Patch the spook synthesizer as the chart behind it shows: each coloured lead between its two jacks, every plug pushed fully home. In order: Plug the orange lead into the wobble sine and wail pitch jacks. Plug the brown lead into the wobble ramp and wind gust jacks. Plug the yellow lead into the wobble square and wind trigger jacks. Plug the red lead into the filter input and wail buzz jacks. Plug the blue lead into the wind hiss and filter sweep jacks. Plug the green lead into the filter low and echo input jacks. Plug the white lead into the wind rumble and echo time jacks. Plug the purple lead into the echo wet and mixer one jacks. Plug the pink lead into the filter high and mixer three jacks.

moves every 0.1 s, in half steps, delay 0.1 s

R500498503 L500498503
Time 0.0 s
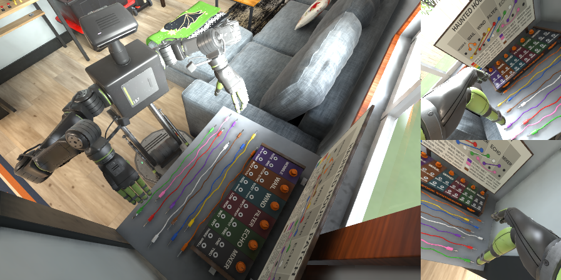C559 R437665308500600500571500430096t515488623i521606624m504606625r487607622l472604602e354656319 L513657385500600500428500570096t515512623i521394624m504394625r487393622l472396602e518641469

R499494502 L500494503
R499484502e500486500 L499484502e500486500
R499468504e500470500 L497468503e500470500
R499456504e503460500 L497456503e500460500
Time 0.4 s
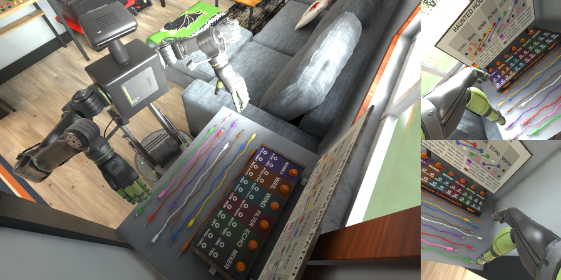C559 R437662308500600500571500430096t515488623i521606624m504606625r487607622l472604602e354655319 L514654385500600500428500570096t515512623i521394624m504394625r487393622l472396602e518640468

R500448503e506456500 L500448503e500456497
R500448503e503454500 L500450503e500456497
R500450503e502454501 L499452502e498456499
R499460502e500462500 L499460502e500462500
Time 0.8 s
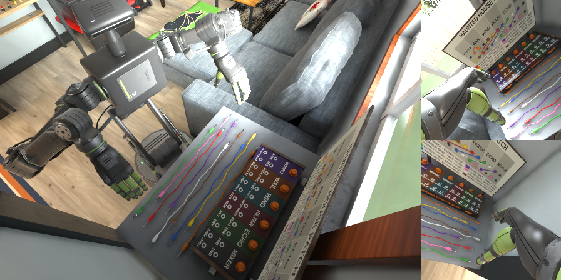C559 R437653308500600500571500430096t515488623i521606624m504606625r487607622l472604602e355646319 L514645385500600500428500570096t515512623i521394624m504394625r487393622l472396602e518630468

R499460502e500464500 L499460504e500462500
R497460503e500462500 L499460504e500464500
R499462504e500464500 L500464503e501466498
R500462503e501464498 L499464502e501464498
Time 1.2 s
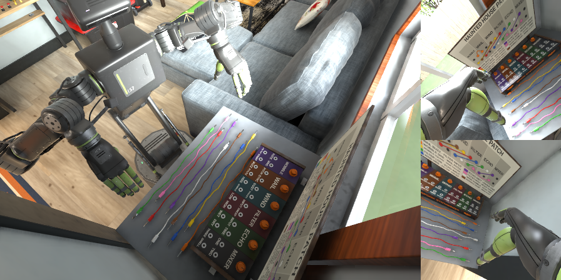C559 R437644308500600500571500430096t515488623i521606624m504606625r487607622l472604602e355637319 L513636385500600500428500570096t515512623i521394624m504394625r487393622l472396602e517622468

R500458503e501460498 L500458503e500460500
R499458502e500460500 L500458503e500460500
R497466503e498466499 L499466504e502464501
R499476504e497472500 L497476503e503472503
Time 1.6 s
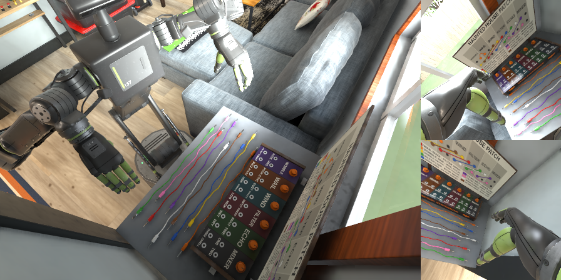C559 R437635308500600500571500430096t515488623i521606624m504606625r487607622l472604602e355628319 L514627385500600500428500570096t515512623i521394624m504394625r487393622l472396602e517613468

R500488503
hold
hold
hold
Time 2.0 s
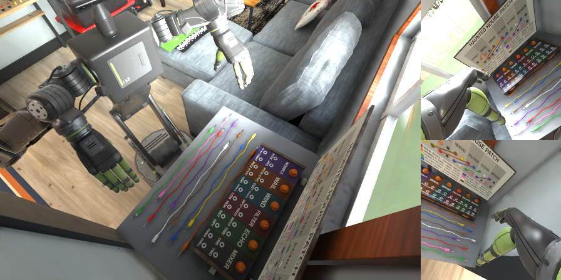C559 R437633308500600500571500430096t515488623i521606624m504606625r487607622l472604602e354625319 L514625385500600500428500570096t515512623i521394624m504394625r487393622l472396602e518609469

hold
hold
Li499500500m500508500r500502501
Li497500500m500530494r500525500l501510505
Li495500500m501553474r501555484l504540505
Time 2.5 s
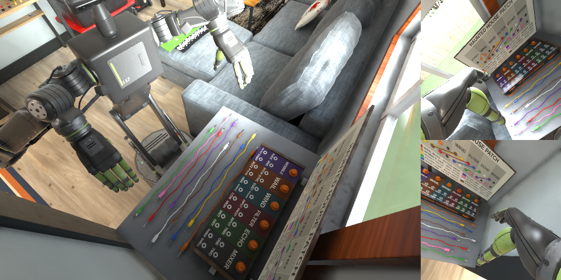C559 R437633308500600500571500430096t515488623i521606624m504606625r487607622l472604602e354625319 L513625385500600500428500570096t515512623i520394624m504400625r488395622l472396602e518609469

Li495500500m502550454r502558458l507562483
Lm502528458r502536447l506550456
Ll503522457
Ll500501475
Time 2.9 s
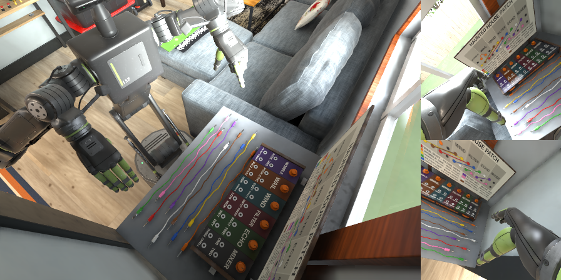C559 R437633308500600500571500430096t515488623i521606624m504606625r487607622l472604602e354625319 L513625385500600500428500570072t515512623i515395624m506456578r490460574l479462575e518609469

Lr500500496l500500494
Lm500500499l500500498
Ll501500498
Ri499500500m500493500r500499500
Ri497500500m500467494r500480501l501492504
Ri495500500m501445473r501448487l503463506
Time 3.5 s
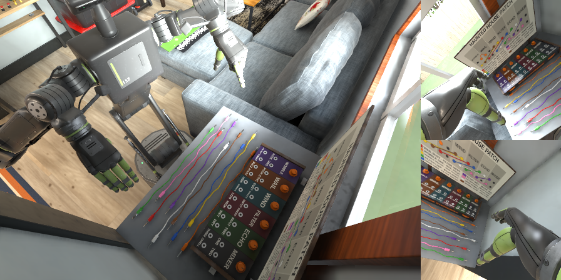C559 R437633308500600500571500430096t515488623i521606624m504605625r487606622l472604602e354625319 L513625385500600500428500570072t515512623i515395624m506456574r490460566l479461560e518609469

Ri495500500m502450457r502438457l507439486
Rm502474462r502460447l506448460
Rl504475456
Rm500498493r501499488l500497472
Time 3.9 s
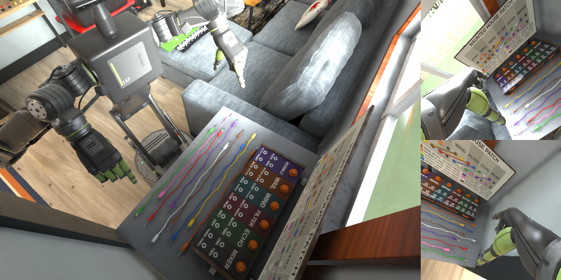C559 R437633308500600500571500430072t515488623i515605624m506545585r489540582l478542588e354625319 L513625385500600500428500570072t515512623i515395624m506456574r490460566l479461560e518609469

Rm500499494r500500498l500500492
Rr500500498l501500498
Rl501500498
R500498506501500498500r500500498
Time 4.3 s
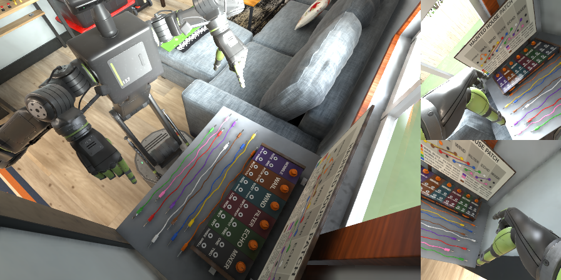C559 R437633308500600500571500430072t515488623i515605624m506543575r490540569l479538562e354625319 L513625385500600500428500570072t515512623i515395624m506456574r490460566l479461560e518609469

R505502510505500497500r500500498
R513508516511500493500
R520514522517500489500
R528518532524502484500
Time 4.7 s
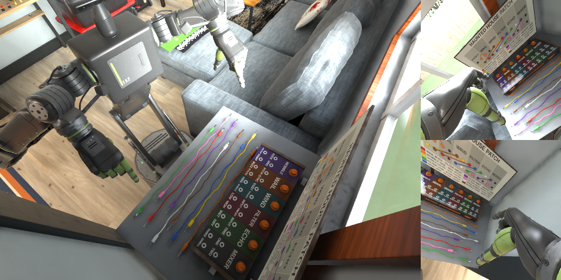C559 R439634309503600504571501430071t515488623i515605624m506543574r490540566l479539560e354625319 L513625385500600500428500570072t515512623i515395624m506456574r490460566l479461560e518609469

R533518538532504480500
R538518548541504477500e498516499
R541516553549506476500
R542512559559510474500
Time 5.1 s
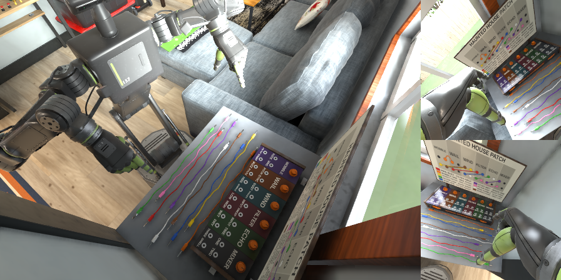C559 R445638317515596524571506429071t515488623i515605624m506543574r490540566l479539560e354629319 L514625385500600500428500570072t515512623i515395624m506456574r490460566l479461560e518609469

R544506563569514474500
R542496565579516475500e496534499
R539484559587520477500e492530501
R537474549596524479500
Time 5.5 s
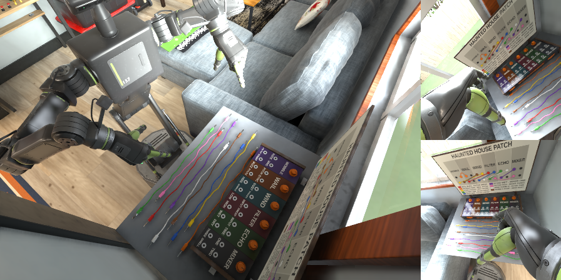C559 R457639333537564567567530433071t515488623i515605624m506543574r490540566l479539560e354636318 L513625385500600500428500570072t515512623i515395624m506456574r490460566l479461560e518609469

R534464537605526481500
R532450521611528484500
R529442506611528486500
R525436492611524486500
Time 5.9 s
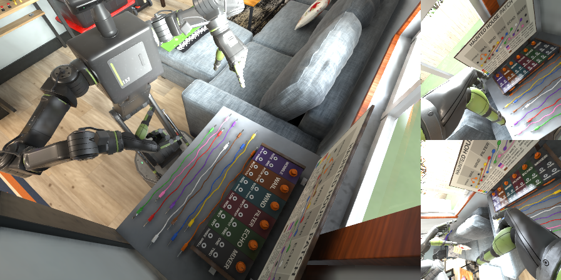C559 R465630341555505583563562454071t515488623i515605624m506543574r490540566l479539560e352644319 L513625385500600500428500570072t515512623i515395624m506456574r490460566l479461560e518609469

R520432480609522485500
R513434469609520485500
R505440460611516484500
R500452453611512484500
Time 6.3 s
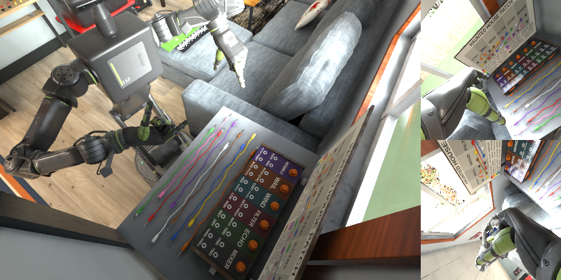C559 R471612335565435540568573509071t515488623i515605624m506543574r490540566l479539560e351651320 L514625385500600500428500570072t515512623i515395624m506456574r490460566l479461560e518609469

R497468445612510485500
R491488440611510486500
R488508437611508486500
R486528439611508486500e509534508
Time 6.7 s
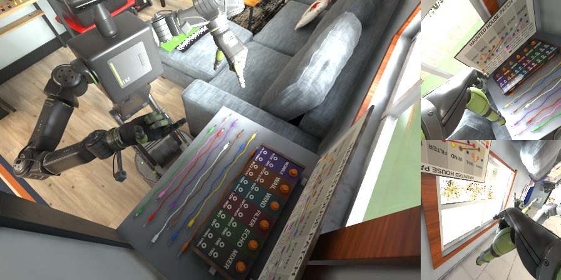C559 R470605320557424470577537553071t515488623i515605624m506543574r490540566l479539560e352657321 L514625385500600500428500570072t515512623i515395624m506456574r490460566l479461560e518609469

R482548443608510487500e508530509
R480564452605510487500e509532511
R478580461605512487500e507532511
R476590472601514489500e507530511
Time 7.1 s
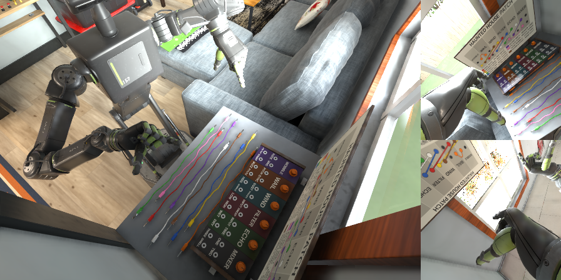C559 R467614306549460422581487558071t515488623i515605624m506543574r490540566l479539560e354664323 L513625385500600500428500570072t515512623i515395624m506456574r490460566l479461560e518609469

R475596484593518492500e509530511
R475602492586520494500e509530511
R474606499581524498500e512528510
R473606504574526502500e514526512
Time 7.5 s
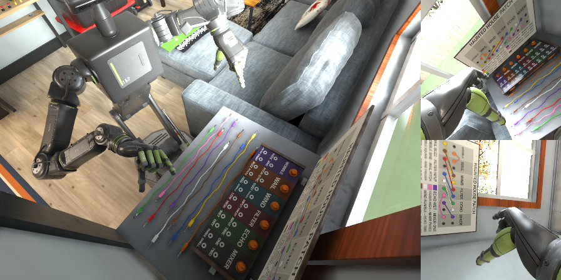C559 R461638300539523411583449523071t515488623i515605624m506543574r490540566l479539560e354671326 L514625385500600500428500570072t515512623i515395624m506456574r490460566l479461560e518609469

R473602511566528506500e517526511
R471598515559530508500e515524510
R473590519550528509500e519524511
R472580524543526511500e517522511
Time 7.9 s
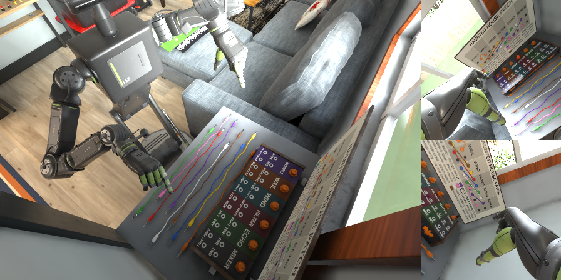C559 R454666302519572433583451472071t515488623i515605624m506543574r490540566l479539560e357676328 L514625385500600500428500570072t515512623i515395624m506456574r490460566l479461560e518609469

R471570525541526511500e515518510
R472560524535524511500e515514507
R475550523528520510500e512514508
R478540523522518508500e510512506
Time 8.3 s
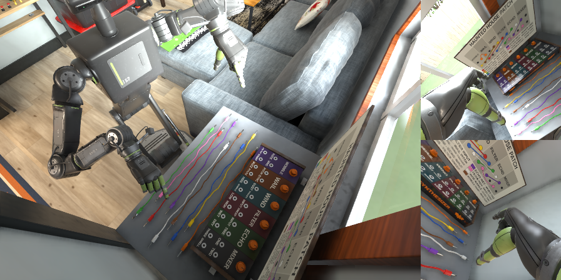C559 R448682307505589454578468446071t515488623i515605624m506543574r490540566l479539560e359681330 L514625385500600500428500570072t515512623i515395624m506456574r490460566l479461560e518609469

R480532520518514507500
R484522516513510506500
R491512511509508505500
R495506506
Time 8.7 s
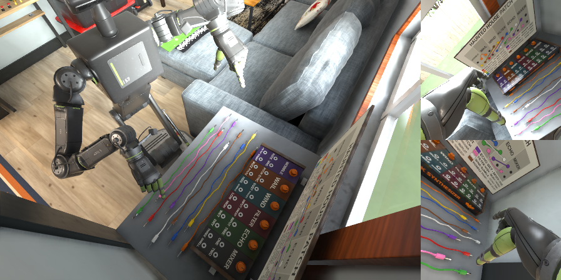C559 R443692312494595470572483432071t515488623i515605624m506543574r490540566l479539560e360683332 L514625385500600500428500570072t515512623i515395624m506456574r490460566l479461560e518609469

hold
hold
hold
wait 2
R497494503
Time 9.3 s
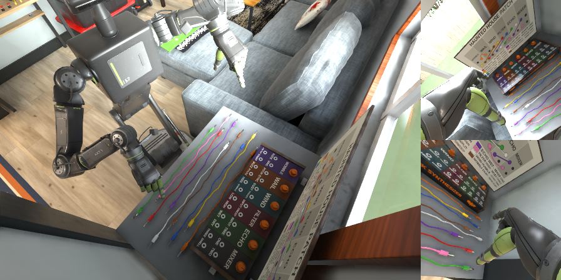C559 R443693313492596472571485431071t515488623i515605624m506543574r490540566l479539560e361683332 L514625385500600500428500570072t515512623i515395624m506456574r490460566l479461560e518609469

hold
hold
hold
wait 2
R500498503e514524517
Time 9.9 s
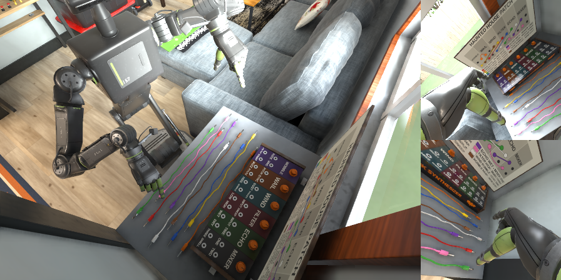C559 R442692313492596472571485431071t515488623i515605624m506543574r490540566l479539560e361683332 L514625385500600500428500570072t515512623i515395624m506456574r490460566l479461560e518609469

Re529550537
Re535558548
R499498502e540554552
Re543550555
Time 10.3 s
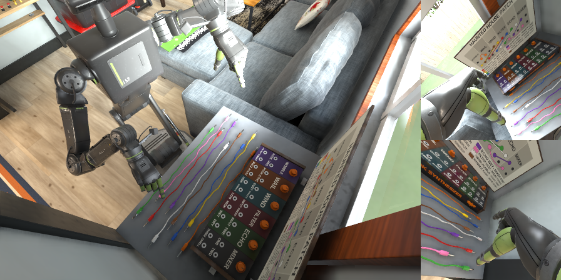C559 R443692313492596472571485431071t515488623i515605624m506543574r490540566l479539560e366692339 L514625385500600500428500570072t515512623i515395624m506456574r490460566l479461560e518609469

Re546546557
R499498502e550540558
Re553536561
Re555530562
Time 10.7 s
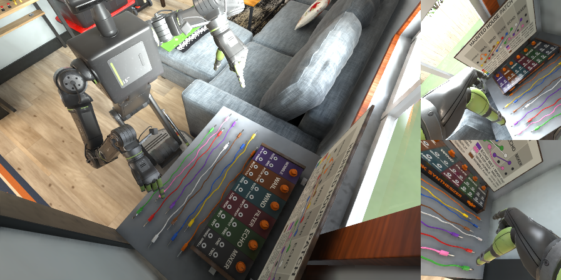C559 R443692313492596472571486431071t515488623i515605624m506543574r490540566l479539560e375702351 L514625385500600500428500570072t515512623i515395624m506456574r490460566l479461560e518609469

Re541518548
hold
hold
hold
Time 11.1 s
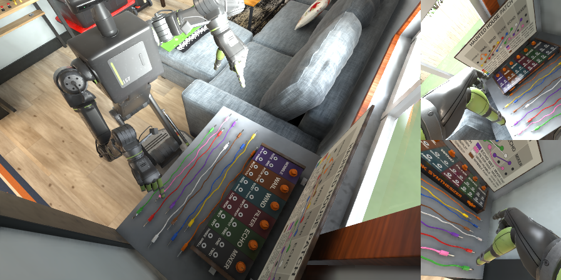C559 R443692313492596472571486431071t515488623i515605624m506543574r490540566l479539560e383706361 L514625385500600500428500570072t515512623i515395624m506456574r490460566l479461560e518609469

hold
hold
B504498505
B514492516
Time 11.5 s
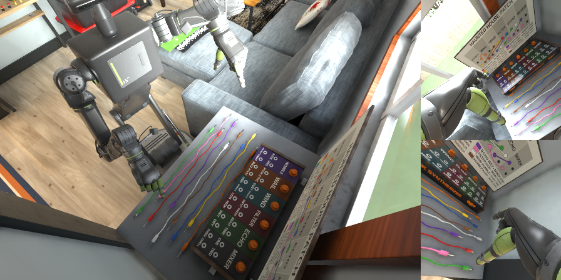C559 R443692313492596472571486431071t515488623i515605624m506543574r490540566l479539560e383706361 L514625385500600500428500570072t515512623i515395624m506456574r490460566l479461560e518609469

B526485531
B537479543
B544476550
B546475552
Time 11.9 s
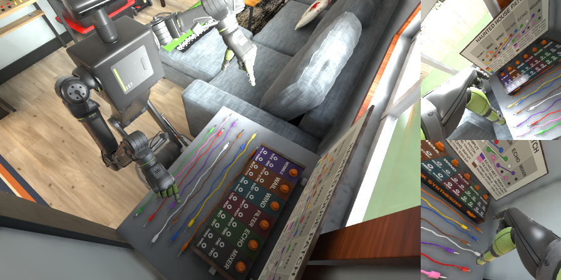C559 R460692305495595471578485439071t515488623i515605624m506543574r490540566l479539560e394706348 L523624384500600499421501562072t515512623i515395624m506456574r490460566l479461560e519609467

B543477549
L498496510 B535481541
B524487528
B510495512
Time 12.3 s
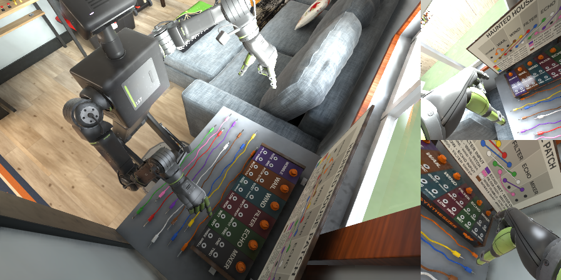C559 R486693295499596471585486450071t515488623i515605624m506543574r490540566l479539560e415706329 L538625381500600500414500550072t515512623i515395624m506456574r490460566l479461560e521609465

hold
hold
hold
hold
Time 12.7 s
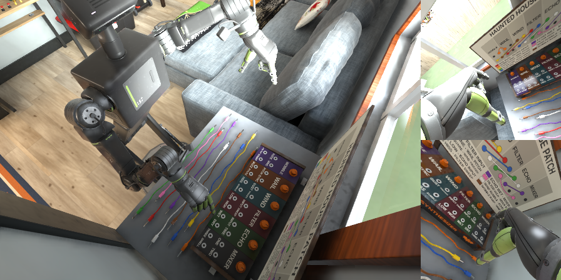C559 R486692296500595470586485451071t515488623i515605624m506543574r490540566l479539560e418707327 L537624384501600499413501550072t515512623i515395624m506456574r490460566l479461560e521609465

hold
hold
hold
hold
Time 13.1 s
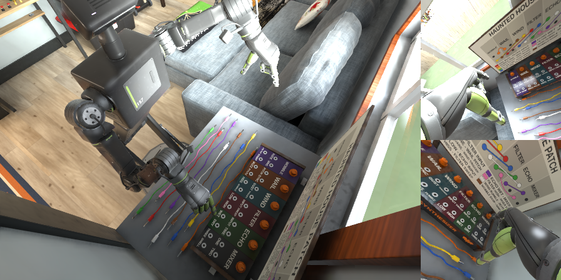C559 R487693295499596471586486451071t515488623i515605624m506543574r490540566l479539560e418706327 L538625382500600500413500550072t515512623i515395624m506456574r490460566l479461560e521609465

hold
hold
hold
E495509
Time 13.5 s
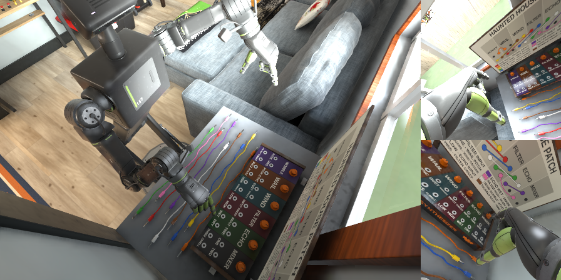C559 R487692295499596470586486451071t515488623i515605624m506543574r490540566l479539560e418706327 L538625383500600500413500550072t515512623i515395624m506456574r490460566l479461560e521609465

E485527
E477541
E478538
hold
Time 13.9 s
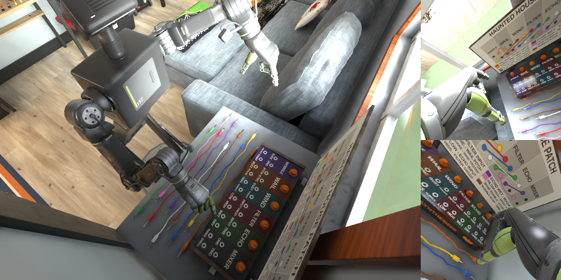C559 R487692295499596470586486451071t515488623i515605624m506543574r490540566l479539560e418706327 L538625383500600500413500550072t515512623i515395624m506456574r490460566l479461560e521609465

hold
hold
hold
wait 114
R492506497496500501500t500502501i500496501 L499520498502508499500t500498501i500504501
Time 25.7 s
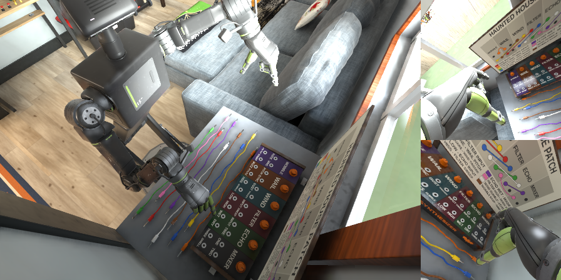C559 R487692295499596470586486451071t515488623i515605624m506543574r490540566l479539560e418706327 L538625383500600500413500550072t515512623i515395624m506456574r490460566l479461560e521609465

R484514490493498504500t500512502i500483502 L500542497506514498500t500488502i500517502
R482518489491498505500t500512501i500483501 L503550497506516498500t500488501i500517501
R482516489493500504500t500512500i500487500 L503550497506518498500t500488500i500513500
R482516489493500504500t500507500i500489500 L503550497506518498500t500493500i500511500
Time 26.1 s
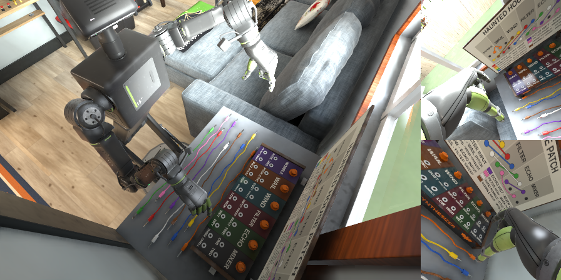C559 R485695293497594466587485452056t515496624i515590626m506543574r490540566l479539560e414708326 L539632382502600503418500557056t515504624i515410626m506456574r490460566l479461560e522613466

R481516487491498505500i500487500 L502550496506518498500i500513500
R482518489491498505500t500504498i500488500 L502550496506516498500t500496498i500512500
R482516489491500505500t500509500i500488500 L500548497506516498500t500491500i500512500
R482518489491500505500t500511500i500489500 L500550497504516499500t500489500i500511500e504524507
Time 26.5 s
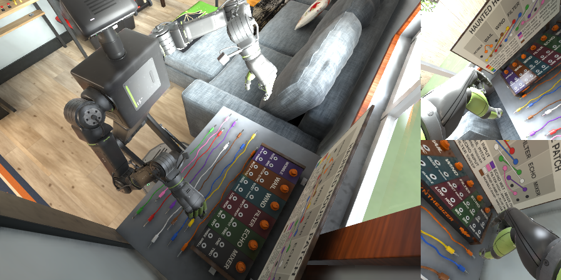C559 R481699291494592461587486454042t515504625i515577625m506543574r490540566l479539560e407709326 L540642382504600507425498566042t515496625i515423625m506456574r490460566l479461560e524619467

R482518489493498504500t500512500i500495500 L503550497503516497500t500488500i500505500e502520509
R482518489493498504500t500510500i500495500 L503550497505518496500t500490500i500504500
R482516489491498505500t500511500 L502550496506518498500t500489500
R482518489491500505500t500511500 L502550496505516496500t500489500
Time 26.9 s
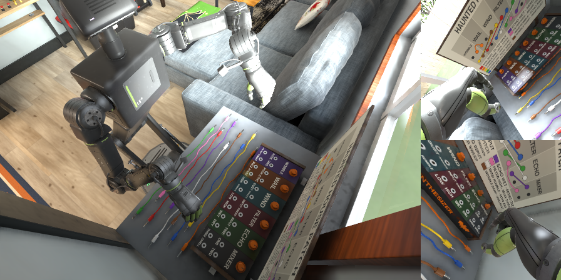C559 R477703288491589455588486455022t515518625i515567626m506543574r490540566l479539560e401709325 L541655381507599510435497576022t515482625i515433626m506456574r490460566l479461560e524624469

R483520486491500505500t500506499i501493498l500500499 L502554496506516495500t500497499i501506499
R484522485491498505500t500504500i500500499l500501500 L500564497506516489500t501490497i502514496m500500498r500500498l500500498
R487526482491498505500t500506498i501494498l500500499 L500576497507514483500t500497499i500503499m499500500r501500500l500500499
R490530479491498505500t501514496i502488496m500500497r500500497l500500498 L502586496506512476500t501489498i501506498m500500498r500500498l500500498
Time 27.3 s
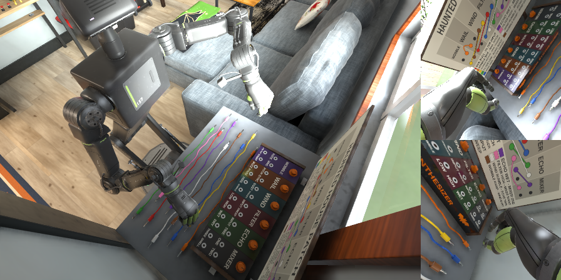C559 R474708284488585449589487457009t515528624i516561624m506543574r490540566l479539559e394710325 L542668380513598514445495583009t516472624i516441624m506456574r490460566l479461559e525630469

R490532477491498505500t500502499i500501500m500501500r500501500l501500500 L500592494506512474500t499502501i498491502m500500501r500500501l500500501e503534495
R490534477490496506500t500506499i500498500m500500499r500501499l500500499 L499596496506514474500t500499500i500499500l500500501
R490534477490496506500t499493503i498510503m500500502r500500502l500500501 L499594496505514472500t499505502i499493502
R490534477491498508500l500500501 L500596497506512471500
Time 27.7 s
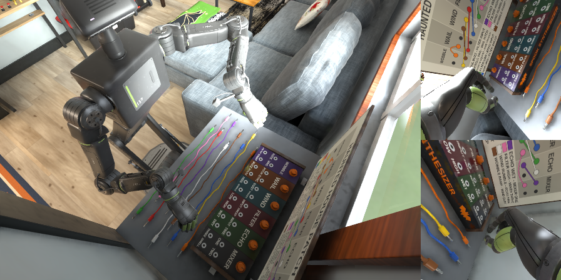C559 R472715279485581443591488460000t516535622i516558623m506544573r490540565l479539559e388709324 L543689379533593517453500588005t516468623i516440624m506456574r490460565l478461559e525639468

R490532477491498508500 L500598497506512471500i499496501
R490534477491496505500 L502598496506512471500e496556480
R490534477491496505500t500499500 L502596496505512472500e493554477
R492536478490498506500 L502594496506512474500e490558477
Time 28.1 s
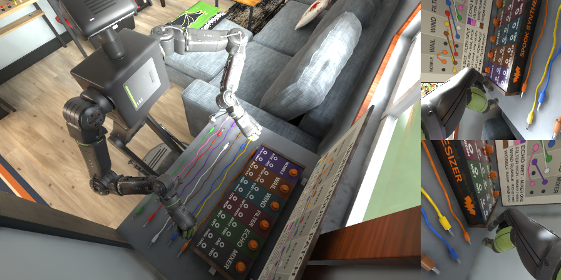C559 R470723273482576437592490463008t515530625i515564625m506543574r490540566l479539559e384709324 L545710378553583518462505592010t515471625i515437625m506456574r490460566l478461560e525651465

R493538482490498506500 L500590497506510474500e486562475
R494542490487498506500 L499580498506508476500e485556473
R496544495485500505500 L497566500506504479500e486546475
R498536501490500504500 L498546501503502485500e489534481
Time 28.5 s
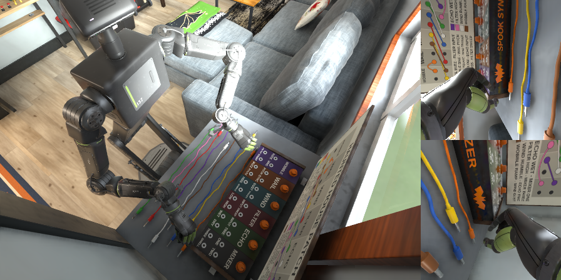C559 R469732269480569431593492465009t515530625i515564625m506543574r490540566l479539559e382709325 L546730377569570517470506595010t515471625i515436625m506456574r490460566l478461560e522664459

R500524503493500504500 L498526501501500492500
R500510503 L498510501
hold
R498498501
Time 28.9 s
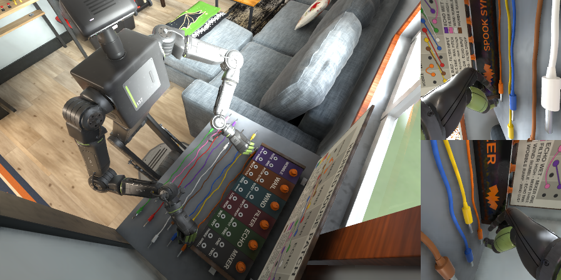C559 R469738269478564427593492465009t515530625i515564625m506543574r490540566l479539559e382710327 L546737377574565518471507595010t515471625i515436625m506456574r490460566l478461560e520669456

hold
hold
hold
L500496503
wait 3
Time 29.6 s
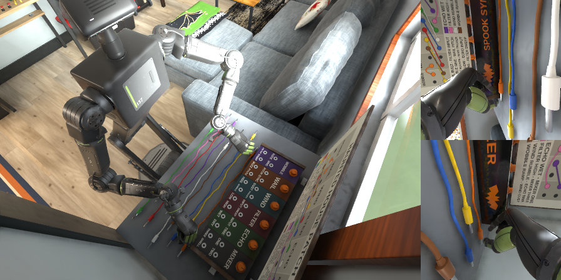C559 R469738269478564427593492465009t515530625i515564625m506543574r490540566l479539559e382710327 L546737377574565518471507595010t515471625i515436625m506456574r490460566l478461560e520669456

L506510498502500499500
L512522492
L508522493
L500516500
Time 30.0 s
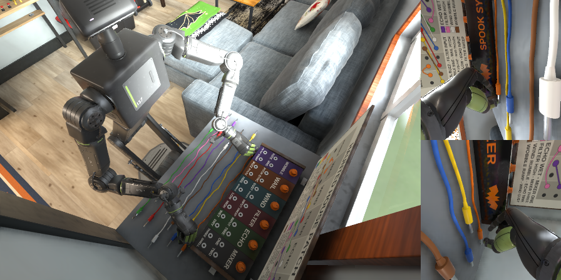C559 R469738269478564427593492465009t515530625i515564625m506543574r490540566l479539559e382710327 L548740376575564518471506595010t515471625i515436625m506456574r490460566l478461560e520670455

L492508507
L486500512
L480498517
L479500518
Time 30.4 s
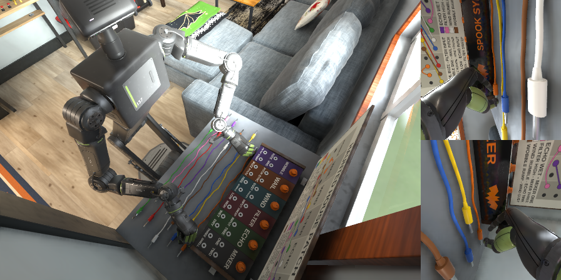C559 R469738269478564427593492465009t515530625i515564625m506543574r490540566l479539559e382710327 L546741377575564518471507595010t515471625i515436625m506456574r490460566l478461560e519672455

L478500517
L478502517e499500508
L479502516e500498506
L482500513e500500506
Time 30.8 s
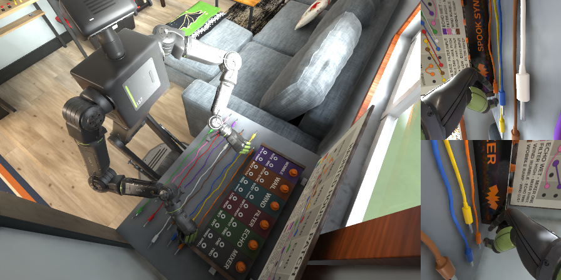C559 R469738269478564427593492465009t515530625i515564625m506543574r490540566l479539559e382710327 L542741380575564518471507595010t515471625i515436625m506456574r490460566l478461560e519672458

R498498501500504500500 L492488507500494500500e500500497
R497498503500508500500 L497480497501486502500e501500483
R495496504500512503500 L501482486501476502500e498508462
R494498505501518504500 L504490480504466502500e493516443
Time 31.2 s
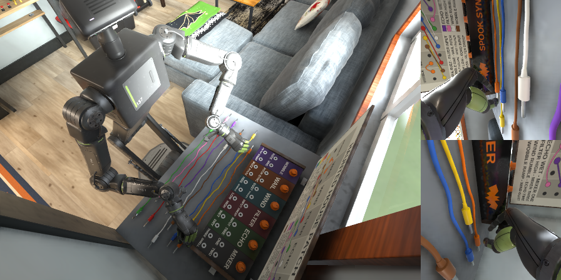C559 R468738269475564428592493461009t515530625i515564625m506543574r490540566l479539559e383710328 L540739381573564524464506593010t515471625i515436625m506456574r490460566l478461560e519672457

R494498505504520505500 L506492476504462502500
R494498505504520505500 L509492477504462502500
R492498507501520504500 L506494479504462502500
R494496508501520504500 L506492482504464502500
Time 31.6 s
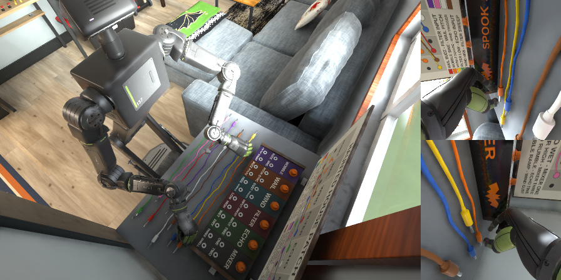C559 R467738270464565433586496449009t515530625i515564625m506543574r490540566l479539559e389712331 L542738377563565542442503582010t515471625i515436625m506456574r490460566l478461560e517676444

R494496505501514504500 L504494486503476500500
R497496503500508503500 L502496493500486500500
L500496500500494500500
L498496501
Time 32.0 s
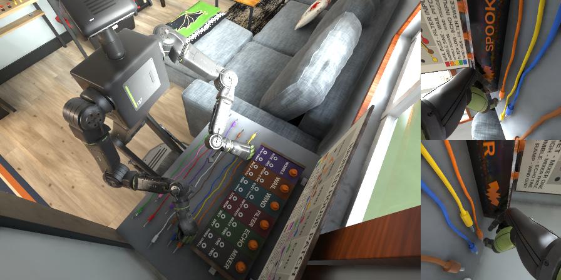C559 R465738271455564438580499440009t515530625i515564625m506543574r490540566l479539559e394713333 L542737374553564555427501569010t515471625i515436625m506456574r490460566l478461560e513678435

hold
hold
R497508503500502500500 L501510502
R497518503500504500500 L503522503500498500500
R497520503500504500500 L500526503
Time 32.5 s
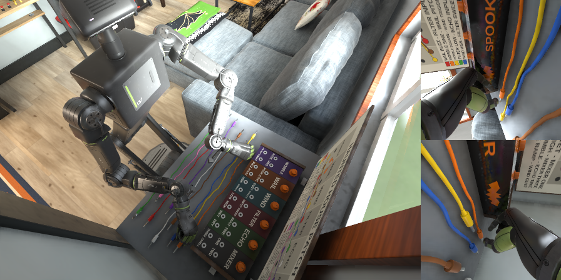C559 R465738271454564438580499440009t515530625i515564625m506543574r490540566l479539559e394713333 L542737374553564556427501568010t515471625i515436625m506456574r490460566l478461560e513679434

R498518501 L500522503e495506491
R498518501 L500518503
R497516503 L498514501
L498508501
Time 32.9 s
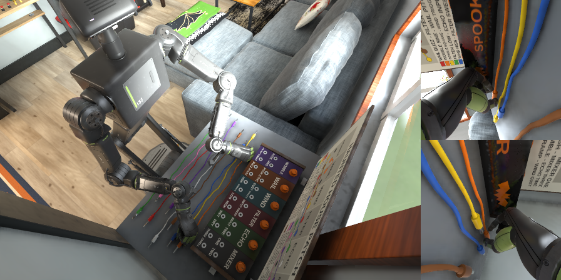C559 R465743271453564440579499438009t515530625i515564625m506543574r490540566l479539559e395714334 L543743374552564556426501568010t515471625i515436625m506456574r490460566l478461560e512680433

R500502503 L500506503
Lt504500500
Rt501499500
Rt501505500i500496500 Lt504493500i501504500
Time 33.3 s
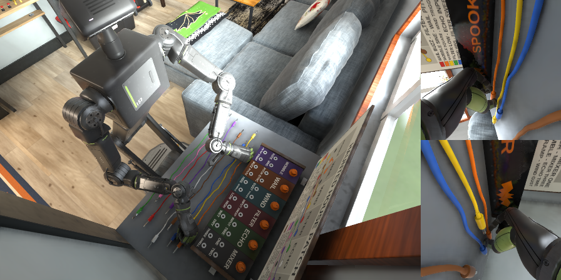C559 R465744271453564439579499438009t514530624i515564625m506543574r490540566l479539559e395714335 L542744374552564556426501568010t512471624i515436625m506456574r490460566l478461560e511681432

Lt503494500
Ri501495500 Lt503494500i501505500
Rt501505500i501494500 Lt501495500i501505500
Rt501505500i501494500 Lt501495500i501506500
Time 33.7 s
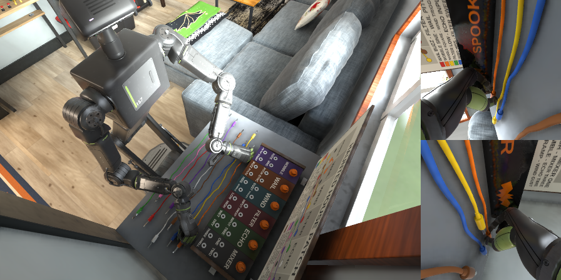C559 R465744271453564439579499438004t514534624i515562626m506543574r490540566l479539559e395714335 L543744374553564556426501568004t514466625i515438626m506456574r490460566l478461560e511681432

Rt501501499i501496499 Lt501500500
Rt501510496i502487495m500500499r500500499l500500499 Lt502490497i502512496m500500499r500500499l501500499
Rt502520492i504477491m500500497r500500497l500500497 Lt503479492i504522491m500500497r500500497l501500497
R497498503502502499500t504528488i506471486l501500497 L498502507500498503500t504471487i506529486
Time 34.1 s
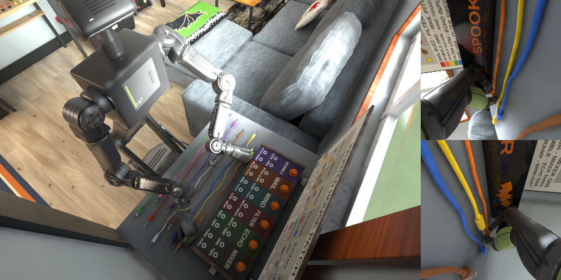C559 R465744271453564439579499438001t515536624i515560626m506543574r490540566l479539559e395714335 L543744373553564556426502568002t515464625i515440626m506456574r490460565l479461559e511681432

R498476510509502495500t503526489m500500497r500500497 L492478507495498507500t504473488m500500497r500500497l501500497
R503450519513500491500m500500497r500500497l501501498 L489452502489500512500t504473488i506530486m500500497r500500497l501500497
R516434531517498486500t503520493i504480492m500500497l501501498 L492436499483498514500i506529486m500500497
R530436543521498482500t502512496i502488496m500500497r500500497l500500498 L494440500482494519500t502479492i504522491m500500497r500500497l500500498
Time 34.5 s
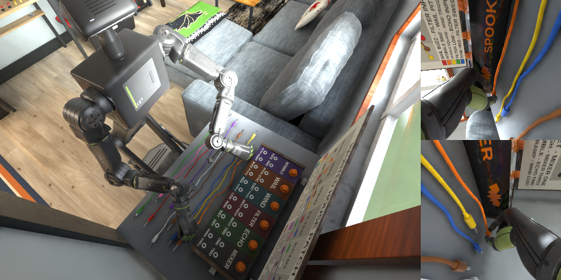C559 R466738274456570444578499438000t514536624i516558625m506544570r490540562l479540556e395714335 L541737373549570552426501567000t515463624i516441626m506456570r490460561l479461555e513679435

R541438554524498479500m500500497r500500497l500500498e533494492 L500440500479492521500t501487496i502514495m500500497l500500498e522470531
R547442560526498478500m500500497l500500498e537492484 L503442500477492522500m500500497r500499497l500499498e522470534
R551444562526498478500t503514495i502486495m500500497r500501498l500501498e541490483 L503444500476492524500m500500497
R551446565529498478500t503513496i502487496m500500497r500501498l500501498e544488483 L501446502476492524500t502486495m500500497l500499499
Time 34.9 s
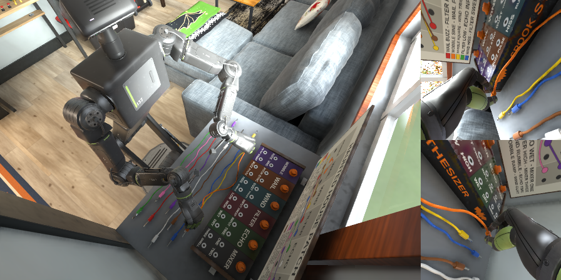C559 R476726286470586458579497439001t514536624i516559626m506544566r490540559l479540553e401713334 L541726373533585541422500563001t514464625i516441626m507456566r490460558l479460553e518673443

R549444563527498476500t503516494i502484494e543486479 L503444503476492524500r499499499l500499499
R549444563527498476500t503518493i503481493m500501498r500501499l500501499e541484477 L503444503476494524500
R548446562527498476500t503521492i504479491e544484480 L503444503477492522500
R551446562527496476500t503523491i504476490r499501499e543480479 L503446500476492524500m500499499r500499499l500499499
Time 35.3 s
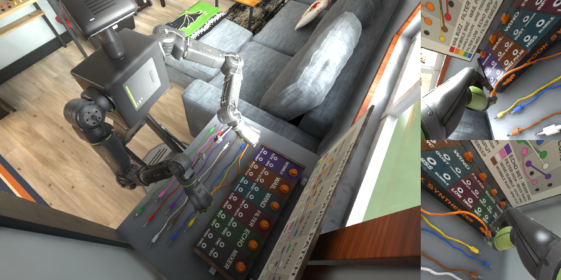C559 R487716299485595474580496440001t515536624i516559626m507544563r490541557l478541551e410710330 L541716373517595528420497560001t514464624i516441626m507456564r490459557l478459552e520669451

R555452561529496478500t503516494i501483493r499501499e543476476 L506452498476494524500
R560458554529496478500t504518493i500482492r500501499e543476479 L513458494476496521500
R570470550528496481500t505521492i502479491r500502499e543472476 L522470486474500522500
R579480545528496484500t505524491i504477490e543466470 L530482479473504521500
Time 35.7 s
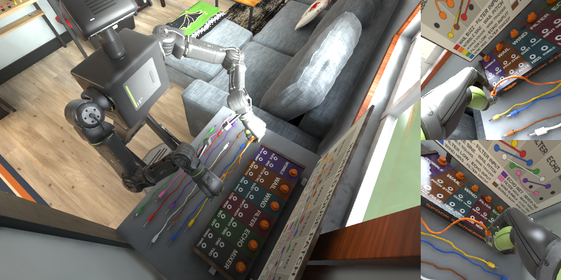C559 R502705314504600497581495441001t514536624i516559625m507545563r490542556l478542551e419706326 L543705371498600507418494557002t514464624i516441626m507455563r490458556l478458551e521666457

R586486542528496484500t504521492i502479491e544468478 L536488474472506519500t503484495i503515495r500499500
R588490540528494484500t505523490i501476489e542468482 L537490473473506518500t503481493i503518493
R588490540528494484500t506526488i505474488e540464479 L537488473472506516500t504479492i504521492
R587492539528496484500t506527488i505473488e538460477 L536490471470506518500t504476491i504524490
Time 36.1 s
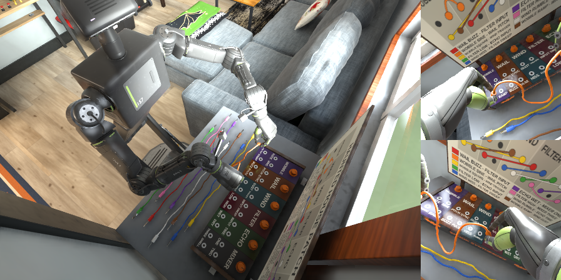C559 R522702325515597518583498444000t514536624i516559625m507545563r490543556l478542551e429698320 L550702364482598488422494562001t514464624i516441626m507455563r490457556l478458551e521667459

R587492539528496484500e538458480 L536492471472506519500t504474489i504526488
R588492540528496481500e539456484 L538492470472506519500t505476490i501524489
R587494539528494481500e540458492 L538492470472506516500t506479492i502521491
R584498536528494484500e543470513 L537498473472506516500t507477491i503523490
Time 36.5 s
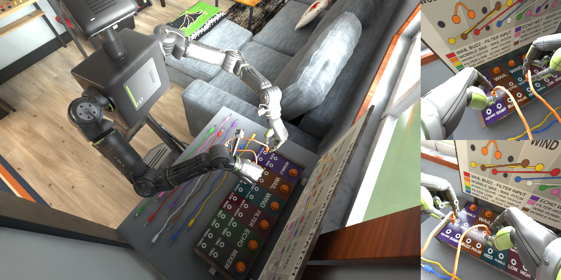C559 R542701334525589539585500447000t515537624i516559626m507545563r490543556l478542551e438689316 L559700357467589469426496567000t512463624i517442626m507455563r490457556l478458551e521669456

R569514525524496485500e535488528 L533514477472506514500t507484495i502516494r500499499
R551532514519498486500 L524532482474506509500t506485495i502515495
R530542504512498490500 L512542490483504504500t506482493i502517493
R511544498508498493500 L505542493490502501500t505478492i504520492
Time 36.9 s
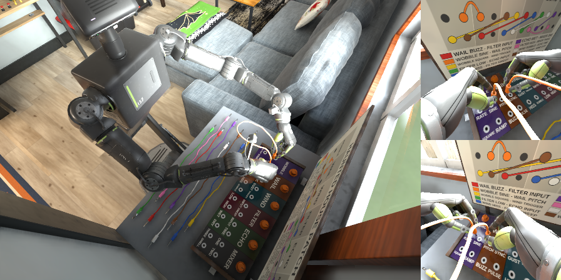C559 R557705340531578554586501450000t515537624i516559626m507545563r490543556l478542551e445685320 L565705351457578454429503571002t515464625i516441626m507455563r490456556l478458551e519673448

R500530497 L500526497t504476490i504523490
R496514498t504524490i505476489 L497512500t504474489i504525489
Rt503521492i504478491 Lt504476490i501524489
Rt502513496i502486495 Lt506485495i499517493
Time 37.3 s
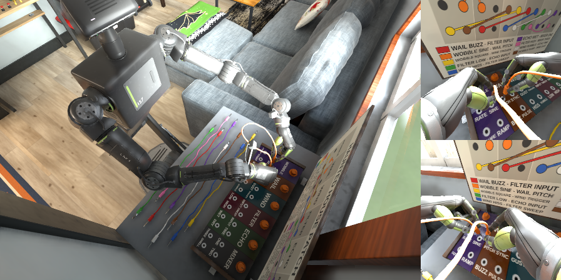C559 R558710340532576556587500450000t515536624i516559626m507545563r490543556l478542551e445687322 L566710351457576452430505571000t513463624i519441626m507455563r490456555l478458551e517676446

Rt502512496i502487495 Lt507487496i500514495
hold
Ri502488496
R497498500
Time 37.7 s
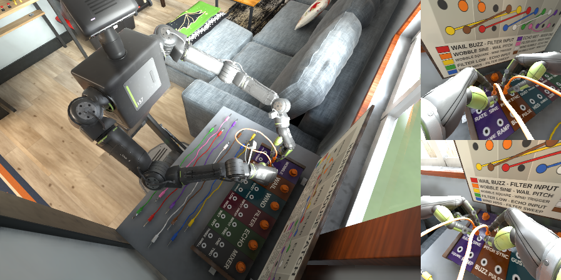C559 R558711340532576556587500450001t515536624i516559625m507545563r490543556l478542551e445687322 L566710351457577452430505571002t516464625i516441626m507455563r490456555l478458551e517676446

R496498498 L494496500
R496498498
L494498500
hold
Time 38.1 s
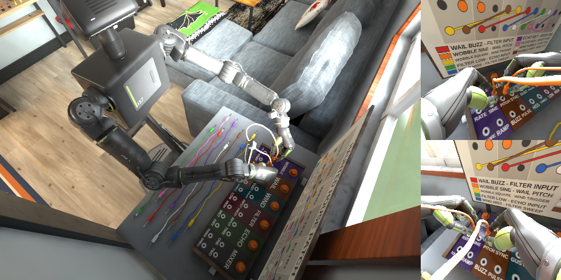C559 R558711339532576556587500450001t515536624i516559626m507545563r490543556l478542551e444687322 L566710351457577452430505571002t517464625i516441626m507455563r490456555l478458551e517676446

Lt501485495i502513495
L497496500
hold
hold
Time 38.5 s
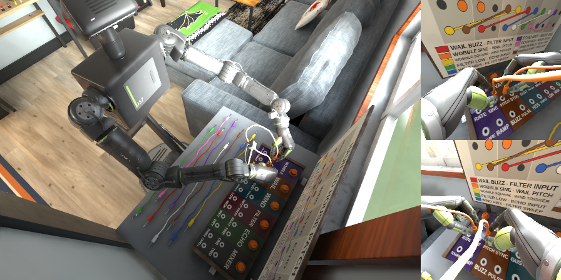C559 R558711339532576556587500450001t515536624i516559626m507545563r490543556l478542551e444687322 L566710351457577452430505571002t516464625i516441626m507455563r490456555l478458551e517676446

hold
hold
hold
hold
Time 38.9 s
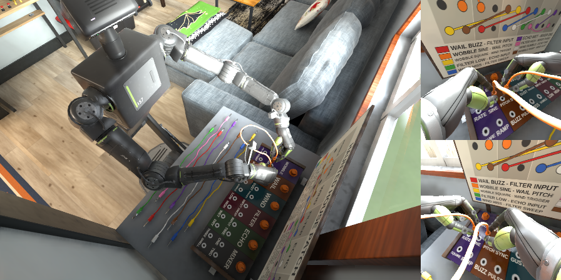C559 R558711339532576556587500450001t515536624i516559626m507545563r490543556l478542551e444687322 L566710351457577452430505571002t516464625i516441626m507455563r490456555l478458551e517676446

hold
R496506498 L503504503
R495514494 L507512505
R495516494 L507516505
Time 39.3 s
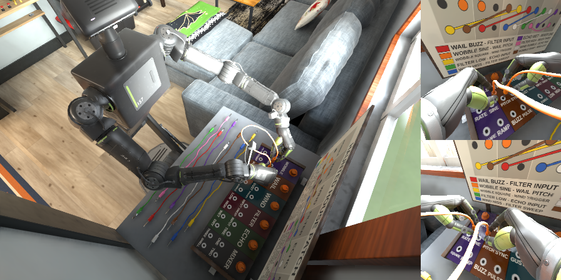C559 R557712339532576556587500450001t515536624i516559626m507545563r490543556l478542551e444687322 L566711351457577452430505571002t516464625i516441626m507455563r490456555l478458551e517676445

R496512498 L504514502t501486495i502514495
R497512500 L501512502
R497510500 L498510501
R496506501 L496506501
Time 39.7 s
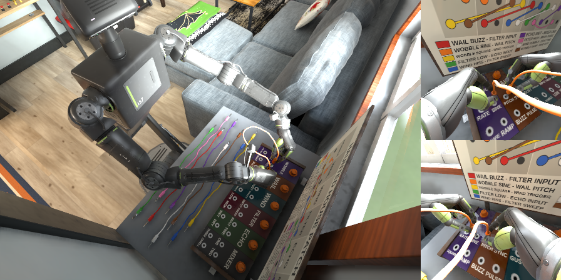C559 R557715338532576556587500450001t515536624i516559626m507545563r490543556l478542551e444688323 L568715351457576452430505571002t516464624i516441626m507455563r490456555l478458551e516676443

R496502501
L497498500
hold
hold
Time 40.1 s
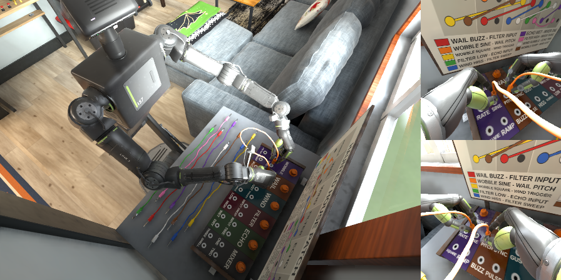C559 R557716338532576556587500450001t515536624i516559626m507545563r490543556l478542551e443688323 L568716351457577452430505571002t516464624i516441626m507455563r490456555l478458551e516677443

R497498500
hold
hold
hold
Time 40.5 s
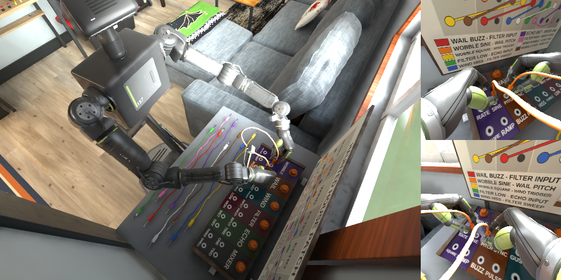C559 R557716338532576556587500450001t515536624i516559626m507545563r490543556l478542551e443688323 L568716351457577452430505571002t516464624i516441626m507455563r490456555l478458551e516677443

hold
Lt500486495
Rt502513496i502486495 Lt500485495i502515495
R497498503t503518494i503481493 L493498501t501481493i503519493
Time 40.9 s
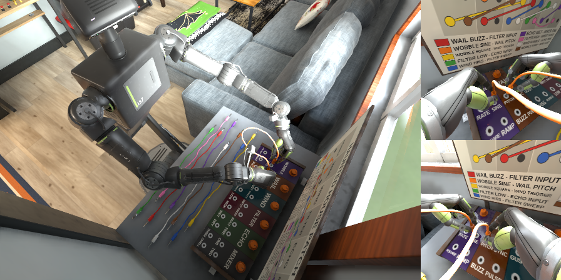C559 R557716338532576556587500450001t515536624i516559626m507545563r490543556l478542551e443688323 L568716351457577452430505571002t515464624i516441626m507455563r490456555l478458551e516677443

R498502504t503519493 L489500499t502480492i504520492
R498506504 L489506499
R497512503 L492512499
R496518501 L493516498
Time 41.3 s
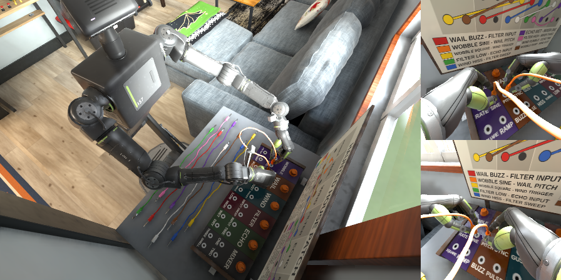C559 R558717339532576556587500450001t515536624i516559626m507545563r490543556l478542551e444688323 L567717351457577452430505571000t514463624i519441626m507455563r490456555l478458551e515678444

R494524500t503522491i504478491 L493522498t503481493i500522491
R494532500t503525489i505474488 L494530500t503477491i501526488
R496532501t504529486i506470485 L496534501t505473488i505529486
R494534502t504532484i507467482 L493534504t505468485i507532483
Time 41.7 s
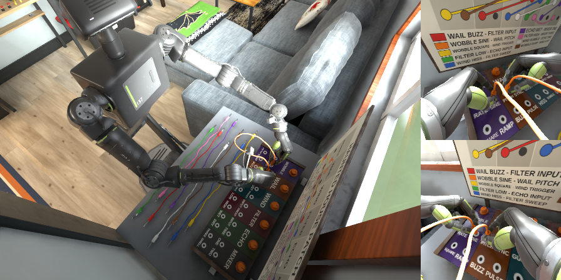C559 R558720339533576556587499450000t516537624i516559626m507545563r490543556l478542551e444689324 L566720351458576451430506571000t515463624i516441626m507455563r490456555l478458551e515679442

R494536502t504535481i507464479 L491536502t505465482i507536480
R494536502t504537479i508461477 L494532500t505462479i508539477
Lt506461478i509539476
L490518501t505461478
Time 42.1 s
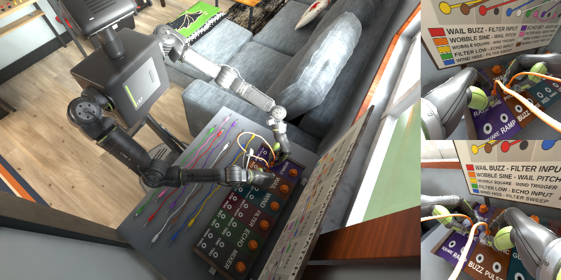C559 R558723339534576556587498450000t516538624i516559626m507545563r490543556l478542551e444690325 L566723351457576451430506571000t516463624i516441626m507455563r490456555l478458551e514679441

hold
hold
hold
hold
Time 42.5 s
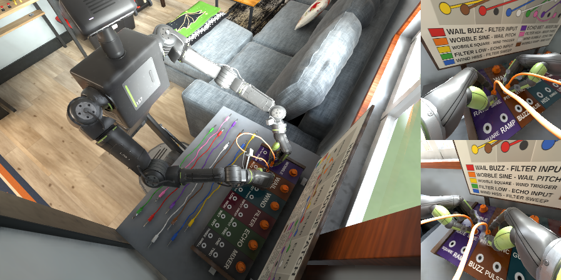C559 R557723339534576556587498450000t516538623i516560626m507545563r490543556l478542551e444690325 L566723351458576451429506571000t515462624i516441626m507455563r490456555l478458551e514680441

hold
R494512502t503528486i506469484
R496504501t501510496i502489496
R496498501t500499500i500501500
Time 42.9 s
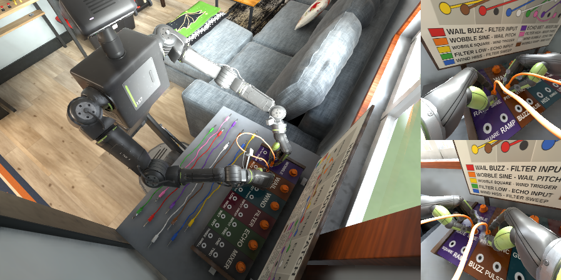C559 R557723339533576556587499450000t516538623i516560626m507545563r490543556l478542551e444690325 L566723351458576451429506571000t515462624i516441625m507455563r490456555l478458551e514680441

R496492501t501497500i500503500
R497484500t500496500i499503500
R499474498
R499468498
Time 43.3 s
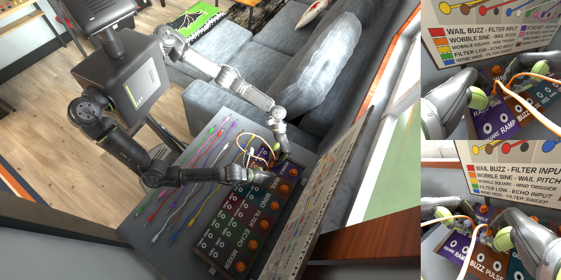C559 R557721339532576556587500450005t516534623i516564626m507545563r490543556l478542551e444689325 L566723351458576451429506571000t515462624i516441625m507455563r490456555l478458551e514680441

R499468498t500498500m500500502r500499501l500499501
R500474497t500497501i500499500r500499502
R500482497t499498501m500499507r500498506l501498505
R499490498t499498501m500499504r500499504l501499504
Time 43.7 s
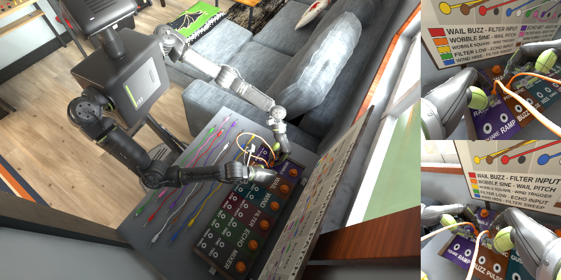C559 R557715339532577556587500450008t516531624i515564626m507544564r490542557l478541552e444688323 L566723351458576451429506571000t515462624i516441625m507455563r490456555l478458551e514680441

R497496500m500498505r500499506l501498504
Rm500499504r500499505l500500504
Rt500505500i501493500m500501506l500500504
Rr500500502
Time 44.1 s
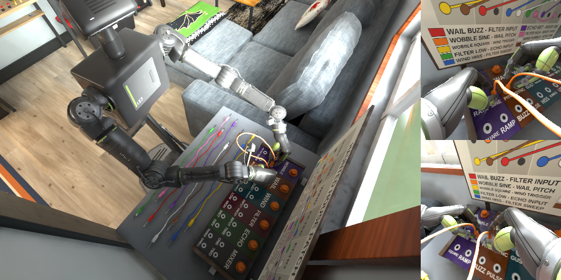C559 R557714339532577556587500450008t515530625i515564626m507542570r490541564l479539557e444688323 L566723351458576451429506571000t515462624i516441625m507455563r490456555l478458551e514680441

Rt500505500i501493500r500500501
Rt500505500i500493500
Rt500505500i500493499
Rt500505500i501493499 Lt505462479
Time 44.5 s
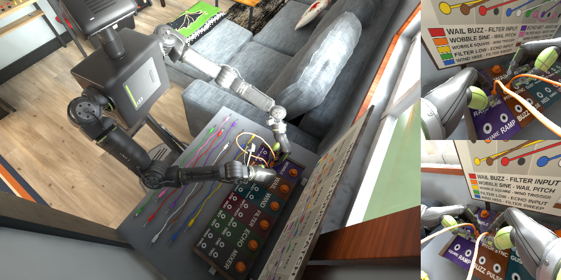C559 R557714339532576556587500450000t515537625i516555626m507544575r490540566l478539560e444688323 L566723351458576451429506571000t515462624i516441625m507455563r490456555l478458551e514680441

Rt500506499i501493498
Rt500508499i501496499
Rt500508498i501493498
Rt501516494i503485494m500500497r500500498l501500498
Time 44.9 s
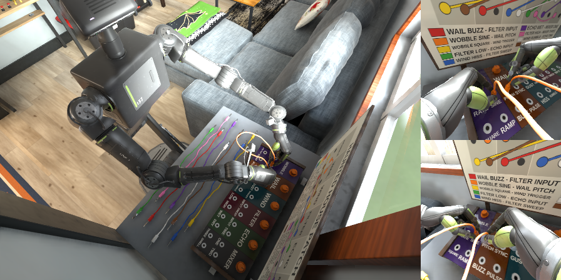C559 R557714339532576556587500450000t515538626i516554626m507544575r490540566l478539560e444688323 L566723351458576451429506571000t515462624i516441625m507455563r490456555l478458551e514680441

Rt502522491i504476490r500500497
Rt502524490i504474489m500500497r500500497l501500497
Rm500500497r500500497
R499506498m500500497r500500497l501500497
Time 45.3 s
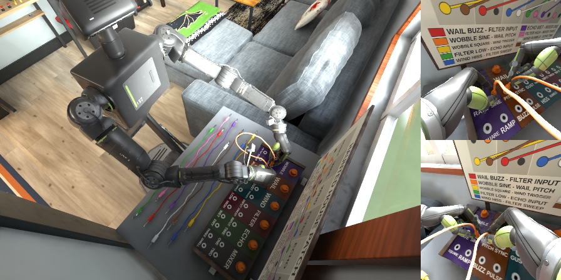C559 R557714339532576556587500450000t516539625i517553626m507544572r490540563l479539557e444688323 L566723351458576451429506571000t515462624i516441625m507455563r490456555l478458551e514680441

R499514498m500500497r500500497
R497522500m500500497r500500497l500500498
R497528500m500500497r500500497l500500498
R497534500m500500497l500500498
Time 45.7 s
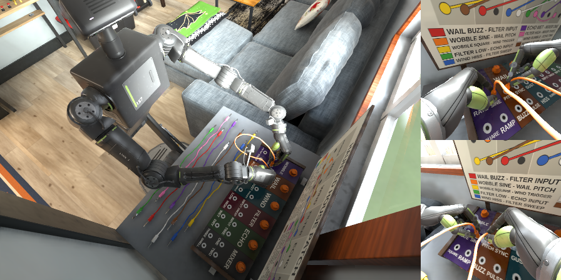C559 R557715339533576556587499450000t516539625i517552626m507544567r490540559l479539554e444688323 L566723351458576451429506571000t515462624i516441626m507455563r490456555l478458551e514680441

R496540498m500500497r500501498l500501498
R496544498m500500497 Lt504463480i509540476
R495546497m500501498l500501499
Rr499501499l500501499
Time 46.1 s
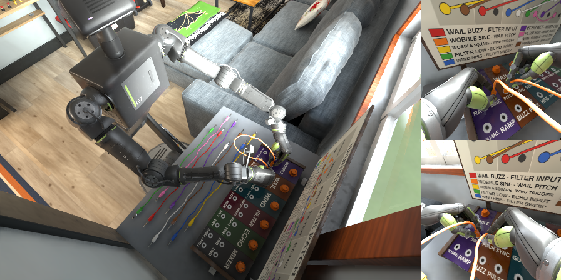C559 R558717340534575557587498451000t516538625i517550625m507544563r491541557l479540552e444689324 L566722351458576451429507570000t515461623i516440626m507455563r490456555l478458551e514679440

Rt501527490i504480490
Rr499501499l500501499
Rr500502499
hold
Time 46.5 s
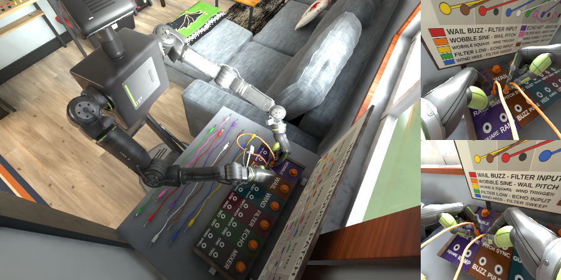C559 R558717340534575557587498450000t516538626i518546624m507545563r490542556l478541551e444689325 L566723351458576451429506570000t515461624i516440626m507455563r490456555l478458551e514680441

Rt502529489
hold
hold
hold
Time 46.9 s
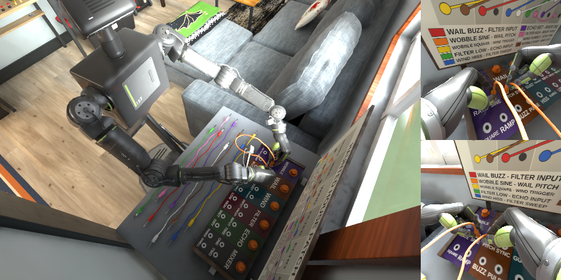C559 R558717340534575557587498450000t516537626i517547624m507545563r490543556l478542551e444689325 L566723351458576451429506570000t515461624i516440626m507455563r490456555l478458551e514680441

hold
hold
hold
hold
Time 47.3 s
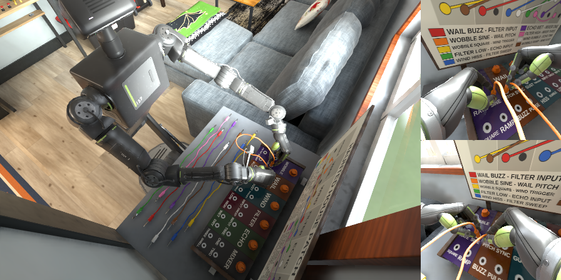C559 R558717340534575557587498450000t516537626i517546624m507545563r490543556l478542551e444689325 L566723351458576451429506570000t515461624i516440626m507455563r490456555l478458551e514680441

R492534494 L494516500
R492520494t501525490i503484492m500500501r500500501l500500501 L494508500t504467483i508539478
R492504494t500516494i501494497m500499505r500497503l501499503 L494496500t502476489i505529486
R492496494t499497498i498516502m500499508r500496506l501498507 L496490501t501491497i502511497
R488488492t499492499i498516501m499501507r500499505l500498505 L497484505t500501500i499499500
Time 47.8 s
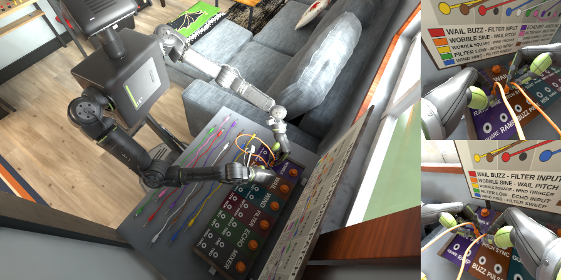C559 R558717339532576556587500450000t516538625i517548624m507544566r490541558l478541553e444689324 L566722351457577452429505571000t514462624i517440626m507455563r490456555l478458551e514679441

R478472484496502501500t500490499i498518500m499500506r500500504 L500466516500500497500t500502500i498497500
R472452480494502500500t500493500i498512499m500500502r500500502l500500502e487492469 L504448526502496493500t501504499i499495499
R465436488489500499500t500498500i499503500m500499501r500500502 L497436537507492483500t501507500m500502503r500502504l500502504
R458432494483502502500i500499501m500499501r500500502l501500502 L487434540509490477500i500498500m500501503l500501503e513478582
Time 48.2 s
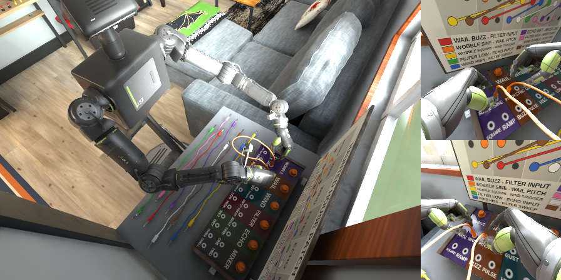C559 R554710336533578553586498449012t515529624i515567624m506544573r490540563l478539558e441689320 L567715355461579453428507569005t514465623i515436625m507455563r490456556l478458551e515679447

R450442501479502503500i500497501r500500502 L474442541513488473500t500504501m500501507r500502506l501502505e510474582
R443458504477502504500r500500502 L465456539515486471500i500501500m500500504r500501503e502482570
R433478499477504504500m500500501l500500501 L458476537518486471500l500500502e493494556
R427494495474506504500 L453494538519486473500m500500502r500500502l500500502
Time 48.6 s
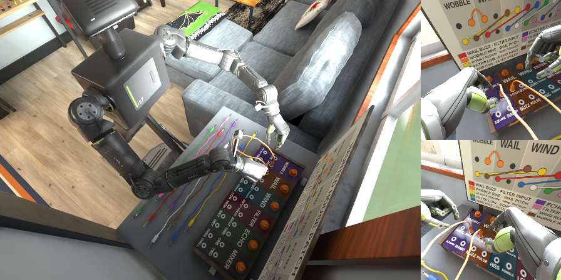C559 R543699336532586539585491448010t515529624i515565626m506543574r490540566l479539559e436688314 L563704364484590459424516563010t515471624i515435626m507456569r490459562l479461556e517674466

R423506493476506505500 L454502535519486473500i500501500l501501502
R423510493474506507500 L455506536520484472500m500500502r500500502l501501503
R423510493474506507500 L456508538520484472500m499500502r500500502
R423510493476506505500 L456508538520486472500m499500502r500500502
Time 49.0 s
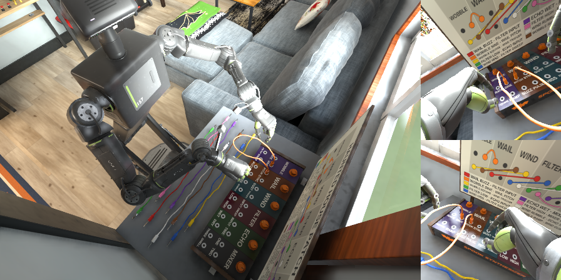C559 R526701334531593519583484446010t515529624i515565626m506543574r490540566l479539560e427692310 L554705373508596472421523557010t515471624i515436626m507457571r490459564l479462559e513676475

R424512492476506505500 L455510536522486473500m500500502
R428512491475506508500 L456512535523486475500m500500502r500501501
R436514487478506511500 L461518531527490479500m500500502
R443516480479504513500 L467526529532492485500
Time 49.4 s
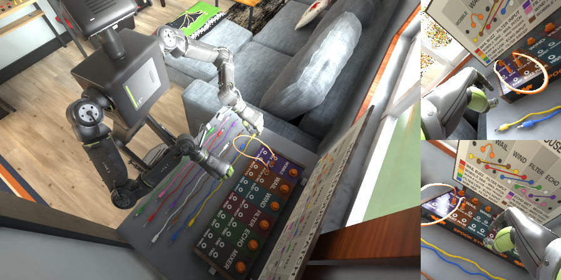C559 R510703331527596501581478446010t515529624i515565626m506543574r490540566l479539560e418694307 L545708382529595489421531553010t515471624i515436626m506457573r490460566l479461559e510680477

R455518478483502514500e480490483 L471532522535494491500
R463518476486504515500 L476530518533496492500
R473512481491502511500 L483522514527498495500
R482506489494500508500 L488514510517498498500
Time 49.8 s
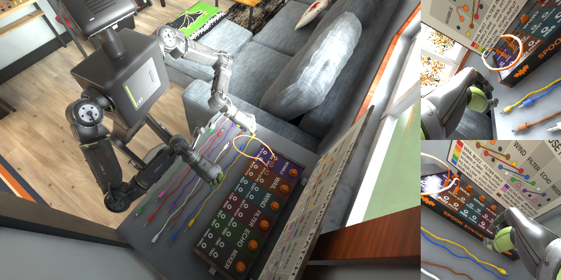C559 R501707325517598488582479446010t515529624i515565626m506543574r490540566l479539560e413692304 L540714388536592513420523556010t515471624i515436626m506457574r490460566l479461559e509683473

R490502495 L491506505507498499500
hold
hold
hold
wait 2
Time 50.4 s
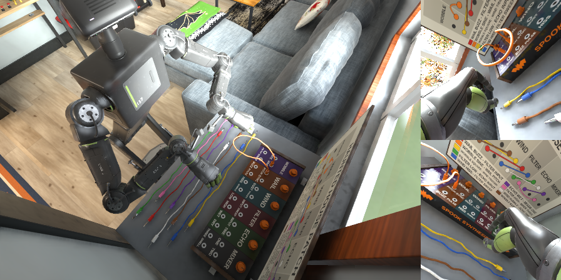C559 R499708324515598487582480447010t515529624i515565626m506543574r490540566l479539560e412692303 L539716389537591518420521556010t515471624i515436626m506457574r490460566l479461559e509684470

L500498500
L501500502
hold
R498498501
hold
R498498501 L497498500502500499500
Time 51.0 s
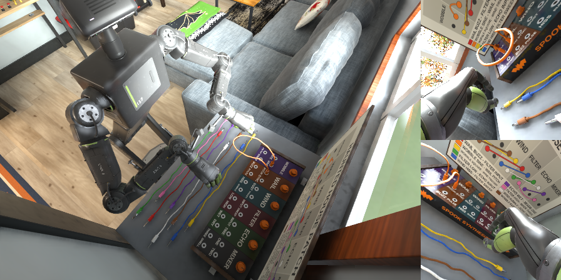C559 R499708324515598487582480447010t515529624i515565626m506543574r490540566l479539560e412692303 L540716389537591518420521556010t515471624i515436626m506457574r490460566l479461559e509684471

L497502500503500497500
L499510498508502493500e491516489
L499524496515502490500e473540478
L496536498524500488500e454562468
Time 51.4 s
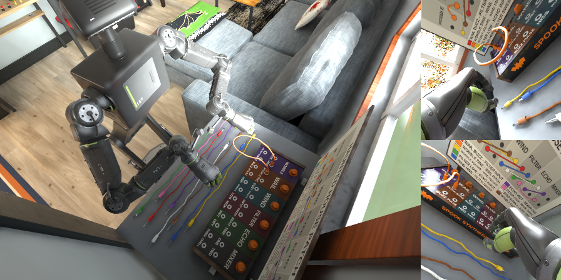C559 R499708324515598487582480447010t515529624i515565626m506543574r490540566l479539560e412692303 L540718389540589522421521558010t515471624i515436626m506457574r490460566l479461559e509685470

L488548505531496487500e437572464
L481556514536494487500e422574465
L473556524539494490500e414568468
L467554532537492494500e414558474
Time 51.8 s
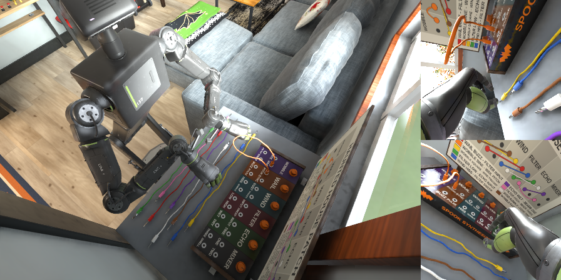C559 R499708324515598487582480447010t515529624i515565626m506543574r490540566l479539560e412692303 L537729391546577544421513560010t515471624i515436626m506457574r490460566l479461559e496700462

L465544533534492497500e426544479
L473530526526494499500e447528485
L485514513513498499500e474514491
hold
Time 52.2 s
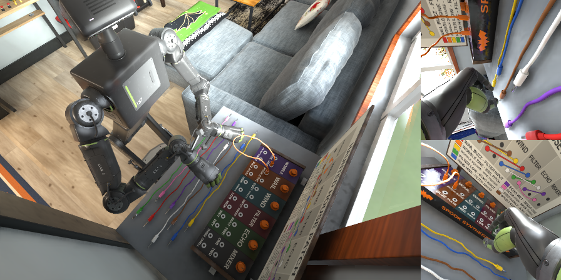C559 R499708324515598487582480447010t515529624i515565626m506543574r490540566l479539560e412692303 L531737398544565562418501557010t515471624i515436626m506457574r490460566l479461559e480710458

hold
L498498501500500500500
L498498501
R498498501
R497502497497502500500
R495510488493502501500e492516515
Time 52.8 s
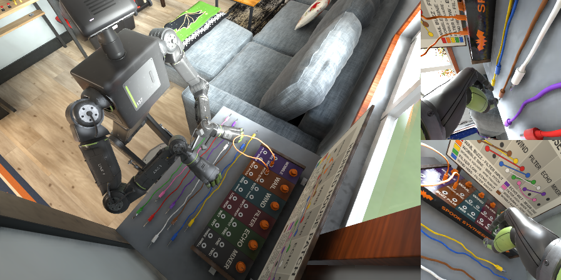C559 R499708324515598486582480447010t515529624i515565626m506543574r490540566l479539560e412692303 L531737398544564563418501557010t515471624i515436626m506457574r490460566l479461559e479710457

R492520478487502503500e481532530
R485530468480504507500e473540539
R473540457475506511500e465546549
R460550447470508518500e456550556
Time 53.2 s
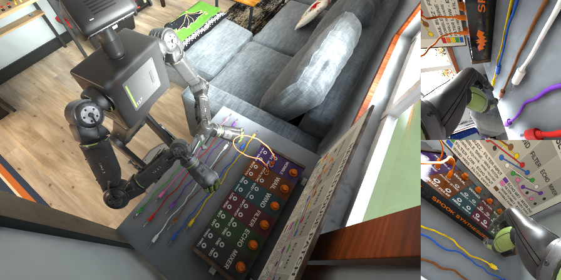C559 R496714318510596475582477447010t515529624i515565626m506543574r490540566l479539560e408698308 L531737398544564562418501557010t515471624i515436626m506457574r490460566l479461559e479710457

R443556443467510523500e449548563
R426560442465510530500e443544568
R411562443466512537500e440538571
R400558449467512542500e441528570
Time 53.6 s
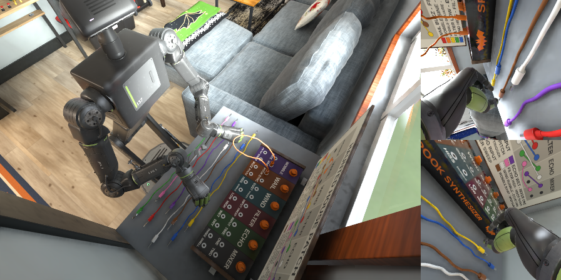C559 R482727304489587453582481446010t515529624i515565626m506543574r490540566l479539560e397708321 L531737398544564562418501557010t515471624i515436626m506457574r490460566l479461559e479710457

R402550460471510543500e446520563
R411540471477508538500e455514555
R429526479484506530500e466508540
R451516487490504522500e477504525
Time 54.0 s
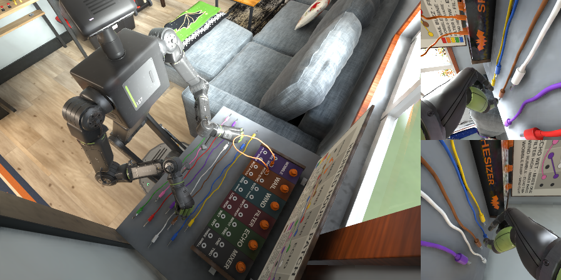C559 R461736295461570440582495443010t515529624i515565626m506543574r490540566l479539560e385713335 L531737398544564563418501557010t515471624i515436626m506457574r490460566l479461559e479710457

R478506496494502511500e492502512
hold
hold
hold
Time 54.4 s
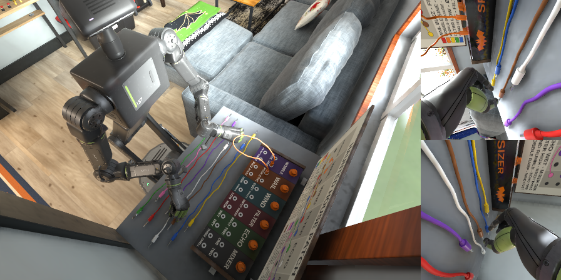C559 R456738294456564437581499442010t515529624i515565626m506543574r490540566l479539560e382714339 L531737398544564563418501557010t515471624i515436626m506457574r490460566l479461559e479710457

hold
R498512501 L501514504
R500524500 L504530505
R500528503 L503532503
R500524503 L500524503
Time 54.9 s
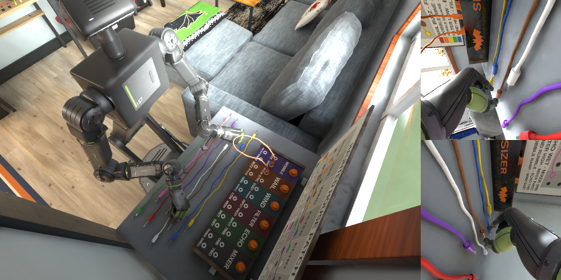C559 R456741294456564437581499442010t515529624i515565626m506543574r490540566l479539560e382714339 L531741399544564563418501557010t515471624i515436626m506457574r490460566l479461559e478710458

R498514501 L500514503
R498506501 L498506501
Lt501500500
R499502498
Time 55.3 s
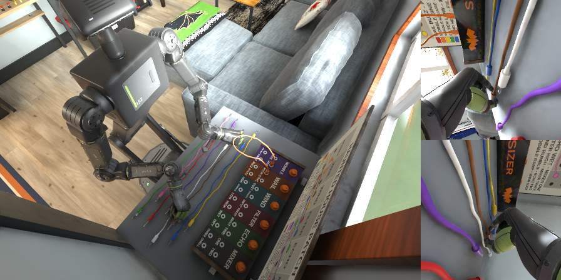C559 R456744294456564437581499442010t514529624i515565626m506543574r490540566l479539560e382714340 L532744399545564562418501557009t514471624i515436625m506457574r490460566l479461559e477711458

Rt502504500i501494500 Lt501495500i500505500
Li501505500
Rt502505500i501493499 Lt501495500i501506500
Rt500504500i501492499 L500506503t501495500i501508499
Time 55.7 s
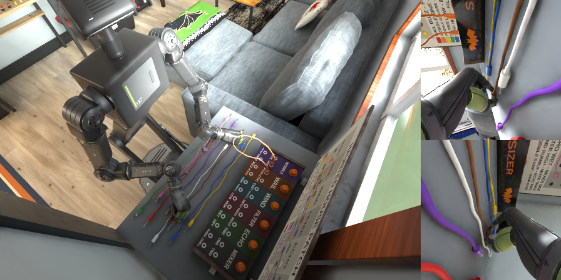C559 R456744294456564437581499442006t514532624i515563626m506543574r490540566l479539560e382714340 L532744399545564562418502557006t514468624i515437626m506457574r490460566l479461559e477711458

Rt500504500i501492499 Lt501495500i501508499
Rt501503499i501494498 Lt501499500i501509499
Rt502514495i503484494m500500497r500500498l500500498 Lt501490497i502513496m500500499r500500499l500499499
Rt503523490i505474488r500500497l501500497 Lt503480492i504523490m500500497r500500497l500500498
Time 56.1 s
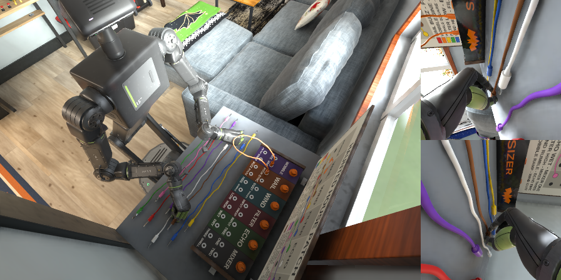C559 R456744294456564437581498442002t514534625i515560627m506543574r490540566l479539560e382714340 L532744398545564562418502557002t514465625i515439627m506457574r490460566l479461559e478711458

R497498503503500500500t503526488i505472486m500500497r500500497 L495502504500500503500t504472487i506531484l501500497
R499476508507498496500i506471486m500500497r500500497l501501497 L493478501494500508500m500500497r500500497l501500497
R506450516513498491500t503525489m500500497r500500497 L492452497486500512500m500500497r500500497
R521438519519500486500t502518493i503479491m500500497r500500497l500500498 L499438490481500514500t503480493i504523491m500500497r500500497l500500498
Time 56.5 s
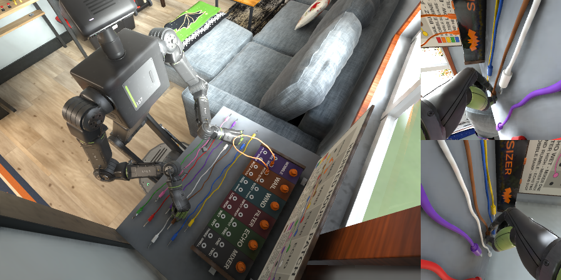C559 R456744294456565438581499442000t515536623i517558626m506544571r490540563l479539557e381714339 L531744398544565562418501557000t515463624i516441626m506457572r490460563l479461557e478711458

R537438521524500485500t501511497i502487496m500500497r500500497l500500498 L507440483478500517500t502488496i502515495m500500497r500500497l500500498
R552440524527500482500m500500497l500500498 L516442476475500519500m500500497r500500497l500499498
R560446527527500479500m500500497r500501497l500501498e566500488 L523444472473500521500m500500497l500499498
R566446527529500478500t502513496m500500497l500501498e568494475 L526444472470498521500m500500497r500499498l500499498
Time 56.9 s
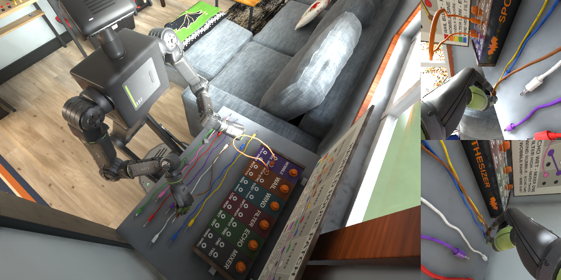C559 R463731298465578449582499442001t515535624i516558626m506544567r490540559l479540554e389715341 L532732395536578550418501558001t515464624i516441626m506456568r491460560l479461554e480710457

R566446527530500479500e570490471 L525446471470498521500m500500497
R565446529530500479500m500501498r499501499l500501499e569484469 L525446471470500521500
R563446527529500478500e562478462 L523446472470500521500m500499498r499499499l500499499
R563448527529500478500e557474459 L523446472470500521500
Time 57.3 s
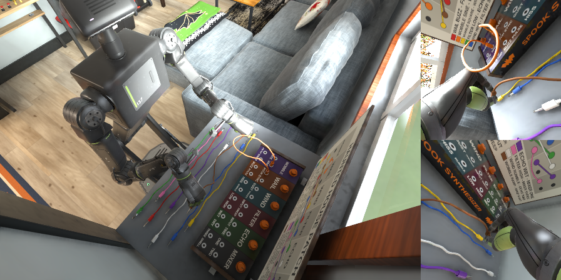C559 R478721305478592468582499442001t515535624i516558626m506544564r490541557l478541552e404713334 L537721388522592532418500557001t515464624i516441626m506456564r491459557l479460552e485707451

R562448526530500479500t502514495i503486494m500500499r500502499e555474463 L525448473470500521500e529482472
R565450526530498479500e555474471 L525450473470500521500r500498499e541474486
R569456525531498478500t502513496i502487495e549472474 L525456473470500521500e538474489
R575466520531498478500t502514495i502486495e543470473 L523464472470500521500t502485495i503516494l500499500e525480483
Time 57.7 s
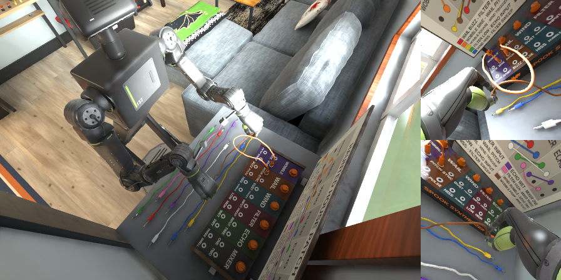C559 R495709312496600492582499442002t515535624i517558625m506545563r490543556l478542551e417707327 L543709379505600507418500557001t515464624i516441626m506455563r490458556l478459551e491703445

R581476514530496479500t502517494i502483494e538472477 L521476469470502521500t502486496i502515495e521484487
R584482512530494479500t503519493i503480492e536470477 L521484466470502521500e520484496
R586486510531494481500t503522491i503477490e534468476 L522486468470502521500t502485495i502516494e518486493
R586488510531494481500t504524490i505475489e533468480 L521488469472504519500t503482493i503519492e516486494
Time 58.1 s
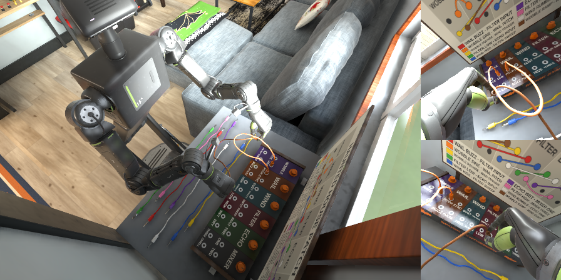C559 R514703317510598515583500445001t515535624i516558626m507545562r490543556l478542551e426700321 L547703371488598485419499558001t515465624i516441626m506455563r490457556l478458551e496699443

R586490510530494479500t504527488i504473487e532468482 L519490467472504519500t502484494i503518493e517484496
R584494509530494479500e531468484 L521492469470504521500t502485495i503517494e513488491
R579500508531494481500e529470488 L520498472470502521500t502482494i503519493e505492485
R561518503528496481500e515480490 L517516477475502519500t502484495i502518494e502496493
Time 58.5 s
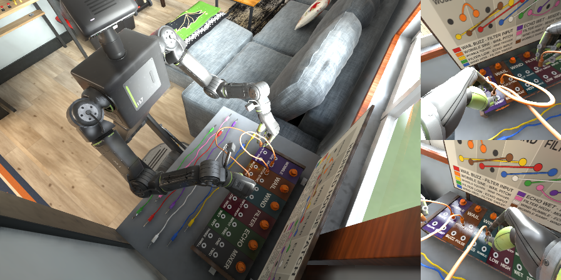C559 R534701320522590538586501449001t514536624i516558625m506545562r490543556l478542551e433693317 L552701363472589465421500561001t514465624i516442626m506455563r490457556l478458551e500696442

R544534496525496483500e505494496 L514534483478502517500t502486496i502515495e502498506
R520544493518498487500e498506504 L511542491484502512500t502484495i503517494e498504507
R506540495509500492500 L506538498490500506500t503481493i504520492
R499530498t506523490i505476489 L500524500t503478492i504522491
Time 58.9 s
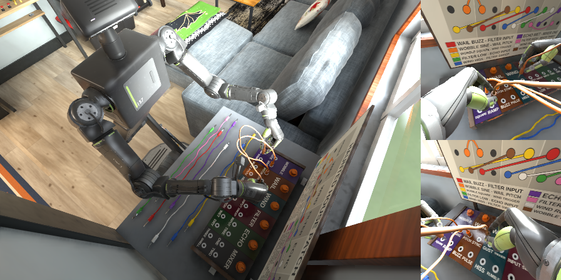C559 R544705321529579554588501452000t514536624i516558625m506545562r490543556l478542551e435690316 L555706359461579452422499563002t514465625i516442626m506455563r490457556l478458551e500696442

R497516500500500497500t505515495i503484494l500500499 L496512501t503480493i502520491
Rt504512497i502488496 L498502501500500500500t503486496i499515494
Rt502512496 L498500501i502515494
R498498501 Lt504485495
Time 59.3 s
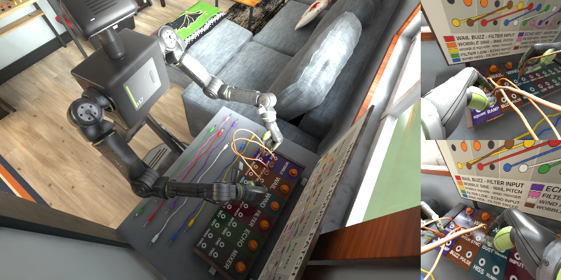C559 R545711320531577556588500452002t516535624i516558626m506545562r490543556l478542551e434692317 L556711358460577450422500563002t513465624i516442626m506455563r490457556l478458551e498697442

hold
hold
hold
hold
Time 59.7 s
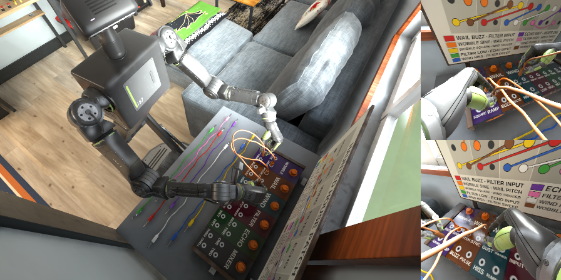C559 R545711320531577556588500452002t516535624i516558626m506545562r490543556l478542550e434692317 L556711358460577450422500563002t513466625i516443626m506455563r490457556l478458551e498697442

hold
Lt502484495
hold
hold
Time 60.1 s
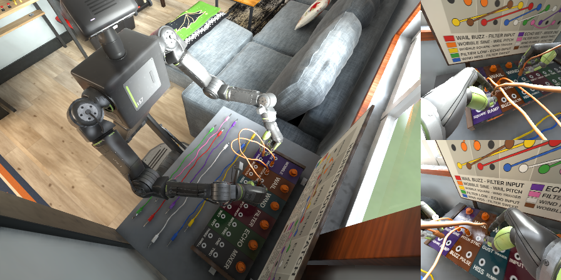C559 R545711320531577556588500452002t516535624i516558626m506545562r490543556l478542550e434692317 L556711358460577450422500563002t513466625i516443626m506455563r490457556l478458551e498697442

R499504498 L495504504
R502512496 L494512508
R502514496 L494516508
R500510497 L495514504
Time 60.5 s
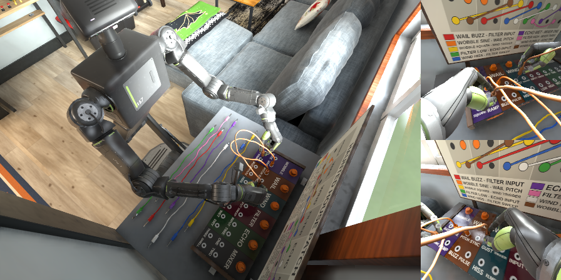C559 R545713320531577556588500452002t516535624i516558626m506545562r490543556l478542550e435692317 L555712359460577450422500563002t512465624i516442626m506455563r490457556l478458551e498698443

R499510498 L497512503
R497512500 L498510501
R496508501 L497506500
Rt500513496e501494492 L497502500t502484495
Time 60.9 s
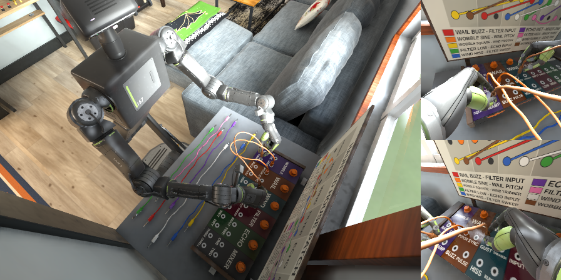C559 R545715319531577556588500452002t516535624i516558626m506545562r490543556l478542550e435692318 L555716360460577450422500563002t512465624i516442626m506455563r490457556l478458551e497699443

hold
R499498498
hold
hold
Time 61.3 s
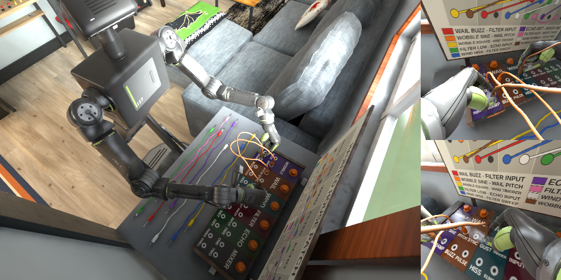C559 R545716319531577556588500452002t516535624i516558626m506545562r490543556l478542550e434692316 L555716360460577450422500563002t512465624i516442626m506455563r490457556l478458551e496699443

hold
R497502505t501515495i503485494 L500502497t501482494i503518493
R494506508t501518494i503482493 L500508494t502479493i504521492
R495516507t501519493i503481492 L499514496t502478492i504521491
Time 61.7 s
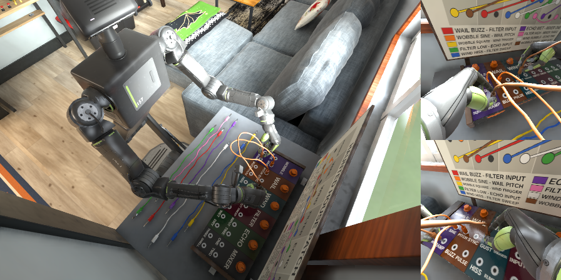C559 R545716319531577556588500452001t516535624i516558626m506545562r490543556l478542550e434692317 L555717359460577450422500562002t512465624i516443626m506455563r490457556l478458551e497699443

R495522504 L499520498
R495530504t502521492i504479492 L497528500t502476490i501525488e501502507
R497536503t502525489i505476489 L497534500t503472488i504530486e505500515
R497536503t502528487i504472486 L497534503t504469485i505533482e502500511
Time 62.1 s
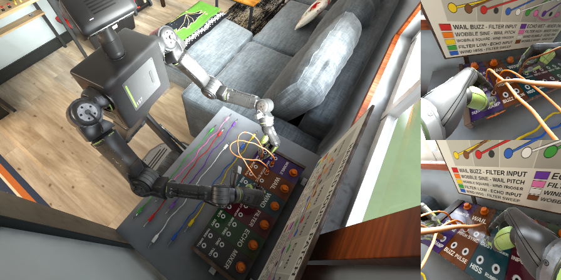C559 R545720320532576556588499452001t517536624i519558626m506545562r490543556l478542550e433693318 L555720359460576449422501562000t513464624i518442626m506455563r490457556l478458551e497699443

R498538504t501531485i503468483 L496538501t503465483i505537479
R498538504t503534483i507464480 Lt505463480i507540475
Rt504537479i507461476 L497520500t505461479i507542474
Lt508461478i507541474
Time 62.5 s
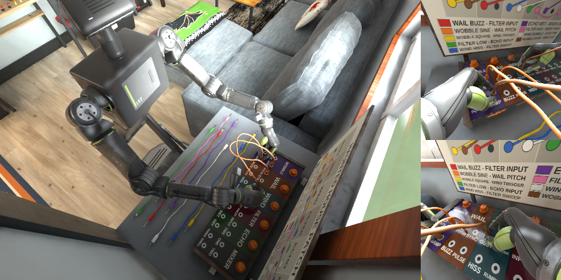C559 R545723320532576556588498452000t516536624i516558625m506545562r490543556l478542550e433694319 L555723359460576449422501562000t512463624i517442626m506455563r490457556l478458551e497699445

Li508541474
Rt505537480
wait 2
R498510504t504535481i507463478 L497510500t507463481i507540476
R498500504t503526488i505472486 L497500500t505472488i505530485
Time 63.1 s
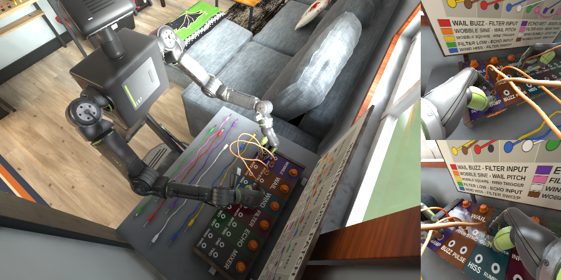C559 R545723320532576556588498452000t516537623i517558626m506545562r490543556l478542550e433694319 L555723359460576449422501562000t513463624i517442626m506455563r490457556l478458551e497699445

R498496504t501509497i501490497 L497496500t502490497i501511496
R498490504t501499500i501501500 L497490500t501501500i500499500
R498476504t501498500i501503500 L497476500t501502500i500497500
R503462503t501496500i500505500 L500462494t501504500i500495500
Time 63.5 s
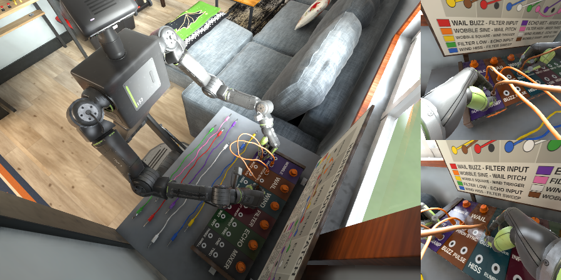C559 R545722320531577556588500452002t515535624i516559626m506545562r490543556l478542550e433694318 L555722359459577450422499563002t511465624i516441626m506455563r490457556l478458551e497699445

R513450497500502500500t501495500i499505499m500499505r500498504l501498504 L507452486t503506499i499494499m500501505r500502503l501502503
R525450489500506500500t500496501i499503500m500499504l500499503 L514450480500498500500t503505500i499496499m500501504r500502506l500501503
R534454484500508500500t499498501i499501500m500499507r500498507l501498505 L527452474500496500500t503502500m500501508r500501504l500501504
R533458477498510501500r500500504 L534456476502494499500i499500500r500500502l500501502
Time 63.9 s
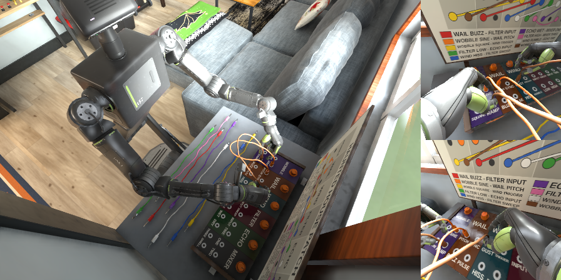C559 R548713320532577556587500451010t516529624i516565625m507544566r490542559l478540553e437690317 L557713356460577450422500562012t513473624i516435625m507456566r490459559l478459553e500696442

R516454473493510504500m500500504r500500504l500500502 L530454492506496492500t502496500i499501500m500499504r500500502l500500502
R491452471482506507500t500504499m500501503r500500502l500500502 L523452514512496487500t501496500m500500502l501502503
R458456476475504511500t500503499m500500502r500500502 L507456539518498481500i500501500m500500503r500501505l501501504
R433462487469502513500m500500502r500500502 L492462555524498476500t500493499i501506499m500500501r500501503l501501502
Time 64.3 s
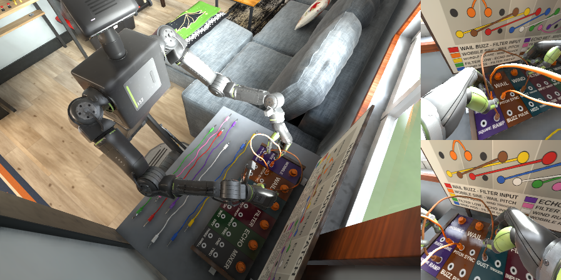C559 R552704314533581549584499445011t515528625i515565626m507544571r490541564l478540557e441684315 L564704354465581452419501559011t516472625i515436625m507456572r490459562l478460557e506690439

R418480500468500518500m500500502l500500502 L476480555526498475500t500490497i502511497m500500497r500500498l500499498
R412496508468500518500t500499500r500499501 L465498549526496475500t499502500i500499500m500500501r500500501l500500501
R407508515468500518500l501500501 L460508543529496475500i499494501
R405514516469500519500l501500501 L457512539530496477500r500500502l500500502
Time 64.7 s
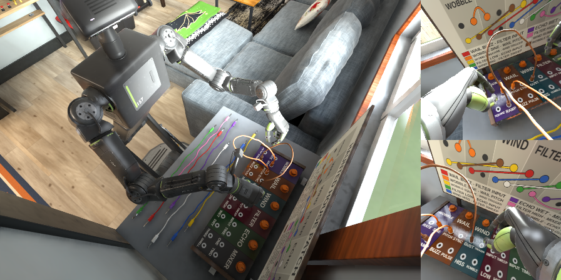C559 R535700311524593527583495444009t515530624i515565626m507544574r490541566l478539559e432686309 L561700366483593468418505558000t516464623i516443624m507457572r490460564l479461558e506691449

R404514517469500519500e453508477 L456514541529496478500
R405514519469500519500 L456514541527496476500
R407516517469500519500 L459514541527496476500
R407518515469500519500 L460518540530496477500
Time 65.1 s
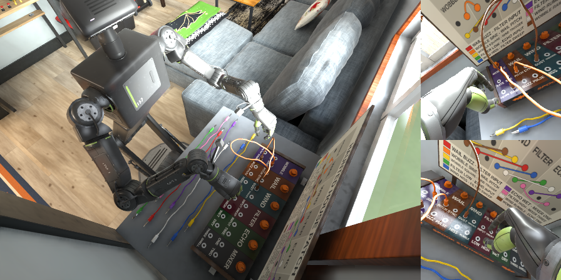C559 R515702314512599504583492445010t515529624i515565626m507544574r490540566l479539560e422689304 L552703376502599489418508556010t515471624i515436625m507457574r490460566l478461560e503694456

R418524503469500522500 L470524536531498478500
R431532488470502523500 L481530530531498481500
R444540472471504525500 L493536525531498484500
R452546463473504526500 L501542523531500484500
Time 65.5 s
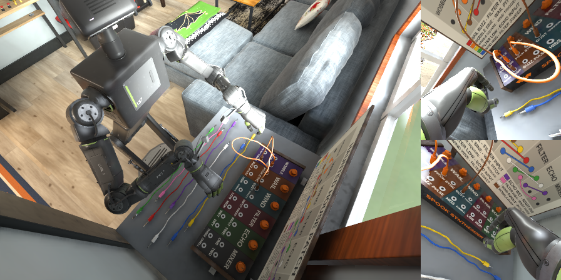C559 R498707314499598483584491446010t515529624i515565626m507544574r490540566l479539560e414690301 L547708384517598509418510556010t515471624i515436625m507457574r490460566l478461560e501696460

R456550459473504526500 L504546523532500482500
R456548459471504525500 L504546523534498484500
R456548459471504525500e486494491 L503544521534498484500
R459548459473504524500 L504544520531500484500
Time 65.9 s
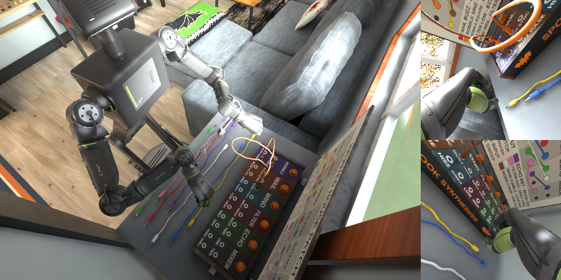C559 R486718303478589460583496444010t515529624i515565626m507544574r490540566l479539560e410690300 L548719390530589535418505557010t515471624i515436625m507457574r490460566l478461560e500696460

R460548460473504524500 L504548520531500484500
R464550468474504522500 L503550519529500485500
R475552477476504518500 L501550513525500486500
R487550488482502513500 L499548508519500489500
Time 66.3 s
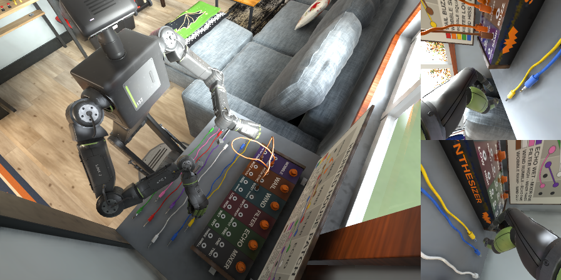C559 R477729294462574444582499442010t515529624i515565626m507544574r490540566l479539560e407690299 L550729395540573555418501557010t515471624i515436625m507457574r490460566l478461560e499698458

R495538497489500509500 L498538504512500492500
R498524501494500505500 L498524501506500495500
R498510504 L497510500
L498502501
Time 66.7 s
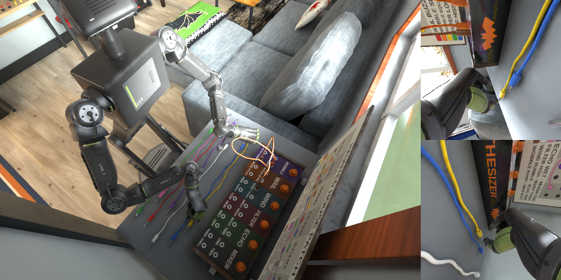C559 R475737292456565438581500442010t515529624i515565626m507544574r490540566l479539560e409693302 L550737396544565562418501557010t515471624i515436625m507457574r490460566l478461560e497700456

R498498501
hold
hold
L498498501
R500506500 L498506501
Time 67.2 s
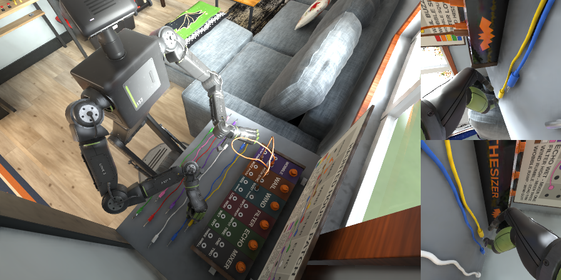C559 R475738292456565438581500442010t515529624i515565626m507544574r490540566l479539560e409693303 L550738396544564562418501557010t515471624i515436625m507457574r490460566l478461560e496700456

R500518500 L500520503
R500526500 L501528504
R500526500 L500526503e499500496
R498518501 L500518500
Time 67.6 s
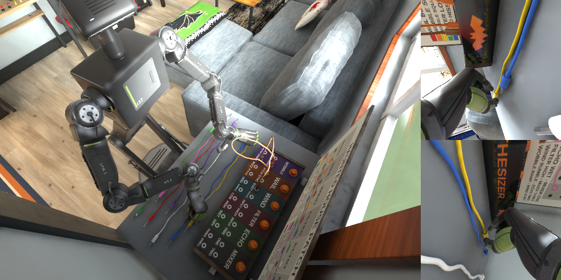C559 R475742292456565438581500442010t515529624i515565626m507544574r490540566l479539560e409694304 L550743397544564563418501557010t515471624i515436625m507457574r490460566l478461560e495701455

R498508501 L500508500
Lt501499500
hold
Rt501504501i501494500 Lt501495500i500503500
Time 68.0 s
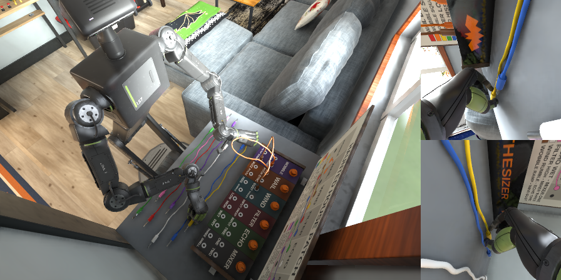C559 R475744292456565438581499442010t514530624i515565626m507544574r490540566l479539560e409694305 L550744397544564562418501557010t514471624i515436625m507457574r490460566l478461560e496700455

Rt501504500
Rt501505500i501494500 Lt501495500i500504500
Rt500505500i501492500 Lt501495500i500504500
Ri501492499 Lt501495500i501505500
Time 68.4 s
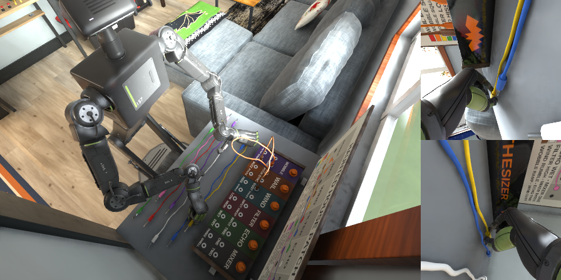C559 R476744292456565438581499442004t515534624i515562627m507544574r490540566l479539560e409694305 L551744396545564562418501557005t514467624i515438625m507457574r490460566l478461560e496700455

Rt501500500i501491499 L498506504t501495500i501506500
R496504501t502510497i503485495m500500499r500500499l500500499 Lt501495498i501506498
Rt503521492i505475490m500500497r500500497l500500497 L497506505501498502500t502485494i503516494m500500498r500500498l501500498
Rt503529487i506469484 Lt504475489i505525488m500500497r500500497
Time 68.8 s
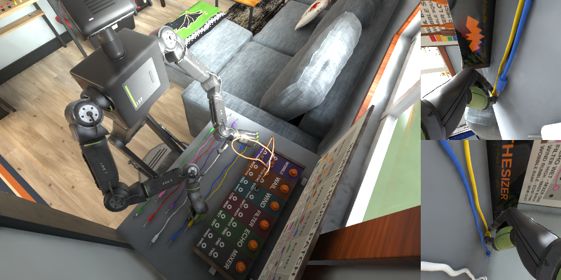C559 R476744291456565437581499442001t515535625i515559627m507544573r490540565l479539559e409694305 L551744396545564562418502557001t514464624i515439626m507457574r490460566l478461559e496700455

Ri506470485m500500497r500500497l501500497 Lt504474488i506529486m500500497r500500497l501500497
R495498504t503529487i506469485m500500497r500500497 L495502504500500503500t503476489m500500497r500500497
R498476510507500496500m500500497r500500497l501501498 L491478502494500508500i505528487m500500497r500500497l501500498
R503450516513500491500m500500497r500500497l500500498e496484480 L487452498486500512500m500500497r500500497l500500498
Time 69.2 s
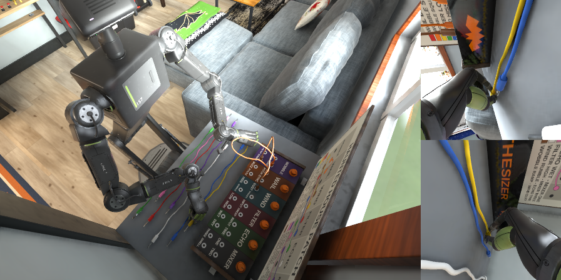C559 R475743292456565438581499442000t515536624i516558626m507544569r490540561l479539556e409694305 L550744396544565562418501557000t515462624i516440625m507456570r490460562l479461556e496700455

R514436522519500489500t503521492i504475490m500500497r500500497l500500498 L491436492482498513500t503475489i505528487m500500497r500500497l500500498
R526434530525502486500t503517494i503479492m500500497l500500498 L495434488478496517500t502483493i502521491m500500497l500500498
R537438537529502485500t503516495i503481493m500500497r500501498l500501498 L501438486475496519500t502490497i501514495m500500497r500499497l500499498
R544440541531500484500t503514495i503483494m500500497l500501498 L504440483474496522500m500500497l500499498
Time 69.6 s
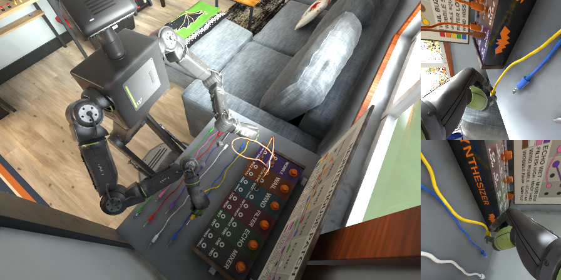C559 R480731298463578450581501441001t514536624i516558627m507544566r490540558l479540553e409692301 L549731394535578552417500555000t514463624i515440625m507456567r491460559l479460553e498699458

R545440543531500484500m500501498r500501498 L505440485473494524500i502513496m500500497e519484494
R545440543532502482500r499501499l500501499 L504440483471494522500m500499498r499499499l500499499
R547442542532502482500m500501499r499501499 L503442485471494522500
R547442542531502484500 L503442485471494522500
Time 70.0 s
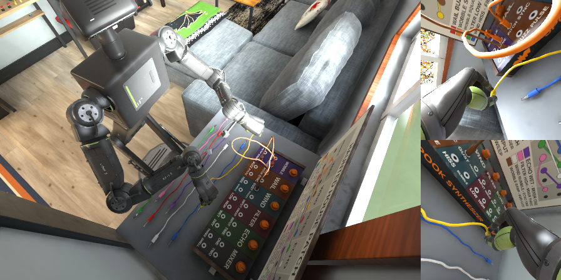C559 R491719308474592471581505441001t515535624i516558627m507545563r490541557l478541551e415691303 L549719389518592535415497552001t515464624i516440625m507456563r490459557l478459552e501696457

R545442540532502482500 L504442483471494522500r500498499l500499499
R544446539532500482500r500502499e533492511 L505446485473494521500
R548454528531500481500 L507454483472496519500
R550464515530500479500 L511462480469496519500
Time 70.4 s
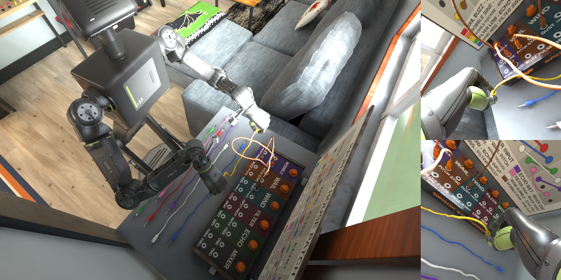C559 R502707317486599495582508443002t515535624i516558627m507545563r490543556l478542551e423690306 L550708385502599514413494550001t514464624i516440625m507455563r490457556l478458551e503694454

R554476501529500478500 L516474478468496518500
R557482490527500476500 L517484477468498515500
R558488484529500475500t502516495i503482494 L519488476466498513500
R558490484527498474500t503519493i504479492 L519488476466498513500
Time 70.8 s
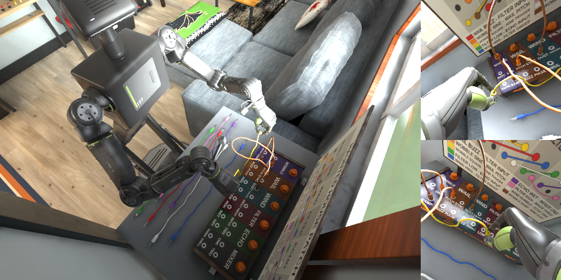C559 R515703317502599517583507445002t515535624i516558627m507545563r490543556l478542551e427690308 L553703379489599490413495550001t514464624i516440625m507455563r490457556l478458551e503694451

R557490483526498475500t503522492i504477491 L519490476468500515500
R557490483526500475500t503525490i504474488 L519492476468500515500
R557494483526500475500t504527488i502472486 L520494477466498513500
R552502484526500475500t506529487i504469484 L519500479466496513500
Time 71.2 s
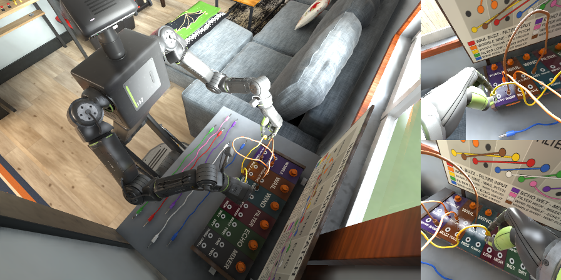C559 R529701315520591537585503447001t514536624i517558627m507545562r490543556l478542551e429690310 L557701372478591466413498550001t514464624i516440625m507455563r490457556l478458551e502695449

R541518486526500478500i506470485 L517518483469496513500
R528536486524500482500 L514534488474496512500
R513544491515500487500 L509540492481498509500t502486495i502514495
R505542496508500493500 L505538496488498505500t503483494i503516494
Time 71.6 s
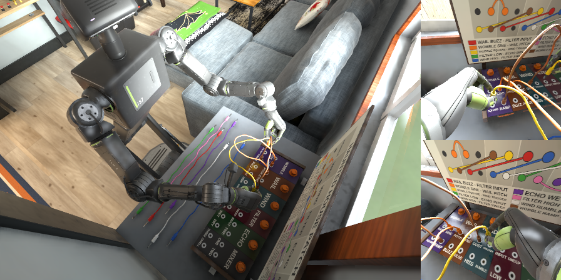C559 R538705312532579553585501448001t514536624i516558626m507545562r490543556l478542551e430692313 L561706368470579446412500548001t514464624i516440625m507455563r490457556l478458551e498698448

R499526498503500497500 L500526500t503480492i503519492
R497512500t505522492i504477491 L497512503t503483494i503517494
Rt505514496i503485495 L498502501t502488496i502512496m500499499
Rt505515495 L498498501500500500500
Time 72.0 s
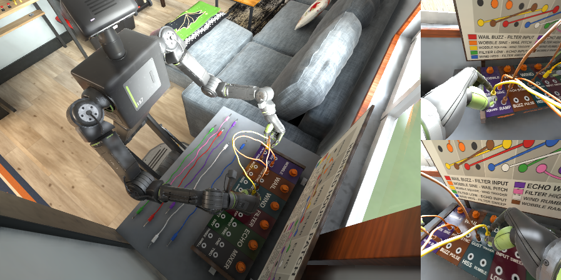C559 R539711312533577555585500448001t514536624i517558627m507545562r490543556l478542551e429694315 L562711367469577444412500548001t514464624i516440625m507455563r490457556l478458551e496700448

Ri501484494 L497498500
R498498501
hold
hold
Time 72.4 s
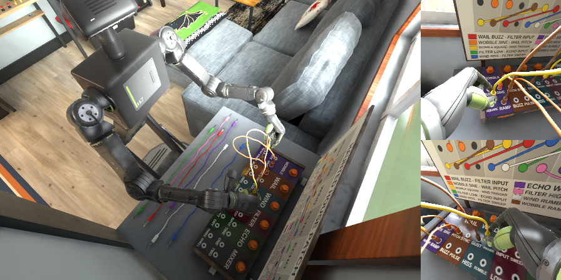C559 R539711312533577555585500448002t517535625i516558627m507545562r490543556l478542551e429694315 L562711367469577444412500548002t514464624i516440625m507454562r490457556l478458551e496700448

hold
Rt500515495
hold
hold
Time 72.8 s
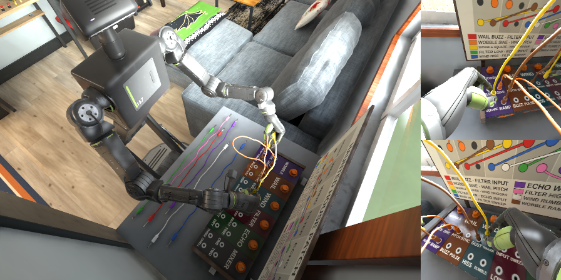C559 R539711312533577555585500448002t518535625i516558627m507545562r490543556l478542551e429694315 L562711367469577444412500548002t515464624i516440625m507454562r490457556l478458551e496700448

hold
hold
hold
hold
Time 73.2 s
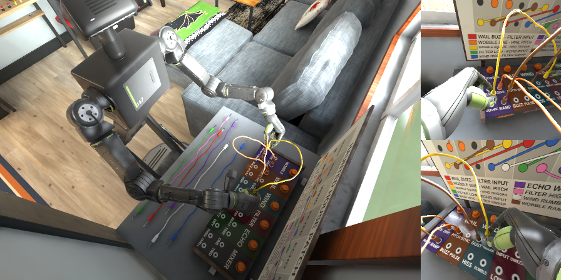C559 R539711312533577555585500448002t517535625i516558627m507545562r490543556l478542551e429694315 L562711367469577444412500548002t515464624i516440625m507454562r490457556l478458551e496700448

hold
hold
R502504496t499515495 L498504504
R503512492 L497512505
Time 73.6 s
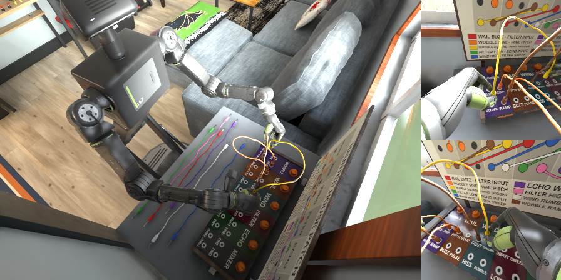C559 R539711311533577555585500448002t517535625i516558627m507545562r490543556l478542551e429694315 L562711367469577444412500548002t515464624i516440625m507454562r490457556l478458551e496700448

R503514492 L497514505
R502514496 L498514504
R500512500 L498512501
R498510501 L498510501
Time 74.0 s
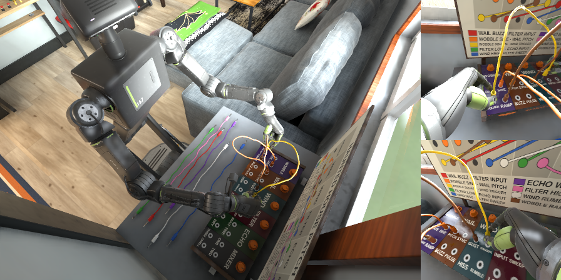C559 R540715310533577555585500448002t517535625i516558627m507545562r490543556l478542551e430694315 L562715368469577444412500548002t515464624i516440625m507454562r490457556l478458551e495701448

R498508501 L497506500
L497502500
hold
hold
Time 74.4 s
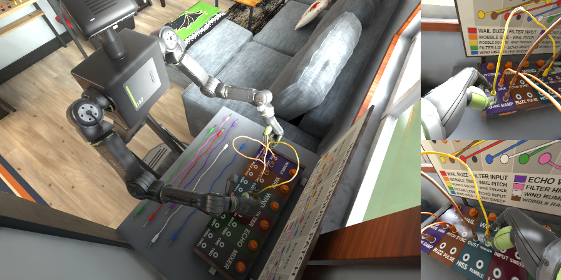C559 R540716310533577555585501448002t517535625i516558627m507545562r490543556l478542551e430694316 L561716368469577444412500548002t515464624i516440625m507454562r490457556l478458551e494702448

hold
hold
Rt498515495
R497498500t498516495i503483494 Lt502487496i502513495
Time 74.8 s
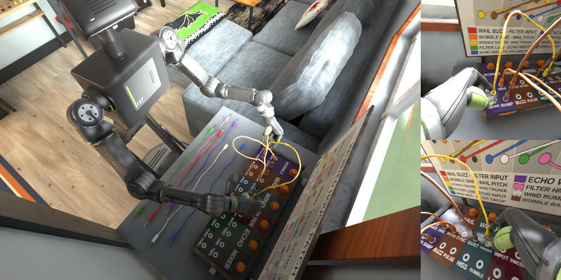C559 R540716310533577555585501448002t517535625i516558627m507545562r490543556l478542551e430694316 L561716368469577444412500548002t515464624i516440625m507454562r490457556l478458551e494702448

R494498502t499520492i504478491 L497498500t502482494i503518493
R492500507499500498500t499521492 L497502500t502482493
R491504508 L494506500i503518493
R491508508t500521492i503477491 L494508500
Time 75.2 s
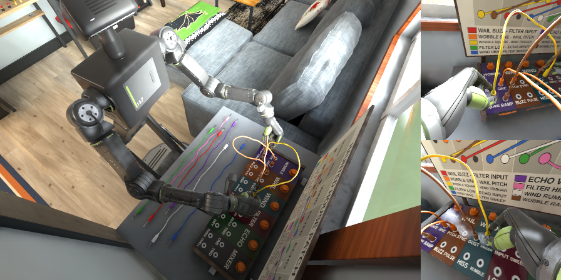C559 R539717311534577554585500448001t515536624i517558627m507545562r490543556l478542551e429695316 L561717368469577444412500548001t515464624i516441625m507454562r490457556l478458551e494702448

R494514505 L496514501
R497522503t502521492i502477490 L496522501
R498528501t503525489i502472487 L496530501t503479492i504521491
R500532503t504529487i502468484 L497532500t503475490i505525489
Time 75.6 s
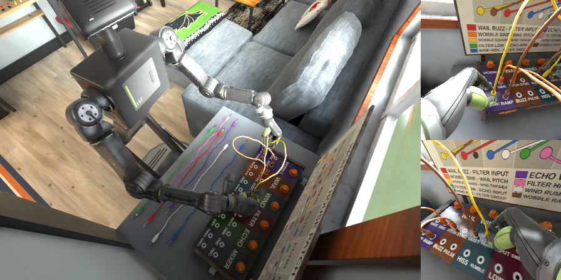C559 R538719311534577554585499448000t514536624i519558627m507545562r490543556l478542551e428696317 L561720368470576443412501548001t515463624i516441625m507454562r490457556l478458551e493702448

R497534503t505533484i504465481 L496534501t503471487i505529486
R495538504t505536481i506462478 L494536502t503467484i506532483
R497532503t506540478i508459475 L496532501t503464481i507535480
Ri508458474 Lt504462479i508537478
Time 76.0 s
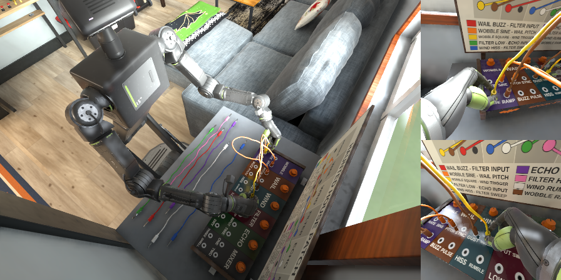C559 R539723312535576554585498448000t515536624i517558626m507545562r490543556l478542551e428697318 L561723368470576442412501547000t516463624i516441625m507454562r490457556l478458551e492703448

hold
Lt503463479
Li508537478
hold
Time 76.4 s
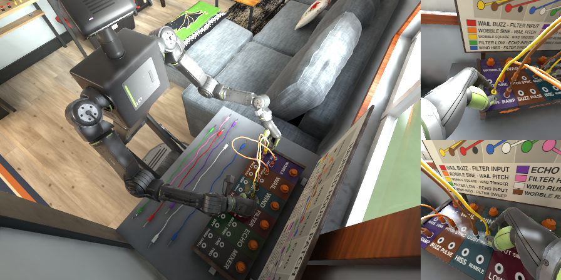C559 R538723312535576554585498448000t515537624i517558627m507545562r490543556l478542551e428697318 L561723368470576442412502547000t516462624i516441625m507454562r490457556l478458551e492703448

hold
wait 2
R497510503t506538480i508460476 L496508501t503465481i508536479
R496500501t504528487i505469485 L496500501t501474488i505527487
R494494500t502510497i502489497 L497494503t501491497i502510497
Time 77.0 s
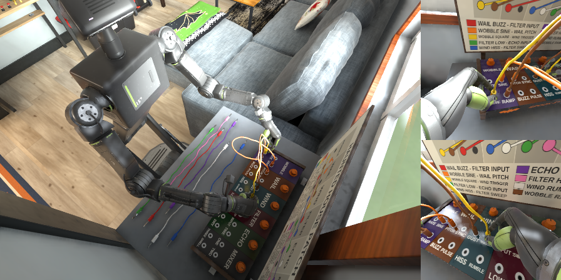C559 R538722312535576554585499448000t515537624i516558627m507545562r490543556l478542551e428697318 L561723368470576443412501547000t516462624i516441625m507454562r490457556l478458551e492703448

R492488497t500499500i500501500 L497488508t501501500i500499500
R481468490499500498500t501497500i500503500 L499468520500500497500t501503500i500497500
R470446484498500494500t500495499i499504499 L500446534502498493500t501504500i500496500
R453432488492498488500t501493500i499506499m500499505r500498504l500499504 L493430543504498486500t500504500i500497500
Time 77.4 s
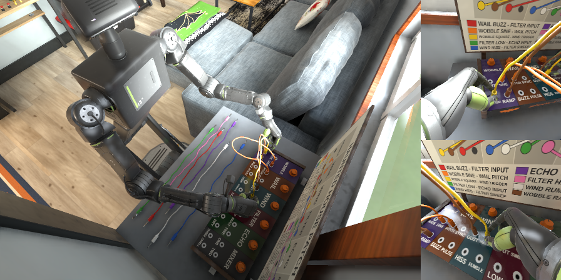C559 R537720310534577554585499448003t515535624i517561627m507545562r490543556l478542551e426697316 L561720370470577444412501547003t516464624i516438625m507454562r490457556l478458551e492703450

R441430499488498484500t500496500i499504499m500499504l500499503 L480430547507496481500t499505500i499499500m500501505r500502504l500502503
R424450507484504485500m500499507r500498507l501498506 L463448546510496475500l500501503
R412476515481508487500i499499500m499501504r500500504l500499503 L448474540515498471500m499501505r500502507l501502506
R401502520478510490500m499501504r500500504l500500503 L434500536519500470500m499502505r500500504l501500504
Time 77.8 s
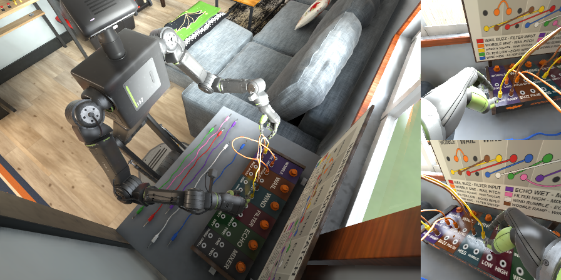C559 R525707309542578547584486447010t515530624i516565626m507544567r490541560l478540555e413700313 L558707379483583447411511545009t516470624i515436625m507455566r490459559l478459553e490704459

R396518521476512494500m500500502l500500502 L427516534520500472500r500500504l500500503
R394524521476516494500m500500502r500500502l501499502 L425524533520500472500m500501504l500500502
R392526522475516493500m500500502r500500502l501500501 L427524534520500472500r500500502
R395526522475514495500l501500501 L427524534520500472500t500500501m500500502
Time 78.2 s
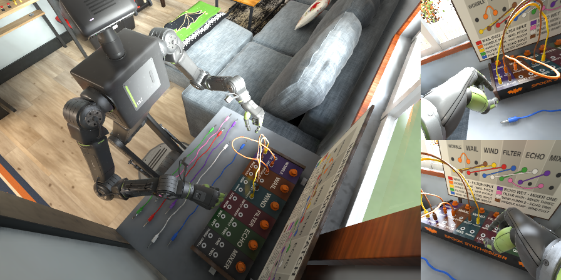C559 R503709312551581528577471443010t515529624i515565626m506544571r490541564l478539559e389707320 L543710388504592460415524547009t515470624i515436625m506458571r490459564l478460558e478709470

R398524520475514498500r500499501 L428524533522500473500m500499502r500501501l500500501
R407522512476514503500m500499501 L436522527523500478500r500501501
R420522503477512510500 L449520518524500482500l501501501
R438520493479508521500m500499501 L464518510525498489500
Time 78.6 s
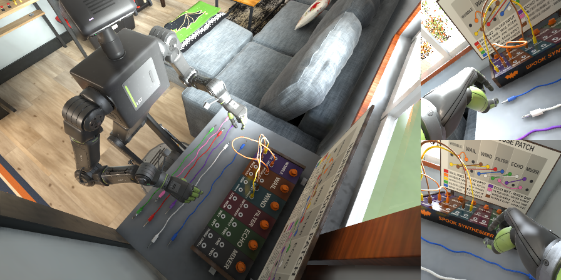C559 R481714315554584506570459442010t515529624i515564626m506544573r490540566l479539559e365708335 L529715395523594476421532551009t515471625i515436625m506457573r490460565l478460559e462711478

R450516485478506530500 L473516505526496493500
R455514481478506532500 L477514501526496493500
R456514483481508533500 L477514501526498493500
R454514484481508533500 L477512501527498495500
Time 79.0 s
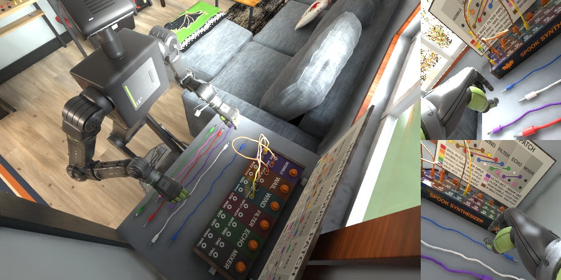C559 R469718313540591491574461445009t515529624i515564626m506543574r490540566l479539559e358706337 L522719398530595492422529555009t515470625i515436625m506457574r490460566l479461559e457713476

R454514484479506531500 L479512503527496495500
R453514482479506531500 L477514501527496495500
R456514483481506533500 L476514503526496493500
R456514483479506534500e499496487 L476514503526496493500
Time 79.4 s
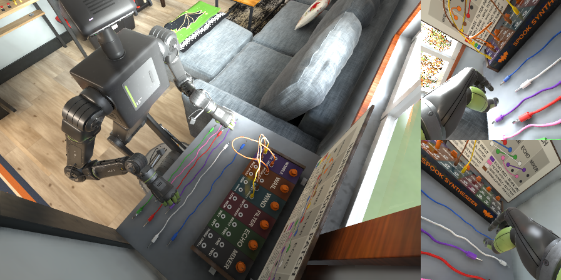C559 R456722308514595473579473446009t515529624i515564626m506543574r490540566l479539559e357705337 L517722399535593515421520558009t515470625i515436625m506457574r490460566l479461559e456714470

R456514483478506532500e498496489 L479516503527496495500
R456516483479506531500 L479516503527496495500
R456516483481506533500 L479516503524496495500
R454516484481506533500 L479514503524496495500
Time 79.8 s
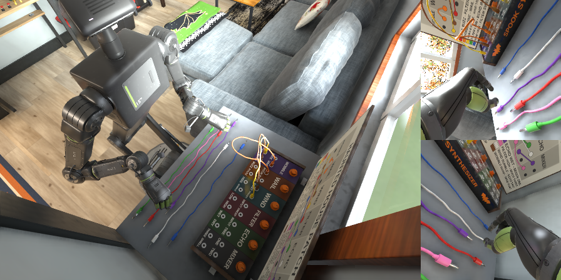C559 R445725303490590458582484445009t515529624i515564626m506543574r490540566l479539559e356704335 L512725400538586534420512559009t515470625i515436625m506457574r490460566l479461559e454716465

R456516483479506531500 L477514504526496493500
R459520483479506531500 L479518503526496493500
R464524486480506528500 L481524503524498495500
R475534493483504523500 L487534501520498493500
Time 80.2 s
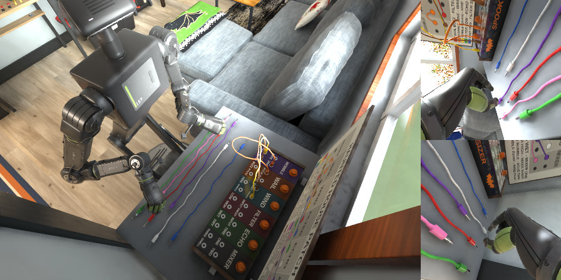C559 R434729299467578446582495443009t515529624i515564626m506543574r490540566l479539559e355703334 L507729401541575551419505558009t515470625i515436625m506457574r490460566l479461559e452716461

R487540498485502516500 L493540501518498493500
R496534501488502510500 L496536501513500494500
R500524503492502507500 L498526501507500496500
R501512502497500503500 L501514502503500497500
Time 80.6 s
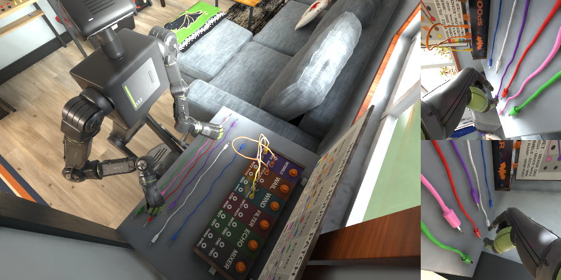C559 R430736297456566439581499441009t515529624i515564626m506543574r490540566l479539559e356704336 L505736402544565562418501558009t515470625i515436625m506457574r490460566l479461559e450716460

hold
hold
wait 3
R503498500 L504500502
hold
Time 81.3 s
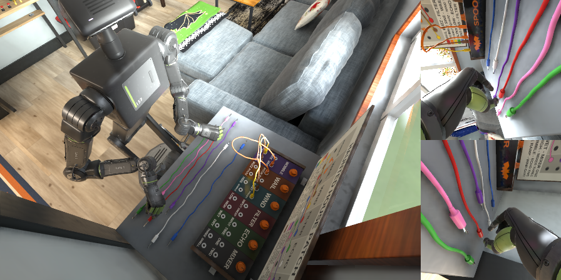C559 R430738297455564438581499441009t515529624i515564626m506543574r490540566l479539559e356704337 L505738402545564562418501558009t515470625i515436625m506457574r490460566l479461559e450716460

hold
hold
R501514502 L498514501
R500530503e499498498 L498528501
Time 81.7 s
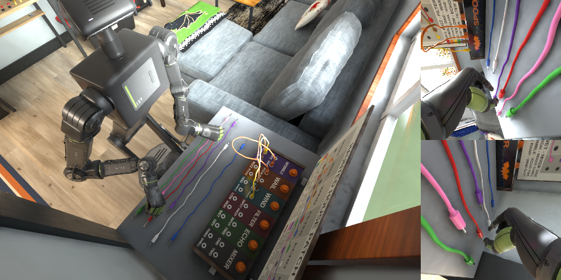C559 R430738297456564438581499441009t515529624i515564626m506543574r490540566l479539559e356704337 L505738402545564562418501558009t515470625i515436625m506457574r490460566l479461559e451716460

R500530503 L500530503
R501522502 L501524502
R503514503 L501516502
R501506502 L501508502
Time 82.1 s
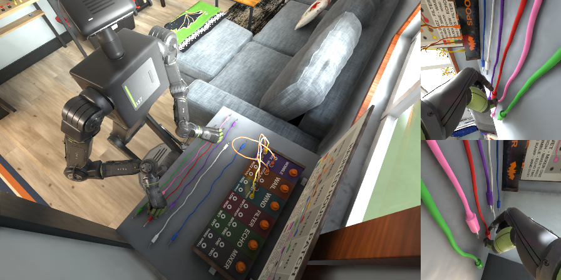C559 R430744297455564438581499441009t515529624i515564626m506543574r490540566l479539559e356704337 L505744402545564562418501558009t513470625i515436625m506457574r490460566l479461559e450716460

R501504502 L503506503
Rt501500501 Lt504501500
Ri500500499 Lt505501500
Rt501504501i501493500 Lt504495500i500505500
Rt501505500i501494500 Lt504496500
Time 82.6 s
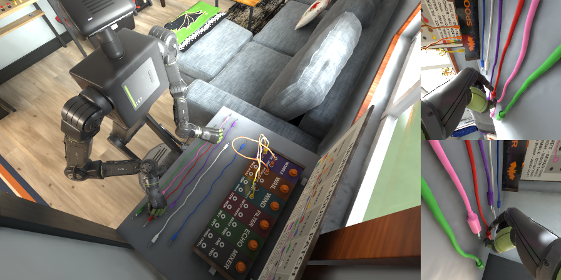C559 R430744297456564437581498441009t514530624i515564626m506543574r490540566l479539559e356705337 L505744402545564562418501558009t512470624i515436625m506457574r490460566l479461559e450716460

Rt501507500i501494500 Lt504495500i501505500
Rt501507499i501491499 Lt503494500i501506500
Rt501506500 Lt503499500i501506500
Rt501505498i502491497 Li501507500
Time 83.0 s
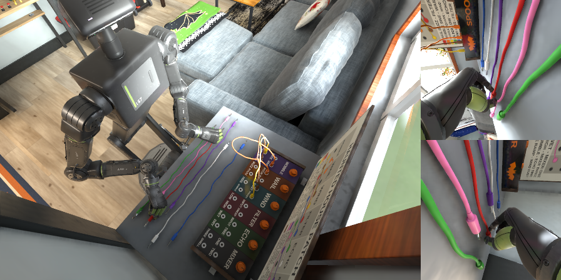C559 R431744297456564437581498441002t514535625i515562627m506543574r490540566l479539559e356705337 L505744402545564562418501558006t512469625i515440626m506457574r490460566l479461559e450716460

Rt502516494i503481492m500500498r500501498l500500498 Li501509499
Rt503525489i505471487m500500497r500500497 Li501509498
Rt503528487i506469485m500500497r500500497l501500497 Lt504492499i502511497
Rt503527488m500500497r500500497 Lt505481495i504520492m500500498r500499498l500500498
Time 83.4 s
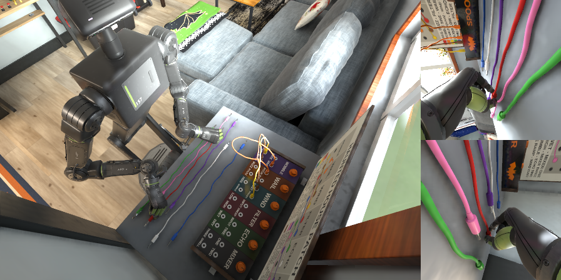C559 R431744297456564437581498441000t515537624i515560626m506544572r490540564l479539558e356705337 L505744401545564562418501558005t512470624i516444627m506457574r490460566l479461559e450716460

Rm500500497r500500497l501501498 Lt506471489i506529486m500500497r500500497
Rm500500497r500500497l500500498 Lt506468487i506531484m500500497r500500497l501500497
R500500503503500500500t504526488m500500497r500500497l500500498 L500502503500500503500m500500497r500500497
R501476507509500498500 L497478500492500507500m500500497r500500497l501499497
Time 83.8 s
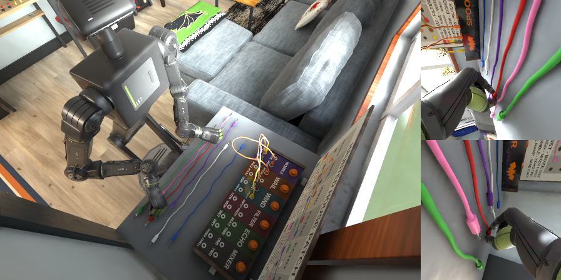C559 R431744297456564437581498441000t514538624i515560626m506544569r490540561l479540555e356705337 L505744402545564562418502558002t511468624i516447626m506457571r490460563l479461557e450716460

R509450511515498493500m500500497r500501497l500501498 L498452494486500512500t508470488m500500497r500500497
R529438509519498486500t503519492i504476490m500500497l500501498 L508438485481502514500t508473490i505527487m500500497r500500497l500500498e511500488
R549440505522500483500t502511496i502484494m500500497l500501498 L520440475476502515500t508477492i504523489m500500497r500499497l500500498e521502479
R571442499525502481500m500501498r500501498 L534444466472502519500t507484496i502516494m500500497l500500498
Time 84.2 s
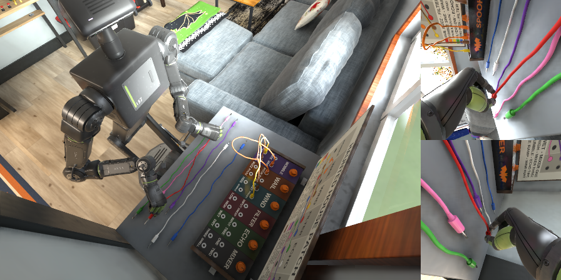C559 R433736299461573443582499442000t515537624i516560626m507544565r490541558l479540553e357704336 L505736400540573556419501558001t509468624i517448626m506457567r490460560l479460554e450716459

R583446495529500478500m500501498l500501499 L544448462471502522500t507485496i502515494m500500497r500499498l500499498
R587448493529500478500t502514496i503485495r499501499e587522478 L547448459471504522500m500499498r499499498
R585448495527500476500 L547448459470504521500l500499499
R584448496527500476500 L545448461467504520500t506481495i502512495m500499499r499499499l500499499e559488465
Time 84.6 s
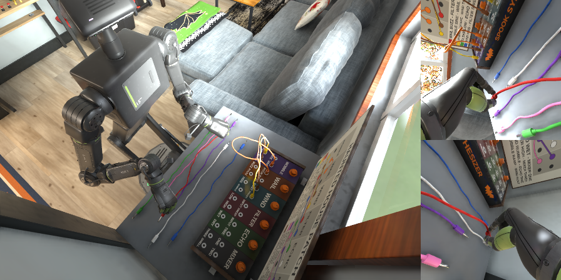C559 R451725298473588460581498441001t515535624i516559626m507545563r490542556l478542551e373710332 L513725391529588538420501560003t509470625i517449625m506456564r490459557l479459552e456716450

R584448496529500478500 L545448461469504522500e581482477
R584448496529500478500 L546450465470504521500i503516494r500499499e583476483
R585448495529500475500t502515494i502484494r500501500 L547450462469504522500e579472487
R583452495527500476500t502514495i501485495 L544454462469504522500t506480494i504521492r500499500e574470491
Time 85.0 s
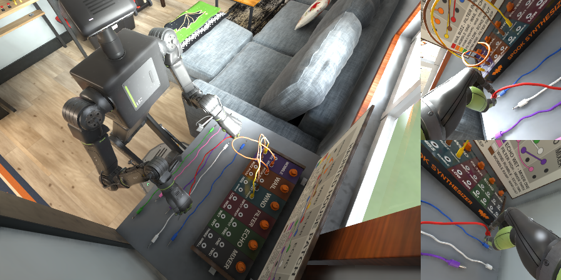C559 R470714298489598481581497441001t515536625i517559626m507545562r490542556l478542551e395712329 L523714381515598515421502562002t510468624i516446626m506455563r490458556l478458551e472712444

R582454497527498476500t502515495i501484494 L541456462469504522500t507482495i502518493e570468495
R584462502529496478500t502514496i502485495e568478484 L541464462473506524500t507479494i503520492e564466500
R583472505528496481500e556474476 L540472460474508525500t507475492i504522490e559464504
R586480508530496482500t502516495i503484495e546472474 L537482457474510525500t508472490i505525488e553464507
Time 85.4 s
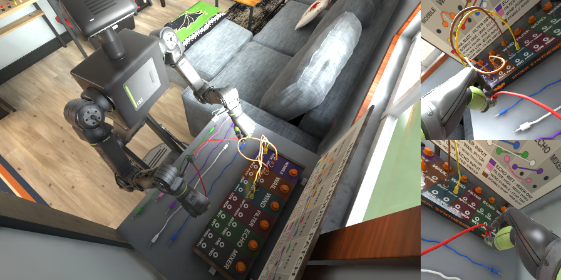C559 R488706298505600500581496441001t515536624i516559626m507545562r490543556l478542551e413708327 L531706372500600495423503564003t510469625i517449626m506455563r490457556l478458551e488705442

R589486511530494482500t503519493i503481493e543472473 L537488457474512525500t508469488i505527486e544468499
R587488509530492482500t503521492i503478491e536470471 L537488457475512527500t510466487i506529484e540468494
R587490509530494482500t503524490i503475489e538470480 L536490459477512525500t510467487e535470485
R586494508530494482500t504526489i504473488e537470481 L536492459476512524500e527470479
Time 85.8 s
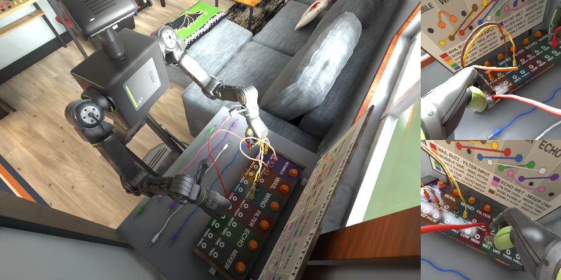C559 R510702301518595526584499445001t515536624i517559626m507545562r490543556l478542551e423701320 L540702360476594476429500570000t506468624i517450625m506455563r490457556l478458551e498698442

R580500507531494481500t504528487i505471486e535474488 L533500458476512524500e528470481
R564516500528496481500e519482489 L529518467478512524500e521474482
R546534498525496483500e508492493 L524536476481510521500t509485494i502510494e514480485
R522544494516498488500 L512542487486508515500i502507495e509488495
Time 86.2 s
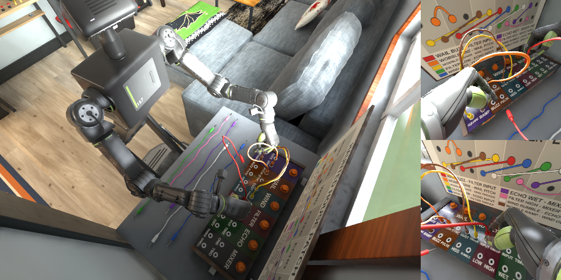C559 R529702303528583548586501449000t515537624i516559626m507545562r490543556l478542551e430695317 L547702351456583465436499577000t510449618i521469616m506455563r490457556l478458551e504691438

R505540496509500492500 L505538496492504507500i502508494e503496500
L500520503i502510493
Rt504524490i505475489 L497506503i502509494
R498498501t503516494i503482493r500501499
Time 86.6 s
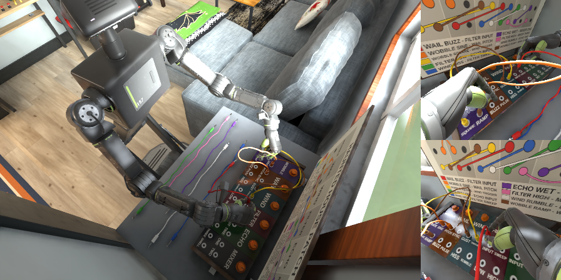C559 R532709302532577556587500450000t515537624i516559626m507545562r490543556l478542551e429696318 L549709349449577461439500579000t509448618i520468617m506455563r490457556l478458551e505690438

Rt503513496i503485495
hold
L498498501
hold
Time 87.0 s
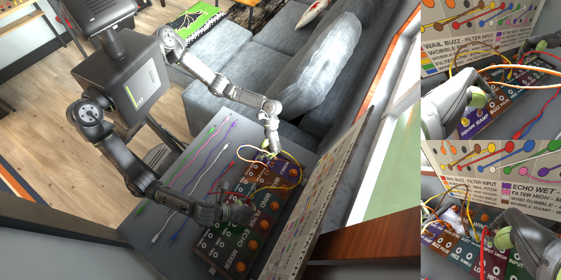C559 R532709302532577555587500450001t515535625i517559626m507545562r490543556l478542551e429696318 L549709349450577461439500579000t509449618i520468617m506455563r490457556l478458551e505690438

hold
hold
hold
hold
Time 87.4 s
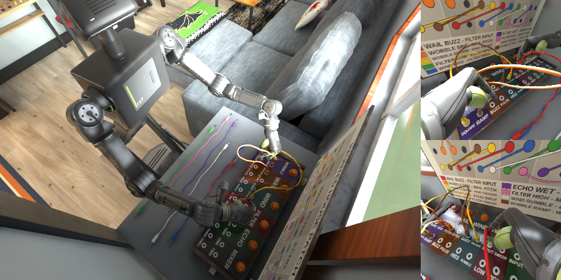C559 R532709302532577555587500450001t515535625i517559626m507545562r490543556l478542551e429696318 L549709349450577461439500579000t509449618i520468617m506455563r490457556l478458551e505690438

hold
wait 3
L504464520503498495500i502509494
L508430540508496488500t507495498i500500499m500500502r500501502l500501501
L498420544513494481500t506510504i497482506m500501507r500502506l501502505
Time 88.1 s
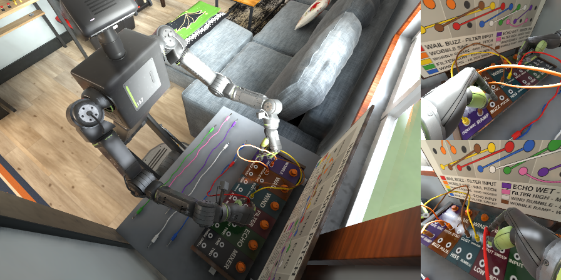C559 R532709302532577555587500450001t515535625i517559626m507545562r490543556l478542551e429696318 L550707350451578462439500579000t509449618i520468617m506455563r490457556l478458551e506689439

L482430540519494476500t505521506i495470508l501503506
L471454528523494475500t505521506i495471508m500501508r500501507l501501506
L468478515525494473500t506519505i496474507m500500506r500501505l500500504
L466500506525494473500m500500502r500501503
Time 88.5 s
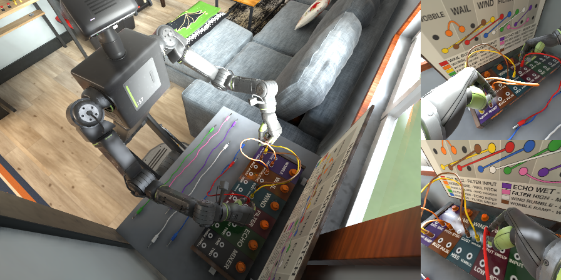C559 R532709302532577555587500450001t515535625i517559626m507545562r490543556l478542551e429696318 L548693359467590471435501576000t510461622i517449623m506457570r490459563l479461557e509687446

L463516500525496473500m500500501
L462522499525496473500
L462522499525496473500
L462522499525494473500
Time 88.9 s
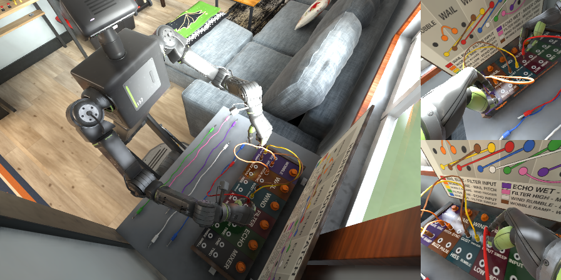C559 R532709302532577555587500450001t515535625i517559626m507545562r490543556l478542551e429696318 L542695360485598485432501573009t514471624i515436625m506457574r490460566l479461559e509687447

L461522497526494472500
L462522496526496472500
L463524497525496473500
L465532496526496475500
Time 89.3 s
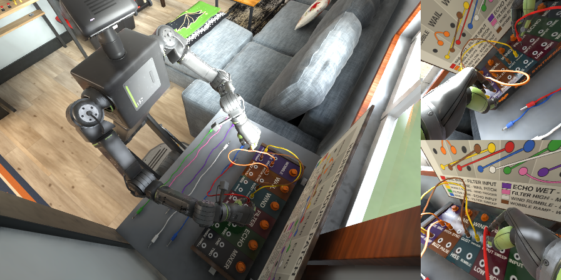C559 R532709302532577555587500450001t515535625i517559626m507545562r490543556l478542551e429696318 L534701360509599507429502570010t515471624i515436625m507457574r490460566l479461559e508688443

L466542495527496474500
L467552492527498474500
L467558489529498475500
L468564488529498475500
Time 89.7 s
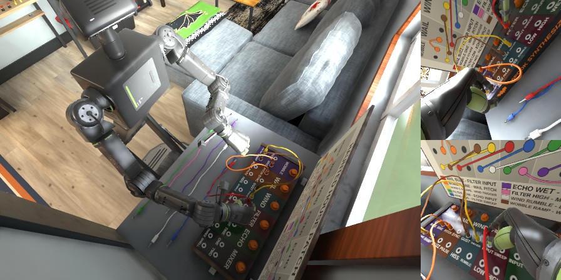C559 R532709302532577555587500450001t515535625i517559626m507545562r490543556l478542551e429696318 L527711359528592527427502568010t515471624i515436625m507457574r490460566l479461559e505690436

Rt503515495i501486495 L470566486527498476500
L472564490527500476500
L475562493524500476500
L482560494520500480500e473508465
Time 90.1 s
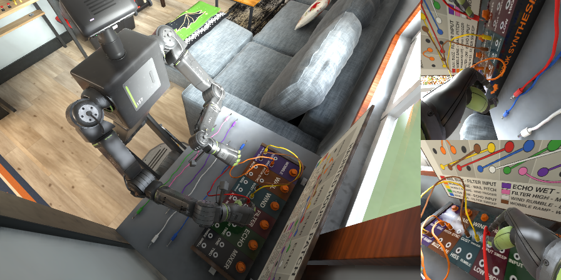C559 R532709302532577555587500450001t516535625i516559626m507545562r490543556l478542551e429696318 L522725357543578546426501568010t515471624i515436625m507457574r490460566l479461559e498693426

L487556498517500486500e475506471
L494540500511500491500
L498526501506500495500
hold
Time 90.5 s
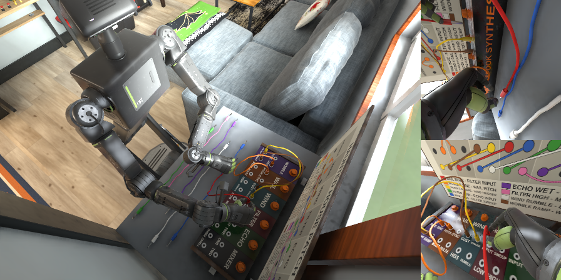C559 R532709302532577555587500450001t516535625i516559626m507545562r490543556l478542551e429696318 L519736356551565556426501567010t515471624i515436625m507457574r490460566l479461559e492694420

L498502504
hold
hold
hold
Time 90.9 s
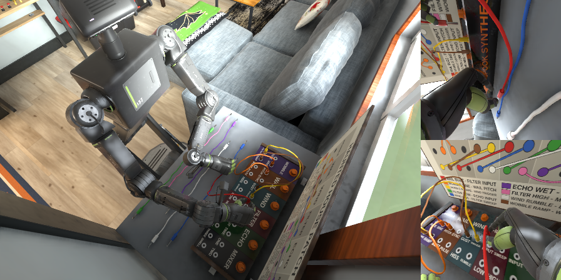C559 R532709302532577555587500450001t516535625i516559626m507545562r490543556l478542551e429696318 L519738356552564556426501568010t515471624i515436625m507457574r490460566l479461559e492695420

hold
Rt500515495 L498496501
hold
hold
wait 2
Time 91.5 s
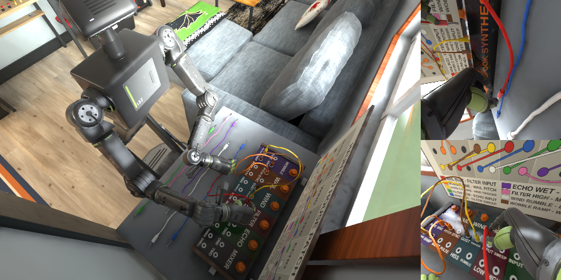C559 R532709302532577555587500450001t515535625i516559626m507545562r490543556l478542551e429696318 L519738356552564556426500567010t515471624i515436625m507457574r490460566l479461559e492695420

L500510503499510498500
L501522502499518498500
L503522503500512500500
L501512502500506500500
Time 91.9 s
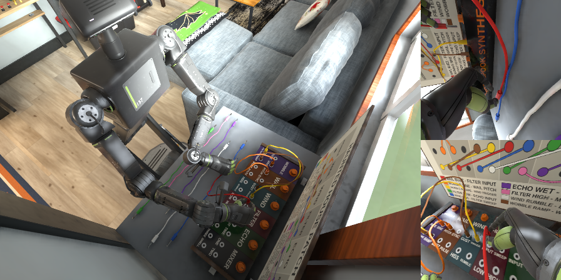C559 R532709302532577555587500450001t515535625i516559626m507545562r490543556l478542551e429696318 L520740356556564552431501572010t515471624i515436625m507457574r490460566l479461559e492696422

L503506497
L506504495
L505506496
L502508499t501500500
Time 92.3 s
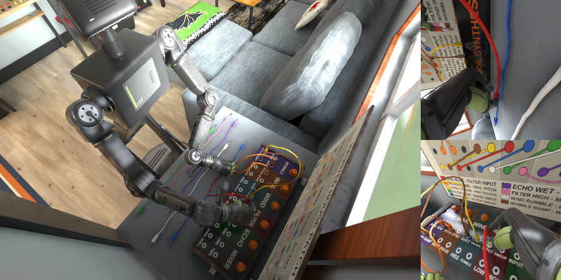C559 R532709302532577555587500450001t515535625i516559626m507545562r490543556l478542551e429696318 L521743355557564551433501574010t514471624i515436625m507457574r490460566l479461559e492696422

L501508502
hold
L501504504t504498500
Lt504494500i500504500
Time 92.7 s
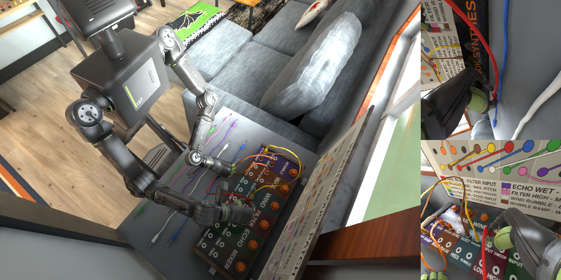C559 R531709302532577555587500450001t515535625i516559626m507545562r490543556l478542551e429696318 L521744354558564551433501574011t512472624i515436625m507457574r490460566l479461559e491696421

Lt503494500
Lt503493500i500504500
Lt503499499i500504500
Li501504500
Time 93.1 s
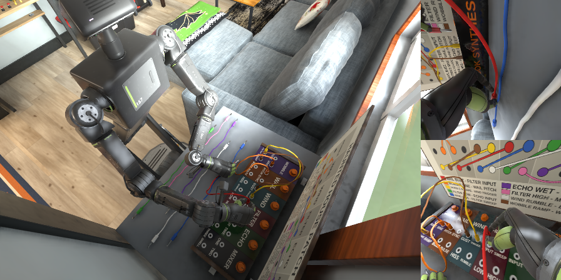C559 R532709302532577555587500450001t515535625i516559626m507545562r490543556l478542551e429696318 L521744354557564551433501574007t511470625i516440625m507457574r490460566l479461559e491696421

Lt504500500i501504500
Li501505500
hold
L500504506i501506500
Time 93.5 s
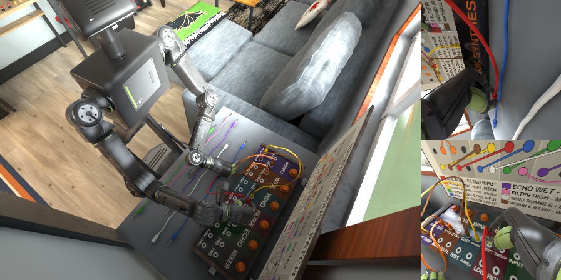C559 R532709302532577555587500450001t515535625i516559626m507545562r490543556l478542551e430696318 L521744354558564551433501574007t512472624i516443626m507457574r490460566l479461559e491696421

Li501507499
Li501507499
Lt503496500i500505499
Lt504485496i502514495m500500499r500500499l500500499
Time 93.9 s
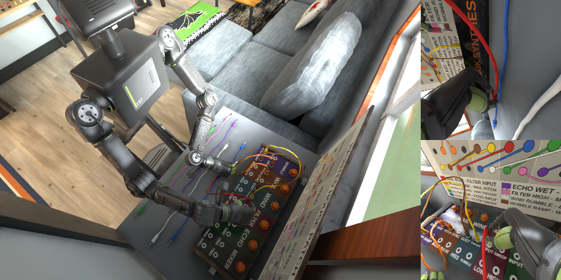C559 R532709302532577555587500450001t515535625i516559626m507545562r490543556l478542551e429696318 L521744354558564551433501574006t512472625i516446626m506457574r490460566l479461559e491696421

Lt506475492i505524489m500500497r500500497l501500497
L500500506498500501500t507467488i506529485
L495476504494500508500t507467488i506529485m500500497r500500497l501499497
L493448504488498513500m500500497r500500497
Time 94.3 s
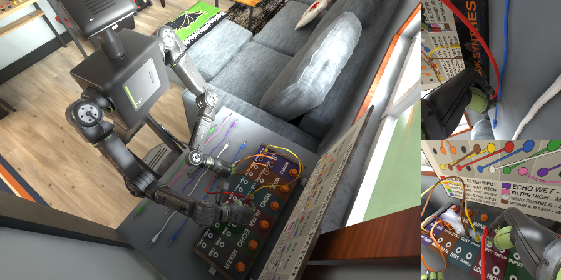C559 R532709302532577555587500450001t515535625i516559626m507545562r490543556l478542551e429696318 L521744354557564551433501574003t511471624i517450625m506457571r490460563l479461557e491696422

L497434503485496516500t507475492i504522490m500500497l500500498e530484516
L505434503484496522500t507477493i503519491m500500497r500500497l500500498
L515434505480494525500t508473492i504521490m500500497l500500498
L522436507480492528500t508470490i504524487m500500497r500499497l500499498
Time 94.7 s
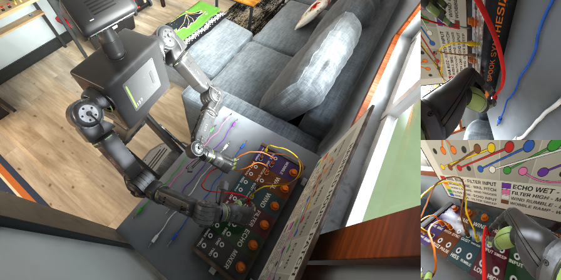C559 R532709302532577555587500450001t515535625i516559626m507545562r490543556l478542551e429696318 L520732354547576544432500573002t509471625i518451625m507457568r490460560l479460554e497693426

L523436509480492528500t508473492i503523489m500500497l500499498
L523436509478492530500t509471490i504525487r500499498
L523436509478490530500t510469489i505527486m500499498r500499499l500499499
L523438509480490528500t509476493i503520491r500499499l500499499
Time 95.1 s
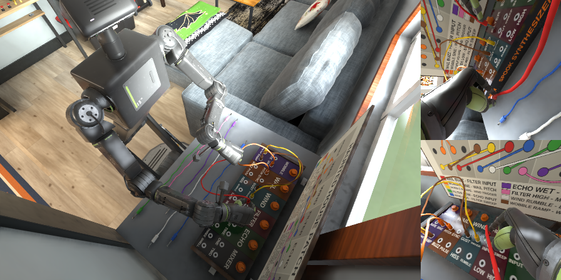C559 R532709302532577555587500450001t515535625i516559626m507545562r490543556l478542551e429696318 L524719355527591532428497569001t507470624i518451625m507456564r490459557l478459552e502691431

L524442506480492528500t510480495i502517493m500499499r500499499e526476515
L525448505477494528500t511481496i502515494r499499499e526476517
L527460503475498527500t511479495i502516493r499498499
L530472501474502525500t511480495i501513494
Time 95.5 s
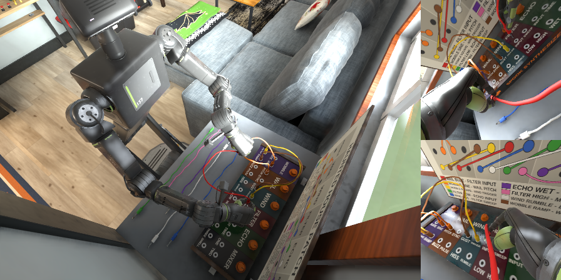C559 R532709302532577555587500450001t515535625i516559626m507545562r490543556l478542551e429696318 L529707355505598518425492566001t505470624i519453624m507455563r490458556l478458551e507687434

L533482498471504522500
L534488497470504521500
L534490497471506522500
L534490497471506522500
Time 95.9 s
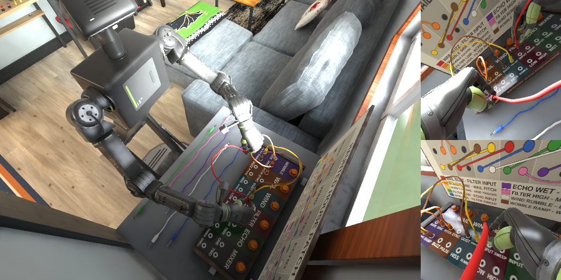C559 R532709302532577555587500450001t515535625i516559626m507545562r490543556l478542551e429696318 L535703354487599497428493569002t506469624i518451625m507455563r490457556l478458551e508687439

L533490495469506522500
L533492495469506522500
L533496495471506522500
L530502495473506524500
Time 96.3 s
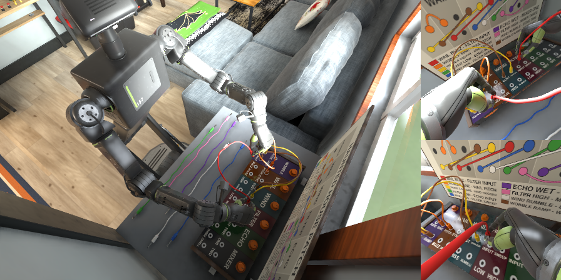C559 R532709302532577555587500450001t515535625i516559626m507545562r490543556l478542551e429696318 L543701352470592476433497574002t506469624i518451625m507455563r490457556l478458551e507688442

Rt500515495 L524518495474506522500
L519536494480506520500
L512540495486504515500t511478494i503518492
L504536499491502508500t511475493i503521490
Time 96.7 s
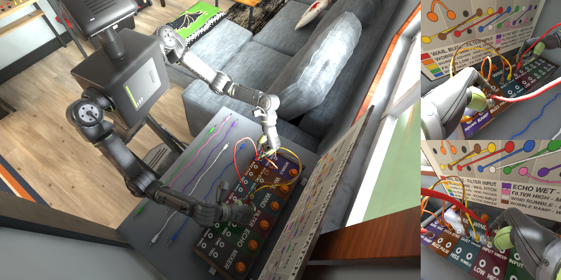C559 R532709302532577555587500450001t515536625i516559626m507545562r490543556l478542551e429696318 L548705350453580463437500578002t506469624i518451625m507455563r490457556l478458551e506689440

L500526500t511472491i504524488
L498514501t511475493i504521490
L498504501500500500500t512473491i504523488
Lt511481495i502516493
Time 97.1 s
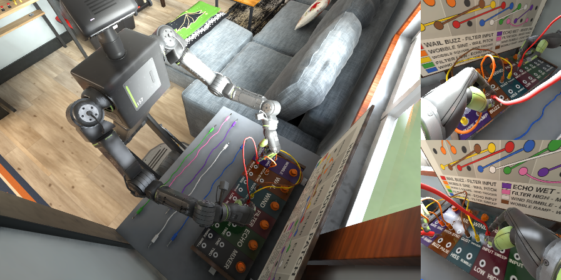C559 R532709302532577555587500450001t515536625i516559626m507545562r490543556l478542551e429696318 L549710349450577460438501578000t505468624i518451625m507455563r490457556l478458551e505691439

Lt511482496i502515494
hold
hold
hold
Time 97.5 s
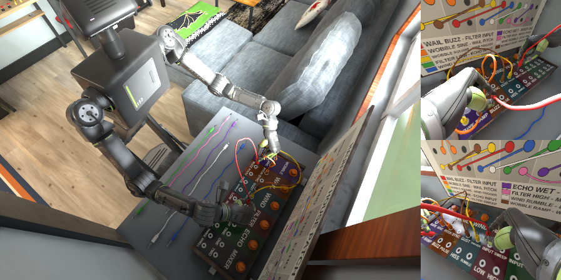C559 R532709302532577555587500450001t514536625i516559626m507545562r490543556l478542551e429696318 L549711349450577460438501579000t505469624i519452625m507455563r490457556l478458551e505691439

L496498501
hold
hold
hold
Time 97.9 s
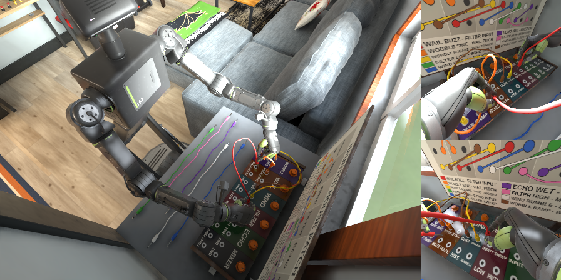C559 R532709302532577555587500450001t514536625i516559626m507545562r490543556l478542551e429696318 L549711349450577460438501579000t504469624i519452625m507455563r490457556l478458551e505691439

hold
hold
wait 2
R497508503
R496518501
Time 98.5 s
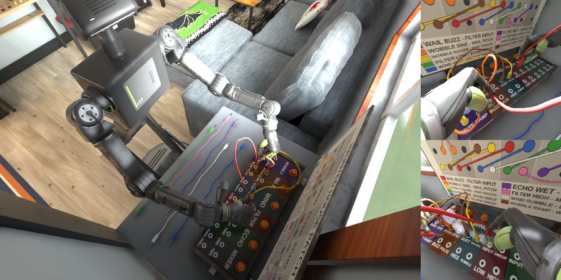C559 R532709302532577555587500450001t514536625i516559626m507545562r490543556l478542551e429696318 L549711349450577460438501579000t504469624i519452625m507455563r490457556l478458551e505691439

R496520501
R498518501
R498514501
R498512501
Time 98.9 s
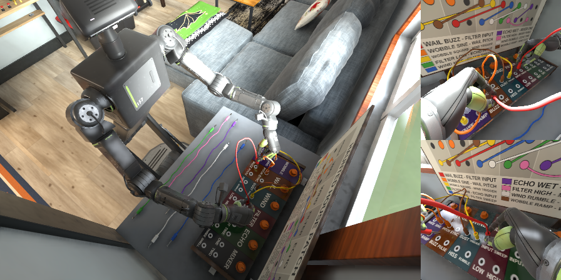C559 R532714302532577555587500450001t514536625i516559626m507545562r490543555l478542551e428697319 L549711349450577460438501579000t504469624i519452625m507455563r490457556l478458551e505691439

R498506501
R498502501
hold
hold
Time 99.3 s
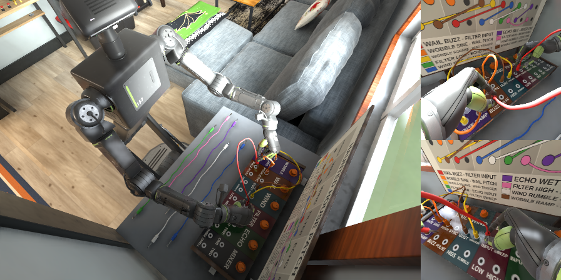C559 R532716302532577555587500450001t514536625i516559626m507545562r490543556l478542551e428698319 L549711349450577460438501579000t504469624i519452625m507455563r490457556l478458551e505691439

hold
hold
hold
R496496501
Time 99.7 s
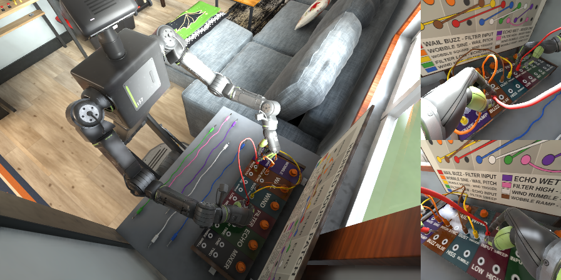C559 R532716302532577555587500450001t514536625i516559626m507545562r490543555l478542551e428698319 L549711349450577460438501579000t504469624i519452625m507455563r490457556l478458551e505691439

hold
hold
hold
R497504503t502520492i503482493
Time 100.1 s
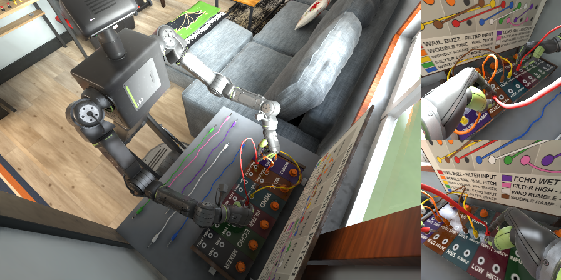C559 R531716302532577555587500450001t514536625i516559626m507545562r490543556l478542551e428698319 L549711349450577460438501579000t504469624i519452625m507455563r490457556l478458551e505691439

R498512504t503521492i504480493e495500494
R498520504i504480492e492498491
R497524503e493500492
R495530504t502524490i501475489e496502498
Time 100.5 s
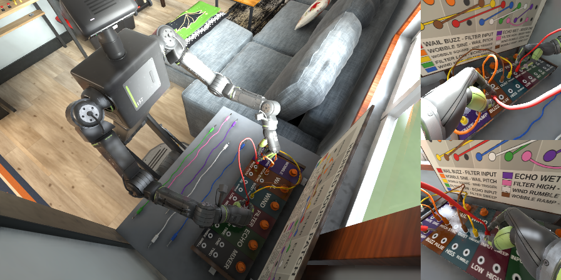C559 R531718302532577555587499450000t516537624i519559627m507545562r490543556l478542551e427698318 L549711349450577460438501579000t504469624i519452625m507455563r490457556l478458551e505691439

R495536504t502528487i502472486
R497534505t503531485i503468483
R495536507t504534482i505464480
Rt504538479i507462478
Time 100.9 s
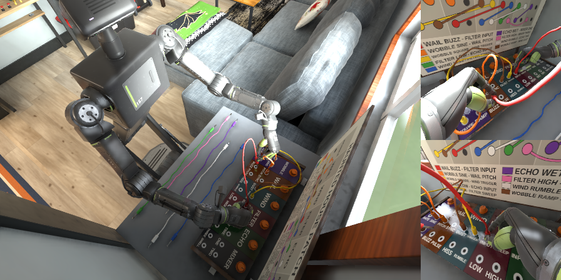C559 R531722302533577555587498450000t516537624i516559626m507545562r490543555l478542551e426698318 L548711349450577460438501579000t504469624i519452625m507455563r490457556l478458551e505691439

R494518505t504539477i508461476
hold
Rt504539478i508460476
hold
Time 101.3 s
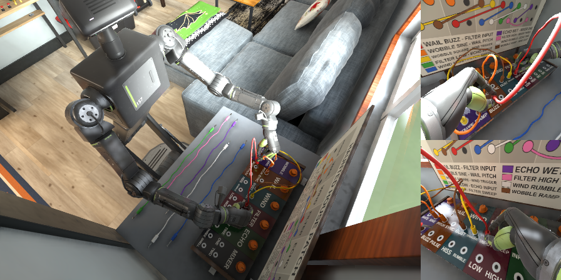C559 R531723302534577555586498450000t516538624i516559626m507545562r490543555l478542551e426699318 L548711349450577460438501579000t504469624i519452625m507455563r490457556l478458551e505691439

hold
hold
hold
hold
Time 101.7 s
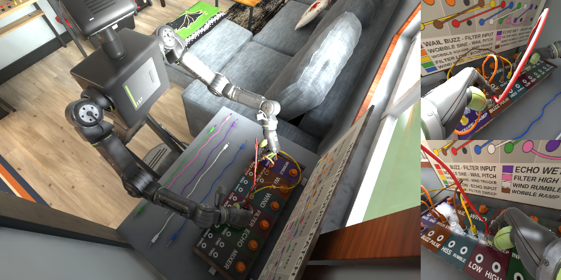C559 R531723302534577555586498450000t516538624i516559626m507545562r490543555l478542551e426699318 L548711349450577460438501579000t504469624i519452625m507455563r490457556l478458551e505691439

hold
L500500500509490508500
L503502497517480514500
L502502496522476516500
L503502497523476514500
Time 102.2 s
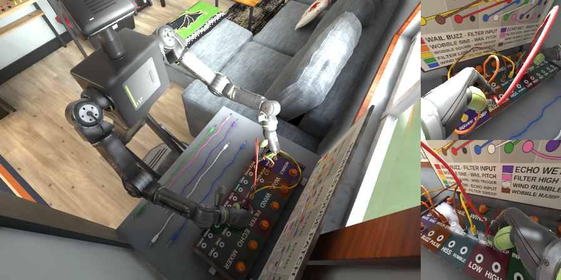C559 R531723302534577555586498450000t516538624i516559626m507545562r490543555l478542551e426699318 L549711349449577461433492574000t504469624i519452625m507455563r490457556l478458551e506690438

L503500497523476514500
L503502497522476516500
L503502497522476516500t512478494i502516492
L503502497522476516500t512475493i502519491
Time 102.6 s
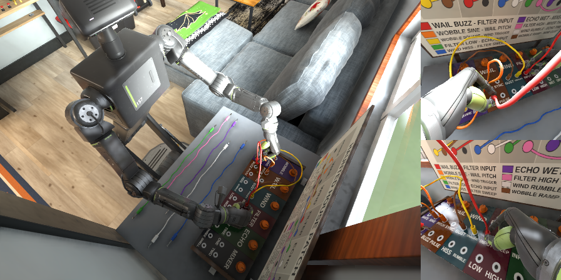C559 R531723302534577555586498450000t516538624i516559626m507545562r490543555l478542551e426699318 L550712348447577465423473557000t504469624i519452625m507455563r490457556l478458551e507687435

L503502497522476516500t512472491i503522488
L502502496520478514500t513470490i505525487
L502500499515484508500t513467488i505527485
L500500500508492503500t515467487i505527484
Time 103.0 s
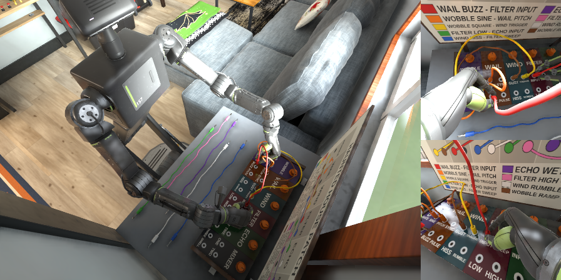C559 R531723302534577555587498450000t516538624i516559626m507545562r490543555l478542551e426699318 L550712348444576468419456537000t502468624i518453624m507455563r490457556l478458551e509682430

L498498501503496503500t513476490i504518488
Lt508488495i502508494
L498498501500500500500
hold
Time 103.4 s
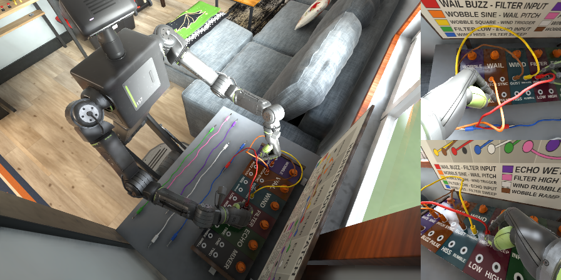C559 R531723302534577555587498450000t516538624i516559626m507545562r490543555l478542551e426699318 L550712348443576468418452532000t509448618i521470616m507455563r490457556l478458551e509681429

Rt503538479
hold
L500500500
hold
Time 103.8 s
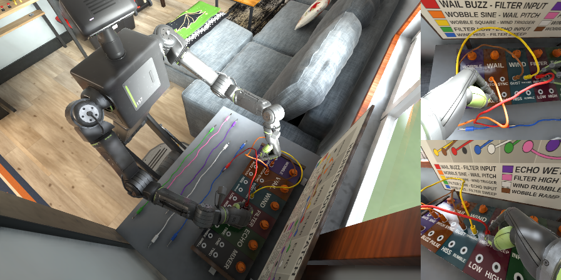C559 R531723302534577555587498450000t516538624i516559626m507545562r490543555l478542551e426699318 L550712348443576468418452532000t509448618i521470616m507455563r490457556l478458551e509681429

hold
hold
L500500500
hold
hold
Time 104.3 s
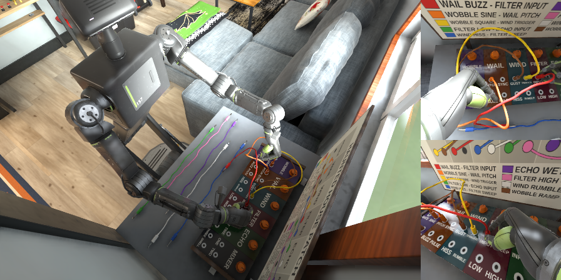C559 R531723302534577555586498450000t516538624i516559626m507545562r490543555l478542551e426699318 L551712348443576468418452532000t509448618i521470616m507455563r490457556l478458551e509681428

hold
hold
R497508505t503536480i508461477 L498498501t508491496i501505497m500500501r500500501l500500501
R495500504t501527488i505470486 L500496503t507502501i498491504m500502503r500501502
R495494504t501510497i502489497 L504492505t506516505i496474508m500500506r500501505l501502504
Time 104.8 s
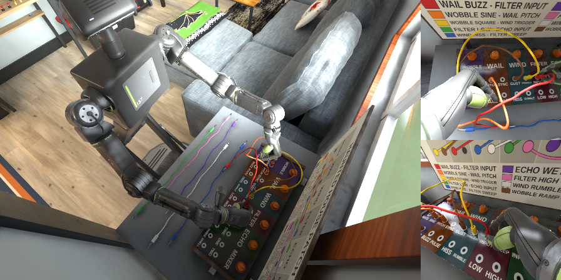C559 R531723302533577555587499450000t515538624i516559626m507545562r490543555l478542551e426699318 L551712347443576468418452532000t509449618i520468617m507455563r490457556l478458551e509681428

R493490501t501499500i500501500 L507486508t505521506i495473508m500499508r500502505l501502505
R486476493t501497500i500503500 L513472515499500498500t506519505i496472508m500499507r500501505l501502505
R480458486498500501500t501495499i499504499 L521456524496502495500i496476507m500501505r500501504
R471444488493500504500t500493500i499504499m500499505r500498504l500498504 L521444537492506488500m500500502r500500505l500500502
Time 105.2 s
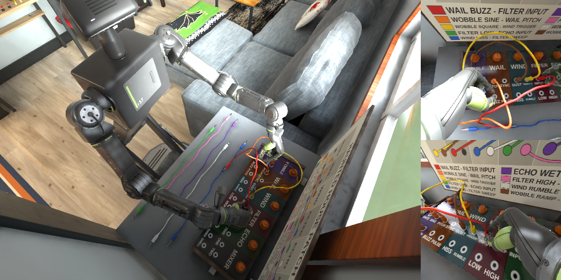C559 R530721301532577555587500450002t516536624i516563627m507545562r490543555l478542551e425698317 L553710349443576468418453532000t511464623i517447624m507455571r490459562l478460556e510680429

R466438495490500506500i499502499m500499504l500499503 L516442549487510482500m500501501r500500503l500500502
R466438506487500509500t499497501m500499507r500498507l501498506 L510444557483514478500r500500502
R463442516482500510500i500499500m500500504r500500504 L507448560482516476500
R458454534479500510500r500500504l500500503 L503458558483514478500l501500501
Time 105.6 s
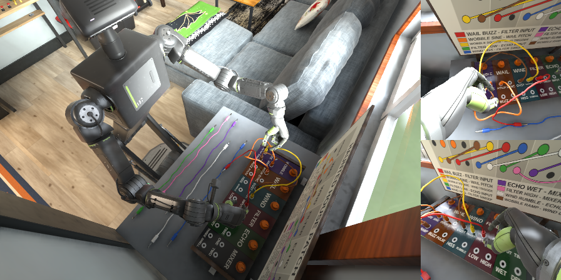C559 R522707300528583547586500450010t515529624i515565625m507543568r490541562l478539556e421697313 L557697360453581464415469544009t515471624i515436626m507456574r490459566l478461559e512681439

R452470552475500511500m500500502l500500502 L502470554486512481500
R450486570471498512500r500500502 L502482548490508485500
R447500583468498512500m500500502 L502490546492506488500
R447506591467498510500m499500502r500499501l501500501 L502494546491506489500
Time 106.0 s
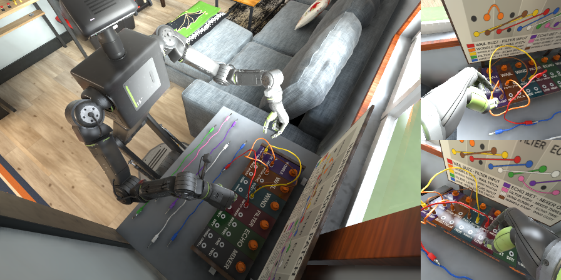C559 R513702309522592532586497450010t515529624i515565626m507543571r490541564l478539559e416699312 L559691370461583460416485551010t515471624i515436626m507456574r490459566l479461560e511685451

R445508592465496512500m499500502r500499501 L502496546492506488500
R448510593466498513500m500500502 L503496543492506488500
R455514589468500515500 L502496538492506491500
R479522579468500518500 L501496528495504494500
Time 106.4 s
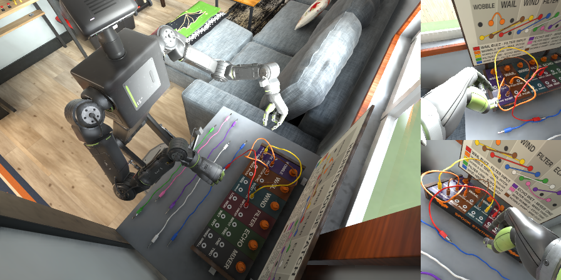C559 R500704330513599504587491452010t515529624i515565626m506543573r490540566l479539560e413703317 L560690381467584457417497556010t515471624i515436626m507456574r490459566l479461560e508688461

R501532571470502521500 L500498518498504494500
R521542561473506524500 L499498508
R534546555474510522500
R539548554474510522500
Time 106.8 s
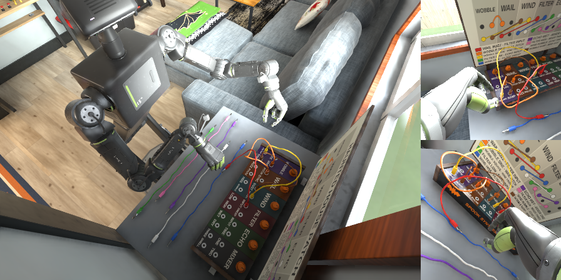C559 R501712344497598482587494450010t515529624i515565626m507543574r490540566l479539560e424703326 L560690384469584456419500558010t515471624i515436626m507456574r490459566l479461560e507688465

R539548554474510525500
R539548551476510524500e573468553
R538548549476508521500e575456544
R533550535476508518500e567456540
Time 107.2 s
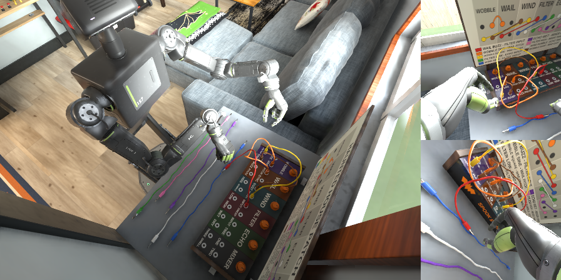C559 R510723355477590464583499444010t515529624i515565626m507543574r490540566l479539560e440699339 L560690384469584456419500558010t515471624i515436626m507456574r490459566l479461560e507688465

R531550523479508516500e556458544
R526546509484506512500e543462540
R520540501488504508500e532470533
R511526498493502504500e520480523
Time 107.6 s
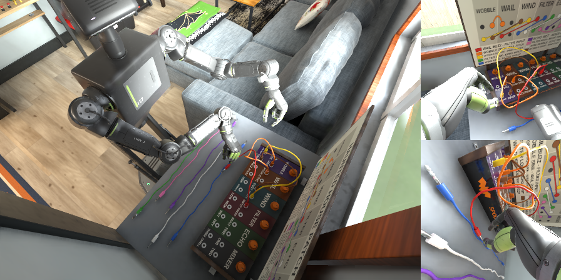C559 R516734359465580452580499440010t515529624i515565626m507543574r490540566l479539560e452690348 L560690384469584456419500558010t515471624i515436626m507456574r490459566l479461560e507688465

R504512499e513490512
R500504500500500500500e507494505
hold
L497498500
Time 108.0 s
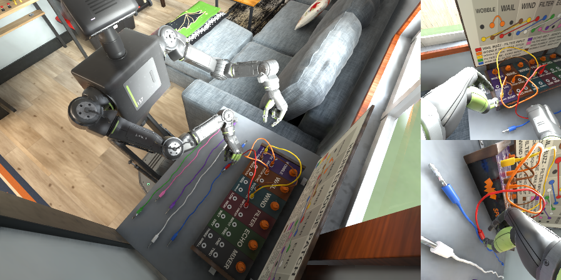C559 R518737359463579450579499439010t515529624i515565626m507543574r490540566l479539560e455687351 L560690384469584456419500558010t515471624i515436626m507456574r490459566l479461560e507688465

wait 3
R496498498
L496496498
R496498498
hold
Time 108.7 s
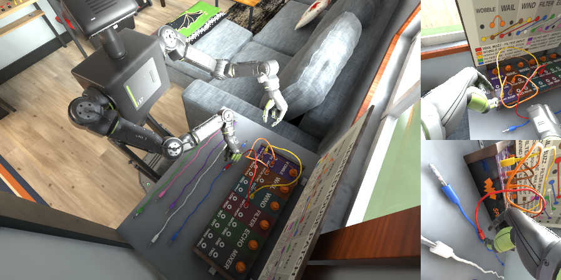C559 R517737359463579451580499439010t515529624i515565626m507543574r490540566l479539560e455687351 L560690384469584456419500558010t515471624i515436626m507456574r490459566l479461560e507689465

hold
hold
R496510490500506500500e505492503
R496520483500510500500e508488503
R498520486e507490502
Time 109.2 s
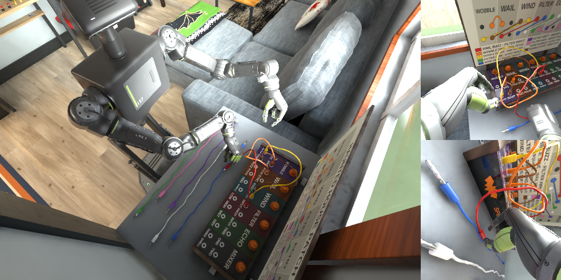C559 R517739358462579451578499437010t515529624i515565626m507543574r490540566l479539560e455687351 L560690384469584456419500558010t515471624i515436626m507456574r490459566l479461560e507688465

R498516491500504500500e505494503
R499510493e507494502
R503504492e507490502
R506500489
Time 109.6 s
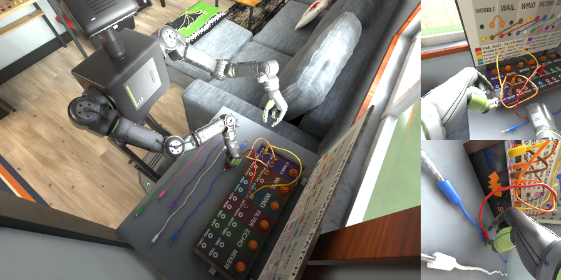C559 R518742356460578452576499435010t515529624i515565626m507543574r490540566l479539560e457685351 L560690384469584456419500558010t515471624i515436626m507456574r490459566l479461560e507689465

R509498489
R506498489
R506500489
R503504492
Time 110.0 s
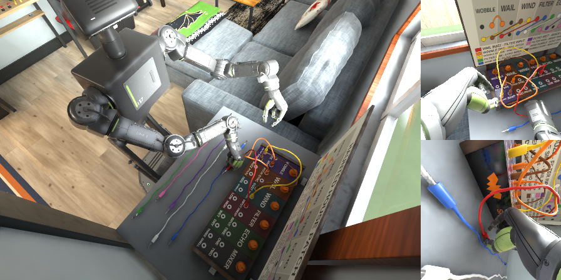C559 R520742353460578452576499435010t515529625i515565626m507543574r490540566l479539560e458684351 L560690384469584456419500558010t515471624i515436626m507456574r490459566l479461560e507688465

R502504496
R499504498
hold
R497500500
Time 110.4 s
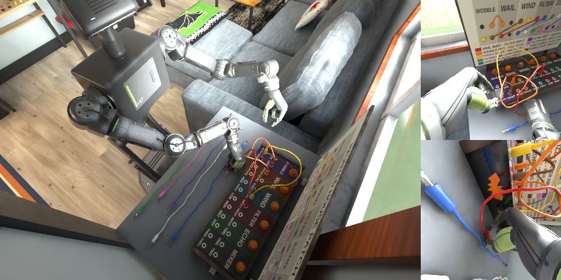C559 R521744353460578452576499435010t515529625i515565626m507543574r490540566l479539560e458683352 L560690384469584456419500558010t515471624i515436626m507456574r490459566l479461560e507688465

Ri500499500
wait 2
R498500501t501501500
R498502501
R500502503t502501500
hold
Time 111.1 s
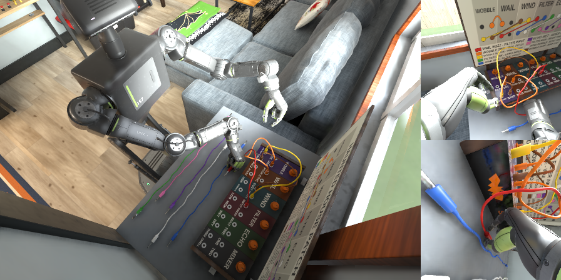C559 R521744353460578452576499435010t514529625i515564626m507543574r490540566l479539560e458683353 L560690384469584456419500558010t515471624i515436626m507456574r490459566l479461560e507688465

hold
hold
Rt502506500i501494500
Rt501506500
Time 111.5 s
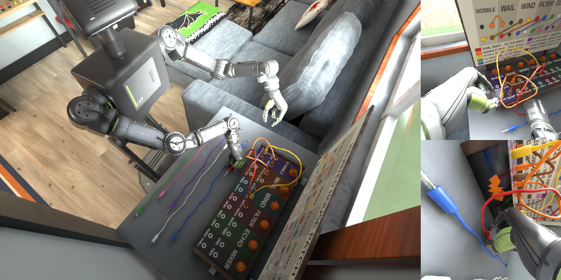C559 R521744353460578452576499435009t514529625i515564626m507543574r490540566l479539560e458683354 L560690384469584456419500558010t515471624i515436626m507456574r490459566l479461560e507688465

Rt501506500i501493500
Rt500506499i501491499
Rt500506500i501491499
Rt500501500i501493499
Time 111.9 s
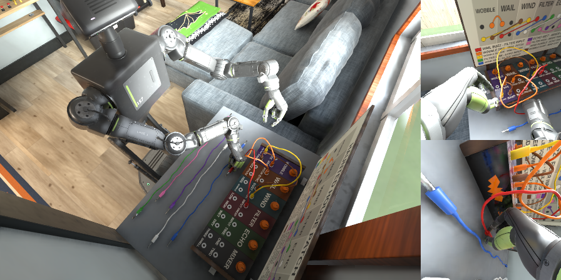C559 R521743353461578452576498435003t515535625i515562627m507543574r490540566l479539560e458683354 L560690384469584456419500558010t515471624i515436626m507456574r490459566l479461560e507688465

Rt502511496i503484494m500500499r500500499l500500499
Rt503521491i505474489m500500497r500500497l500500497
Rt504529487i506468485
Rt504528487i506470485m500500497r500500497l501500497
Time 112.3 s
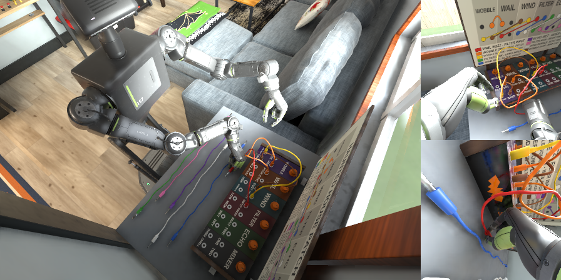C559 R521743353461578452576498435000t515537624i515559626m507543572r490540564l479539558e458683354 L560690384469584456419500558010t515471624i515436626m507456574r490459566l479461560e507688465

R494490502506500498500i506469485m500500497r500500497
R495462507512500492500m500500497l501501498e504490459
R498440504515500487500t503525490i505473488m500500497r500500497l500500498e510474438
R500432500517502483500t503526488i505471486m500500497l500500498e509464431
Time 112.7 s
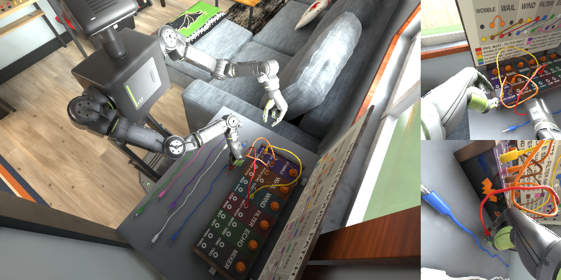C559 R521739354464583456576499435000t515537624i516559626m507544568r490540561l479540555e458682349 L560690384469584456419500558010t515471624i515436626m507456574r490459566l479461560e507688465

R499430493521502479500t504528487i506469485m500500497r500501497l500500498e505464427
R499428490524502476500m500500497l500501498e500458421
R498428486524502476500e494460426
R498430486526502475500m500501498r499501499l500501499e485474434
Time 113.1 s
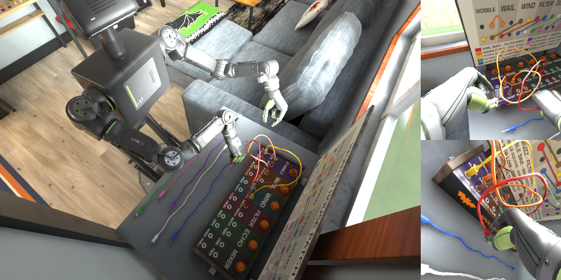C559 R522724354479593471575496434000t515537624i516558626m507544565r490541557l479540552e459675332 L560690384469584456419500558010t515471624i515436626m507456574r490459566l479461560e507688465

R501432486526502475500e479484442
R501434486526502475500
R504440486526504475500t503525490i505472488r500501499l500501499
R510454484524504476500t502522492i504476490
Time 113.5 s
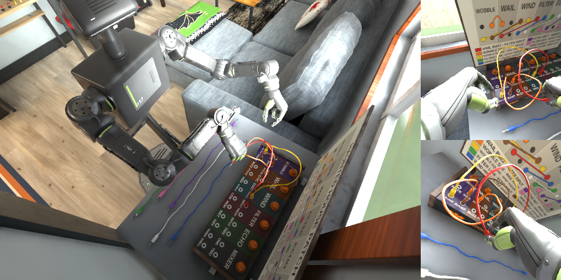C559 R524710351498599490574495432000t515537624i516558626m507545563r490541557l478541552e454671318 L560690384469584456419500558010t515471624i515436626m507456574r490459566l479461560e507688465

R516466481526502478500t502520493i504477491r500501499
R523478480527502476500t501514495i501484494m500501499r500501499
R525488481529502475500t502514495
R525490481529502475500t503516494i503482493r500501500
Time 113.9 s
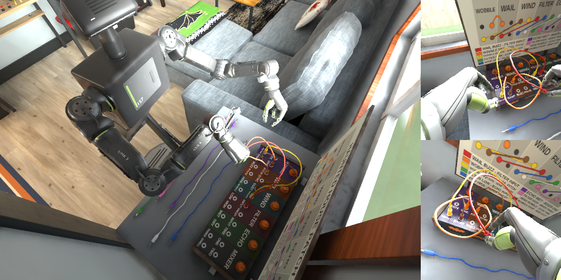C559 R528704349513599507572496430001t514536625i516558626m507545563r490542556l478542551e448672311 L560690384469584456419500558010t515471624i515436626m507456574r490459566l479461560e507688465

R526490478527502476500t503519493i504480492
R527490479527502476500t502515495i502484494
R527492482527502476500t503516495i501483494
R524496485527502476500t503515495i501484494
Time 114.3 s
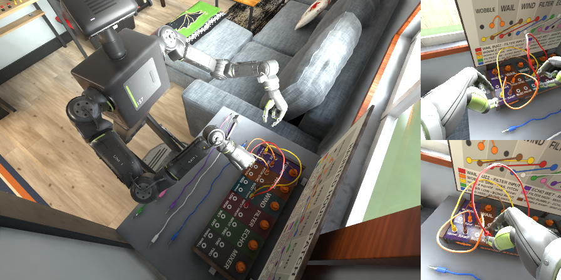C559 R536702345532590530570499429001t514535624i516558626m507546562r490543556l478542551e441677307 L560690384469584456419500558010t515471624i515436626m507456574r490459566l479461560e507688465

R521504490526504475500
R519514497525504473500t503516494i502483493
R517522507525504473500t503519493i502480492
R515526508523504475500t503522492i503478491
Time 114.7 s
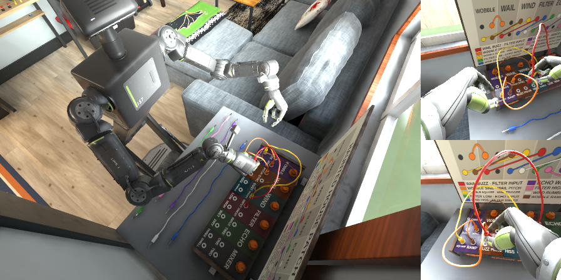C559 R542703344546577544569500427002t514535625i517558626m507546562r490543556l478542551e434683307 L560690384469584456419500558010t515471624i515436626m507456574r490459566l479461560e507688465

R511528509517504480500t503520493i503481492
R508528509512502487500t503517494i503483493
R505524509t503515495i503485494
R503512503t502515495
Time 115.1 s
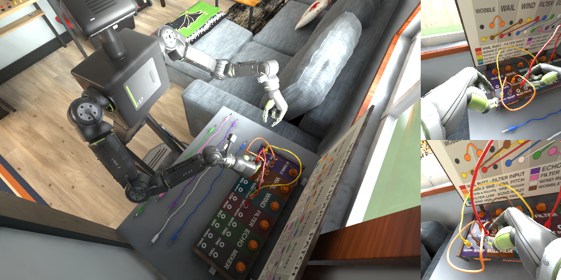C559 R545710346558562552567500426001t514535624i516558626m507546562r490543556l478542551e430691312 L560690384469584456419500558010t515471624i515436626m507456574r490459566l479461560e507688465

R500504500500502497500
R497500500
R496498501500500500500
hold
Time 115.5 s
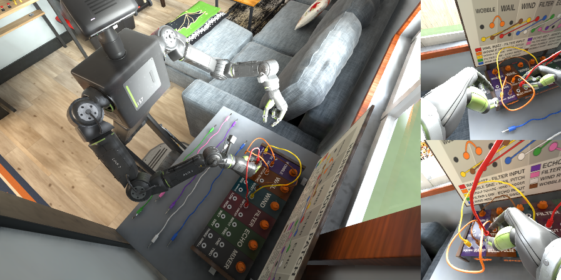C559 R546711347559562552566500425001t514535624i517558626m507546562r490543556l478542551e429693313 L560690384469584456419500558010t515471624i515436626m507456574r490459566l479461560e507688465

hold
hold
hold
hold
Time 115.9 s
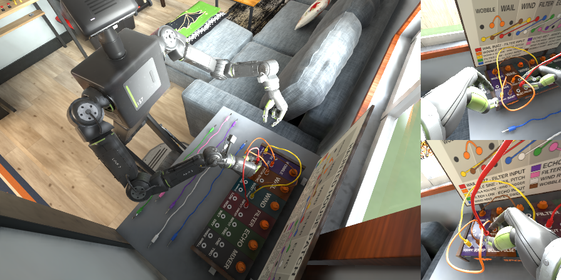C559 R546711347559562552567500425001t514535624i517558626m507546562r490543556l478542551e429693313 L560690384469584456419500558010t515471624i515436626m507456574r490459566l479461560e507688465

hold
hold
hold
hold
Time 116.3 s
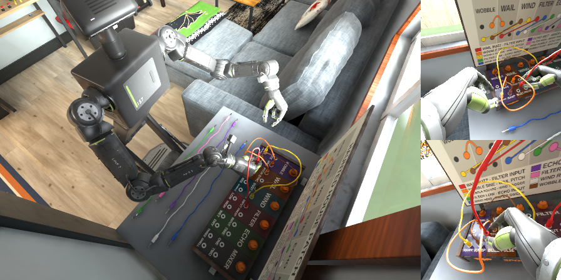C559 R546711347559562552567500425001t514535624i517558626m507546562r490543556l478542551e429693313 L560690384469584456419500558010t515471624i515436626m507456574r490459566l479461560e507688465

hold
hold
R494506500
R491514502
R493516501
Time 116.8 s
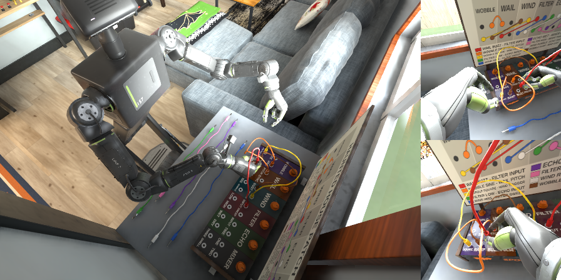C559 R545712347559562552567500425001t514535624i517558626m507546562r490543556l478542551e429693313 L560690384469584456419500558010t515471624i515436626m507456574r490459566l479461560e507688465

R494514500
R496512501
R497512500
R497508500
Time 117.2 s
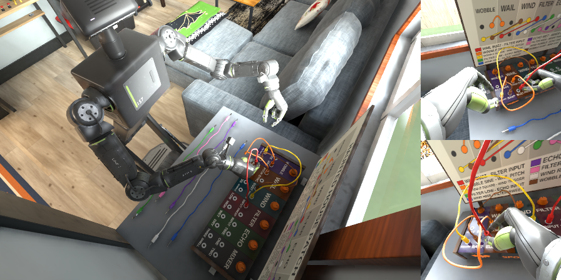C559 R545716347559562552567500425001t514535624i517558626m507546562r490543556l478542551e428694314 L560690384469584456419500558010t515471624i515436626m507456574r490459566l479461560e507688465

R497502500
hold
hold
hold
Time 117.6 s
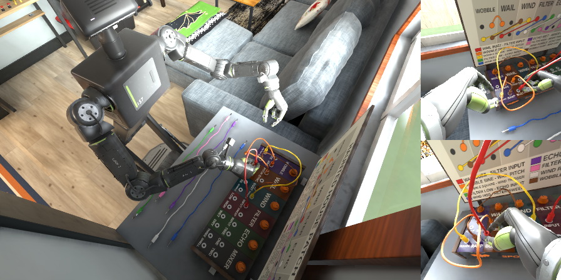C559 R545717347559562552567500425001t514535624i517558626m507546562r490543556l478542551e427695315 L560690384469584456419500558010t515471624i515436626m507456574r490459566l479461560e507688465

hold
hold
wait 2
R500500497t502517494i502482493m500499501
R505504496t503521493i503479492
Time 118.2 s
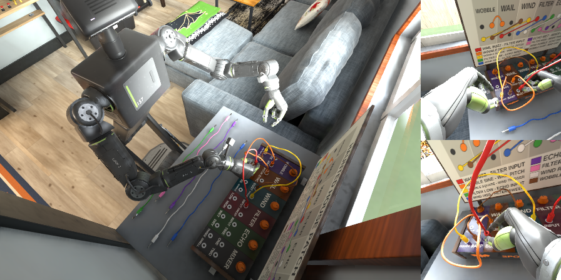C559 R545717347559562552567500425001t514535624i517558626m507546562r490543556l478542551e427695315 L560690384469584456419500558010t515471624i515436626m507456574r490459566l479461560e507688465

R503510497t503521492
R499514498i503478491e503498500
R499518498t502523491i501476489
R499526498t501526489i500472487
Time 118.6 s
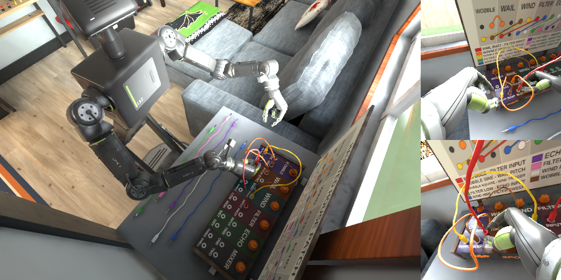C559 R546719347559562552567499426000t516536624i522558627m507545563r490543556l478542551e428695315 L560690384469584456419500558010t515471624i515436626m507456574r490459566l479461560e507688465

R497534500t501530487i501468484
R497534503t503533484i506465481
R494536502t503537481i507462478
R494538502t504540478i508459474
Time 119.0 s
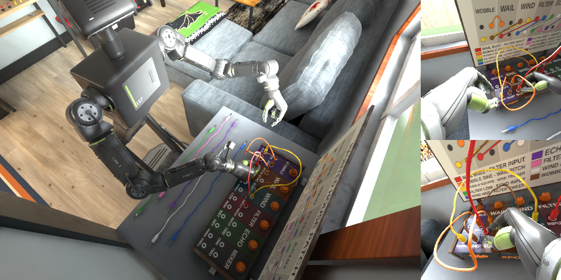C559 R546721346560560553567498426000t516537624i517558626m507545563r490543556l478542551e428696316 L560690384469584456419500558010t515471624i515436626m507456574r490459566l479461560e507688465

Rt505540478
R495518504t505539478
hold
hold
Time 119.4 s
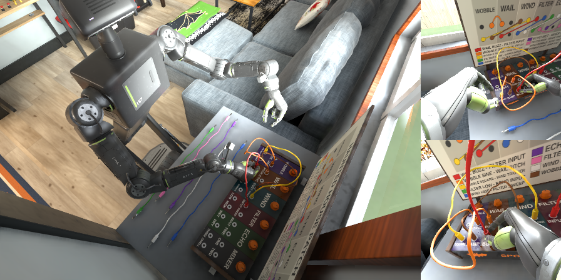C559 R546724346560561552567499426000t516537624i517558626m507545563r490543556l478542551e427697317 L560690384469584456419500558010t515471624i515436626m507456574r490459566l479461560e507688465

hold
hold
R497508503t505537480i508460476 L498496501t500499500i500501500
R495500504t503528487i505469485 Lt499500500i500499500
R494496502t501510497i502489497 L500494500t499500500i500499500
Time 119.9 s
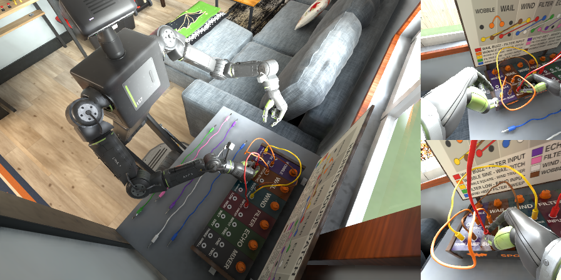C559 R546724346560561552567499425000t516538624i516558626m507545563r490543556l478542551e427697317 L560690384469584456419500558010t515471624i515436626m507456574r490459566l479461560e507688465

R492490499t500499500i500501500 L497494500t500501500i500499500
R482478492498500501500t501497500i500503500
R471464485495500504500t501495500i499504499
R467454486487500509500t500493500i499506499m500500502r500498504l500498504e495476464 L496498501
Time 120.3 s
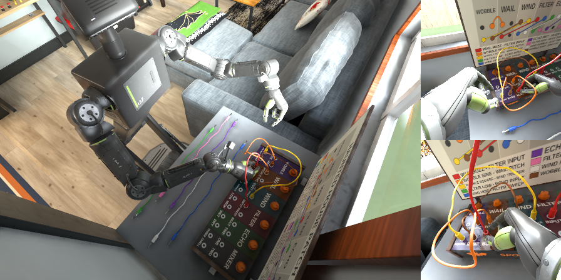C559 R544722346559562552567499425001t515536624i516561627m507545563r490543556l478542551e426696315 L560690384469584456419500558010t515471624i515436626m507457574r490459566l479461560e507688465

R470448489479502513500i499504499m500499507r500499503l500499503e509470468 L497500500
R475444498472502516500i499501499m500499505r500498506l501498506e523468480
R478448506468502518500r500499504l501500503e533468490 L496500498
R472454501468502518500m499499504r500500504l500500503e531468489 L490504498502500496500t500499500
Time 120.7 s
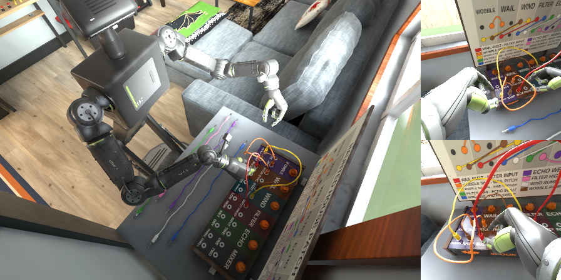C559 R538712343553574541566494425010t515530624i515566625m507544568r490542560l478540555e427691309 L560690384469584456419500558010t515471624i515436626m507457574r490459566l479461560e507688465

R461460492466502516500i500499500r500500502l500500502e518472484 L482508494508502491500
R445470476465500514500r500500502e500474476 L469514492512502484500
R435480461465500514500m500500502r500500502e484478469 L460522490516504478500
R428486454464500513500m500501502r500500502l501500501e474478464 L455528488519504476500
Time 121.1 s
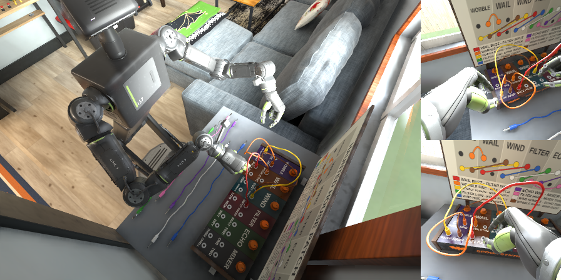C559 R529704341544588519566483427009t516530624i515565625m506542572r490541564l478540558e430685305 L557692383474588460419503559009t515470624i515436626m507457574r490459566l479461560e506690466

R427488455465500512500r500499501e470478465 L457530487520504475500
R427488455465500512500r500499501e468480467 L457530487520506475500
R429490455465500512500l500499501e468480469 L455528488519506476500
R434492457468500512500e468480472 L457530490519504476500
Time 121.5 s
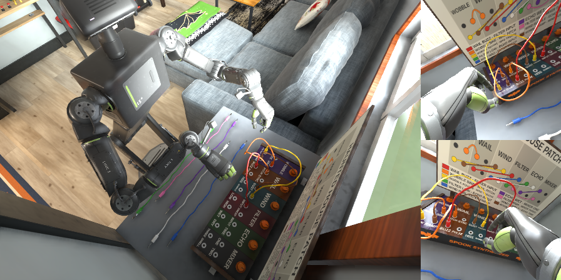C559 R513701330536593495568470433009t515530624i515565625m506543574r490540566l479540559e423680297 L548700381491596475423509563009t515470624i515436626m507457574r490459566l479461560e502693468

R442492463472500511500 L462530490522502476500
R461494476480500507500 L469532492526500478500
R477496486488500505500 L476532494529498478500
R489500494 L482532497530496479500
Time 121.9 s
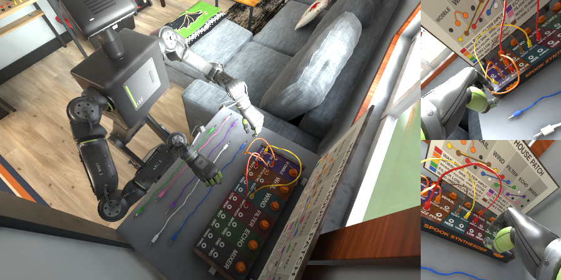C559 R502700322530593477570462439009t515530624i515564625m506543574r490540566l479539560e417677292 L542706380506599489425512565009t515470624i515436626m507457574r490459566l479461560e500695466

R496500498498500501500 L484532500531494481500
R497500500498500501500 L486534499531494481500
L486536499531494481500
R497498500 L486536499531494481500
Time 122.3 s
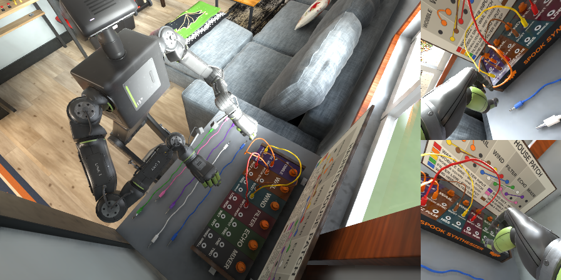C559 R500700320528592474571461441009t515530624i515564625m506543574r490540566l479539560e416676292 L539714380521597512425508565009t515470624i515436626m507457574r490459566l479461560e500697460

R496500498498502501500 L486534499530496479500
L484536500530496479500
R497500500 L486538499531494481500e497502463
R497498500 L486540499530494482500
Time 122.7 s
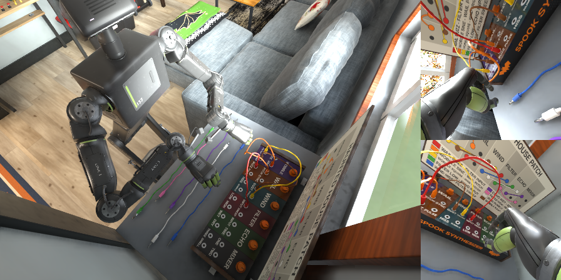C559 R499701319527592473571462440009t515530624i515564625m506543574r490540566l479539560e416676292 L536723381536586538423504563009t515470624i515436626m507457574r490459566l479461560e498699453

R496498498 L489540499527496482500
R494500500500500503500 L490544501524498485500
R494500500 L493546501519498486500
L496538501512498490500
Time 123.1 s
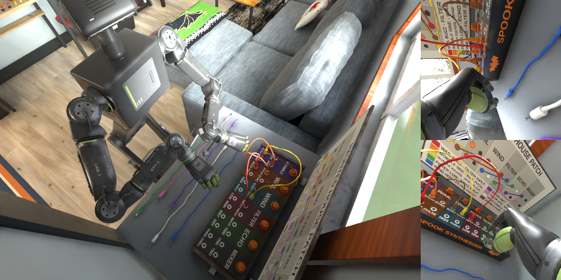C559 R499701319526593473571462440009t515530624i515564625m506543574r490540566l479539560e416676292 L534732381544570556421501561009t515470624i515436626m507457574r490459566l479461560e496700445

L498524501506500495500
R498498501 L500510500
hold
hold
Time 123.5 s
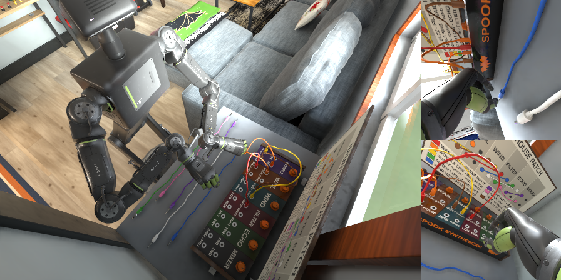C559 R498701319526593473571463440009t515530624i515564625m506543574r490540566l479539560e415676292 L534738381547564561420501560009t515470624i515436626m507457574r490459566l479461560e494701443

hold
hold
L500498503
R501498504 L501498504
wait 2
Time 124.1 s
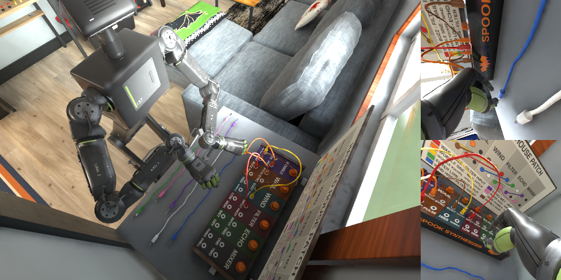C559 R498701319526593473571463440009t515530624i515564625m506543574r490540566l479539560e415676292 L534738381547564560420501561009t515470624i515436626m507457574r490459566l479461560e494701443

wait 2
R501498502497498500500
R507498502496496501500e501514510
R513498499493496501500e499532520
R516502494490496501500e494544526
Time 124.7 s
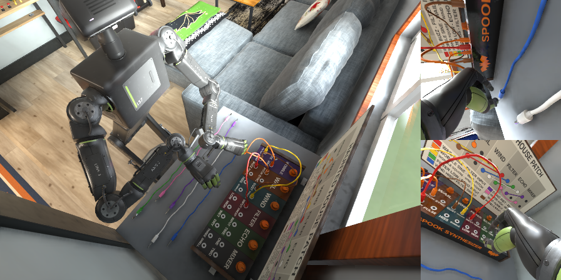C559 R499701319526592472572462442009t515530624i515564625m506543574r490540566l479539560e416677292 L534738381547564560420501561009t515470624i515436626m507457574r490459566l479461560e494701443

R517504486489496502500e488552535
R512510474485498505500e483560544
R503518463484502509500e476564552
R491530450481506514500e469566559
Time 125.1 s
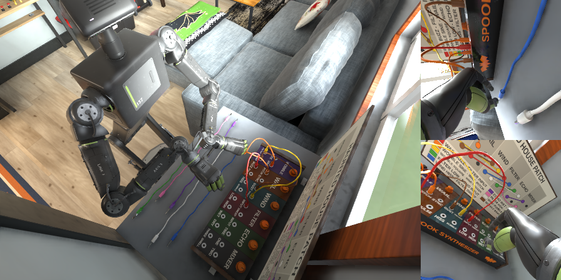C559 R503702316525591466574459447009t515530624i515564625m506543574r490540566l479539560e413689300 L534738381547564560420501561009t515470624i515436626m507457574r490459566l479461560e494701443

R475542437477508520500e463564564
R456556427477512528500e454562569
R436564423478514532500e451556572
R419572425479514540500e447548573
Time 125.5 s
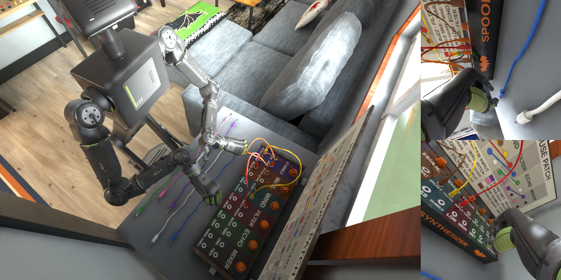C559 R497712300507586450577464448009t515530624i515564625m506543574r490540566l479539560e405703314 L534738381547564560420501561009t515470624i515436626m507457574r490459566l479461560e494701443

R403576431481514545500e448540571
R398572440484512546500e451530566
R398566453487512543500e455522558
R410554467490510538500e464514547
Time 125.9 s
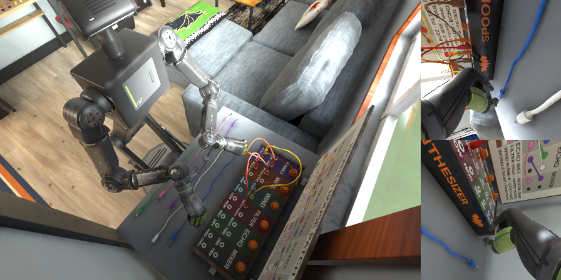C559 R476728284475576440581483444009t515530624i515564625m506543574r490540566l479539560e393711329 L534738381547564560420501561009t515470624i515436626m507457574r490459566l479461560e494701443

R428540478494506529500e473510536
R451524487496504520500e481506524
R476508494498502510500e494502511
hold
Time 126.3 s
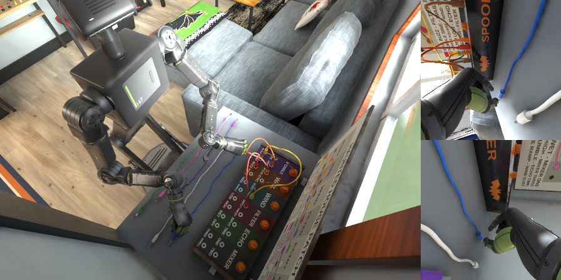C559 R460737278456566439580498440009t515530624i515564625m506543574r490540566l479539560e387714337 L534738381547564560420501561009t515470624i515436626m507457574r490459566l479461560e494701443

R500498503
hold
hold
R500512503500498500500 L498514504
R500526503 L498528504
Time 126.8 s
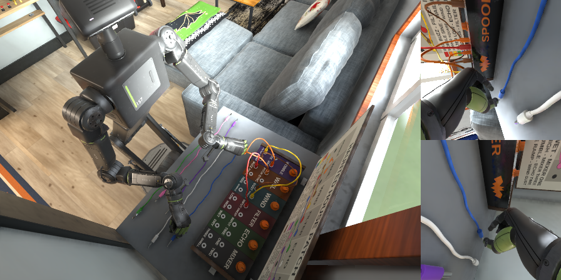C559 R458738278454564439580499440009t515530624i515564625m506543574r490540566l479539560e386714338 L535738381547564560420501561009t515470624i515436626m507457574r490459566l479461560e494701443

R498528501 L498528504
R498522501 L498522501
R500514503499498498500 L498514501
L498506501
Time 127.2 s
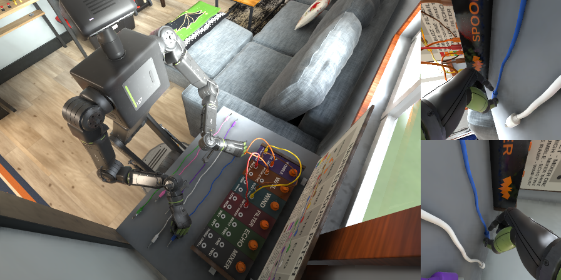C559 R458743278455564438580500440009t515530624i515564625m506543574r490540566l479539560e386714338 L534743381547564560420501561009t515470624i515436626m507457574r490459566l479461560e492702443

R498502501
Rt501502500i500497500 Lt501501500
Rt501506499i501493499m500500498r500501498l500501498 Lt502501500
Rt502512497i502487496m500500497r500500497l501500497 Lt502496500i501505500
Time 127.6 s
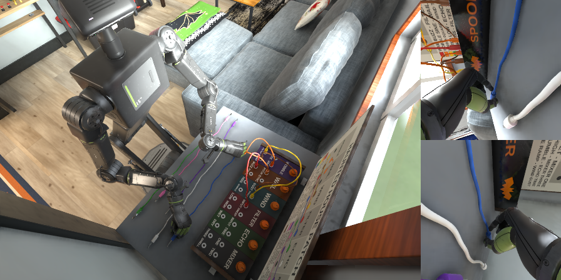C559 R458744278456564437581499441009t514530624i515564625m506543574r490540566l479539560e386714338 L534744381547564560420502561009t514470624i515436625m507457574r490459566l479461560e492702443

Rt503521493i504479492m500500497r500500497l501500497 Lt501496500
Rt503524490i504476489m500500497r500500497l501500497 Lt501495500i501506500
Ri504477490m500500497r500500497 Lt501495500i501508499
Rt503521491m500500497r500500497l500500498 Li501508499
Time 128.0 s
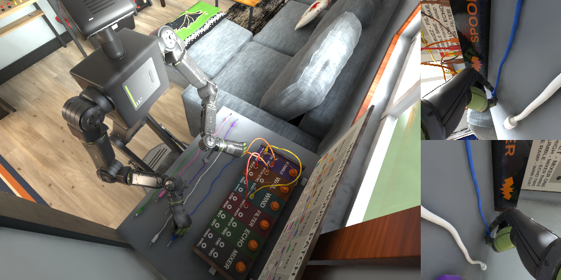C559 R458744278456564437581498441000t515536623i516559624m506543571r490540563l479539557e385714338 L534744381548564560421502561006t514468624i515437626m507457574r490459566l479461560e492702443

Rm500500497r500500497l500500498 Lt500496500i501509499
Rm500500497l500501498 Lt501495498i501509497
Rt505521491m500500497r500501497l500501498 Lt502484494i503519492m500500498r500500497l500500498
Lt504475489i506528486m500500497
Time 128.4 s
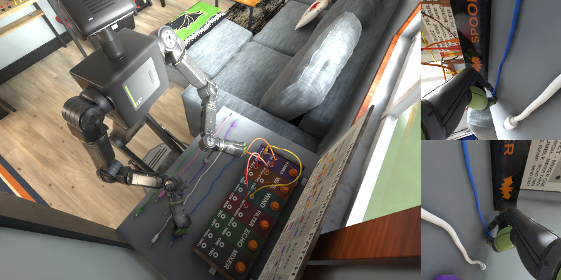C559 R458744278456564437581498441000t514537622i519559624m506543567r490540560l479539554e385714338 L534744381548564560421502561002t514465625i515440627m507457574r490459566l479461560e492702443

Rt506521491m500501498l500501498 Lt504473488i506530485m500500497r500500497l501500497
R500500506504500502500r499501499 L498500504500500503500t503474489i506530486m500500497r500500497
R499478511510500496500 L493478501495500507500t503475489i506529486m500500497r500500497l501499498
R503452516515500490500 L489452496488500510500m500500497r500500497l500500498e515492511
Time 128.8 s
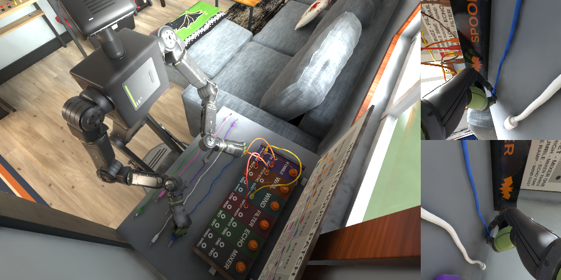C559 R458744278455564437581499441000t515537622i519559625m506544563r490541557l479541551e386714338 L534744381548564560421502561000t515463624i516441626m507456570r490459563l479461556e492702443

R512438516519500486500t505518493i500479491m500501499r500501499l500501499 L490436488481500514500t503481493i504522491m500500497r500500497l500500498e518488508
R521438519522500483500t505510497i499487495 L493438482479500518500t502489496i503514495m500500497l500500498e514490504
R530444519524498482500t504507498i501491497r500501499 L496444477476498521500i502514495m500500497r500499497l500499498e510492496
R535446520527498479500 L498448470473498521500m500500497l500499498e509492492
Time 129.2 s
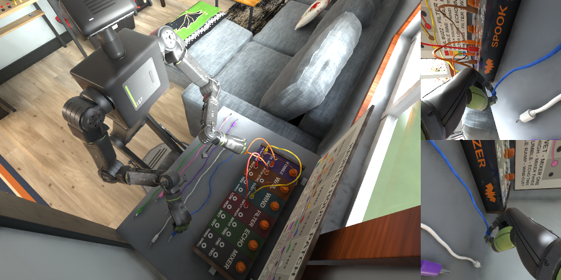C559 R460735281461575446581499441000t516537623i516559624m506545563r490542556l478542551e388714338 L532734379542574552421502561000t515464624i516441626m507456567r490460560l479460554e495700445

R538446520529500478500t499508497i501492497r500501500 L498448467471500522500r500499498l500499498
R538448520529500478500t499510497i501491497e545494479 L498448470471500522500m500499498r500499498
R537448521530500479500e539488466 L498448470471500522500
R535448520529500478500e542488472 L497450469471500522500
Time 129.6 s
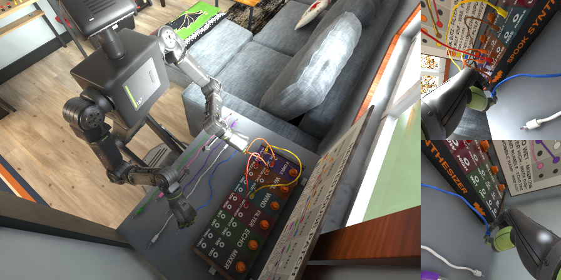C559 R470722286477591465581498441002t518536623i516559624m506545562r490543556l478542550e397714336 L531722371526591533420501560001t515465624i516441626m507456563r490458557l478459551e497699443

R537450518529500478500e539486472 L497450469471498522500
R538450520529500478500e539486474 L498450470471498522500
R540450518529500478500e541484480 L499450469470500523500e516482491
R541454517531498478500e537482476 L499456469470500523500e522480494
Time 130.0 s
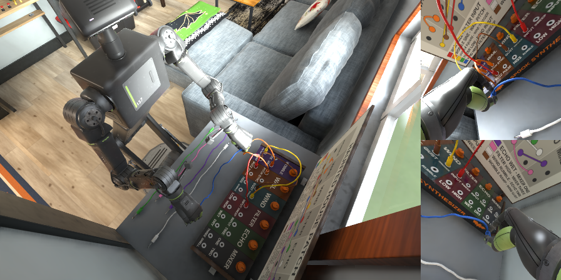C559 R479712291493599486581497441002t517536623i516560624m506545562r490543556l478542550e406711330 L530712362510599513420500560002t515465624i516441626m507455563r490458556l478459551e497698439

R551462514530496479500e543482479 L505462466471500522500t502486496i503516494r500499500l500499500e512488490
R563472506528496481500e543480479 L504472459471500522500t502488496i503515495e509490489
R572480501531494481500e543476476 L508480454470500521500e512486492
R580484497531494481500t499511497i502488497e539472472 L511486451470502521500i502514495e515486495
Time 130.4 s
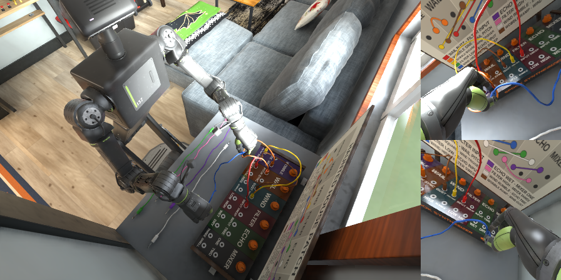C559 R490705295506600506582498442002t517536623i516560624m506545562r490543556l478542550e415707325 L530705355494600493420499560002t515465624i516442626m507455563r490457556l478458551e501694438

R584486496531494481500t499514495i502486495e540470473 L511486451470502521500t502486495i502516494e513486494
R584488496531494481500t500516494i503483494e544470483 L511488451470500521500t502483494i502518493e512486495
R580492497530494479500t502519493i504480492e538470483 L511492451470500521500t503480493i503521491e512486495
R574498497528494481500t503521491i504478490e535472485 L512498455470500521500t503478492i503523490e509490498
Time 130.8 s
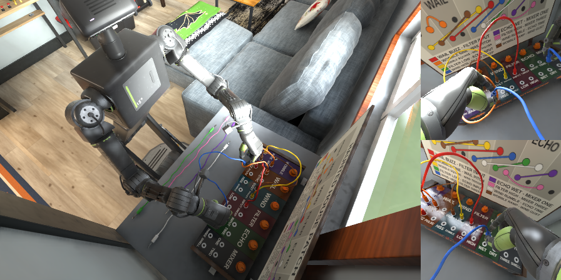C559 R510701295520592533585501447001t515536623i516559625m506545562r490543556l478542550e424700319 L532701341476592470421500561002t514465624i517442626m507455563r490457556l478458551e504691437

R557516493527494482500t504524490i504476489e527482495 L510516465475502519500t503475490i504526488e503498503
R540534492525496483500e512490495 L512534477478502517500t504473488i504528486e493510504
R520544493516498488500t507524490i502475489e495498491 L509542489484500512500i503528486e485516505
R506542495508500493500t507525489i505476489e490502495 L503538497490500506500
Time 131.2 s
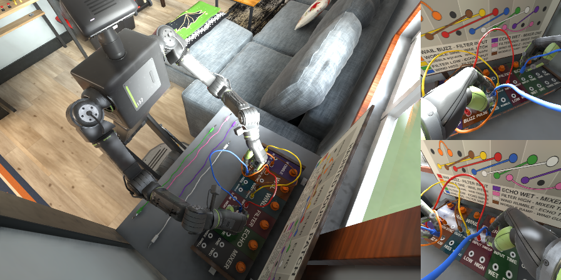C559 R524704294529580553587501451000t513536623i516558624m506545562r490543556l478542550e429696317 L535704332463580453422500562001t512464624i517443626m507455563r490457556l478458551e504691437

R500530500 L498526501494500502500
R498512501502500499500t504519493i503483493 L498512501t506475490i505526488
Rt503516494i502486494 Lt505477491i504524489
R498500501t503511497i502491497 Lt505485496i503517494r499499499
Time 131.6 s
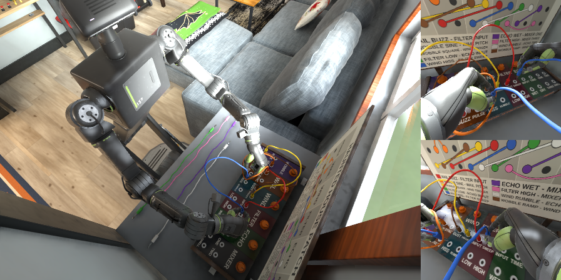C559 R525710293531577556587500452001t515536623i516558625m506545562r490543556l478542550e428696317 L535710331460577449422500562000t512464624i516443626m507455563r490457556l478458551e502693438

Lt504487496i502515495
Ri502490497 Li502515495
Rt502511496
hold
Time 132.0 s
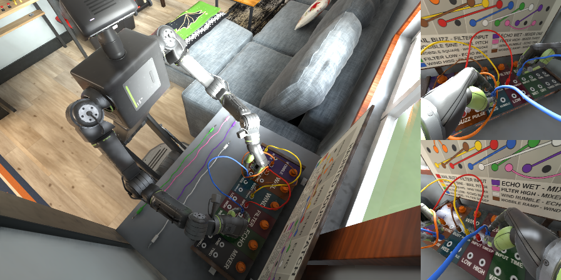C559 R525711293531576557588500452001t516536624i516559625m506545562r490543556l478542550e428696317 L536711331461577449422501562002t512465624i516442626m507455563r489456556l478458551e502693437

hold
hold
R499504498 L497506505
R497508497 L494512508
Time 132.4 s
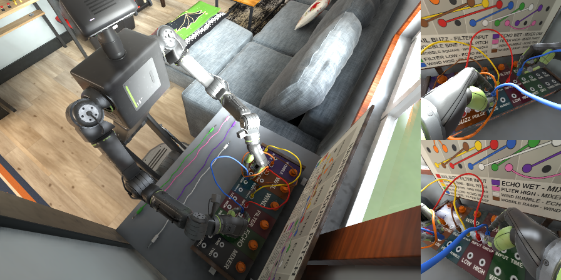C559 R525711293531576557588500452001t516536624i516560625m506545562r490543556l478542550e428696317 L535711331461577449422501562002t513465624i516442626m507455563r489456556l478458551e502693437

R497510497 L495514507
R497510500 L495514504t504484495i503517493
R498512501 L497514503t504486496i503515494
R500510503 L497512503t504483495i503518493
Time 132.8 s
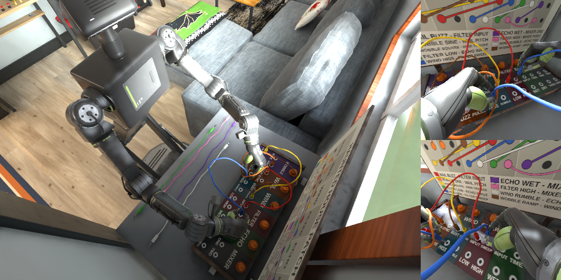C559 R525713292531576557588500452001t516536624i516560625m506545562r490543556l478542550e427696317 L535714332461577449422501562002t513465624i516442626m507455563r489456556l478458551e501694439

R500506503 L497508503t504480493i502520492
R500502503 L498504501t504477491i502523490
Lt505474490i505525489
Lt506472488i506528486
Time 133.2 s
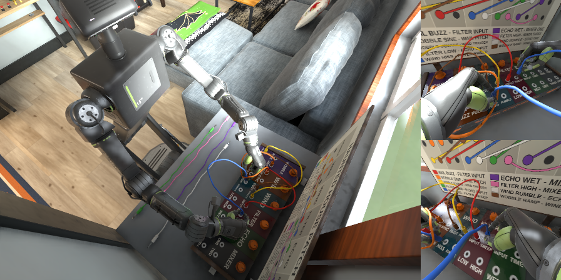C559 R525716292531576557588500452001t516536624i516560625m506545562r490543556l478542550e427697317 L535716332461577450422501562002t512465624i516443626m507455563r489456556l478458551e500695439

Lt506471488i505529486
hold
Li506529486
hold
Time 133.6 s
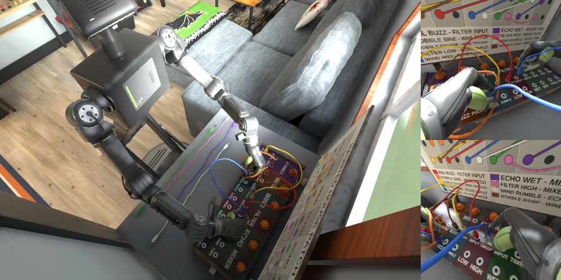C559 R525716292531576557588500452001t516536624i516560625m506545562r490543556l478542550e427697317 L535716332461577450422501562001t512465624i516443626m507455563r489456556l478458551e500695439

hold
hold
hold
hold
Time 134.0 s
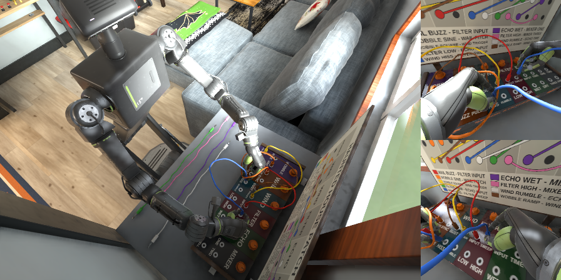C559 R525716292531576557588500452001t516536624i516560625m506545562r490543556l478542550e427697317 L535716332461577450422501562001t512465624i516443626m507455563r489456556l478458551e500695439

hold
R497500505t501512496i501486495l500500501 L500500500t507466484i507533482
R495504507t502516494i502483493 L503504497t508460479i509539476
R495510507 L502508496t508459478i509539475
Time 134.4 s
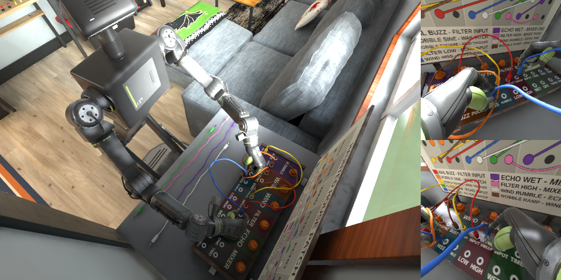C559 R525716293531576557588500452001t515536623i516559625m506545562r490543556l478542551e427697317 L535716331461577450422501562001t512465624i516443626m507455563r489456556l478458551e500695438

R497514505t502517494i503482494 L500514497t507465483i507534481
R498520504i503483494 L500520500t507466484
R498526504t503521491i504479491 L498528501t507462481i508537478
R498532504t503525489i505475488 L497534503t507459478i508540475
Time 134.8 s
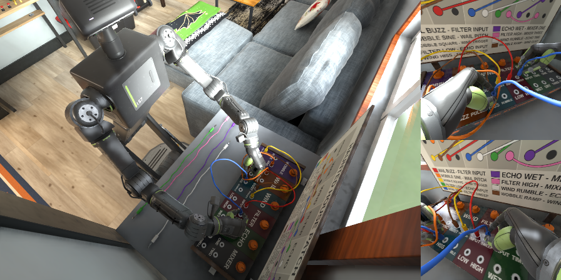C559 R525719293532576556587499452001t516536624i516559625m506545562r490543556l478542551e427698318 L535719331461577449422501562001t513465624i516443626m507455563r489456556l478458551e500695437

R498534504t503528487i504471486 L497534503
R497534505t503532484i505468483 L495536504
R497534505t503535481i506466480 L495538504
R498526507t504536480i507464479 L496530501
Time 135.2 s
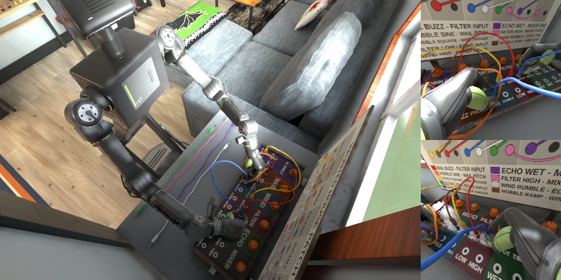C559 R525722293532576556587499451000t517537623i517559625m506545562r490543556l478542551e427698319 L536722331461577449422502562000t515464624i517443626m507455563r489456556l478458551e499696437

hold
hold
R497520505
hold
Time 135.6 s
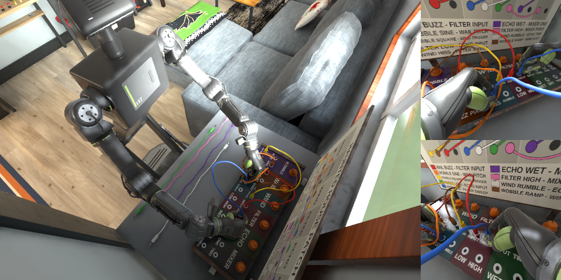C559 R525722293533576556587499451000t516537623i516559625m506545562r490543556l478542551e426698319 L536723331461577449422502562000t515464624i517443626m507455563r489456556l478458551e499696437

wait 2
R497510505t503534482i507466481 L495510504t506461479i508539476
R497500505t502525489i505474488 L495500504t505463482i507538478
R497496505t501509497i502490497 L494494502t504472488i505529486m500500502r500501502l500501501
R497492505t501499500i500501500 L494490502t502491496i501509495m500501504r500502506l501502505
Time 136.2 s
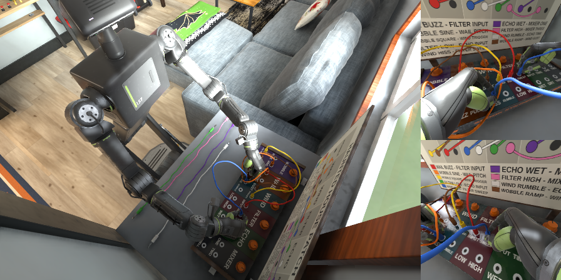C559 R525722293532576556587499452000t516537623i516559625m506545562r490543556l478542551e426698319 L536722331461577450422501562000t514464624i516443626m507455563r489456556l478458551e499696437

R500482506t501497500i500503500 L496478501t501505500i499495499m499501509r501504507
R502466506t501496500i500503500 L499464496t501507500i499494499m499501506r500502507
R513454502499502498500 L506452489498498501500t502507501i499493500r500501505l500501503
R523452493500504500500t500497500i500501500m500499504r500498503l501498502 L514452483500496500500t501504500i499496500m500500502r500500502l500500502
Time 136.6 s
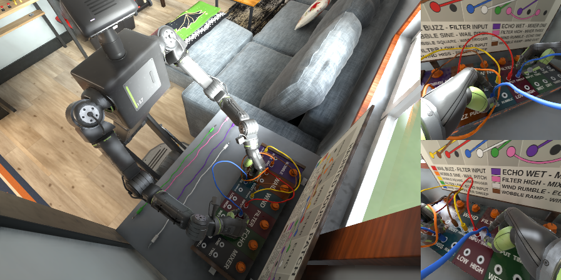C559 R526719294531576557588500452005t516534623i516562625m506545562r490543556l478542551e427698319 L535719330461577450422500562005t514468624i515439625m506456571r490460563l479460556e500695437

R534454484500504500500t499497501i499501500r500497504l500499503 L526454475500494500500t501501500m500500502r500500501l500500502
R537458479498506501500m500499508r500498507l501498505 L535456473499494498500i500499500m500500502l500500502
R526452478493506501500t499500500m500500505l500499504e523466478 L531450484500494494500t500496500m500500502l501501502
R507444478484506500500m500500503r500500504l500500502 L525444502504494489500t500491498i501505499m500500501r500499499l501500500
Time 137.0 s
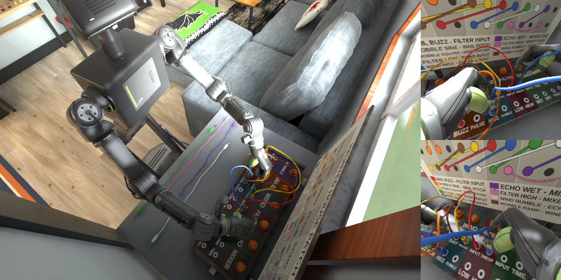C559 R532709291533577555586500449011t515528625i515564625m506544567r490540561l478540554e433692316 L541709325462577448419500559013t515473624i515435625m506457573r490460566l478460558e503690431

R483432480474504501500m500500502r500500502l500500502 L514434522506496482500t501486497i502512497m500500497r500500497l501500497
R464424486470502502500t500501500m500500502r500500502 L503426540506498476500t501484495i502515495
R451434495469504503500t500501500m500500502 L494434551509496474500t501490497i501510497m500500497r500500497
R444454503469508503500m500500502r500500501l501500501 L486452551510494472500t499512503i498488504m500500502r500500502l500500502
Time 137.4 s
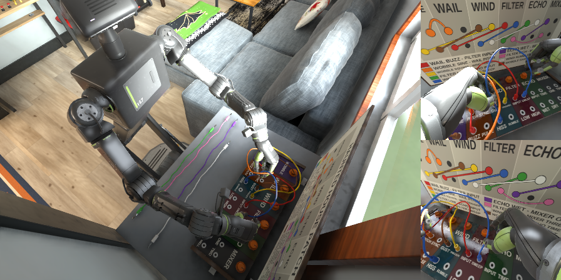C559 R530696285534585540584492447010t515529624i515564625m506544571r490540565l478540558e432689311 L545696329474583450418508557000t516460622i517446622m506457571r490460563l479461557e507686433

R435480514469512503500m500500502 L478478554513492473500t499515504i498486505m500501503r500500502l500500502
R425502523472516501500m500500502l500500501 L468500557515490471500t499512503i498487503m500500502r500500502
R421514528474518501500 L462512557515486471500t500504501i499494501m500499502r500500502l500500501e493518541
R420518533473518502500 L459518557516486473500i500500499l500500501
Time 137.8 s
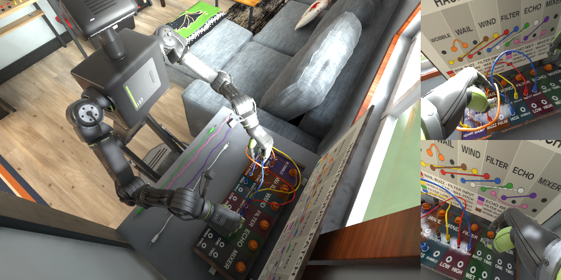C559 R516691286535592516579480442009t515529624i515564625m507543573r490540566l479540559e420696311 L541690340496590457417521552011t515471625i515434626m506457573r490460565l479461558e508688441

R421520531473518502500 L462520557516486473500t500499499i500503499m500500501
R421522531476518503500 L462522557518486471500
R420522530476518503500 L459522557518486471500
R420522530474518504500 L459522557516486473500
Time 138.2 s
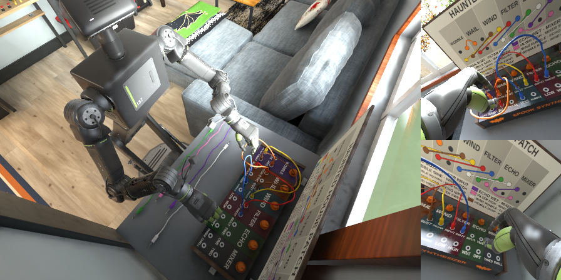C559 R499695292535593492570469436009t515529624i515564625m507543574r490540566l478540559e404704316 L534694353520593468418533546011t515471624i515435625m506457574r490460566l479461559e505692449

R423524527477516507500 L462524554517488477500
R427526523479512510500 L464526550520490483500
R444522514486508512500 L473522536518494490500
R463516509492504512500 L481514521512498495500
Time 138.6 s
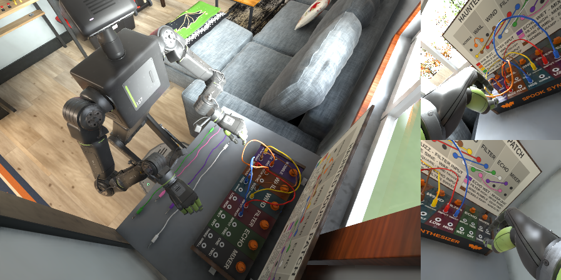C559 R482700297529591472564459435009t515529624i515564625m507543574r490540566l478540559e388709323 L527699365539591482420542543010t515471624i515435625m506457574r490460566l479461559e501696454

R483508504497500508500 L491508511507500499500
hold
hold
R498498501
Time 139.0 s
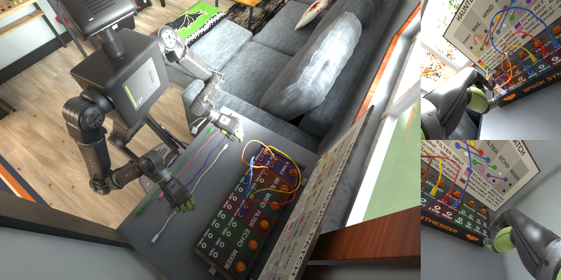C559 R477702298524592468566461436009t515529624i515564625m507543574r490540566l478540559e385709324 L524701368541591488421541545010t515471624i515435625m506457574r490460566l479461559e500697455

hold
L497498503
L497506505504498499500
L493526517511498498500
L482550531523496496500e471524512
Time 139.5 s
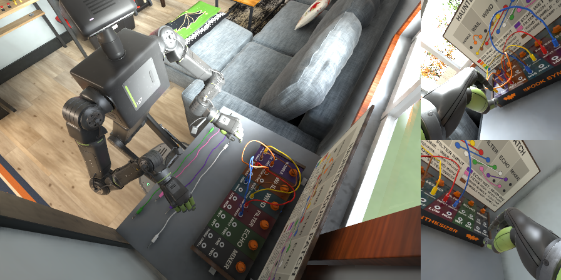C559 R476702297524592468566461435009t515529624i515564625m507543574r490540566l478540559e385709324 L524702369541591490421541545010t515471624i515435625m506457574r490460566l479461559e500697455

L471570549534494494500e449538515
L459586562543494495500e435544519
L446592576550494494500e423546524
L433586582554496493500e414544526
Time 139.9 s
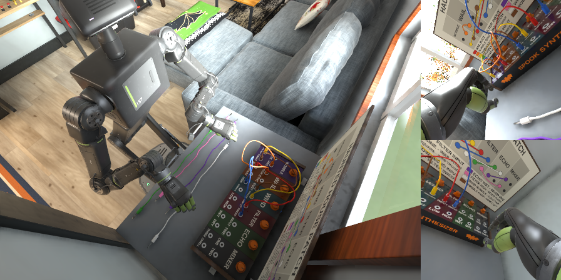C559 R477702297523592468566461435009t515529624i515564625m507543574r490540566l478540559e385709324 L519717379544589513420532551010t515471624i515435625m506457574r490460566l479461559e490704458

L425576584554498495500e412538526
L422562581551498498500e414528526
L428544570546498498500e425518523
L441528557537500500500e441512517
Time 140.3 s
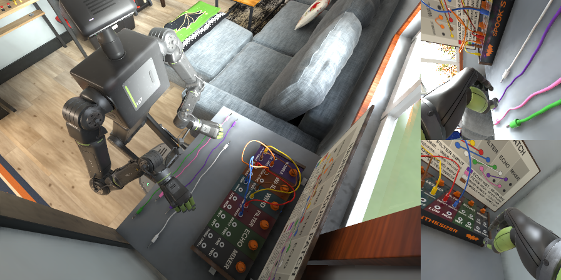C559 R476702297523592468566461435009t515529624i515564625m507543574r490540566l478540559e385709324 L503733398546575547420513558010t515471624i515435625m506457574r490460566l479461559e471712464

L460516537524500500500e461508513
L479508518511500501500
hold
hold
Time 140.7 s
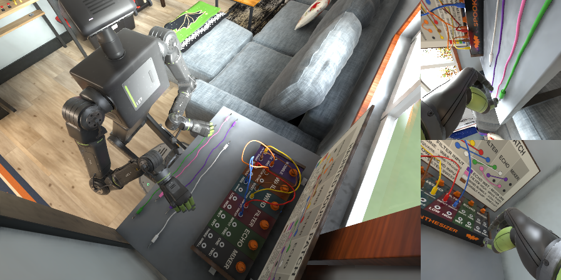C559 R476702298524592468566461435009t515529624i515564625m507543574r490540566l478540559e385709324 L494737407546564561420501560010t515471624i515435625m506457574r490460566l479461559e462714467

hold
hold
hold
R496504501498500501500
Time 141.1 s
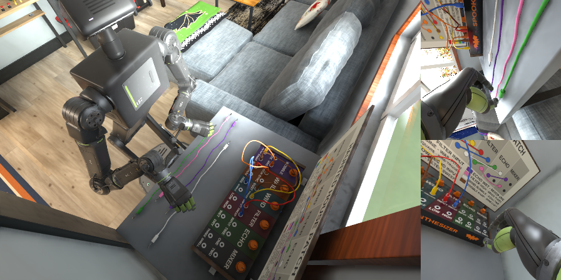C559 R476702297524592468566461435009t515529624i515564625m507543574r490540566l478540559e385709324 L494738407546564561420501560010t515471624i515435625m506457574r490460566l479461559e462714467

R487516501497502505500
R473532499495504512500e478506524
R457548500492506518500e465510539
R443560502488508523500e451508548
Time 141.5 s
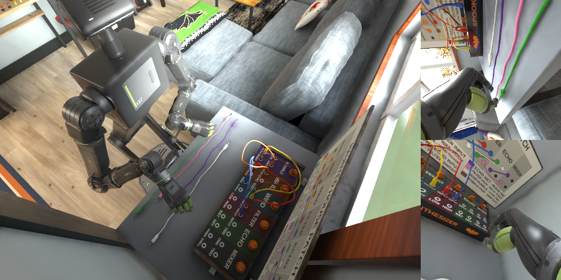C559 R472707297517592465567463435009t515529624i515564625m507543574r490540566l478540559e382710327 L494738407546564561420501560010t515471624i515435625m506457574r490460566l479461559e462714467

R429570506485508529500e441504554
R416572510485506534500e433500560
R403572513483504538500e429494564
R395566517483504541500e426484567
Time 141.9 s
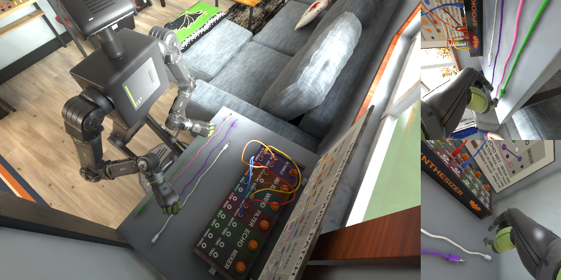C559 R454723298494589455571472435009t515529624i515564625m507543574r490540566l478540559e369710338 L494738407546564561420501560010t515471624i515435625m506457574r490460566l479461559e462714467

R394558521483502541500e429476567
R398546522483500541500e433472563
R405536524484498540500e443470557 L501500502
R419524523488498535500e451470548
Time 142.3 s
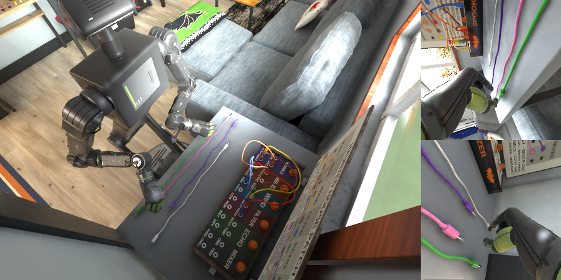C559 R430735302468577444577487437009t515529624i515564625m507543574r490540566l478540559e353705353 L493738408546564561420501560010t515471624i515435625m506457574r490460566l479461559e462714467

R433516518491498529500e462472538
R454508514493498522500e475480527
R475504508495498512500e486488515
Re495496507
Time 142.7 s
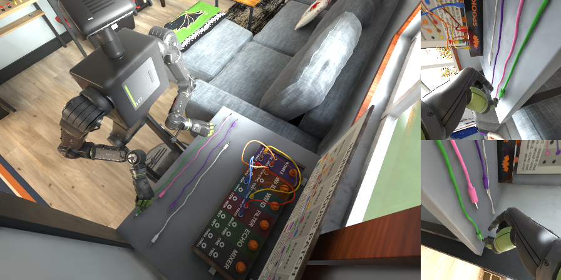C559 R417737305455566439579498439009t515529624i515564625m507543574r490540566l478540559e344699361 L494737408546564561420501560010t515471624i515435625m506457574r490460566l479461559e462714467

R500500500
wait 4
R503498500
R504500499
hold
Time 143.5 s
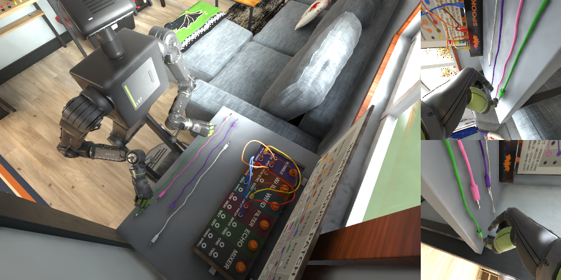C559 R416738305454564438580499440009t515529624i515564625m507543574r490540566l478540559e344699362 L494737408546564561420501560010t515471624i515435625m506457574r490460566l479461559e462714468

hold
hold
R500512497 L501514502e483502504
R499526496 L501530502500502500500e468504509
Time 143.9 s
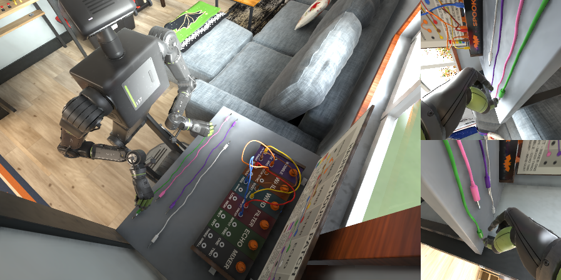C559 R416738305455564438580499440009t515529624i515564625m507543574r490540566l478540559e344699362 L494738408546564561420501560010t515471624i515435625m506457574r490460566l479461559e462714468

R499530498 L502532499e470502508
R500524500 L502524499e477502504
R502514499 L501514502e480502504
R503506500 L503508500e483502502
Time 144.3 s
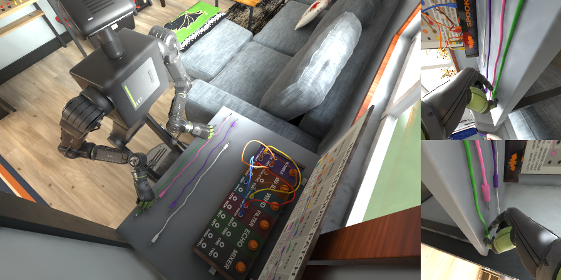C559 R416744305454564438580499440009t515529624i515564625m507543574r490540566l478540559e344699362 L494744408547564561420501560010t515471624i515435625m506457574r490460566l479461559e456714469

R501502502
Lt501497500i500504499r500499499
R502502499501500502500 Lt502491498i502510497m500500497r500499498l500500498
Rt501505500i500495500 Lt503485496i503516495r500500497
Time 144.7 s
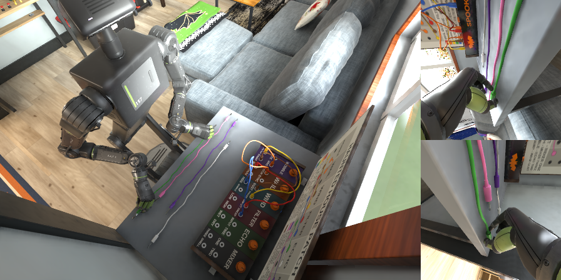C559 R416744305455564438580498440009t514530624i515564625m507543574r490540566l478540559e344700362 L494744408547564561420502560009t514470624i515436625m506457574r490460566l479461559e454715469

Lt503478492i504523491m500500497r500500497l501500497
R500502500t501505500i501494500 Lt503479491i504523490m500500497r500500497
Rt501505500i501493500 Lt503479492m500500497r500500497l501499498
Ri501492499 L498504501m500500497r500500497l501499498
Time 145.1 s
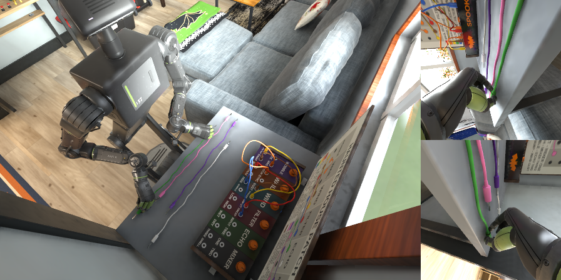C559 R416744305454564438580499440003t515534624i515562626m507543574r490540566l478540559e344700361 L494744408547564561420502560000t515464622i517441624m507457569r490460562l479461556e454715469

Rt501504499i502492498 Li502523490m500500497r500500497l500500498
Rt502514495i503482493m500500498r500500498l501500499 Lt504479491m500500497l500500498
Rt503524489i505473487m500500497r500500497l501500497 Li502524490m500500497r500499497l500500498
R501498502503500500500t504528488i506471486m500500497r500500497 L498500501
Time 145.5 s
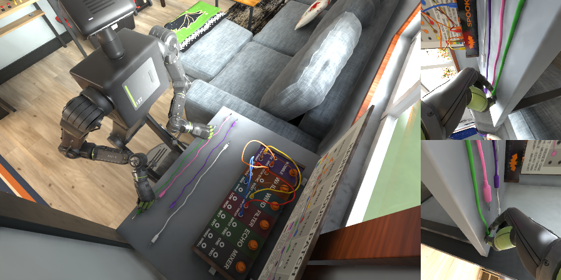C559 R416744304455564438580498440001t515536624i516559626m507544573r490540565l479540559e344700361 L494744407547564560420502560000t514464623i516441624m507457566r490460559l479460553e454715469

R505474506507500496500t503527488i506471486m500500497r500500497l501500498 L497476497494500508500t505478491m500499498l500499498e484500500
R514448507513500491500m500500497r500500497l501500498 L495450488486502512500
R533438498517502486500t502520492i504478491m500500497r500500497l500500498 L505438472481502514500t503484494i502517493r499499499
R555440484517504483500t501512496i502486495m500500497r500500497l500500498 L517440456478500517500t502487496i501514495m500499499l500499499
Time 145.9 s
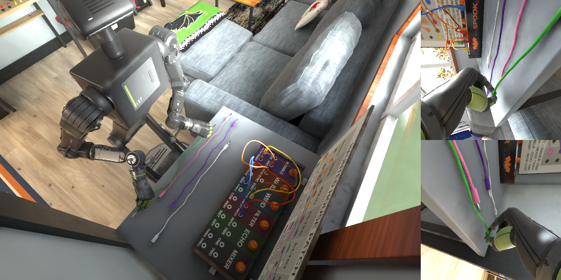C559 R418737306458571443580499440000t515536624i516559626m507544569r490540561l479540555e344699361 L493737405544571555421501561000t515464623i517442625m507456563r490459557l478459551e451715469

R577446473518506481500m500500497r500501497l500500498 L530446440475502519500t503490497i501512496r499499499
R592450465521508482500t502513496m500500497l500501498e608560457 L538448430472502519500t503491498i501509497r500498499
R593450464521508482500m500500497r500501498l500501498e621552451 L539450429469502519500t502490497
R592450465520508480500e623538449 L539450432469502519500r500499500
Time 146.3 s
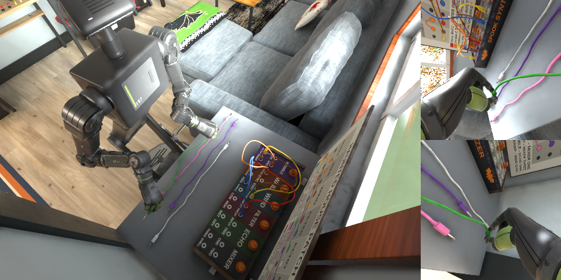C559 R435726300466583456576497435001t515535624i516559626m507544565r490541558l479540553e360709355 L499726391533586539421502561002t516466624i516442625m507455562r490457556l478458550e454716458

R593450467519508479500m500501498r499501499l500501499e617520430 L539450432469502519500
R590450467520508480500e614506430 L536450432470504521500
R589450465520508480500e615496443 L536450432470504521500e544484441
R592450465519508479500r500501499e605484438 L538452430469502519500e571478457
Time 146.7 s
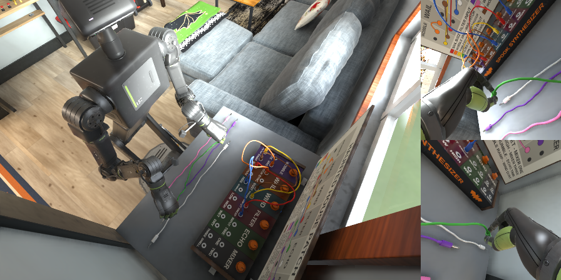C559 R456716293477593472571496430002t515535624i516559626m507545563r490542557l478541551e387715341 L506716375519597517422504562002t515465624i516442625m507455562r490457556l478458550e460715442

R592452468519508479500e595476444 L537454433470502518500t501489496i501511496e583472470
R589452471520506480500t502515495i503485495r500501499e587470451 L536456435470502518500t502486495i502514495e583466476
R582460479523502478500t502518493i503482493e570470458 L529462433470500521500t502483494i503516494e568466478
R573470484524498476500t503521492i504479492e555474471 L522472431473496521500t502481492i503519492e554468477
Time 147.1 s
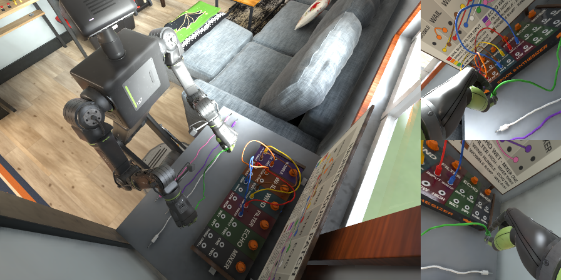C559 R477707286491599488567497426001t515535624i516559626m507545563r490543556l478542551e409710329 L514706358505600495422507562002t515465623i516442625m507455562r490457556l478458550e476709434

R569478491526494475500t503523491i504476490e539478474 L517480427475496519500t503478491i504521490e544470478
R567486498526492475500t503525489i504474488e527480476 L512488426475496519500t503476490i504523489e538472480
R564488497526492475500t505528488i502472486e519480476 L511492427476494521500e535472480
R565490499527492474500e521482482 L512492426476492521500e533470480
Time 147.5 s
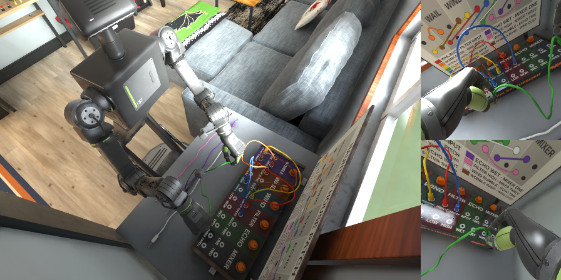C559 R493703285509599508570500429000t513536624i516558626m507545563r490543556l478542551e418704323 L517703341490597477419505559001t515464623i518442625m507455562r490457556l478458550e487702429

R565490499527492474500t507528488 L512492426476494521500i502523489e530470479
R565490499527490474500e526482491 L512492426476494521500t507477490e527468479
R562494499526490475500e518482484 L511496430475494519500e525470481
R557502496526494475500e518486490 L512502437476494518500e522474486
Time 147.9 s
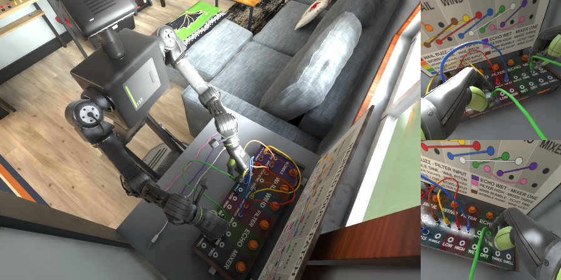C559 R509701285525592530575501434001t513536624i516558626m507545563r490543556l478542551e424700320 L520701323476588460416502554001t513464623i516443624m507455562r490457556l478458550e494695423

R544520496526496475500e505496496 L512520453479494516500e513486494
R530534495523498478500t508528487e490502498 L512534471482494513500e498502501
R512544495517502486500e486508502 L508544488488496508500
R503542497511502491500 L503542497493498504500
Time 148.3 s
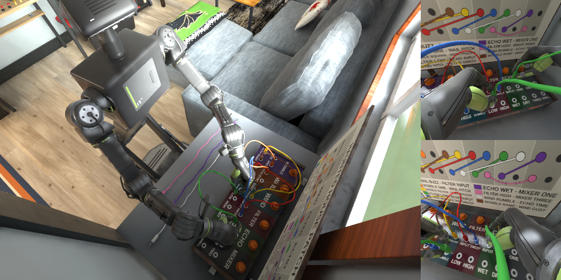C559 R518705284538579547577500437000t514536624i516558626m507545563r490543556l478542551e425698318 L522705313468578447414499551001t515465623i516443624m507455562r490457556l478458550e497692422

R500528500t505525490i504475489 L500528503t504479491i504519491
R500514503t502516494i503483494m500500499l500500499 L501514504t502487496i502512496
Rt500514495i501486495 L500506503499500498500t501491497i500509497
Rt500513496 L500500503t502491497
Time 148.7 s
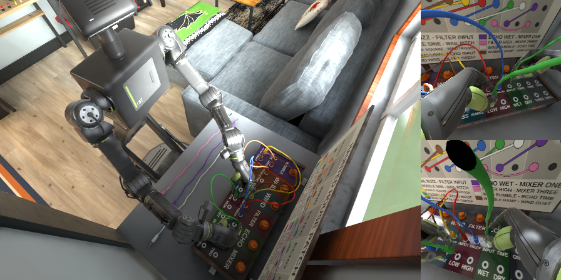C559 R519711283541576550577500436001t517536624i518559626m507545563r490543556l478542551e423700319 L523711312467577445414500551001t516464623i520442625m507455562r490457556l478458550e495694423

Ri502486495
hold
hold
hold
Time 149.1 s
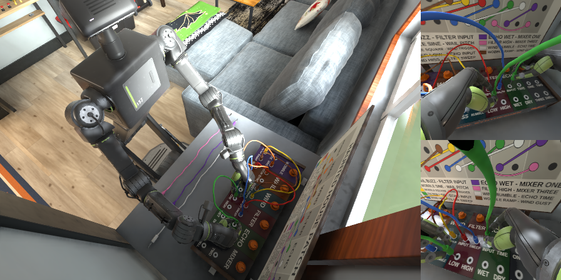C559 R519711283541577550577500436001t517535624i516558626m507545562r490543556l478542550e423700319 L523711312467577445414500551002t516465623i516442625m507455562r490457556l478458550e494694423

R497496505
hold
hold
hold
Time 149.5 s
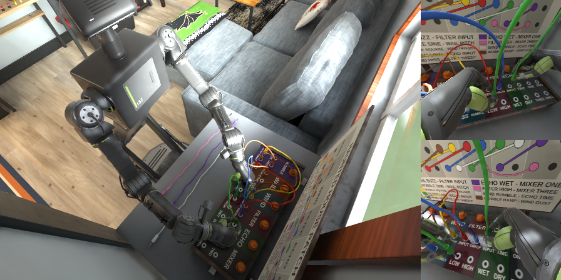C559 R519711284541577550577500436001t517535625i516558626m507545562r490543556l478542550e423700319 L523711312467577445414500551002t516465623i516442625m507455562r490457556l478458550e494694423

hold
R498496504 Lt500491497
hold
Rt499514495
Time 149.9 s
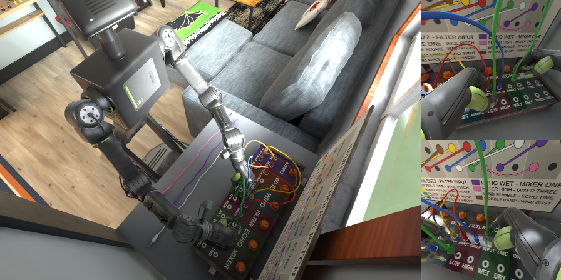C559 R518711284541577550577500436001t517535625i516559626m507545562r490543556l478542550e423700319 L523711312467577445414500551002t516465623i516442625m507455562r490457556l478458550e494694423

hold
hold
hold
hold
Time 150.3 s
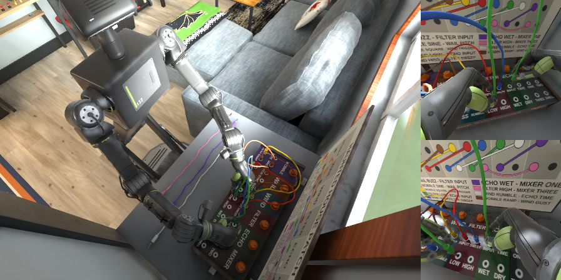C559 R518711284541577550577500436001t516535624i516559626m507545562r490543556l478542550e423700319 L523711312467577445414500551002t516465623i516442625m507455562r490457556l478458550e494694423

hold
hold
hold
hold
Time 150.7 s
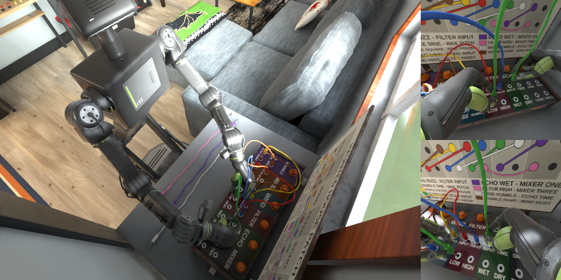C559 R518711284541577550577500436001t515535624i516559626m507545562r490543556l478542550e423700319 L523711312467577445414500551002t516465623i516442625m507455562r490457556l478458550e494694423

hold
hold
hold
hold
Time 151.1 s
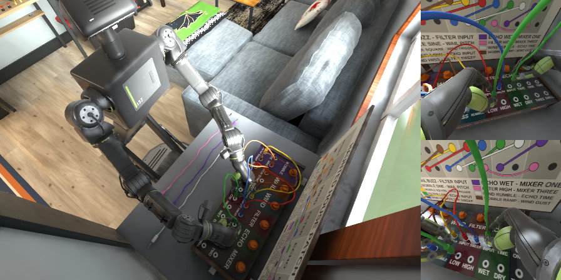C559 R518711284541577550577500436001t515535624i516559626m507545562r490543556l478542550e423700319 L523711312467577445414500551002t516465623i516442625m507455562r490457556l478458550e494694423

hold
Lt500491497
hold
hold
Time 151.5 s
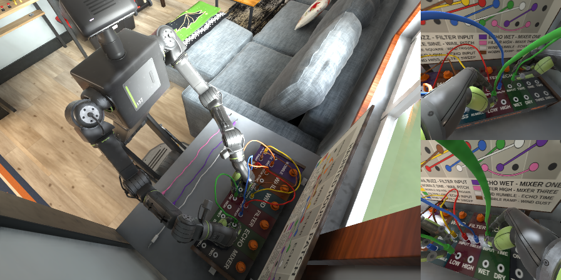C559 R518711284541577550577500436001t515535624i516559626m507545562r490543556l478542550e423700319 L523711312467577445414500551002t515465623i516442625m507455562r490457556l478458550e494694423

Lt500490497i502511496
hold
hold
hold
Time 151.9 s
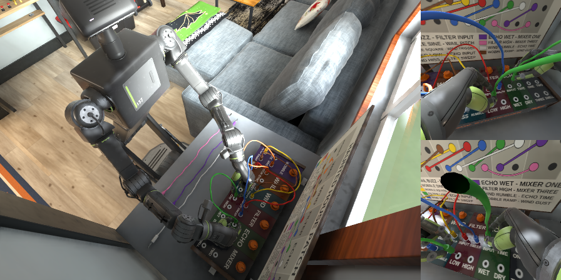C559 R518711284541577550577500436001t515535624i516559626m507545562r490543556l478542550e423700319 L523711312467577445414500551002t514465623i516442625m507455562r490457556l478458550e494694423

hold
hold
hold
hold
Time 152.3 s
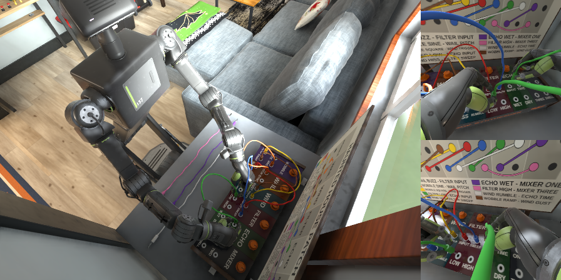C559 R518711284541577550577500436001t515535624i516559626m507545562r490543556l478542550e423700319 L523711312467577445414500551002t514465623i516442625m507455562r490457556l478458550e494694423

hold
hold
R499504498 L501506504
R500512497 L502512506
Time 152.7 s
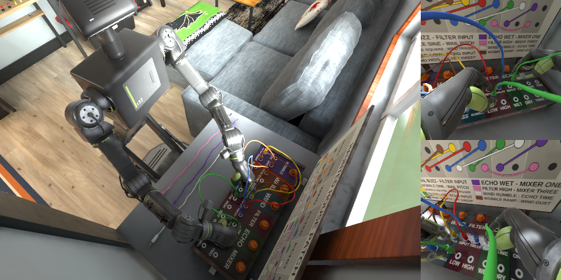C559 R518711284541577550577500436001t515535624i516559626m507545562r490543556l478542550e423700319 L523711312468577445414500551002t514465623i516442625m507455562r490457556l478458550e494694423

R500516497 L502516506
R500514500 L502514506
R500512500 L501512504
R500510503 L500510503t503489497
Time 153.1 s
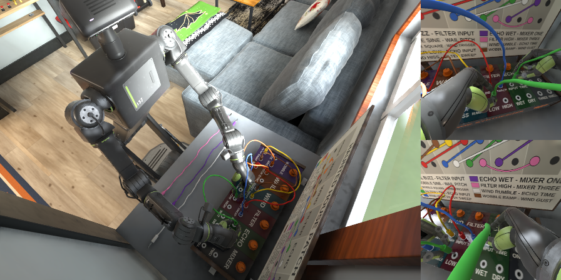C559 R519715283541577550577500436001t515535624i516559626m507545562r490543556l478542550e423700319 L523715313468577445414500551002t514465623i516442625m507455562r490457556l478458550e494695424

R498506504 L500508503
Rt501515495i503484495 Lt502486496i502513496
R501500502t500514495i502486495 Lt501484494i502515494
Lt502481493i503518492
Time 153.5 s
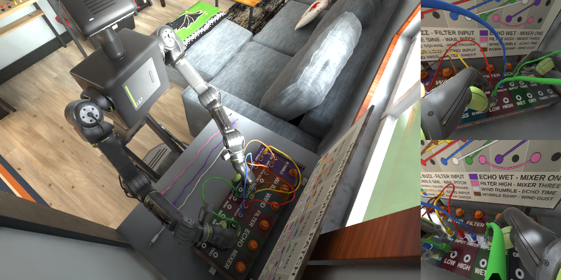C559 R518716283541577550577500436001t515536624i516559626m507545562r490543556l478542550e423701320 L524715313468576444414501551002t515465624i516442625m507455562r490457556l478458550e494695424

L497508503t502479492i504521491
Lt503476490i505523489
Lt503475490i505524489
hold
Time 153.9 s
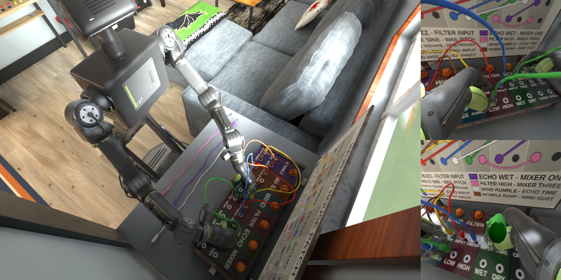C559 R519716283541577550577500436001t515536624i516559626m507545562r490543556l478542550e423701320 L524715313468576444414501551001t515465623i516443624m507455562r490457556l478458550e494695424

hold
L498502504
L498498504
L497496503
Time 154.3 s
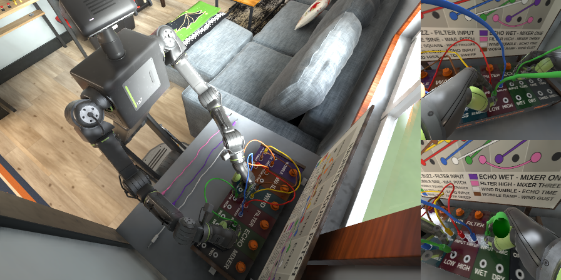C559 R519716283541577550577500436001t515536624i516559626m507545562r490543556l478542550e423701320 L523715313468577444414500551001t515465624i516443624m507455562r490457556l478458550e494695424

L495496504
L493498504t502482494i503517493
L495502504t502490497i502510497
L497506503
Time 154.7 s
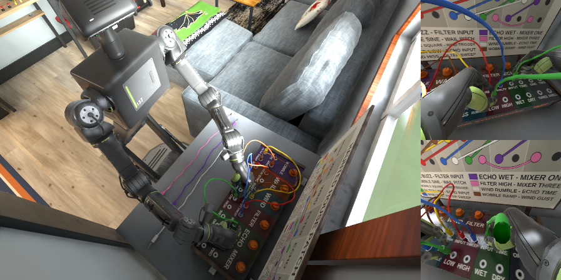C559 R519716283541577550577500436001t515536624i516559626m507545562r490543556l478542550e423701320 L523715313468577445414500551001t514465624i516442625m507455562r490457556l478458550e493695424

L497508503
L498506501
hold
hold
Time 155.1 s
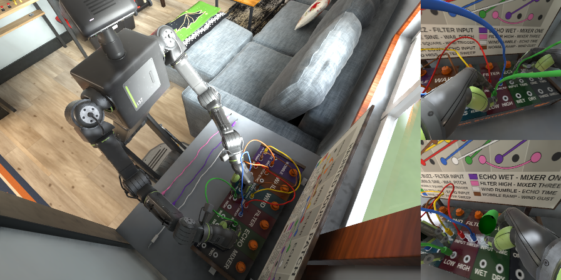C559 R519716283541577550577500436001t515536624i516559626m507545562r490543556l478542550e423701320 L523717313468577445414500551002t515465624i516442625m507455562r490457556l478458550e493696424

hold
hold
R497500505t501518493i503481492m500500501l500500501 L498498504t502485495i502516494
R495504510t502519493i504480492 L498500504t502484494i502517493
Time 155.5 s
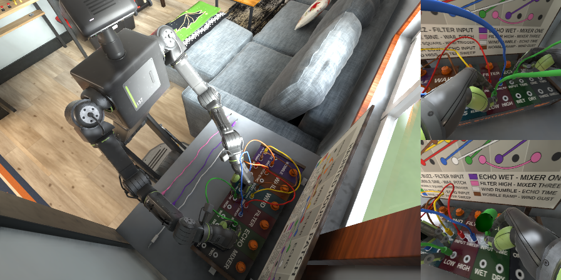C559 R519716283541577550577500436001t515536624i516559626m507545562r490543556l478542550e423701320 L522717313468577445414500551002t515465624i516442625m507455562r490457556l478458550e493696424

R495510510t502520493i504480492 L498508504t502482494i503518493
R498514507 L498514504
R498518504 L497520503t503480493i504520492
R498524504t502523490i501475489l501500500 L497528503t503476490i504523489
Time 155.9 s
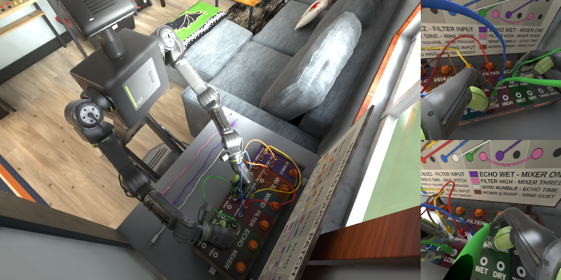C559 R518718284541577549577500436001t515536624i519559626m507545563r490543556l478542551e422702321 L522718313468577444414501551001t515465624i517442625m507455562r490457556l478458550e492696424

R498530504t503527488i502472486 L497536503t502473488i502528486
R498532504t504530485i503468483 L496540501t502470486i501532483
R498534504t504533483i504464480 L496538501t504467483i507534480
R498536504t505536480i507461477 L494540502t505463480i508537478
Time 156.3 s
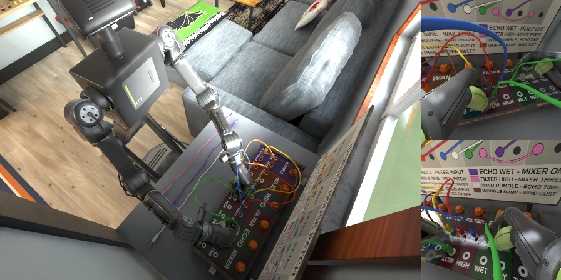C559 R518722284542576549577499436000t516537624i517559626m507545563r490543556l478542551e421702321 L522721313469576443414502551000t516464624i516443625m507455562r490457556l478458550e492697424

R498526504t506538479i508460476
Lt505462479
Li508538477
hold
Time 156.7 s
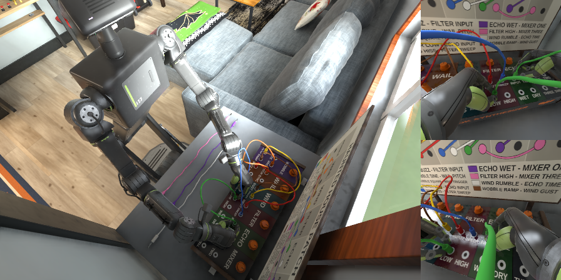C559 R518723284542576549577498436000t515537624i516559626m507545563r490543556l478542551e421703322 L523723313469577444414502551000t516463624i516442625m507455562r490457556l478458550e491697424

hold
hold
hold
hold
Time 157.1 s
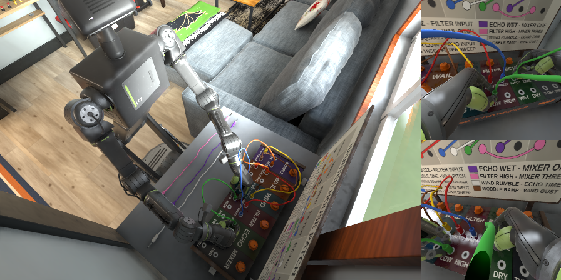C559 R518723284542576549577498436000t515537624i516559626m507545563r490543556l478542551e421703322 L523723313469577444414502551000t516463623i516442625m507455562r490457556l478458550e491697424

hold
hold
hold
hold
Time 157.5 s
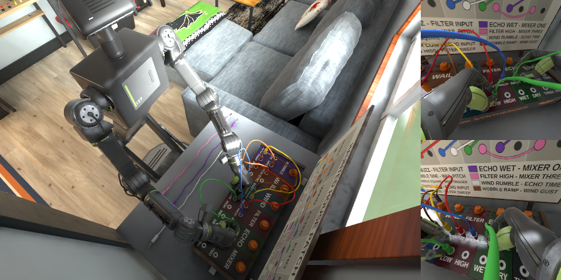C559 R518723284542576549577498436000t515537624i516559626m507545563r490543556l478542551e421703322 L523723313469577444414502551000t516463623i516442625m507455562r490457556l478458550e491697424

hold
R498508504t505534482i507463479 L494512500t504465482i507535480
R497498503t504526489i505472487 L494500500t503468485i506534482
R496494501t501509497i501490497 L494494502t502476490i504525488m500500502r500501502l500501501
R492486499t501499500i500501500 L497488508t501493497i501508496m500501507r500501504l501501503
R481468493496500501500t501498500i500503500 L499468520499500498500t500505500i498495500m500501507r500504507l501502508
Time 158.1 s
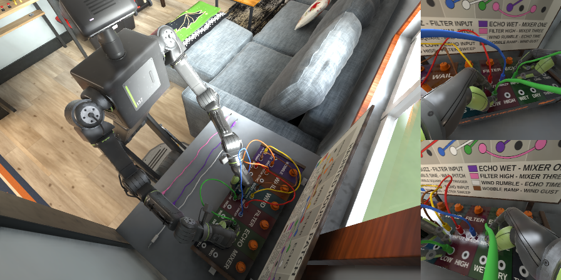C559 R518723284541577550577500436001t514536624i516559626m507545563r490543556l478542551e421702321 L523722313468578445414500551000t515464624i517443625m507455563r490457556l478458551e491697424

R470446486490500501500t501495500i500504500 L502446533500500494500t500507501i498494500m499501508r500502507l501501505
R461430494481500503500t500493500i499505499m500498503r500498504l500498504 L495432544504500486500t501509502i499492501r500501505
R455426500473500505500i499503499m500498505r500499504l500499503 L490430546507500478500i499496501m500501503r500499503l500500502e522494526
R449440505467500508500t500497500m499499508r500498507l501498506 L486442544512500471500t500501500i500499500m500500502r500500502
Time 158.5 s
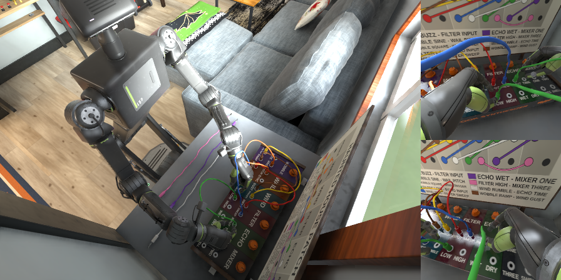C559 R512713281540581543577496436007t515532624i516564626m507544564r490542557l478541552e417703319 L523713319473580447414504550008t515470624i515437625m506456572r490460564l479460557e493698429

R440460507464500507500t500499501i500499500l501499504 L486458542515498468500
R433480505464500507500i500499500m500500504r500500503l500500503 L486480542518498469500
R427494505464500507500m500500502r500500502l500500502 L487494543519498467500l500501501
R425500505463500509500m500500502r500500502 L488502545521498466500
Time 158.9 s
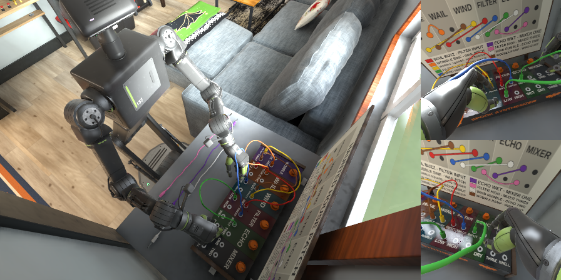C559 R499704281536591520577483438010t515529624i515565625m506543571r490540563l478539558e407705318 L520704328493589455416519551010t515470624i515436625m506456574r490460566l478460559e496697433

R425502505463502509500r500500502e429514516 L488502545520496465500
R426504503465502509500m500501502l501500501e429512522 L488502545518496466500
R426506503465500509500r500500501 L490502543519498467500
R429508503466502513500 L490500540518498471500
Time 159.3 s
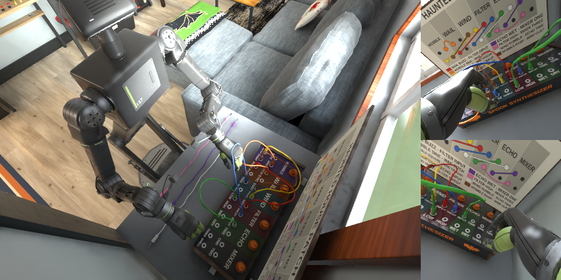C559 R482705280530595493578472444010t515529625i515565625m506543573r490541566l478539559e390708321 L519706338517593469421532552010t515470624i515436625m506456574r490460566l479461560e496698438

R433514505470504518500 L492496539514496477500
R439522506474506522500 L493494535512494484500
R443528504478506530500 L493492532511494488500
R444534503481508533500 L494490529511494491500
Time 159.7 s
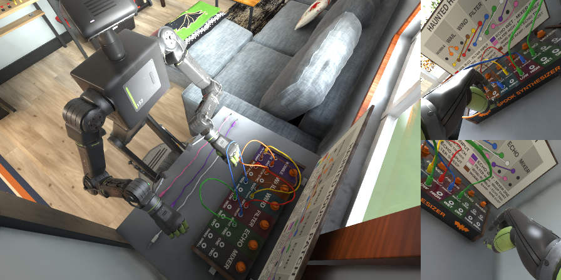C559 R468709279517594471580469448010t515529625i515565625m506544574r490540566l479539560e376708326 L518709344531593482426536557010t515470624i515436625m506456574r490460566l479461560e497699440

R444536503481508533500 L495492528509494492500l499500500e506494495
R446538502481508533500 L494494527508494493500
R448538501481510533500 L497494524506492492500
R448538501481510533500 L497494524506492492500
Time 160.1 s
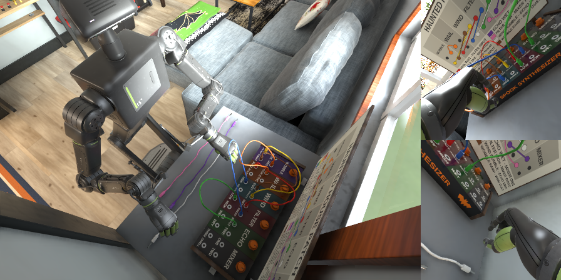C559 R455718278492590457583482447010t515529625i515565625m506544574r490540566l479539560e369707328 L517711349533594492426531560010t515470624i515436625m506456574r490460566l479461560e497698440

R448538500481508533500 L495494525506494492500l499500500
R450538501479508531500 L495496525506494492500
R455542500481508530500 L495500525506494492500
R467546502483506523500 L495502528509492492500
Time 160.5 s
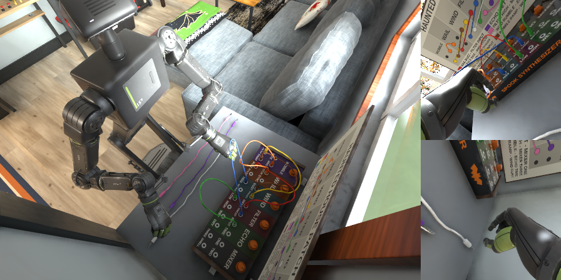C559 R443727277468578446582494443010t515529625i515565625m506544574r490540566l479539560e365707331 L516713353535594501426527561010t515470624i515436625m506456574r490460566l479461559e497698440

R483548502485504516500 L495512525513494494500
R496540501489502512500 L497514515513496497500l501500500
R501526502492500507500 L498510510509498498500
R501512502 L498504507
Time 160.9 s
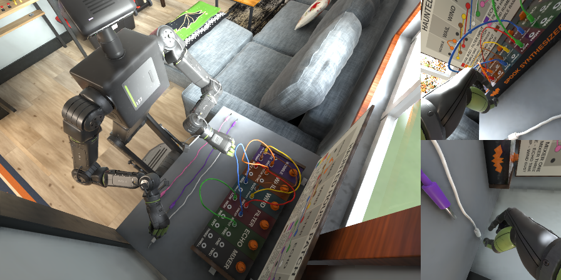C559 R437735277457566439581499441010t515529625i515565625m506544574r490540566l479539560e365708334 L516714359539592510425526560010t515470624i515436625m506456574r490460566l478461560e497698440

hold
hold
L500498503
hold
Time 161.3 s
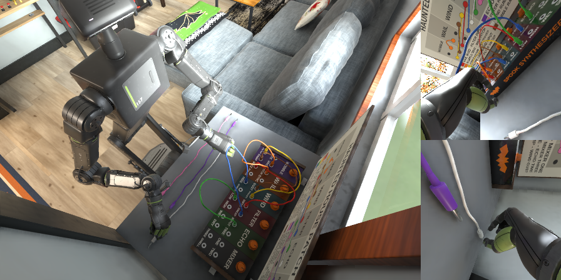C559 R438738276455564438581499441010t515529625i515565625m506544574r490540566l479539560e365708335 L515715359539591512424524561010t515470624i515436625m506456574r490460566l479461559e497698440

L501506507504498499500
L500534524520496496500
L494572551543492492500
L488596574560488487500e470522496
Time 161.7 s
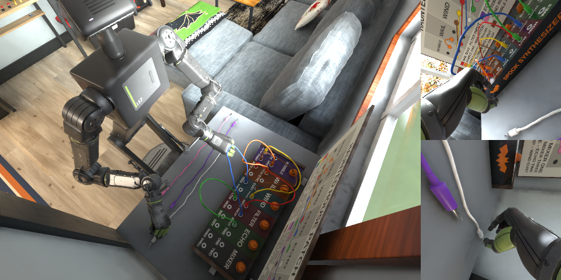C559 R438738276455564438581499441010t515529625i515565625m506544574r490540566l479539560e365708335 L516719362540590519424521561010t515470624i515436625m506456574r490460566l479461559e496699440

L483590584565488483500e463524497
L482564571554492485500e472518498
L487530540530496492500
L493510517
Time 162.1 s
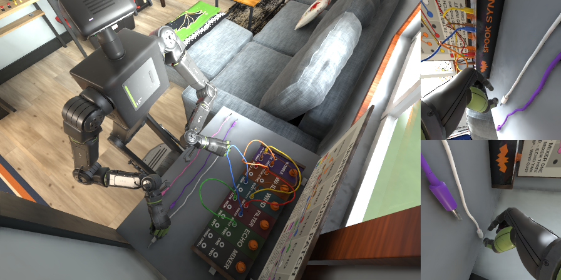C559 R438738276456564438581499441010t515529625i515565625m506544574r490540566l479539560e365708335 L513736379546568558420503560010t515470624i515436625m506456574r490460566l479461559e490703440

L498500504502498499500
L501498502
hold
R498502501 L501502502
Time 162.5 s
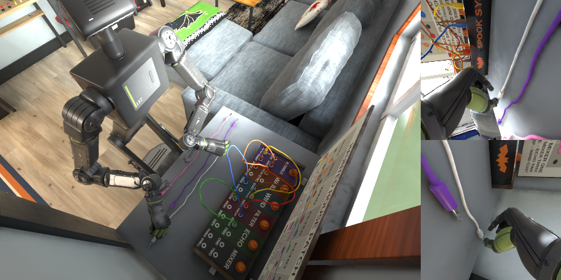C559 R438738276455564438581499441010t515529625i515565625m506544574r490540566l479539560e365708335 L512738381546564562419501559010t515470624i515436625m506456574r490460566l479461559e489704439

R497516500 L501516504
R497528500 L501526504
R497526503 L500528503
R498518504500498500500 L498520501
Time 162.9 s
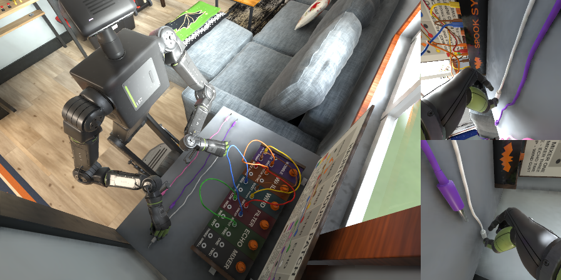C559 R437741276455564438581499441010t515529625i515565625m506544574r490540566l479539560e364708335 L513741381546564562419501559010t515470624i515436625m506456574r490460566l479461559e488704440

R500512503 L500512503
L500504503
hold
Rt501505500i500497500 Lt501497500i500503500
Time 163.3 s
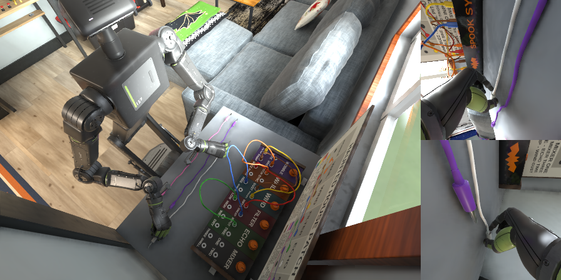C559 R437744276456564437581499442010t514529625i515564625m506544574r490540566l479539560e364708336 L512744381546564562419501559010t514470624i515436625m506456574r490460566l479461559e487705440

Rt501506500i500496500 Lt501495500i500504500
Rt501506500i500495500 Li501505500
Rt501506500i501494500 Lt501495500i501506500
Rt501506500i501493500 Lt501495500i501507500
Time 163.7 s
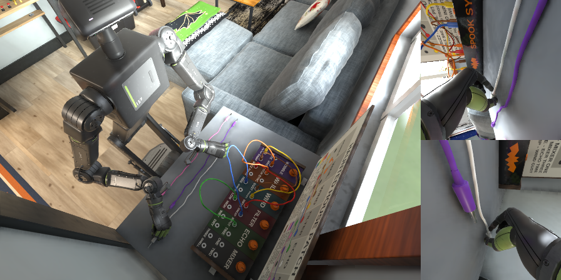C559 R437744276456564437581499442004t514534625i515563626m506544574r490540566l479539560e364708336 L512744381546564561419501559006t514467624i515437626m506456574r490460566l479461559e487705440

Rt501502499i501496499 Lt501495500i501508499
Rt502510496i502489496m500500499r500500499l500500499 Lt501498499i501507498
Rt503520492i504479491m500500497r500500497l500500497 Lt502487495i503517494m500500498r500500498l500500499
Rt504528487i506471486 Lt503477490i505526489m500500497r500500497l500500497
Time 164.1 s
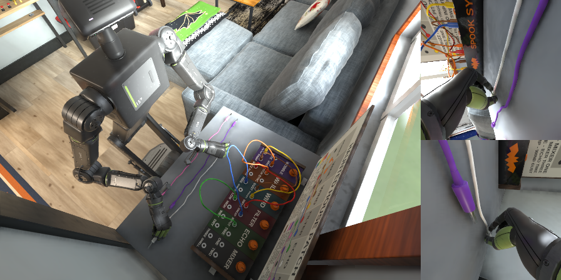C559 R437744276456564437581499442001t515536625i515561626m506544574r490540566l479539559e364708336 L513744381546564561419502559002t514465625i515439627m506456574r490460566l479461559e487705440

R497502503m500500497r500500497l501500497 Lt504472488i506530486m500500497r500500497l501500497
R497500503m500500497r500500497 L498502504t503474488m500500497r500500497
R499480508506500498500t503526488m500500497l501501498 L496482501495500507500m500500497r500500497l501499498
R503452513513500491500m500500497r500500497l500500498 L492454497488502510500m500500497r500500497l500500498
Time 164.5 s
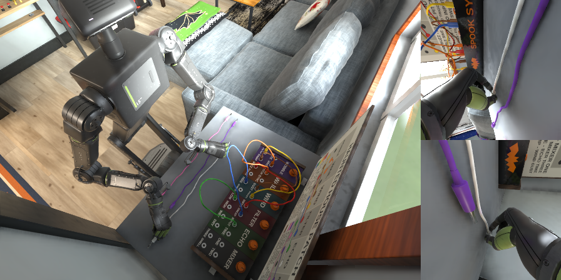C559 R437744276456564437581499442000t515538624i515560626m506544570r490540562l479539556e364708336 L513744381546564561419502559000t515462624i515440626m506456571r490460563l479461556e487705440

R515438511518502487500t502521492i504477491m500500497l500500498e507496481 L497438487482502513500t503480492i505525489m500500497r500500497l500500498
R528438508521502484500t501513496i502485495m500500497r500501497l500500498 L504440478478500517500t502485495i504520493m500500497r500500497l500500498
R542442503525500481500t501512496i501486495m500500497r500501497l500501498 L511444467476500521500m500500497l500499498
R551446501527502479500m500500497 L518446460474500522500t501488496i502515495m500500497r500499498l500499498
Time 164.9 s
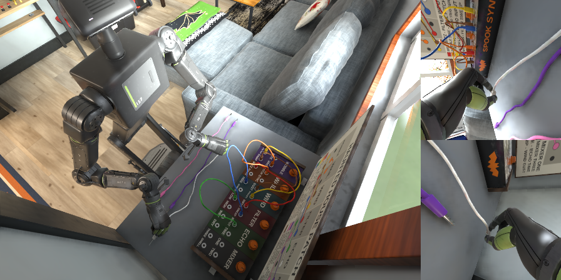C559 R441733278462575446581499441000t514537624i517560626m507544567r490540559l479540553e366707333 L512733377540576552420501560000t515463624i516440626m506456567r490460559l479460554e490703441

R554446501529502478500t503513496m500500497r500501498l500501499 L520448459471500522500m500500497
R554446501529502478500m500501498l500501499 L520448459470502523500t502486496r500499499l500499499e516486488
R554446501529502478500 L520448459470502523500t503486495m500499498r500499499l500499499
R554448501529502478500i502487496r499502499l500501499 L520448459469500522500
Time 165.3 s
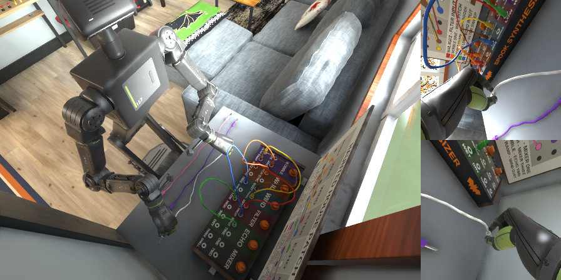C559 R453723279476590465580498440001t514536624i516560626m507545563r490542556l478541551e378709328 L515723367525590534420499560001t514465624i516441626m506456564r490459557l478459552e493701438

R554448501527502476500 L518450460469500522500
R552450502527502476500 L518450460471502522500i502513495r499499499e517484486
R551450501529502478500 L520452459471502522500e533470490
R554452498529500478500 L520454459471502522500e541464499
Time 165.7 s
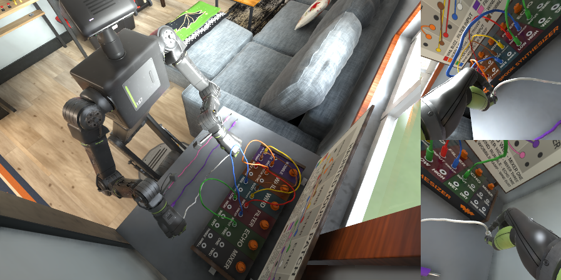C559 R465712279492599485579498438001t514536624i516560626m507545563r490543555l478542550e393709323 L519712357509599513421499561002t515465624i516441626m506455563r490458556l478458551e495698434

R561460497527500479500 L519462457473504524500t503484494i503516494r500499500e541462502
R565470496529502478500 L518470453473506524500t502481493i503520492e531470499
R570478492529502478500 L518480450473510524500t503479492i504523491e516482494
R574484491527500476500 L516486449473512524500t503476491i505525489e515482495
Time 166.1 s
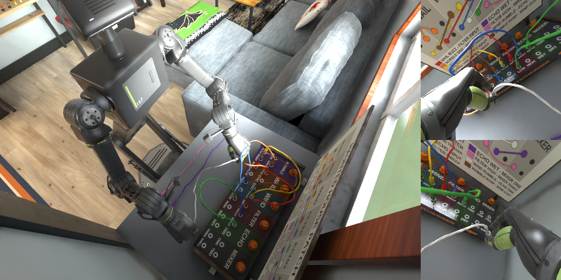C559 R480704279508599507578499437001t514536624i516560626m507545563r490543555l478542550e408706320 L523704345491599492423498564001t515464624i516441626m506455563r490458556l478458551e503690434

R577486491527500476500t503515495i502486495 L515488447473512524500t504474489i505528487e511484491
R576488493529500478500t504518493i503483493 L515488447473512524500t504472488i504529486e503490482
R573490492529500478500t504521492i504480492 L515492447473512524500i505529486
R569496491527500479500t504523491i504478491e531476484 L516498452474512522500
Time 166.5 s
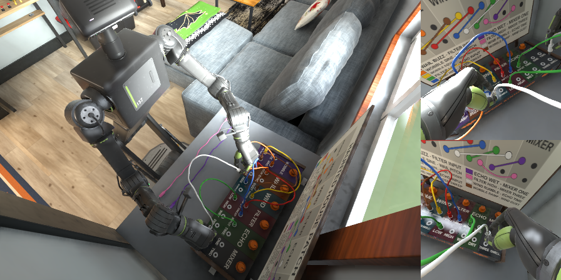C559 R497701278524593529578500438001t514536624i516559626m507545563r490543555l478542550e421701320 L526701332472593475430498571001t514464624i517442626m506455562r490457556l478458551e505687431

R556512491524502479500t504526489i504475489e512484487 L514512461477512522500
R538530489523504480500t505528487i504473487e507496499 L513530473479510521500
R522540494517502486500e497504503 L511542485485506516500
R509542498509502492500e483506496 L507544496491504511500
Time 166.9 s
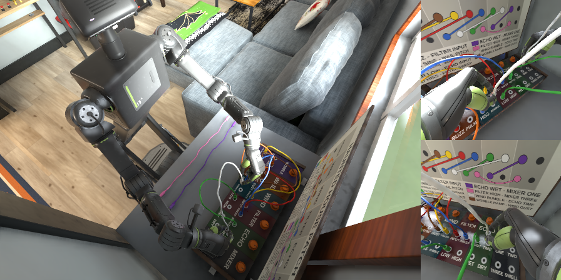C559 R511704276537580547578500437000t514537624i516559625m507545563r490543555l478542550e426698318 L529704322454581463437499577001t513464624i517442626m506455562r490457556l478458551e504687426

R500530500t505526489i505474489e482504494 L503528503
R498514501500502497500t503518493i503482493 L498514504t505473489i504527487r500499499
Rt503512496i502487496 L498504504t504481493i502520492
L500500503t503487496i501514495
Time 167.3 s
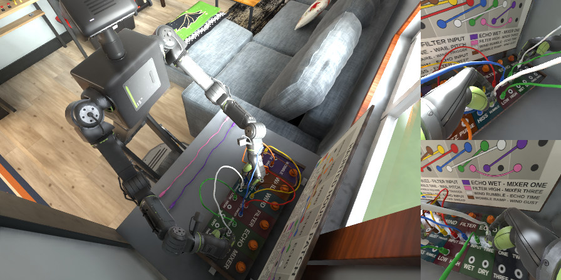C559 R512710275540577550577500437000t515537624i516560626m507545563r490543555l478542550e423699317 L530710321449577461438500579001t513464624i517442626m506455562r490457556l478458551e502688425

R498498501
Li503515495
hold
hold
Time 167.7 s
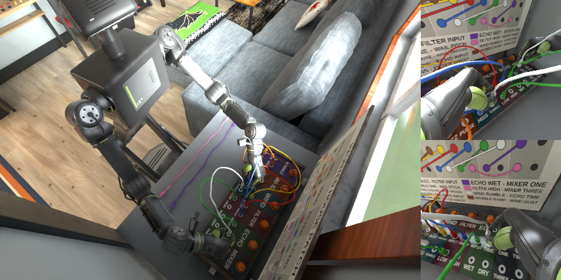C559 R512711275541576550577500436001t515537624i515560626m507545563r490543555l478542550e423699317 L530711322449577461438500579002t513465624i516442626m506455562r490457556l478458551e502688425

hold
L498496504
hold
hold
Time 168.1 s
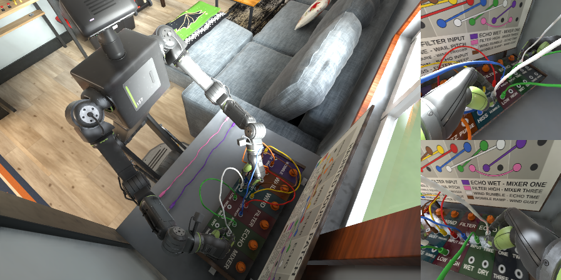C559 R512711275541576550577500436001t516537624i515560626m507545563r490543555l478542550e423699317 L530711321450577461438500579002t513465624i517442626m506455562r490457556l478458551e502688425

R498504504 L497504508
R495510504 L495510510
R495512504 L495514510
R498510504t501513496 L497512508
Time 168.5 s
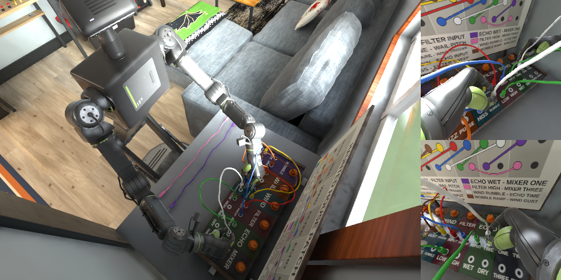C559 R512712275541576550577500436001t516537624i515560626m507545563r490543555l478542550e422700318 L529712322450577461438500579002t513465624i517442626m506455562r490457556l478458551e501689426

R500512503 L500512506
R500512503 L500510503
L498508501
R497502503
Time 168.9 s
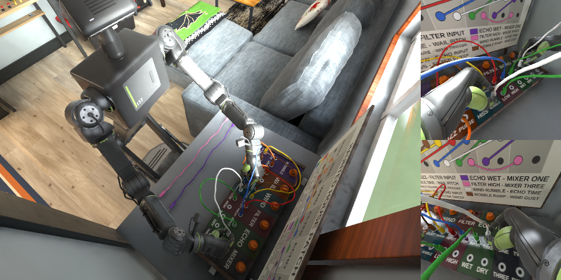C559 R512715275541576550577500436001t515536624i515560626m507545563r490543555l478542550e422700319 L529715323450577461438500578002t513465624i517442626m506455562r490457556l478458551e501690427

hold
hold
R500496503 L498498504498502501500
hold
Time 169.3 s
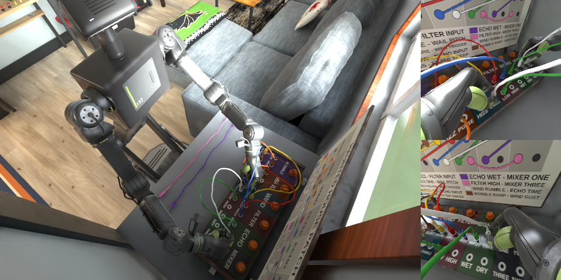C559 R511716275541576550577500436001t515536624i515560626m507545563r490543555l478542550e422701319 L529716323450577461438500578002t513465624i517442626m506455562r490457556l478458551e500691427

L500498503
hold
Lt501486495
Ri503486495 Lt502485495
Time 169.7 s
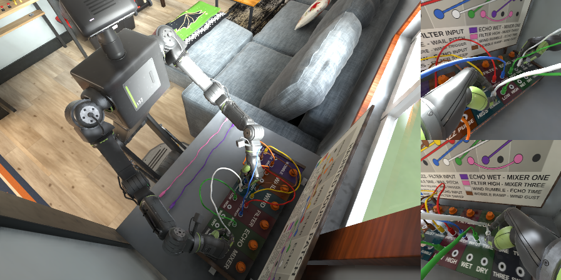C559 R512716275541576550577500436001t515536624i515560626m507545563r490543555l478542550e422701319 L529716323449577461439500579002t513465624i517442626m506455562r490457556l478458551e500691427

R500500503t502518493i503481492 L500500500t502480493i502520492
R501504504t502519493i503480492 L502504496t503480493i503521491
R501510504 L500510497
R498516504 L500516500t503479492i503522491
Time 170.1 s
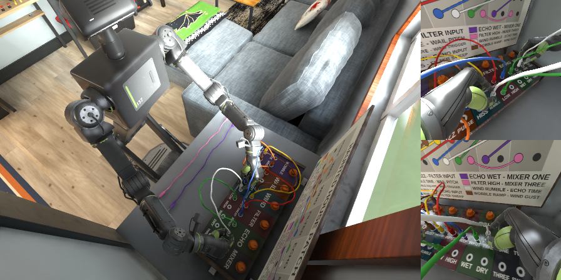C559 R512716275541576550577500436001t514536624i516559625m507545563r490543555l478542550e422701319 L529716323449577461439500579001t512464624i516442626m506455562r490457556l478458551e500690426

R498520504 L498520501t504476490i498524488
R498526504t503522491i504479491 L497528503t505472488i499528485
R498528504t503527488i505475488 L497532503t508468485i505533482
R498530504t504530486i506471486 L498538504t509464482i507536480
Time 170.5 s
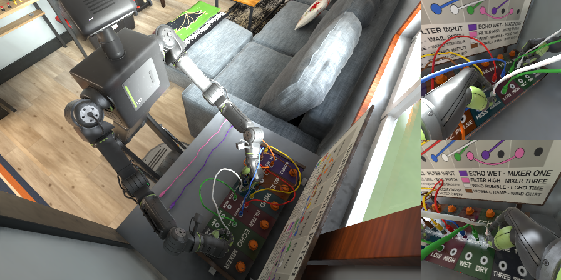C559 R512720275542576549577499436001t515537624i516559625m507545563r490543555l478542550e421701319 L529719322449576460439501579000t511464624i517442626m506455562r490457556l478458551e499691425

R500532506t503533483i506467482 L497542505t508460478i507538476
R498534507t503536480i507464479 L497538505i508539476
R498524507t503538478i508462477 L497532505
Rt504538479
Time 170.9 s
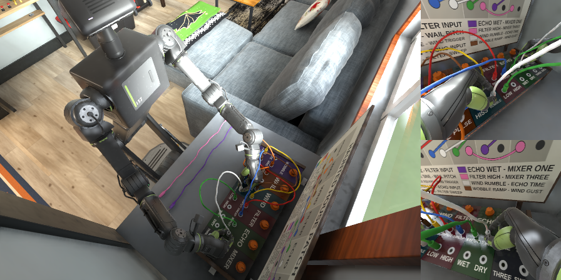C559 R512723275542576549577498436000t516538624i516559625m507545563r490543555l478542550e421702320 L529722322449576459439501579000t513464624i517443625m506455562r490457556l478458551e499691424

R500516506501498504500
Rt504536479
hold
hold
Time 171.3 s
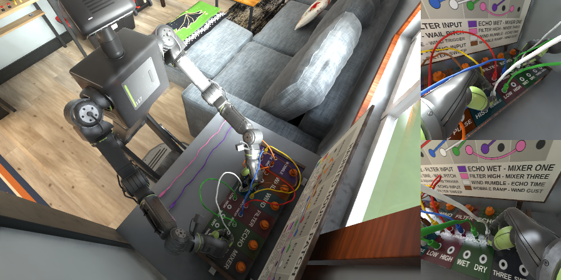C559 R512723275542576549577498436000t516539624i516560625m507545563r490543555l478542550e421701320 L529722322449576459438502579000t513464624i517442626m506455562r490457556l478458551e499691424

hold
R498508504t503535481i507462478 L497516505t507462480i507537478
R498498504t502526488i505471486 L497502505t505471487i505529486
R497494503t500509497i501490497 L498496507503500500500t502490497i501511496
R493486501t500499500i500501500 L501488510t501501500i500499500
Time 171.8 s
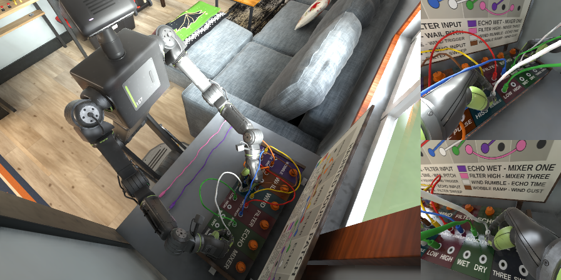C559 R512723275541577549577500436000t516538624i516560625m507545563r490543555l478542550e421702320 L529722322449576460439500579000t512464624i516442626m506455562r490457556l478458551e499691425

R483468496498500501500t501498500i500503500 L503470521500500497500t501503500i500497500
R471446488494498502500t501495500i500504500 L506448534498498494500t501505500i500496500
R459430493487494506500t500494500m500500501 L498434549494496487500t501507500i499496499m500501505r500502504l500501504e516508558
R454424502479494510500t499495500i499501500m500501504r500499502l500499501 L484430558492494478500t502504500i499497499m500501504r500501503l500501503e513514573
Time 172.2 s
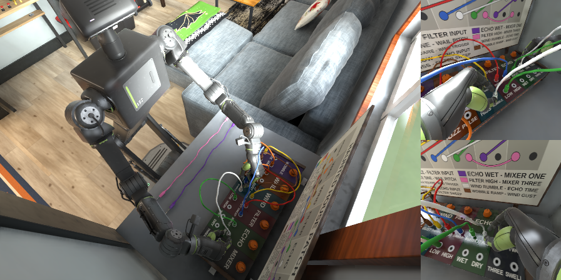C559 R507715273539579548578499437005t516534624i516564626m507545563r490543555l478542550e419701318 L530715326453578459437503578007t513468624i516438626m506455563r490457556l478459551e500692429

R453438517475496511500t499496500m500499507r500498506l501498505 L471448562493492474500m500501507r500502506l501502506
R454458526475496511500m500497506r500498504l501497505 L461474565498492470500m500500504r500501504l500500503
R455478534475500511500m500499506r500498506l501499506 L457500569501490467500m500499504r500500504l500500503
R456492538475502514500m500499504r500499505 L456512575502486466500m500500502r500500502l500500502
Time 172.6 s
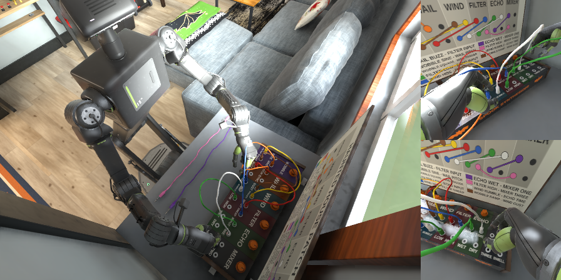C559 R497704276531589533580494440009t515530624i515565626m507543570r490541560l478539555e413702315 L524707339473585455435519574010t515471624i515435625m506456570r490459562l478460557e499697446

R454498545475502514500r500499505 L460512585503484463500m500500502r500500502l500501502
R454494551474502512500m499500502r500500502l500500502e466518522 L464506595500482460500m500500502l500501502
R452490555475502511500r500500501 L462500608499480459500m500500502r500501501l500502501
R511486504509498495500 L504482510494498502500t501502500i500499500r500501501l500502501 B500500500
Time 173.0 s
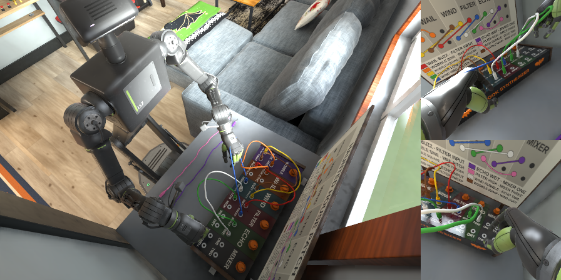C559 R487706281523596514579491439009t515529624i515564626m506543573r490540566l478539559e404707319 L516715346490591460438525574010t515471624i515435625m507456572r490459565l479459561e490704459

L499486514493496501500m500500502
Lt500501500l499502500
Ll499502499
hold
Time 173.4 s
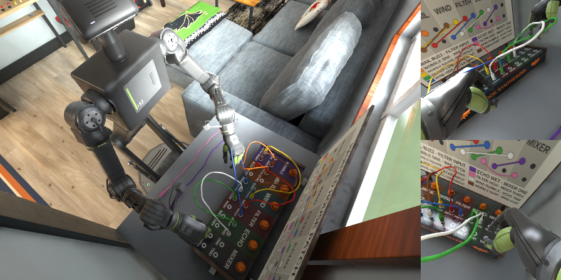C559 R490705280525595521579492439009t515529624i515564626m506543574r490540566l478539559e406706319 L516715346485591462440522577012t515472624i515434625m507456574r490459567l480460562e494702456

L501486520l499502498
L503488519
L503488519l499503497
L502488517
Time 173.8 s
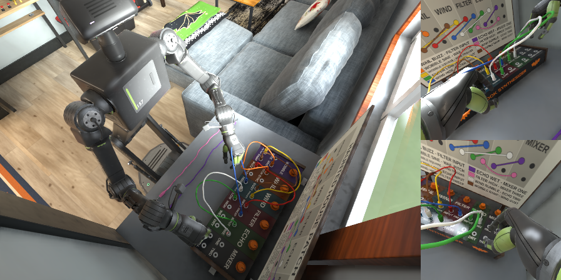C559 R490705280525594521579492439009t515529624i515564626m506543574r490540566l478539559e406706318 L516715346486591461440523576012t515472624i515434625m507456574r490460566l479460561e494702456

L502488514l499503497
L502488514l499502496
L503490513
hold
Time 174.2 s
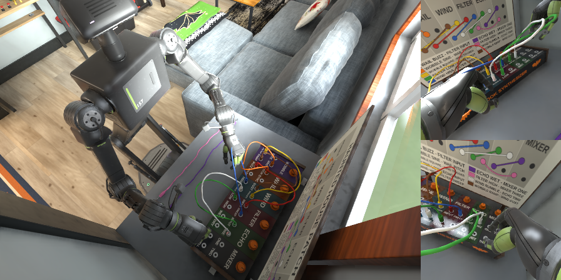C559 R490705280525594521579492439009t515529624i515564626m506543574r490540566l478539559e406705318 L516715345486591460439524576012t515472624i515434625m507456574r490460566l479461561e493702455

L502490511
hold
hold
L502492514l499501497
L505490509496494498500t500499500l500500499
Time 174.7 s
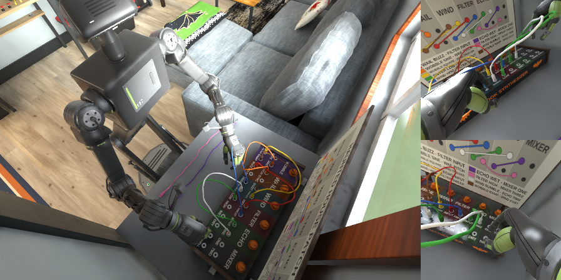C559 R490705280525594521579492439009t515529624i515564626m506543574r490540566l478539559e406705318 L517715345487591460439525575012t515472624i515434625m507456574r490460566l478462560e493703455

L514486495495500504500t501491498i501508498m500500498r500500498l500499498
L524484482497504508500t500498500i500501500m499500500r500500499l501500500
L529486472496506511500t501489497i501510497m500500498r500500498l500500499
L528492465498508510500t500501500i500499500m500500501r500500501l500500501
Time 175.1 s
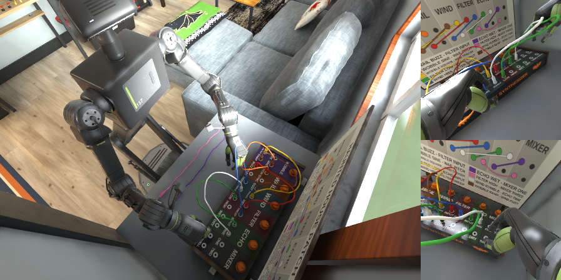C559 R490704281525594521579492439009t515529624i515564626m506543574r490540566l478539559e406705318 L519713342482590460440522577005t516467623i516439624m506456573r490460565l479461558e496700452

L528500459501510510500t501493498i501507498m500500498r500500499l500499499
L525504462504510510500t499507502i499494502m500500501r500500501l500500501
L521502469504508510500
L514500480501504507500
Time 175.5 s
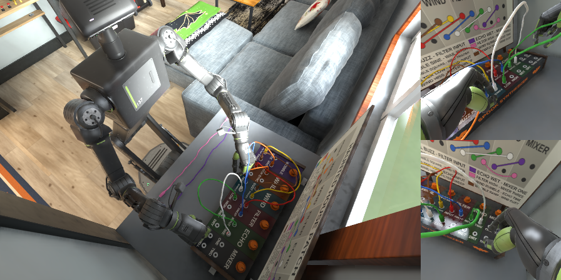C559 R490704280525594521579492439009t515529624i515564626m506543574r490540566l478539559e406705318 L524713335473588462444518581000t516463622i517442623m506456573r490460565l479461558e502695443

L508500491500502503500
hold
L500498503500500500500
L500498503
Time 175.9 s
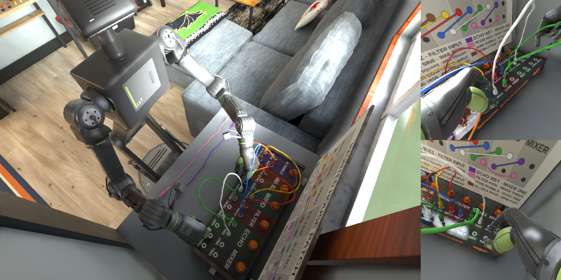C559 R490704280525594521579492439009t515529624i515564626m506543574r490540566l478539559e406705318 L526714331468588464446514583009t515470624i516436625m506456574r490460566l479461560e503693438

hold
hold
hold
hold
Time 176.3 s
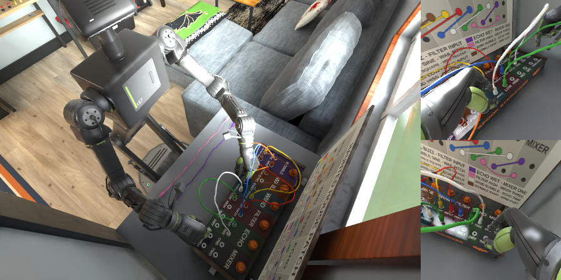C559 R490705280525594521579492439009t515529624i515564626m506543574r490540566l478539559e406705318 L527714331467588464446514583009t515470624i516436625m506456574r490460566l479461560e503693438

L488488508511496488500
L479478513521494476500
L475472514523492472500
L472472517523490472500
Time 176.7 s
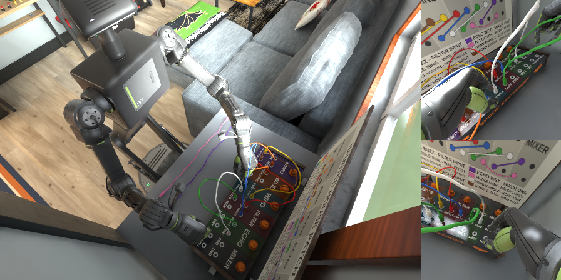C559 R490705280525594521579492439009t515529624i515564626m506543574r490540566l478539559e406705318 L525712332476593471445512583009t515470624i516436625m506456574r490460566l479461560e504692438

L465474520522490470500
L460478524519490470500
L454480530518488471500
L448482535515486471500
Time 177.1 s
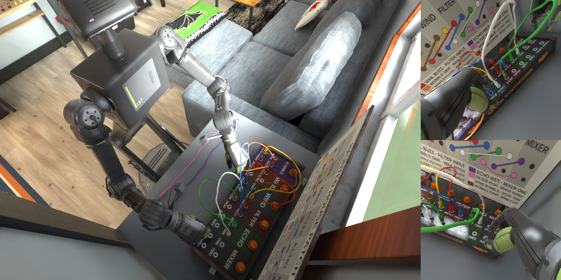C559 R490705280525594521579492439009t515529624i515564626m506543574r490540566l478539559e406705318 L519707337499599485441512580009t515471624i516436625m506456574r490460566l479461560e504691435

L445490537509484474500
L445498540504484478500
L449502539503486482500e486514499
L458504534502488485500
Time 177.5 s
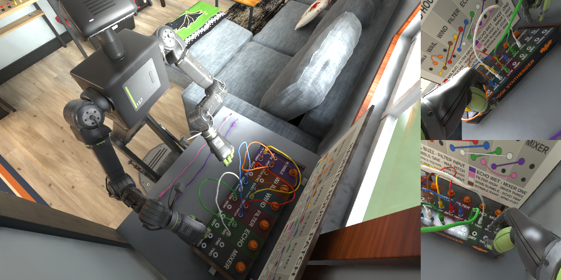C559 R490705280525594521579492439009t515529624i515564626m506543574r490540566l478539559e406705318 L508705345520598493435519573009t515471624i516436625m506456574r490460566l479461560e501694434

L473504524502492490500
L483500514500494494500
hold
hold
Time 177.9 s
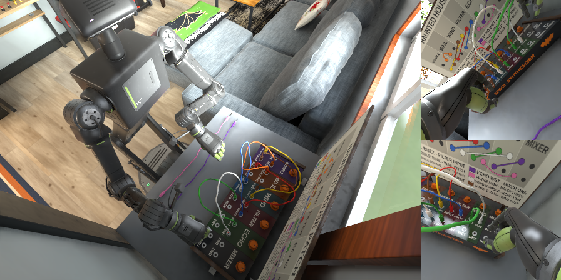C559 R490705280525594521579492439009t515529624i515564626m506543574r490540566l478539559e406705318 L502706350529596495431524569009t515471624i516436625m506456574r490460566l479461560e499696434

hold
hold
hold
L500500503
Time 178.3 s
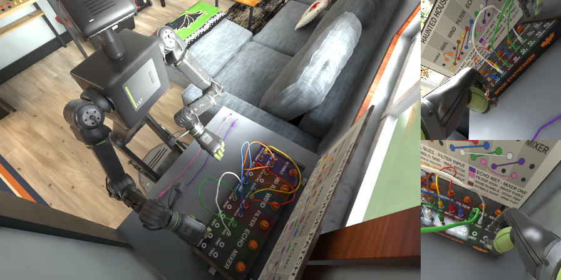C559 R490704280525594521579492439009t515529624i515564626m506543574r490540566l478539559e406705318 L502706350529596496431524569009t515471624i516436625m506456574r490460566l479461560e499696434

hold
L500500503
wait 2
R461494505496500501500 L499500508
R429494509493500504500 L503504516502500499500
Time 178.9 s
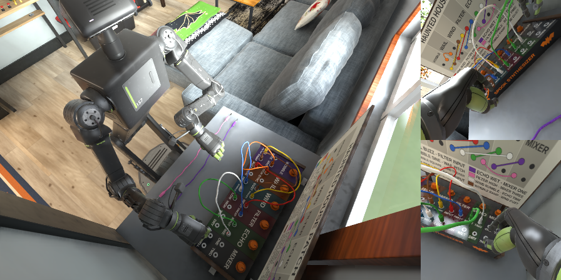C559 R490705280525594521579492439009t515529624i515564626m506543574r490540566l478539559e406705318 L502706350529596496431524569009t515471624i516436625m506456574r490460566l479461560e499696434

R431500521487500509500 L504510531502498496500
R450508531478500514500 L508516546503496495500
R463514540473500518500 L515522556505494493500
R472516543472502519500 L516524561505494493500
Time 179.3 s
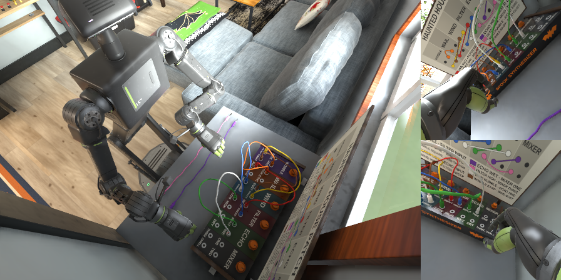C559 R476705283520598510579490440009t515529624i515564626m506543574r490540566l478539559e395708320 L503709356532595498431525568009t515471624i516436625m506456574r490460566l479461560e499697440

R473516545469502519500 L514524562506494492500e508498554
R473518545469500519500 L512522556506494492500
R472522543472500522500 L510518547505496493500
R473526542473500524500 L506512534505498496500
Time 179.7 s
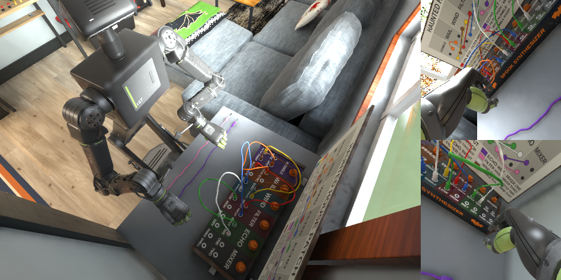C559 R470709291507599490580488441009t515529624i515564626m506543574r490540566l478539559e387709324 L506713368537593502430526566009t515471624i516436625m506456574r490460566l479461560e500697452

R475530541473502524500 L506506522503498497500
R475534538474502525500 L503504513504498499500
R473538536474502525500 L501502510
R473538536474500525500 L501500510502498499500
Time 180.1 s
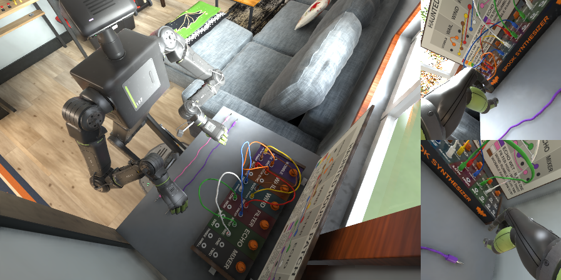C559 R463716300487593467582491443009t515529624i515564626m506543574r490540566l478539559e383710328 L508716375539592506429526566009t515471624i516436625m506456574r490460566l479461560e500697457

R473538539474500525500 L502500511502498499500
R473538536474502525500 L502500511503498500500
R474540534476502524500 L501502510504498499500
R478542530477502523500e496510532 L502502509504498499500
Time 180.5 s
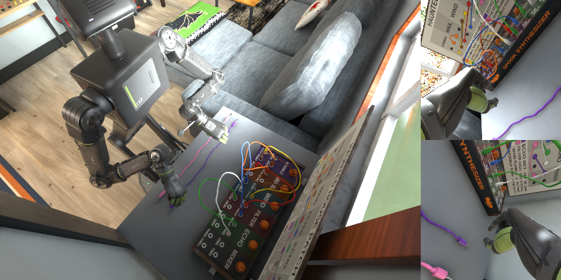C559 R456725307470581450582495444009t515529624i515564626m506543574r490540566l478539559e381712332 L509717377539592508428525565009t515471624i516436625m506456574r490460566l479461560e500697458

R487546522479502518500e496512541 L504502510
R492546515483500514500e496508532 L502500511503498500500
R497536508489500509500 L501500510503498500500
R497524503494500505500 L500500506
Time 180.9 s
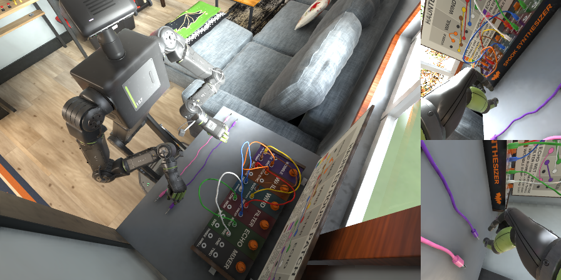C559 R453734311459567438582498443009t515529624i515564626m506543574r490540566l478539559e379714339 L509718379539591511427523565009t515471624i516436625m506456574r490460566l479461560e500697459

R498512501 L500500503502500499500
hold
hold
hold
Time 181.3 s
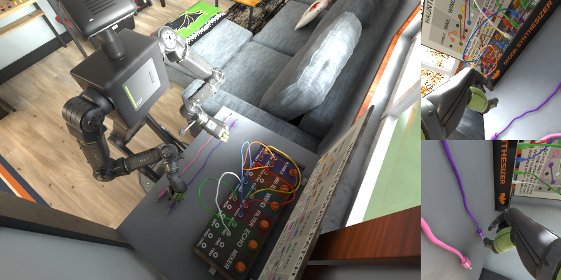C559 R453738311457564436582499443009t515529624i515564626m506543574r490540566l478539559e379714340 L510718380540591512427523565009t515471624i516436625m506456574r490460566l479461560e500697459

hold
R499498498
hold
R499500498 L499498498
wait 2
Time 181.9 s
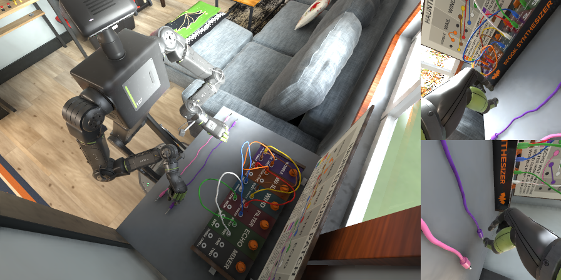C559 R453738311457564437582499443009t515529624i515564626m506543574r490540566l478539559e379714340 L510718379540591512427523565009t515471624i516436625m506456574r490460566l479461560e500697459

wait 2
L501498502
L506500500500498497500e481514503
L513504499503498495500e461530505
L518510505505496493500e450538507
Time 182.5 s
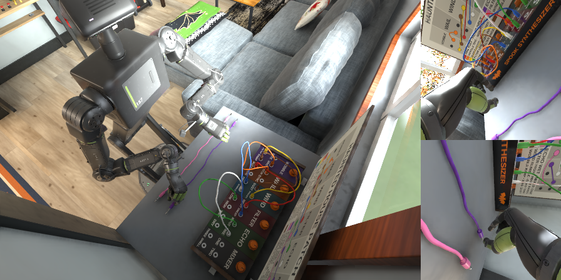C559 R453738311457564437582499443009t515529624i515564626m506543574r490540566l478539559e379714340 L511718379541591513427524564009t515470624i516436625m506456574r490460566l479461560e499698459

L527516516508494491500e440542513
L532522530512492489500e427542516
L536532548521490490500e416540520
L535540565528488489500e409536521
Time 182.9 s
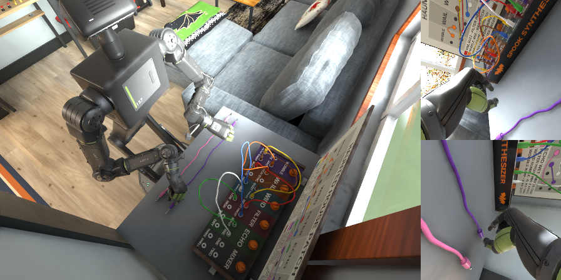C559 R453738311457564437582499443009t515529624i515564626m506543574r490540566l478539559e379714340 L518722384545586523425523562010t515471624i516436625m506456574r490460566l479461560e486707461

L533544580532486491500e408530522
L525546590536486492500e412522524
L515544590536488495500e421516522
L507538584534490497500e432510520
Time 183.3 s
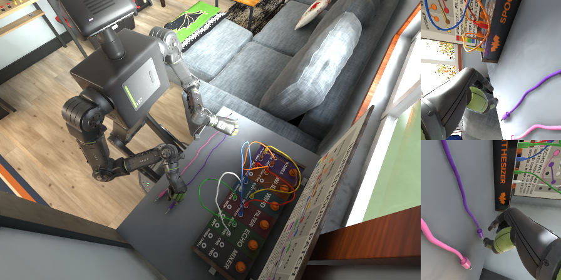C559 R453738311457564437582499443009t515529624i515564626m506543574r490540566l478539559e379713340 L524732403546575548420511559010t515471624i516436625m506456574r490460566l479461560e466713466

L504530571528492499500e447504515
L501518547518496500500e465502509
R500498500 L498510523510498499500e483502505
L498502507
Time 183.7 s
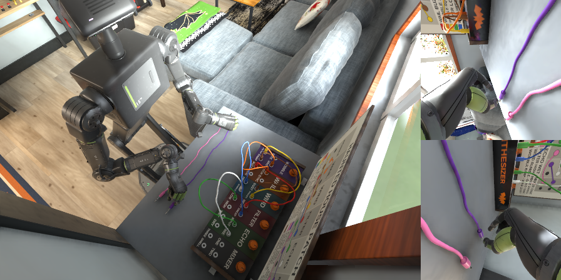C559 R453738311457564437582499443009t515529624i515564626m506543574r490540566l478539559e379714340 L525738417543565562417501556010t515471624i516436625m506456574r490460566l479461560e454715469

hold
L500498500500500500500
hold
R500508500 L500506500
R499522498 L501522502
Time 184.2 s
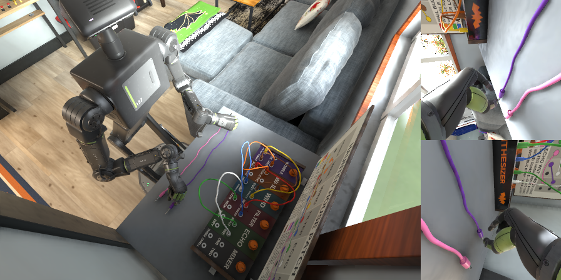C559 R453738311457564436582499443009t515529624i515564626m506543574r490540566l478539559e379714340 L525738417544564563417501556010t515471624i516436625m506456574r490460566l479461560e454715470

R499528496 L501530502
R500526497 L501528502
R500518500 L500518500
R498510501500498500500 L497510500
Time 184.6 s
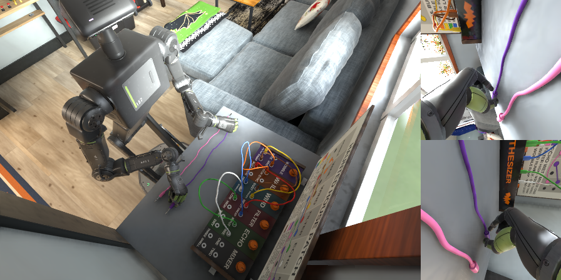C559 R453744310457564437582499443009t515529624i515564626m506543574r490540566l478539559e379714340 L525744417544564563417501556010t515471624i516436625m506456574r490460566l479461560e453715470

R500504500
Rt500500501 L500504500
Rt501500501 L500504500
Lt502501501i500499501
Rt501505500i501495500 Lt501495500i500503500
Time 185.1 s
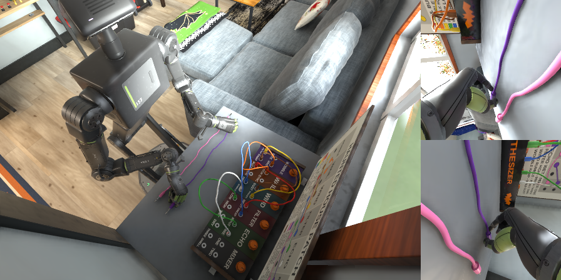C559 R453744311458564436583499444009t514530625i515564626m506543574r490540566l478539559e378714340 L525744417544564563417502556010t514470624i515436625m506456574r490460566l479461560e453715470

Rt501506500 Li500504500
Rt501506500i501494500 Lt501494500i500505500
Rt501506500i501492500 Lt501495500i501505500
Rt501506499i501492499 Lt501495500i501506500
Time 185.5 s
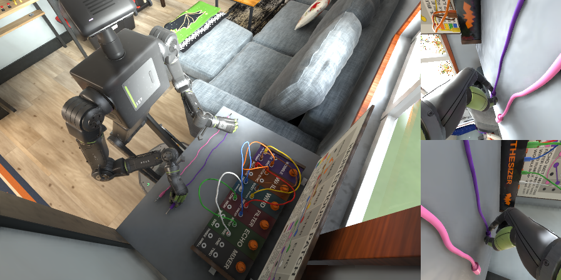C559 R453744310458564436583498444003t514535625i515562626m506543574r490540566l478539559e378714340 L525744417544564563417502556004t514466625i515438626m506456574r490460566l479461560e453715470

Rt501502499i501494498 Lt501500500i501508500
Rt502512496i503485495m500500499r500500499l501500499 Lt502490497i502512496m500500499r500500499l500500499
Rt503522491i505475489m500500497r500500497l501500497 Lt503479492i504522491m500500497r500500497l501500497
Rt504529487i506469485 Lt504471487i506529485
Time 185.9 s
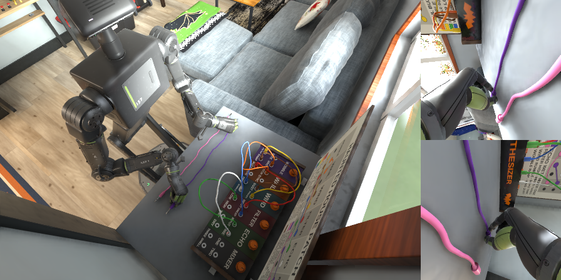C559 R453744310458564436583498444000t515536624i515560626m506543574r490540565l479539559e378714340 L525744417544564563417502556001t515464625i515440627m506456573r490460565l479461559e453715470

Rt503527488m500500497r500500497l501500497 Lm500500497r500500497l501499497
R498488504504500499500m500500497r500500497 L494490500497500505500t503473488i506530486m500500497r500500497l501500497
R498462510512500495500m500500497l500500498 L489464494491500511500m500500497l500500498
R501442504518500490500t503524489i505473488m500500497r500500497l500500498 L485442476484500512500t503476490i505527488m500500497r500500497l500500498
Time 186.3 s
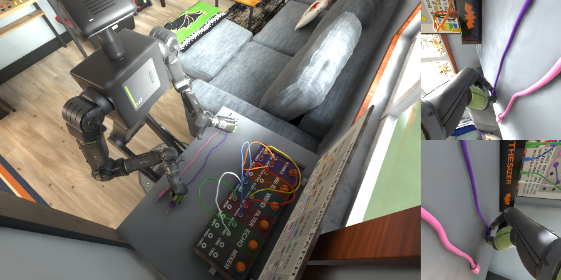C559 R453742311459566437583499444000t515537624i516559626m506544570r490540561l479539555e378714340 L525742417543566561417501556000t514463624i516440626m507456569r491460561l480461555e453715470

R507442496522502486500t502516494i503481493m500500497l500500498 L479442455478500514500t502484494i503519493m500500497l500500498e507506465
R509450486525502483500t502513495i503484494m500500497r500501497l500501498 L475448435473500518500t502487495i503516494m500500497r500499497l500499498e533504458
R513454478527502479500t502513496i503485495m500500497l500501498e506494479 L473452417470500521500t502487496i503515495m500500497l500499498e553500451
R516456476527502479500i502485495m500500497r500501498 L472456410470500521500t502485495i503517494m500500497e537502436
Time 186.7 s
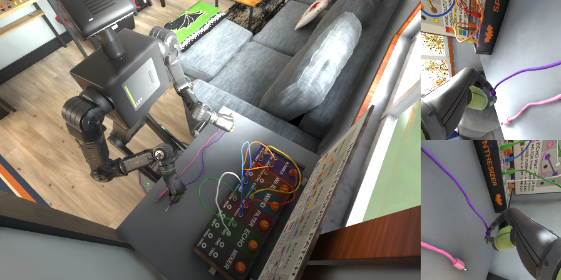C559 R454731310467580451582499443000t515536624i516559626m506544566r490540558l478540553e378713339 L519731405534581548417502556001t514464624i516440626m507456566r491459558l479460553e456716464

R516456476528500481500r500501499l500501499 L471456409467500520500t503482494i503519493r499499499l500499499e509502423
R513458475528500481500m500501498l500501499 L469458410467500520500t502484495i502517494m500499498r499499499
R513456475528502478500 L470458412467500520500t502486496i501515495l500499499
R514458477530502479500r500501499 L470458412467500520500r500499499e506492428
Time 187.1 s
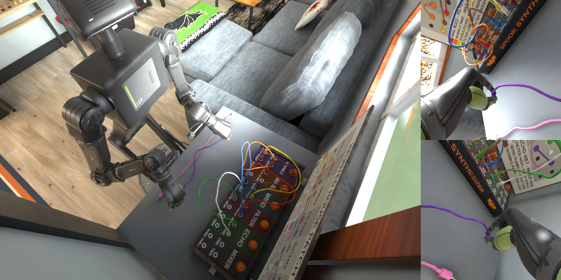C559 R458723305480593470582499442001t515536624i516559626m506545563r490541557l478541551e381712334 L512723384520594527417502556001t514464624i516441626m507455563r490458557l478459551e460716448

R514458477530500479500 L472456410467500520500t503486495e534486444
R514458477527500479500 L473460412469502519500r500499499e550482457
R514458477527502479500t502516494i503484494r499501499 L473460412467502520500t503484494i503516494e552480462
R513460478528502481500t502515495i502486495 L472460413467500520500e551478464
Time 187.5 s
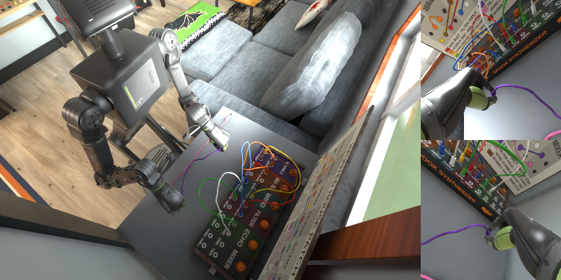C559 R462714300495600491581499441001t515536624i516559626m506545563r490542556l478542551e385712331 L506714362506600503417503556001t514464624i516441626m507455562r490458556l478458551e465713435

R513460475528500481500 L472460413467500520500t503481494i503519493e549474468
R522462470528502481500 L476464412469500519500t504479492i504521491e550470469
R535468464527504479500 L488470410472502519500t504476490i504523490e553466470
R553474454524506479500 L501476406475504520500t505473489i503526488e557460468
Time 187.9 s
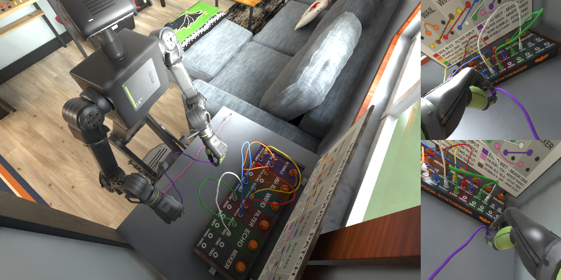C559 R466707295508599511580500440001t515536624i516559626m506545563r490543556l478542551e393711328 L500707344493598483417504556001t514464624i518441626m507455562r490457556l478458551e477707427

R568482444523508480500 L513482406478504517500t507472488i499528486e560452469
R578484437523510480500t502515495i503484494 L522486404481504514500t510473488e560444466
R579486436523510480500t502518494i503481493 L525488404482506516500i504527487e555440463
R579488436521510479500t503521492i504479491 L525488404482506516500t508471487i506528486e548436461
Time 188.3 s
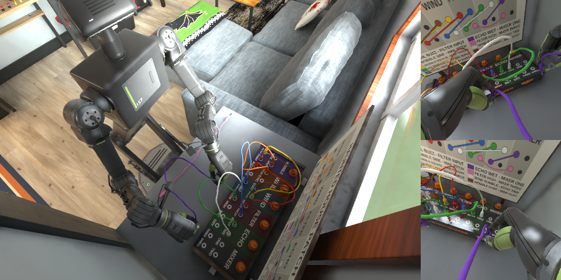C559 R483702282526592530576499435001t515536624i516559626m506545563r490543556l478542551e407707322 L502702319478592467419501558000t511463624i516442626m507455562r490457556l478458551e489696419

R579490436520512480500t503524490i504476490 L526490405481504514500e541432459
R572502442518512481500t504526489i505474488 L525500417479504516500e531442465
R557520456515510484500t505529487i503471486 L524520436479504516500e517460477
R539536471511510488500 L521536460481502511500e509480489
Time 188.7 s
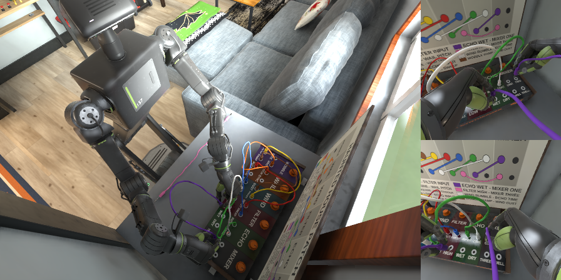C559 R499701270540582541572500431000t513537624i519559626m506545563r490543556l478542551e420700317 L506701300466584458421499561000t510463624i516442626m507455562r490457556l478458551e498682410

R519542486506508492500 L514542483485500508500e506494500
R506538498t508528487 L509536498491500505500e505498503
R500522503t508525490i504475489 L503522503t508474490i505525489e504496502
R498508504t507522491i503477490r500501500 Lt507478492i504522491e503496500
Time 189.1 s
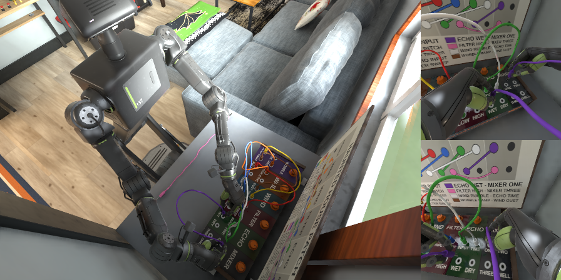C559 R505710265547576544569500427000t513537624i517559626m506545563r490543556l478542551e423700318 L509710293460577450422500562000t510463624i516442626m507455562r490457556l478458551e500680410

R498502501t506514495i502485495 L501504504t506485496i503515495r500499500
Rt504514495i502486495 Lt506486496
Rt503514495
Rt502514496 Lt505485495
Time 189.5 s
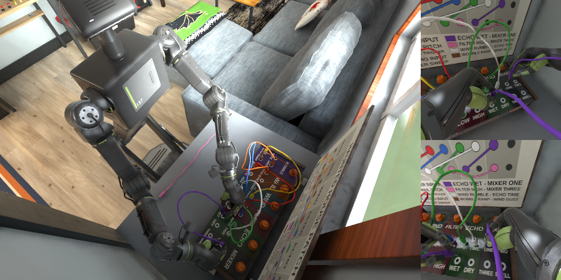C559 R505711265547577544569500427001t516536624i516559626m506545563r490543556l478542551e422700319 L510711294460577450422500562001t511464625i517441626m507455562r490457556l478458551e501679410

hold
R498496504
R500496506 L497496505
R500496506
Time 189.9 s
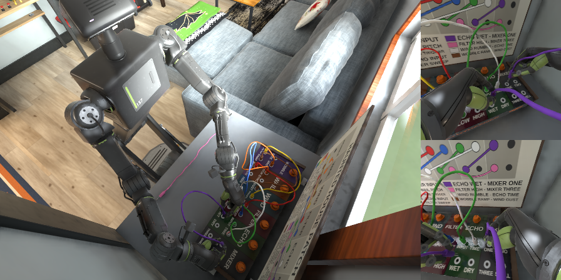C559 R505711265547577544569500427001t517536625i516559626m506545563r490543556l478542551e422700319 L510711294460577450422500562001t511464624i517441626m507455562r490457556l478458551e501679410

Rt500514495
hold
hold
hold
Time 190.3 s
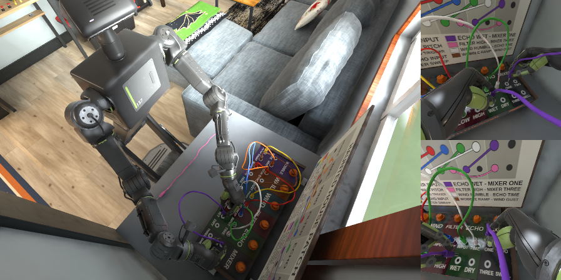C559 R505711266547577544569500427001t516536625i516559626m506545563r490543556l478542551e422701319 L510711294460577450422500562001t511464624i517441626m507455562r490457556l478458551e501679410

hold
hold
hold
hold
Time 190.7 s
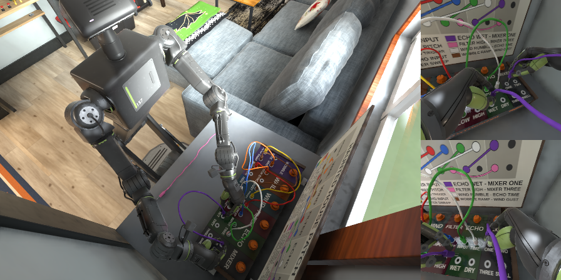C559 R505711266547577544569500427001t516536625i516559626m506545563r490543556l478542551e422701319 L509711294460577450422500562001t511464624i517441626m507455562r490457556l478458551e501679410

hold
hold
R498504501 L494504508
R499512498 L489510515e506502510
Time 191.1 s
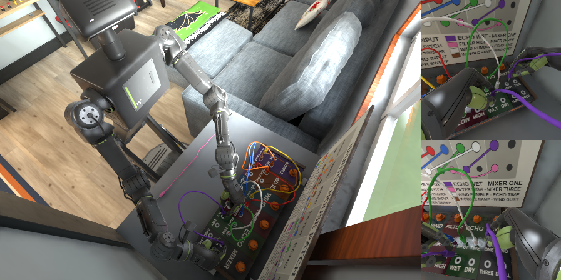C559 R505711266547577544569500427001t516536625i516559626m506545563r490543556l478542551e422701319 L509711294460577450422500562001t511464624i517441626m507455562r490457556l478458551e501679410

R499514498 L491514514e509498511
R499512498 L495512510e507496505
R498512501 L495514507e504496502
R498510501 L497510503e503494497
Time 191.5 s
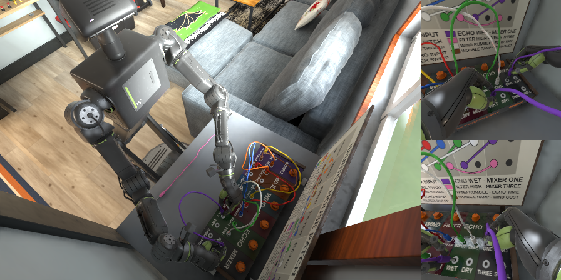C559 R505714265547577544569500427001t516536625i516559626m506545563r490543556l478542551e422701319 L508714296460577450422500562001t511464624i517441626m507455562r490457556l478458551e502680413

R500506503 L500506503t505483495i501517494e505492496
R500502503 L498504504t506480493i502520492e506492498
Lt506478492i503522491
L498500504t507475490i505525489
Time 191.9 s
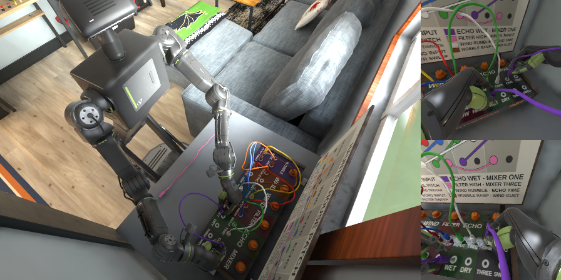C559 R505716265547577544569500427001t516536625i516559626m506545563r490543556l478542551e422701319 L508716296460577450422500562001t511464625i516441626m507455562r490457556l478458551e504678413

Lt507472488i505527487
Lt508470487i506529486
hold
Lt508470487
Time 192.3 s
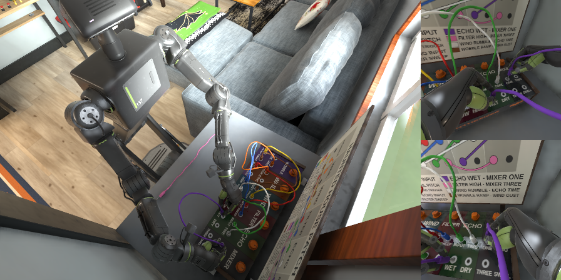C559 R505716265547577544569500427001t516536625i516559626m506545563r490543556l478542551e422701319 L508716296460577450422500562000t510463624i516442626m507455562r490457556l478458551e504678413

hold
hold
Rt500514495
hold
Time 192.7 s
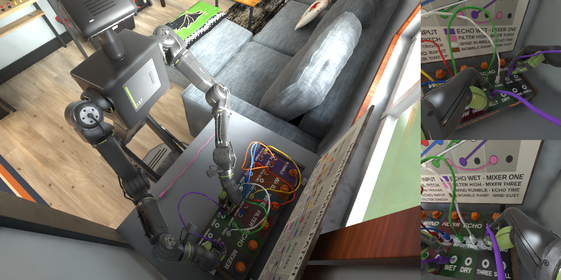C559 R505716265547577544569500427001t516536625i516559626m506545563r490543556l478542551e422701319 L508716296460577450422500562000t510463624i516442626m507455562r490457556l478458551e504678413

hold
hold
R498500504t501517494i503483494 L502500499t509466483i507533482
R498502507t501520492i504480492 L505500493t510460478i508539477e501484486
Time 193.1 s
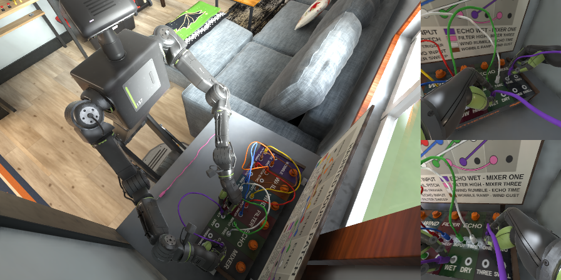C559 R505716265547577544569500427001t515536624i516559626m506545563r490543556l478542551e422701319 L508716296460577450422500562000t510463624i516442626m507455562r490457556l478458551e504678413

R498502510 L505502490t511459477i509539476e502480485
R499504508i502479492e489502496 L505504493t510466483i507534481e500484484
R500514506e483502493 L503510497t509467484i506535482e499492490
R500522503e485504495 L503516500500500500500t510463481i508538478e499496493
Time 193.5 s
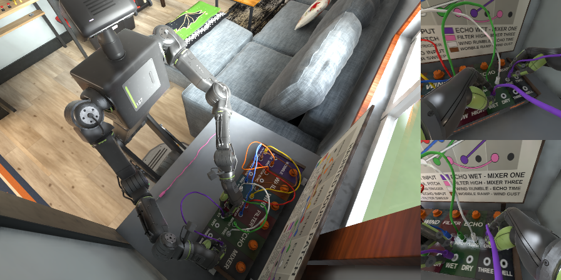C559 R505717266547577544568499427000t513537624i516560626m506545563r490543556l478542551e420702320 L509717294460577450422500562000t511462624i516441626m507455562r490457556l478458551e504675410

R498530504t505521492i505476490 L500518503t510460478i509541475e499498496
R498534504t505525490i505473488 L500516503e500496497
R495534504t505529487i506469485 L498510501i509542474e500496497
R495536507t504533484i507466482 L500510503e502496499
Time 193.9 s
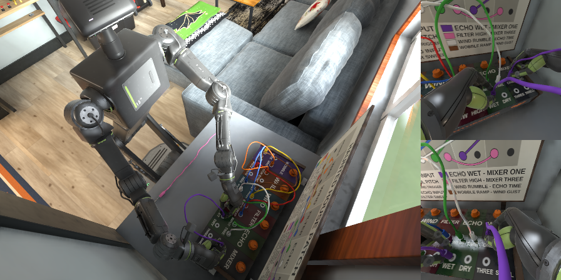C559 R505721266548576543568498427000t516537624i516559626m506545563r490543556l478542551e418702319 L509719294460577450422500562000t511461624i516441626m507455562r490457556l478458551e504673409

R498530507t504536481i507463479 Le503496500
Rt505539478i508460475
Ri508460476
hold
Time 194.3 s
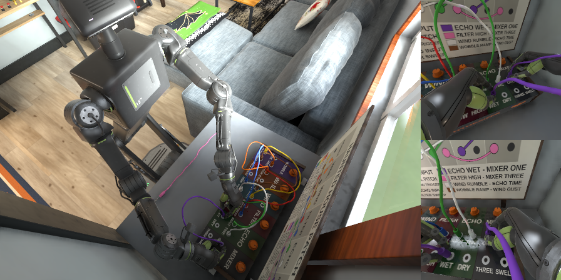C559 R505723266548576543568498427000t516538624i516559626m506545563r490543556l478542551e418703320 L509719294460577450422500562000t512461624i516441626m507455562r490457556l478458551e505672409

hold
hold
L500506500t508462479i508540476m500500501l500500501
L500502500t506476489i505527487m500500503r500501502l501501502
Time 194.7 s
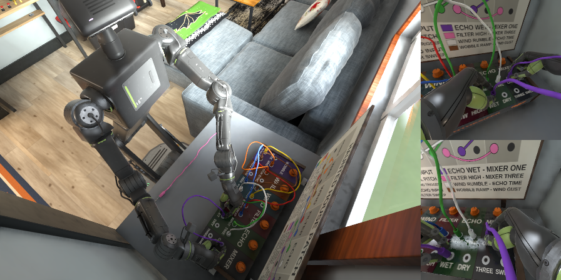C559 R505723266548576543568498427000t516538624i516559626m506545563r490543556l478542551e418703320 L509719294460577450422500562000t512461624i516441626m507455562r490457556l478458551e505672409

L500498500t504497498i501507496m500503507r500502507l501502505
L500494500t504508500i499496499m499502509r500502506l501502507
L500486500t504508501m500500504l500501507e507490502
L500478500t503507501i499496500m500500502r500500502l500501505
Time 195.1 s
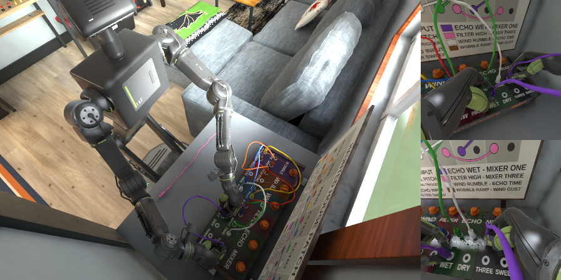C559 R505723266548576543568498427000t516538624i516559626m506545563r490543556l478542551e418703320 L509719294460577451422499562004t514467624i516439625m506457571r490459562l479461557e505672409

L501480502t501503500m500500502r500500502l500500504
L500484503t499500500i500499500m500501503r500500502
Lt500499500m500500502r500500502
Rt504538479 Lt500499500i500501500m500499502
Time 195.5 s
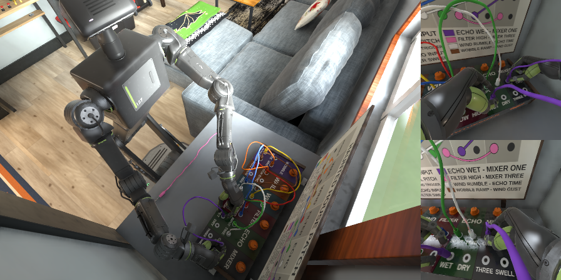C559 R505723266548576543568498427000t516538624i516559626m506545563r490543556l478542551e418703320 L509715294460577450422500562009t515471624i515436625m507457573r490459565l479461561e507670410

Lt500495500i500504500r500501501l500500499
Lt500495500l500500498
Lt500495500i501504500
Lt500495500i501504500
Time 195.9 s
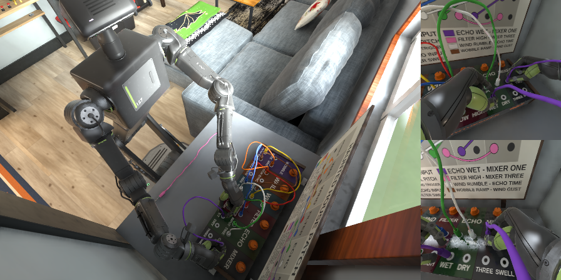C559 R505723266548576543568498427000t516538624i516559626m506545563r490543556l478542551e418703320 L509715294460577450422499562005t515467624i515439625m507456574r490460566l479461561e507670410

Lt500496500i501504500
L500498500t500496500i500504500
Lt500495500i500504500
Lt500495500i499500500
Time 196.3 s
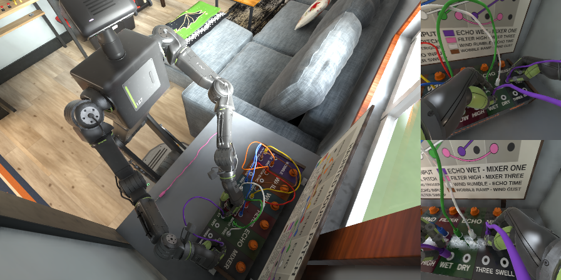C559 R505723266548576543568498427000t516538624i516559626m506545563r490543556l478542551e418703320 L509715294460577450422499562000t515462625i516443626m507456574r490460566l479461560e507669410

Lt500491497i501509497m500500499l500500499
Lt501483493i503518493m500500497r500500497l501500497
Lt502477490i504524490
L498508501m500500497r500500497l501499497
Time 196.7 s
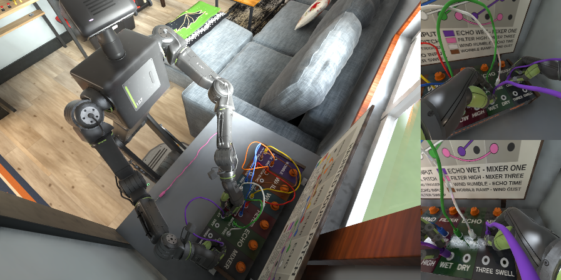C559 R505723266548576543568498427000t516538624i516559626m506545563r490543556l478542551e418703320 L509715294460577450422500562000t515460625i516444626m507456573r490460564l479461558e507669409

L498518501m500500497r500500497l501500497
L498526504m500500497r500500497l500500498
L498534504i502522490m500500497r500500497l500500498
L498542504m500500497r500500497l500500498
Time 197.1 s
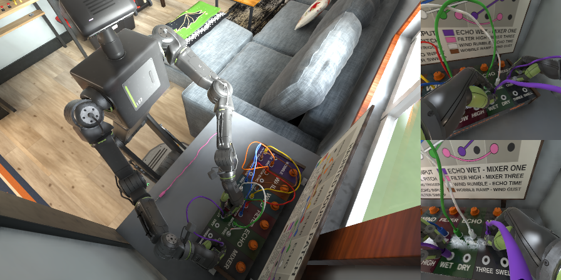C559 R505723266548576543568498427000t516538624i516560626m506545563r490543556l478542551e418703320 L509716294460576449422501562000t517461625i519445626m507456569r491460560l479461555e506670409

L497544503m500500497l500499498
L497532503
L498528504m500500497r499499498l500499499
hold
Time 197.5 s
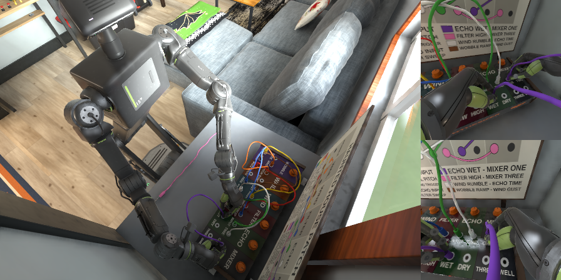C559 R505723266548576543568498427000t516538624i516560626m506545563r490543556l478542551e418703320 L509719294460576449422501562000t516461625i517445626m507456566r491460558l479460552e505672409

hold
Rt503537480i508459475 Lm500499499r500498499l500499499
hold
hold
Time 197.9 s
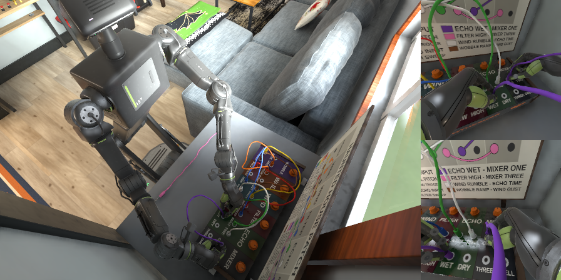C559 R505723266548576543568498427000t516538624i516560626m506545563r490543556l478542551e418703320 L509719294460576449422501563000t516461625i517445626m507455563r490458556l478459551e505672409

hold
hold
hold
hold
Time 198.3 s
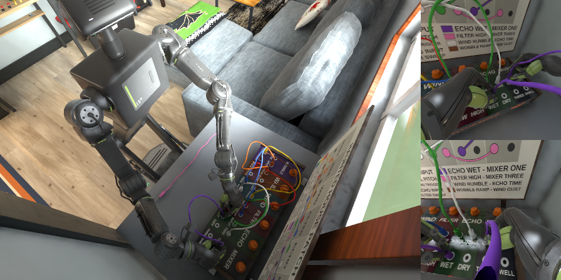C559 R505723266548576543568498427000t516538624i516560626m506545563r490543556l478542551e418703320 L509719294460576449422501562000t516461625i517445625m507455563r490458556l478458551e505672409

R497506505 L498514504
R497498505t502528487i505468484 L498502504t502474488i504525488r500499500
R498494504t501509497i502488496 L498498504t501482492i503517492m500500502r500500502l500501501
R497488505t501499500i500501500 L498494504t500498498i500502498m500501504r500502506l501502505
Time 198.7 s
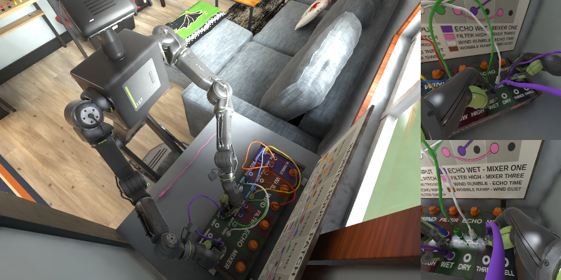C559 R505723266547577543568499427000t515538624i517560626m506545563r490543556l478542551e418703320 L509718294460577450422500562000t516461625i517446625m507455563r490457556l478458551e506672409

R500474506t501497500i500503500 L497488500t498508500i498491500m500500507r500502505
R504460505t501495500i499504500 L499480496498498501500t498510500i498490500m500502508r500501507l501501507
R514452498500496500500t501493500i499504499m500499505r500498503l501499504 L508470491498496501500t499510500i497490501m500501507l500501505
R526450493500494500500t500495500i499502499m500499504r500499503l500499503 L518466484500492500500t500504500i499496500r500501503e497472476
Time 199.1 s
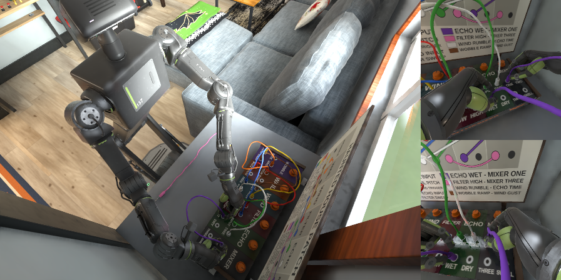C559 R505717266547577544569500427006t516534624i516564626m506545563r490543556l478542551e418702319 L509716293460577450421499561007t515469624i516437625m507456572r490460564l479461558e506671409

R535452485500494500500i499500499m500499507r500498506l501498506 L527462476500488500500r500500501l500500503e496458469
R537456478498492501500r500499504l500500503 L531458475499486498500t501498500i500501500l500500501e494458468
R520450474491492502500m500501504r500500502l500500503 L533452492497486497500t501496499l500500499e505466488
R497446476484494503500t499500500i500499500m500501503r500500502l500500502 L526448517499488496500
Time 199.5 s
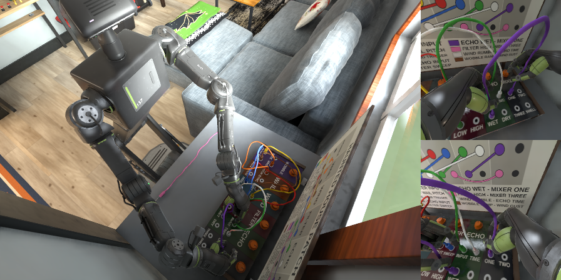C559 R513707262544577546573499431010t515529624i515565625m506543570r490541562l478540557e426694312 L516708287465577446416500554011t515472625i515436625m507457574r490460566l479461561e505663404

R471442485476498505500m500500502r500500502 L514446543499494493500t500498500
R449442497468502509500m500500502r500500502 L501448562498500491500e540500558
R439464519467502513500m500500502r500500502l501500501 L491466572502502487500e536504562
R438486536467502513500 L481488572508502485500t500501500
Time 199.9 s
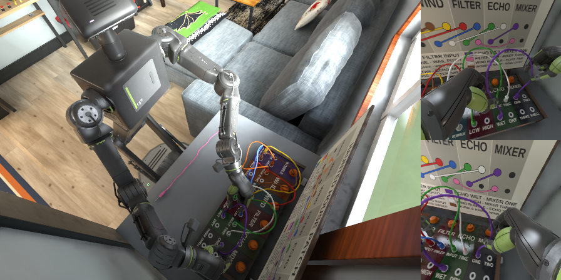C559 R505696258539587529573490433010t515529624i515565625m506544573r490541564l478540559e423692308 L519697297472578444414505551009t515470624i515436625m507457574r490460566l478461560e513660412

R440502550468502515500 L474506571512504484500
R438510557466504516500r500499501l500499501 L468516570515504484500
R438514560466504516500 L468518570515504484500
R439516561468504515500 L470518572515504484500e515496535
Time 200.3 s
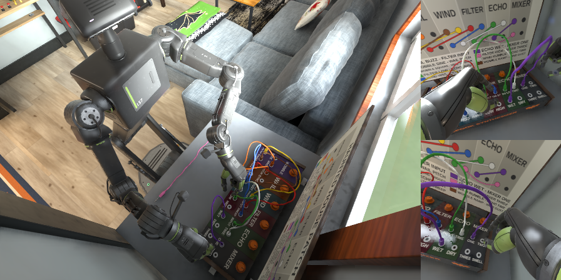C559 R491697268529596504573481435010t515529624i515565625m506544574r490540566l479539560e411701313 L514698312482586452416512553010t515471624i515436625m507457574r490460566l478461560e518661423

R441516563469504516500 L470518572515504484500e514492531
R439516561468504518500 L470518572517504483500e510496526
R439516561466502516500 L470518572515504481500e507498523
R439516561468502518500 L470518569514504483500e507498523
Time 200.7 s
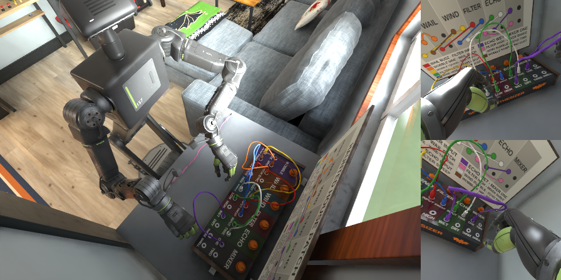C559 R478701280517596479574473438010t515529624i515565625m506544574r490540566l478539560e396708321 L508702328492592462419517556010t515471624i515436625m507457574r490460566l478461560e521660431

R441522563472504519500 L475516559514502485500
R440528565474506522500 L478512548512502489500
R444540570478506527500 L487508530508502493500
R447548573485506532500 L495504515
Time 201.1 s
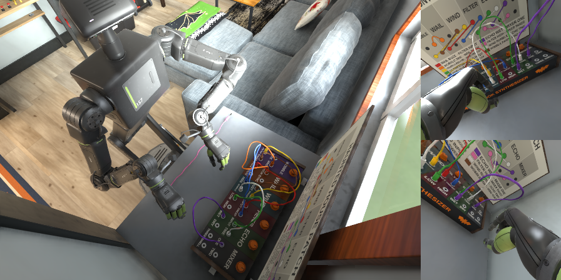C559 R464706293502591459576472441010t515529624i515565625m506544574r490540566l478539560e383711329 L503706340501595470422520559010t515471624i515436625m507457574r490460566l478461560e522660435

R448554574488508535500
R448554574488508535500
R448556574489508533500
R448556574489508533500e477504571
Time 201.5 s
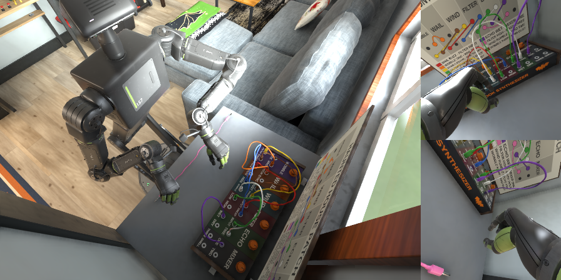C559 R452717308478584450578485440010t515529624i515565625m506544574r490540566l478539560e376713339 L503706341502595470422520559010t515471624i515436625m507457574r490460566l478461560e522660436

R453556571488508532500e479502582
R458556561487508530500
R472556543487506525500
R484552524489502518500
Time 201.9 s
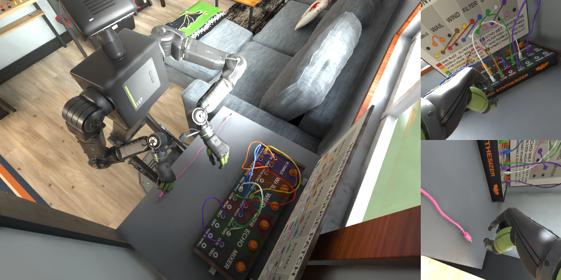C559 R441730322457571445577497436010t515529624i515565625m506544574r490540566l478539560e370713354 L503706341502595470422520559010t515471624i515436625m507457574r490460566l478461560e522660436

R492540509492502512500
R495526504495502507500
R500510503
hold
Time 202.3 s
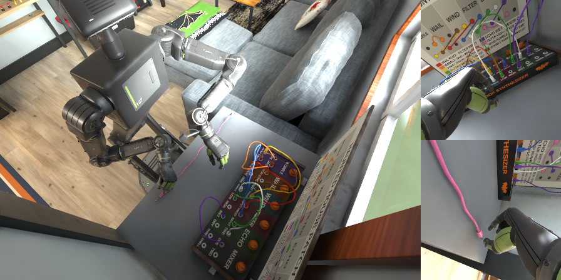C559 R440737324450564441576499435010t515529624i515565625m506544574r490540566l478539560e370713357 L503706341502596470422520559010t515471624i515436625m507457574r490460566l478461560e522660436

R498498501
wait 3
R499500498
L497498500
hold
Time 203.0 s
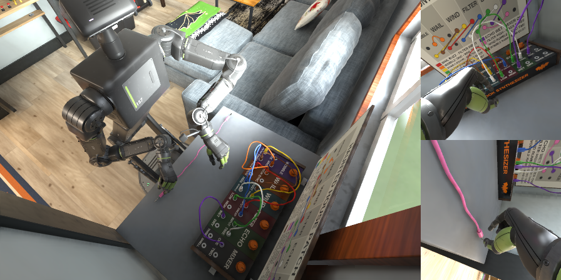C559 R440738324451564442576499435010t515529624i515565625m506544574r490540566l478539560e370713357 L503706341502595470422520559010t515471624i515436625m507457574r490460566l478461560e522660436

hold
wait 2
L497498500502502499500
L493498498500504497500e497510500
L489500496497506497500e493524504
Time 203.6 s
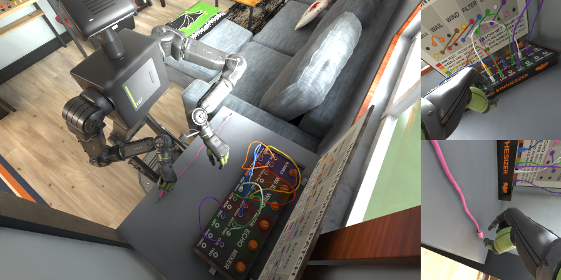C559 R440738324451564442576499435010t515529624i515565625m506544574r490540566l478539560e370713357 L503706340502596471422520560010t515471624i515436625m507457574r490460566l478461560e522660435

L483500496497508497500e488534505
L482500495496508495500e486540505
L482500495495508494500e483548507
L482500495493508492500e477558510
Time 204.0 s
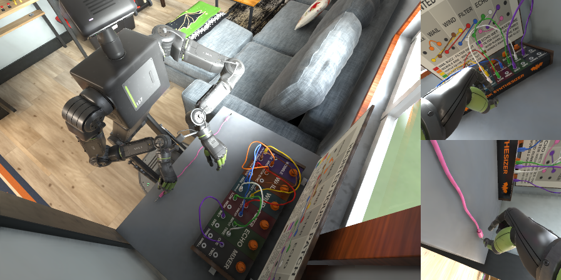C559 R440738324451564442576499435010t515529624i515565625m506544574r490540566l478539560e370713357 L500707339503595469426523564010t515471624i515436625m507457574r490460566l478461560e520667436

L485500498494508490500e469564514
L490500501494508490500e465564517
L495502504495504488500e457570521
L504506510497500487500e449574524
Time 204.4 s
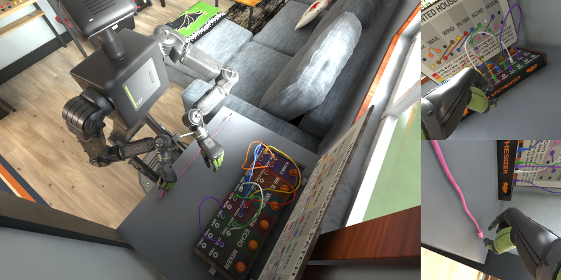C559 R440738324451564442576499435010t515529624i515565625m506544574r490540566l478539560e370713357 L497707338507593465432530567010t515471624i515436625m507457574r490460566l478461560e514680439

L510510521500498484500e443574529
L518514530503496482500e437570534
L524518537504492480500e431566536
L532524549510488481500e425562539
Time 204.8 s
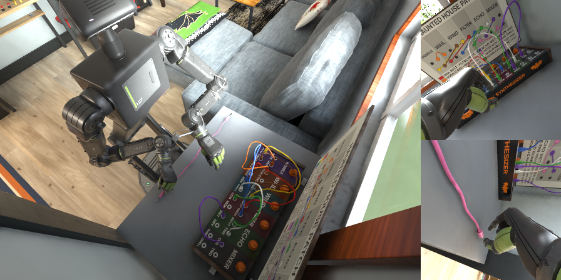C559 R440738324451564442576499435010t515529624i515565625m506544574r490540566l478539560e370713357 L500709341516592465435537566010t515471624i515436625m507457574r490460566l478461560e501696445

L536532562515484481500e419558541
L538538573520482480500e415550542
L537542585525482480500e412542545
L535546597530482482500e410534546
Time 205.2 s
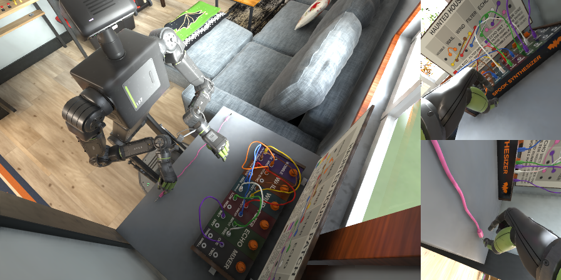C559 R440738324451564442576499435010t515529624i515565625m506544574r490540566l478539560e370713357 L509716356534591478434540563010t515471624i515436625m507457574r490460566l478461560e484708454

L531548606534480484500e413526547
L524548612538480486500e416518544
L517544613542482487500e419510541
L511542616542484490500e422504539
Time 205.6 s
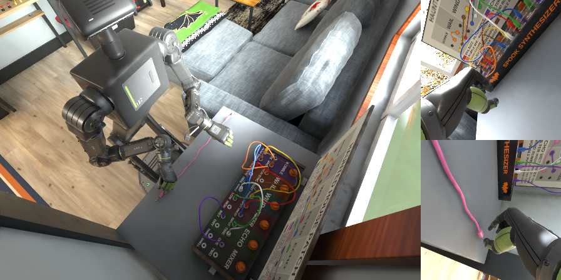C559 R439738324451564442576499435010t515529624i515565625m506544574r490540566l478539560e370713357 L516727380546589507429532563010t515471624i515436625m507457574r490460566l478461560e465714465

L505536612542486493500e428500536
L499528605540488494500e437496531
L495522595539490495500e444494527
L494518585534492497500e452492524
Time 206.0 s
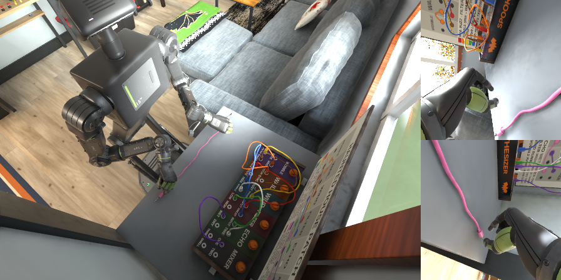C559 R439737324451564442576499435010t515529624i515565625m506544574r490540566l478539560e370713357 L517735406549579538424516563010t515471624i515436625m507457574r490460566l478461560e449714473

L494512572528492499500e460492519
L493508556523494499500e471492515
L495504539517496498500e478494511
L497502524511498501500e487496506
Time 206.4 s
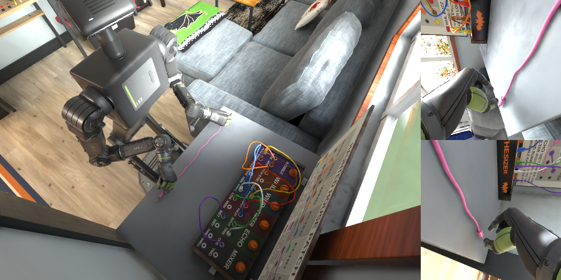C559 R439737324451564442576499435010t515529624i515565625m506544574r490540566l478539560e370713357 L516737423547567557421504561010t515471624i515436625m507457574r490460566l478461560e440712478

L499500508e493500501
hold
hold
hold
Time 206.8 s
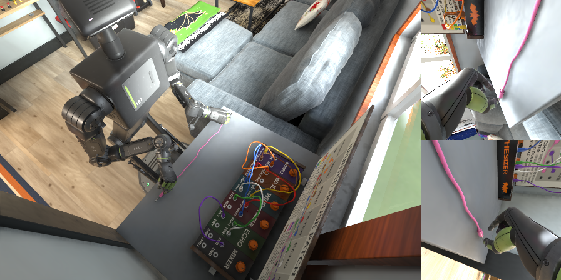C559 R439737324451564442576499435010t515529624i515565625m506544574r490540566l478539560e370713357 L515738427546565561420501560010t515471624i515436625m507457574r490460566l478461560e439712479

hold
hold
L503500497
hold
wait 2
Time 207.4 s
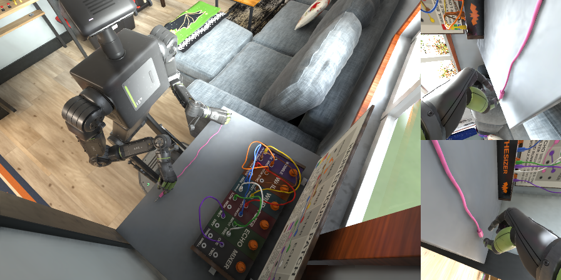C559 R439737324451564442576499435010t515529624i515565625m506544574r490540566l478539560e370713357 L516738426546565561420501560010t515471624i515436625m507457574r490460566l478461560e439712478

R500514497 L503514503
R502530496500498500500 L504528507
R502532496 L504530507502498499500
R500524497 L503524503
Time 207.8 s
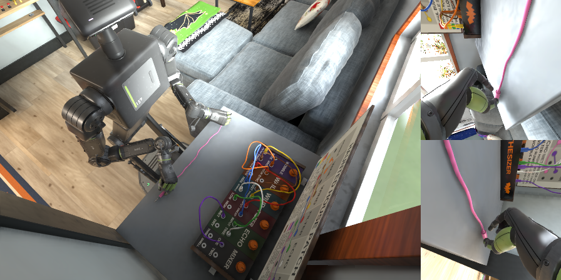C559 R440742324451564441576499435010t515529624i515565625m506544574r490540566l478539560e370713356 L516742427546564561420501560010t515471624i515436625m507457574r490460566l478461560e439711479

R499514498 L502516499
R499506498
Rt501500500 L500504500
R502502499t501504500i501495500 Lt501495500i501505500
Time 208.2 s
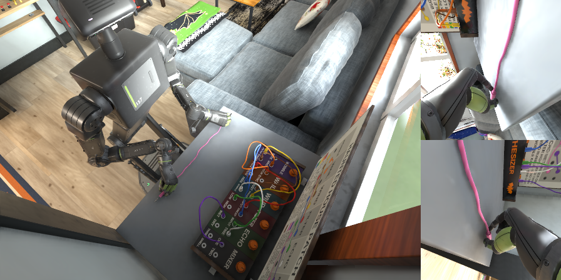C559 R439744323451564441576499436010t514529624i515565625m506544574r490540566l478539560e369713356 L517744428546564562420501559010t514471624i515436625m507457574r490460566l478461560e438711479

hold
Rt501504500 Lt501495500i501506500
Rt501504500i501494500 Lt501495500i501507500
Rt501504500i501493499 Lt501495500i501508499
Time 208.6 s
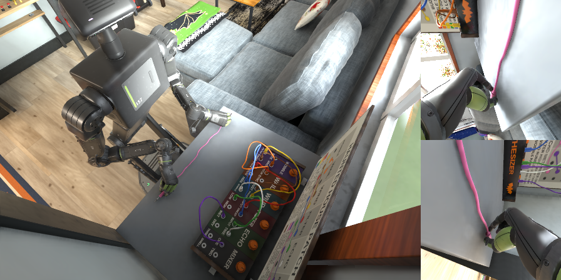C559 R440744323452564441577498436006t514532624i515563626m506544574r490540566l478539560e369713356 L517744427547564561420502560005t514467624i515438626m507457574r490460566l478461560e438711479

Rt500504500i501492499 Lt500495500i501509499
Rt501500500i501493499 Lt501494498i502511497
Rt501509497i502487496m500500499r500500499l501501499 L498506501500500503500t502484494i504521492m500500497r500500498l501499498
Rt502520492i504477490m500500497r500500497l501500497 Lt504475489i506530486r500500497
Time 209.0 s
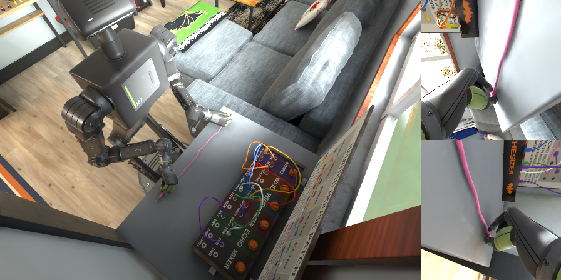C559 R440744323452564441577498436003t515534625i515560627m506544574r490540566l478539560e369713356 L517744427547564561420502560001t514465625i515440627m507457574r490460566l478461560e438711479

Rt504528488i506470485l501500497 Lt503473488i506532484m500500497r500500497l501500497
R498498501i506471486m500500497r500500497l501500497 L496502501500500503500i506532484m500500497r500500497l501500497
R500476506507500496500t503526489m500500497r500500497l501500497 L492478497494500508500m500500497r500500497
R504450505512500489500t503523490i505475488m500500497r500500497 L488452486486500512500t504473488i506532485m500500497r500500497l500500498
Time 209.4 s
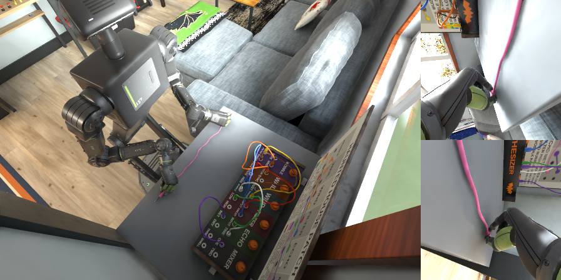C559 R440744324452565441577499436000t515536624i516558626m506544571r490540562l479539556e369713356 L516744427546565560420501560000t514463624i516441626m507456570r490460562l479461556e438711479

R512442495517502486500t502515494i503483493m500500497r500500497l500500498e505500493 L487442464482502513500t504476490i505528488m500500497r500500497l500500498
R518446484520502483500t501512496i502486495m500500497r500501497l500500498e514504488 L487446442478502517500t504484494i503520492m500500497l500500498e517514459
R526454472521502482500m500500497l500500498 L488452423473502518500t503486495i503517494m500500497r500499497l500499498e547518451
R529458464523504480500m500500497r500501498l500501498 L489456409472502519500i503516494m500500497l500499498e573518450
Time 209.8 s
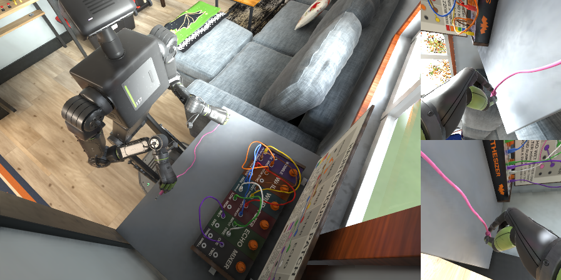C559 R443732322460577451576498435001t515535624i516558626m506544567r490540559l479539554e370713355 L513732418539578549420502561001t514465624i517442626m507456566r491460559l479460553e439713475

R532458461523504477500t502513496m500500497r500501498 L489458406472502519500t503484495i502517494e584512445
R532458461523504477500 L489460406470502518500t503481493i502520492m500499498r499499499l500499499e581506440
R530458461521504479500 L489460406470502518500t504478492i503522491e552504428
R530458461521502479500m500501499r499501499l500501499e541502462 L486458406470502521500t504475490i505525489r499498499e521502415
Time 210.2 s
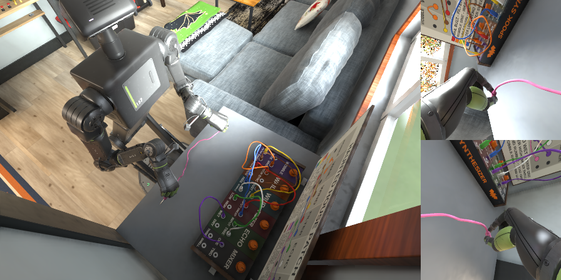C559 R450724314472590467573498432002t515535624i516558626m507544564r490541557l479540552e377715352 L510724396528591529421505561001t514465624i516442626m507456563r490458556l478459551e456716463

R528460462521502479500e537498449 L485458407470502521500t504477491i504523490e511498416
R528460462523504477500e541498453 L486458406469502519500t503485495i502515494l500499499e532492430
R528460462523504477500e541496459 L489460409470502518500e557484447
R531458462523504477500e539492453 L489460409470502518500t504484495i501517494e565478456
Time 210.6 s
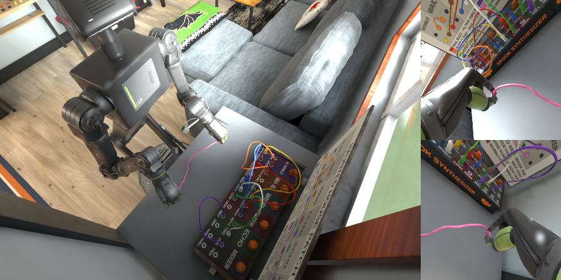C559 R457716306487598484571498430002t515535624i516558626m507545563r490542556l478541551e386715343 L507715374514599507421507561001t514465624i516442626m507455563r490457556l478458551e462715445

R529460464521504479500e540490460 L489462409469502519500t504481494i504520493e564474460
R528460462521504479500 L489462409469502519500t504478492i504522491e561472463
R532464461523502477500 L493464407470504521500t504476490i504525489e562466464
R538468459526498478500e541486464 L501470406473508521500t505473489i502528487e566460466
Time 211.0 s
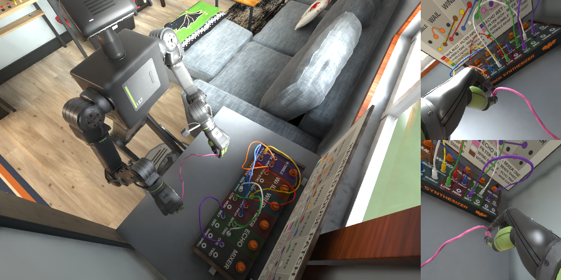C559 R465707298503600501569498428002t515535624i516558626m507545563r490542556l478541551e395714335 L504708352500599486421509561001t514464624i519442627m507455563r490457556l478458550e476710436

R547476454526494478500e530480452 L516478406477512523500t506471487i503530485e572454469
R553480448524492476500t502515495r500501500l500501500e533480458 L526482405480514526500i506529486e572446469
R556484448524492476500 L532484403481514527500e570438468
R557486450524490476500t502518494i503483494 L535488403483514526500e559434464
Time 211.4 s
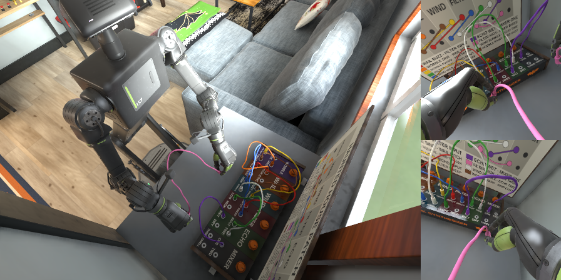C559 R476703288520596521572501431002t515535624i516558626m507545563r490542556l478542551e404710326 L507703330480594472426505567001t514464624i516442626m507455563r490457556l478458550e491700428

R559488449524490476500t503520493i504480492 L537488406481516524500e536442453
R556494451524492476500t503522491i504477490 L534492412481516524500e512454444
R545512458523494477500t503524490i503474488 L529512427480514523500e509462455
R533530468520496480500t504527488i502472486 L526530448482512519500e512464471
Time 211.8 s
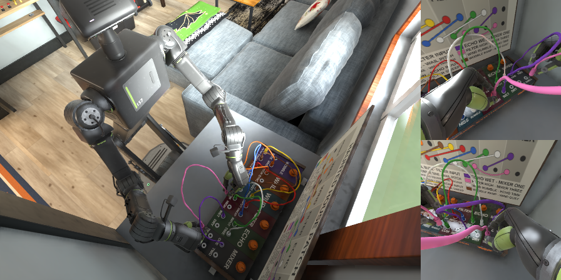C559 R489701277533585541577500437001t514536624i520558626m507545563r490543556l478542551e414705320 L513701309459584465434499575001t514464624i516442626m507455563r490457556l478458550e500686417

R521542484515500487500t506526489 L520542474488508513500t504471487i506531485e509476486
R510544496509502492500 L512542492491504508500e505490496
R501530502t508527488 L507530502e503498500
R498512501 L501514504t504474489i505528487e506496500
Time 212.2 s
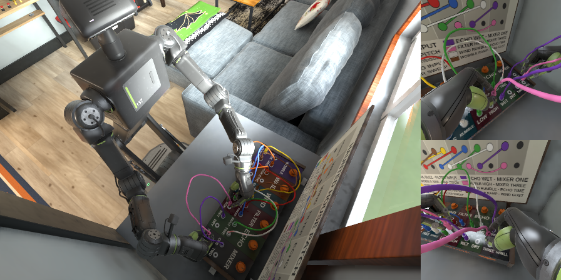C559 R494710273540576550578500437001t513536624i516558626m507545563r490543556l478542551e416704321 L517710303449577461439499579001t514464624i516442626m507455563r490457556l478458550e502681413

Rt507524490i505476489 L498504504t504477491i505526489e504496499
Rt505516495i503483494r500501499 Lt503485495i503518493e499498496
R500498503t503512496i502487496 Lt503486495i503517494
hold
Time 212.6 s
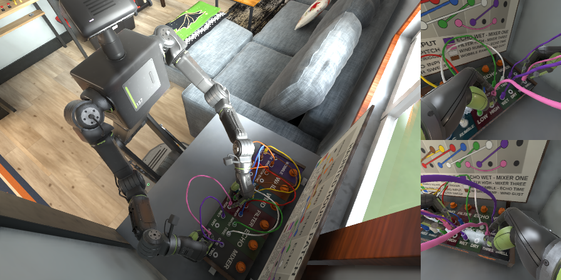C559 R494711273541577550578500437001t517535624i516558626m507545563r490543556l478542551e416704321 L517711303449577461439500579001t514465624i516442626m507455563r490457556l478458550e502681414

Rt500513495
Rt500512496
R498496504 L498498504
R500496506 L498498507
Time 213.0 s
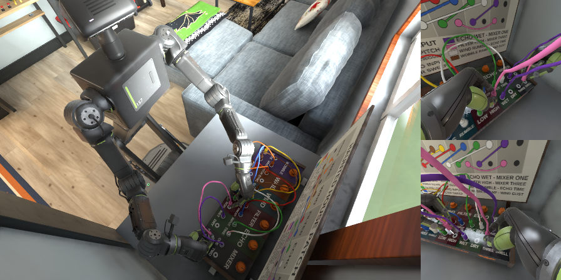C559 R494711273541577550578500437002t517536624i516559626m507545563r490544555l478542551e416704321 L517711303449577461439500579002t514466624i516442626m507455563r490457556l478458550e502681414

hold
hold
L498496504
hold
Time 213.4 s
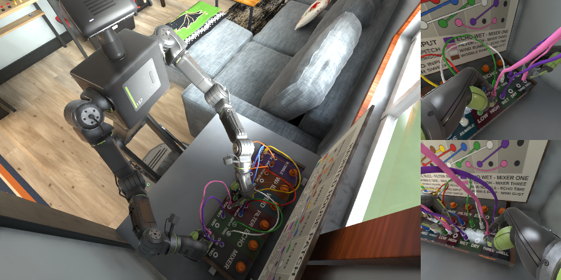C559 R494711274541577550578500437002t517535624i516559626m507545563r490544555l478542551e416705322 L517711303449577461439500579002t514466624i516442626m507455563r490457556l478458550e502681414

Rt499512496
hold
hold
hold
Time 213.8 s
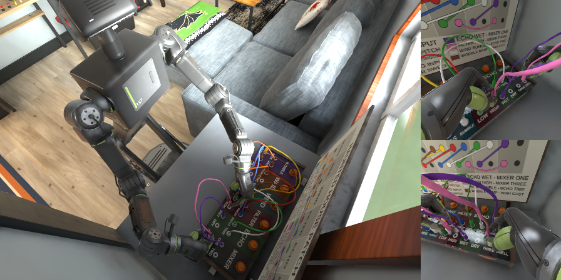C559 R494711274541577550578500437002t516535624i516559626m507545563r490544555l478542551e416705322 L517711303449577461439500579002t514466624i516442626m507455563r490457556l478458550e502681414

hold
hold
hold
R500504500 L498506504
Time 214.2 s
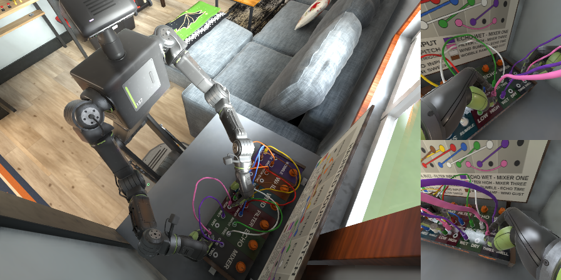C559 R494711274541577550578500437002t516535624i516559626m507545563r490544555l478542551e416705322 L517711303449577461439500579002t514466624i516442626m507455563r490457556l478458550e502681414

R502510496 L498514504
R502512496 L498518504t503483495i503518493
R502510499i503485495 L498514504t503480494i504521492
R501512502 L498512504t503477492i504524490
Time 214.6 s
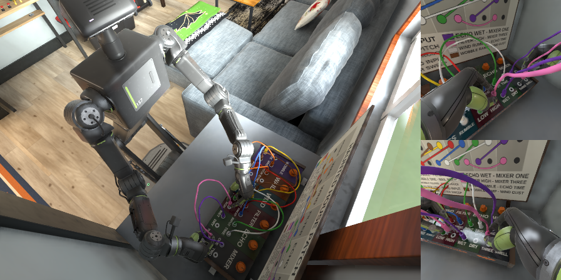C559 R494713272541577550578500437002t516535624i516559626m507545563r490544555l478542551e416704321 L517714303449577461439500579002t514466625i516443626m507455563r490457556l478458550e502682414

R500510503 L497512503t504475490i502526488e503498497
R500506503 L497508503t506474489i498527487e507494499
L498504504t509471488i502530485e506492500
R500500503 Li505530485e502496499
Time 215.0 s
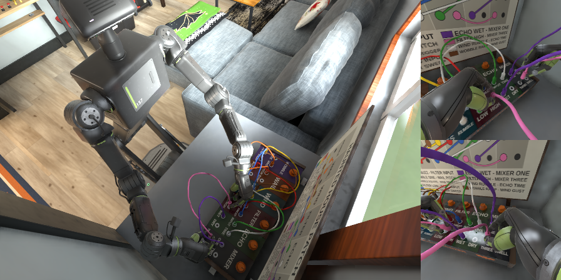C559 R494716272541577550578500437002t516535624i517559626m507545563r490544555l478542551e416705322 L516716303449577461439500579000t507465624i517445626m507455563r490457556l478458550e502682415

hold
Lt511469487i505529485
hold
hold
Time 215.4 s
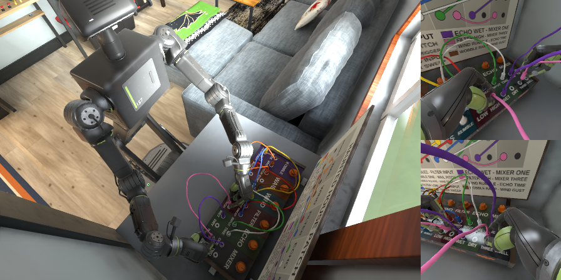C559 R494716272540577550578500437002t516535624i517558626m507545563r490544555l478542551e415705322 L516716303449577460439500579000t506465624i517446626m507455563r490457556l478458550e503681415

hold
hold
hold
hold
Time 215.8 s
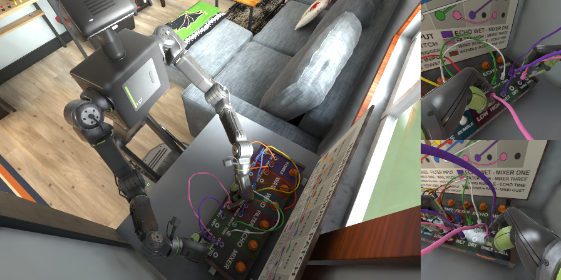C559 R494716272540577550578500437002t516535624i517559626m507545563r490544555l478542551e416705322 L516716303449577460439500579000t506465624i517446626m507455563r490457556l478458550e503681415

hold
hold
hold
hold
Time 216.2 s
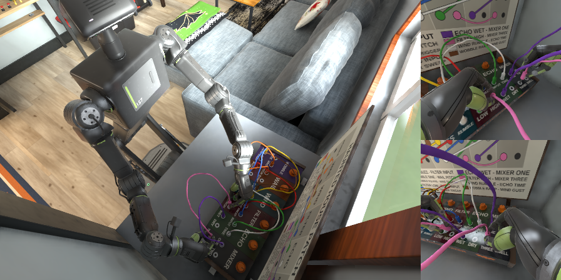C559 R494716272540577550578500437002t516535624i517559626m507545563r490544555l478542551e416705322 L516716303449577460439500579000t506465624i517446626m507455563r490457556l478458550e503681415

hold
hold
hold
hold
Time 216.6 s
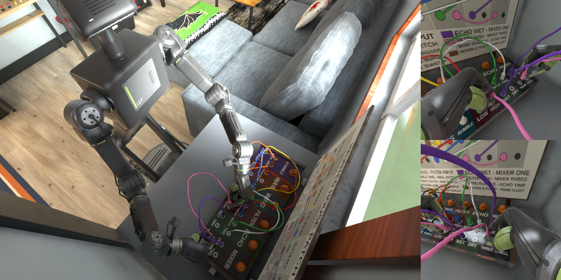C559 R494716272540577550578500437002t516535624i517559626m507545563r490544555l478542551e416705322 L516716303449577460439500579000t506465624i517446626m507455563r490457556l478458550e503681415

L500498506511500501500
L499490508523500502500
L498484507524500503500e513458475
L497480505521500503500t513473490i504525488e514454477
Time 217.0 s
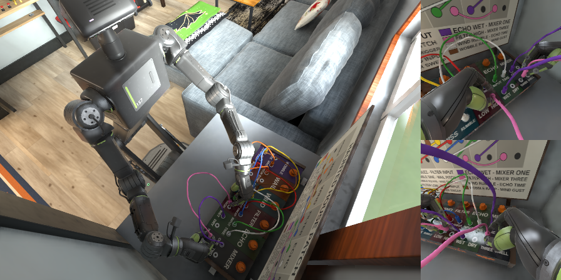C559 R495716272540577550578500437002t516535624i517559626m507545563r490544555l478542551e416705322 L516715304449580469439491579000t504464623i517446626m507455563r490457556l478458550e504678413

L497484505515500502500t513481495i503517493e511464482
L498490504508500501500t513485497i502513495e504478489
Li498513495e502488493
L500496503
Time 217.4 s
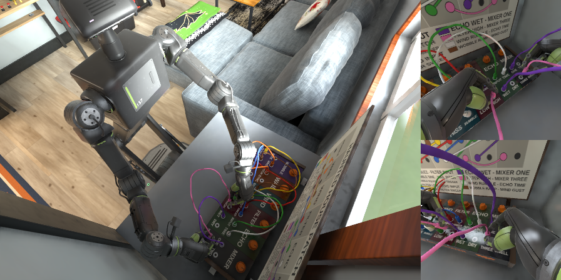C559 R494716272540577550578500437002t516535624i517559626m507545563r490544555l478542551e415705322 L516713305448582477439483577000t504459622i523447626m507455563r490457556l478458550e506671410

Lt512488497i498516494
hold
hold
hold
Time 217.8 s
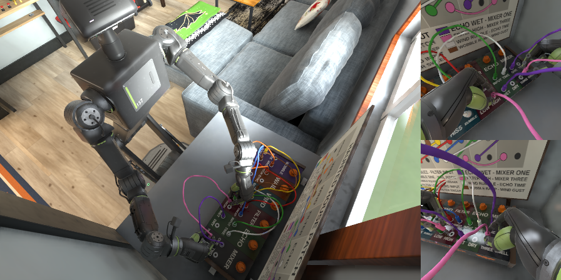C559 R494716272540577550578500437002t516535624i517559626m507545563r490544555l478542551e416705322 L516713305448582477439483577000t506463624i517444627m507455563r490457556l478458550e507670410

hold
hold
hold
hold
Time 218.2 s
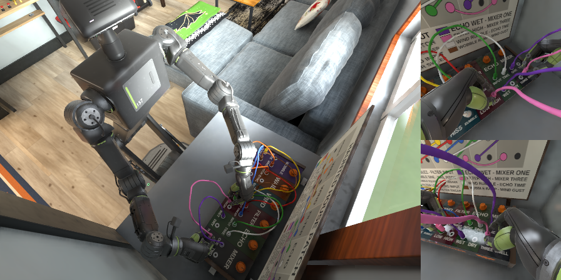C559 R494716272540577550578500437002t516535624i517559626m507545563r490544555l478542551e416705322 L516713305448582477439483577000t509465625i516443627m507455563r490457556l478458550e507670410

hold
hold
Rt502513496i501486495
hold
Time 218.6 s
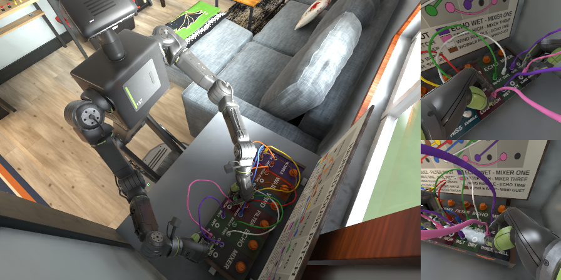C559 R494716272540577550578500437002t516535624i517559626m507545563r490544555l478542551e416705322 L516713305448582477439483577001t509465625i516443627m507455563r490457556l478458550e507671410

hold
hold
hold
hold
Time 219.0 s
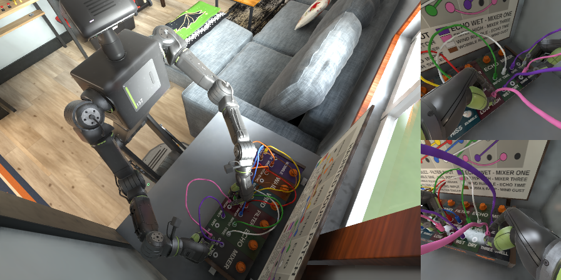C559 R495716272541577550578500437002t516535624i516558626m507545563r490544555l478542551e416705322 L516713305448582477439483577001t509465625i516443627m507455563r490457556l478458550e507671410

hold
hold
hold
hold
L500500497494500508500
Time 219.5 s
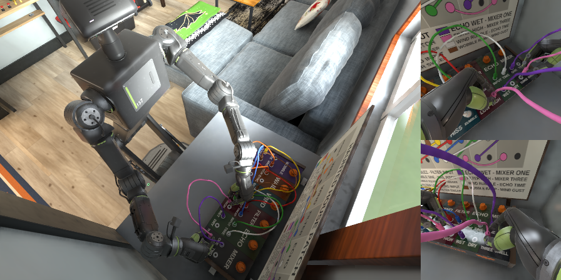C559 R494716272541577550578500437002t516535624i516558626m507545563r490544555l478542551e415705322 L516713305448582477439483577001t509465625i516443627m507455563r490457556l478458550e507671410

L502502493489500515500e495496491
L500504494489500512500
L502506499491500508500
L498510501e496498493
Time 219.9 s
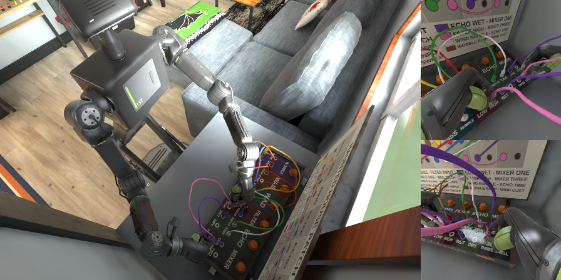C559 R495716272541577550578500437002t516535624i516558626m507545563r490544555l478542551e415705322 L516714303441576472441483579001t509465625i516443627m507455563r490457556l478458550e506670409

L498510501e499490493
L498504501e500492494
Rt500513496 L497502503e499496496
hold
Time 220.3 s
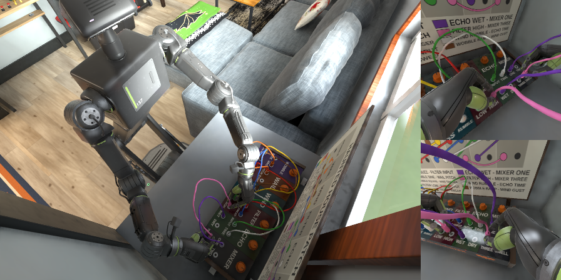C559 R495716272541577550578500437002t516535624i516558626m507545563r490544555l478542551e415705322 L516716303440575471441483579001t509465625i516443627m507455563r490457556l478458550e506670408

L498498504
hold
hold
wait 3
R497500505t501515495i503484494 L498500504t507481494i503521492l500500501
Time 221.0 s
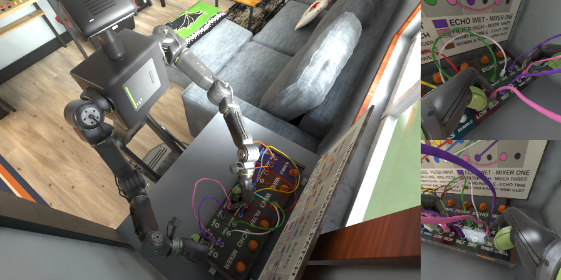C559 R494716272540577550578500437002t515535624i516558626m507545563r490544555l478542551e415705322 L516716303440575471441484579001t509465625i516443627m507455563r490457556l478458550e506670408

R497504508t502518493i504481492 L498504504t508477492i504524490
R497510508t502519493i504480492 L498508504i504525490e500496497
R497514505 L498512504e500494494
R497518505 L500514506e498498494
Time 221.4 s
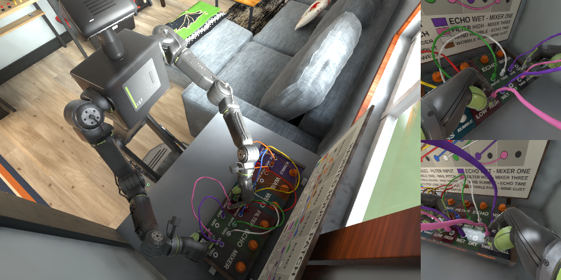C559 R494717273540577550578500437001t515535624i519558626m507545563r490544555l478542551e415706323 L516717303440575471441484579000t509465625i516444627m507455563r489457556l477458551e506669408

R498524504t502522491i500476489e487502498 L498516507t509472489i506528487e495500494
R501530504t503526489i501472486e482504495 L498518504t509468486i506532484e496502495
R500532506t504529486i503468483e485504498 L498518504t510464484i508536481e496502495
R497534505t504533484i506466481e489504502 L497514505t511461481i508539478e499500498
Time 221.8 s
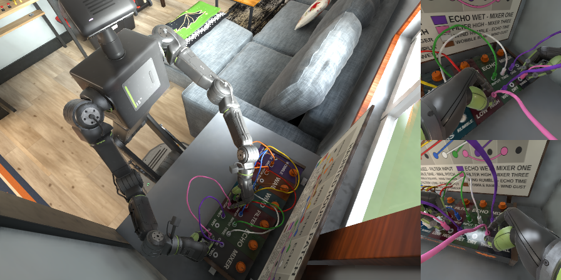C559 R494720273542576549578499437001t516536624i517558626m507545563r490544555l478542551e412706323 L516719303441575471441484579000t509465625i516445627m507455563r489457555l477458551e506668408

R497530505t504537480i508463478e494504505 Lt512457478i509542474e499500498
Rt504538479i508462477 Lt512456476i509543472
hold
R498518507t504538479
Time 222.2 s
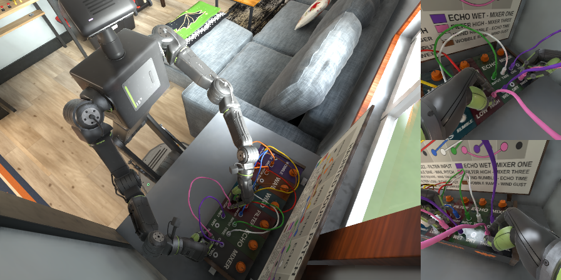C559 R494723273542576549577498437000t517536624i516558626m507545563r490544555l478542551e411707323 L516719303441575471441484579000t508464624i517445627m507455563r489457555l477458551e506667407

hold
hold
hold
hold
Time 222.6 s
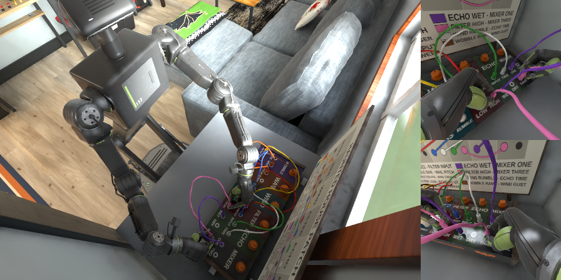C559 R494723273542576549577498437000t517536624i516558626m507545563r490544555l478542551e411707323 L516719303441575471441484579000t506463624i517444627m507455563r489457555l477458551e506667407

hold
hold
hold
L498506504t513460479i508543473l501501500
L498502504t511473489i505530485m500501503r500501502l501502502
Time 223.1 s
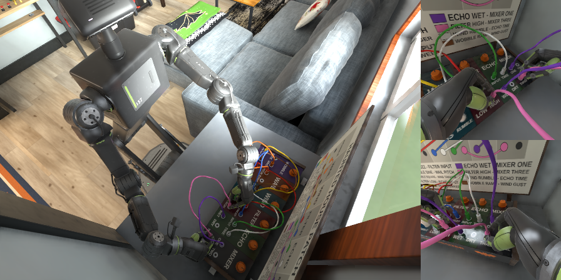C559 R494723273542576549577498437000t517536624i516558626m507545563r490544555l478542551e411707323 L516719303441575471441484579000t506462624i517444627m507455563r489457555l477458551e506667407

L498500504t509494498i500506496m499500507r501502507l502503504e508492503
Lt509507501i498493499m499501510r501504508l501501505
L500498503t510508501i499493498r500502509l501501505
L500494503t508507501i499494499m500501504r500500507
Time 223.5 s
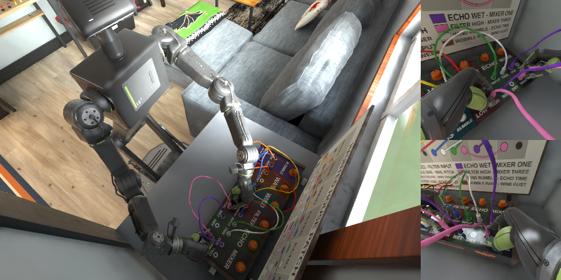C559 R494723273542576549577498437000t517536624i516557626m507545563r490544555l478542551e411707323 L516719303441575471441483579000t508464624i516442626m506456568r490459559l479461554e507666408

L500490503t503503500m500500503r499499506l500500502
L500486503t499500500i500499501l500500502
L501484502r499499504
L500484500i500501500m500500499r500499503
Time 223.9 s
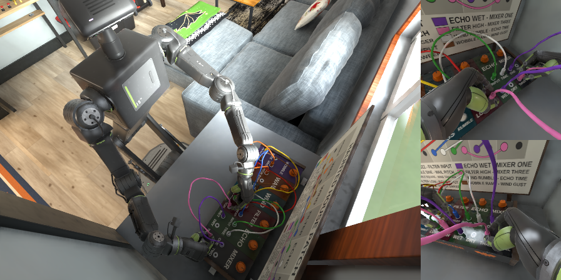C559 R494723273542576549577498437000t517536624i516558626m507545563r490544555l478542551e411707323 L516717303441575471441484579010t517471625i515436625m506457575r490460566l479461558e508665409

Rt503537479i508462476 L498488501m500500499
Lr501500500
Lr500500498
Lt500494500i500504500
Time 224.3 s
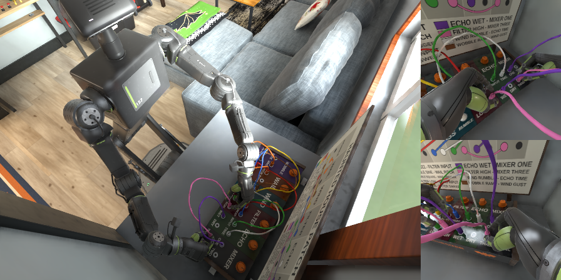C559 R494723273542576549577498437000t517536624i516557625m507545563r490544555l478542551e411707323 L516715303440575471441484579009t515470625i515437625m506457574r490459569l479461559e509664409

Lr500500498
Lt500494500i500505500
Lt500495500i501505500
Lt500495500i501505500
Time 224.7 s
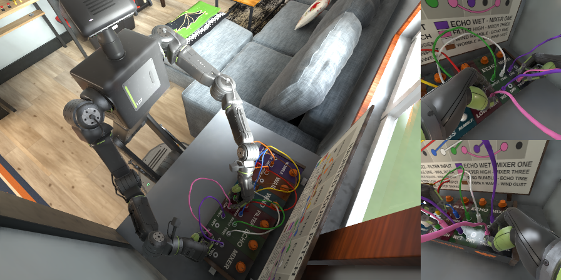C559 R494723273542576549577498437000t517536624i516557625m507545563r490544555l478542551e411707323 L516715303440575471441484579001t515465625i516441625m506457574r490459567l479461559e509664409

Lt500495500i501505500
Lt500494500i500500499
Lt500493498i501506498
Lt501485494i502515495m500500498r500500497l500500498
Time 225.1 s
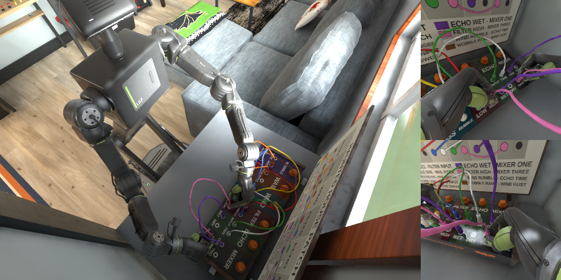C559 R494723273542576549577498437000t517536623i516557625m507545563r490544555l478542551e411707323 L516715303440575471441484579000t515462626i516443626m506457574r490459566l479461559e509664409

Lt502479490i504523491m500500497l501500497
L500500500t502476490i504524490m500500497r500500497
L498506501m500500497r500500497l501499497
Rt502537480 L497514503m500500497r500500497
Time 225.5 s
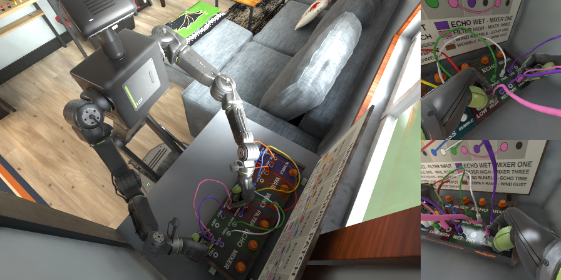C559 R494723273542576549577498437000t517536623i516557625m507545563r490544555l478542551e411707323 L516715303441575471441484579000t515461625i516445626m506457571r490460563l479461557e509664409

L498522504m500500497r500500497l500500498
L498528504m500500497r500500497l500500498
L495534504m500500497l500500498
L494542505m500500497r500499497l500499498
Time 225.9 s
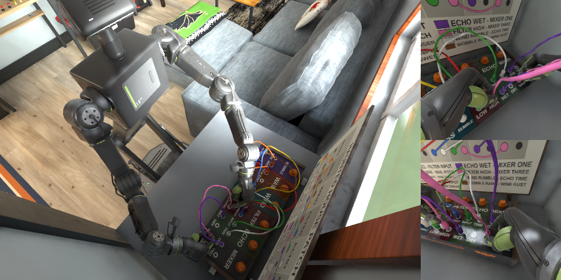C559 R494723273542576549577498437000t516536623i516558625m507545563r490544555l478542551e411707323 L517716303440574470441485579000t516461625i517446626m506456568r490460560l479460554e508665408

L495544507
L497532505m500499498l500499499
L497532505m500499498r499499499l500499499
hold
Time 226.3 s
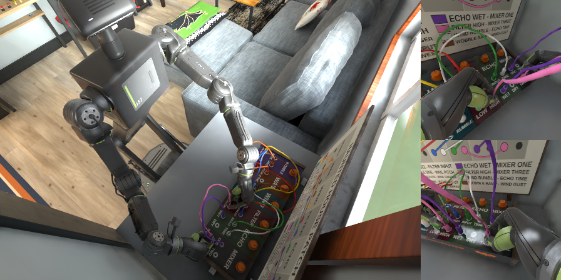C559 R494723273542576549577498437000t516537623i516558625m507545563r490544555l478542551e411707323 L516719303441574470441485579000t516462625i517447625m506456565r490459557l479459552e507667407

L495530507
hold
hold
hold
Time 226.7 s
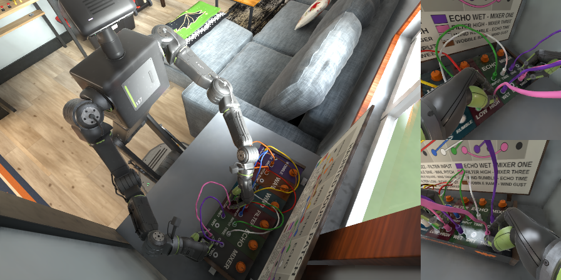C559 R494723273542576549577498437000t516537623i516558625m507545563r490544555l478542551e411707323 L516719303441574469441485579000t516463626i517447625m506455563r490458556l478459551e506667407

hold
L495530507504500502500
R497514505 L495524507
R497506505 L495512507
R497500505t500522491i504476490 L495504507t501476491i502518492
R497496505t500502499i500498499 L495500507t500488495i501508496m500501503r500501502l501501502
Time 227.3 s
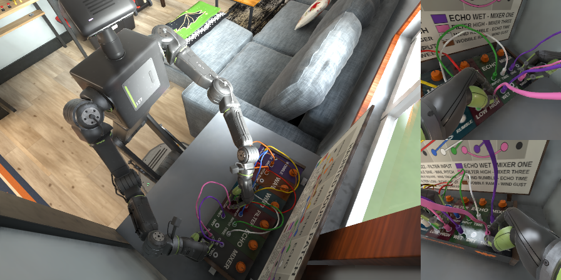C559 R494723273542576549577499437000t516537623i516558625m507545563r490544555l478542551e411707323 L516719303440574470441484579000t516463625i517447625m506455563r490458556l478459551e507667407

R491488502t501498500i500502500 L499490511t499502498i498495499m500501509r500502507l501502506
R482472495498498501500t501496500i500503500 L501476520500500497500t498508499i495489500m500500508r500501506l500501505
R471452491494498500500t500499500i500499499 L504454531499498493500t499509499i497490500m500500506r500501504l500501504
R460432497490500501500t500497500i500501499m500500501r500500501 L494434545497496487500t499512500i498488500r500500504
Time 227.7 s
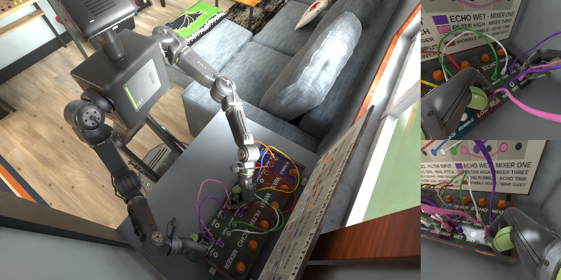C559 R492721272540577550578500437004t516535623i516561626m507545563r490544555l478542551e410706322 L517717304441575471441483579000t515465624i517442625m506457571r490459561l479460556e510666411

R451424505486500502500t499491501i499508500m500501503r500499502l500500503 L481424554494494478500i499493500m500500502r500500504l500500502
R448422514480498502500m500498506r500498506l501498505 L469422559493494474500t500504500
R446424518480498502500t499489500i499510500m500496506r500496505l501498506 L463426564495492476500t500509500i500492500m500500501l501500502
R445430516484498500500t500490500i500510500m500499506r500498505l500499503 L465434573494490478500l501500501
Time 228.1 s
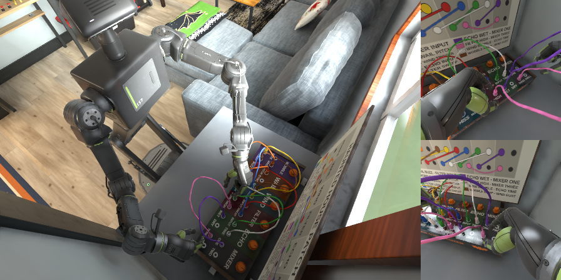C559 R482705273540582541578493438014t515527624i515567625m507545566r490542558l478541554e404706319 L514702315455582466436496577017t514476624i515431625m506456574r490459566l478461558e521655427

R445436513487498498500m499500505r500501503l500500502e479498492 L470442582494490481500i500494500
R447438515490498495500i500504500r500501503l500500502 L474448586494490484500t501502500
R448440514490498495500m500500502r500500502 L477452589492488485500e511486576
R450444512490498495500 L479454585494488487500
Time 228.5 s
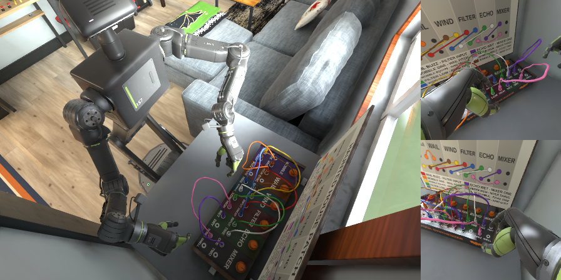C559 R470691275541586532578485439027t515518624i515577625m506543573r490541564l478540558e399706317 L509689332471586459430510571028t515483624i515424625m506456574r490459566l479461559e526650444

R455452510492498497500r500499501l501499501 L482462571495490488500
R468466506496498498500r500500501e480490483 L488472550496494493500
R483480505497498500500e480492486 L492484531499496496500
R493490504 L496492514
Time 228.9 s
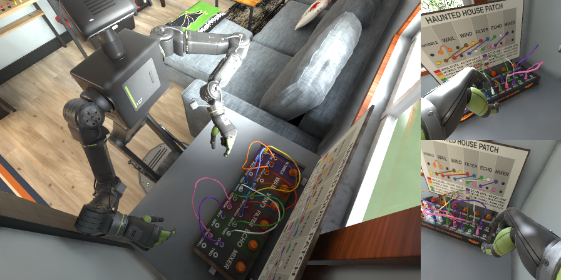C559 R461681277543586527578479441028t515517624i515577625m506543574r490540565l479539559e394704314 L505681347482586452426520564029t515483624i515423625m506456574r490459566l479461559e527648456

hold
hold
hold
hold
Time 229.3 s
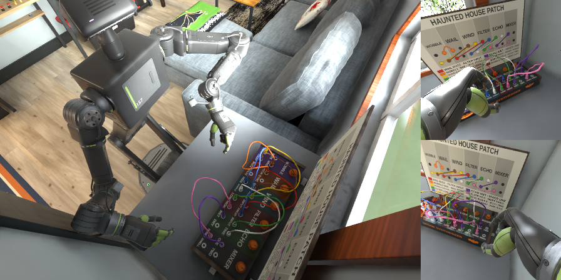C559 R460680277543587527579479442028t515517624i515577625m506543574r490540566l479539560e393704313 L505680348483586453426521564029t515483624i515423625m506456574r490459566l479461559e527648457

hold
hold
hold
hold
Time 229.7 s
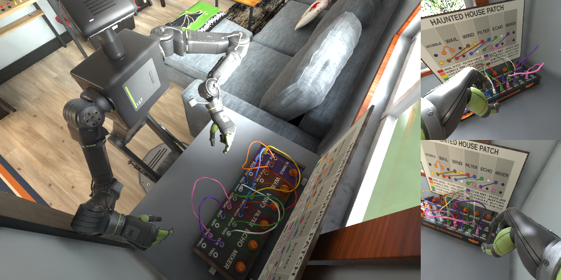C559 R460680277543586527579479442028t515517624i515577625m506543574r490540566l479539560e393704313 L505680348483586453426521564029t515483624i515423625m506456574r490459566l479461559e527648457

hold
hold
hold
hold
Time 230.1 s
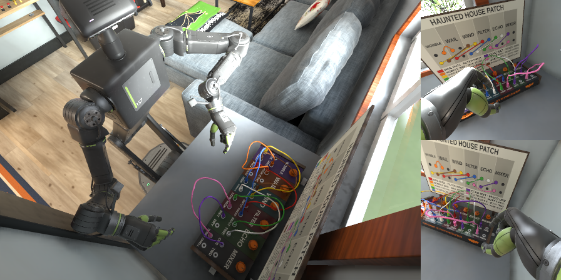C559 R460680277543586527579479442028t515517624i515577625m506543574r490540566l479539560e393704313 L505680348483586453426521564029t515483624i515423625m506456574r490459566l479461559e527648457

done
